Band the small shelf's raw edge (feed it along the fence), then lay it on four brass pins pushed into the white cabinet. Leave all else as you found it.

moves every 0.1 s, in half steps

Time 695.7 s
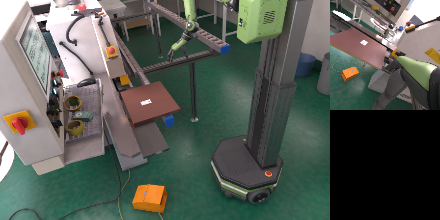C537 R506668609500600500402500479096t515488623i521606624m504606625r487607622e535558654

hold
B500500497
B500500488
B499500475
B499500461
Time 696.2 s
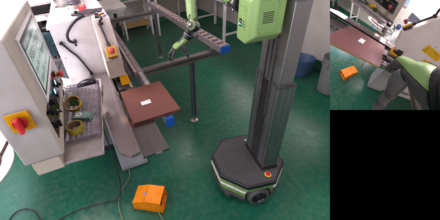C537 R508668614500600500401500483096t515488623i521606624m504606625r487607622e538558657

R503500503 B499500450
B499500441
B499500434
B499500428
B499500424
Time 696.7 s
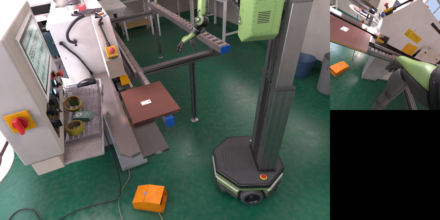C537 R522668637500600500400500504096t515488623i521606624m504606625r487607622e562558673

R502500501 B498500422
B498500421
B498500424
B499500428
B499500435
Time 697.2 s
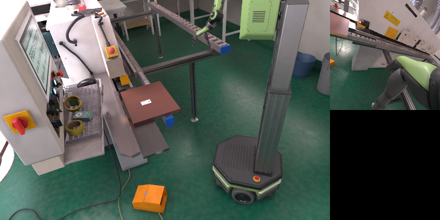C537 R549668662500600500405500532096t515488623i521606624m504606625r487607622e598559685

B499500443
B499500454
R499498497 B499500465
B499500477
R496500499 B499500489
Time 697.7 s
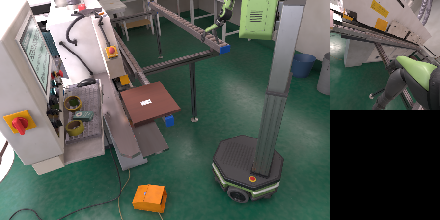C537 R566668672500600500412500547096t515488623i521606624m504606625r487607622e618559688

R496500499 B496500498
B488500503
B476500506
B465500508
B455500509
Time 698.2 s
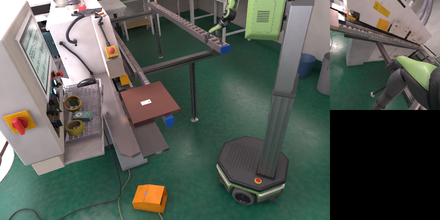C537 R574669666500600500411500546096t515488623i521606624m504606625r487607622e624558683

B447499511
B441499512
B436499512
B433499512
B432499514
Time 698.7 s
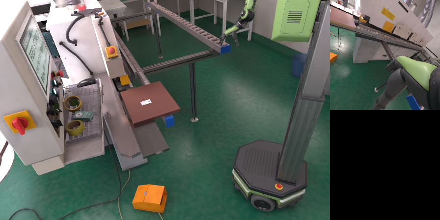C537 R599668648500600500409500541096t515488623i521606624m504606625r487607622e647558669

B432499513
B434499512
B439499512
B445500511
B453500509
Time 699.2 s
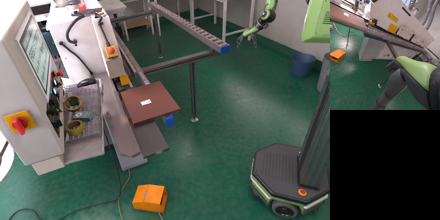C537 R625668633500600500407500537096t515488623i521606624m504606625r487607622e672558655

B462500508
B472500507
B483500504
B494500503
B503500508
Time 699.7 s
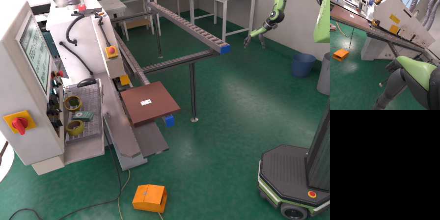C537 R633668628500600500407500536096t515488623i521606624m504606625r487607622e682558649

B509500518
R494502500 B515500532
B521501545
B526501556
R494500498 B529502564
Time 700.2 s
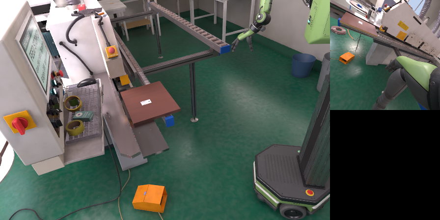C537 R608668619500600500402500521096t515488623i521606624m504606625r487607622e657558648

B532502570
B535502575
R499500497 B537503577
B537503579
B536503576
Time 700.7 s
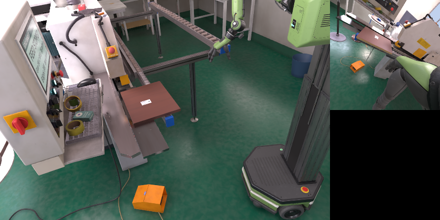C537 R566668593500600500400500493096t515488623i521606624m504606625r487607622e607558635

B533502570
B530502564
B527502557
B523501548
B517501535
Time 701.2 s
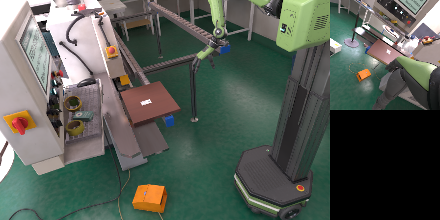C537 R541668566500600500404500472096t515488623i521606624m504606625r487607622e569558614

B511501523
R507498504 B505501511
hold
hold
hold
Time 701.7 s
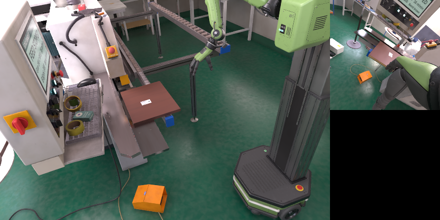C537 R539668562500600500405500469096t515488623i521606624m504606625r487607622e563558610

hold
hold
hold
hold
B500500500
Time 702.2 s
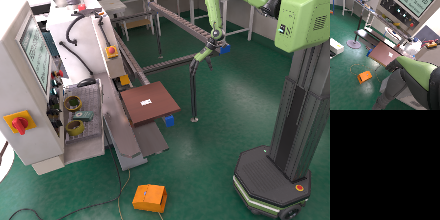C537 R538668562500600500405500469096t515488623i521606624m504606625r487607622e563558610

hold
Ri501500500m501500500r500484501
Ri502500500r500456492
Ri502500500m502500500r502439465
Rr503454448
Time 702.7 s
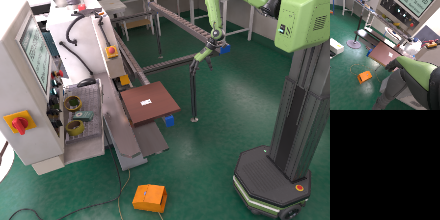C537 R538668562500600500405500469096t515488623i523605624m506606625r489549599e563558610

hold
Rr501497481
Rr500499494
Rt500502501i500496501m500498500r500501496
R496494505489496501500t500511501i500486501m500489500r500501497
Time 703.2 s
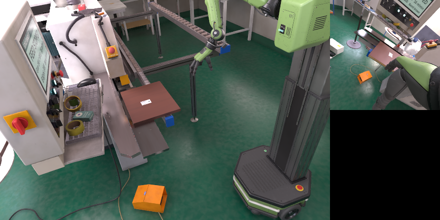C537 R538668562500600499405500469096t515489623i523602625m506605625r490540567e563558610

R493488508474492502500t500511501i500486501m500488500
R491486508466488505500t500513500i501489500m500488500
R492488504467486510500t500512500i501489500m500488500
R490488492468486514500t500513500i500489500m500488500
R489488483469488517500t500513500i500490500m500488500
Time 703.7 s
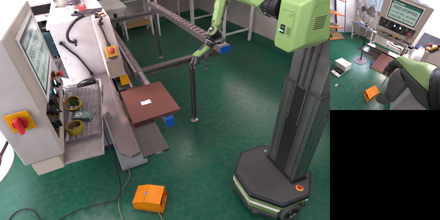C537 R535664561494595471410482461057t515510624i524581626m506584625r490540566e587577636

R487488483472490520500t500505500i500495500m500495500
R487488487473490523500t500503500i500497500m500495500
R487490487475492525500m500499500
R486492487476494526500t500511499i499493499m500494499r500500498
R484492486478494528500t499500500i500499500m500499500r500499500
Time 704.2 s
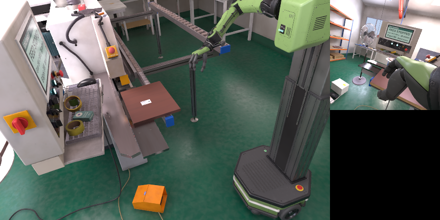C537 R532662557479584451419457461044t515517624i524575625m506578625r490540566e606604641

R484494486479496531500t500499500i500501500m500499500r500500501
R484496486479500531500t500497500r500500501
R484496486481500531500
R482498485483502530500
R480502485485504531500
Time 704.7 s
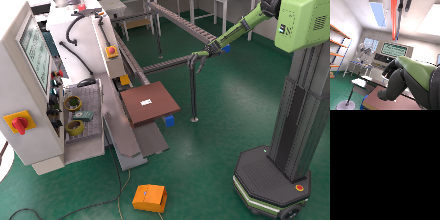C537 R526659553459565437436430470044t515517624i524576625m506577625r490540566e618630633

R480504485485506533500
R481502483486508533500
R481504481489510532500
R480506478489512532500
R479508474489514532500
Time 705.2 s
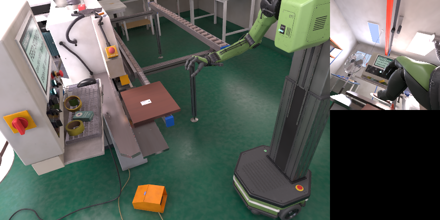C537 R520660548435539435461409485044t515517624i524576625m506577625r490540566e624650615

R480508472492516531500
R479508468492518529500
R481508464492520529500
R483508458492520529500
R485508452495522528500
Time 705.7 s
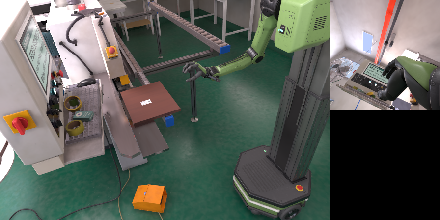C537 R514661538417514446486401496044t515517624i524576625m506577625r490540566e623664591

R485504446495524526500
R487502440493524525500
R491500457496516518500
hold
hold
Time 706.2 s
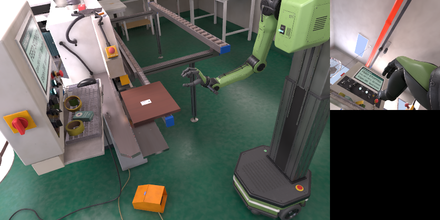C537 R511661528409499458501400500044t515517624i524576625m506577625r490540566e619669571

hold
hold
hold
R501502498500500500500
R501510498e501508498
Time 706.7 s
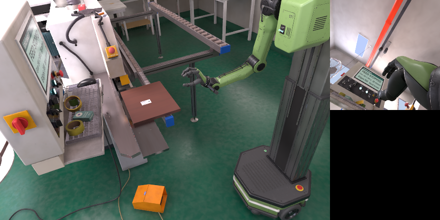C537 R511661529409499458501400500044t515517624i524576625m506577625r490540566e620668572

R500522500e501520498
R500532500e500534500
R500542500e500542500
R500554500e499544497
R500552500e499544497
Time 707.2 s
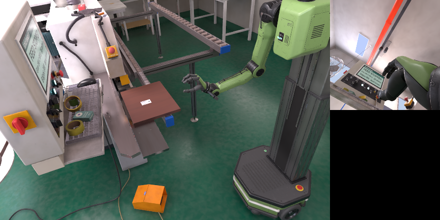C537 R511671529409499458501400500044t515517624i524576625m506577625r490540566e619677571

R501548498e499544497
R499544497e500544500
R498546499e500544500
R500544500e500544500
R500544500e502544501
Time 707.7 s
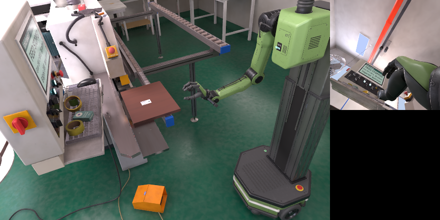C537 R511684529409499458501400501044t515517624i524576625m506577625r490540566e619689571

R500546500e502544501
R500544500e502544501
R501542498e502544501
R501544498e502544501
R501544498e502544501
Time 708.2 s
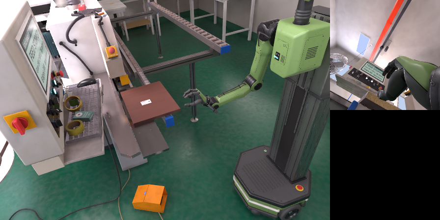C537 R511695529409499458501400501044t515517624i524576625m506577625r490540566e619701571

R500542500e502544501
R500534500e503544503
R500522500e503532503
R500510500e502516501
hold
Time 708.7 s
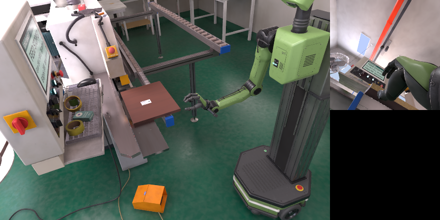C537 R511703529409499458501400500044t515517624i524576625m506577625r490540566e620711571

hold
R472502490500504500500t500503500i500496500m500497500
R446502479500508500500t500505500i500495500m500495500
R439502475501508498500i500495500m500495500
R448502478501506498500t500504500i500495500m500495500
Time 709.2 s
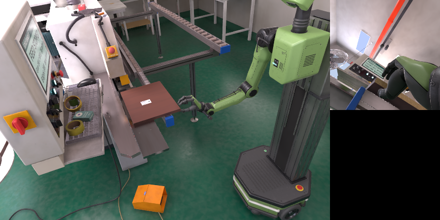C537 R501703525407500462500400500035t515522624i524571625m506571625r490540566e612710566

R463500485501504498500t500503500i500495500m500495500
R474498489501502496500t500503500i500495500m500495500
R486500493501502496500t500503500i500495500m500495500
Rt500503500i500495500m500495500
Rt500504500i500494500m500495500
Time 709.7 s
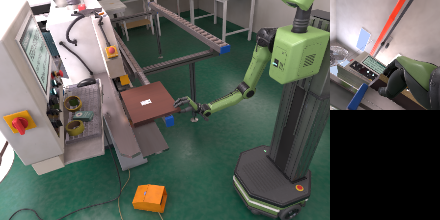C537 R496703523407502464499400499024t515525624i524564626m506564625r490540566e606709563

Rt500504500i500494500m500495500
Rt500504500i500496500m500495500
Rt500504500i500500499m500499500
Rt500504500
Rt500508498i499493498m500494498
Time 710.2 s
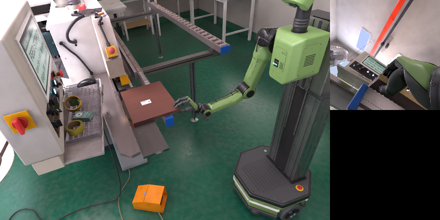C537 R496703523407502464499400499016t515531624i524562625m506562626r490540566e606709563

Rt502525490i497482494m499484492r500500497
R499500502t505540478i495474489m499476487
R504496508499498502500t506544474i495473487m499475485r500500497
R509492518499496502500t506544474r500500497
R517492537499492504500r500500497
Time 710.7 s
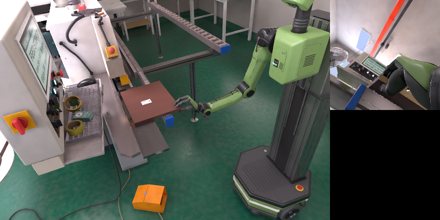C537 R497703526408501462499400500011t515532624i523558625m505558625r490540562e607709565

R524492555499486504500t507545473m499477486r500500497
R528492567497480503500i495475488m499478487r500500497
R530492572497476503500
R528492579499474504500i495476488r500501498
R526494585499472502500
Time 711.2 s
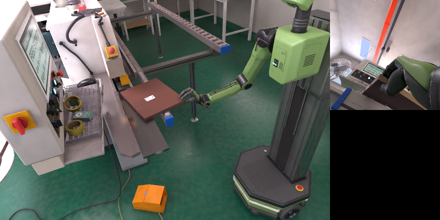C537 R505702544417498444501400501011t516531624i524557625m507557625r490541558e609706584

R522496590500472500500
R520498591500474500500r500501499
R513498593500476500500
R511496592500480500500
R506494593500484500500r500501499
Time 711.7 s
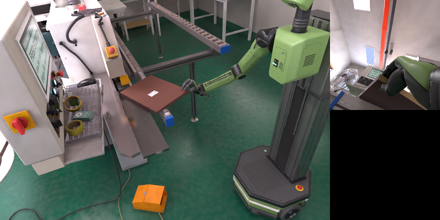C537 R510702569432500426500400500011t516531624i524557625m507557625r490542557e604697602

R504496592499488502500
R500498593
R494498591500502500500
R489498589501508498500
R488498585503512497500
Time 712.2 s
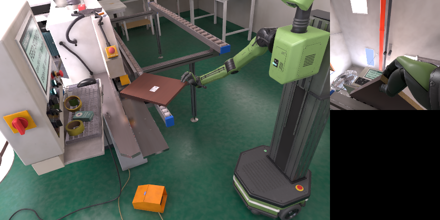C537 R509701593434500425500400500011t516530624i524557625m507557625r490543556e594689608

R488498578503516497500
R489498568503516497500
R491504550504516495500
R495510528504514495500
R504510489502502501500t507547472i495478489m497480488
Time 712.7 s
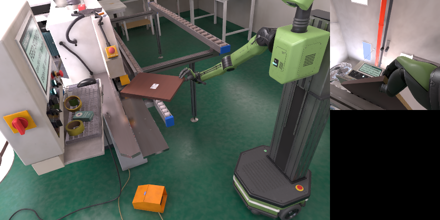C537 R507702607426505433496400497011t516530624i524556625m507557624r490543556e589684609

R514508452497490503500
R523508427494482504500
R529504415496480505500
R534502408497480503500
R537500405497482501500
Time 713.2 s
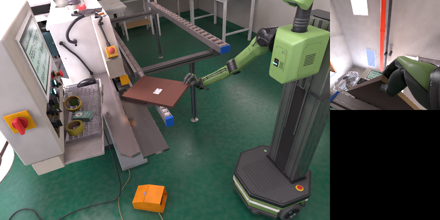C537 R513703588436499423500400500011t516531624i524557625m508557624r490543556e597690607

R537500403497488501500
R537500405500494500500
R537502409503500499500
R536500413503506499500
R533498422500508500500
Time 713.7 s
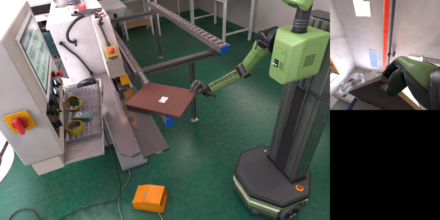C537 R524704561437499422500400500011t516531624i524557625m508557624r490543556e613698606

R530494438500510500500
R518496466
R508498490501502498500
hold
Rt507547471
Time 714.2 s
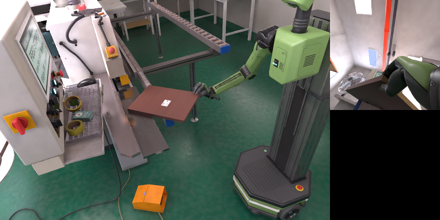C537 R527703555435500424500400500011t516531624i524557625m508557625r490543556e620700603

hold
hold
R497492508500496500500
R494486519500490500500
R486488542500488500500
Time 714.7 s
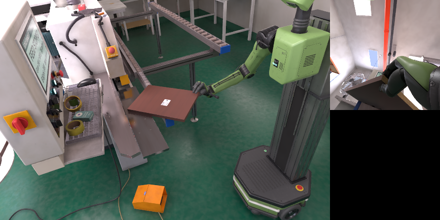C537 R526702557438500421500400500011t516531624i524557625m508557624r490543556e618699605

R479492562502488501500
R469494578503490499500
R465494585
R460498586500502500500
R457500583500510500500
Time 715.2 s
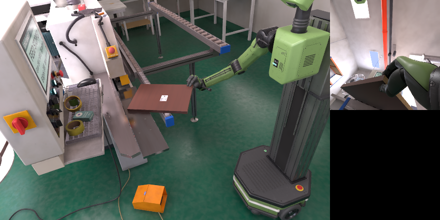C537 R517702579442501418499400499011t516530624i524557625m508557625r490543556e605692610

R454502579503516499500
R450502578503522499500
R447504575503528499500
R442504571503534497500
R439504566503538497500
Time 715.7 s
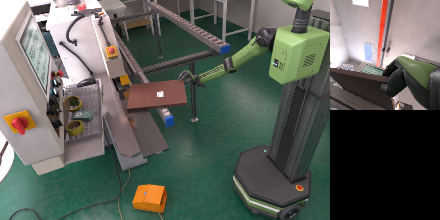C537 R503702600425504433497400497011t516531624i524557625m508557625r490543556e591687608

R439502561502538494500
R436502556503540492500
R436502550504540493500
R436500544505536491500
R438500540506534487500
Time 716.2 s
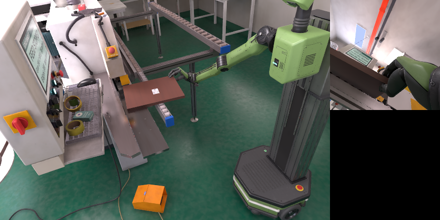C537 R487702615408510462490401496012t516531624i524557625m508557625r490543556e578680604

R441500537505530487500
R452500528504524489500
R476502496501508496500
R501504466499492504500
R516506446497482508500i495478489m497479488
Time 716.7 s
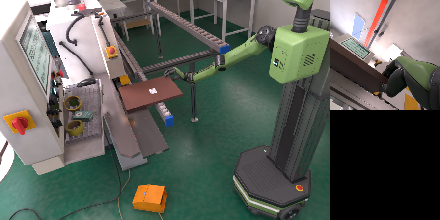C537 R481702615406513469488401496012t516531624i524557625m508557625r490543556e574678602

R523506438497478508500
R522506436497478508500
R521504438498478506500
R522504442496480505500
R521504452496484505500
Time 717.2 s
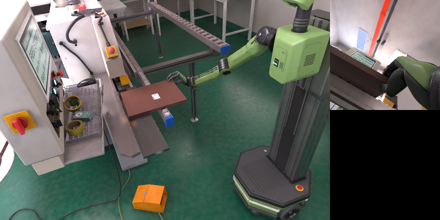C537 R486703600412506454494400497011t516532623i524558625m506558625r490543556e581685600

R515502469497490503500
hold
hold
R502502501501498498500
hold
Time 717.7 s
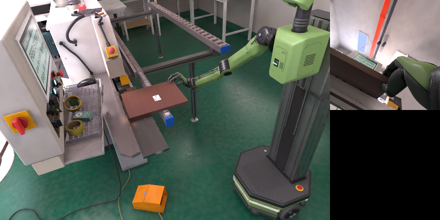C537 R487703596414505450496400498011t516532623i524558625m506558625r490543556e582686600

hold
hold
R500502500t505538481i497482492m499483491
R498500499500500500500t501514496i499494498m499494498
Rt500499500i499501500m499500500
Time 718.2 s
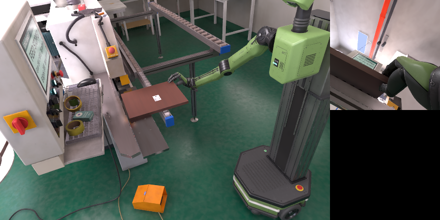C537 R487703596413505450496400498013t517531624i525559626m508559625r490543556e582686600

Rt499498500i499502500m498501500
Rt500497500i499503500m499503500
R507500504500498500500t500497499i500504499m499503499
R538502526499490504500t499490500i500512499m499512499r500498504
R570502537497480508500t499488501i500515500m500515500r500497506
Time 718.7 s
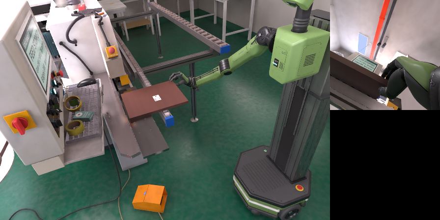C537 R492703599416503446498400498031t516523624i524569625m506568625r490541558e583686601

R566500493503476510500t499491501r500498507
R548500434507478511500i500505500r500500506
R541500400507482511500t500499500r500500504
R544502395506486506500
R548502398505490504500
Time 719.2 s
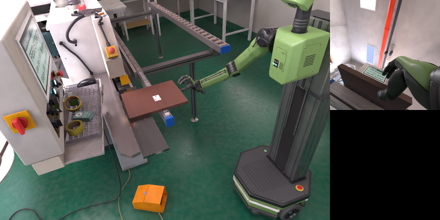C537 R506704580426500433506400493045t515516624i524577625m506577625r490540566e596693604

R549504400502494501500
R549502400501498496500
R551500399500500494500
R557496401498504493500
R556494411497506490500
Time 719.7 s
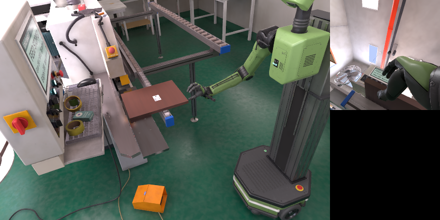C537 R519704553426503433502400493045t515516624i524577625m506577625r490540566e615700602

R536494445
R513496481499502497500
hold
hold
hold
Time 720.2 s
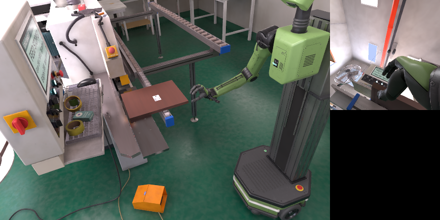C537 R522703549425504434499400494045t515516624i524577625m506577625r490540566e622702600

hold
R475500487494508500500t500505500i500495500m500495500
R450500474489514501500
R443500468491516501500t500505500m500495500
R455500470496516501500t500504500i500496500m500495500
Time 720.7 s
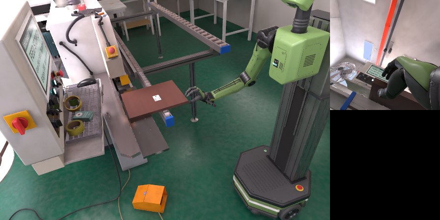C537 R514703545420500440500400499036t515521624i524572625m506572625r490540566e617705591

R468500476501514498500t500504500i500496500m500495500
R477500481501510496500t500504500i500496500m500495500
R487500489501506498500t500504500i500496500m500495500
Rt500504500i500496500m500495500
Rt500504500i500496500m500495500
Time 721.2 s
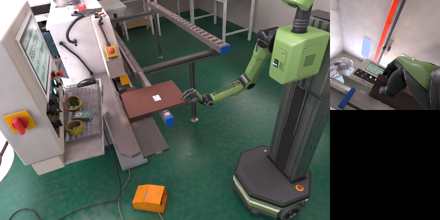C537 R508703541416501446499400499022t515527624i524565625m506563625r490540566e614707585

Rt500505500i500496500m500495500
Rt500505500i500496500m500494500
Rt500504500i500496500m500500499
Rt499500500i500495500
Rt500509497i499496499m499493497
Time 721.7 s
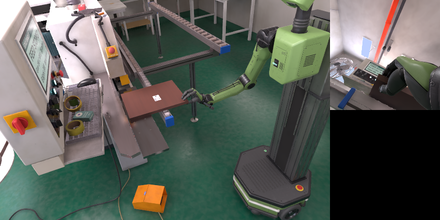C537 R508703541416501446499400499016t515531625i524561626m506562625r490540566e614707585

Rt503528489i497488495m499483494r500501498
R499500502t506543477i496479490m499476488r500500497
R501496509499496502500t507546472i496477489m498475486r500500497
R504492520496490505500t507546472m499475486r500500497
R508492539496484505500r500500497
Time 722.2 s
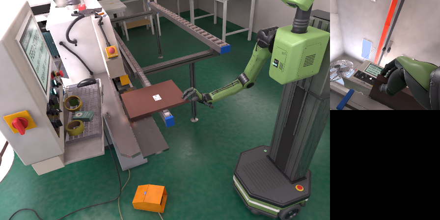C537 R509703543418500443500400500011t516532624i529558624m506558625r490540562e613706587

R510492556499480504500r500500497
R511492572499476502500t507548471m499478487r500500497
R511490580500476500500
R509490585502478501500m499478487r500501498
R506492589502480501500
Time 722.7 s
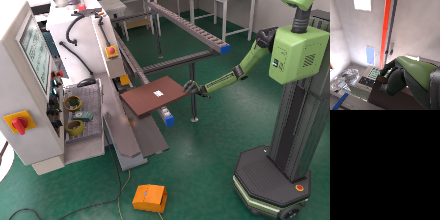C537 R512702564432500426500400500011t515531625i530557624m506557625r490541558e608699602

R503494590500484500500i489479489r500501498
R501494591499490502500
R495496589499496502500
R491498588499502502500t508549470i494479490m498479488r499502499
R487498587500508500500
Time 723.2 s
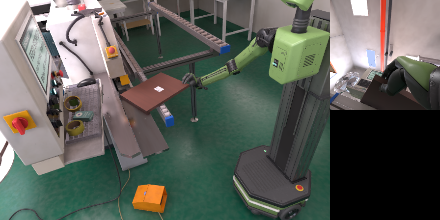C537 R511701586437499422501400500011t515531625i524557624m507557625r490542556e597691608

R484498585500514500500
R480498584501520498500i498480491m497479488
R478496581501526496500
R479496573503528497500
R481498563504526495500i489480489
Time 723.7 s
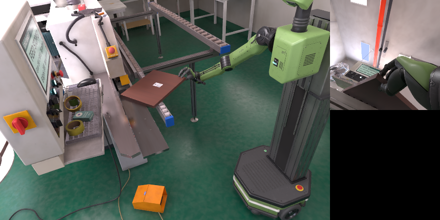C537 R506701608424502435498400499011t518530625i531556624m507557625r489544555e586683608

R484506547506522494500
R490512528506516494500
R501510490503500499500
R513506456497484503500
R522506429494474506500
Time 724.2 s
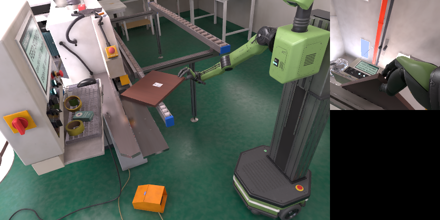C537 R506703609422504437497400498011t517531625i526557624m507557625r489544555e586682608

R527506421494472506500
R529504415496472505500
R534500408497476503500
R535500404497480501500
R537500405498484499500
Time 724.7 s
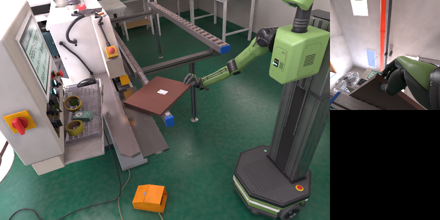C537 R514704587437499423501400501011t517531624i526557624m507558625r489544555e598691607

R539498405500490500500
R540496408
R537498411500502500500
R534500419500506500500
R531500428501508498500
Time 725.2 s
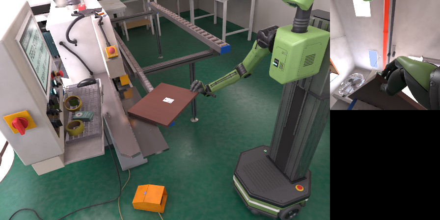C537 R523704563438499422501400501011t517531624i526557624m507558625r489544555e613697605

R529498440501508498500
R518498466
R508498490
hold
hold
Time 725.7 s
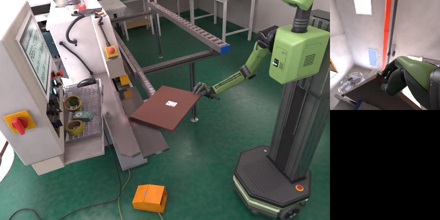C537 R527703555435500424500400500011t517531624i526557624m507558625r489544555e620700603

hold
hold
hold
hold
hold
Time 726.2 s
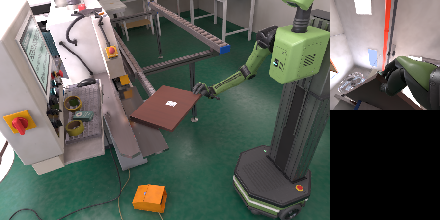C537 R527703555435500424500400500011t517531624i526557624m507558625r489544555e620700603

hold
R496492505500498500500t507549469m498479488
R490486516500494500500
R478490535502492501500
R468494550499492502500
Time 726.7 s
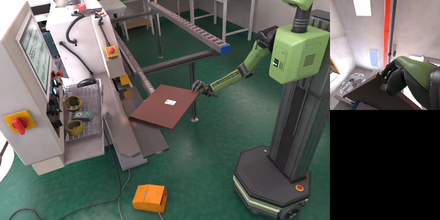C537 R524702560438500421500400500011t517531624i526557624m506558625r489544555e616698606

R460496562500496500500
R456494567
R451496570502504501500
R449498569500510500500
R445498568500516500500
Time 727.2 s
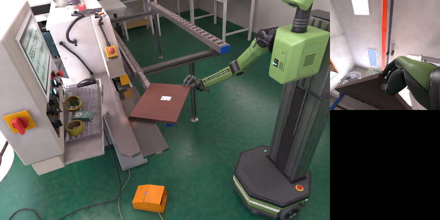C537 R512701579437501423500400499011t517531624i526557624m506558625r489544555e602693608

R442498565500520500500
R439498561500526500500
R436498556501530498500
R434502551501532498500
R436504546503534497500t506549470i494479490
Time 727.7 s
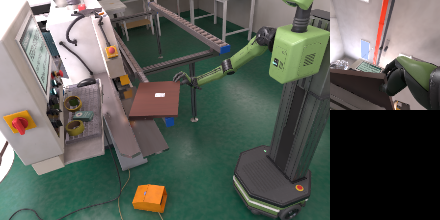C537 R495702595420502440499400499011t517531624i526557624m506558626r489544555e588687604

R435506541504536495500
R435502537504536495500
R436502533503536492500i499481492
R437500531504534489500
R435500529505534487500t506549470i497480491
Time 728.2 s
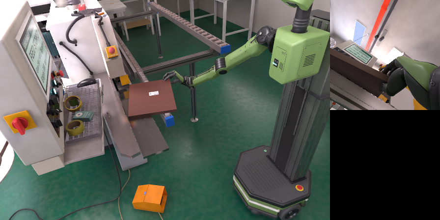C537 R477702605406509467491400497011t517531624i528558624m506558626r489544555e575682598

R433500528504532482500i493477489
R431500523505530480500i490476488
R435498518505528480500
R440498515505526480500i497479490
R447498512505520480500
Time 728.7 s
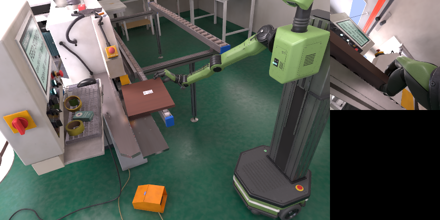C537 R462702611403523490477403497012t515532624i522559625m506559626r489544555e566674593

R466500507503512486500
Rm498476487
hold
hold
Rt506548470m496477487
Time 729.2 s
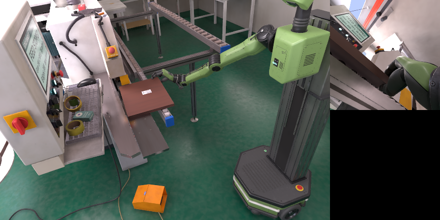C537 R459702612404527495473404498013t516532624i522559625m509560626r489544555e564672592

hold
R496504501501500496500t502527489i499488496m498488495
R497500501501500498500t501500500i500499500m500499500
R497498501500498500500t500499500i500502500m500502500
Rt500499500i500503500m500504500
R499500502501500498500t500500499i500505500m500505500
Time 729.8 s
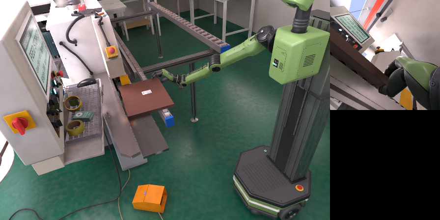C537 R459702612404526494474403498019t516527625i522561625m509562626r489544555e564673592

Rt500496499i500509500m500509499r500499503
R520502503499494504500t499488499i500516500m500514499r501497506
R555504506498484512500t499487499i501512500r501497506
R574504500502476520500t500493500m499506500r500498506
R569500483508472520500t500499500m498501500r500500505
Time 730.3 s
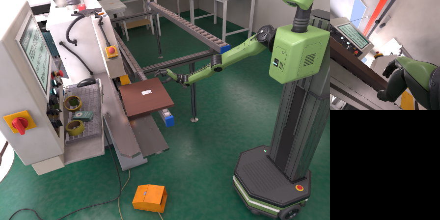C537 R468702612403518485482402495047t515515624i523577625m508577625r490540562e568676595

R553500455509470516500t500502501i501500501m498500500
R544498428509468510500r500500502
R541502411507470504500
R543504405504472501500
R545504405501476496500
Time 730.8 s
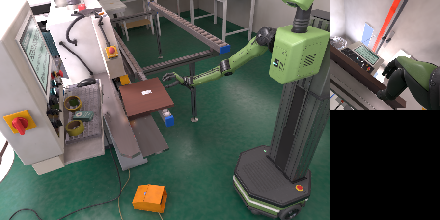C537 R479702596408513463492401485045t515517625i524577626m506577625r490540566e585688601

R546504408500480494500
R548502409499482491500
R551500407499486489500
R554496411498488489500
R557492414496490486500
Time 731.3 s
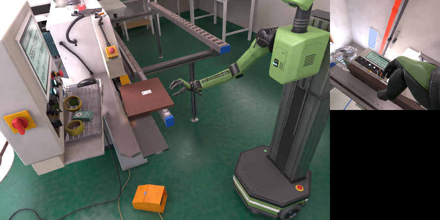C537 R493704568417521448486402484045t515517625i524577626m506577625r490540566e602696603

R546492433498492489500
R526494467
hold
hold
hold
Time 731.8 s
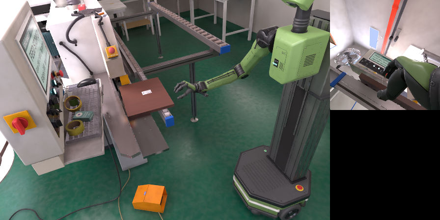C537 R499703559420524445481403485045t515517625i524577626m506577625r490540566e609698604

hold
hold
hold
hold
R483502494492504510500t500505500i500494500m500495500
R467504486484506522500
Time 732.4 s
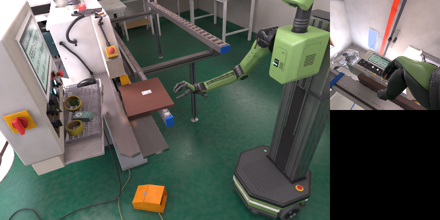C537 R497703559418518445486402489040t515519625i524573626m506574625r490540566e607698602

R461506472480508527500t500505500i500493500m500495500
R464506462481508525500t500505500i500493500m500495500
R466502463488510515500t500505500i500493500m500495500
R465500471496510507500t500505500i500493500m500495500
R469500481499510502500t500505500i500493500m500495500
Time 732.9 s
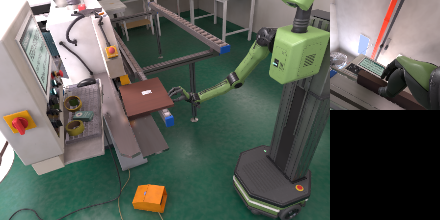C537 R487703551412499452501400501023t515526625i524563626m506566625r490540566e594701582

R475502485499508502500t500505500i500493500m500495500
R486502491t500505500i500493500m500495500
Rt500505500i499498499m500495500
Rt500501500m500495500
Rt500503499i499494498m500499499
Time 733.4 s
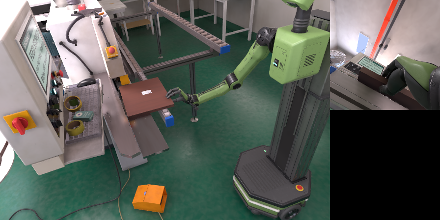C537 R485703550411498454502400501016t515530625i524561626m506561626r490540566e590701579

Rt502521493i498484496m499491496r500500499
Rt504538482i495476491m499483491r500500497
Rt507548471i493470485m499477486
Rm498478487r500500497
Rr500500497
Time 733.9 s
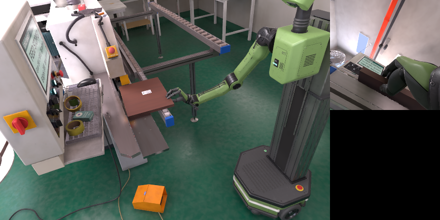C537 R485703550411498454502400501011t515533624i525559627m506559625r490540562e590701579

R497500503
R483500511501502498500i492470484r500500497
R467500523501506498500
R462500538501506496500t507546472r500501497
R467500548504504495500
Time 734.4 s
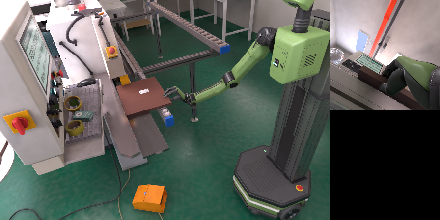C537 R479703555410499456501400501011t516533624i526558627m508559625r490541558e585698579

R469500553504504493500
R472500552502504494500i492471485r500501499
R481500536501504496500
hold
Rm497479488r500501499
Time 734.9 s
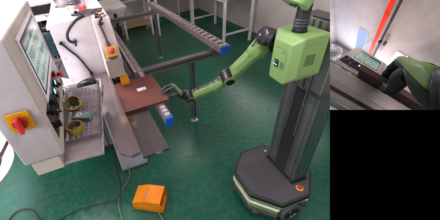C537 R476703563409502458498400499011t517532624i525558627m508559625r490542557e582694582

hold
hold
hold
hold
hold
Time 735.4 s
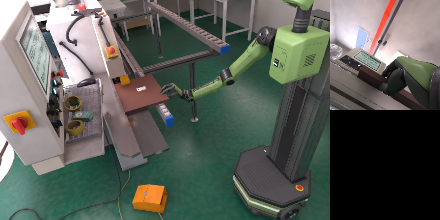C537 R476703564409502458498400499011t516533624i525559627m505559625r490543556e581694582

hold
hold
hold
hold
R493500502500502500500
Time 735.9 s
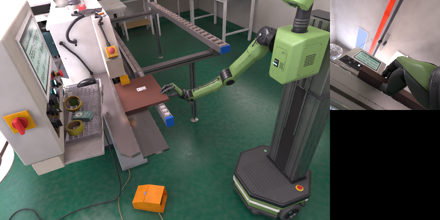C537 R476703564409502458498400499011t516533624i525559627m505559625r490543556e581694583

R488500504499504502500
R487500508
R483500511501504498500
R482500517
R481500519501504498500t504546472
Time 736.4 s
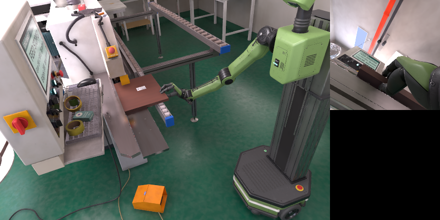C537 R474703566408501460499400500011t518533624i525559627m505559625r490543556e579693582

R485500514501504498500
hold
hold
hold
hold
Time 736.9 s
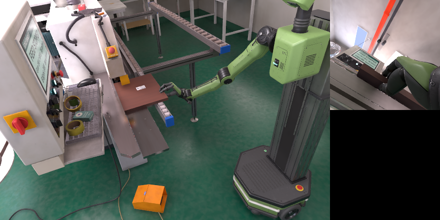C537 R474703568408502461498400499011t517533624i525558627m505559624r490543556e578692582

hold
hold
R492500499
Rt502546472
R494500498t500526490i496484494m500489495
R499500497500500500500t501500500i500499500m500499500
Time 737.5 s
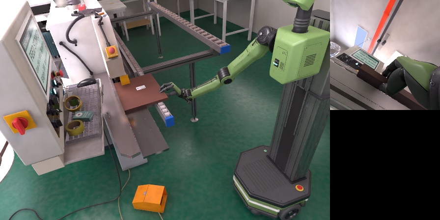C537 R474703568408502461498400499012t517532624i524559627m505559624r490543556e577692582

Rt500499500i500501500m500501500
R499500497500500500500t500498500i500503500m500503500
Rt500497499i500503499m500503499
Rt500494500i500509499m500508500r500499502
R522500510499494502500t499488500i499516499m501516501r500499505
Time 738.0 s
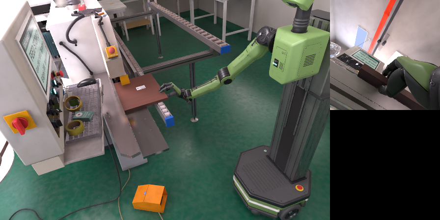C537 R473703567408502460499400499022t517527624i525564626m505564624r490543556e578692582

R556502528496482505500t499489500m501513501r500499505
R577512535494474500500t499493500i499507499m501507500r500499506
R574522523494472485500t499497500r500499505
R567532508496476473500r500499504
R561538500496480467500
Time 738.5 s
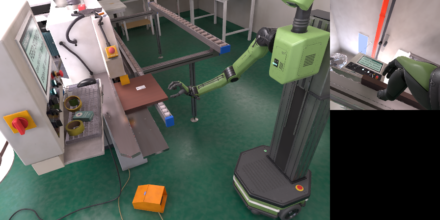C537 R490708572418507443490401502046t515516624i523577625m506577625r490541565e593696595

R558540497495482466500
R556540496493486464500
R555540493493488464500
R555540493495490465500
R555538493496492463500
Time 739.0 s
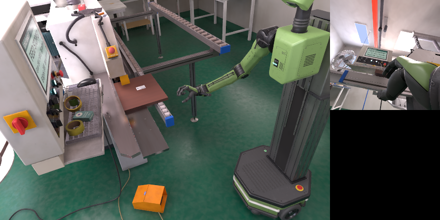C537 R506720570432528432458409504046t515516624i523577625m506577625r490540566e611697605

R555536493494494462500
R555536493494496462500
R553536493496498463500
R553534493496500463500
R554534495494502462500
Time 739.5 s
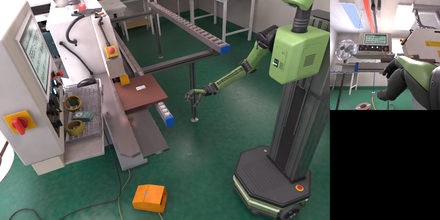C537 R521730568448546428429430506046t515516624i523577625m506577625r490540566e625694613

R554534495494504462500
R554532495496506463500
R554530497498506461500
R555528500498508461500
R557528500496510463500
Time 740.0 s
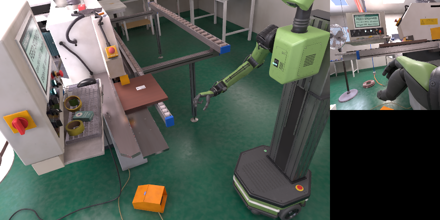C537 R536739568463560429410459513046t515516624i523577625m506577625r490540566e636688619

R559528501498512463500
R559526501498512463500
R561522502500514464500
R550516502499512472500
R525506502
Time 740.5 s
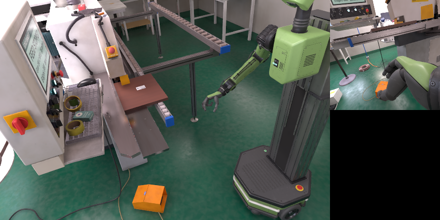C537 R551746568475568431404490525046t515516624i523577625m506577625r490540566e645682624

hold
hold
hold
B501500502
B502500507
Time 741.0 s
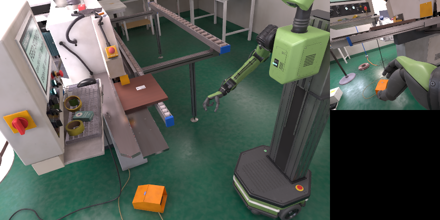C537 R552746568475568431404491525046t515516624i523577625m506577625r490540566e644681624

B505500516
B508500525
B511500533
R499500497 B513500540
B515501547
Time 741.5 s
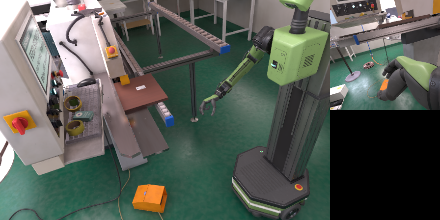C537 R544746556482568429402491516046t515516624i523577625m506577625r490540566e631681621

B517501554
B520501560
B522501566
B523502571
R501498498 B524502575
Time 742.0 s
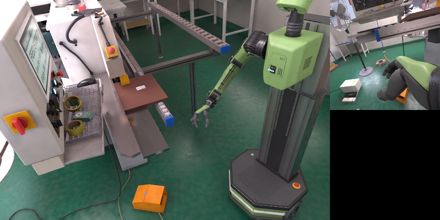C537 R531746525499568427401491493046t515516624i523577625m506577625r490540566e601681608

B526502578
B527502580
B527502583
B528502585
B528502585
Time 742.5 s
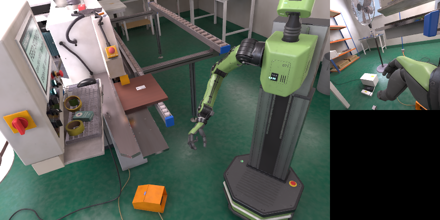C537 R524746481521568430407491464046t515516624i523577625m506577625r490540566e566681581

B528502584
B527502583
B526502581
B525502578
B524502573
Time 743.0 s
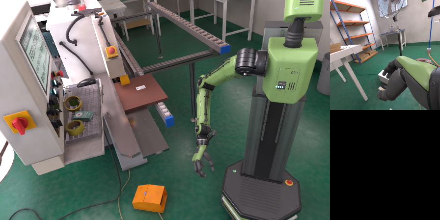C537 R531746436541568439423491437046t515516624i523577625m506577625r490540566e541681544

B523502568
B521502563
B519502558
B517501551
R499500502 B515501544
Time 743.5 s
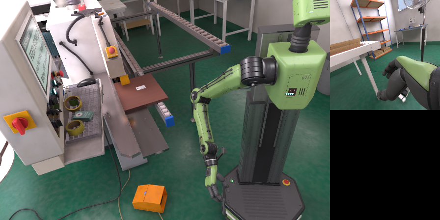C537 R545746405554568450439491421046t515516624i523577625m506577625r490540566e530681512

B513501537
B510501530
B507501522
B504501514
R499500502500500500500
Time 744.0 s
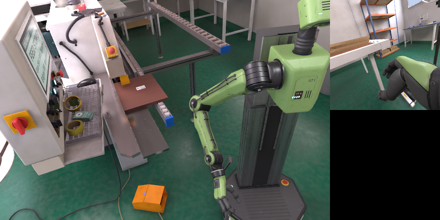C537 R554746392558568456447491416046t515516624i523577625m506577625r490540566e528681498

hold
hold
hold
hold
R500496500 B500500500
R500482500e500484500
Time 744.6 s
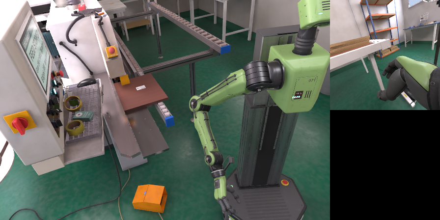C537 R554746393559568456447491415046t515516624i523577625m506577625r490540566e527681498

R500466500e502466501
R502452501e498452499
R501446503e492446499
R499446502e490446499
R497452501e496452499
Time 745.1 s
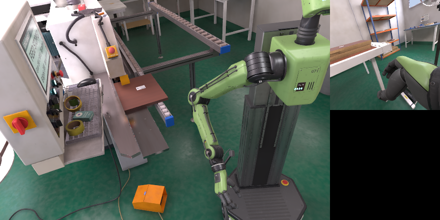C537 R554734392559568457448491415046t515516624i523577625m506577625r490540566e526669497

R499464502e509462503
R500480500e511480504
hold
hold
hold
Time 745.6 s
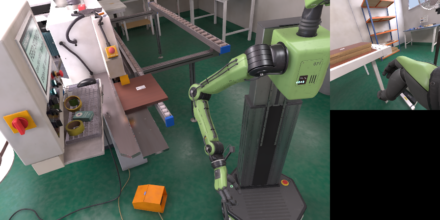C537 R553729393558568456447491416046t515516624i523577625m506577625r490540566e528664498

hold
R502498501
Rt500499500i500502501m500498499
Rt500492501i498510502m499486492
Rt500481501i495520501m499474477
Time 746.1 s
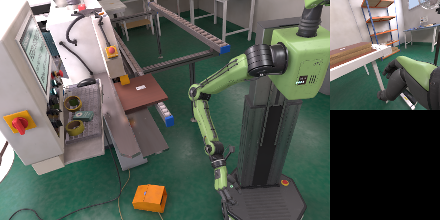C537 R553729393558568456447491416047t515514625i523581626m506572623r490540566e528664498

Rt500476499i494523498m500472460
Rt500480497i494517496m501483460
Rm501493478
Ri498503499m501498493
Rm500500497
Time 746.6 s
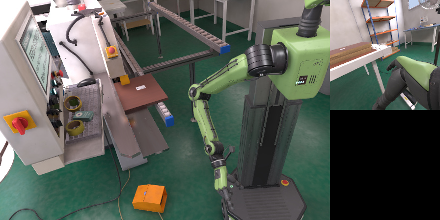C537 R554729393558568456447491416071t515488623i516605624m506543577r490540566e528664498

hold
hold
R469506498511504510500t500505501i500499500m500500499
R436510495523510519500t500516502i500491502
R420508494528512524500t500517501i500485501
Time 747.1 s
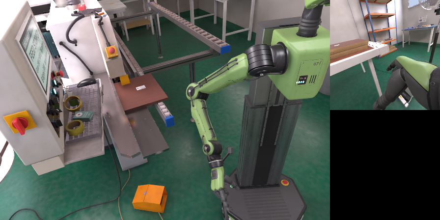C537 R547730392552575460445494417064t515494624i515602624m506544574r490540566e523661495

R417504495525514525500t500513500i500485501
R417500497524516527500t500512500i500488500
R415494496523518527500t500515500i500488500
R413488496520518528500t500516500i500488500
R410484497517520529500t500512500i500488500
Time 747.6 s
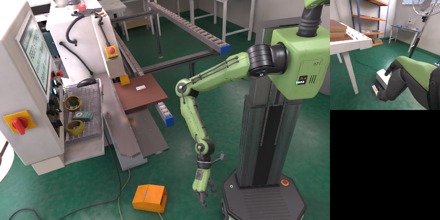C537 R523730392527592472434497425028t515518624i515579625m506544574r490540566e511649486

R410478497516522529500t500509500i500488500
R408474498513522530500t500504500
R408468498511522529500t501510497i501487497m500500499r500500499
R408462496507524528500t500501500i500497500m500500501r500500501
R408456496505526529500t501508498i501491498m500500499r501500500
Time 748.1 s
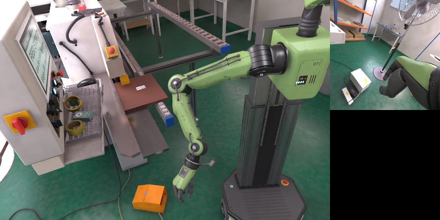C537 R497723392497598481422486439008t516530623i516563624m506543574r490540565e504637477

R408452496504526531500t502523492i503478491m500500497r500500498
R411448495502524530500t500501500i500498500m500501500r500499500
R413442494499524529500t500509497i501492497m500500499r500500499
R416436492497524528500t499489504i498512504m500500502r500500502
R418432491495524528500
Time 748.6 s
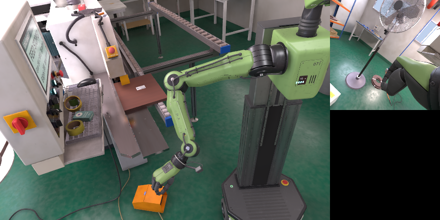C537 R472709391468593485417464457000t516539622i517554622m506544573r490540565e500629469

R423430491493524527500
R425424491491524526500
R427420492489524526500
R430418493487522525500
R434416494485520525500
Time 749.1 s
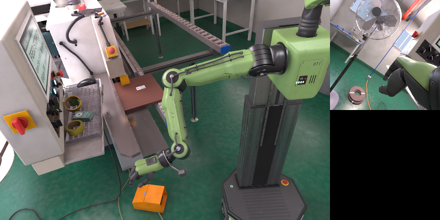C537 R451688389444582487421443479010t515529625i515564625m506544574r490540566e499623463

R438414496483520524500
R440412496483520524500
R441410499481520523500
R444408502480520523500
R445408507480520523500
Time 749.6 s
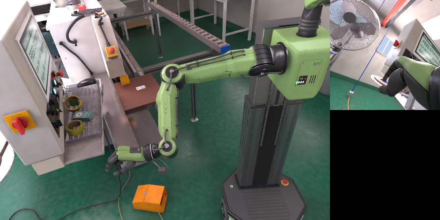C537 R435664388426566487433426504010t515529625i515564625m506544574r490540566e498615457

R445410513480520523500
R445410519478520522500
R447414526476522519500
R446418534475522519500
R446428547475522519500
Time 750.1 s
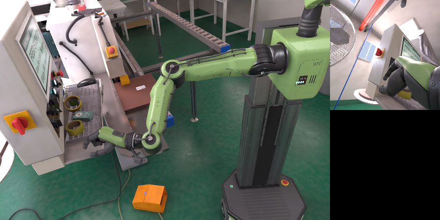C537 R419641394413549490451419532010t515529625i515564625m506544574r490540566e498610454

R447436556475524519500
R447448569475524517500
R446460579476524515500
R447476587476524513500
R451486593477524511500
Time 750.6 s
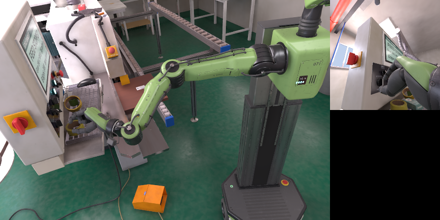C537 R406628410406535500471423556010t515529625i515564625m506544574r490540566e498610454

R456496597479524512500
R462504599480522510500
R465514602480520508500
R471516596482518509500
R484510560490512505500
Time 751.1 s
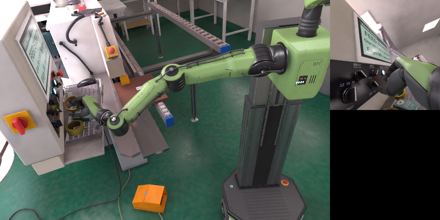C537 R394629439405527513492435575010t515529625i515564625m506544574r490540566e498616457

R497502520
hold
hold
hold
hold
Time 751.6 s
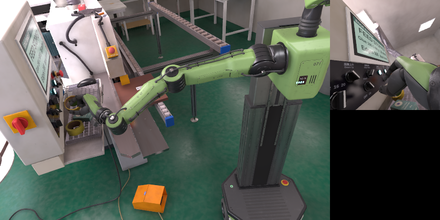C537 R393630442405527515494435576010t515529625i515564625m506544574r490540566e498617457

R500500500
hold
hold
R481500494500490494500
R463498490500482487500
R459496490503480484500
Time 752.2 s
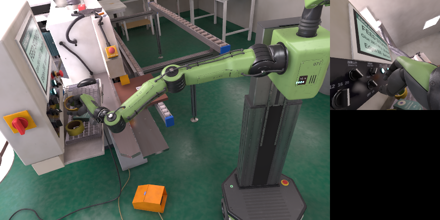C537 R389630441405531509486436575010t515529625i515564625m506544574r490540566e498617457

R465496490505482485500
R474498491501484490500
R481498494499486496500
R489500496498492499500
R496498499
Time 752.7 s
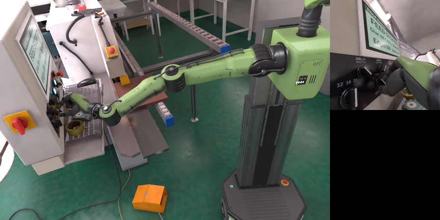C537 R383630438408539497471437572010t515529625i515564625m506544574r490540566e498616456

hold
hold
hold
Rt500506499i500497500
Rt500507499i500496500
Rt500506500
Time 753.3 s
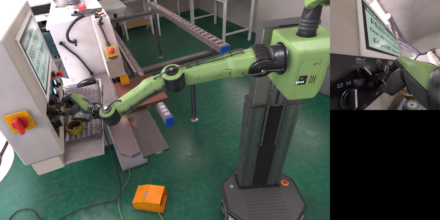C537 R383630438408538497471437572003t515534624i515561625m506544574r490540566e498616456

Ri501496500
Rt500498500i501496500
Ri500496500
Ri500496500
Ri500496500
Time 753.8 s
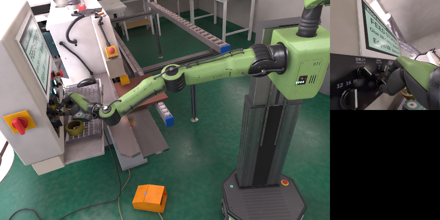C537 R383630439408538497471437572002t515533624i516556626m506544574r490540566e498616456

Ri501495500
Rt500501500i500497500
Rt502516495i503485493m500500499r500500498
Rt503528489i505474486m500500497r500500497
Rt502520493i504481491r500500497
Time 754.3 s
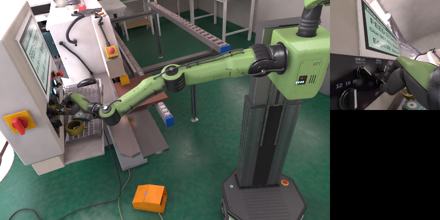C537 R383630439408538497471437572000t515535624i517552625m506544572r490540564e498616456

Rt502517494i503483492m500500497r500500497
Rt502518493m500500497r500500497
Rt502519493i504481491m500500497r500500497
Rt502520492m500500497r500500497
Ri504480490m500500497r500501497
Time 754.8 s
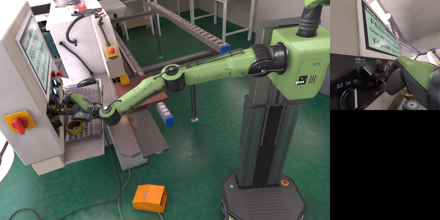C537 R383630439408538497471437572000t515536624i516553625m506544568r490540560e498616456

R501500498498500499500t502521492i504479490m500500497r500501497
R500498500487504495500t503521491i505478489m500500497
R500498500474506491500t503522491i505477488m500500497r500501498
R500498500466508488500t503523490m500501498
R501500498464508488500t504524490i505476488m500501498r500501499
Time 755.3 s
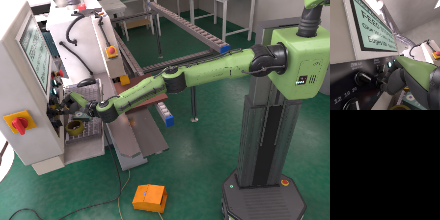C537 R383630439410543493471454584000t513536624i517552625m506545563r490542556e498617455

R501500498464506488500t506528487i506473485r500501500
R503500499466506488500t507532485i507470482
R503500497466506488500t508535482i507467479
R503502497464504488500t509537480i508465477
R503500497465504486500e501490485
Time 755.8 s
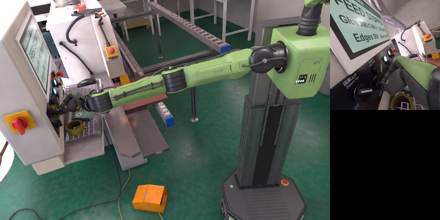C537 R383630438415549483473486595000t511537623i517552625m506545562r490543556e499615451

R503498499465502486500
R503498499465502486500
R503498497464500488500
R503496499464500488500e500480494
R503494499464500488500t510536480i507466477
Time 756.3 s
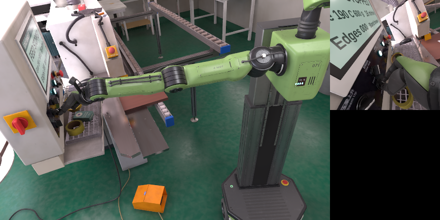C537 R383630438420551467475521594000t512537623i517552625m506545562r490543556e499613449

R503494499463498490500
R505496498463498491500
R503494499465498492500
R502492501464496494500
R502494501462496493500
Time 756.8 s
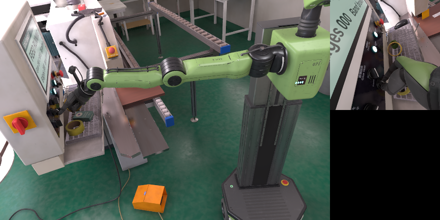C537 R383630437425543450476553581000t512538623i517553625m506545562r490543556e499605450

R503494499463498496500t511535480i507465478
R503494499477498499500
hold
hold
R503492499
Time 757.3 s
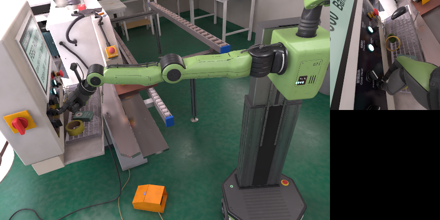C537 R383630437427538443477564573000t514538623i517554625m506545562r490543556e498603453

hold
hold
hold
hold
hold
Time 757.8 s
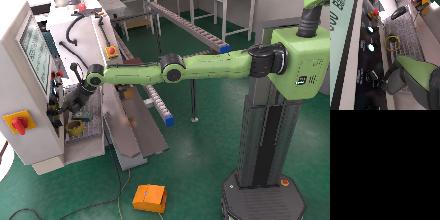C537 R383630437427538443477564573000t514538623i517554625m506545562r490543556e498603453

Rt510534481i508464477
hold
hold
hold
hold
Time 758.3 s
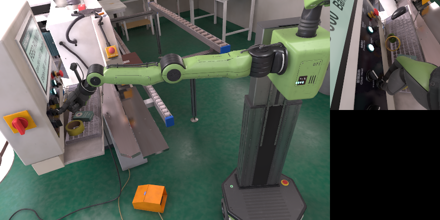C537 R383630437427538443477564573000t514538623i516554625m506545562r490543556e498603453

hold
hold
hold
hold
hold
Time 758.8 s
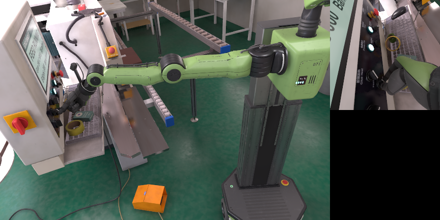C537 R383630437427538443477564573000t514538623i516554625m506545562r490543556e498603453

hold
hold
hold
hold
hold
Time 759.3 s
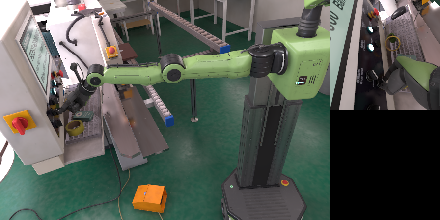C537 R383630437427538443476564573000t515538623i516554625m506545562r490543556e498603453

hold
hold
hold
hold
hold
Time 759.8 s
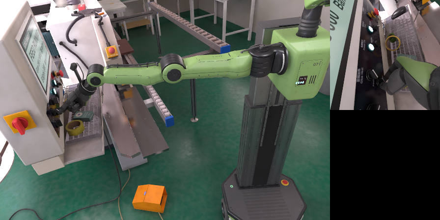C537 R384630436427538443476564573000t517538623i516554625m506545562r490543556e498603452

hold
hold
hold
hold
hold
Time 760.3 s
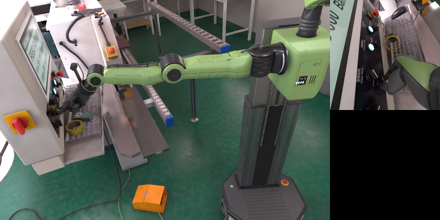C537 R384630436427538443476564573000t517538623i516554625m506545562r490543556e498603453

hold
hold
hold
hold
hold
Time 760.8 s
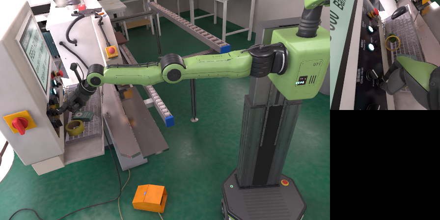C537 R384630436427538443476564573000t517538623i516554625m506545562r490543556e498603453

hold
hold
Rt507533482i509463476
hold
hold
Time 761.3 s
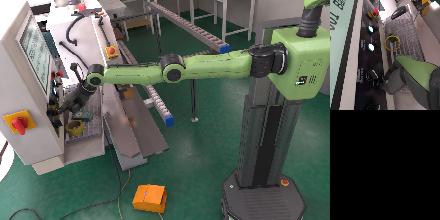C537 R384630436427538443476564573000t517538623i516554625m506545562r490543556e498603453

hold
hold
hold
hold
hold
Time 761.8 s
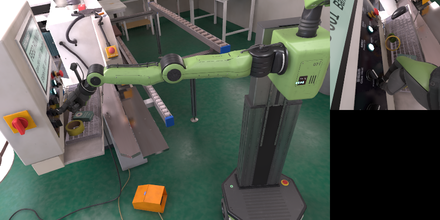C537 R384630436427538443476564573000t517538623i516554625m506545562r490543556e498603453

hold
hold
hold
hold
hold
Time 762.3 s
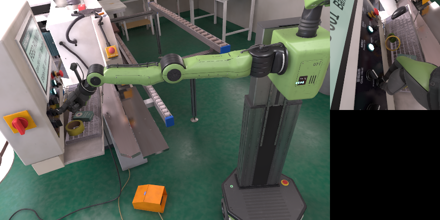C537 R384630436427538443476564573000t517538623i516554625m506545562r490543556e498603453

hold
Rt506533482
hold
hold
hold
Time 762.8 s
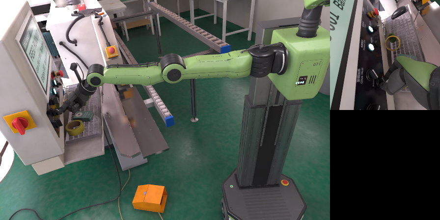C537 R384630437427538443476564573000t516538623i516554625m506545562r490543556e498603453

hold
hold
hold
hold
hold
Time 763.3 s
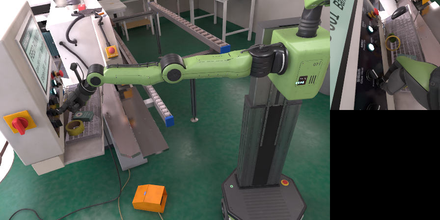C537 R384630437427538443476564573000t516538623i516554625m506545562r490543556e498603453

hold
hold
Rt505532483i509463475
hold
hold
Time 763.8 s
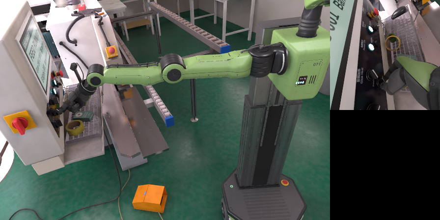C537 R383630437427537443476564573000t516538623i516554625m506545562r490543556e498603453

hold
hold
hold
hold
hold
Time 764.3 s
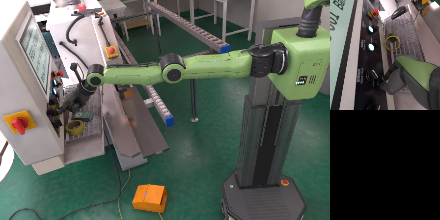C537 R383630437427537443476564573000t516538623i516554625m506545562r490543556e498603453

hold
hold
hold
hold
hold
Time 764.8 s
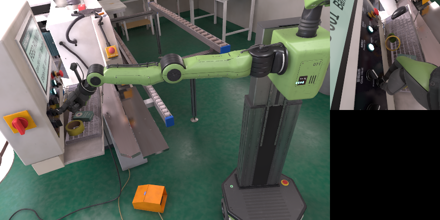C537 R383630437427537443476564573000t516538623i516554625m506545562r490543556e498603453

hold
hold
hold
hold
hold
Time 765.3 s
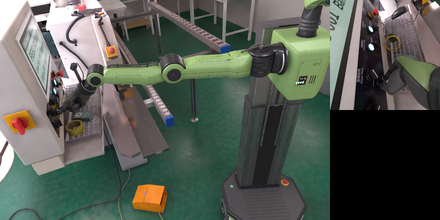C537 R383630437427537443476564573000t516538623i516554625m506545562r490543556e498603453

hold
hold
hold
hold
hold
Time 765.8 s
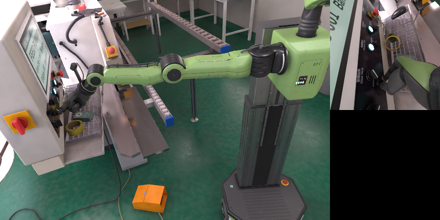C537 R383630437427537443476564573000t516538623i516554625m506545562r490543556e498603453

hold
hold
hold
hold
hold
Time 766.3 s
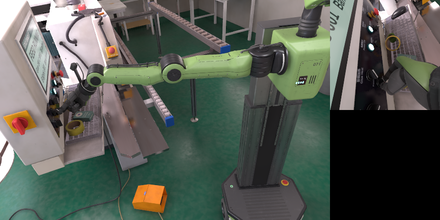C537 R383630437427537443476564573000t516538623i516554625m506545562r490543556e498603453

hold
Rt504532483i509462474
hold
hold
hold
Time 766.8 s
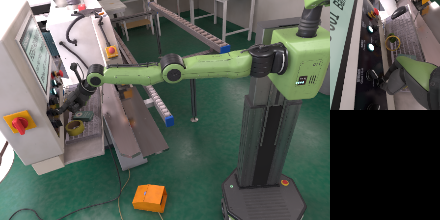C537 R383630437427537443476564573000t516538623i516554625m506545562r490543556e498603453

hold
hold
hold
R501492504516502503500
R499492504530502506500
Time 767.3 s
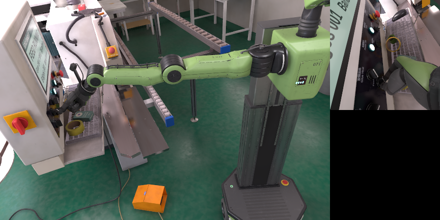C537 R383630437426541446476559577000t516538623i516554625m506545562r490543556e498603452

R499494502537502509500
R499496502537502509500
R499496504537504510500
R499496504537504510500t502531484i509461473
R499496504537502510500
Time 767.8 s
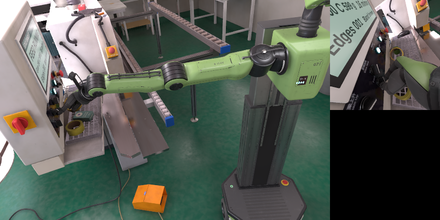C537 R383630437422550462474529592000t517538623i516554625m506545562r490543556e499609448

R499498504536502512500
R499496504536502512500
R499496504536500512500e499518508
R499498504535500514500
R501498504535498514500
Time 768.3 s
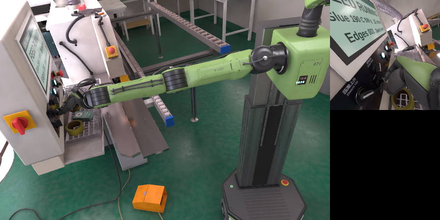C537 R383630437416550478473496596000t515538623i516554625m506545562r490543556e499614449

R499498504535498514500
R501498504533496514500
R501498504534496512500
R501498503534494512500
R501498503534494512500
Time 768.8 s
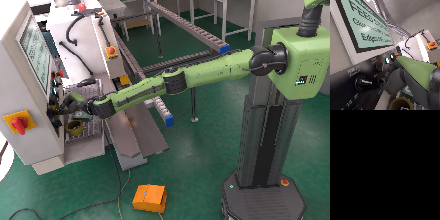C537 R383630438412546489471467590000t515537623i516553625m506545562r490543556e498617453

R501498504534494512500
R501498504534494512500
R501498503534492512500t504534482i509463474
R501498503533492514500
R501498503533492514500
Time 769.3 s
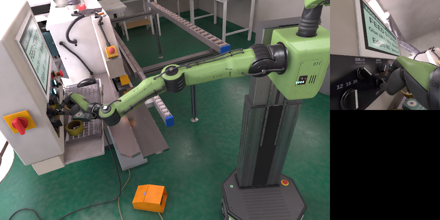C537 R383630438407537497472436571000t516537623i517553625m506545562r490543556e498616456

R501500503532490513500
R502500501530490512500
R502500501518492508500
hold
hold
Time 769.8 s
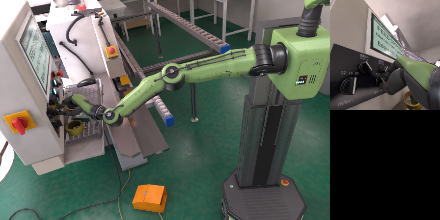C537 R383630439405531497473423558000t517537623i517553625m506545562r490543556e498615457

hold
R500498500t500518493i504479490
R500496500t501500500i500499500
Rt500499500i500502500
Rt500498500i500503500
Rt500498500i500504500
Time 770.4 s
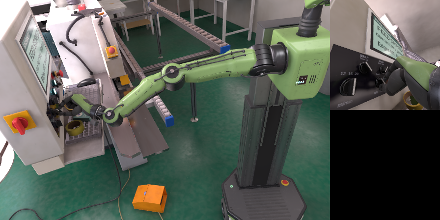C537 R383630439405531497473423558001t517533624i516554625m506545562r490543556e498615457

R502498501500502500500t500494500i499510500m500500502r500499502
R513500505499510504500t499493500i498512500m500497504r500499505
R529502508497518508500t499496500m500500505r500499505
R544504513495524513500i499503501m500498506r500499506
R554502510497526516500t499501501m500500507r500499505
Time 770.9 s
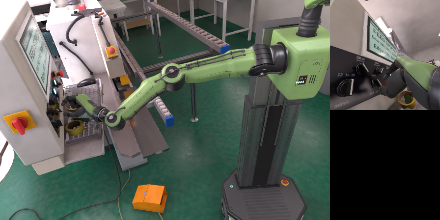C537 R388630440404526508484423562013t516527624i515567625m506543568r490541562e498615457

R555496483500518513500r500499504
R553488450t499501500m500501504
R549482424505500498500
R550480409509494492500
R553484406510490489500
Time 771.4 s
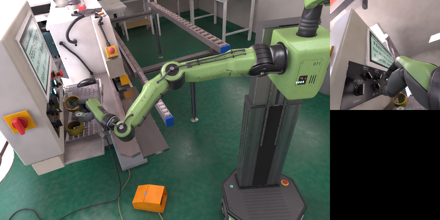C537 R402627427404523514490421560012t515528624i515566626m507543574r490540566e498612455

R556492409511488487500
R561504413513486486500
R564514418517484482500
R566526423517482481500
R568538430518480479500
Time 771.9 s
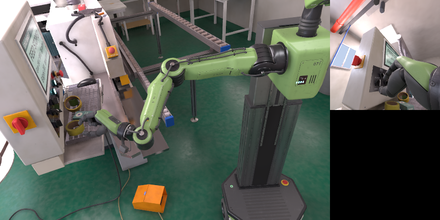C537 R418629404407536505471417547012t515528624i515566626m507543574r490540566e498608453

R570548437519478477500
R570554444519478477500
R572556451518476479500
R572558455518474479500
R572556457516474478500
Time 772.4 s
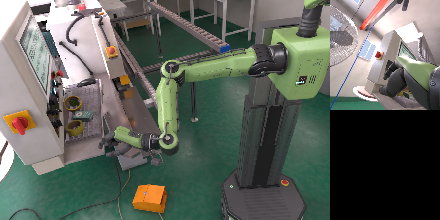C537 R436642390415552495449418526012t515528624i515566626m507543574r490540566e498611455

R573556459516474478500
R575554460516472478500
R576552463515470480500
R578550463513470481500
R579546466511470480500
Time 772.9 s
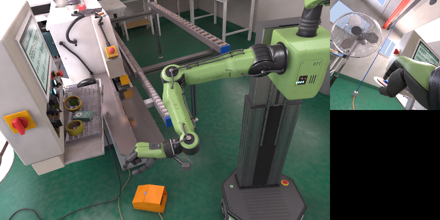C537 R458658379431570483429430496012t515528624i515566626m507543574r490540566e498617457

R581544466511468480500
R582542469510468482500
R584538470508466484500
R586536470506466483500
R587532473506466483500
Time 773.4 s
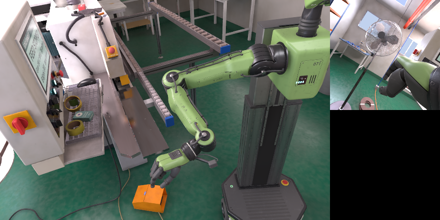C537 R481669370450582471424443468012t515528624i515566626m507543574r490540566e499625460

R589530475503466484500
R590528478501464484500
R591524480501464485500
R591520480499464485500
R591518482497464484500
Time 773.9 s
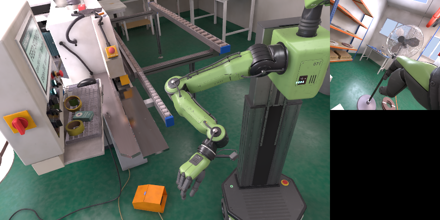C537 R506676364473588460431454444012t515528624i515566626m507543574r490540566e501634463

R592516485496464486500
R593512487496466486500
R592508489492466487500
R592504491490466486500
R591502493488466485500
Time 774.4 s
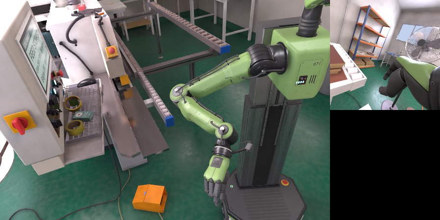C537 R528679361496588452445458428012t515528624i515566626m507543574r490540566e506646466

R590498495486466487500
R588494496484466486500
R587492498482468485500
R584486501481470487500
R581480504479472488500
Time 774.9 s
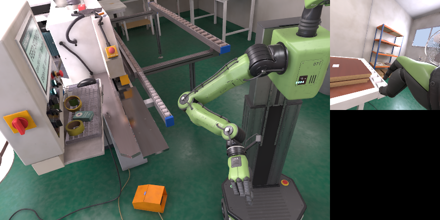C537 R553677359522579443463453420012t515528624i515566626m507543574r490540566e515660471

R578476506477474488500
R570476507475476487500
R543482504484486492500
hold
R502498501
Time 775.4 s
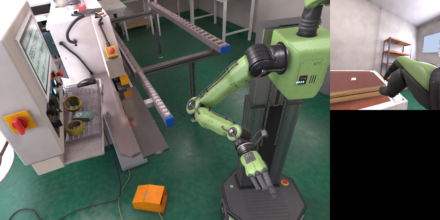C537 R570671360539565435473441424012t515528624i515566626m507543574r490540566e523669474

hold
hold
B498500498
B496500494
B492500489
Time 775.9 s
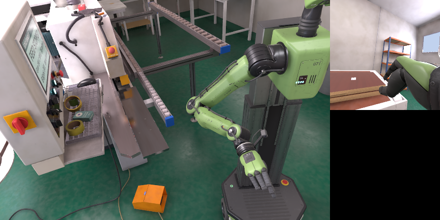C537 R570671361539566435473441424012t515528624i515566626m507543574r490540566e523669475

B489500485
B486500481
B483500477
R500500500 B479501472
B476501468
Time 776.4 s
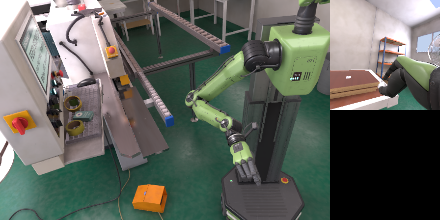C537 R560671374534566433467442426012t515528624i515566626m507543574r490540566e523669491

B473501465
B470501462
B467501457
B465502453
B462502450
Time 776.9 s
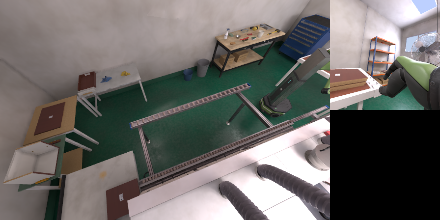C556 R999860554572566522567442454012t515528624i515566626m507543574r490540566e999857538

B459502447
B456502444
B454503440
B452503437
B450503435
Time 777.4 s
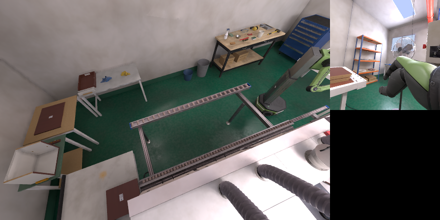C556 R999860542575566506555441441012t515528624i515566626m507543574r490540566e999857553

B447503432
B445504428
R499498502 B444504425
B442504424
B440505423
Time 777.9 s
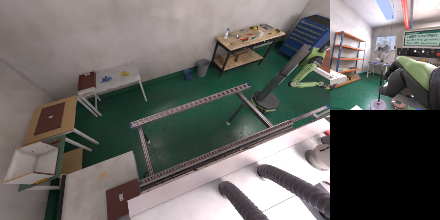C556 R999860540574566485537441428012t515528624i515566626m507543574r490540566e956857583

B438505420
B437505420
B436505419
B436506416
R502500501 B435506414
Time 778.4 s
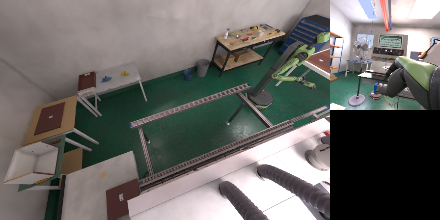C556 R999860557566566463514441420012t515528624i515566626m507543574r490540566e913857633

B434506415
B433506414
B432506413
B432506413
B432506413
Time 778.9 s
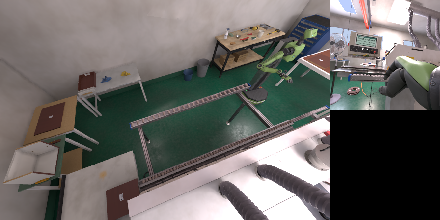C556 R953860594551566444487442420012t515528624i515566626m507543574r490540566e887857697

B433506412
B433507413
B433507413
B433506416
B434506418
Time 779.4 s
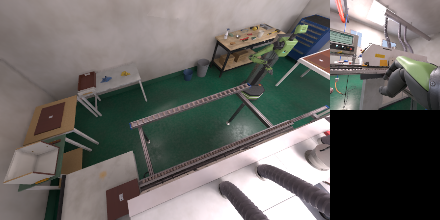C556 R911860648529566430461442429012t515528624i515566626m507543574r490540566e883857768

B435506418
B436506419
B437506422
B439505424
R503500499500500500500 B440505427
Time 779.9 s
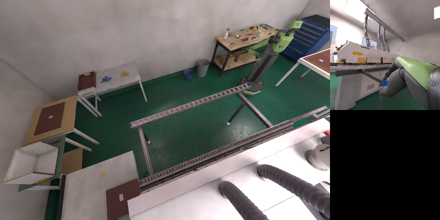C556 R890860710506566425441441444012t515528624i515566626m507543574r490540566e900857832

B442505429
B444504431
B445504435
B447504437
B449503439
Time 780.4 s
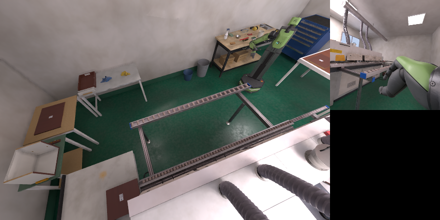C556 R889860767485565426428442463012t515528624i515566626m507543574r490540566e932857882

B452503442
B454503445
B456502447
B458502452
B461502454
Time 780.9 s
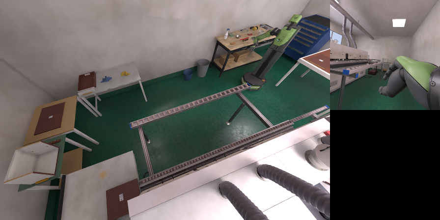C556 R899860812469565431421441480012t515528624i515566626m507543574r490540566e967857915

R501500498 B464501457
B467501462
B470501465
B472501467
B475500472
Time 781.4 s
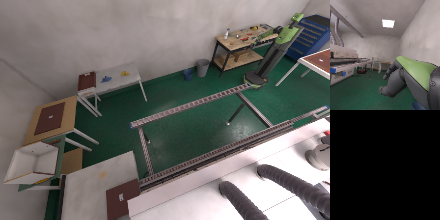C556 R913860842458565437419441493012t515528624i515566626m507543574r490540566e997857933

R501500498 B478500476
B481500478
B485500480
B488500484
B491500487
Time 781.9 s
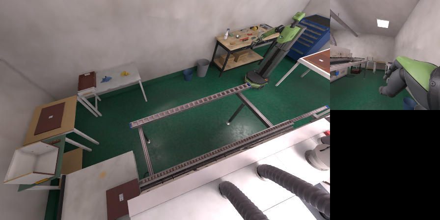C556 R922860856453565440419441499012t515528624i515566626m507543574r490540566e999857940

B494500491
B497500495
hold
hold
hold
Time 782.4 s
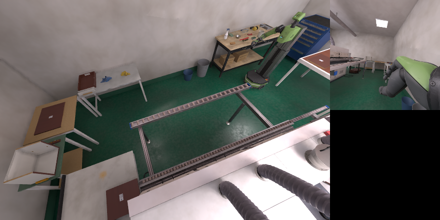C556 R924860859453565441419441500012t515528624i515566626m507543574r490540566e999857941

hold
hold
hold
hold
B501500500
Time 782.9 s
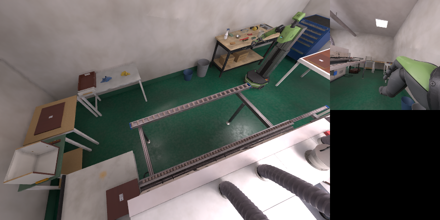C556 R924860859452565441419441500012t515528624i515566626m507543574r490540566e999857941

B508500500
B519500500
B532500498
B543500496
B552499495
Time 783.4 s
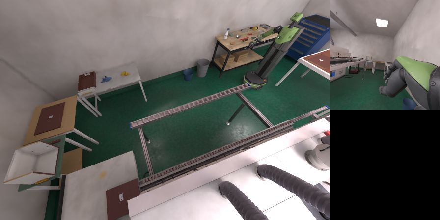C556 R910860853453565441419441500012t515528624i515566626m507543574r490540566e999858936

B559499495
B564499497
B566499499
B566499499
B564500499
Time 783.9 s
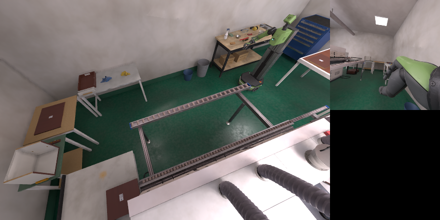C556 R877860843452566442419442501012t515528624i515566626m507543574r490540566e974857926

B559500500
B552500499
B543500499
B532500499
B520500500
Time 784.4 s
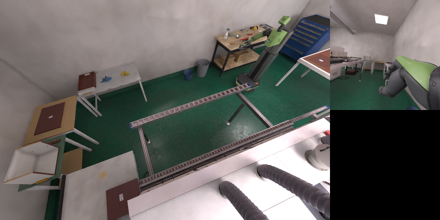C556 R856861836452566442419442501012t515528624i515566626m507543574r490540566e949857917

B509500500
B503500501
B504500501
B509500502
B514500502
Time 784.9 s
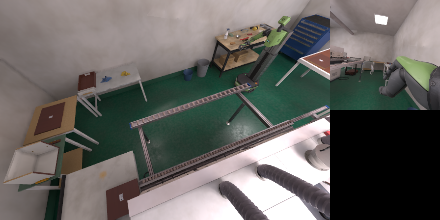C556 R853860835452565442419441501012t515528624i515566626m507543574r490540566e946857916

B518500501
B522500500
B525500499
B529500499
B533500500
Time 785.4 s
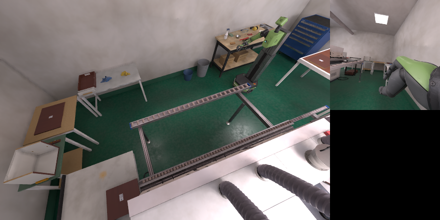C556 R840860830452565442419441501012t515528624i515566626m507543574r490540566e934857912

B536500500
B540500500
B543500500
B547500500
B550500500
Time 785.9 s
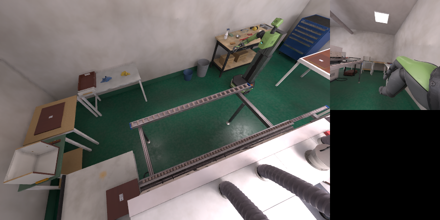C556 R819860822452565442419441501012t515528624i515566626m507543574r490540566e913857904

B553500500
B555500501
B558500501
B561500501
B563500501
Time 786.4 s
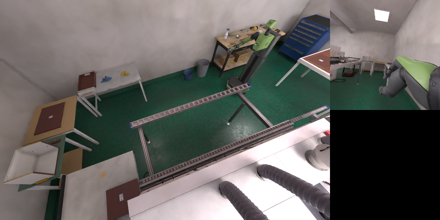C556 R790860812452565442419441501012t515528624i515566626m507543574r490540566e885857894

B565500501
B568500500
B570500500
B571500501
B572500501
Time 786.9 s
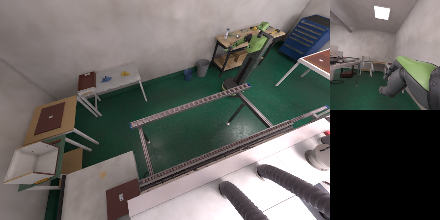C556 R755860799452565441419441501012t515528624i515566626m507543574r490540566e851857882

B574500501
B576500501
B576500501
B577500501
B577500501
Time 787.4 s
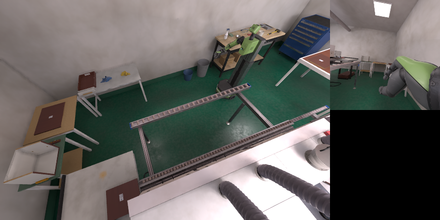C556 R717860784452565441419441500012t515528624i515566626m507543574r490540566e812857868

B578500501
B577500500
B577500500
B578500501
B578500501
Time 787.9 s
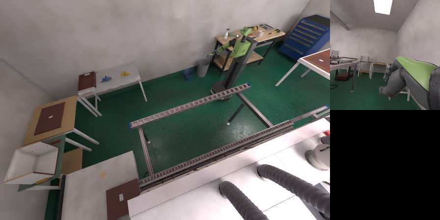C556 R678860770453565441419441500012t515528624i515566626m507543574r490540566e773857854

B576500501
B575500501
B574500501
B573500501
B571500501
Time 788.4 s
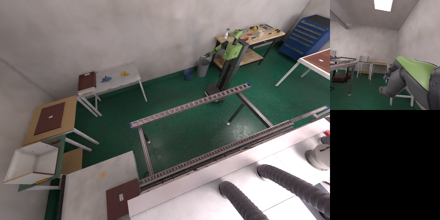C556 R640860756453566441419441500012t515528624i515566626m507543574r490540566e735857840

B569500500
B568500500
B566500501
B564500501
B561500501
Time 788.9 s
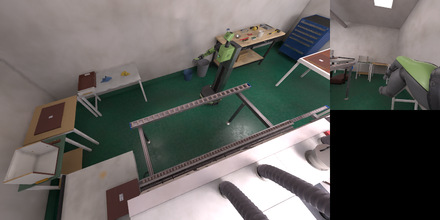C556 R607860743453566441419442500012t515528624i515566626m507543574r490540566e702857827

B558500500
B555500500
B553500500
B550500501
B547500501
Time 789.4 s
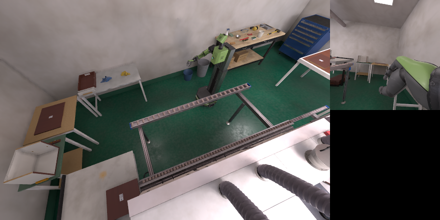C556 R580860733453566441419442500012t515528624i515566626m507543574r490540566e674857817

B543500501
B540500500
B536500500
B533500500
B529500500
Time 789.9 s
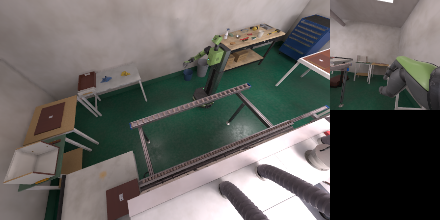C556 R563860726453566441419442500012t515528624i515566626m507543574r490540566e654857809

B525500500
B521500500
B518500501
B514500501
B510500500
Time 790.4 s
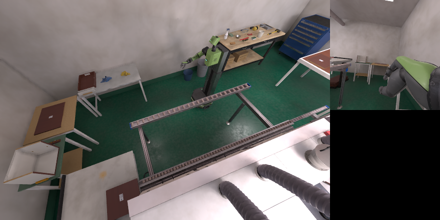C556 R552860722453566441419442499012t515528624i515566626m507543574r490540566e644857805

B505500500
B502500500
B503500500
B506500500
B510500500
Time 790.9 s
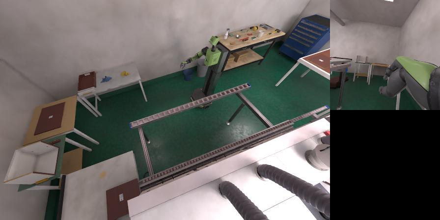C556 R551860722453565441419441500012t515528624i515566626m507543574r490540566e642857805

B514500500
B518500500
B522500500
B526500500
B529500500
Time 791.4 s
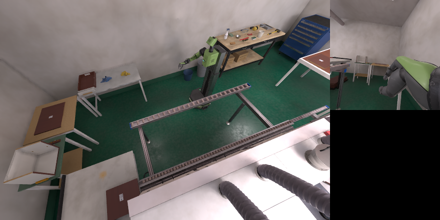C556 R540860718453565441419441500012t515528624i515566626m507543574r490540566e632857801

B533500500
B537500500
B540500500
B543500500
B546500500
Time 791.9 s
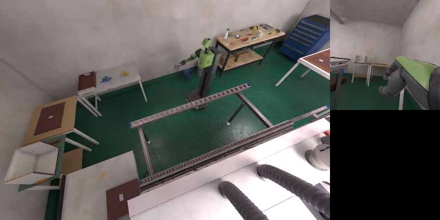C556 R520860710453565441419441500012t515528624i515566626m507543574r490540566e614857794

B550500500
B552500501
B555500501
B558500500
B561500500
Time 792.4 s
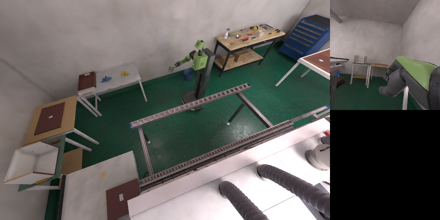C556 R493860700453565441419441499012t515528624i515566626m507543574r490540566e587857784

B563500500
B566500500
B568500500
B569500501
B571500501
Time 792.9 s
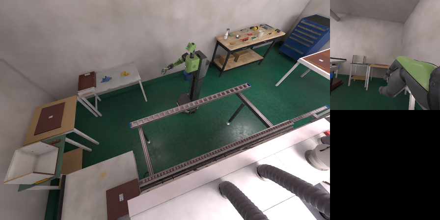C556 R460860687453565441419441499012t515528624i515566626m507543574r490540566e554857771

B572500500
B574500500
B575500500
B576500501
B577500500
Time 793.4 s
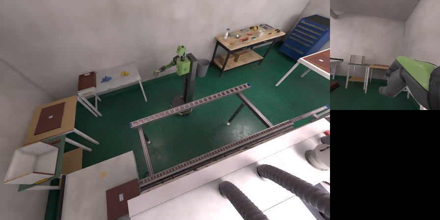C556 R426860674453565441419441499012t515528624i515566626m507543574r490540566e517857757

B577500500
B578500500
B578500501
B578500501
B577500500
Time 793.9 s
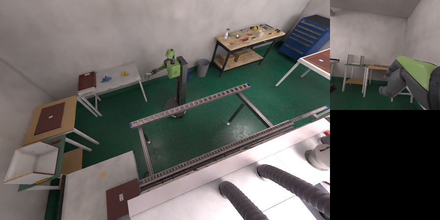C556 R387860659453566441419442499012t515528624i515566626m507543574r490540566e478857742

B577500500
B577500500
B576500501
B575500500
B574500500
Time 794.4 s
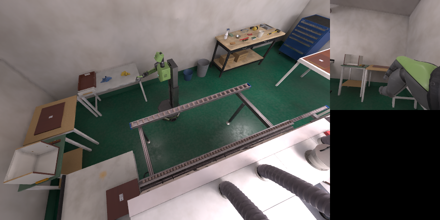C556 R349860644453566441419442499012t515528624i515566626m507543574r490540566e440857728

B572500500
B570500501
B569500501
B567500500
B565500500
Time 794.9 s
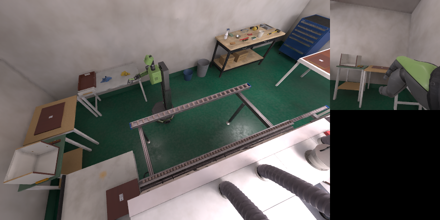C556 R311860630453566441419442499012t515528624i515566626m507543574r490540566e405857714

B562500500
B560500500
B557500500
B555500500
B552500501
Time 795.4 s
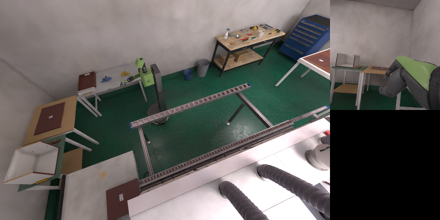C556 R282860618453566440419441499012t515528624i515566626m507543574r490540566e375857703

B549500501
B545500500
B542500500
B539500500
B536500500
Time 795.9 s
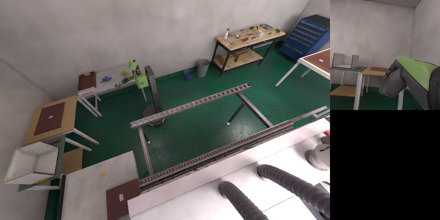C556 R261860610454566440419441499012t515528624i515566626m507543574r490540566e353857694

B532500500
B528500500
B525500500
B521500500
B517500500
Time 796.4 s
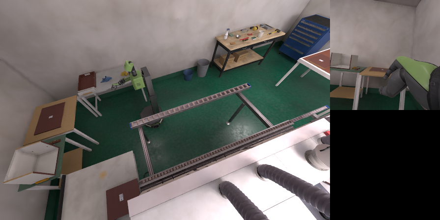C556 R248860605454566440419442499012t515528624i515566626m507543574r490540566e339857689

B513500500
B509500500
B505500500
hold
hold
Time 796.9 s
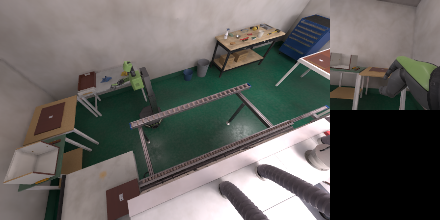C556 R245860604454566440419441499012t515528624i515566626m507543574r490540566e335857688

hold
B505500503
B516500508
B529500515
B541501522
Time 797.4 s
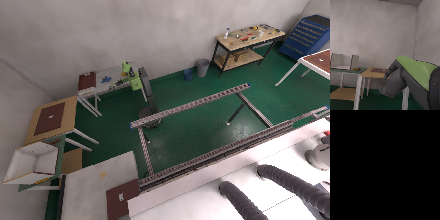C556 R238860597455565439419441497012t515528624i515566626m507543574r490540566e328857684

B551501528
B558502531
B563502532
R501500498 B565502533
B563502532
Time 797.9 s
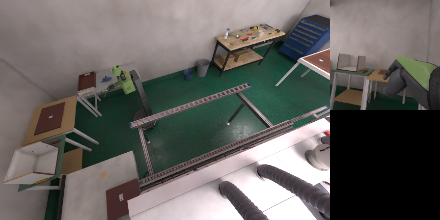C556 R209860567463565434420441487012t515528624i515566626m507543574r490540566e290857665

B559502531
B553501527
B544501521
B532501517
B519501511
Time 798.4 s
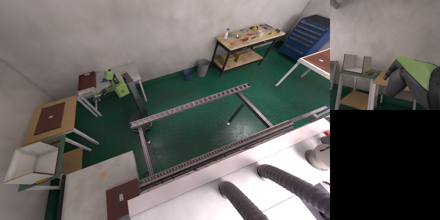C556 R189861543469566431421442480012t515528624i515566626m507543574r490540566e260857646

B508500504
B506500504
B512500509
B522501517
B531501524
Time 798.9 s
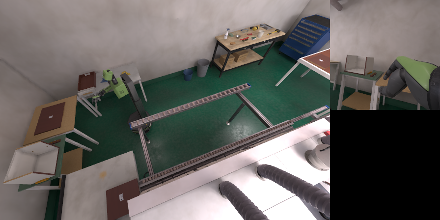C556 R186860534471565430422441477012t515528624i515566626m507543574r490540566e252858640

B539501529
B546502534
B552502540
B557503543
B562503547
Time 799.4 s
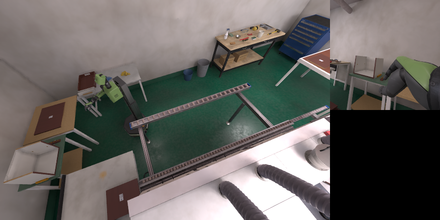C556 R170860498482565427426441466012t515528624i515566626m507543574r490540566e222858615

B566503551
B570503552
B571504554
B572504556
B572504555
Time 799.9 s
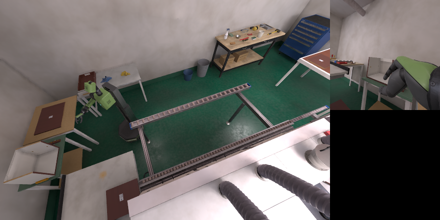C556 R158860450495565425434441453012t515528624i515566626m507543574r490540566e186858570

B571504553
B568504552
B564503549
B560503544
B555503541
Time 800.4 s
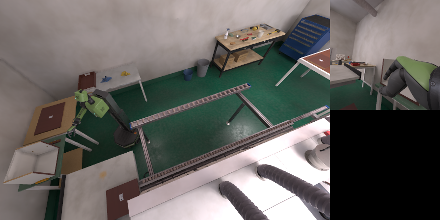C556 R156860394511566425445442441012t515528624i515566626m507543574r490540566e160857522

B549502537
B542502531
B535501526
B527501519
B518501512
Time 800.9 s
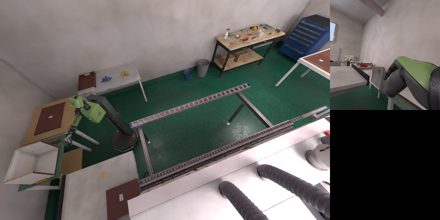C556 R159860366519566427451442435012t515528624i515566626m507543574r490540566e149857490

B509501507
R501498504 B505501503
B510501502
B522501503
B534501501
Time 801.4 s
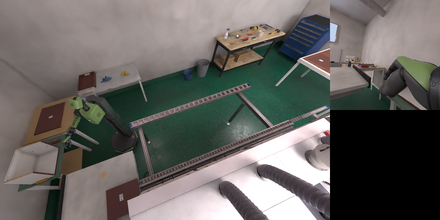C556 R160860358520565427453441435012t515528624i515566626m507543574r490540566e147857482

B545500498
B553500497
B560500498
B564500499
B567500500
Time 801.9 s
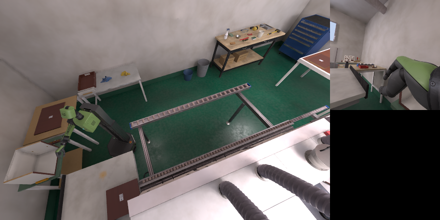C556 R152860327521565427453441434012t515528624i515566626m507543574r490540566e139857453

B567500500
B566499500
B561499500
B555499502
B547499502
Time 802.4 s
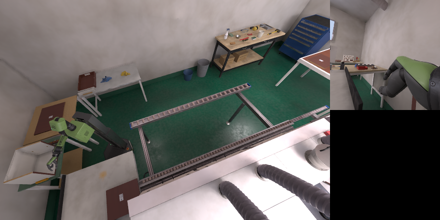C556 R145861297521566428453442434012t515528624i515566626m507543574r490540566e130857420

B538499502
B527499502
B515499502
hold
hold
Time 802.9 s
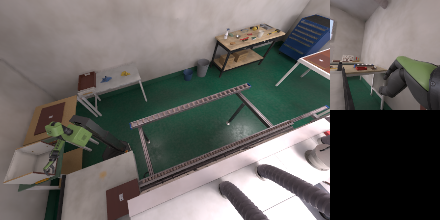C556 R142860285521566428453442433012t515528624i515566626m507543574r490540566e127857408

hold
hold
hold
hold
hold
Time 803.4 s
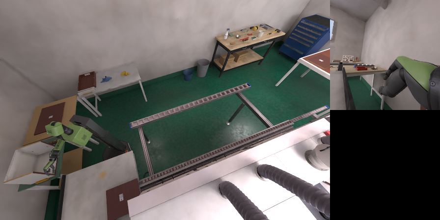C556 R142860285521566428454441433012t515528624i515566626m507543574r490540566e127857408

hold
hold
R494522500499490510500t500498500i500502500 B500500500
R488544505495478522500
R482556511494474527500i500501500
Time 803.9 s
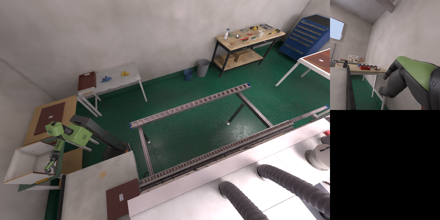C556 R141866286522566428467436431014t515526624i515567626m507543574r490540566e126855409

R479556519492474525500
R479558527492474525500
R480558536492474525500
R477560547492474525500
R473560559492474525500
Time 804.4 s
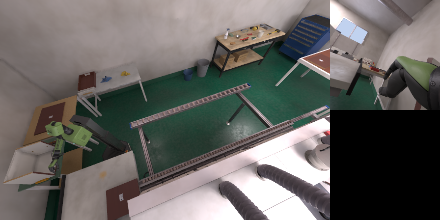C556 R135882296523566429499427432014t515526624i515567626m507543574r490540566e122849415

R472560569491474522500
R471558579491474522500
R469556585492476520500
R471548587493478517500
R471544592493480515500
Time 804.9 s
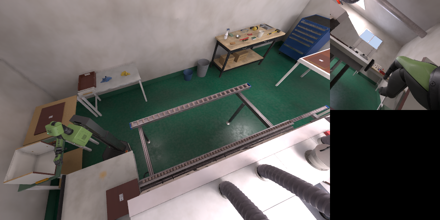C556 R127896315526565429525424440014t515526624i515567626m507543574r490540566e120842420

R471538594493482515500
R468532595495484515500
R468528597496486513500
R466522596496488513500
R464516596495488515500
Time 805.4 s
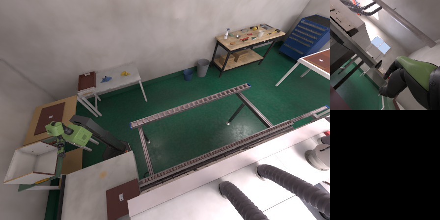C556 R118905343526565429545426449014t515526624i515567626m507543574r490540566e119837424

R458508596495488517500
R452502594497488518500
R447494590496490520500
R444490585495490522500
R441486582497492524500
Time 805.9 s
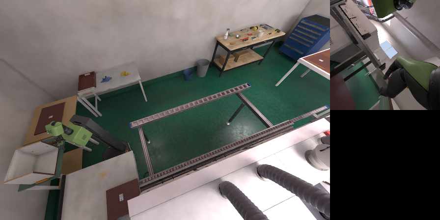C556 R105904366522567429560433456014t515526624i515567626m507543574r490540566e117831425

R438482579498494527500
R434480576497496529500
R432478571497500530500
R428480563498504533500
R428484555499506535500
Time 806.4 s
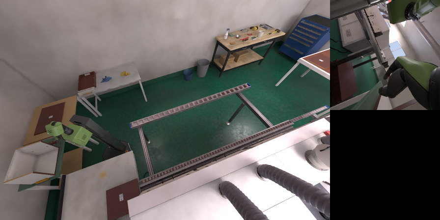C556 R085899387502569427578454458014t515526624i515567626m507543574r490540566e114828424

R429486545501508536500
R432490535501510536500
R434494530502514534500
R437500528502516534500
R442506532504518533500
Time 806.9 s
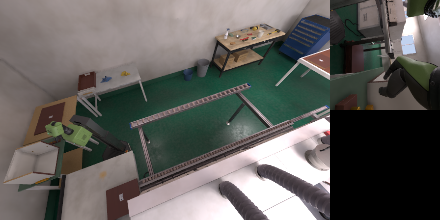C556 R066897396472566430583481448014t515526624i515567626m507543574r490540566e113830421

R447512536505522531500
R453518542506524527500
R462520542507522523500
R477512528506514514500
hold
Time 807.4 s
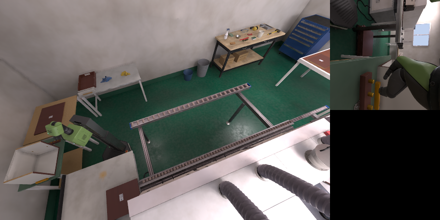C556 R056900406449562440576499435014t515526624i515567626m507543574r490540566e115835420

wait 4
R498500499499500502500
hold
R501500498500500500500
hold
hold
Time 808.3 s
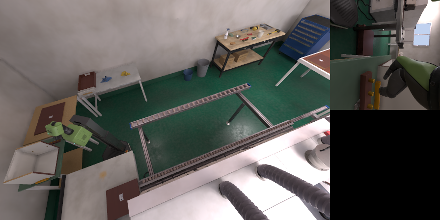C556 R056900406448561440576500434014t515526624i515567626m507543574r490540566e115835420

R500524494500508500500t500501500i500498500
R500546487500514500500t501505499i501494499m500500499r500500499
R501548490500516500500t500501500i500499500m499500500r500500501
R501536496500514500500t500501500r500500501
R501524498500510500500m500500501
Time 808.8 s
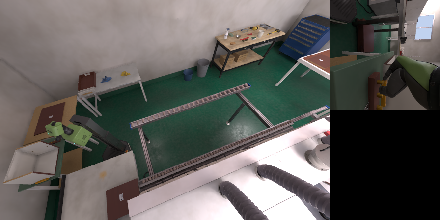C556 R055909404443561446568500427011t515528624i515565625m506543574r490540566e118839420

R500514500
R500506500500502500500
hold
hold
hold
Rt500504500i500494500
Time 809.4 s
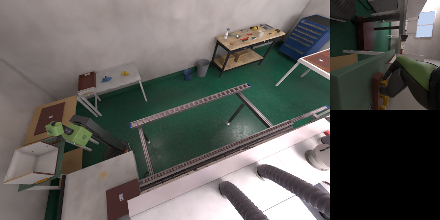C556 R055911404441561448566500425011t515529624i515566626m506543575r490540567e118840419

R499498502
Rt500504500i501494500
R500500500500500500500t500504500i501494500
Ri501494500
Rt500501500i501493499
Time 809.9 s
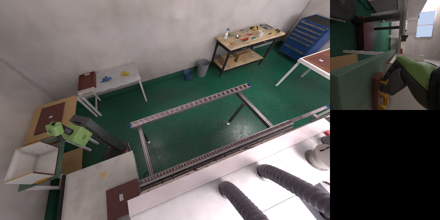C556 R055911404441561448566500425002t515533624i516557626m506543575r490540567e118840419

Rt500503499i500495498m500500499r500500499
Rt501508498i501492497m500500497r500500497
Rt501509497i501492496
Rt501509497i502491497m500500497r500500497
Rm500500497r500500497
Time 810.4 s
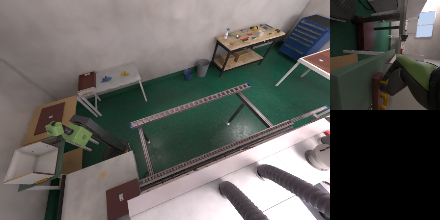C556 R055911404441561448566500425001t515534624i516557625m506544572r490540563e118840419

Rm500500497r500500497
Rt501508498i501490497m500500497r500500497
hold
R499498502t501510497i501488496m500500497r500501497
R499494502500498500500t502515495i503484494m500500497
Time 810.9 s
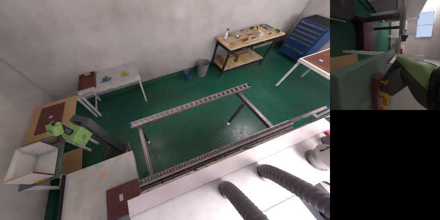C556 R055911404441561448566500425001t515534624i516556626m507544567r490541559e118840419

R499488502500496500500t501511497i502488496m500500497r500501498
R499482502500492500500t500506498i501492497m500500497r500501498
R500474500500490500500m500501498
R501460498499486497500m500501500r500501500
R503450490500482492500t501508498i501493498
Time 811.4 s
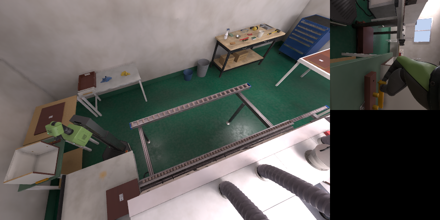C556 R055904404447562442573499432002t515533624i516556625m507545564r490543556e116837420

R510456474502482482500
R521472458501486471500
R530486457502492465500
R537494463506494462500
R542502471508496463500
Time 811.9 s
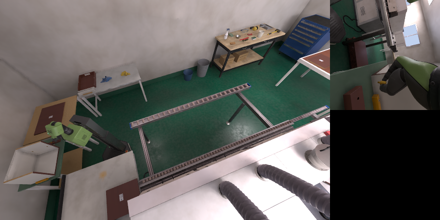C556 R063899394473575440576479439002t515534624i516556626m507545564r490543557e112829420

R545508476508498463500
R548512479509502463500
R550516480509504463500
R551518478511504464500
R551518476511506464500
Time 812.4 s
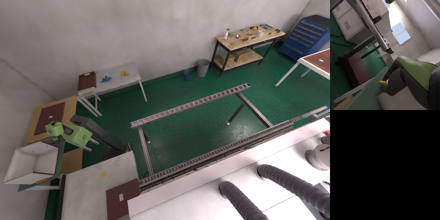C556 R076903389496585447566462435002t515534624i516556626m507545564r490543557e112826422

R550518474513508466500
R549518469513510466500
R549518463513510466500
R549518459515512467500
R548518454515514467500
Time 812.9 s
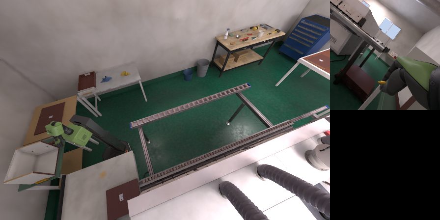C556 R091909380522588457543452423002t515534624i516556626m507545564r490543557e113825423

R547516450516516469500i501491497
R546516447515516471500t501509497i502490496
R543514444515518471500t501510497i502489496m500500499r500500499
R539514441517520472500t502512497i502488496
R536512438517522474500t502514496i502487495
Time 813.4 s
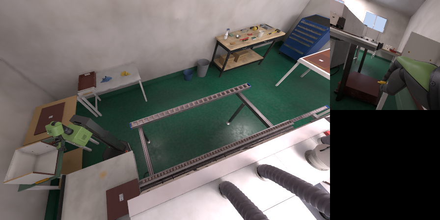C556 R103913365539585465516457411001t515534624i516556626m507545563r490543556e113825423

R533508435516522476500t502515495i502485494m500500499
R529506434518524476500t502516495i503484494
R521502431517526478500
R515500431517526480500
R507496429518528483500
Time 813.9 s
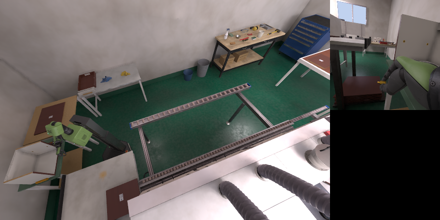C556 R110913347549581468487471405001t515535624i517556626m507545563r490543556e112826422

R500490425517530484500
R491484422516532488500
R482480423516532490500
R475476425514534494500
R470472428514536496500
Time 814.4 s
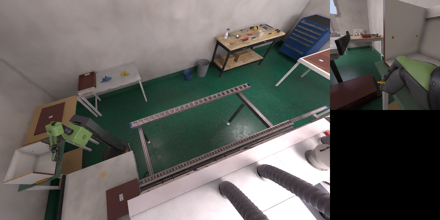C556 R105908327547582466457487411001t515535624i517556626m507545563r490543556e108824416

R466468433512536495500
R467464439509536497500
R467462444507538498500
R466458449504538501500
R468456456502538501500
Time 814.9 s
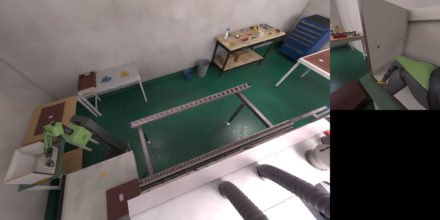C556 R097899313537583459432495427001t515535624i517556626m507545563r490543556e103817408

R468454461500538500500
R470454463497540501500
R472452468496538501500
R475450473493538502500t503515495
R477448478491536503500
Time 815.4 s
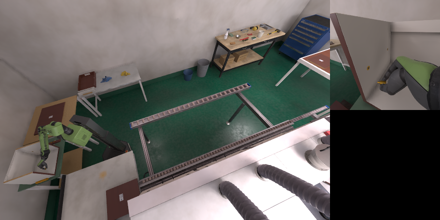C556 R088887303520582446411493455001t515535624i517556626m507545563r490543556e100810402

R486458479487524508500
R493474475484512516500
R505490472488504517500
R514498469491500514500
R512502476
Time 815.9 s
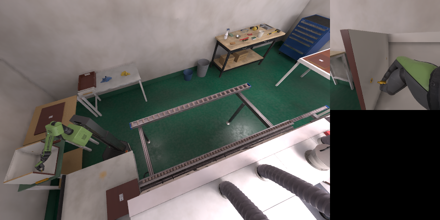C556 R087880296504577436408478468001t516535624i517556626m507545563r490543556e107830407

hold
hold
hold
R502500492496506499500t503517494i502483493
R505500483493510496500t503518493i502482492
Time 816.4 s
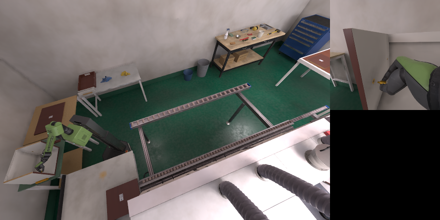C556 R087880295503576435407478469001t516535624i517556626m507545563r490543556e109835406

R508500482494506498500t504518493
R505500485497502501500
R501500490
R500500494
R499502496
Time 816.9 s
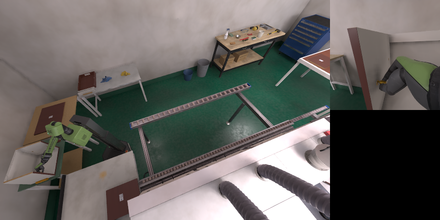C556 R088881291502574433406477473000t517535624i516556626m507545563r490543556e113843404

hold
R501500496499500502500t501517494
R502500494
hold
R505500497
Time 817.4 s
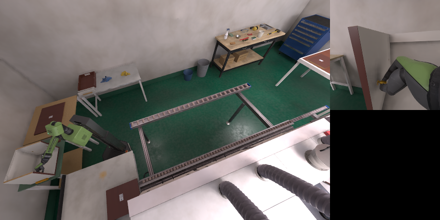C556 R088881291501574433407477473000t516535624i516556626m507545563r490543556e114845403

R506498495
R506498495
R504496495
R504496493
R502498492
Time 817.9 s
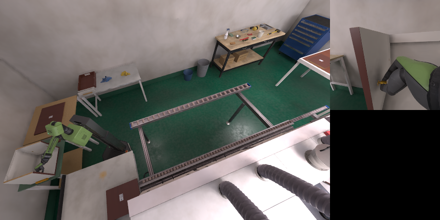C556 R088881290501574433407477473000t514535624i516556626m507545563r490543556e115846403

R502500492
R503502490
R505502491
R509502492t506517494
hold
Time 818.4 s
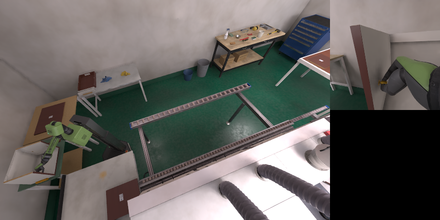C556 R088881290501574433407477473000t513536623i516556626m507545563r490543556e116847402

R511496493
R511494493
R509492492
R505492489499498502500
hold
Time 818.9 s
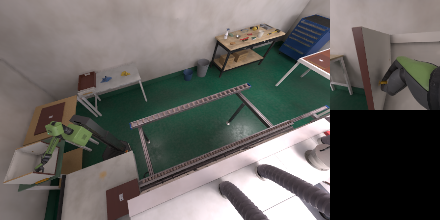C556 R088881290500575433407476473000t513536623i516557626m507545563r490543556e115847402

R505498489t507516494
R506502487
hold
R509500490t509516494
R511500491
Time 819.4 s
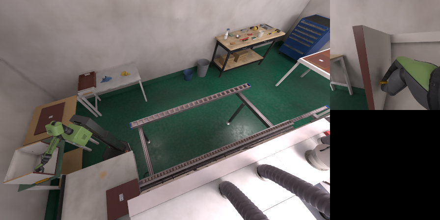C556 R088881289500575434407476473000t513536623i516557626m507545563r490543556e116848402

R511498491
R510496488
hold
hold
R507496492
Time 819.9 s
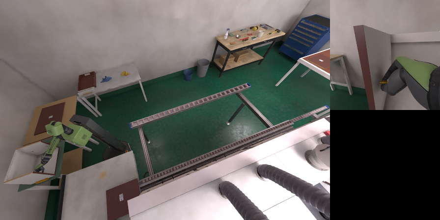C556 R089881289500575434407476473000t513537623i516557626m507545563r490543556e116849402

R506496495
R503498499
R502498501
R503498499498500499500
hold
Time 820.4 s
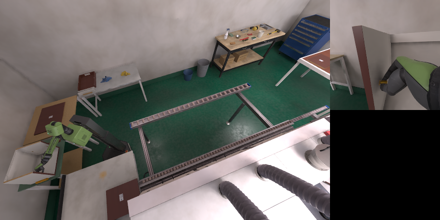C556 R089881289501574433407476473000t515536623i516557626m507545563r490543556e115847402

hold
R506496495
R506496494
R507494492
R505494491t508516495
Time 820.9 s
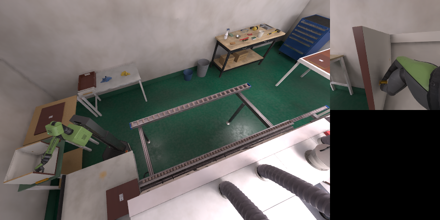C556 R089881289500575433407476473000t514536623i516557626m507545563r490543556e116848402

R504496489
R504500489
R507502490
hold
R509498490
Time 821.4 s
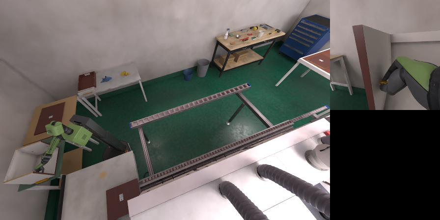C556 R089881289500574433407476473000t515535624i516556625m507545563r490543556e116849402

R511496491
R512494489
R510494488
R508494488
hold
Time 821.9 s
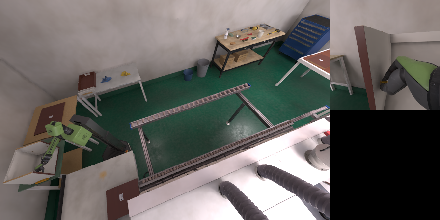C556 R089881289500575433407476473000t516535624i516556625m507545563r490543556e117849401

R505496491
R504498495
R503498499
R502498501
hold
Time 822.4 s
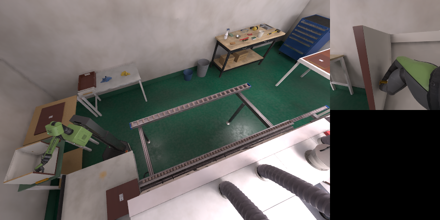C556 R089881289501574433407476473000t517535624i516556625m507545563r490543556e116847402

hold
R503500499500500500500
Rt504518494
R501498498
R501498498
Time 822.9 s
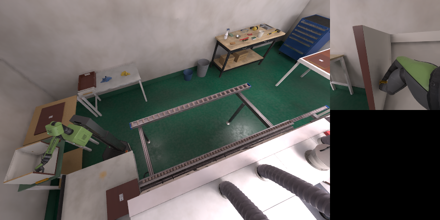C556 R089881289501575433407476473000t517535624i516556625m507545563r490543556e116847402

R500500500
hold
hold
hold
Rt502517494i503483494
Rt501508497i501492497
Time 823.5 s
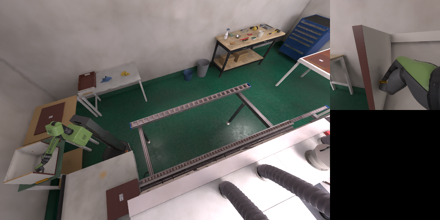C556 R089881289501575433407476473000t518535624i517556626m507545563r490543556e115847402

Rt500499500i499500500
Rt500498500i499502500
Rt500498500i500503500
Rt501497500i500504500
Rt500496500i500506500m500499503r500499503
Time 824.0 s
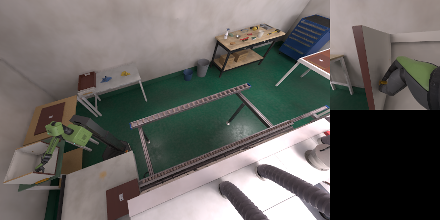C556 R089881289501574433407476473006t518531624i516559626m507545563r490543556e115847402

Rt498498500i499505500m500500504r500499505
Rm500498505r500499505
Rm500499506r500499506
Rm500501504r500499505
R499498502t499500500m499501504
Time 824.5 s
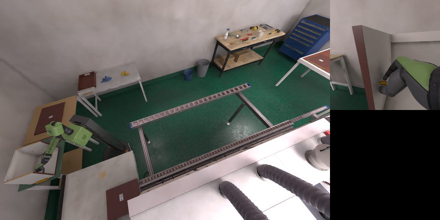C556 R089881289501575433407476473010t516529624i515564626m507543570r490541564e115847402

R498498506
R496496513501500498500m500500502r500500501
R493498521m500500502
R496500526506498500500
R504502528511496504500
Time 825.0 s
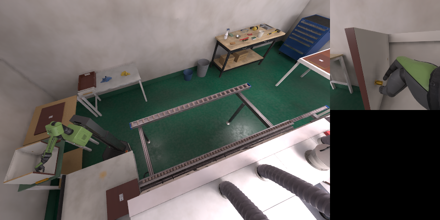C556 R087881293502576435407478472010t515529624i515564626m506544574r490541566e111840405

R506502521509496505500
hold
R501500503502498501500
hold
Rt500501500i500498500
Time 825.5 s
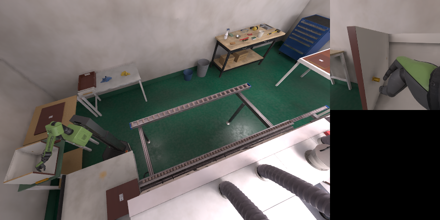C556 R088881296502579438408477469010t515529624i515564626m506544574r490541566e109834407

Rt500505500i501494500
hold
Rt500505500i501494500
Rt500505500i500494500
Rt500504500i500494500
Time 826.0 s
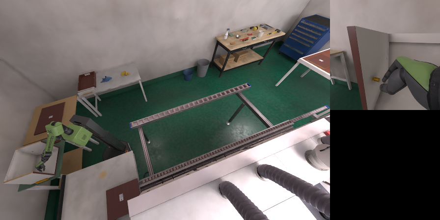C556 R088881296502579438408477469000t515535624i516556626m506544574r490541566e109834407

Rt500505500i501494499
Rt500505500
Rt500505500
R503500499498500499500t500503499i500496499
R504502495497498497500t500504498i500494498m500500498r500500498
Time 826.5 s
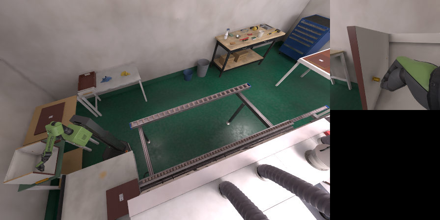C556 R088881296502578438408477469000t515540625i517552626m506544574r490541566e109835407

R504502493495496496500t500504498m500500497r500500497
R505500491i501495498m500500497
R505498489497498501500m500500497r500500497
R506498487
R507498483497500501500m500500498r500501498
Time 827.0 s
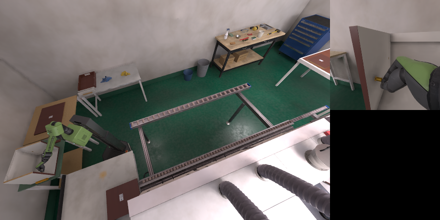C556 R089882294503577436408477468000t515540624i517551625m506544569r490541562e111838406

R513496477497498503500i501496499
R519494472
R522492469497498503500i501497499
R522492469t501504498
R522492469t500504498
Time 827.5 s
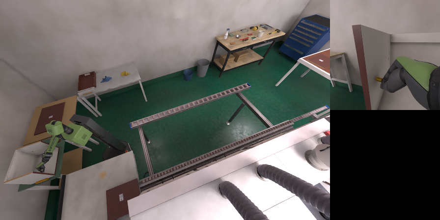C556 R090882293501577436408475469000t515539624i517551625m506544568r490542561e115845405

R515494478497496501500
R508494488499496502500
R503494499500496500500
R498496508501498498500
R496496513501500496500
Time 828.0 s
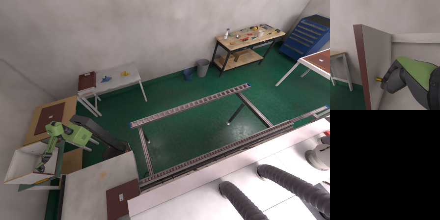C556 R089882293502577437408476468000t515540624i517551625m506544568r490542561e112841405

R495498515501500496500
R496500513
R496500507501500498500
hold
hold
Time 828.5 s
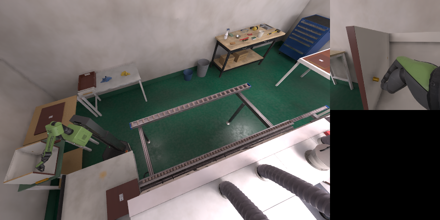C556 R088881296503578437408478468000t515540624i517551625m506544568r490542561e109834406

R501502503
R502512515504490499500t500501500i500499500
R502526526509480497500t500494500i499507501m500500503r500499502
R509536524509472499500t500487500i498515500m500500505r500499505
R517542518508466502500t500486500i498517500m500500505
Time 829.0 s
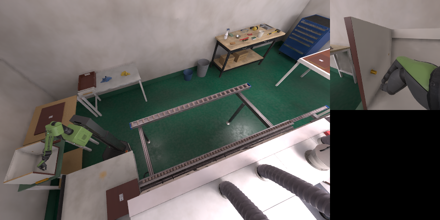C556 R089886300512581442412481456001t515534624i516557627m506544571r490541563e106827408

R522544517505462504500t500491501i499512499
R524544522503462505500
R525542527501462504500
R525540533500462506500
R525540539498462506500
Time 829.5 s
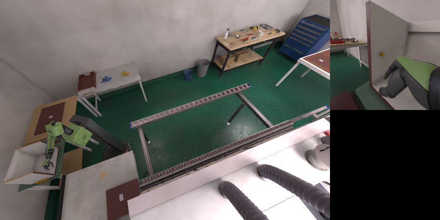C556 R096898307526583450434478428016t515525625i515568626m506544574r490541566e108829412

R528538544496462505500t500501500
R528536551494464506500
R530536560494464506500
R529534568491464508500
R527530575489464507500
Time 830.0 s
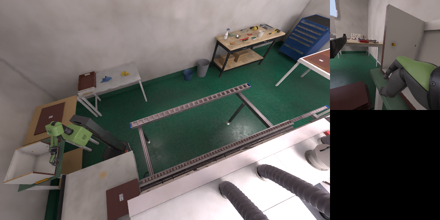C556 R104908321537582457463470412015t515526625i515569626m506544574r490541566e112831417

R522526582489464509500
R519522588488466511500
R511516592486468512500
R504510594485468514500
R492504592486470519500
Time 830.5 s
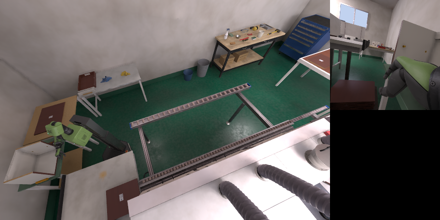C556 R108914345540582459495457410015t515526625i515569626m506544574r490541566e115831422

R482498591485472521500
R473490588485474522500
R467486584486474525500
R460484582487476527500
R454482580489480528500
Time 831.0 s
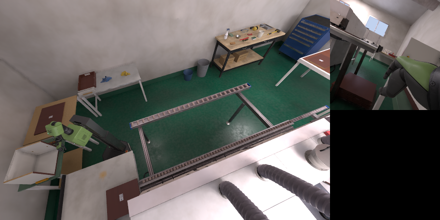C556 R100912368532584456526448419015t515526625i515569626m506544574r490541566e114828424

R450478574489482530500
R445476569490484532500
R443476562491488535500
R441476555491490535500
R440478544491492535500
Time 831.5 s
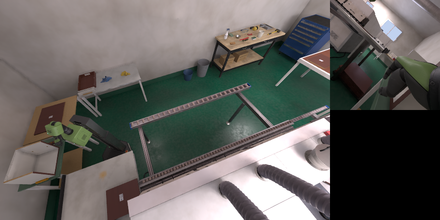C556 R084906386511587451552453429015t515526625i515569626m506544574r490541566e113826423

R439478535493494536500
R437480527494496538500
R437478520494498538500
R439482514494502538500
R440486513494504538500
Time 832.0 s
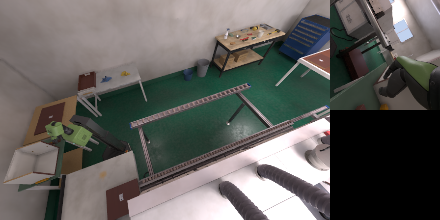C556 R066900393484583446568469433015t515526625i515569626m506544574r490541566e111827420

R442492511494506538500
R445496514495510536500
R448500517495512536500
R452506521497514537500
R456514522499516535500
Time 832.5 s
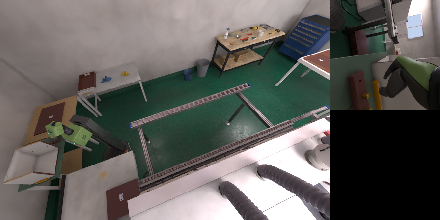C556 R051899397453570446569490428015t515526625i515569626m506544574r490541566e112832417

R462516522501516532500
R476512516500512519500
hold
hold
hold
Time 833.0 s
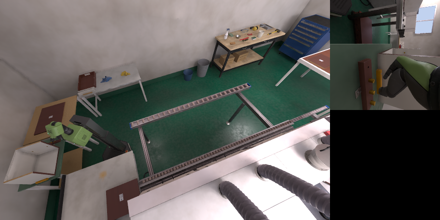C556 R045901400439562450563500423015t515526625i515569626m506544574r490541566e113836415

R500522500499508502500t501504499i500496499
R500542500499516502500t501509498i501492498m500500498r500500498
R503546499500516500500t501503499i500498499m500499500r500499500
R503534499500512500500t500504499i500496499m500500499r500500499
R503524499500508500500t500496501i499503501m500500501r500500501
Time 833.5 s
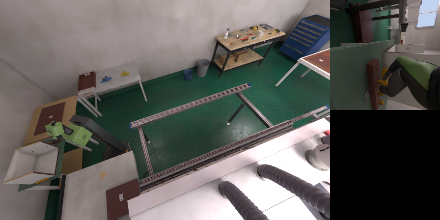C556 R045908400435561456556500417007t516531623i516564625m506543573r490540565e116840415

R500514500502506501500i499503501
R500506500
Rr500500501
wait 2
Rt499505500i500496500
hold
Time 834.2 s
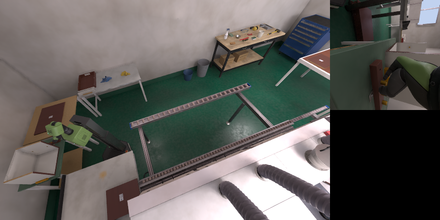C556 R045911401433561458553500415011t515529624i515566626m506544574r490540566e116841415

R501498498t500505500i501496500
Rt500504500i500495500
Rt500504500i500496500
Rt500504500i500495500
Rt500500499i500499500
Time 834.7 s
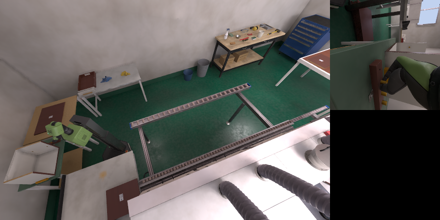C556 R045911400433562458553500415002t515535625i515560626m506544574r490540566e116841415

Rt501504498i501495498m500500499r500500499
Rt501508497i502491496m500500497r500500497
hold
Ri501493498m500500497r500500497
Rt501508498m500500497r500500497
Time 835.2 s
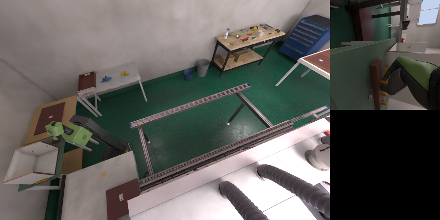C556 R045911400433561458553500415000t515535624i516558625m506544571r490540563e116841415

Rm500500497r500500497
Rm500500497r500500497
Rt501509497i501491497m500500497r500500497
R500494500500498500500t501514495i502486495m500500497
R500488500500496500500m500500497r500501498
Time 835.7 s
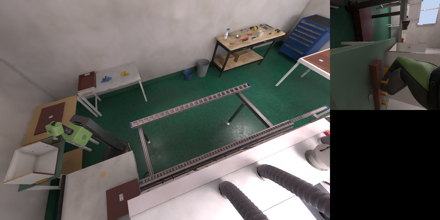C556 R045911400433561458554500416000t515536624i516558625m506544566r490540558e116841415

R500480500500494500500t502514495m500500497
R502474501500492500500m500501498r500501499
R502460501499486497500
R508448496498480493500i503486495m500501499r499501499
R521456486497478484500
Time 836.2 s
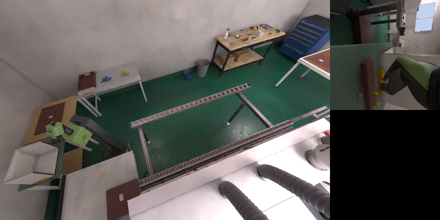C556 R046902400440563450562498422000t515536624i516558625m507545563r490542557e114837416

R536470473495480475500
R548484473496482467500
R557490478496486465500
R562498484497488463500
R563506486497490463500
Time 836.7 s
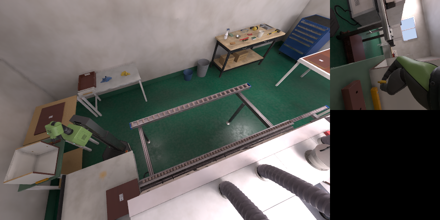C556 R059898394467574441570476432000t515537624i517558625m507545563r489542556e113831418

R565512487497492463500
R566514483495494463500
R568514471495496463500
R567516460493496462500
R566518449493498462500
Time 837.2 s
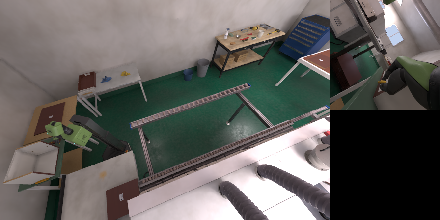C556 R078902387497577436561451438000t515537624i517558625m507545563r489542556e115832422

R565518441490500463500
R564516428490502463500t503514495r500501499
R563514419490502465500
R560512414491504468500
R555510410491506468500
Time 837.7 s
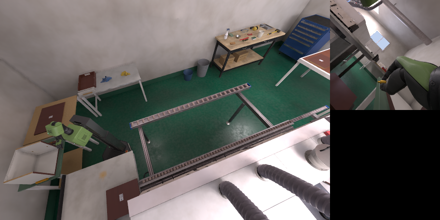C556 R093906370519569430542430442000t516537624i517558625m507545563r489543555e119839422

R550508407493508469500
R545504403494510471500
R537500401496512474500
R530498398498514474500
R516494396499514477500
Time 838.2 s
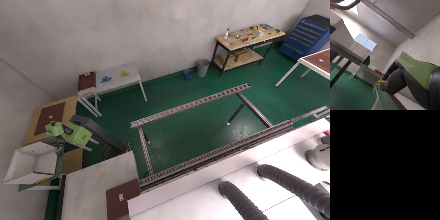C556 R106907344530558424516419444000t516537624i518558625m507545563r489543555e124848419

R504492394501516477500
R487486395502518480500
R471484399505520483500t504514495
R453480408509522486500
R438480416510524488500
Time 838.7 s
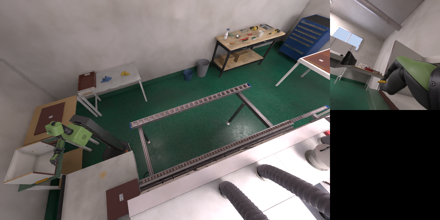C556 R102903314527555421489420441000t517536624i518558625m507545563r489543555e125854410

R425478424511526491500
R418480435513530492500
R411480443515532492500
R407478450513534492500
R407476456511536491500
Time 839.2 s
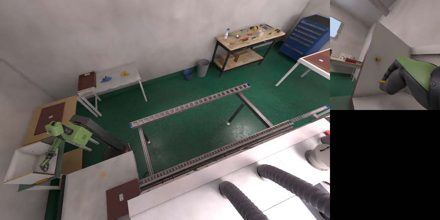C556 R079897298511562422466429438000t517536624i517558625m507545563r489543555e120853400

R409476461509536490500
R414474467508536488500
R417470472506536487500
R420468475504536487500
R426466477502536486500
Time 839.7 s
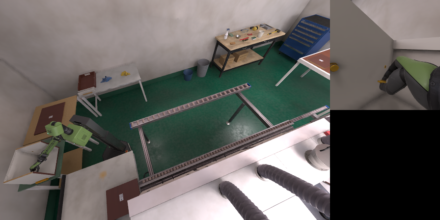C556 R057889289494566425439438450000t517536624i517558625m507545563r489543555e116851392

R431464480500536485500
R436464482498534487500
R452470479497528489500t501514495i501485494
R471478472496522492500
R489486467
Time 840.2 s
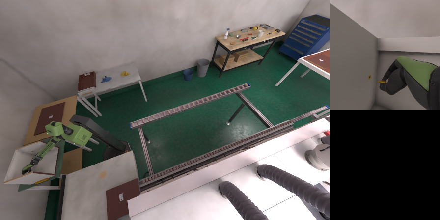C556 R042881284482566428421446470000t517536624i516558625m507545563r489543555e114850383

R504494468
R507500479499502502500
R502500492
hold
hold
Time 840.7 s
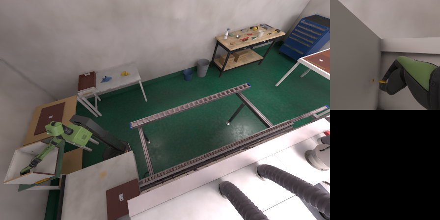C556 R043881280480566428421446472000t517536624i516558625m507545563r489543555e116851378

R505498491498496506500t502516495i503484494
R510500482497492510500t502516494i503483493
R510500482498494508500
R504500487
R502500492497500501500
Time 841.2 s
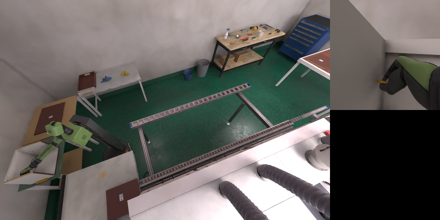C556 R044881276480564426425442470000t517537624i516558625m507545563r489543555e117852375

R501502496
R499502496499500502500
R499500496
R499500496
R501500496
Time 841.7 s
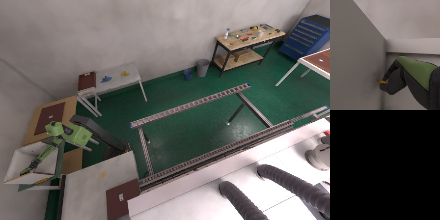C556 R044881275480564426425441470000t517536624i516558625m507545563r489543555e117853374

R503500497
R503500497
R506500495
R508500494
R506498494
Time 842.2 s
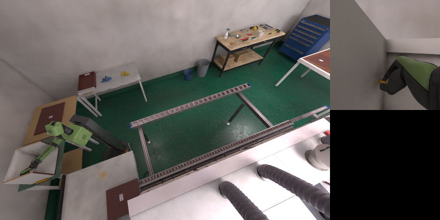C556 R044881275480564426425441470000t516537624i516558625m507545563r489543555e117853374

R504496493
hold
R503498490
R503500490
R505502491
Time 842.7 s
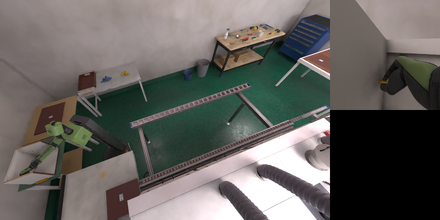C556 R044881274479564426425441470000t514537623i516558625m507545563r489543555e118853373

R507504492
R509502492
R511500491
R511498491
R511496491
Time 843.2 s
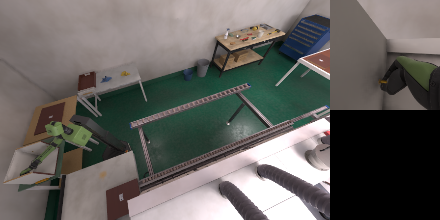C556 R044881274479564426425441470000t514537623i516558625m507545563r489543555e118853373

R509496490
R508498488
R506500487
R506502487497498501500
R506504487
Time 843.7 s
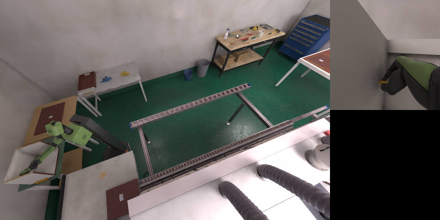C556 R044881274479564426425441470000t513537623i516558625m507545563r489543555e118853372

R508504488
R512502489
R512500489501500498500
R512498489
Rt506514495
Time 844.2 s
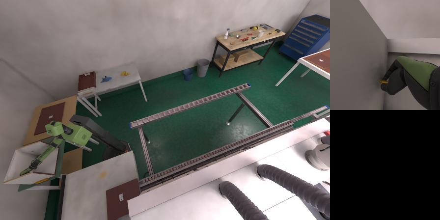C556 R044881273479564426425441470000t513538623i516559625m507545563r489543555e118853372

R509498490499498502500
R507498492
R506498495
R504500499
R502500501t507514496i503481493
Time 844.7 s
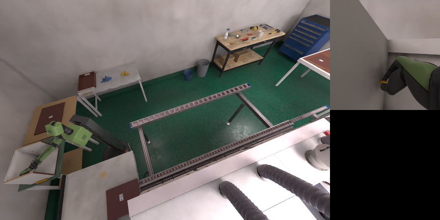C556 R044881274479564426425441470000t514538623i516559625m507545563r489543555e118853372

R502500501
hold
Rt505516494i503483493
hold
Rt503513495i502487495
Rt501504499i501496499
Rt500499500i500501500
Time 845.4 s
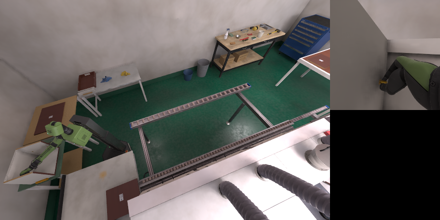C556 R044881274479564426426440470002t515535624i516558625m507545563r489543555e118853373

Rt500498500i500502500
Rt500497500i499503500
Rt500496500i499503500
hold
Ri500502500m500500503r500498504
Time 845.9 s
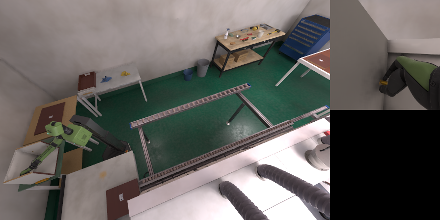C556 R045881274480563425426440470008t515531624i515562626m507545563r489543555e118853373

Rt500499500m500498507r500499505
Rt500499500i500501500m500497506r500499505
Rm500499506r501499506
R498500506m500501504
R496500511m500501504r500499504
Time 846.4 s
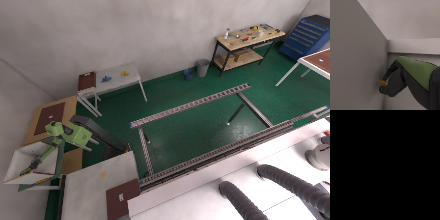C556 R044881274479564426426440470009t515530624i515564626m507543571r490541564e118853373

R494498519501500498500
R493498523
R497502524502502494500m499500501
R501508523503504490500
R503506516502504492500
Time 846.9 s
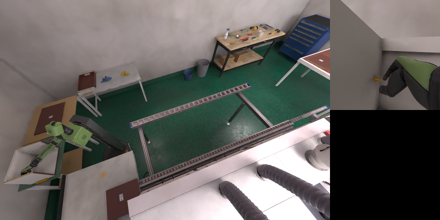C556 R043882280481566427422445470009t515530624i515564626m506544574r490540566e116852379

hold
hold
R500500500
Rt500503500i500495500
Rt500504500
Ri501494500
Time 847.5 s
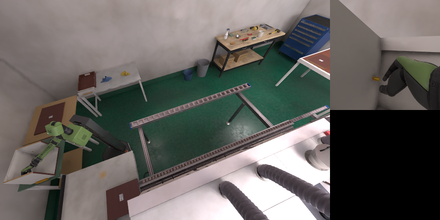C556 R044882281481566427422445471006t515531624i515561626m506544574r490540566e116851380

Rt500504500i501494500
Ri501494500
Rt500503500i501494499
Rt500504500
Ri500497500
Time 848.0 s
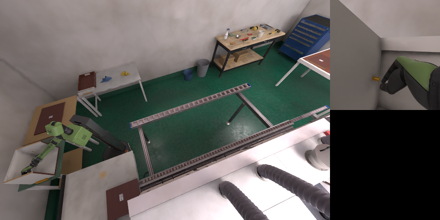C556 R044882281481566427422445470000t515537624i517552625m506544574r490540566e116851380

Rt500504500
R500500494500502500500t500504500
R499500489501504498500t500505500
R502500488t500504498i501494498
R503498490t500505498m501500497r500500498
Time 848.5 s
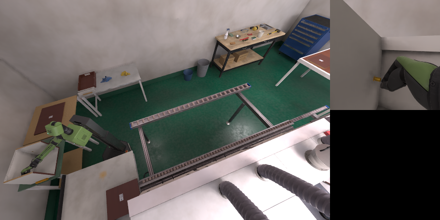C556 R044882279481566428421446472000t515540625i517552626m506544574r490540566e116852378

R505498491r500500497
R508498488m500500497
R514496483m500500497r500500497
R518496476r500501498
R522494471m500500498
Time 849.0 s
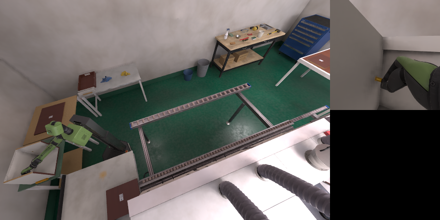C556 R044882278480567428420447472000t515540624i517551625m506544570r490541562e117853377

R522492469
R520490469t501505499
hold
R513490479t501504498
R508490488i501497499
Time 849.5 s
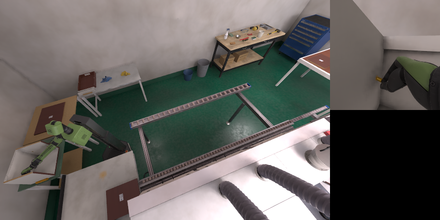C556 R045883278480568429420447472000t515539625i517550625m506544568r490541561e117853376

R503492497
R501492504497498501500t500505498
R498494508i501498499r500500499
R496496511t500504499
Rt500504499
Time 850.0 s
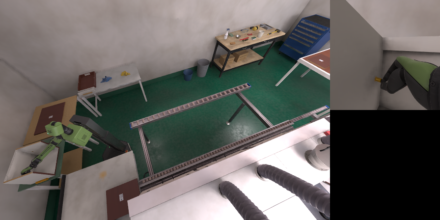C556 R044882279481567428421446471000t515539624i517550625m506544568r490541560e116852378

R496498507500500500500i500498499
hold
hold
hold
R503500499
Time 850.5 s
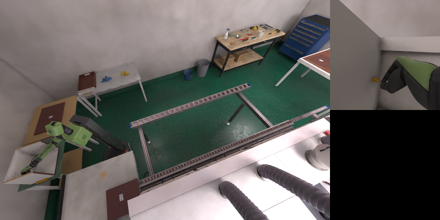C556 R043882280481567428420446472000t515539624i517551625m506544568r490541560e116851379

R506502494
R507504490
R508504488
R508500488
R509496486
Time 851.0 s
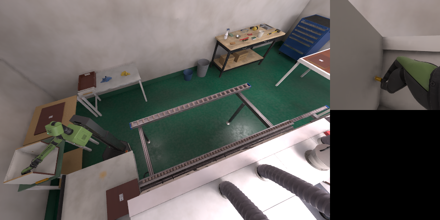C556 R045883279481567428420447472000t515539624i517551625m506544568r490541560e117852378

R512494481498500499500
R517494474
R520494469
R522492469t500503499
R522490469
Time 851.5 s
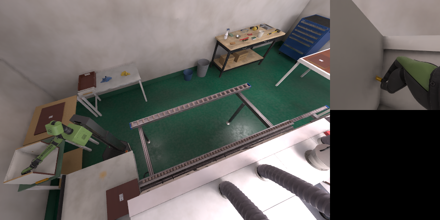C556 R045883278480568429419448473000t515539624i517550625m506544568r490541560e117853376

R520490469
hold
hold
R518486470
R513484471494496505500
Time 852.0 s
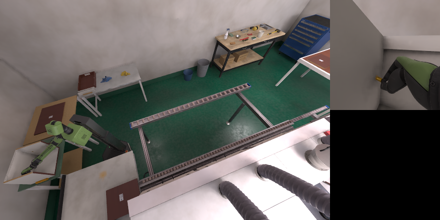C556 R045883278480568430419448473000t515539624i517550624m506544568r490541560e117853376

R513482471i501499500
R513482471t501503498
R513486471
R515490471
R518488470t500505499
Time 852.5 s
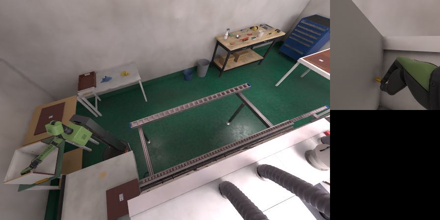C556 R044883278479567429420447472000t515536624i517547624m506544568r490541560e117853376

R521486467i501502501
Rt500504499i501502501
R521486467495496503500
hold
hold
R518484470i500503501
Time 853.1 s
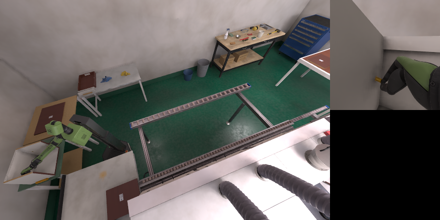C556 R044883278479568429420447472000t515536624i518547624m506544568r490541560e117853376

R513480471i501503501
R511480470
R511480470495496503500
R513488471
R515492473
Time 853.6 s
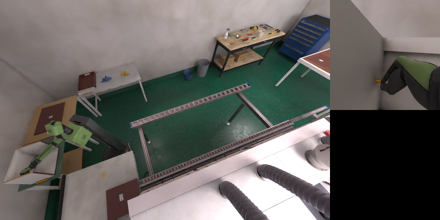C556 R043881277479567429421446472000t515537624i518549624m506544568r490541560e117853375

R518490474t500503499
R519488472
hold
hold
R512488483
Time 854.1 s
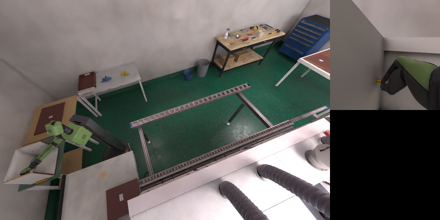C556 R043882277479567429421446472000t514538623i518549624m506544568r490541560e117853375

R506488494
R502488501497498501500
R498490508
R496492513
R496496513t501504498i500498499r500500501
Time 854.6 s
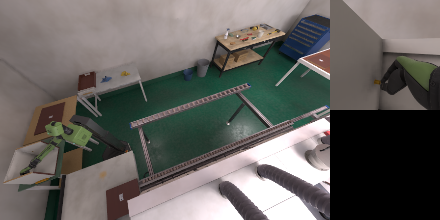C556 R043880278480566428421445472000t515538623i518551625m506544568r490541560e116851377

R495498511t501508497i501493497m500500499r500500499
Rt501509497i501492497m500500497r500501498
Rt500496501i499504501m500500506r500499506
Ri498505501
R503500499i498504501
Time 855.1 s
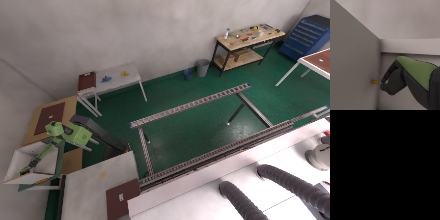C556 R042880280480566428421445472000t515536623i518554625m506543573r490540566e115851378

R503500497t500498501i499501501
R508506507501496503500t500489501i498514500
R517516526502486507500t500488501i498515500
R531526535503476511500t500491500
R547532529502470513500t500497500
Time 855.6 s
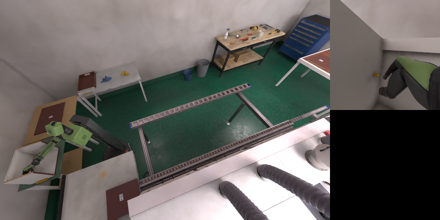C556 R047884285485566427429441462017t515525624i515569626m506544574r490540566e115851384

R560536523502468515500
R569538521502466515500
R574536525500464515500t500501500
R576532530498464514500
R581532536496464513500
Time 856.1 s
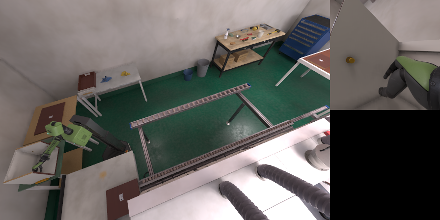C556 R066894291499565424453432443016t515525624i515569626m506544574r490540566e118853393

R584530539493464510500
R587526542491464510500
R590524547491464510500
R590522555489466509500
R585522564489468509500
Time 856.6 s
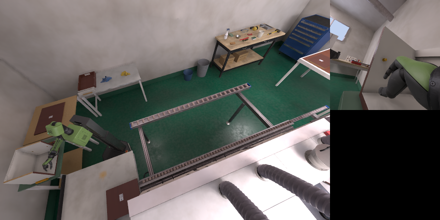C556 R088900302516559421476425439016t515525624i515569626m506544574r490540566e122855403

R579520571489472509500
R572520579489474507500
R559518587491476508500
R545518598494480513500
R527514603495482515500
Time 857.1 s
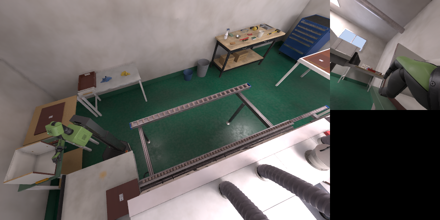C556 R106906326529555421499418443016t515525624i515569626m506544574r490540566e126854413

R511510606499482516500
R494508605502482520500
R482504605504484522500
R474500603505486523500
R467496601507486525500
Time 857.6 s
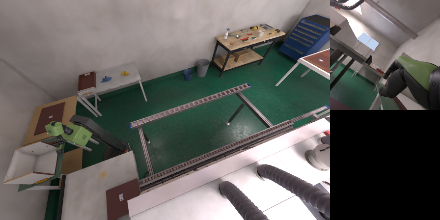C556 R103908354528562427523422442016t515525624i515569626m506544574r490540566e123845421

R459492596509488526500
R452490592511492526500
R447486588510494528500
R444484585512496529500
R438482579513498531500
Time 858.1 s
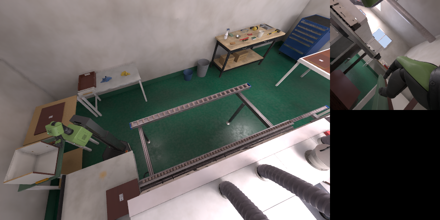C556 R088905379515575435545437437016t515525624i515569626m506544574r490540566e117836423

R434480571515500534500
R432480558512500535500
R429480545511502537500
R427482532510504537500
R428484522508508536500
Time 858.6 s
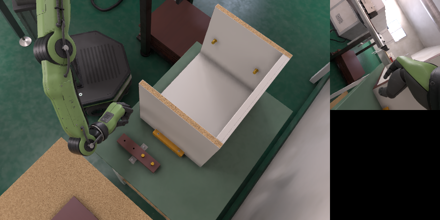C569 R481746337555582518528461588016t515525624i515569626m506544574r490540566e434675361

R526486431465510485500
R529488433467512484500
R530494438468514486500
R530500441468516486500
R530504443470518484500
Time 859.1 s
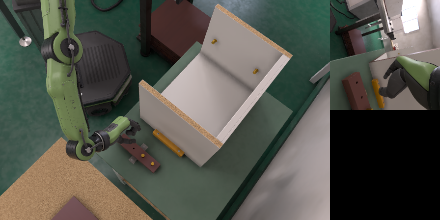C569 R490744319566574488535484592016t515525624i515569626m506544574r490540566e439676362

R527508443471520486500
R523512445472522487500
R520514447472524487500
R515514460479520492500
R507508481489510497500
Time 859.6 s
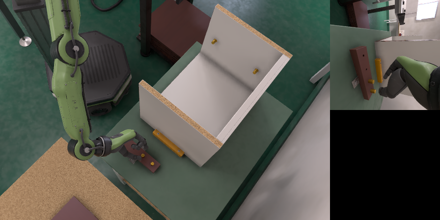C569 R495746305568562460551499586016t515525624i515569626m506544574r490540566e442681364

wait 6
R501498501
hold
hold
hold
R500522503500508500500t501502500i500496499
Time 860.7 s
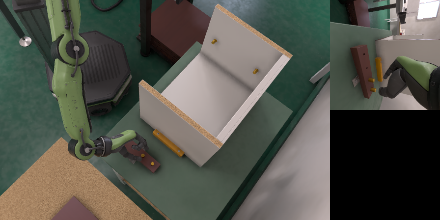C569 R495747305568562459551500586016t515526624i515569626m506544574r490540566e443681364

R501542504500514500500t501506499i501492498m500500499r500500498
R500546506500514500500t500501500i500498500m500500501r501500500
R500534503500512500500t500504499i500496499m500500499r500500499
R501522501500508500500t500498501i499503501m500500501r500500501
R500514500500506500500t500499500
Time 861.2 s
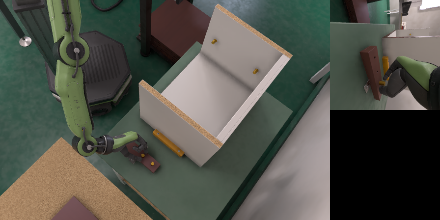C569 R495756306563562453560499580010t515529624i515564625m506544574r490540565e442686367

Rt500499501
R500502500
hold
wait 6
R499498499t500506500i501494500
hold
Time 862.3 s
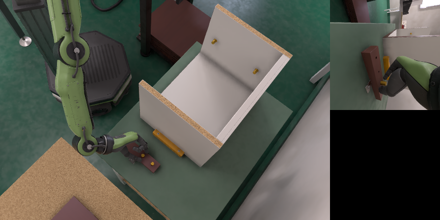C569 R495757306563562452561500579010t515530625i515566626m506544574r490540566e442687367

Rt500506500i501494500
Rt500506500i500494500
Rt500505500i500495500
Rt500502499i500497499
Rt500506497i501493497m500500499r500500499
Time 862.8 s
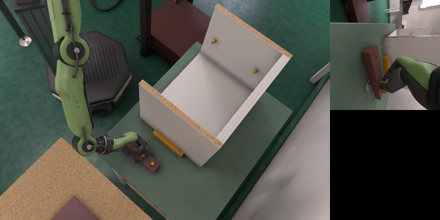C569 R495756305563562452561500579001t515536625i516560627m506544574r490540566e442687367

Rt501510496i502490496m500500497r500500497
hold
Rm500500497r500500497
Rt501509497i501490497m500500497r500500497
Rm500500497
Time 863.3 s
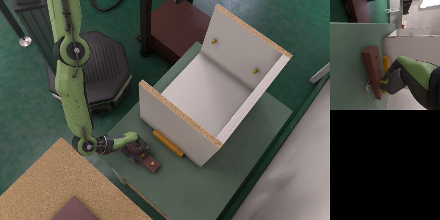C569 R495756305563562452561500579000t515536624i516559626m506544570r490540562e442687367

Rm500500497r500500497
hold
R500498500t501511497i502489496m500500497r500501497
R500494500500498500500t502515495i503484494m500500497
R500488500500496500500t502516495m500500497r500501498
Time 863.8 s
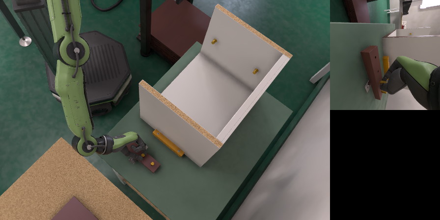C569 R495756305563562453560500580000t515536624i516558626m507544566r490541558e442687367

R499482499500494500500m500500497r500501498
R499474499499490501500m500501498
R499460501499484501500
R501450507499476501500
R500458521497470503500
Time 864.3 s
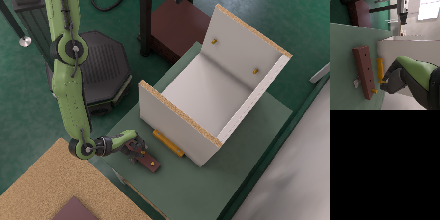C569 R495746306569562462548501588000t515537624i517558626m507545563r490542556e442682364

R501474534496464504500
R496486544496462504500
R493490549497462506500
R484498554500462506500
R476504560501462507500
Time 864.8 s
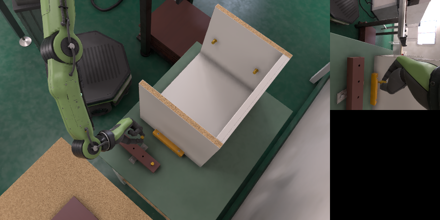C569 R493744320575565486515505599000t515537624i517558626m507545563r490542556e439674361

R463512566504462507500
R454516571507462507500
R452520581510462505500
R456522591511464501500
R468522599513466496500
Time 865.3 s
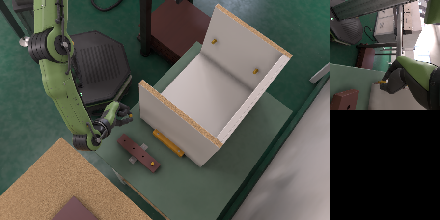C569 R482750342573567516481498598000t515537624i517558626m507545563r490542556e434668359

R483518604512470492500
R503516605511474485500
R517512606508478482500
R533510602504482478500
R546506599500486473500
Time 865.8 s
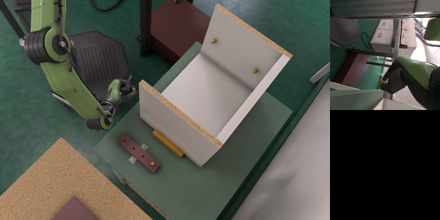C569 R486753370577552536460496591000t515537624i517558626m507545563r490542556e432667358

R558504594497490470500
R563500588496494469500
R572498580492498467500
R580494571486500467500
R588492555483504467500
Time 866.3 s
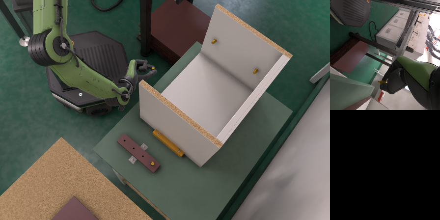C569 R506752392589531535459517590000t515537624i517558626m507545563r490542556e433670359

R590490543482510468500
R591486529479514471500
R590482516476516473500
R586482503474516475500
R585482493474518477500
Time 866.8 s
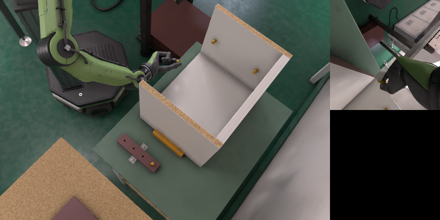C569 R530747396598512518478544587000t515537624i517558626m507545563r490542556e436677362

R583482482474522480500
R579482474474524483500
R572484467474524486500
R566484459475526487500
R562488452475528490500
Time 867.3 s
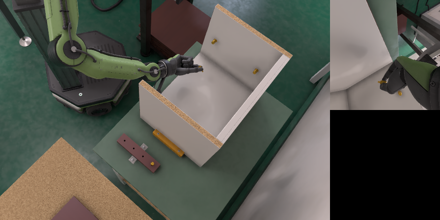C569 R550742386600499495504565576000t515537624i517558626m507545563r490542556e440682365

R555488448475528493500
R548490443475530496500
R543492440475532499500
R536494438476532500500
R530494438477532502500
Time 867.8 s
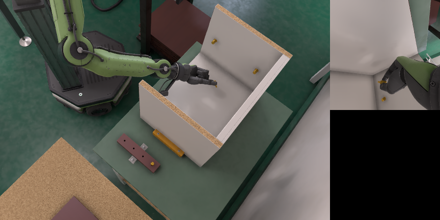C569 R560739371596494471522579557000t515537624i517558626m507545563r490542556e445687368

R525494435480532505500t503516494r500501500
R519494434480532507500
R513496434480534507500
R510494437481534509500
R506494438482534510500
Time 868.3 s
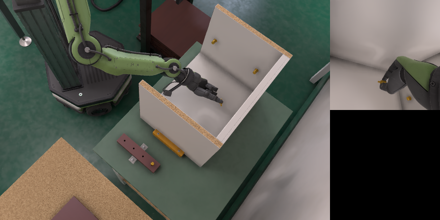C569 R564737351582492443531590531000t516537624i517558626m507545563r490543556e451692372

R500494441485534513500
R496492442486534515500
R493490444486532518500
R490488450488532519500
R487486453491534519500
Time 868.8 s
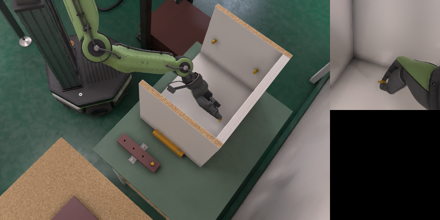C569 R562736337565494424524596513000t516537624i517558626m507545563r490543556e458694377

R482484457493534519500
R481482461495532521500
R478480466496532522500
R475478469499532523500
R473476476502532523500
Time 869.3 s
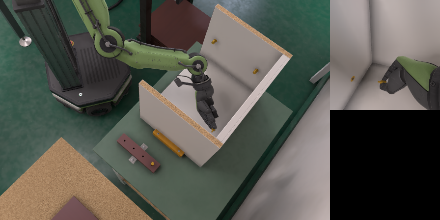C569 R555731325538502407504600504000t516537624i517558626m507545563r490543556e468694381

R471474480503530521500
R468478483502526517500
R466484480498520510500
R467492476493512498500
R473496473491504490500
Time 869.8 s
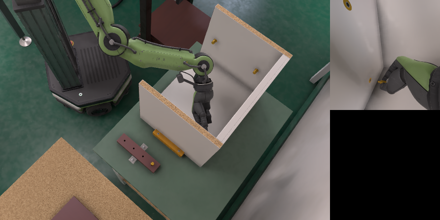C569 R546727319520503402497600503000t516537624i517558626m507545563r490543556e472691381

R484500482
R495500494497500497500
hold
hold
hold
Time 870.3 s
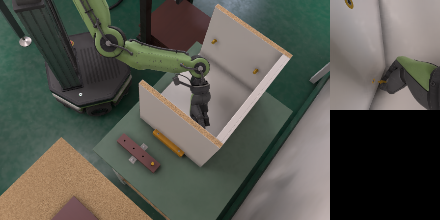C569 R545727318521501402499600501000t516537624i517558626m507545563r490543556e470691379

hold
R497498497497500494500t502517494i502482493
R493498495496500490500t502518493i502481492
R492498494495498488500
R492498494495498488500
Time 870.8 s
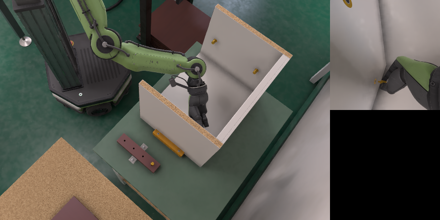C569 R544727317521497402506600498000t516537624i516558625m507545563r490543556e467690377

R493498493498498491500
R496500493497500494500
R496502493499500499500
R497502494
R499502496
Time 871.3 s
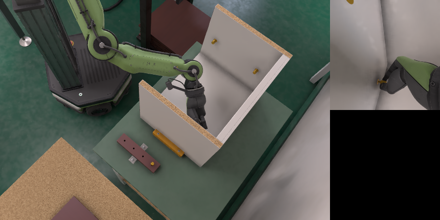C569 R543727315521495402509600497000t516537624i516558625m507545563r490543556e464689376

R500500497
R500500497
R497500497
hold
R496502498499500499500
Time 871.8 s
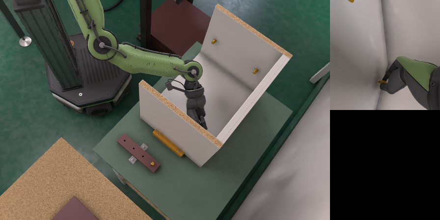C569 R543727314522495402509599497000t516537624i516558625m507545563r490543556e464689376

R496500498
R494498500499500499500
R496496498
R497496494
hold
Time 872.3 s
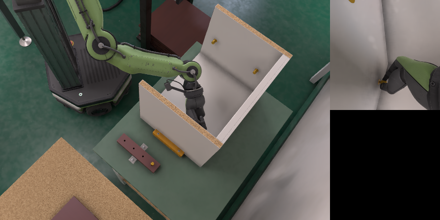C569 R542727314522494403511599496000t515537624i516558626m507545563r490543556e463689375

R499498493
R498500491
R496504493
R495504494
R493504495
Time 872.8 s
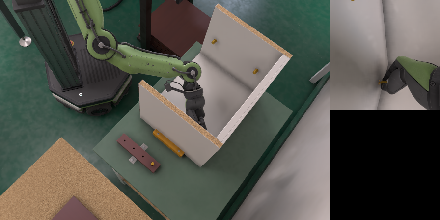C569 R542728314522494403511599496000t514537624i516558626m507545563r490543556e464689375

R492500497499500499500
R493498495
R493496493
R495494491499502499500
R496496490
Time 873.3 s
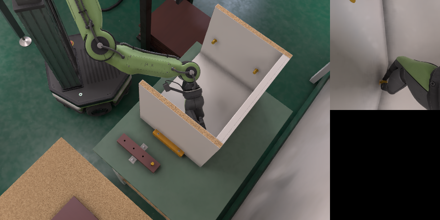C569 R542727314522493403512599495000t513538623i515559626m507545563r490543556e462688374

R498498489
R496500490500502503500
R495502491t506516494
R492504491
R490502492
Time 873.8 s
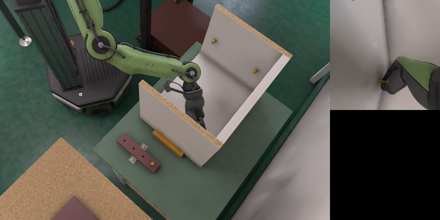C569 R542728313522493403511599496000t513538624i516559626m507545563r490543556e463689375

R490500492499500499500
hold
R492498491
R493498490
R496498493
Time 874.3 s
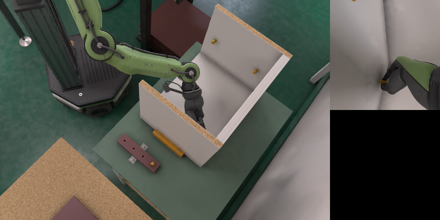C569 R541727313522493403512599495000t513538623i516559626m507545563r490543556e462688374

R497498497500502503500
R499498499
R500498500501502501500
hold
R500498500
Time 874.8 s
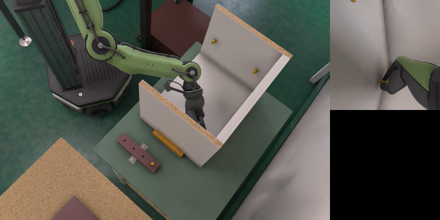C569 R542727314521494402511599496000t514538624i516559626m507545563r490543556e463689375

hold
hold
Rt504513496i502485495
Rt502504499i501495499
Rt500499500i500501500
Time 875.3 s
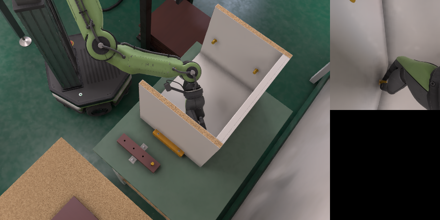C569 R542727314521494402511599496000t515537624i516560626m507545563r490543556e463689375

Rt500498500i500502500
Rt500497500i499503500
Rt500496500i499504500
R500500500t500495500m500498503r500498504
Ri500501499m500499504r500499505
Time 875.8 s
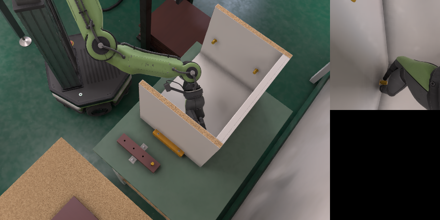C569 R542727313521494402511599496008t514531624i515564626m507544565r490542558e463689375

Rm500499507r500499505
Rm500500506r500499505
Rr500499505
R503500503r500499504
R507500510501500501500m499500502
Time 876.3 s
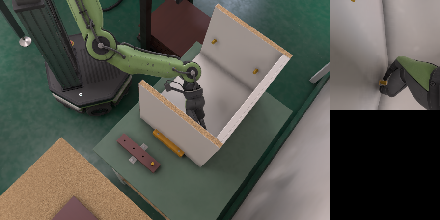C569 R542727314521494402511599497009t514530624i515564625m507543572r490540566e464689375

R512498516503500503500
R515496519503498506500m500500502
R516494521503498506500
R515490519503498506500
R508492512
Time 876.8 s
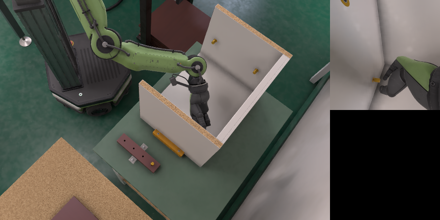C569 R546726319523498403506600499009t514530624i515564625m507543574r490540566e467690377

R503496506
hold
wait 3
Rt500504500i500496500
hold
Ri500496500
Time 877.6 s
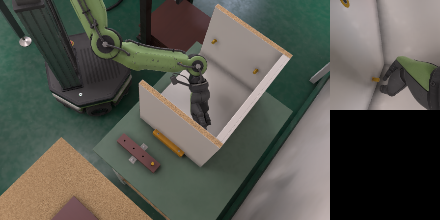C569 R546726319523498403506600499005t515533624i515561625m507543574r490540566e467690378

Rt500503500i500496500
Rt500503500i500496500
Rt500503500i500496500
Rt500503500i500495500
Rt500503500
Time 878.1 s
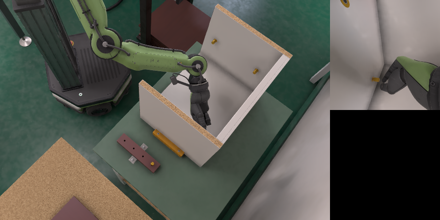C569 R546726319523498403506600499000t515537624i516556626m507543574r490540566e467690378

Rt500504501i500495500
hold
R497500497500502503500t500504500i500497500
R496500493500502506500t501506498i501494498
R495500491500502506500t501509497i502490497m500500498r500500497
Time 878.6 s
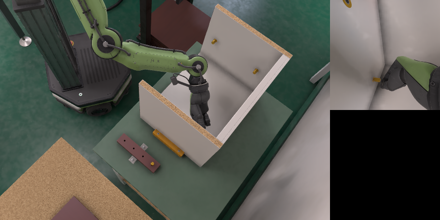C569 R545726318522498402505600499000t515540625i516552626m507543574r490540566e468690378

R496498493500502506500t501505498i501497499m500500497
R493498493500502503500t500504499i500499500m500500498r500500498
R493498493499502501500t500507498i500495498
R488500487497502500500t501507498m500500499r500501499
R484502479496502498500t501506498i501494498m500500498r500501498
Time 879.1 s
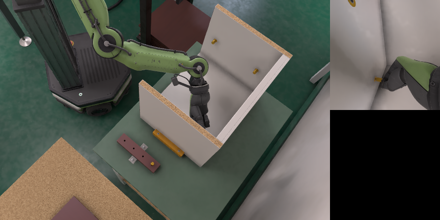C569 R545726317521498402502600498000t514541625i516552626m507543571r490541563e468690378

R480502475496504498500i501494498
R476502473496504498500i501494498m500500498
R473504473496504498500r500500499
R473504473496504498500
R477502478t501505498
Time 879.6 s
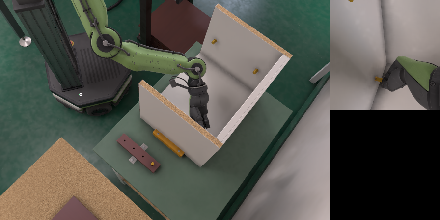C569 R545726316523495403506600496000t514542624i516553626m507543568r490541561e466689376

R485500486500506503500i502495498
R490498495501504504500t501504498
R497498503503504506500
R501498507503502506500
R504498510503502506500i501495499
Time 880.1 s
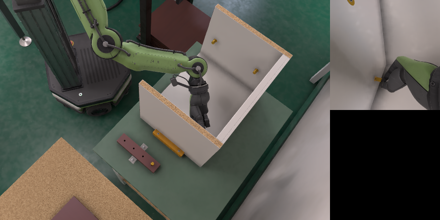C569 R545725317522498402504600499000t515541624i517553625m507543568r490541561e467690377

R505498509503502503500
R505498506501500501500
R504498504
hold
R500500503
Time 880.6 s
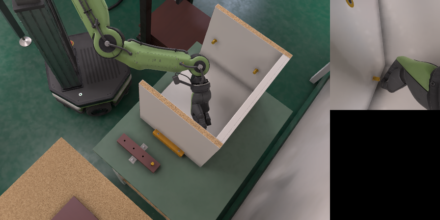C569 R546725318522500402502600500000t515541624i517552626m507543568r490541561e469690379

R497502497t500504499
R495502491499502501500
R492502488
R489502488499502501500i500497499
R488502487497502500500
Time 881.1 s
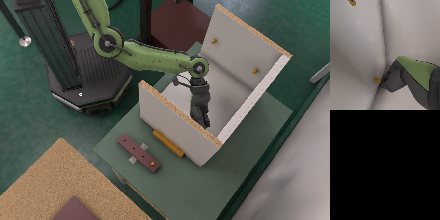C569 R545726317521499402501600499000t515541624i517552626m507543568r490541561e469690378

R483502481496502498500
R479502476496502498500
R477502475496504498500
R476504473496504498500
R476504473
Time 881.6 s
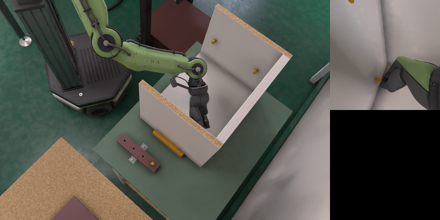C569 R545726316522496403504600497000t514541624i516553626m507543568r490541561e467689377

R476502473
hold
hold
hold
R470500479499506501500
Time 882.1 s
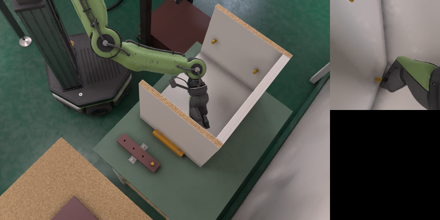C569 R545726316523495403505600496000t514541624i516553626m507543568r490541561e466689376

R468500483497506500500
R473500482496506498500
R481498482499504499500i502494498
R481500482
R481502482499504501500
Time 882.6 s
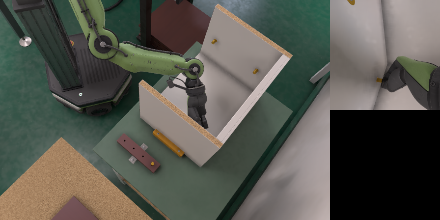C569 R543726316522494403508600496000t514542624i516554626m507543568r490541561e464689375

R480502481
R476500479
R476500479497504503500
Ri502493498
hold
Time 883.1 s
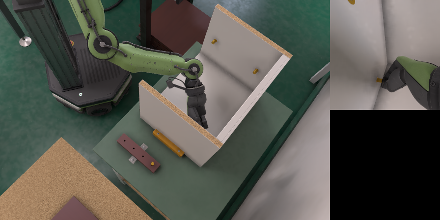C569 R543726316523493403508600495000t514542624i516554626m507543568r490541561e464689375

R478500479499506501500
hold
R480502481
R485500489500504503500
R493498498501504504500
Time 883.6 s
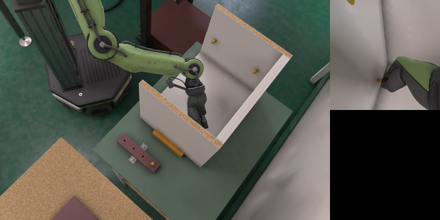C569 R543726316522494403508600496000t514542624i516554626m507543568r490541561e464689375

R498496507503502506500
R504496513503502506500
R505496514504502504500
R506496516503500503500i501492497
R505496512i501495498
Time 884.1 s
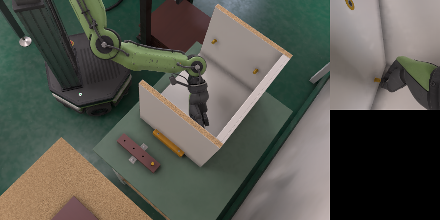C569 R544725318522498402505600499000t514541624i518552626m507543568r490541561e466690377

R503498506i500496499
hold
R500500500
hold
R499498499
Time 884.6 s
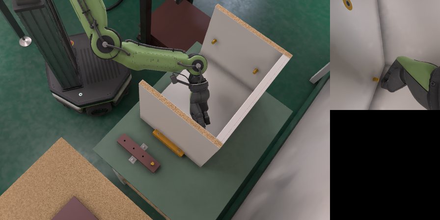C569 R545725319522498403505600499000t514541624i517552626m507543568r490541561e467690378

R497500497
Ri501497499
R497500497
hold
Rt501504498
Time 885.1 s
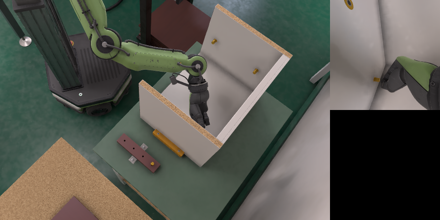C569 R545725318522497402505600498000t514540624i518551626m507543568r490541561e467690377

R500500500501500501500t501502499i500500499m500500501r500500501
hold
R500500500500500500500t501504498i500499499
Rt500503499i500501500
Rt500504499i500501500m500500501
Rt500505499i500500499m499500500
Rt501504499i500501500
hold
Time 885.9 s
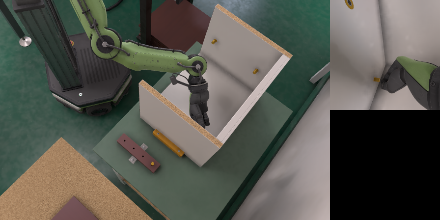C569 R545725318522498402504600498000t514539624i518550625m506543569r490541562e467690377

Rt501503498m501500500
Rm501500501r500500501
Rt500504499
R501500501t500504499m500501500r500499500
R516502512501494499500t501501500i500504501m499500500
R534506526503484494500t501492500i499513502m500500502r500499502
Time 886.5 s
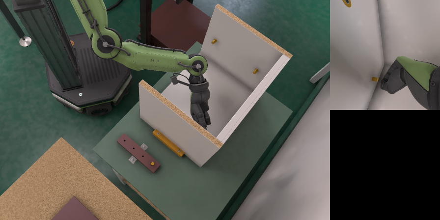C569 R547726320525498403505600500000t514538624i518550625m506544570r490540562e467690378

R542508532502474487500t500485500i499521502m500500504r500500504
R538512527500470482500t500486500i497522501m500500504
R533514527500468479500i498511498r500500502
R530514530502466479500t500497500i498503498
R528514537504466480500t501500500
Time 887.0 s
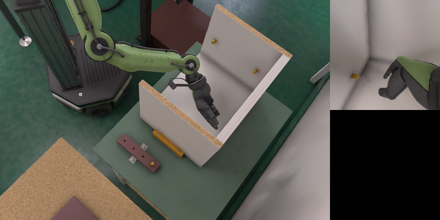C569 R557729328550493414521598505019t514523624i515570626m506544574r490540566e462691376

R526514544507466481500t500501500
R522514548508466482500
R517514552511464485500
R513514556512464486500t500501500
R508514560515466487500
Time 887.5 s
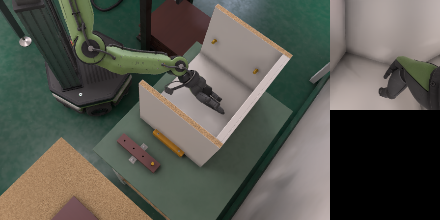C569 R563732340572491431531593520017t515525624i515570626m506544574r490540566e454690372

R502514562516466488500
R497514565516466491500
R492514566517466492500
R487514566519466494500
R482514567520466495500
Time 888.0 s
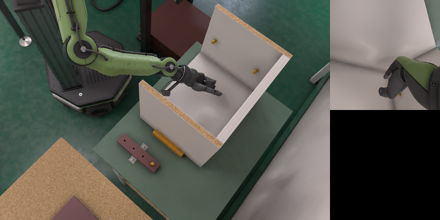C569 R563736359589493454529585544017t515525624i515570626m506544574r490540566e448687368

R477516567521468497500
R473514565523468498500
R467514565524468500500
R460514563524470503500
R453516559524470505500
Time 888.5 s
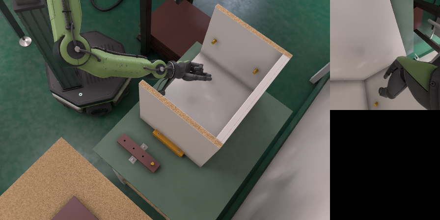C569 R556740377598499481514573567017t515525624i515570626m506544574r490540566e443683366

R446516554525470507500
R441518551526472508500
R434518543526474511500
R427518539526476514500
R422520530528478516500
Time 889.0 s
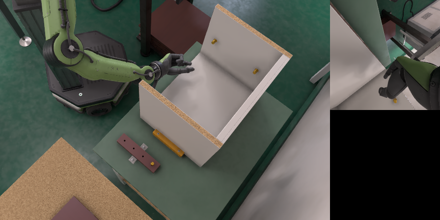C569 R537746392599511509487552584017t515525624i515570626m506544574r490540566e439679363

R418520523527478518500
R413520511526480523500
R409518501524482524500
R406518485523486525500
R405516473521488529500
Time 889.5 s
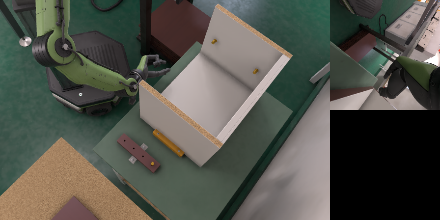C569 R513752393592527528465526590017t515525624i515570626m506544574r490540566e434674360

R409514456518490532500
R412510442515494532500
R417506429513498532500
R423502421508500533500
R434498414504504531500
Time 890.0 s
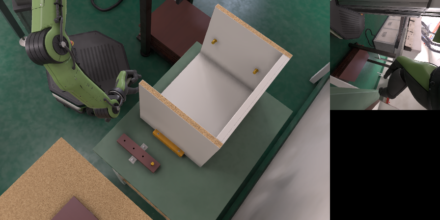C569 R490755376580549535458503591017t515525624i515570626m506544574r490540566e433667358

R445494409500508530500
R457492404496512528500
R465488399493516525500
R483484397491520519500
R500482398488524516500
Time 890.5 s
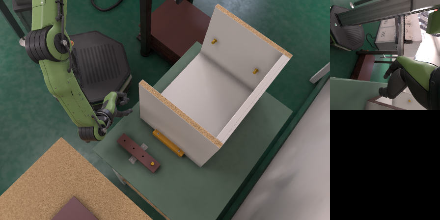C569 R481752349571568521471500596017t515525624i515570626m506544574r490540566e434665358

R521478401485528511500
R536476406486532505500
R545476413486534499500
R549478420488536495500
R548482427490538492500
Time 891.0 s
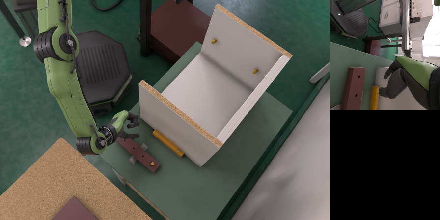C569 R491746324571570492501511599017t515525624i515570626m506544574r490540566e438667358

R543486434493538493500
R537490442496538490500
R532494446499538490500
R528498450502538490500
R524502454502538490500
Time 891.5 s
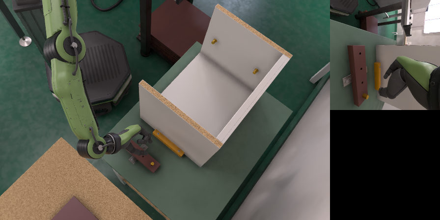C569 R500744309569564467536510593017t515525624i515570626m506544574r490540566e441673361

R519504458503538489500
R517504463505538490500
R515508465506538492500
R513510470508536490500
R507508481507524493500
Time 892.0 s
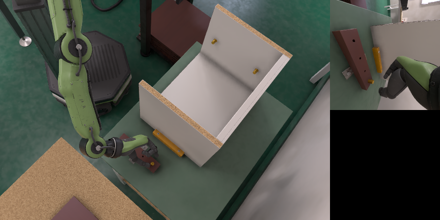C569 R503746299561562450563502578017t515525624i515570626m506544574r490540566e445680364

R503504492503510497500
R500500497
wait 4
R501500501
hold
hold
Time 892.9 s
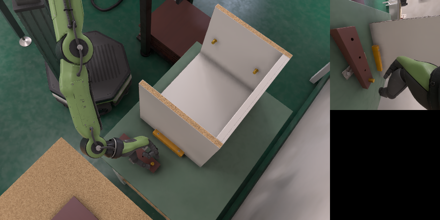C569 R504746298559562448566500575017t515525624i515570626m506544574r490540566e446681365

hold
R501522501500508500500
R501544501500516500500t500503500i500497500m500500499r500500499
R501548504500516500500t500501500i500498500m500500499r500501500
R501534501500512500500r500500499
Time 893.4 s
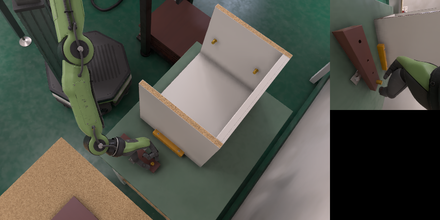C569 R504754299554562443573500568014t515527624i515568626m506544574r490541566e446684367

R501524501500508500500t501505499i501495499m500500499r500500499
R500514500500506500500t500499500i500501500m500500501r500499500
Rt500503500i500497499m500501500
Rt500506499i500493498m500500497r500500497
R499500501t501509498i501491498r500500497
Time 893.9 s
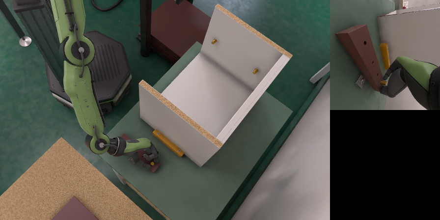C569 R504757298552562441575500566006t515532623i516562624m506544572r490540564e446687368

Rt500498501i499504501m500500502r500500501
Rt500498501i499505501m500500503
Rt500494502i499506502
Rt500502501i500499501m500500501
Rt500504501
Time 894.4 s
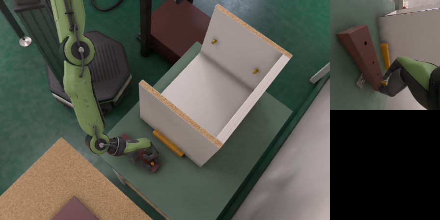C569 R504757298552562441575500566009t515531625i515566626m506543574r490540566e446687368

R501496501t500505500i500496500
Rt500501500i500495500
hold
R499502501i501495500
Ri501495500
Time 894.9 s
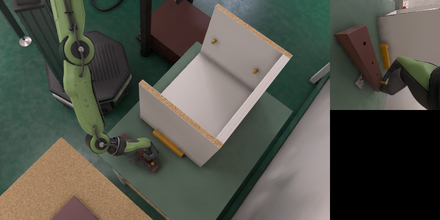C569 R504757299552562441575500566004t515533625i516559626m506544574r490540566e446686368

Ri501495500
Rt500502500i500497500
Rt500506498i500495498m500500499
Rt500511497i501491496m500500497r500500497
hold
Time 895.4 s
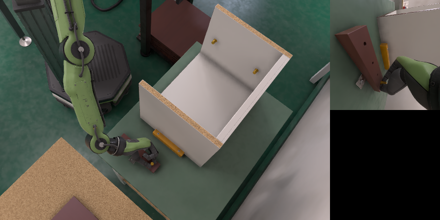C569 R504757299552562441575500566001t515535624i516557626m506544572r490540564e446686368

Ri502490497m500500497r500500497
Rt501508498m500500497r500500497
Rm500500497
Rt500504499i500495498m500500499r500500499
Rt500501500i499500500m500500502r500500502
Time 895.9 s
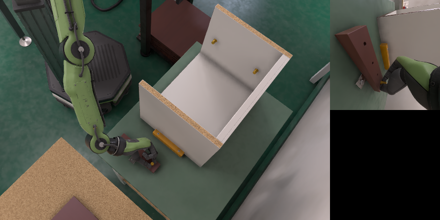C569 R504757299552562441575500566001t515534625i516557626m506544569r490540561e446686368

Rt500499500i500502500
Rt500497500i500503500
Rt500496499i500503499
Rt500496500i499505500m500500501r500500501
Rt500498500i499504500m500500502r500500502
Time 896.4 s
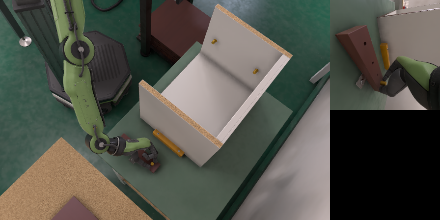C569 R504757299552562441576500566008t515530624i515562626m507544572r490540563e446686368

Rr500500502
R501498499m500500502r500500502
R503500497500502500500
R503500497
hold
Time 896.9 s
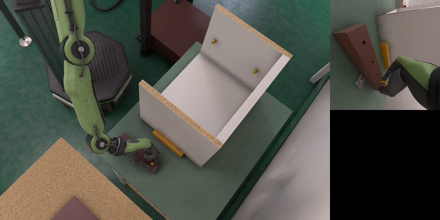C569 R504757298551562440576500565009t515530624i515564626m507544574r490540565e446686368

R500500500500500500500
R500500500
hold
Rt501505500i501494500
hold
Rt500505500i501494500
Rt500504500i501494500
Rt500501499i500497499
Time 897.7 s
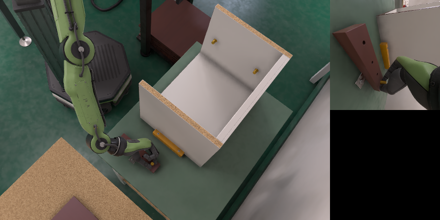C569 R504756298551562440576500565002t515534625i516558627m507544574r490540565e446686368

Rt501505498i501493497m500500499r500500499
Rt501509497i502491496m500500497r500500497
Ri501492497
Rm500500497r500500497
Rm500500497r500500497
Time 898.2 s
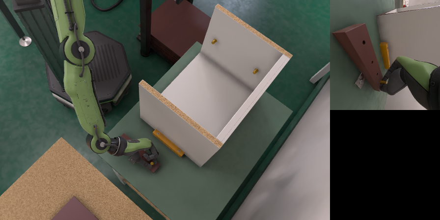C569 R504757298551562440576500565001t515535624i516557625m507544571r490540562e446686368

Rm500500497
Rm500500497r500501497
hold
Rm500500497r500501497
hold
R500496500t501512496i502488496m500500497r500501498
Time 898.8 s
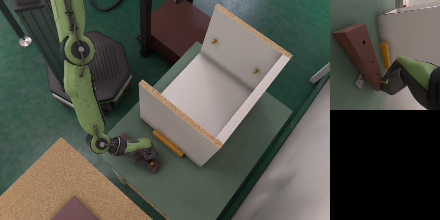C569 R504757298551562440576500565001t515535624i516557625m507544565r490541557e446686368

R500490500500496500500t501515495i502485495
R499484499500494500500m500501498r500502499
R499480499500492500500i503485494
R499468499500486500500
R499452501499478501500
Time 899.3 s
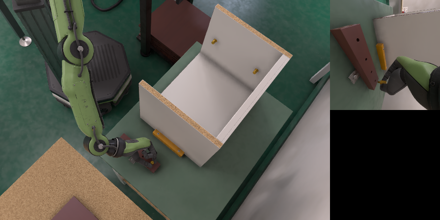C569 R504751298556562445570500571000t515535624i517556625m507545563r490543556e446684366

R495452510497472503500
R496462522494468505500
R494476532493464507500
R490484536494464508500
R485490540495462510500
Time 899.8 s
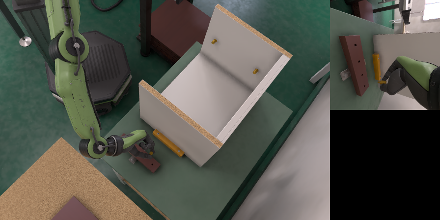C569 R503743304566563458548507587000t514535624i517556625m507545563r490543556e443676362

R484492542498462510500t503515495
R478496547498462510500
R473500551501464510500
R466504555504464510500
R457510557505464512500
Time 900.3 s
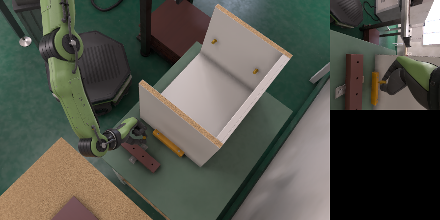C569 R495744319570569484512510599000t515535624i517556625m507545563r490543556e440669359

R452516563508462512500
R447520572511464512500
R448522579514466509500
R453520588515466505500
R464522594516468499500t504515495
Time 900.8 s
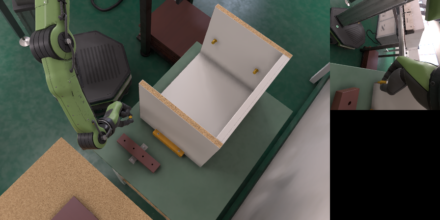C569 R482750341566574514480500598000t515535624i517556625m507545563r490543556e437664358

R478522601516470497500
R495520605513472491500
R513518604509476486500
R527516602507480483500
R539514600502484482500
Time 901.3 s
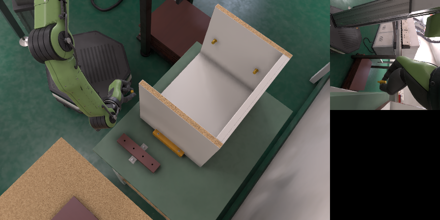C569 R485755369569564535459495591000t516535624i517556625m507545563r490543556e436662357

R550512595498490477500
R558508591494492476500
R563504588490496474500
R572498583486498472500
R578494572482502474500
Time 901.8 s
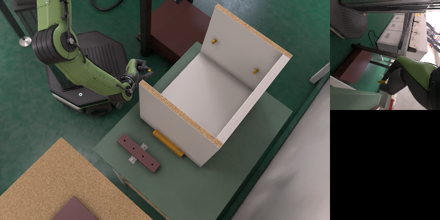C569 R502755392580549533455514588000t516535624i517556625m507545563r490543556e438664357

R583490559477506472500
R584486548474508475500
R579484534473512476500
R574482519473516479500
R568482506471518480500
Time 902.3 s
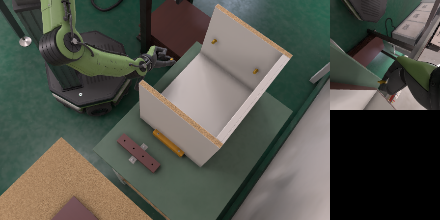C569 R522751401591537516468540586000t516535624i517556625m507545563r490543556e441666358

R561482493471520483500
R556484484471522486500
R549484477471524489500
R542484472472526490500
R534484466472528493500
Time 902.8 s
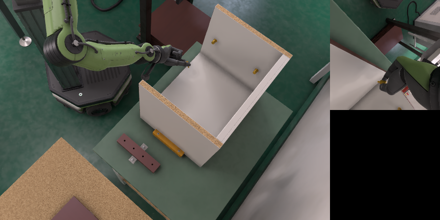C569 R538746395596526485493567574000t516535624i517556625m507545563r490543556e443670360

R526484460473528494500
R521484457475528496500
R515484454475528499500
R508484452476530500500
R502484452476530500500
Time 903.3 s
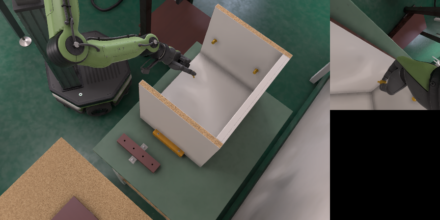C569 R542741381588517456512582556000t516535624i517556625m507545563r490543556e443673361

R495486453477532502500
R490486453476532503500
R485486454477532505500
R481484455478532506500
R477484456480532507500
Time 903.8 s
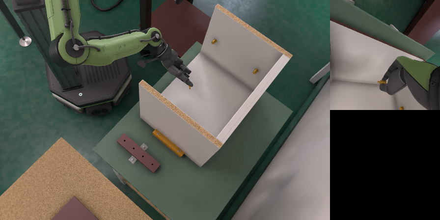C569 R537737368571509430521592533000t516535624i517556625m507545563r490543556e443679363

R471484459481532509500
R468482462481532509500
R464482466481532512500
R461482468482534513500
R456480472482534513500
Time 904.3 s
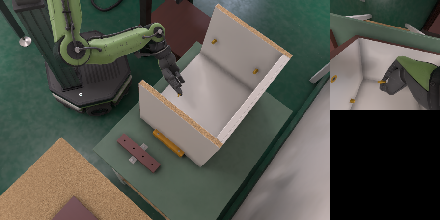C569 R527733358547502412517598511000t516535624i517556625m507545563r490543556e443684366

R453478475485534513500
R450478480486532515500
R450480483487530512500
R450482480487526509500
R456488475489518502500
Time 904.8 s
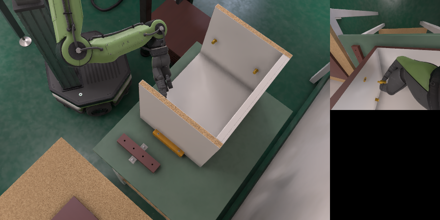C569 R513728352522494403507600495000t516535624i517556625m507545563r490543556e443687368

R466496471492508497500
R480500478495502494500
R492500488
hold
hold
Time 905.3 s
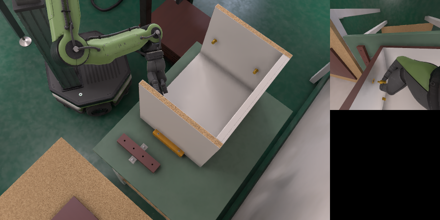C569 R509728348520489403510599491000t516535624i517556625m507545563r490543556e442682365

hold
hold
hold
R499498501
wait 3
R496498496499500496500t504518494i502484494
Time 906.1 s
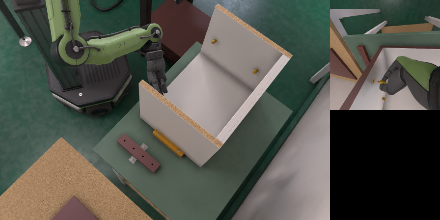C569 R509727349520489403510599491000t516535624i517556625m507545563r490543556e442682365

R492498494499498490500t504518493
R492498494501498489500i502484493
R493498495501498489500i502482493
R493498493500500492500
R493500493499500496500t501515494i502482492
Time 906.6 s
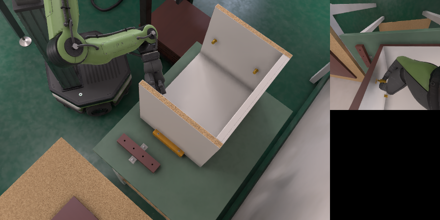C569 R507727347520487403519598491000t519537623i517558626m507545563r490543556e442675362

R496502493
R497502494
R499500496
R499500496
R500500497500500500500
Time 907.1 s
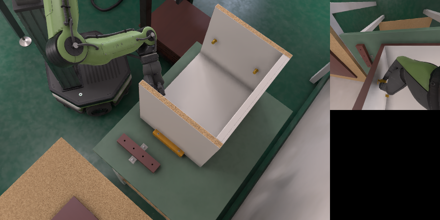C569 R506727345520486403520598490000t519537623i516557625m507545563r490543556e442674361

R499500496t499515495
R497500497
R496502498
R494500500
hold
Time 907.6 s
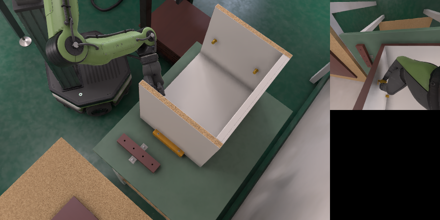C569 R506727345520486403520597490000t517537624i516557625m507545563r490543556e442674361

R494496497499500499500
R496496496
R497498494
R499500493
R499502493
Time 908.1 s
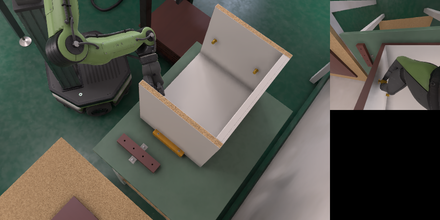C569 R506727345520485403521597490000t515537624i516556625m507545563r490543556e443672360

R496504493
R496506498t501512495
R496504501
R497500503t499499502i499503503m499498511r500497510
hold
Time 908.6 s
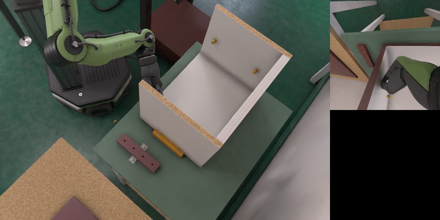C569 R505728344520486403521597490000t516541622i517551623m507545563r490543556e442672360

Rt500501501i500499501r500498508
Rt500502500
Rt501508497i502490496m500500499r500500499
Rt502515495i503484494m501500497r500500497
Rt501511496i502489496
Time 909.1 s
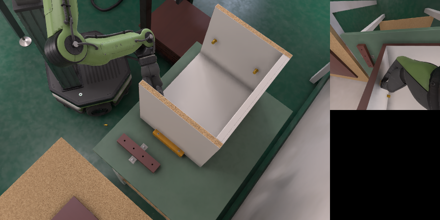C569 R505728344520485403521597490000t515541624i518551625m506543572r490540564e442672360

Rt500503499i500496499m500500497r500500497
Ri499497499m500500497r500500497
Rm500500497
Rm500501498r500501498
Rr500501499
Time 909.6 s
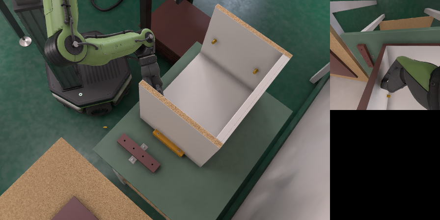C569 R505728344520485403521597490000t515540624i517551626m506544568r490540560e443672360

Rr500501500
hold
hold
R525488528506494497500i501497499
R552474558512488492500t500500499i500501500m500500502r500500501
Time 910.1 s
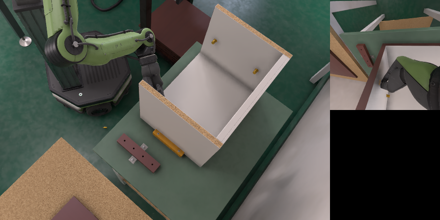C569 R507727346522487403522597491000t515540624i517551626m506544568r490541560e443673361

R562462571515484487500t500492500i499510501m500499504r500499504
R557454569514480482500t500485500i498516500m500500505r500499505
R555450566514478479500t500486501i499516500m500500505r500499505
R553448565514478477500t500491500m500500502
R553448565514478477500m500500501r500500501
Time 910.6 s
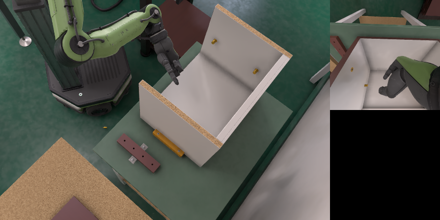C569 R523715364537494407537592509016t515525624i516569626m506544574r490540566e448674362

R552446566515478478500t500499500i499501500
R548444568515478478500
R541448560514478479500
R525466537509486486500
R509486513503494494500
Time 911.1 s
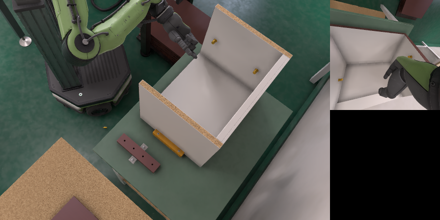C569 R534703379552497414549583527018t515524624i515570626m506544574r490540566e452673363

R501498501
hold
hold
Rt500501500
hold
R499502499
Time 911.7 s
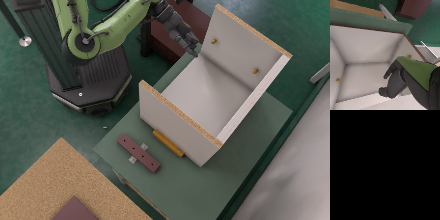C569 R535703380553497415550582528017t515525624i515570626m506544574r490540566e452673362

hold
R500500500
hold
hold
R473532509507504507500
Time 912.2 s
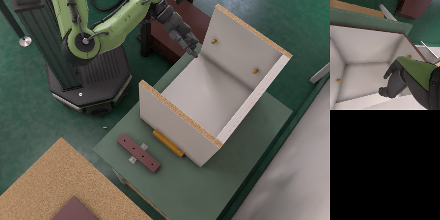C569 R535703380553497415550582528017t515525624i515570626m506544574r490540566e452672362

R444566516513508515500
R430580520516510518500
R428576519516512518500
R427576520516512518500
R427576520516512518500
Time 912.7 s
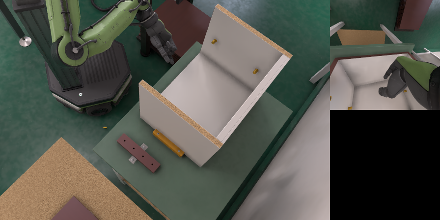C569 R515725385543518411539584536017t515525624i515570626m506544574r490540566e441685366

R427574520516514518500
R425572522515516519500
R424572523516516521500
R422572522515516519500
R422570522515516519500
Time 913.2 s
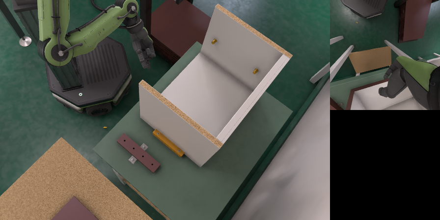C569 R497742389527535410531585543017t515525624i515570626m506544574r490540566e426698375

R421568523513518520500
R421566526513518520500
R425560525512516519500
R451538517508510512500
hold
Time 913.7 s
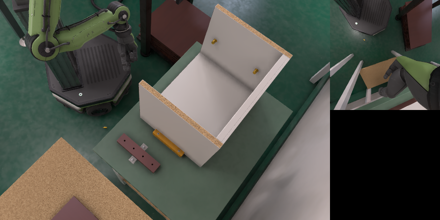C569 R477758395508547412524585548017t515525624i515570626m506544574r490540566e413705385

hold
hold
hold
hold
B497500500
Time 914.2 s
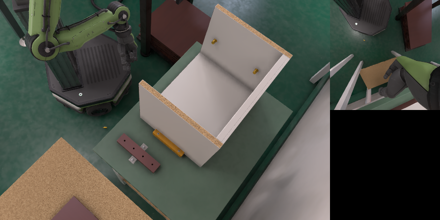C569 R477758395508548412523585548017t515525624i515570626m506544574r490540566e413705385

B487500500
B472500501
B458500501
B447500502
B441500502
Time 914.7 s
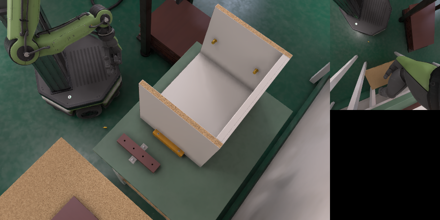C569 R459758390508548412523585548017t515525624i515570626m506544574r490540566e397705381

B439500502
B440500502
B445500502
B454500502
B467500501
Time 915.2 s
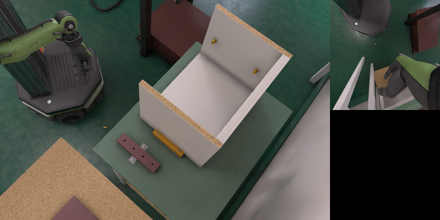C569 R431758382509548413523584548017t515525624i515570626m506544574r490540566e369705372

B481500501
B492500504
B492500515
B483499532
R499500501 B472499549
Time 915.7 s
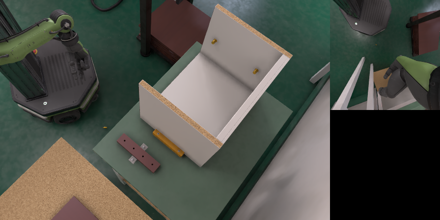C569 R430759385514548413520585550017t515525624i515570626m506544574r490540566e365705370

B465498560
B462498565
B464498563
B469498553
B477499540
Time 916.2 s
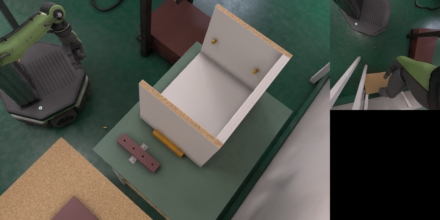C569 R428759396533548418509584553017t515525624i515570626m506544574r490540566e368705368

B487499521
R500500500
hold
hold
hold
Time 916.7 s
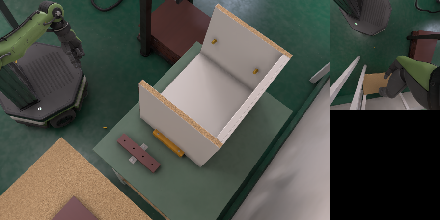C569 R428759397535548419507585553017t515525624i515570626m506544574r490540566e369705367

hold
hold
hold
hold
R500502500
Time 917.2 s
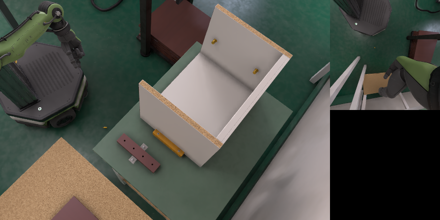C569 R427759397535548419507584553017t515525624i515570626m506544574r490540566e369705367

R500508500e500510500
R500516500e500518500
R500524500e500524500
R500528500e500530500
R499534501e500536500
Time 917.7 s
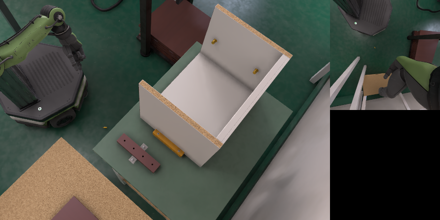C569 R427764396535548419507585553017t515525624i515570626m506544574r490540566e369710367

R499540501e500542500
R499548501e499546501
R500554500e497548503
R500554500e497548503
R500552503e497548503
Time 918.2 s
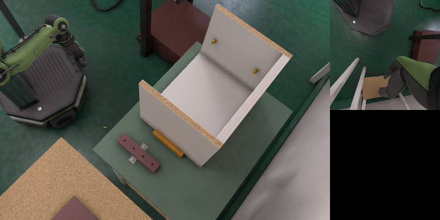C569 R427778396534548419507584553017t515525624i515570626m506544574r490540566e368722367

R499548501e499546501
R499546501e500546500
R500548500e500546500
R500548500e499546501
R499546501e500546500
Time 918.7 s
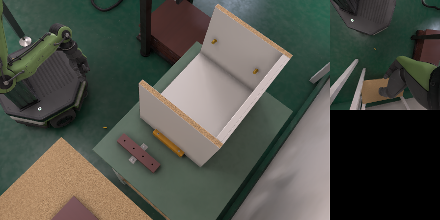C569 R427790396534548419507584553017t515525624i515570626m506544574r490540566e368735367

R499544501e500546500
R499546501e500546500
R500546500e500546500
R499548501e499546501
R499548501e499546501
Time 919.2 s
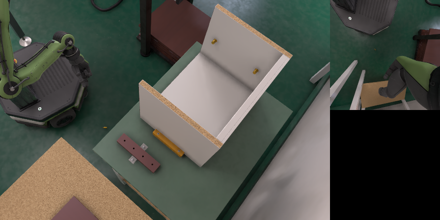C569 R427803397534548419507584553017t515525624i515570626m506544574r490540566e368747367

R499544501e500546500
R500544500e500546500
R501548501e500546500
R501548501e499546501
R499548501e499546501
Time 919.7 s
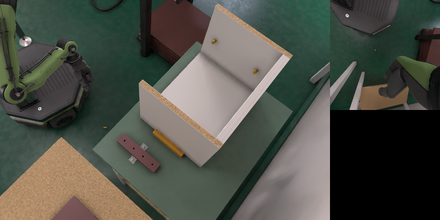C569 R427816397534548419507584553017t515525624i515570626m506544574r490540566e368760367

R499548501e499546501
R499548501e499546501
R499546501e500546500
R499544501e500546500
R500544500e500544500
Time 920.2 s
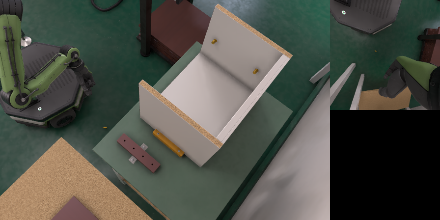C569 R427827397534548419507584553017t515525624i515570626m506544574r490540566e368772367

R500548500e500546500
R500548500e499546501
R499548501e499546501
R499546501e499546501
R500546503e499546501
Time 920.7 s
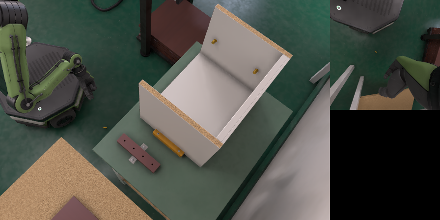C569 R427841396534548419507584553017t515525624i515570626m506544574r490540566e368785367

R501546501e500546500
R500546500e500546500
R500546500e500546500
R499544501e500544500
R499540501e501544499
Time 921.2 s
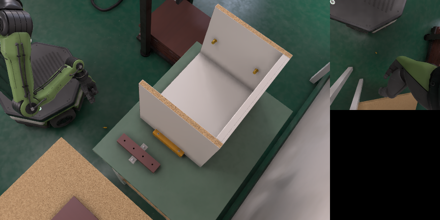C569 R427853397534548419507584553017t515525624i515570626m506544574r490540566e368797367

R499532501e503540497
R500526500e501530499
R500520500e500520500
R500512500e500512500
R500506500
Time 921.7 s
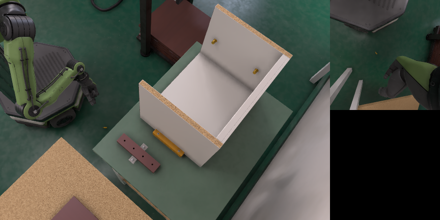C569 R427858397535548419508584553017t515525624i515570626m506544574r490540566e369805367

hold
hold
R504512496500516497500
R509522492500532494500
R513524491500538494500
R512524492500538494500
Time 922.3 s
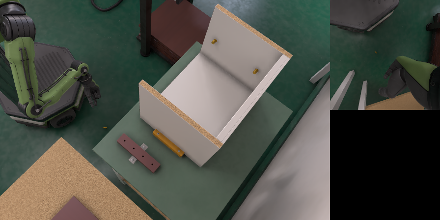C569 R428861395521547414519584551017t515525624i515570626m506544574r490540566e371807370

R510524493500538494500
R510524496499538493500
R510522496499538493500
R510522496499538493500
R509522498499538493500
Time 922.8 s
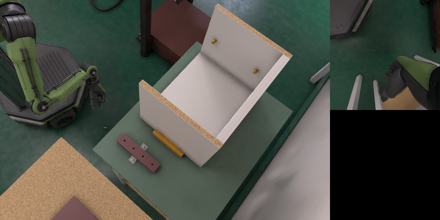C569 R430867393492546412541583539017t515525624i515570626m506544574r490540566e376812376

R509522498497538494500
R509522498496538493500
R509520498496538493500
R507520499496536493500
R507520499495536491500
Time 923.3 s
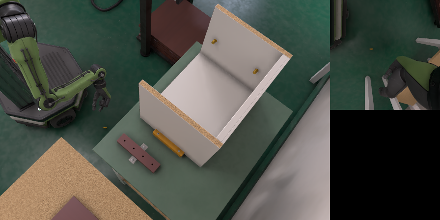C569 R431873393465544418556580519017t515525624i515570626m506544574r490540566e381816383

R507520499495536491500
R506520500493536493500
R506520500493536493500
R507518499492538491500
R507518499490538492500
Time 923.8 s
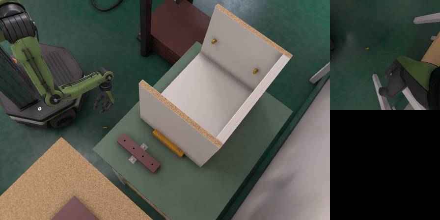C569 R432878394444543429564577496017t515525624i515570626m506544574r490540566e387818389

R507518499490536492500
R506518497489534491500
R504518499489536491500
R504518499488536492500
R504516499486534491500
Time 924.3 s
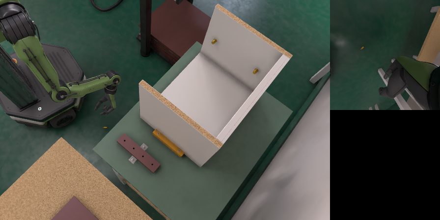C569 R433883394424541449562569464017t515525624i515570626m506544574r490540566e394819395

R504516496486534491500
R504516496485534489500
R504516496483534491500
R503514497483532491500
R503514497483532491500
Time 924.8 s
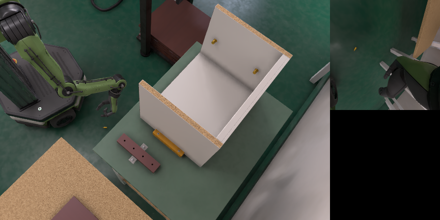C569 R433888394415542469552557436017t515525624i515570626m506544574r490540566e400819401

R501514499482532489500
R501514499482532489500
R500512497481532491500
R500510497481532491500
R500510497479530489500
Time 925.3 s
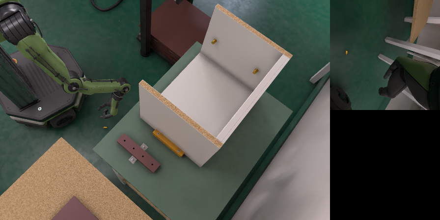C569 R433891394412546488533540415017t515525624i515570626m506544574r490540566e407818407

R500510497479530489500
R497510497478530490500
R496508498478530490500
R496506498478528490500
R494504500475528490500
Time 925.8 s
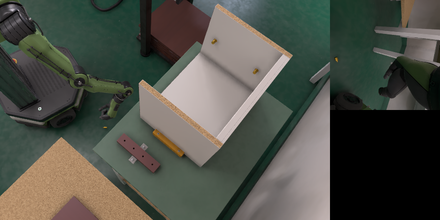C569 R433894394415552500513521403017t515525624i515570626m506544574r490540566e415815412

R494502500476526492500
R496500498485516495500
hold
R500500500
hold
hold
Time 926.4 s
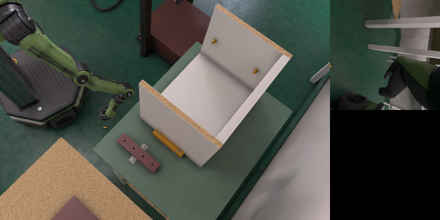C569 R432895394418557506498508400017t515525624i515570626m506544574r490540566e418813415

R500504500e500506500
R500514500e500514500
R500524500e500524500
R500532500e500532500
R500542500e501538501
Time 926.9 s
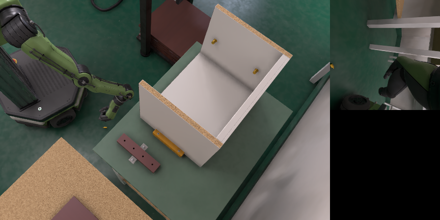C569 R432900394418557506498508400017t515525624i515570626m506544574r490540566e418818415

R501550501e504542504
R501558501e510542508
R503554500e505542506
R501550499e503544503
R503548500e500544500
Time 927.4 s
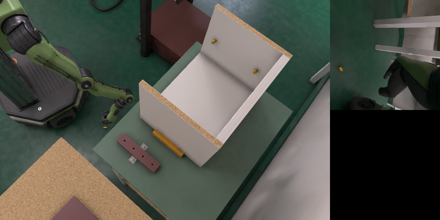C569 R432914394418557507498509400017t515525624i515570626m506544574r490540566e419830416

R500546500e500546500
R501548501e501544501
R501550499e501544501
R503548500e501544501
R503546500e500546500
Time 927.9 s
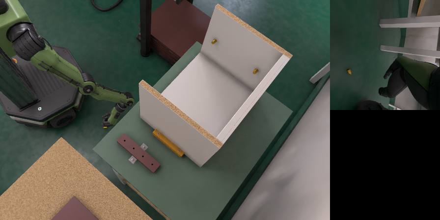C569 R432927394418557507498509400017t515525624i515570626m506544574r490540566e419842416

R501546501e499546499
R500546500e499546499
R500548500e501544501
R501550499e501544501
R503548500e501544501
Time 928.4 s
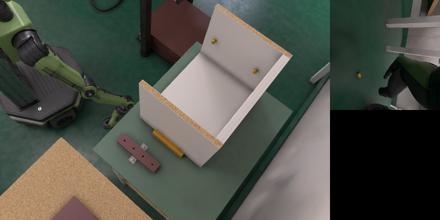C569 R432938394418557507498509400017t515525624i515570626m506544574r490540566e419855416

R503548500e501544501
R503546500e500544500
R501546501e500546500
R500544500e499546499
R500538500e495548494
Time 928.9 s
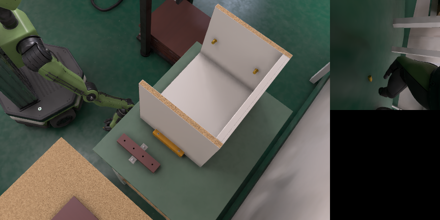C569 R432951394418557506498508400017t515525624i515570626m506544574r490540566e419868416

R501528499e495540494
R500518500e497524497
R500508500e500508500
hold
hold
hold
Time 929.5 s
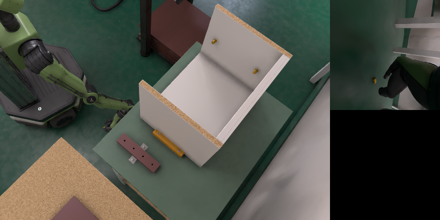C569 R432954394418557506499508400017t515525624i515570626m506544574r490540566e418874415

R500516500500500494500t500502499i500497499
R500530500501500489500t501508498i501491498m500500499r500500498
R499532501499502487500t501503499i501496499m499500500r500500499
R499526501499502487500t501508498i501492498m500500498r500500498
R500520500500500492500t501512497i502488496m500500497r500500497
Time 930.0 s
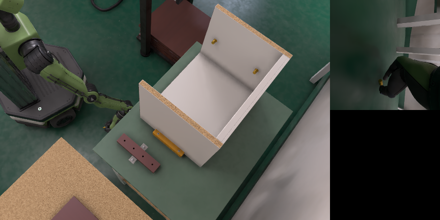C569 R432960394423563506498508400007t516531623i516563624m506544573r490540565e418874416

R500514500500500494500t501513497i502487496m500500497
Rt499492503i498509503m500500503r500500502
Rt500490503i498511503m500500502
Rt500489502i498513503m500500502r500500503
Rt500496501i498513503m500500501
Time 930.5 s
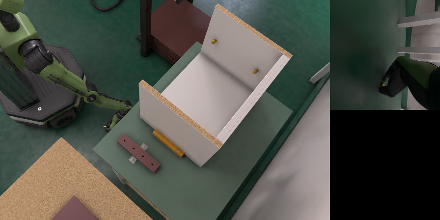C569 R433962395425565507498508400008t515528624i516559624m506544573r490540565e418873417

Rt501500500i498514503
Rt500502500i498515503
Ri498516503
R496506496i498517503
Ri498518503
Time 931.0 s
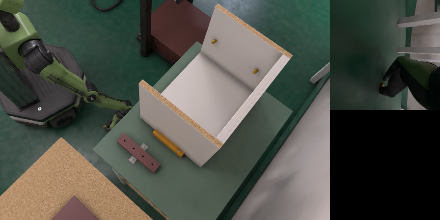C569 R433962395425565507498508400010t515527625i516561625m506544574r490540566e418873417

R496506496499500499500t500507500i499504502
R496504498497500497500i500500501
R494504503496500496500t500507500i500497501
R494504508496500493500t500506500i500497501
R494504511496500493500t500506500i501495500
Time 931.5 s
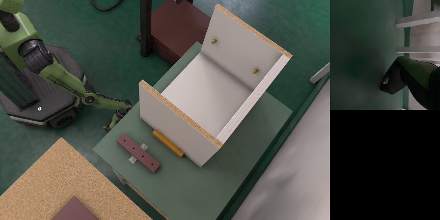C569 R433961395427568505498505400002t515535625i515560626m506544574r490540566e414876414

R492504510496500493500t500506499i501493499
R494504508497500494500t500503499i501493498
Rt501506497i502488496m500500498r500500498
Rt501508497i502486495m500500497r500500497
Rm500500497r500500497
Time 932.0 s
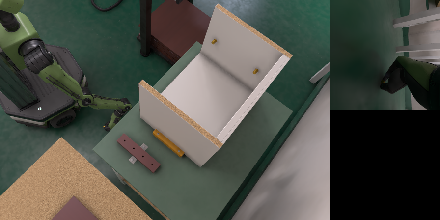C569 R432961396430571503498502400000t515538624i515560626m506544572r490540564e410878412

Rm500500497r500500497
Ri502487496m500500497r500500497
Rm500500497r500500497
hold
Rm500500497r500501497
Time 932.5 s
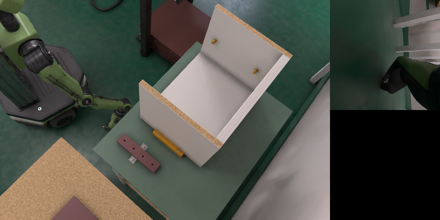C569 R432961396430571503498502400000t515538624i515559626m507544568r490540559e410878413

hold
hold
R501500504501500501500t501509497i502486495m500500497r500501498
R501494504501500504500
R501484501502500509500t501510497i502486496m500501498r500501499
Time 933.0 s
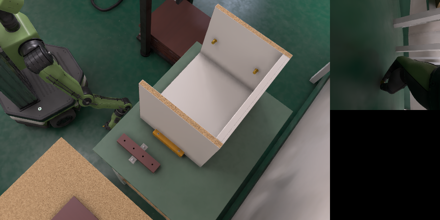C569 R432961397428570503498503400000t515537624i516558626m507544564r490542556e411877413

R501476499501500513500t501508498i501491498r500501500
R503470500502500517500t501505498i501494498m500500501r500500501
R503466500506500522500t501506498m500499502r500500502
R503476500503500516500m500499503r500499503
hold
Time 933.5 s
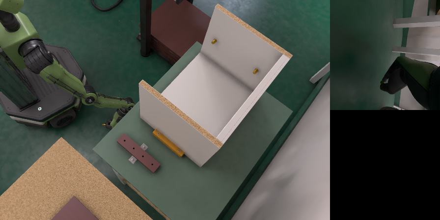C569 R433954397420559505498505400000t515536624i516558626m507544565r490542558e416875414

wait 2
R500498500
R500494500e501492501
R500486500e503482503
R500478500e503474503
R499470499500500500500e501468501
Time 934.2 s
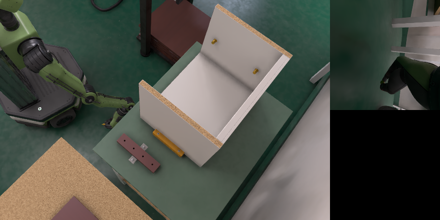C569 R433951396419559505498505400000t515536624i516558626m507544566r490542559e416872414

R500464500e500462500
R500456500t502507498m500500501r500500501e499460499
R500450500e496460496
R499444499e493458493
R499448499e496458496
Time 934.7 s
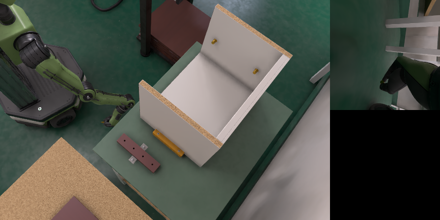C569 R433939396419559504498505400000t516536624i516558626m507544567r490542560e415861413

R497452500e499456499
R497452500e500456500
R499450501e499456499
R500452500e500456500
R499454499e500454500
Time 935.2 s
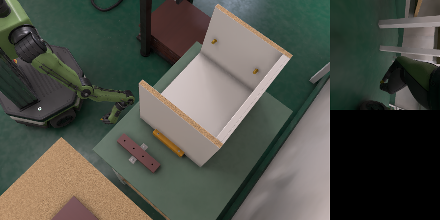C569 R433926397419559504498504400000t516536624i516558626m507544567r490542560e415849413

R499454499e500454500
R499452499e500454500
R500452500e500456500
R500452500e500456500
R499452501e500456500
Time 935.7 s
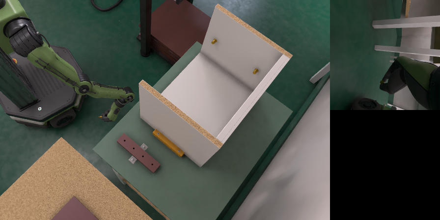C569 R433914396419559504498504400000t516536624i516558626m507544567r490542560e415836413

R497452500e499456499
R497452500e499456499
R500452500t500507498e500456500
R500452500e500454500
R500452500e500456500
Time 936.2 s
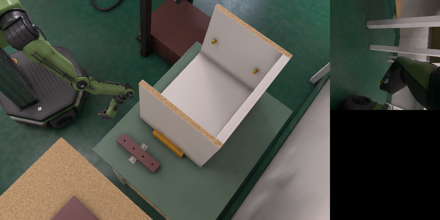C569 R433902397419559504498504400000t516536624i516558626m507544567r490542560e415824413

R499454499e500456500
R499454499e501454501
R500452500e500456500
R500450500e499456499
R497452500e499456499
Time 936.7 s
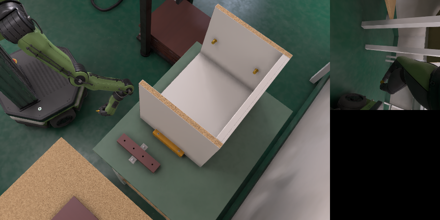C569 R433888396419559504498504400000t515536624i516558626m507544567r490542560e415811413

R497454500e500454500
R500454500e501454501
R500452500e500454500
R500454500e500456500
R497456500e501454501
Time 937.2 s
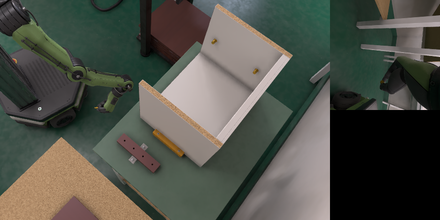C569 R433876396419559504498504400000t515536624i516558626m507544567r490542560e415799413

R499460501e504452504
R500466500e507454507
R500474500e506466503
R500482500e501480501
R500490500e500492500
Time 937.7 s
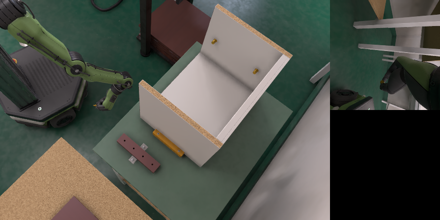C569 R432868396419559505498505400000t515536624i516558626m507544567r490542560e416789414

hold
hold
hold
R501496501
R501488501e500490500
R500480500e501480501
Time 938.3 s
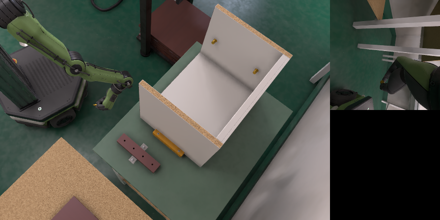C569 R433866397419559505498505400000t515536624i516558626m507544567r490542560e416788414

R500474500e501472501
R500468500e500468500
R500460500e500462500
R499454499e497458497
R499448499e495458494
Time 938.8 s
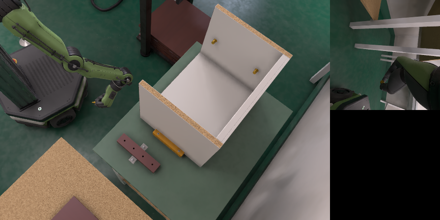C569 R432856396419559505498505400000t515536624i516558626m507544567r490542560e416779414

R500444500e495458494
R500446500e496458496
R497452500e499456499
R497452500e500456500
R499454501e501454501
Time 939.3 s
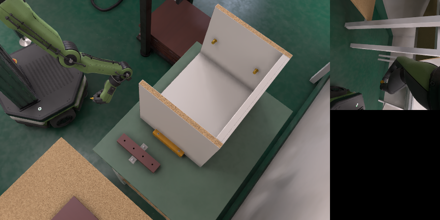C569 R433842396419559504498504400000t515536624i516558626m507544567r490542560e415767413

R500450500e499456499
R500450500e499456499
R499452499e499456499
R499454499e500454500
R500452500e500456500
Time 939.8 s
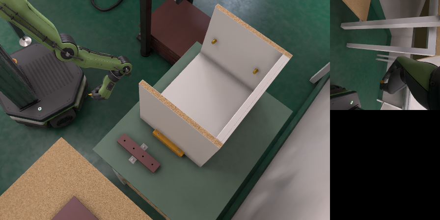C569 R433830396419559504498504400000t515536624i516558626m507544567r490542560e415754413

R499454501e501454501
R499454501e501454501
R499452501e500456500
R499452499e499456499
R499452499e499456499
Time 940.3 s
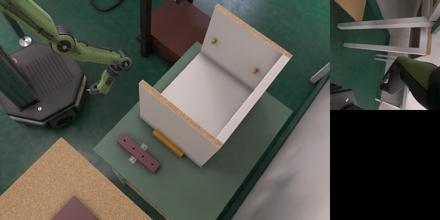C569 R432818396419559504498504400000t515536624i516558626m507544567r490542560e415742413

R499452499e500454500
R500452500e500454500
R500450500e499456499
R500452500e500456500
R497452500e499456499
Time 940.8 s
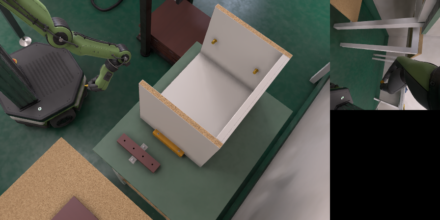C569 R433805396419559504498504400000t515536624i516558626m507544567r490542560e415729413

R499454501e501454501
R499452501e500456500
R500454500e501454501
R499452499e499456499
R499452499e499456499
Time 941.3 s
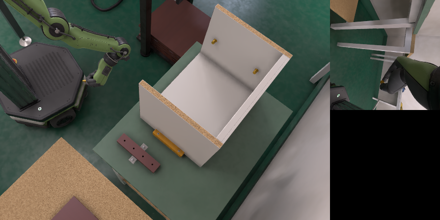C569 R433792396419559504498504400000t515536624i516558626m507544567r490542560e415717413

R499452499e500456500
R500456500e503454503
R500462500e507452507
R499470501e507458507
R500478503e503472503
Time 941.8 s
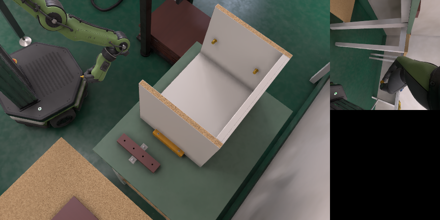C569 R432783396419559505498505400000t515536624i516558626m507544567r490542560e416704414

R501486501e500486500
Re500494500
hold
R500498500
hold
hold
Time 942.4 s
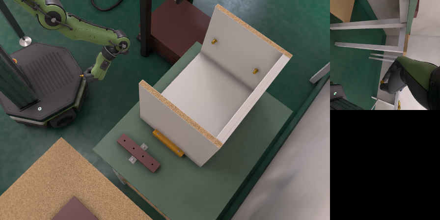C569 R432781396419559505498505400000t515536624i516558626m507544567r490542560e416703414

R511520479504492486500
R523540457504486472500
R528546448505484466500t500508498
R529542452506482465500t500509498i501492498
R531538456507480466500m500500499r500500499
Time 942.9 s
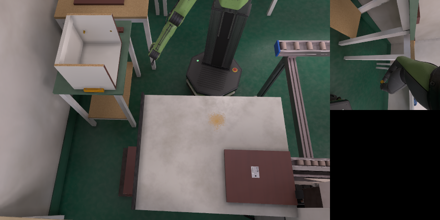C568 R474902541551575541431508572000t515537624i516558626m507544567r490542560e509815542

R449532514474480522500t501510497i502490497m500501498r500501498
R449526510474480522500t501511496i502488496m500500497r500501497
R452522508473480520500i502487496m500500497
R452518506473480518500m500501498r500501498
R456514503473478518500t502511496i502488496
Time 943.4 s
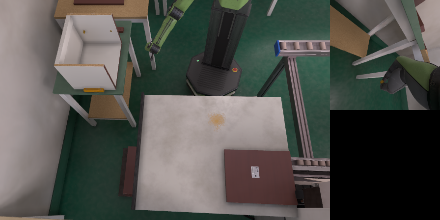C568 R460909543529591529417509555000t515537624i516558626m507545564r490543557e509816555

R460508499473478518500t502510497i502490497
R462504499473478516500t502511496i502489496m500500499
R464500497473476516500t501510497i501490497
R468494496473476514500t501509497i501491497
R472490496473474512500t501506498i501494498m500499502r500499501
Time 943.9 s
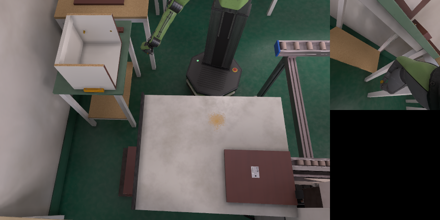C568 R449911542511599510406507534000t515537624i516558626m507545563r490543556e508813569

R476488496473474512500m500499503r500499502
R479482494475474510500t501507498m500499503r500499503
R485480491475474508500m500500502
R489476493474472506500m500500502r500499502
R493474492472472506500
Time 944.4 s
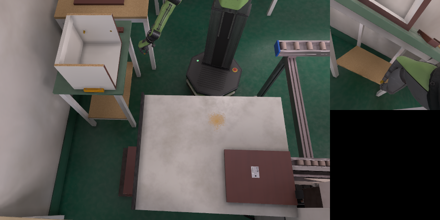C568 R444907539503599490401504512000t515537624i516558626m507544566r490542559e506808581

R498470494474472504500
R502466494474472502500
R504464494474472500500
R506460496474470498500
R508458497476470496500
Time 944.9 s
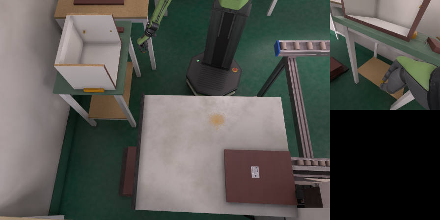C568 R444897537508594466402501482000t515537624i516558626m507544567r490541560e502799591

R510454499476470496500
R512452501475470494500
R510448505477470492500
R507442510477472490500
R501436514477472488500
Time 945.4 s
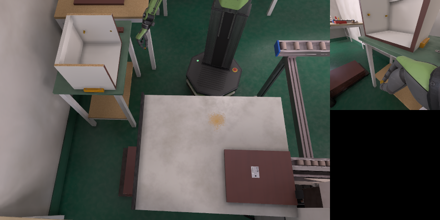C568 R447883537525584451410501456000t515537624i516558626m507544567r490541560e496789597

R482428525479476486500
R463420537483482485500t501508498i501492498
R443424544487490489500t501509497i501491497m500500499r500501499
R433432549491500493500t501510497i502490497m500500498r500501498
R425438550494510496500t501511497i502489497m500500497r500501497
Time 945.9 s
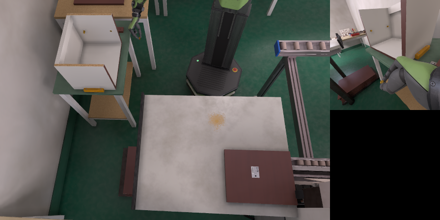C568 R436864547540573445417503444000t515537624i516558626m507544566r490542559e488779594

R423442546496516498500t501512496i502488496
R420440536494520500500m500501498r500501498
R426440526494520502500t501510497i501490497
R453462512496514502500t501509497i501491497
R484486503t501508498i501492498
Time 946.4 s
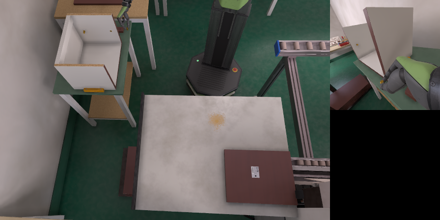C568 R418850555531571436410501456000t515537624i516558626m507545564r490543556e483777589

Rt501507498i501493498m500499501r500499501
Rt501506498m500499502r500499502
Ri501493498m500499503r500499503 B501500499
B507500493
Ri501494498r500499502 B518500483
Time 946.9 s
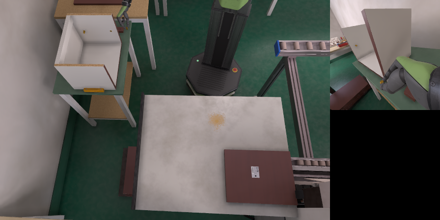C568 R417849556530570435409500458000t515537624i516558626m507544566r490542559e483778589

B532499474
R500502496500500500500 B544499468
R498502494 B553499461
R498500496 B559499453
R500500502 B563498446
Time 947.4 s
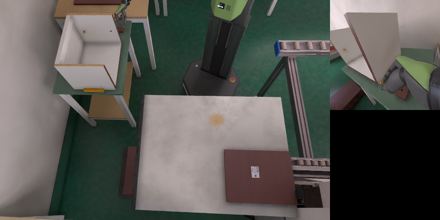C568 R410849562520570432404500473000t515537624i516558626m507544567r490541560e481778584

B564498443
B562498444
B557498449
B549499454
B539500464
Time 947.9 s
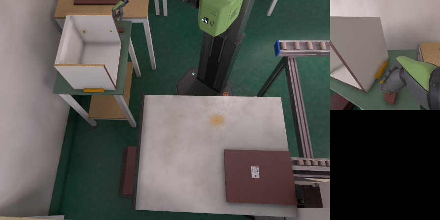C568 R402849570506570429400501493000t515537624i516558626m507544567r490541560e476778578

R502498502 B527500474
B514500485
R502498500
R502498500
hold
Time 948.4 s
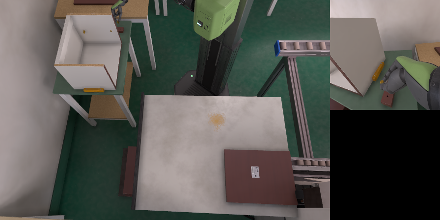C568 R401849571502570429400500497000t515537624i516558626m507544567r490541560e474778576

hold
hold
hold
hold
R502520498500504506500
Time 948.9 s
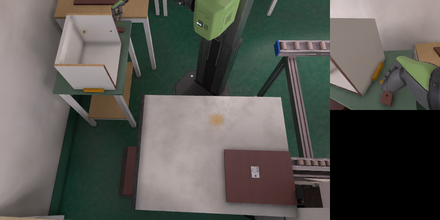C568 R401849572502570429400500497000t515537624i516558626m507544567r490541560e475778576

R502540496503508510500
R502548496503512508500
R500544500502514504500
R502536500500514502500
R502528498500510502500
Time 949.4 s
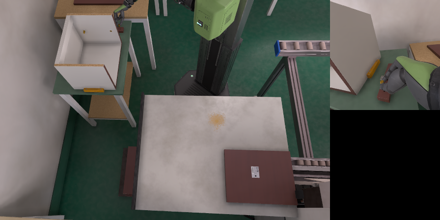C568 R401860572491571430400495508000t515537624i516558626m507544567r490541560e478786573

R502520498500508500500
R502514498500506500500
R500508500
hold
hold
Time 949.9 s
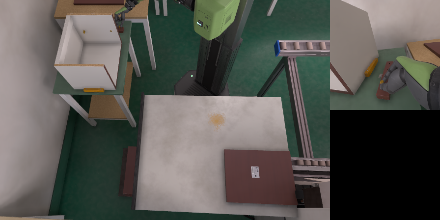C568 R401863571487571431401494512000t515537624i516558626m507544567r490541560e478788572

hold
R500502500
R502504500500502500500
R502504500
R502504498500502500500
R500504498500502500500
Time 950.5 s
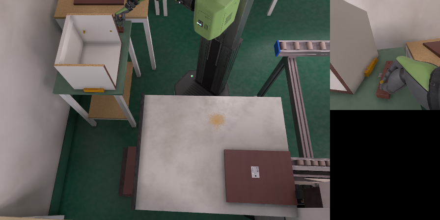C568 R401864571487571431401494513000t515537624i516558626m507544567r490541560e479789571

R498504500
R500504500500502500500
hold
hold
R500500500
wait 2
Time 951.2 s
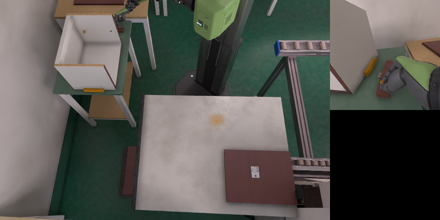C568 R401865571486571431401494515000t515537624i516558626m507544567r490541560e479790571

R500502500500502500500
R500506500
R500506500500502500500
R500504500500502500500
hold
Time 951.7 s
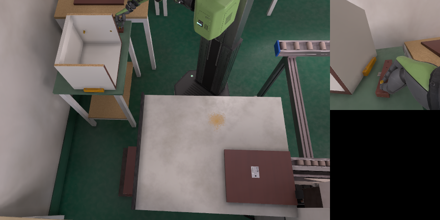C568 R401866571484571431402494517000t515537624i516558626m507544567r490541560e479790570

hold
hold
Rt500503499i501497499
Rt499500500i500499500
Rt500499500i500502500
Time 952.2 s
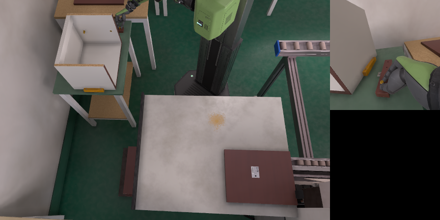C568 R401866571484571431402494517001t515536625i516559627m507544567r490541560e479790570

Rt500497500i499503500
Rt500496500i499504500
Rt500492500i499507500m500500502r500500502
Rt500492500i500507499m500499503r500499504
Ri500505499m500498504r500499504
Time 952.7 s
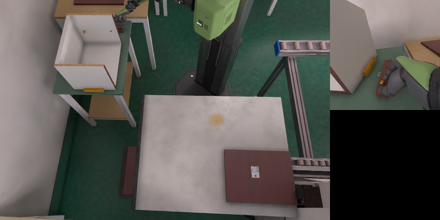C568 R401866571484571431402494517013t515527625i515567626m507543569r490541563e479790570

Rm499499504r500499503
Rr500500502
hold
Ri500499500m500501502r500500501
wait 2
R500492500500496500500
R498476500500490500500
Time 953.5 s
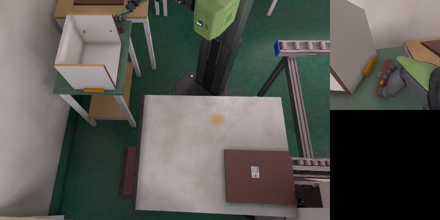C568 R401866571485571431401494516015t515526624i515568625m506543574r490540566e479790571

R496460500502484502500
R492452497506476506500
R490456495513474511500
R487464493517472517500
R489474493517474519500
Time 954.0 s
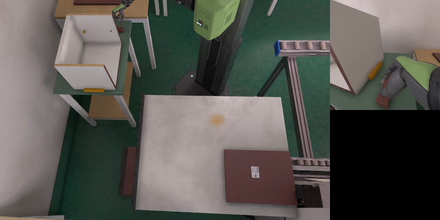C568 R399856571493576436401486495015t515526624i515568625m506543574r490540566e476783574

R494480494518474521500
R498486496520474521500
R502490498519474519500
R506494498519474519500
R506496498520474521500
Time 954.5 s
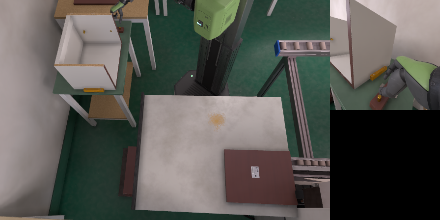C568 R399853570492585449409473468015t515526624i515568625m506543574r490540566e474779575

R506498498520474521500
R506498500520474521500
R506500500520474521500
R506500500518476521500
R506500498518476521500
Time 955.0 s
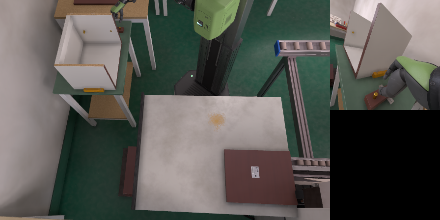C568 R400853571485591462426464443015t515526624i515568625m506543574r490540566e474778576

R504498498518476521500
R504498498518474523500
R504498498518474523500
R502500498516476523500
R502500498516476523500
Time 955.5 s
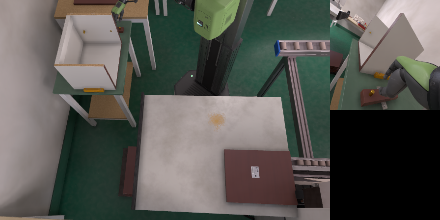C568 R400852571473592473449462423015t515526624i515568625m506543574r490540566e474777576

R502502498516476525500
R500502498516476525500
R500502498516476525500
R500500498516478525500
R502500496516478525500
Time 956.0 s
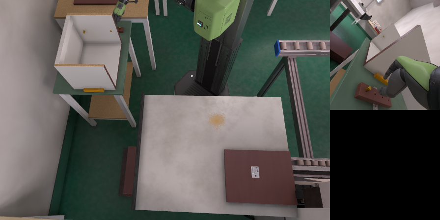C568 R399853571458588479476466409015t515526624i515568625m506543574r490540566e474777577

R502502496516478525500
R502502496516478527500
R500502498516478527500
R500502498516480527500
R500502496516480527500
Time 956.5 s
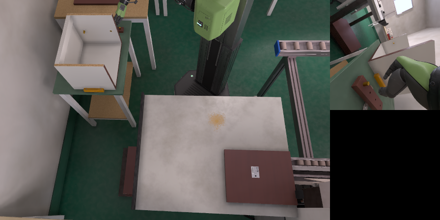C568 R399853570441579481502478402015t515526624i515568625m506543574r490540566e474777577

R504504496516480527500
R506508498516480529500
R512514499516480529500
R518522501516480527500
R518520503512484521500
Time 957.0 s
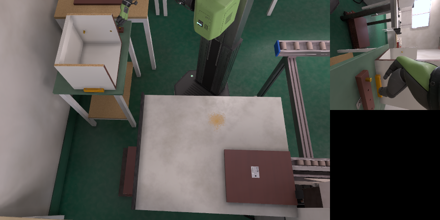C568 R400856569426565479524496403015t515526624i515568625m506543574r490540566e477778578

R510510501
R502502500502498502500
hold
hold
R500524498500510500500t500503499i500497499
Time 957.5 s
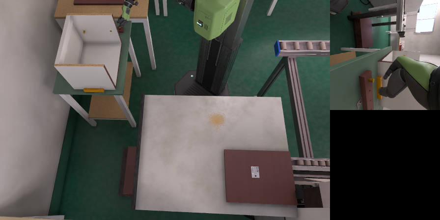C568 R402857569424562479527500404015t515526624i515568625m506543574r490540566e478779578

R500544496500520500500t501508498i501493498m500500498r500500498
R502546496498520500500t500502500i500498500m500500501r500500501
R500534498500516500500t500504500i500497500m500500499r500500499
R500524500500510500500t500506499i500494499m500500497r500500497
R500516500500506500500t500498501i500502501m500500501r500500501
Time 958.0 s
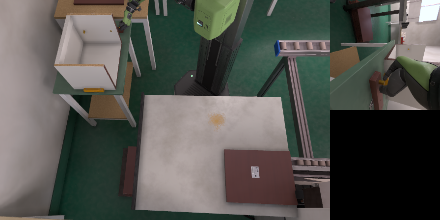C568 R402867569422561490513500401005t515533623i516562624m506543572r490540564e481786575

R500508500500504500500i499504501r500500502
Rm500500502
Rm500501501
Rt500499500
Rt500506500i501495500
R502496498500498500500
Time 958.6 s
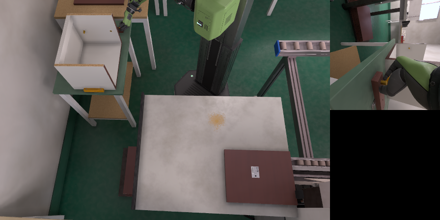C568 R402868569422562491512500401008t515531625i515563626m506544574r490540566e481787575

Rt500504500i501494500
R502496500t500498500i500495500
R502498500i500495500
Ri501494500
Rt500503499i500498499
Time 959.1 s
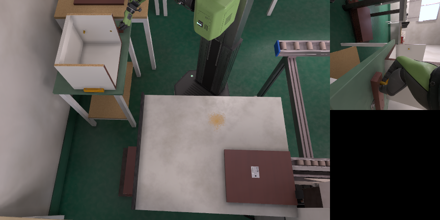C568 R402867569422562490513500401004t515531625i516557626m506544575r490540566e481786575

Rt500508498i501494498m500500498r500500499
Rt500511497i501492496m500500497r500500497
Rm500500497
Rt501508498i502491497m500500497r500500497
Rm500500497r500500497
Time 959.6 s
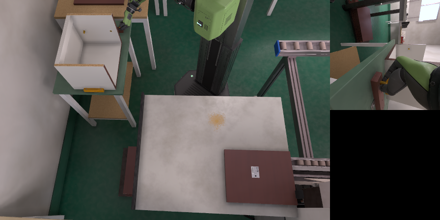C568 R402867569422562490513500401002t515534624i516557625m507544571r490540562e481786575

Rm500500497r500500497
Ri501491497m500500497r500500497
hold
Rt501510497i501489496m500500497r500501497
R500494500502498500500t502514496i502485494m500500497
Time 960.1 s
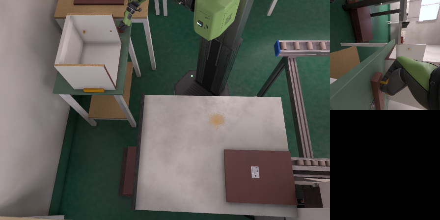C568 R402867569422562490513500401001t515534624i516556625m507544566r490541558e481786575

R500486500502494500500t502515495i503484494m500500497
R500480500500492500500m500500497r500501499
R502474500500490500500m500501498
R502462498500482502500
R503452488500472504500r500501499
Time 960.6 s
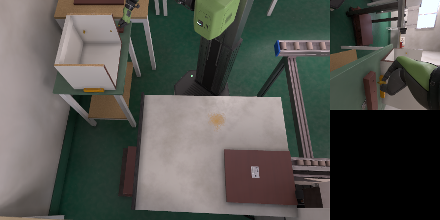C568 R402860569423561481524500403001t515535624i517556626m507545563r490542556e479782577

R511466461502466506500
R523488436505464508500
R541506425507462510500
R556516422507462510500
R564522419507466514500
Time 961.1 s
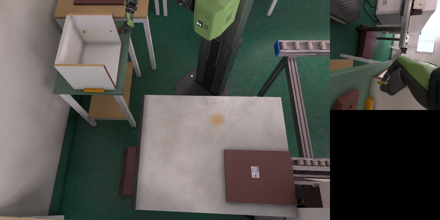C568 R410859552428557461552508415001t515535624i517556626m507545563r490543556e478774581

R562520415507470518500
R547514410508476521500
R527508406510480527500t503514495
R507502411514486533500
R492498420514492533500
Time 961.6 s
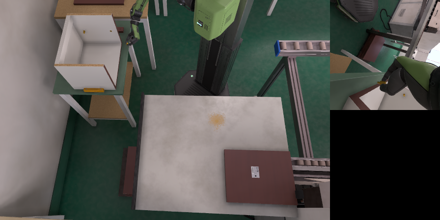C568 R419862526424543451563532430001t515535624i517556626m507545563r490543556e480773583

R481494429516498533500
R473492438518504533500
R466490448520508533500
R463488457520510531500
R459484465522514528500
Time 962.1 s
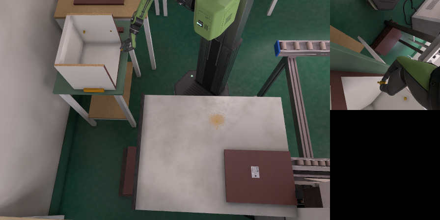C568 R410859512411527462546560435001t515535624i517556626m507545563r490543556e481778581

R456484473522516526500t504515496
R454482481524518524500
R455482489524522520500
R458482495525524518500
R460484501527524514500
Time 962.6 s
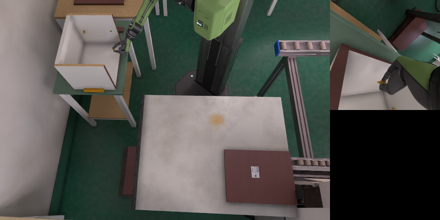C568 R398853510402514484521581445001t516535624i517556626m507545563r490543556e481786576

R462484507527526512500
R465484511527528508500
R469486514526528504500
R473486516526528502500
R477484520526528498500
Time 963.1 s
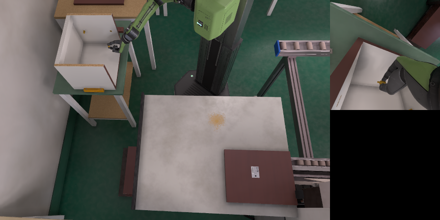C568 R391850514401510509506592462001t516535624i517556626m507545563r490543556e481796567

R481484519526530494500
R485484519525530492500
R491484519525528488500
R497482516525528486500
R503480516523526482500
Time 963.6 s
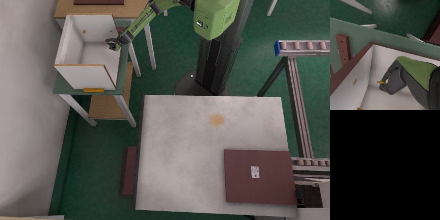C568 R388845520409514539509598484001t516535624i517556626m507545563r490543556e477803555

R507478512521526480500
R511476507520526478500
R516476503518524475500
R520474501516522475500
R521476506513518481500
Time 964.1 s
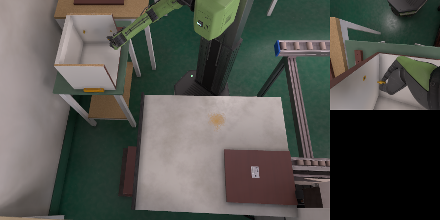C568 R392840522423524560527596497001t516535624i517556626m507545563r490543556e472806542

R519480517509514489500
R512490529506508502500
R507496534503504512500
R502500524
hold
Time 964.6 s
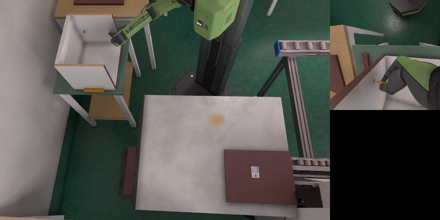C568 R395838528426520564525597499001t516535624i517556626m507545563r490543556e472804545

hold
hold
hold
R502500506500500502500t503516494i502483493
R505500512502500502500t503517493i502482492
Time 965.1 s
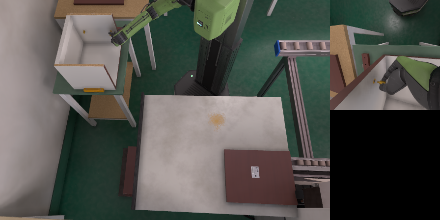C568 R395838529426519565524597500001t516535624i518556626m507545563r490543556e472804545

R503500514502498504500
R501502512500500504500
R501502508
R498502504500500502500
R498502504
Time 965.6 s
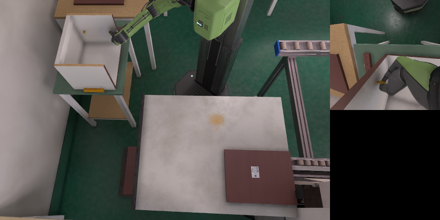C568 R395838531425517564522598500001t517535624i517556625m507545563r490543556e472803548

R498502504
hold
R500500502
R502500504500500502500
hold
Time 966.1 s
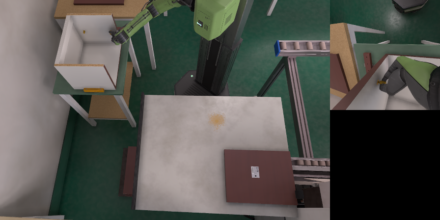C568 R395839532425516564521598500001t516535624i517556625m507545563r490543556e473803549

R502500504
R502498504
R500498504500500502500
R498498504
hold
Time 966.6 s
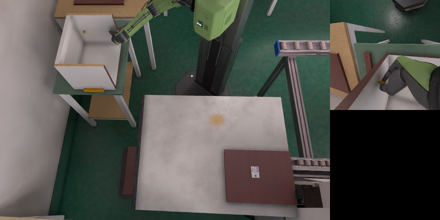C568 R395838532425515564520598500001t516535624i517556625m507545563r490543556e473802550

R498500506
R498502506
hold
R502502504
hold
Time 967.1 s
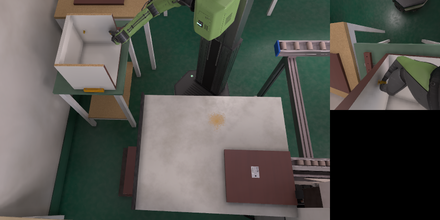C568 R395838532425515564520598500001t516535624i517556625m507545563r490543556e473802550

hold
hold
R500502506
R502502506
R502500506500500502500
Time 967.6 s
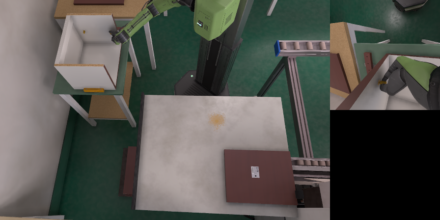C568 R395838533425515564520598500001t515535624i517556625m507545563r490543556e473802550

R502500506
R501498508
hold
R499500508
R497502508
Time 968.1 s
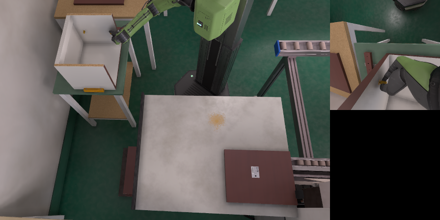C568 R395838533424514564519598500000t515535623i516557625m507545563r490543556e473802551

R497502510500502500500
R499504510
R501504510
R503502510
R503500510500500500500
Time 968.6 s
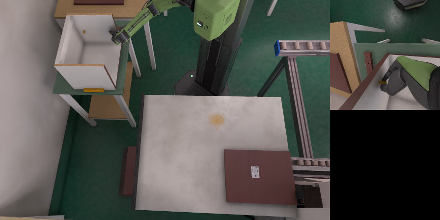C568 R395839533425514564518598500000t514536623i516557625m507545563r490543556e473802551

hold
R498500506
R498500502
R500500500500502498500
R500498500
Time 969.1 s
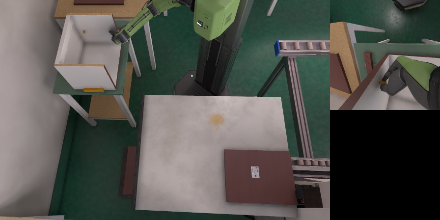C568 R395839533425514564519598500000t514536623i516557625m507545563r490543556e473802551

R500498498500500498500
hold
hold
Rt504512497i502486495
Rt501504499i500495498
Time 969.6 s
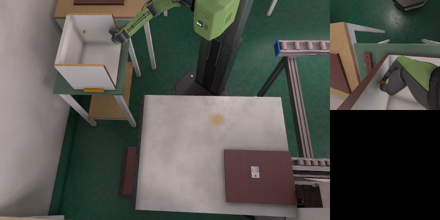C568 R395838533425515564519598500001t515535624i517557626m507545563r490543556e473802550

Rt500499500i500501500
Rt500498500i500502500
R500500500t500497500i500503500
Rt500497500i500503500
hold
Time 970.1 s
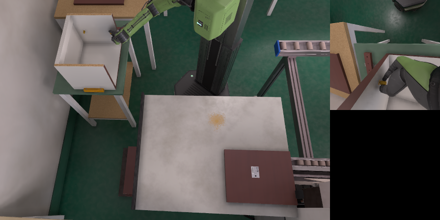C568 R395838533425515564519598500007t515531624i516561626m507545563r490543556e473802550

Ri499504500m500498503r500498504
Rm500499503r500497506
Rm500499507r500497507
Rt500499501m500500504r500499506
R500500494500500498500
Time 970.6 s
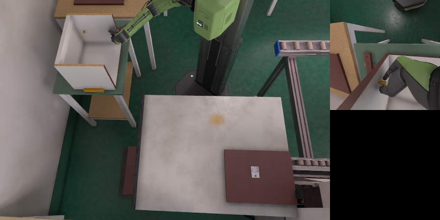C568 R395838533425515564520598500009t515530624i515564626m507544569r490539564e473802550

R499500488500500496500m500500502r500501502
R501498480500500494500
R500496476499500492500m500500502r500500501
R496490476498500496500m499500502
R495486480496498502500m499500502
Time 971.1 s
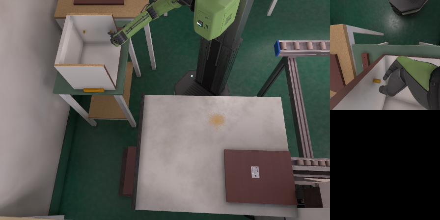C568 R394837527425519564524597499009t515530625i515565626m506543572r490540566e472804545

R497488488m500500502
R500496496498500502500m500500502
hold
hold
Rt500506500i500494500
hold
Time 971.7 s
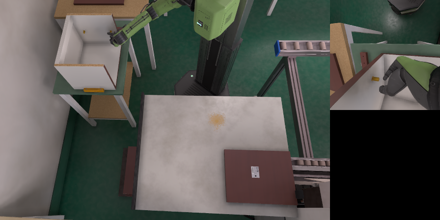C568 R394836526425519563523597497008t515531625i515563626m506543574r490540566e471804545

Rt500506500i500494500
Rt500506500i501494500
Rt500506500i501494500
Rt500506499i501493499
R500500502502500498500
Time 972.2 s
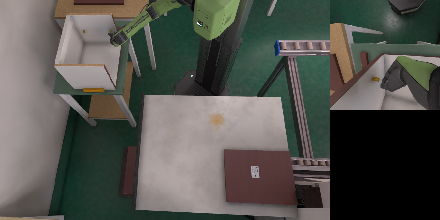C568 R394836526425519563523597497000t515540625i516554626m506543574r490540566e471804545

R501500508504502498500t501508497i501491497m500500498r500501498
R501502510t501507498i501493498m500500497r500500497
R501500512t501505499i501495499m500500497r500500497
R501500510502500502500m500500497r500500497
R501500510i501494498m500500497
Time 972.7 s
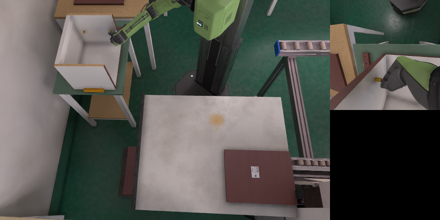C568 R394837529426518564523597499000t515541625i517552626m506543570r490540562e471803546

R501500514500500504500r500501498
R502502522502502506500t500505498i501496498r500501499
R502504530502502506500t500503499i501500500m500500502r500500501
R502504532502502506500t500502499i500501500m500500504r500499503
R504504528t500508498i501495498m500500502r500500501
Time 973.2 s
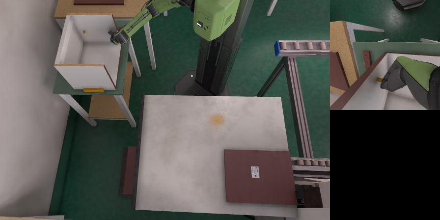C568 R394837531424514564518598500000t515540625i517551625m506543570r490541562e472802550

R504504526502504502500t500504499i500499500r500500501
R504504526t501507498i502494498
Rt501507498i501494498m500500499r500500499
Rm500500498
hold
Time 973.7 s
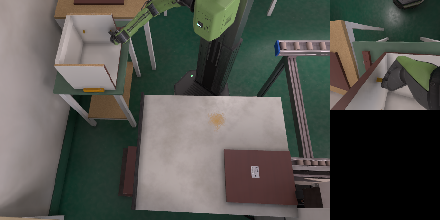C568 R394837531424513564516599499000t514542624i516553626m506543570r490541562e473802551

R504502522i502494498r500500499
R503500512500502498500m500500499
R502498502
R502496494500500496500
R503496488500500494500t500504499
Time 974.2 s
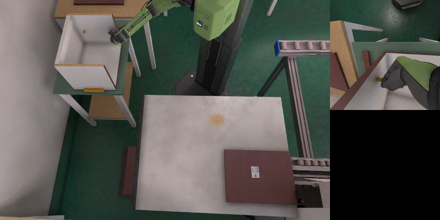C568 R394836530424515564518598498000t515543624i517554626m506543568r490541561e472802549

R503498484499500492500
R501498486t500503498i500495498
R499498492
hold
Ri501496499
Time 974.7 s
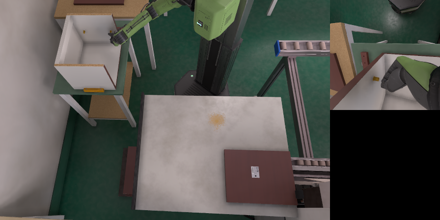C568 R394836527425518563521598497000t514542624i517553626m506543568r490541561e472804546

hold
hold
R502498474492500501500
R504496450482500505500
R508494443475502514500
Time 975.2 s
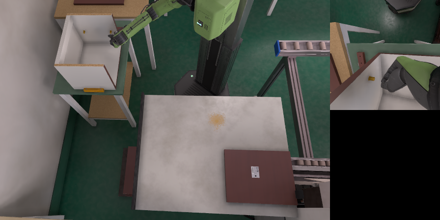C568 R394836522424521562520598492000t514542624i518553626m506543568r490541561e472805543

R511494453471502520500
R515492457470504522500
R515492459468504522500
R515490457465502521500t500503499
R517490455465502519500
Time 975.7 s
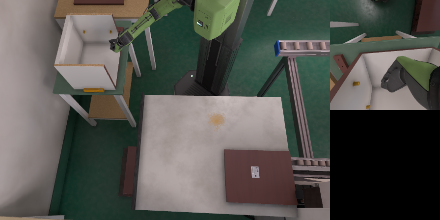C568 R398834510422523558500593464000t514542624i518553626m506543568r490541561e475807545

R521490454465502517500
R521490456465502515500
R521488456463502513500
R523488454463502511500
R523488454463502509500
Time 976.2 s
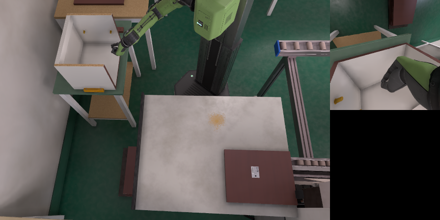C568 R403831498420530551487575436000t514541624i518553626m506543568r490541561e479808547

R523486456463502509500i500497499
R525486458462502507500
R525486458460502505500
R525486456460502503500
R527486456462502501500
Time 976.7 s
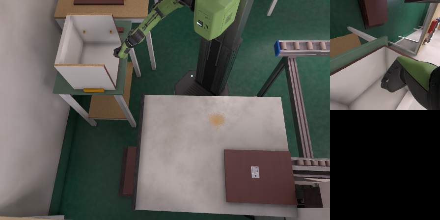C568 R409828487419541542482550415000t514541624i517553626m506543568r490541561e482809549

R527486458462500501500
R527484460462500499500
R527484460460500497500
R527484460460500497500
R527484462462500495500
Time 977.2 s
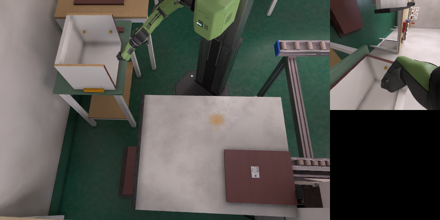C568 R416824474420555523481514403000t514541624i517553626m506543568r490541561e485810551

R527484462461500493500
R527484464461500491500
R527484464463500491500
R528482466463500491500
R528482466463500489500
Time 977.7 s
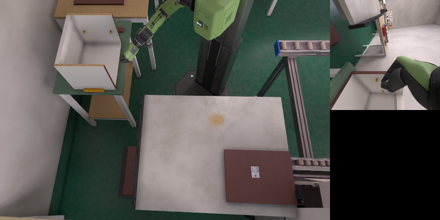C568 R424820464424565503480481404000t514541624i517553626m506543568r490541561e489812551

R528482468463498487500
R528484470463498487500
R528482470463498487500
R526480472465498485500
R526480472465498485500
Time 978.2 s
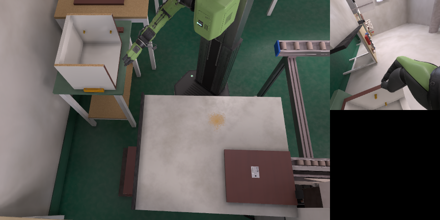C568 R431815454433571478477453415000t514541624i517553626m506543568r490541561e493813551

R526482474465498483500
R526480476465498483500
R526478476465496483500
R526478478467496482500
R525480480469496482500
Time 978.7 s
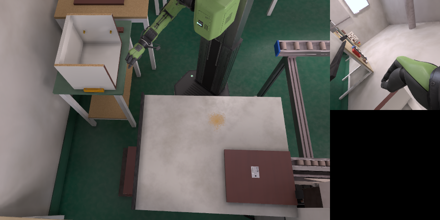C568 R439810447445570454469432433000t514541624i517553626m506543568r490541561e497815551

R517486487479496490500t501503498
hold
R500500500500500500500
hold
hold
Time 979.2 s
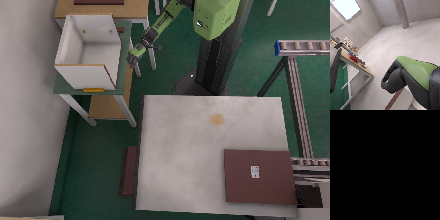C568 R441808445449568447467428439000t515541623i517552626m506543568r490541561e498816551

B499500501
B496500507
B490500517
B483500530
Rt500503499 B475499543
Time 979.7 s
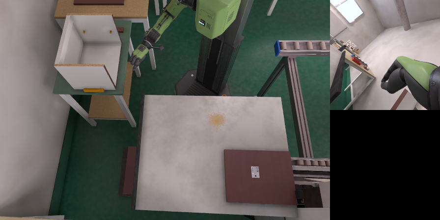C568 R447808442452568445470428437000t515541623i517552626m506543568r490541561e499816551

R504498502 B468498554
B463498563
B459497569
B455497575
B452496579
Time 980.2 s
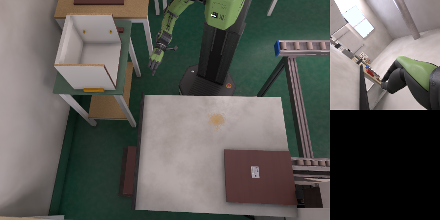C568 R477808433467568435486428432000t514541623i517552626m506543568r490541561e501816551

B451496581
B451496581
R500500500 B453496577
B455496573
B458496567
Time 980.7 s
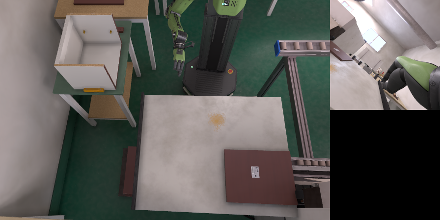C568 R514808432487568428506428431000t514541623i517552626m506543568r490541561e503816551

B463497559
B469498549
Rt501504499 B475498538
B481498528
B489499516
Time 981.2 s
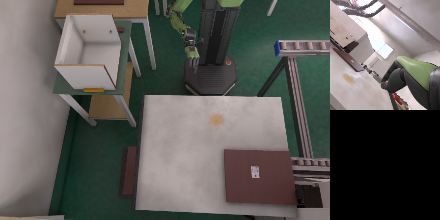C568 R534808436498568427517428433000t515541623i517552626m506543568r490541561e505816552

R498500498 B497499506
B507499506
B517499512
B527499521
B536500530
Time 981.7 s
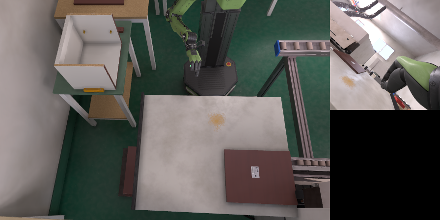C568 R537807427501568427519428433000t515541623i517552626m506543568r490541561e504816545

B544501538
R502502496 B552502542
B559502544
B564503546
B567503549
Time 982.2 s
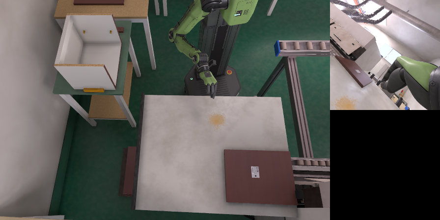C568 R556808395510568427527428436000t515541623i517552626m506543568r490541561e509816505

B569504551
B570504550
B570504549
Rt500503499 B567504545
R502500502 B563503542
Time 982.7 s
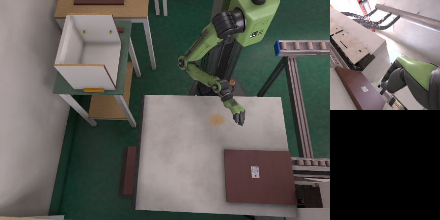C568 R593808352524568431539428443000t515541623i517552626m506543568r490541561e523816456

B557503537
B550503533
B542502527
B533502519
B524501514
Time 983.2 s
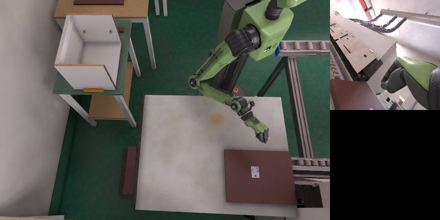C568 R618808330531568434545428447000t514541623i517552626m506543568r490541561e538816424

B514501508
hold
hold
hold
hold
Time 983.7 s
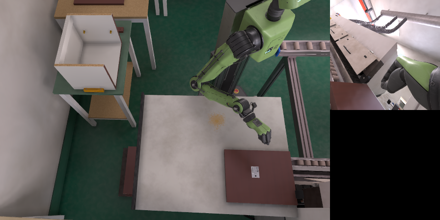C568 R619808329532568434545428448000t514541623i517552626m506543568r490541561e540816420

hold
hold
hold
hold
Rt502503499i500504501 B500500500
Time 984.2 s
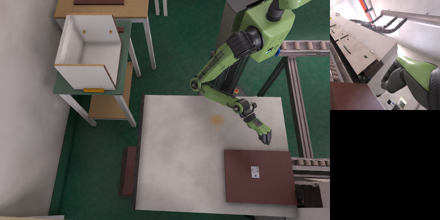C568 R619808329532568434546428448000t514541623i517553626m506543568r490541561e541816420

Rt518512496i499522503m500498511r500499503
Rt538523487i499554497m498513541r499500525
Rt543534474i506576478m497560555r496530555
Rt528541463i509565468m498605524r493584545
Rt503540461i509536474m500589494r493602507
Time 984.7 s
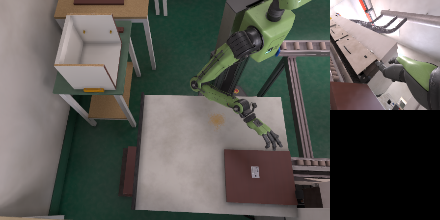C568 R619808329532568434546428448032t564584592i523637604m503625623r484596621e541816420

Rt495526475
Rt494513487i502502498m501510492r500522487
Rt499503497i500487510m501495503r500503496
Rt503498502i498464516m500473512r501486509
Rt506494505i497449507m500452508r503462512
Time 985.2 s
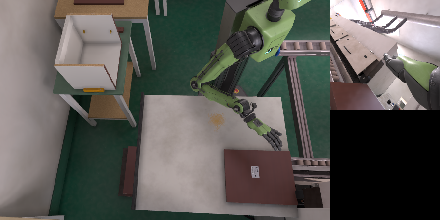C568 R619808329532568434546428448014t558602574i525626610m504636615r483637604e541816420

Rt507494506i498458497m500452497r503451504
Rt505496503i499477494m500469493r503457495
Rr501477493
Rt500499501i500496497m500494497r501490496
Ri500497498
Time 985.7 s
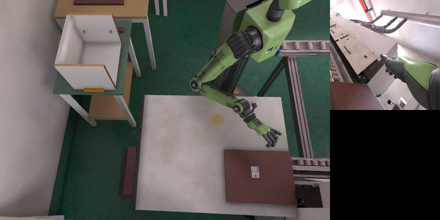C568 R619808329532568434546428448000t564596580i523581605m504585611r487579606e541816420

R501508486500502498500
R504526448504510496500
R508542413506516494500
R513550401508516493500
R515552401510516495500
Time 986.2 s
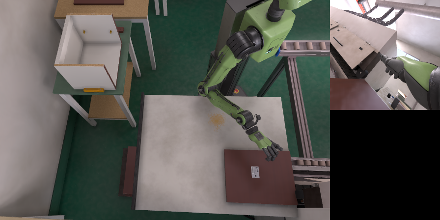C568 R621817311528570434537429440000t564596580i523580605m504584611r487579606e552820414

R517550404510514495500
R521550404510512497500
R521550402512512499500
R521548400514512499500
R518546398514512501500
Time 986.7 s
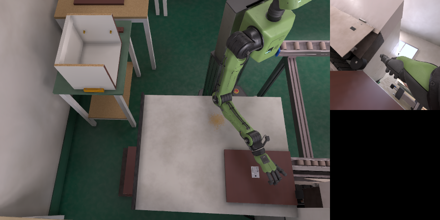C568 R626831286522576439527435429000t564596580i523580605m504584611r487579606e571821398

R516542398514510503500
R516538395516510505500
R513538401521510506500
R510544421523510506500
R506548441525508508500
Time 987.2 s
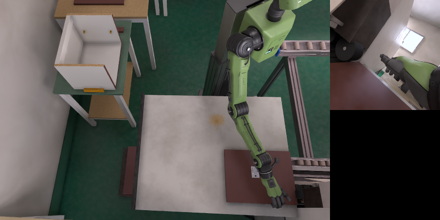C568 R630843263514587453523451416000t564596580i523580605m504584611r487579606e589808375

R501534466519504507500
R499512486
hold
hold
hold
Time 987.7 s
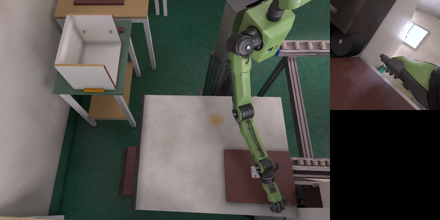C568 R630846260511590457523456413000t564596580i523580605m504584611r487579606e593801369

hold
R500520500
R500540500502500500500
R502540500506500500500
R500526502506500502500
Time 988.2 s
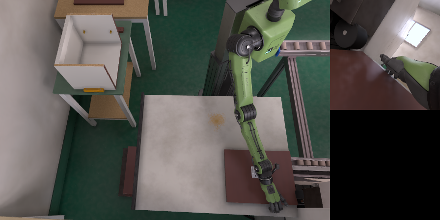C568 R630852260511591459523458412000t564596580i523580605m504584611r487579606e595798367

R493516519
R487508539500500500500
R482502557498498498500
R481500572
R478498584500498500500i500495498
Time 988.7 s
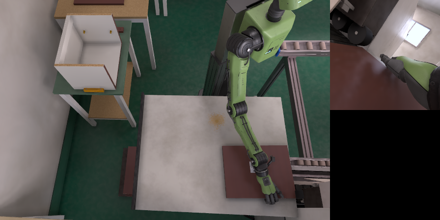C568 R626854272511591460524458412000t564596580i523585606m504584611r487579606e588810378

R479498590504498500500i500494498
R479498592506498502500i500493498
R477496592506500502500i500493498
R477498592508500501500
R477498590510500501500i500494498
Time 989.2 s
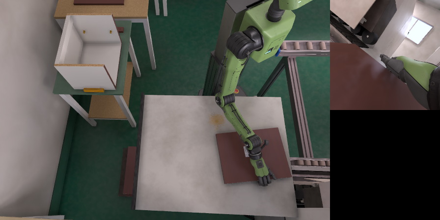C568 R620854295511593466525464410000t564596580i523582605m504584611r487579606e575821397

R477498590510500503500i499494498
R477498590510500503500
R479496590510500503500
R479496590508500503500
R476498588508498501500
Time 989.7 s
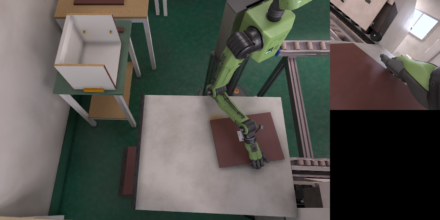C568 R614853318508596474526473407000t564596580i523580604m504584611r487579606e565824413

R476498588508498501500
R476498588508498501500i500496499
R477498590508498501500
R477498590508498499500i501496499
R476498588506498500500
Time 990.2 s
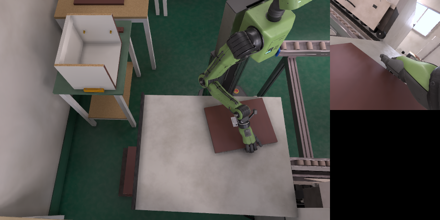C568 R608853341508598481527480406000t564596580i523580604m504584611r487579606e554822430

R474500588506496498500
R474500586504494498500
R476500584504494498500
R478498582502492496500i499496500
R478500576500490496500
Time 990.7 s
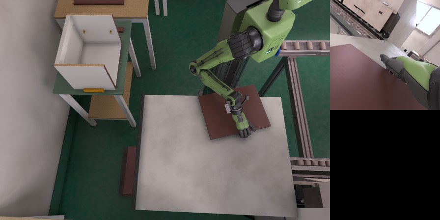C568 R602852363511598485532482407000t564596580i523580605m504584611r487579606e540814446

R477502570500486498500
R479502562500486498500
R482502555500486498500
R485500547500486496500
R489500539500488498500
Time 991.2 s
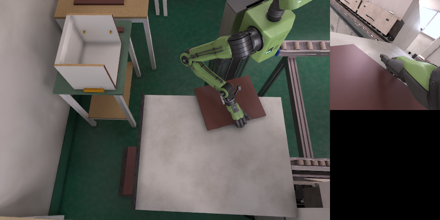C568 R597852377515598486542481411000t564596580i523580606m504584611r487579606e527801456

R494500525i500496498
hold
hold
hold
R502496494494492500500i500498499
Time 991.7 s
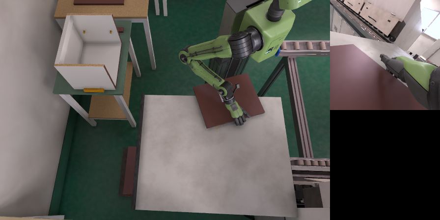C568 R597852379515598486544481412000t564596580i523578604m504584611r487579606e525799457

R501492488488486501500i500499500
R501490488486482503500
R501488486486482503500i500503501
R506480477488486499500
R514472469487488493500
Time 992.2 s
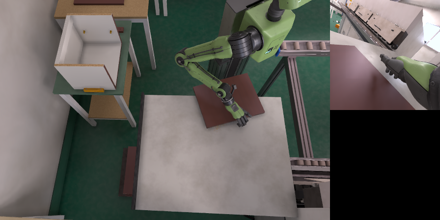C568 R598848374517596477556471423000t564596580i523580605m504584611r487579606e519796450

R519466462487490491500
R517468463489492491500
R512480475494496494500
R505492492
hold
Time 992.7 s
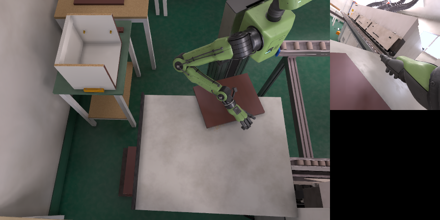C568 R601843368524593472558463427000t564596580i523580605m504584611r487579606e516795442

hold
hold
B493500495
B481500486
B467501477
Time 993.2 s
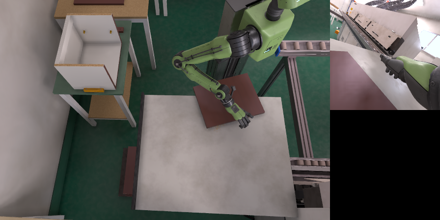C568 R597843372522593472556464426000t564596580i523580605m504584611r487579606e514795446

B455501469
B445502463
B439502458
R502500500 B437502456
B438502457
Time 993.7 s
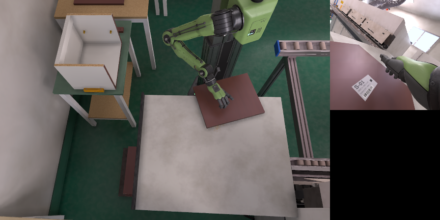C568 R571843404518593468545463419000t564596580i523580605m504584611r487579606e501795486

B441502458
B447502462
B457502470
B469501479
B482501489
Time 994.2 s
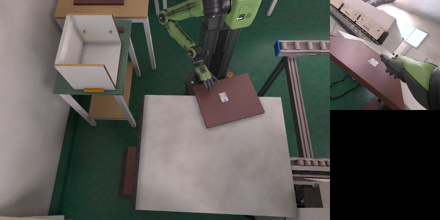C568 R555842430515593466535463414000t564596580i523580605m504584611r487579606e495795524

B492500499
B490500509
B478500521
B464499533
B452498544
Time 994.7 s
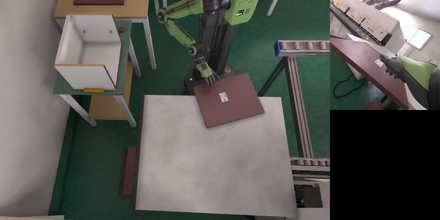C568 R558843438517593468541463416000t564596580i523580605m504584611r487579606e492795529

R501496508 B444498551
B438497554
B435497558
B435497558
B438497556
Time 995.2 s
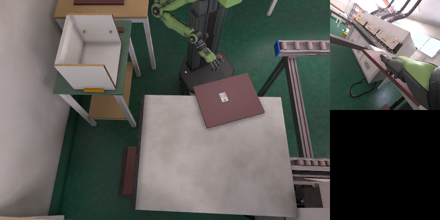C568 R565842466523593471557463426000t564596580i523580605m504584611r487579606e483795540

B444497552
B452498544
B462498533
B474499523
B487499511
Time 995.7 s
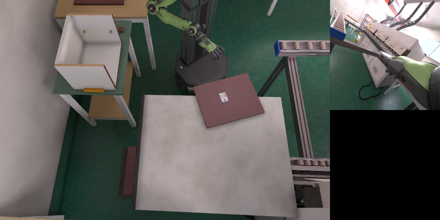C568 R568842483527593474566463435000t564596580i523580605m504584611r487579606e476795546

R502502496
hold
hold
hold
hold
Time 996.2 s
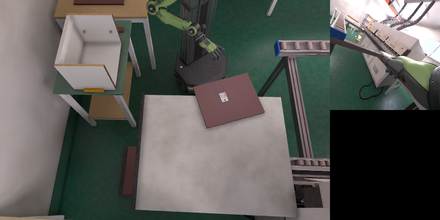C568 R568843483527593475566463435000t564596580i523580605m504584611r487579606e475795546

hold
hold
B500500500
Rt504496502i500502504m500500501
Rt512473518i499508514m500504505r500502503
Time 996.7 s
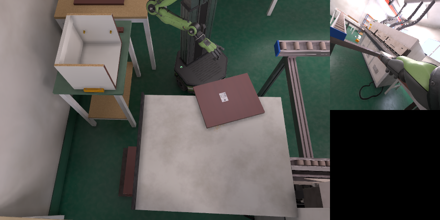C568 R568843483527593475566463435000t567593582i523582608m504584611r487579606e475795546

Rt503442536i499517519m500511510r500509510
Rt470417541i499522513m500516512r500519514
Rt447423526i499513505m500514508r500523511
Rt455451509i499502501r501514505
Rt477477498i499501499m500505501
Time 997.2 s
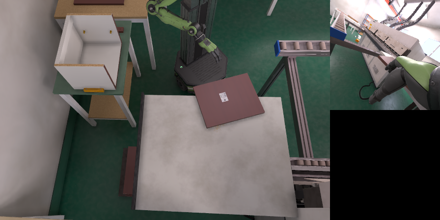C568 R568843483527593475566463435093t525496625i521603625m504603625r488604621e475795546

Rt491489497i500502499r500503500
Rt491494498
Ri500500501
hold
Rt499500500i500499500
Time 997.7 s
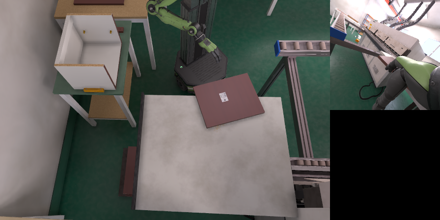C568 R568843483527593475566463435096t515488623i521604625m504606625r487607621e475795546

R500500498496498502500t500510501i500496501m500493500r500493500
R500502494487490511500t500512501i500489500m500487500r500487500
R497504488477484518500t500513501m500487501r500487500
R497506486473482520500i500493498m500488500r500488500
R497506484474482522500t500506500i500498499m500495500r500494500
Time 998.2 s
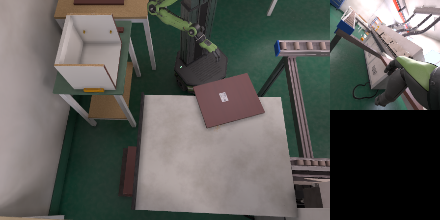C568 R567844480518591462578463449073t515502625i521591625m504589625r487590621e476796547

R497504484474482522500t500505500i500496500m500496500r500496500
R497504484474482522500t500504500m500499500
R497504484476484522500t500501500i500498500
R495504484476484524500i500499500
R495504484474482524500m500499500
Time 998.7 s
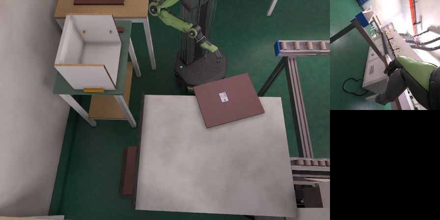C568 R565844475507582444591472470066t515506624i521587625m504587625r487587621e478798547

R497504484474482524500
R497504484476484524500t500501500
R495504484476484524500
R495504484476484524500
R495504482476484524500
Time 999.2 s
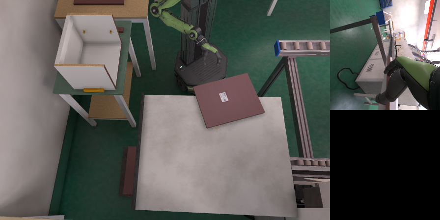C568 R563845470500568427599488490065t515507624i521587625m504587625r487587621e480801548

R495502482476484524500
R495502484476484526500
R495504484476484526500
R495504484476484526500
R495504484476484526500
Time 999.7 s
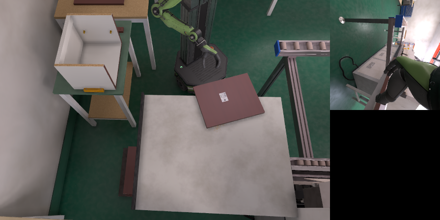C568 R562845465499550413599512505065t515507624i521587625m504587625r487587621e482802547

R495504482478484526500
R495504482478484526500
R495504484478484528500
R495506484478484528500
R495504484478484528500
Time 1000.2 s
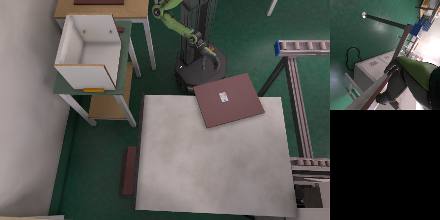C568 R560846460502531405591538514065t515507624i521587625m504587625r487587621e484804547

R495504484478484528500
R495504484480484528500
R495504484480486528500
R495504482480484530500
R495504484480484530500
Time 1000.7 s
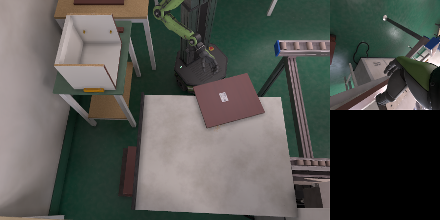C568 R559846456509516402578561517065t515507624i521587625m504587625r487587621e485805546

R497504484480484528500
R497504484480484528500
R497506484480484530500
R497504484480484530500
R497506484482484529500
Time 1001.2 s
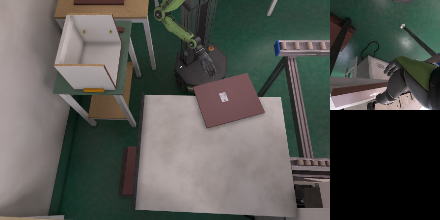C568 R559847451524501403553583514065t515507624i521587625m504587625r487587621e486806544

R497504484482484529500
R497504484482484529500
R497506484482484529500
R499506484482482529500
R499506486482482529500
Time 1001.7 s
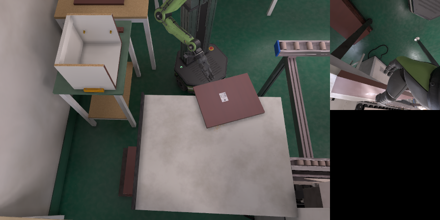C568 R558848448537494407530595506065t515507624i521587625m504587625r487587621e487807542

R499504486482484529500
R499504484482484529500
R497506486486486527500
R500504494491492515500
hold
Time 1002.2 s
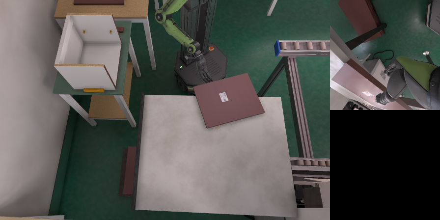C568 R559849445551492415507600495065t515507624i521587625m504587625r487587621e488808540

R500500500500500500500
hold
R505500492498500500500i500499500r500497500
R520500468492500497500t500505500i500496500m500498500
R534500449488502495500t499500500i500499500m499500500
R540502443488504497500t500505500i500497500m500498500
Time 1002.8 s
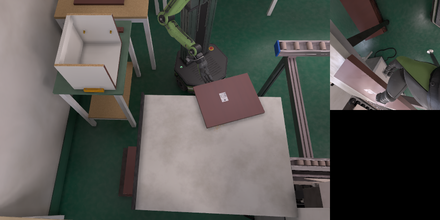C568 R562849439550487415509599489061t515509624i521585625m504586625r488585621e494812538

R538502445490504499500t500501500i500499500m500499500
R534500451494504498500t500505500i500496500m500498500
R529500460496504498500t500499500i501500500
R524500468498504500500i500501500
R516500477498502500500
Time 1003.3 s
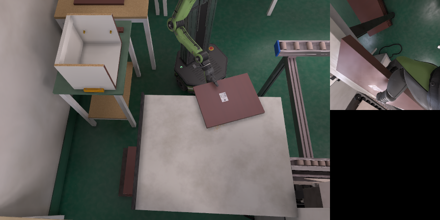C568 R570849427547481414509598483058t515511625i521583625m504584625r488585621e508819532

R509500487
hold
hold
Rt500501500i500498500m500498500r500498500
Rt500505500i500495500m500495500r500495500
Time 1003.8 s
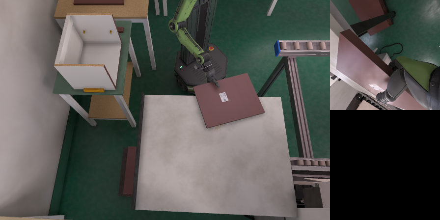C568 R572849425547480414509598482058t515510624i521583625m504583625r488584621e510820531

Ri500495500m500495500r500495500
Rt500504500i500495500m500495500r500495500
Rt500504500i500495500m500495500r500495500
Rt500504500i500495500m500495500r500495500
Rt500504500i500495500m500495500r500495500
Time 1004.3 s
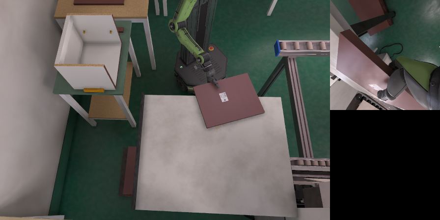C568 R572849425547480414509598482043t515517625i521575625m504575625r488576621e510820531

Rt500504500i500495500m500495500r500495500
Rt500504500i500495500m500495500r500495500
Rt500504500i500495500m500495500r500495500
Rt500505500i500495500m500495500r500495500
Rt500505500i500495500m500495500r500495500
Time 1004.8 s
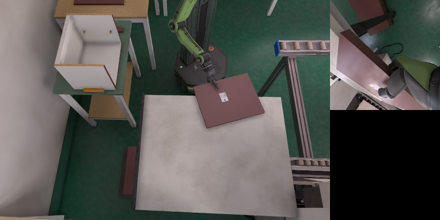C568 R572849425547480414509598482028t515524625i521566625m504566625r488567621e510820531

Rt500505500i500495500m500495500r500495500
Rt500505500i500495500m500495500r500495500
Rt500505500i500495500m500494500r500495500
Rt499505500i501500500m500500499r500495500
Rt501512496i500492497m500496497r500495500
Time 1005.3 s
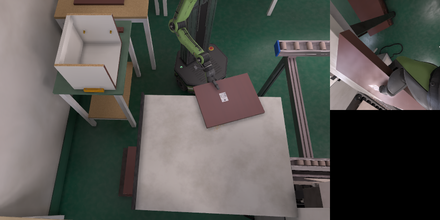C568 R571849425547480414509598483017t515531625i521563626m504563626r487561622e509820531

Rt503529487i499482492m500490495r500495498
Rt506542476i498473487m501485493r501491496
Rt506542475i499473487m501485494r501491496
Rt506543475i498473487m501485494r501492497
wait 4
R502490498
R502478494498500498500
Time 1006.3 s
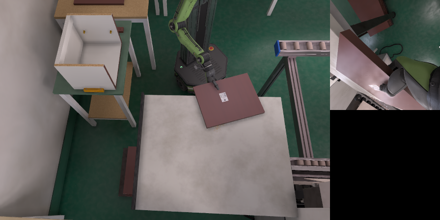C568 R571849425546481413508598483012t516534623i522560625m504561625r487560622e510820531

R503462488496500496500
R503450486
R506436477494502494500
R508426467492502495500t506541476i498471486m500483493
R509418457490504495500
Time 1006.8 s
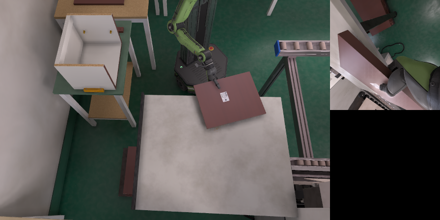C568 R572838422545480413508598482013t516534623i521562625m504562625r487560622e507818527

R508418449492506495500
R508418441494510494500
R505420437494512494500t505540476i500469485m503483492r501492497
R501422436494512494500
R497422436494512494500
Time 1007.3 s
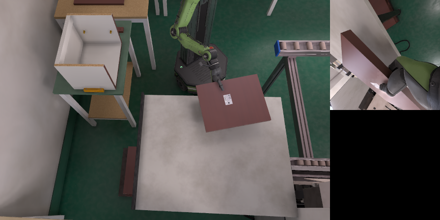C568 R573821409536479409506598480013t517534623i520563625m504562625r487560621e512817514

R495422436494512496500
R493420438494512496500
R491420438494512494500
R491420438494512494500t504540477
R490420443494512496500
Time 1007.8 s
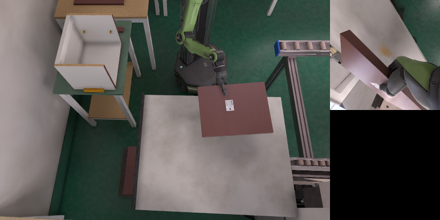C568 R573804394524479405504598479013t517534623i520563625m505562626r487560621e522813499

R490424447494510496500
R488430453492508497500
R489434459492508497500
R489438467492506497500
R490444473492504497500
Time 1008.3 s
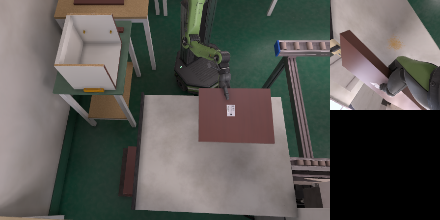C568 R572790382516479404502598479013t517534623i520563625m505562626r487560621e530807487

R490450477492504497500
R488454479494504496500
R489466487
R492478497490500497500t503540477m500482491r501491496
hold
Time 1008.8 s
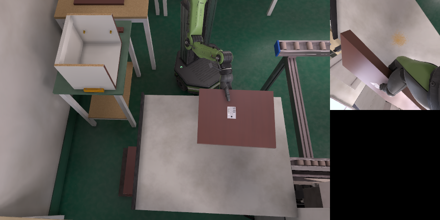C568 R571783377514479403501598479013t516534623i520563625m504562625r487560621e533803482

R492486505490500497500
hold
R492488503490500497500
R492486501488500497500
R490484499488500501500
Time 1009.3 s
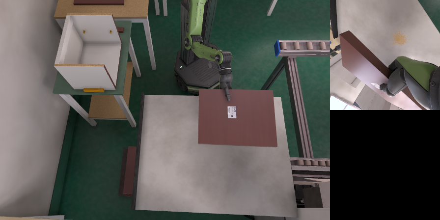C568 R571783377514477404502597477013t516534623i520563625m504562625r487560621e532803483

R488482499488500503500t503539478r501492497
R488482499488500503500
R488482501488500501500
hold
hold
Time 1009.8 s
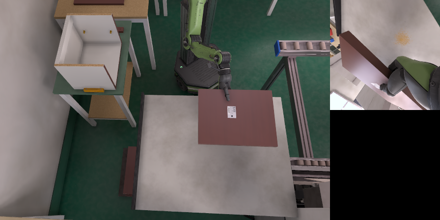C568 R570782376516475405499597474013t516534623i520563625m504562625r487560621e531803483

hold
B501500499
B506500495
B515500487
R494490498 B525500478
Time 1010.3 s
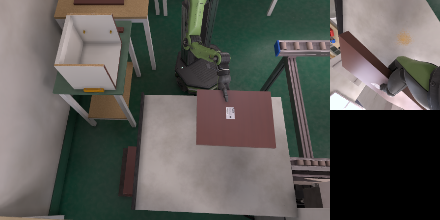C568 R567781374514474404499596474013t516534623i520562625m503562625r487560621e531803481

R494492494 B534499470
B542499463
R490490499 B550498457
B557497451
R490488501 B562497446
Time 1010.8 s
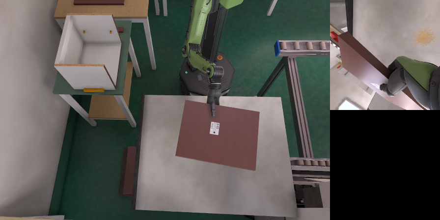C568 R548782354499474403494597474013t515534623i520563625m504563625r487560621e529803467

B566497445
B569496442
B570496439
B570496440
Rt502539479r501491496 B569496441
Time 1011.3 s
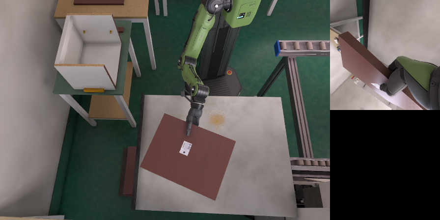C568 R516782330478474406489597476013t515534623i520562625m503563625r487560621e523803446

B567496442
B563496447
B558497452
B552497457
R497486508 B545498463
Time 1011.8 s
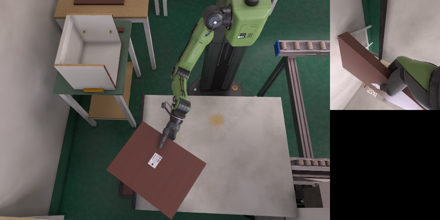C568 R485782317460475412485597479013t515534623i520562625m503563625r487560621e513803429

B537498470
B528499477
Ri500469484r501492497 B518499485
R501484510 B509499493
R501484510490500503500 B502499494
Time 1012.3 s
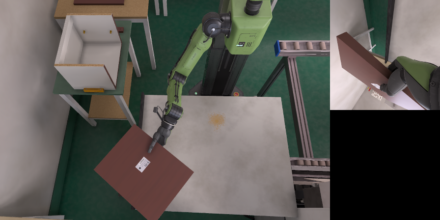C568 R475782313455475414484597480013t515534623i520562625m504563625r487561621e508803421

B500499488
R497486508 B500499477
R493488509 B500499467
R488490507 B500499459
R491488509492502503500 B500499452
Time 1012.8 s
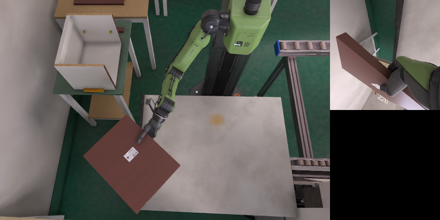C568 R458782326447474419482596481013t515534623i520562625m504563625r487561621e504803429

B500499444
R497484510 B500499438
B500499431
R495488510 B500499427
B500499423
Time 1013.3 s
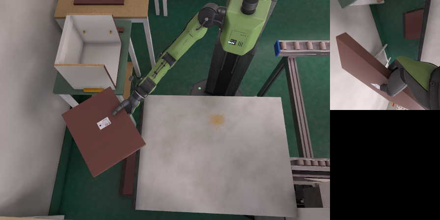C568 R425782365428474435477596486013t515534623i520562625m504563625r487561621e495803452

B500499420
B500499418
B499499417
B499499417
R501486508 B499499418
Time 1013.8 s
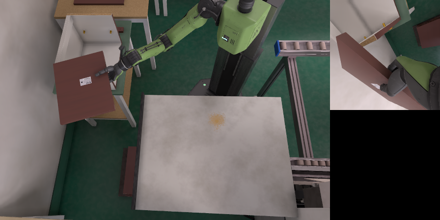C568 R399782421412474460474596494013t515534623i520562625m504563625r487561621e492803483

B500499421
R500486506494502506500t503538479m501481491 B500499426
B499499431
B499499436
B499499442
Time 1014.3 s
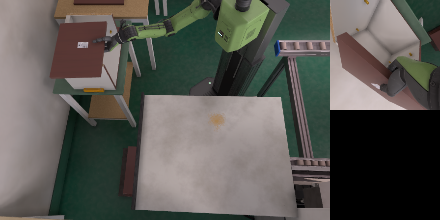C568 R391782474405474484474597500013t515534623i520562625m503563625r487561621e497803510

R504488506 B499499450
R504488504496500506500 B499499459
B499499467
B500499476
R502488502 B500499486
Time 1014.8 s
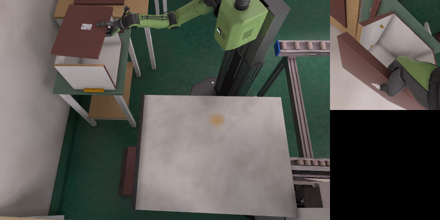C568 R393782500403475497475597504013t515534623i520562625m503562625r487561621e503803524

R502488502
hold
hold
R504486506501500510500
hold
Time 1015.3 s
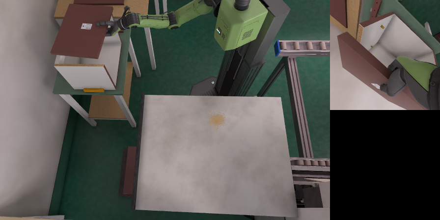C568 R393782499403474496474597504013t515534623i520562625m503562625r487561621e504803524

hold
hold
hold
R504502498497498512500 B500500500
R504512500497494516500
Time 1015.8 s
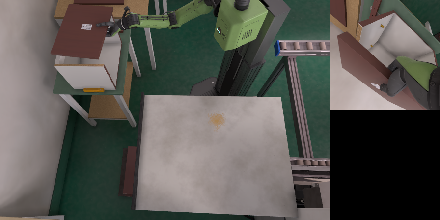C568 R393783499404473495473596503013t515534623i520562625m503562625r487560621e504803524

R502518504497494518500
R503510508496494520500
R505510508495494518500
R507508508495494518500
R506508506495492518500
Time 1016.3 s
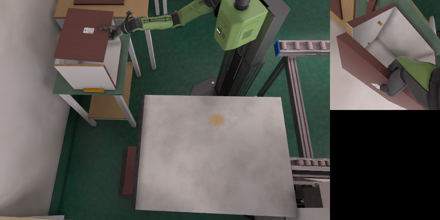C568 R394790498407464489464593499013t515534623i520562625m503562625r487561621e510807528

R506506506495492518500
R504498506
R500488506t503538480i499468484
R498482506
hold
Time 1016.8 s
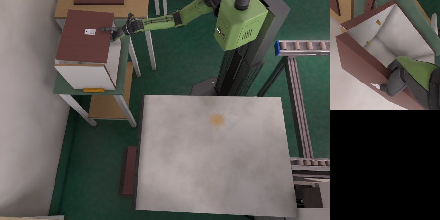C568 R395793498409461486461592497013t515534623i521562625m503562625r487561621e513808531

R497484508
R493488513495500510500
R491494517493500513500
R493500517493500511500
R495504512493502509500
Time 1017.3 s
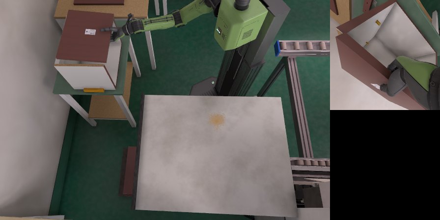C568 R394796500410459487460591494013t515534623i521562625m503562625r487561621e513808532

R497500512
R497494512e501494508
R497494510498500506500e502486504
R495496508502500506500
R496510506504502502500
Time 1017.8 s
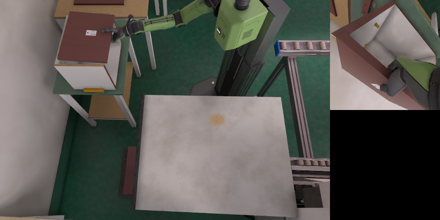C568 R394800501409461487461592495013t515534623i521562625m503562625r487561621e514808532

R494512504506502502500
R494500504502502504500
hold
Rt504538480m502480490r501492497
hold
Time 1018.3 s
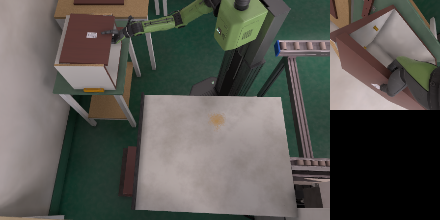C568 R394803501408464486464593498013t515534623i521562625m502562625r487561621e514809531

R496486506
R494494506
R494502506498502506500
R496508506500502504500
R496514506500502504500
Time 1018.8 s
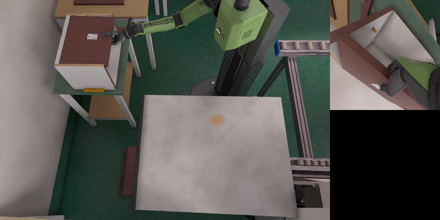C568 R394806501407466486466594499013t515534623i521562625m501562625r487561620e514809530

R498522506498500504500
R498528506498502502500
R498534506498502502500
R498536504498500502500m504479489r501493497
R498532506498500502500
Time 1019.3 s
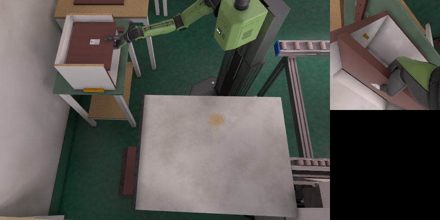C568 R394819501405471485471596499013t515534623i521562625m500562625r487560620e515811528

R498524506
R498506506496502506500
R498492504496502506500
hold
hold
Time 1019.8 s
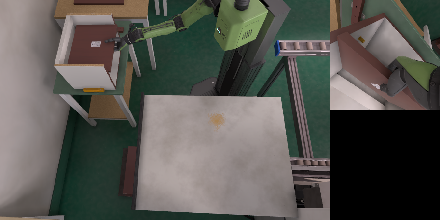C568 R394823501405473486473596499013t515534623i521562625m500562625r487560620e516812526

R490502507m505478488r501494498
R484520507
R482526507498502506500t503538480i498468483m504479489
R482518507m500481491
R486510505m502479490
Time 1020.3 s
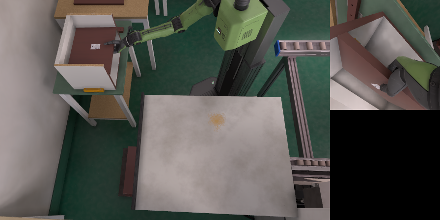C568 R390831501405474486474596499013t515534623i521562625m502562625r488560620e514811523

R490508505m505478488
R492502505499500508500m500481491
R494502504
R496502504496502506500
R498500504
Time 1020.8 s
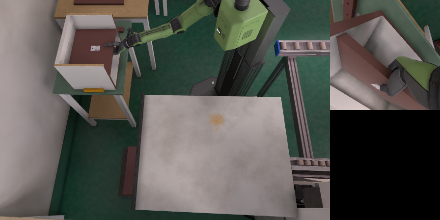C568 R389835501404474486474597498013t515534623i521561625m505562625r488561620e512810521

R500496504
R498494506500500504500
hold
hold
R500496504502500500500t503530487i499475489m500486494r500495498
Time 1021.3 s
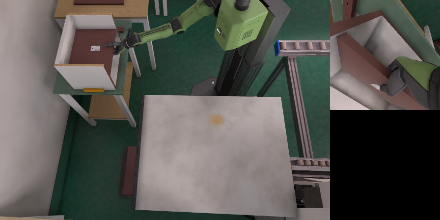C568 R389835501404474486474597499013t515534623i521561625m505562625r488560620e511810520

Rt501511497i500491497m500495498r500498500
Rt500499500i500501500m500501500r500501500
Rt500498500i501502500m500503500r500503500
Rt500497500i500503500m500503500r500504500
Rt500496500i500503500m500503500r500504500
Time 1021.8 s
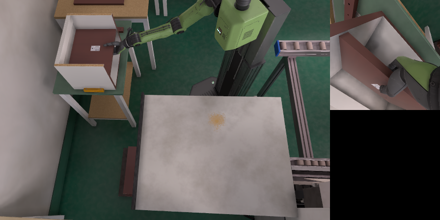C568 R389834501404474486474597500021t515531624i521566625m505566625r487564621e511810520

Rt500488500i500511500m500512500r501509500
Rt500480500i500522499m500518499r500515501
Rt500480501i500520500m499520500r500520501
Ri500510500m499511500
hold
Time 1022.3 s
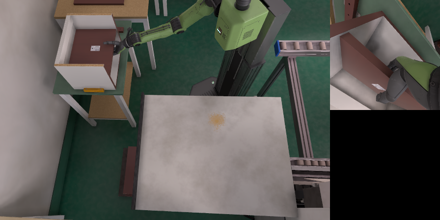C568 R389834502404474486474596500065t515508625i521588625m504587625r488586622e511810520

Ri500499500
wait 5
R500500500
R502500500
R514504503496502498500
R531508506494502496500
R549504508496500494500
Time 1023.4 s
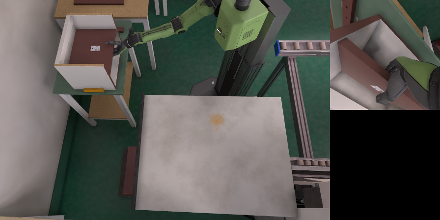C568 R391835502404475487475597498066t515507625i521587625m504587625r488587622e514811523

R563500509500498494500
R575498510502498494500
R583498512502498494500
R587498514501498492500
R587498514501498490500
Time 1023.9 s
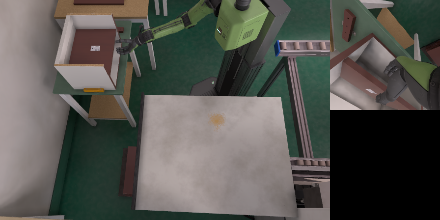C568 R412836505403482486482598498066t515507625i521587625m504587625r488587622e530815537

R581496512501500490500
R567496509501502490500
R538498505
R512500503500500498500
R500500500
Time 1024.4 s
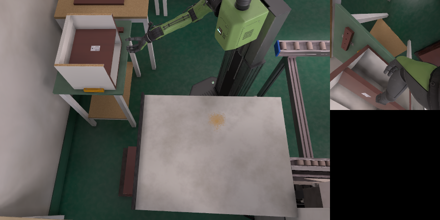C568 R426835507402489486489599498066t515507625i521587625m504587625r488587622e539814546

hold
hold
hold
hold
hold
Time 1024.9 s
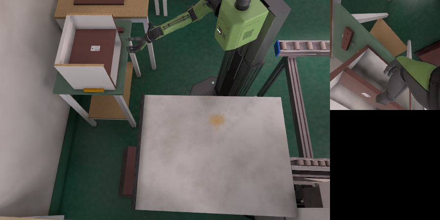C568 R426835507402489486489599498066t515507625i521587625m504587625r488587622e539814546

hold
hold
hold
hold
hold
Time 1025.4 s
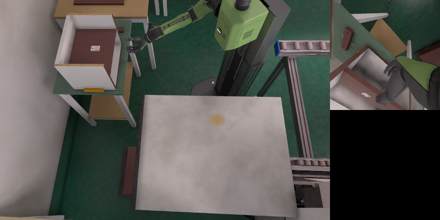C568 R426835507402489486489599498066t515507625i521587625m504587625r488587622e539814546

done
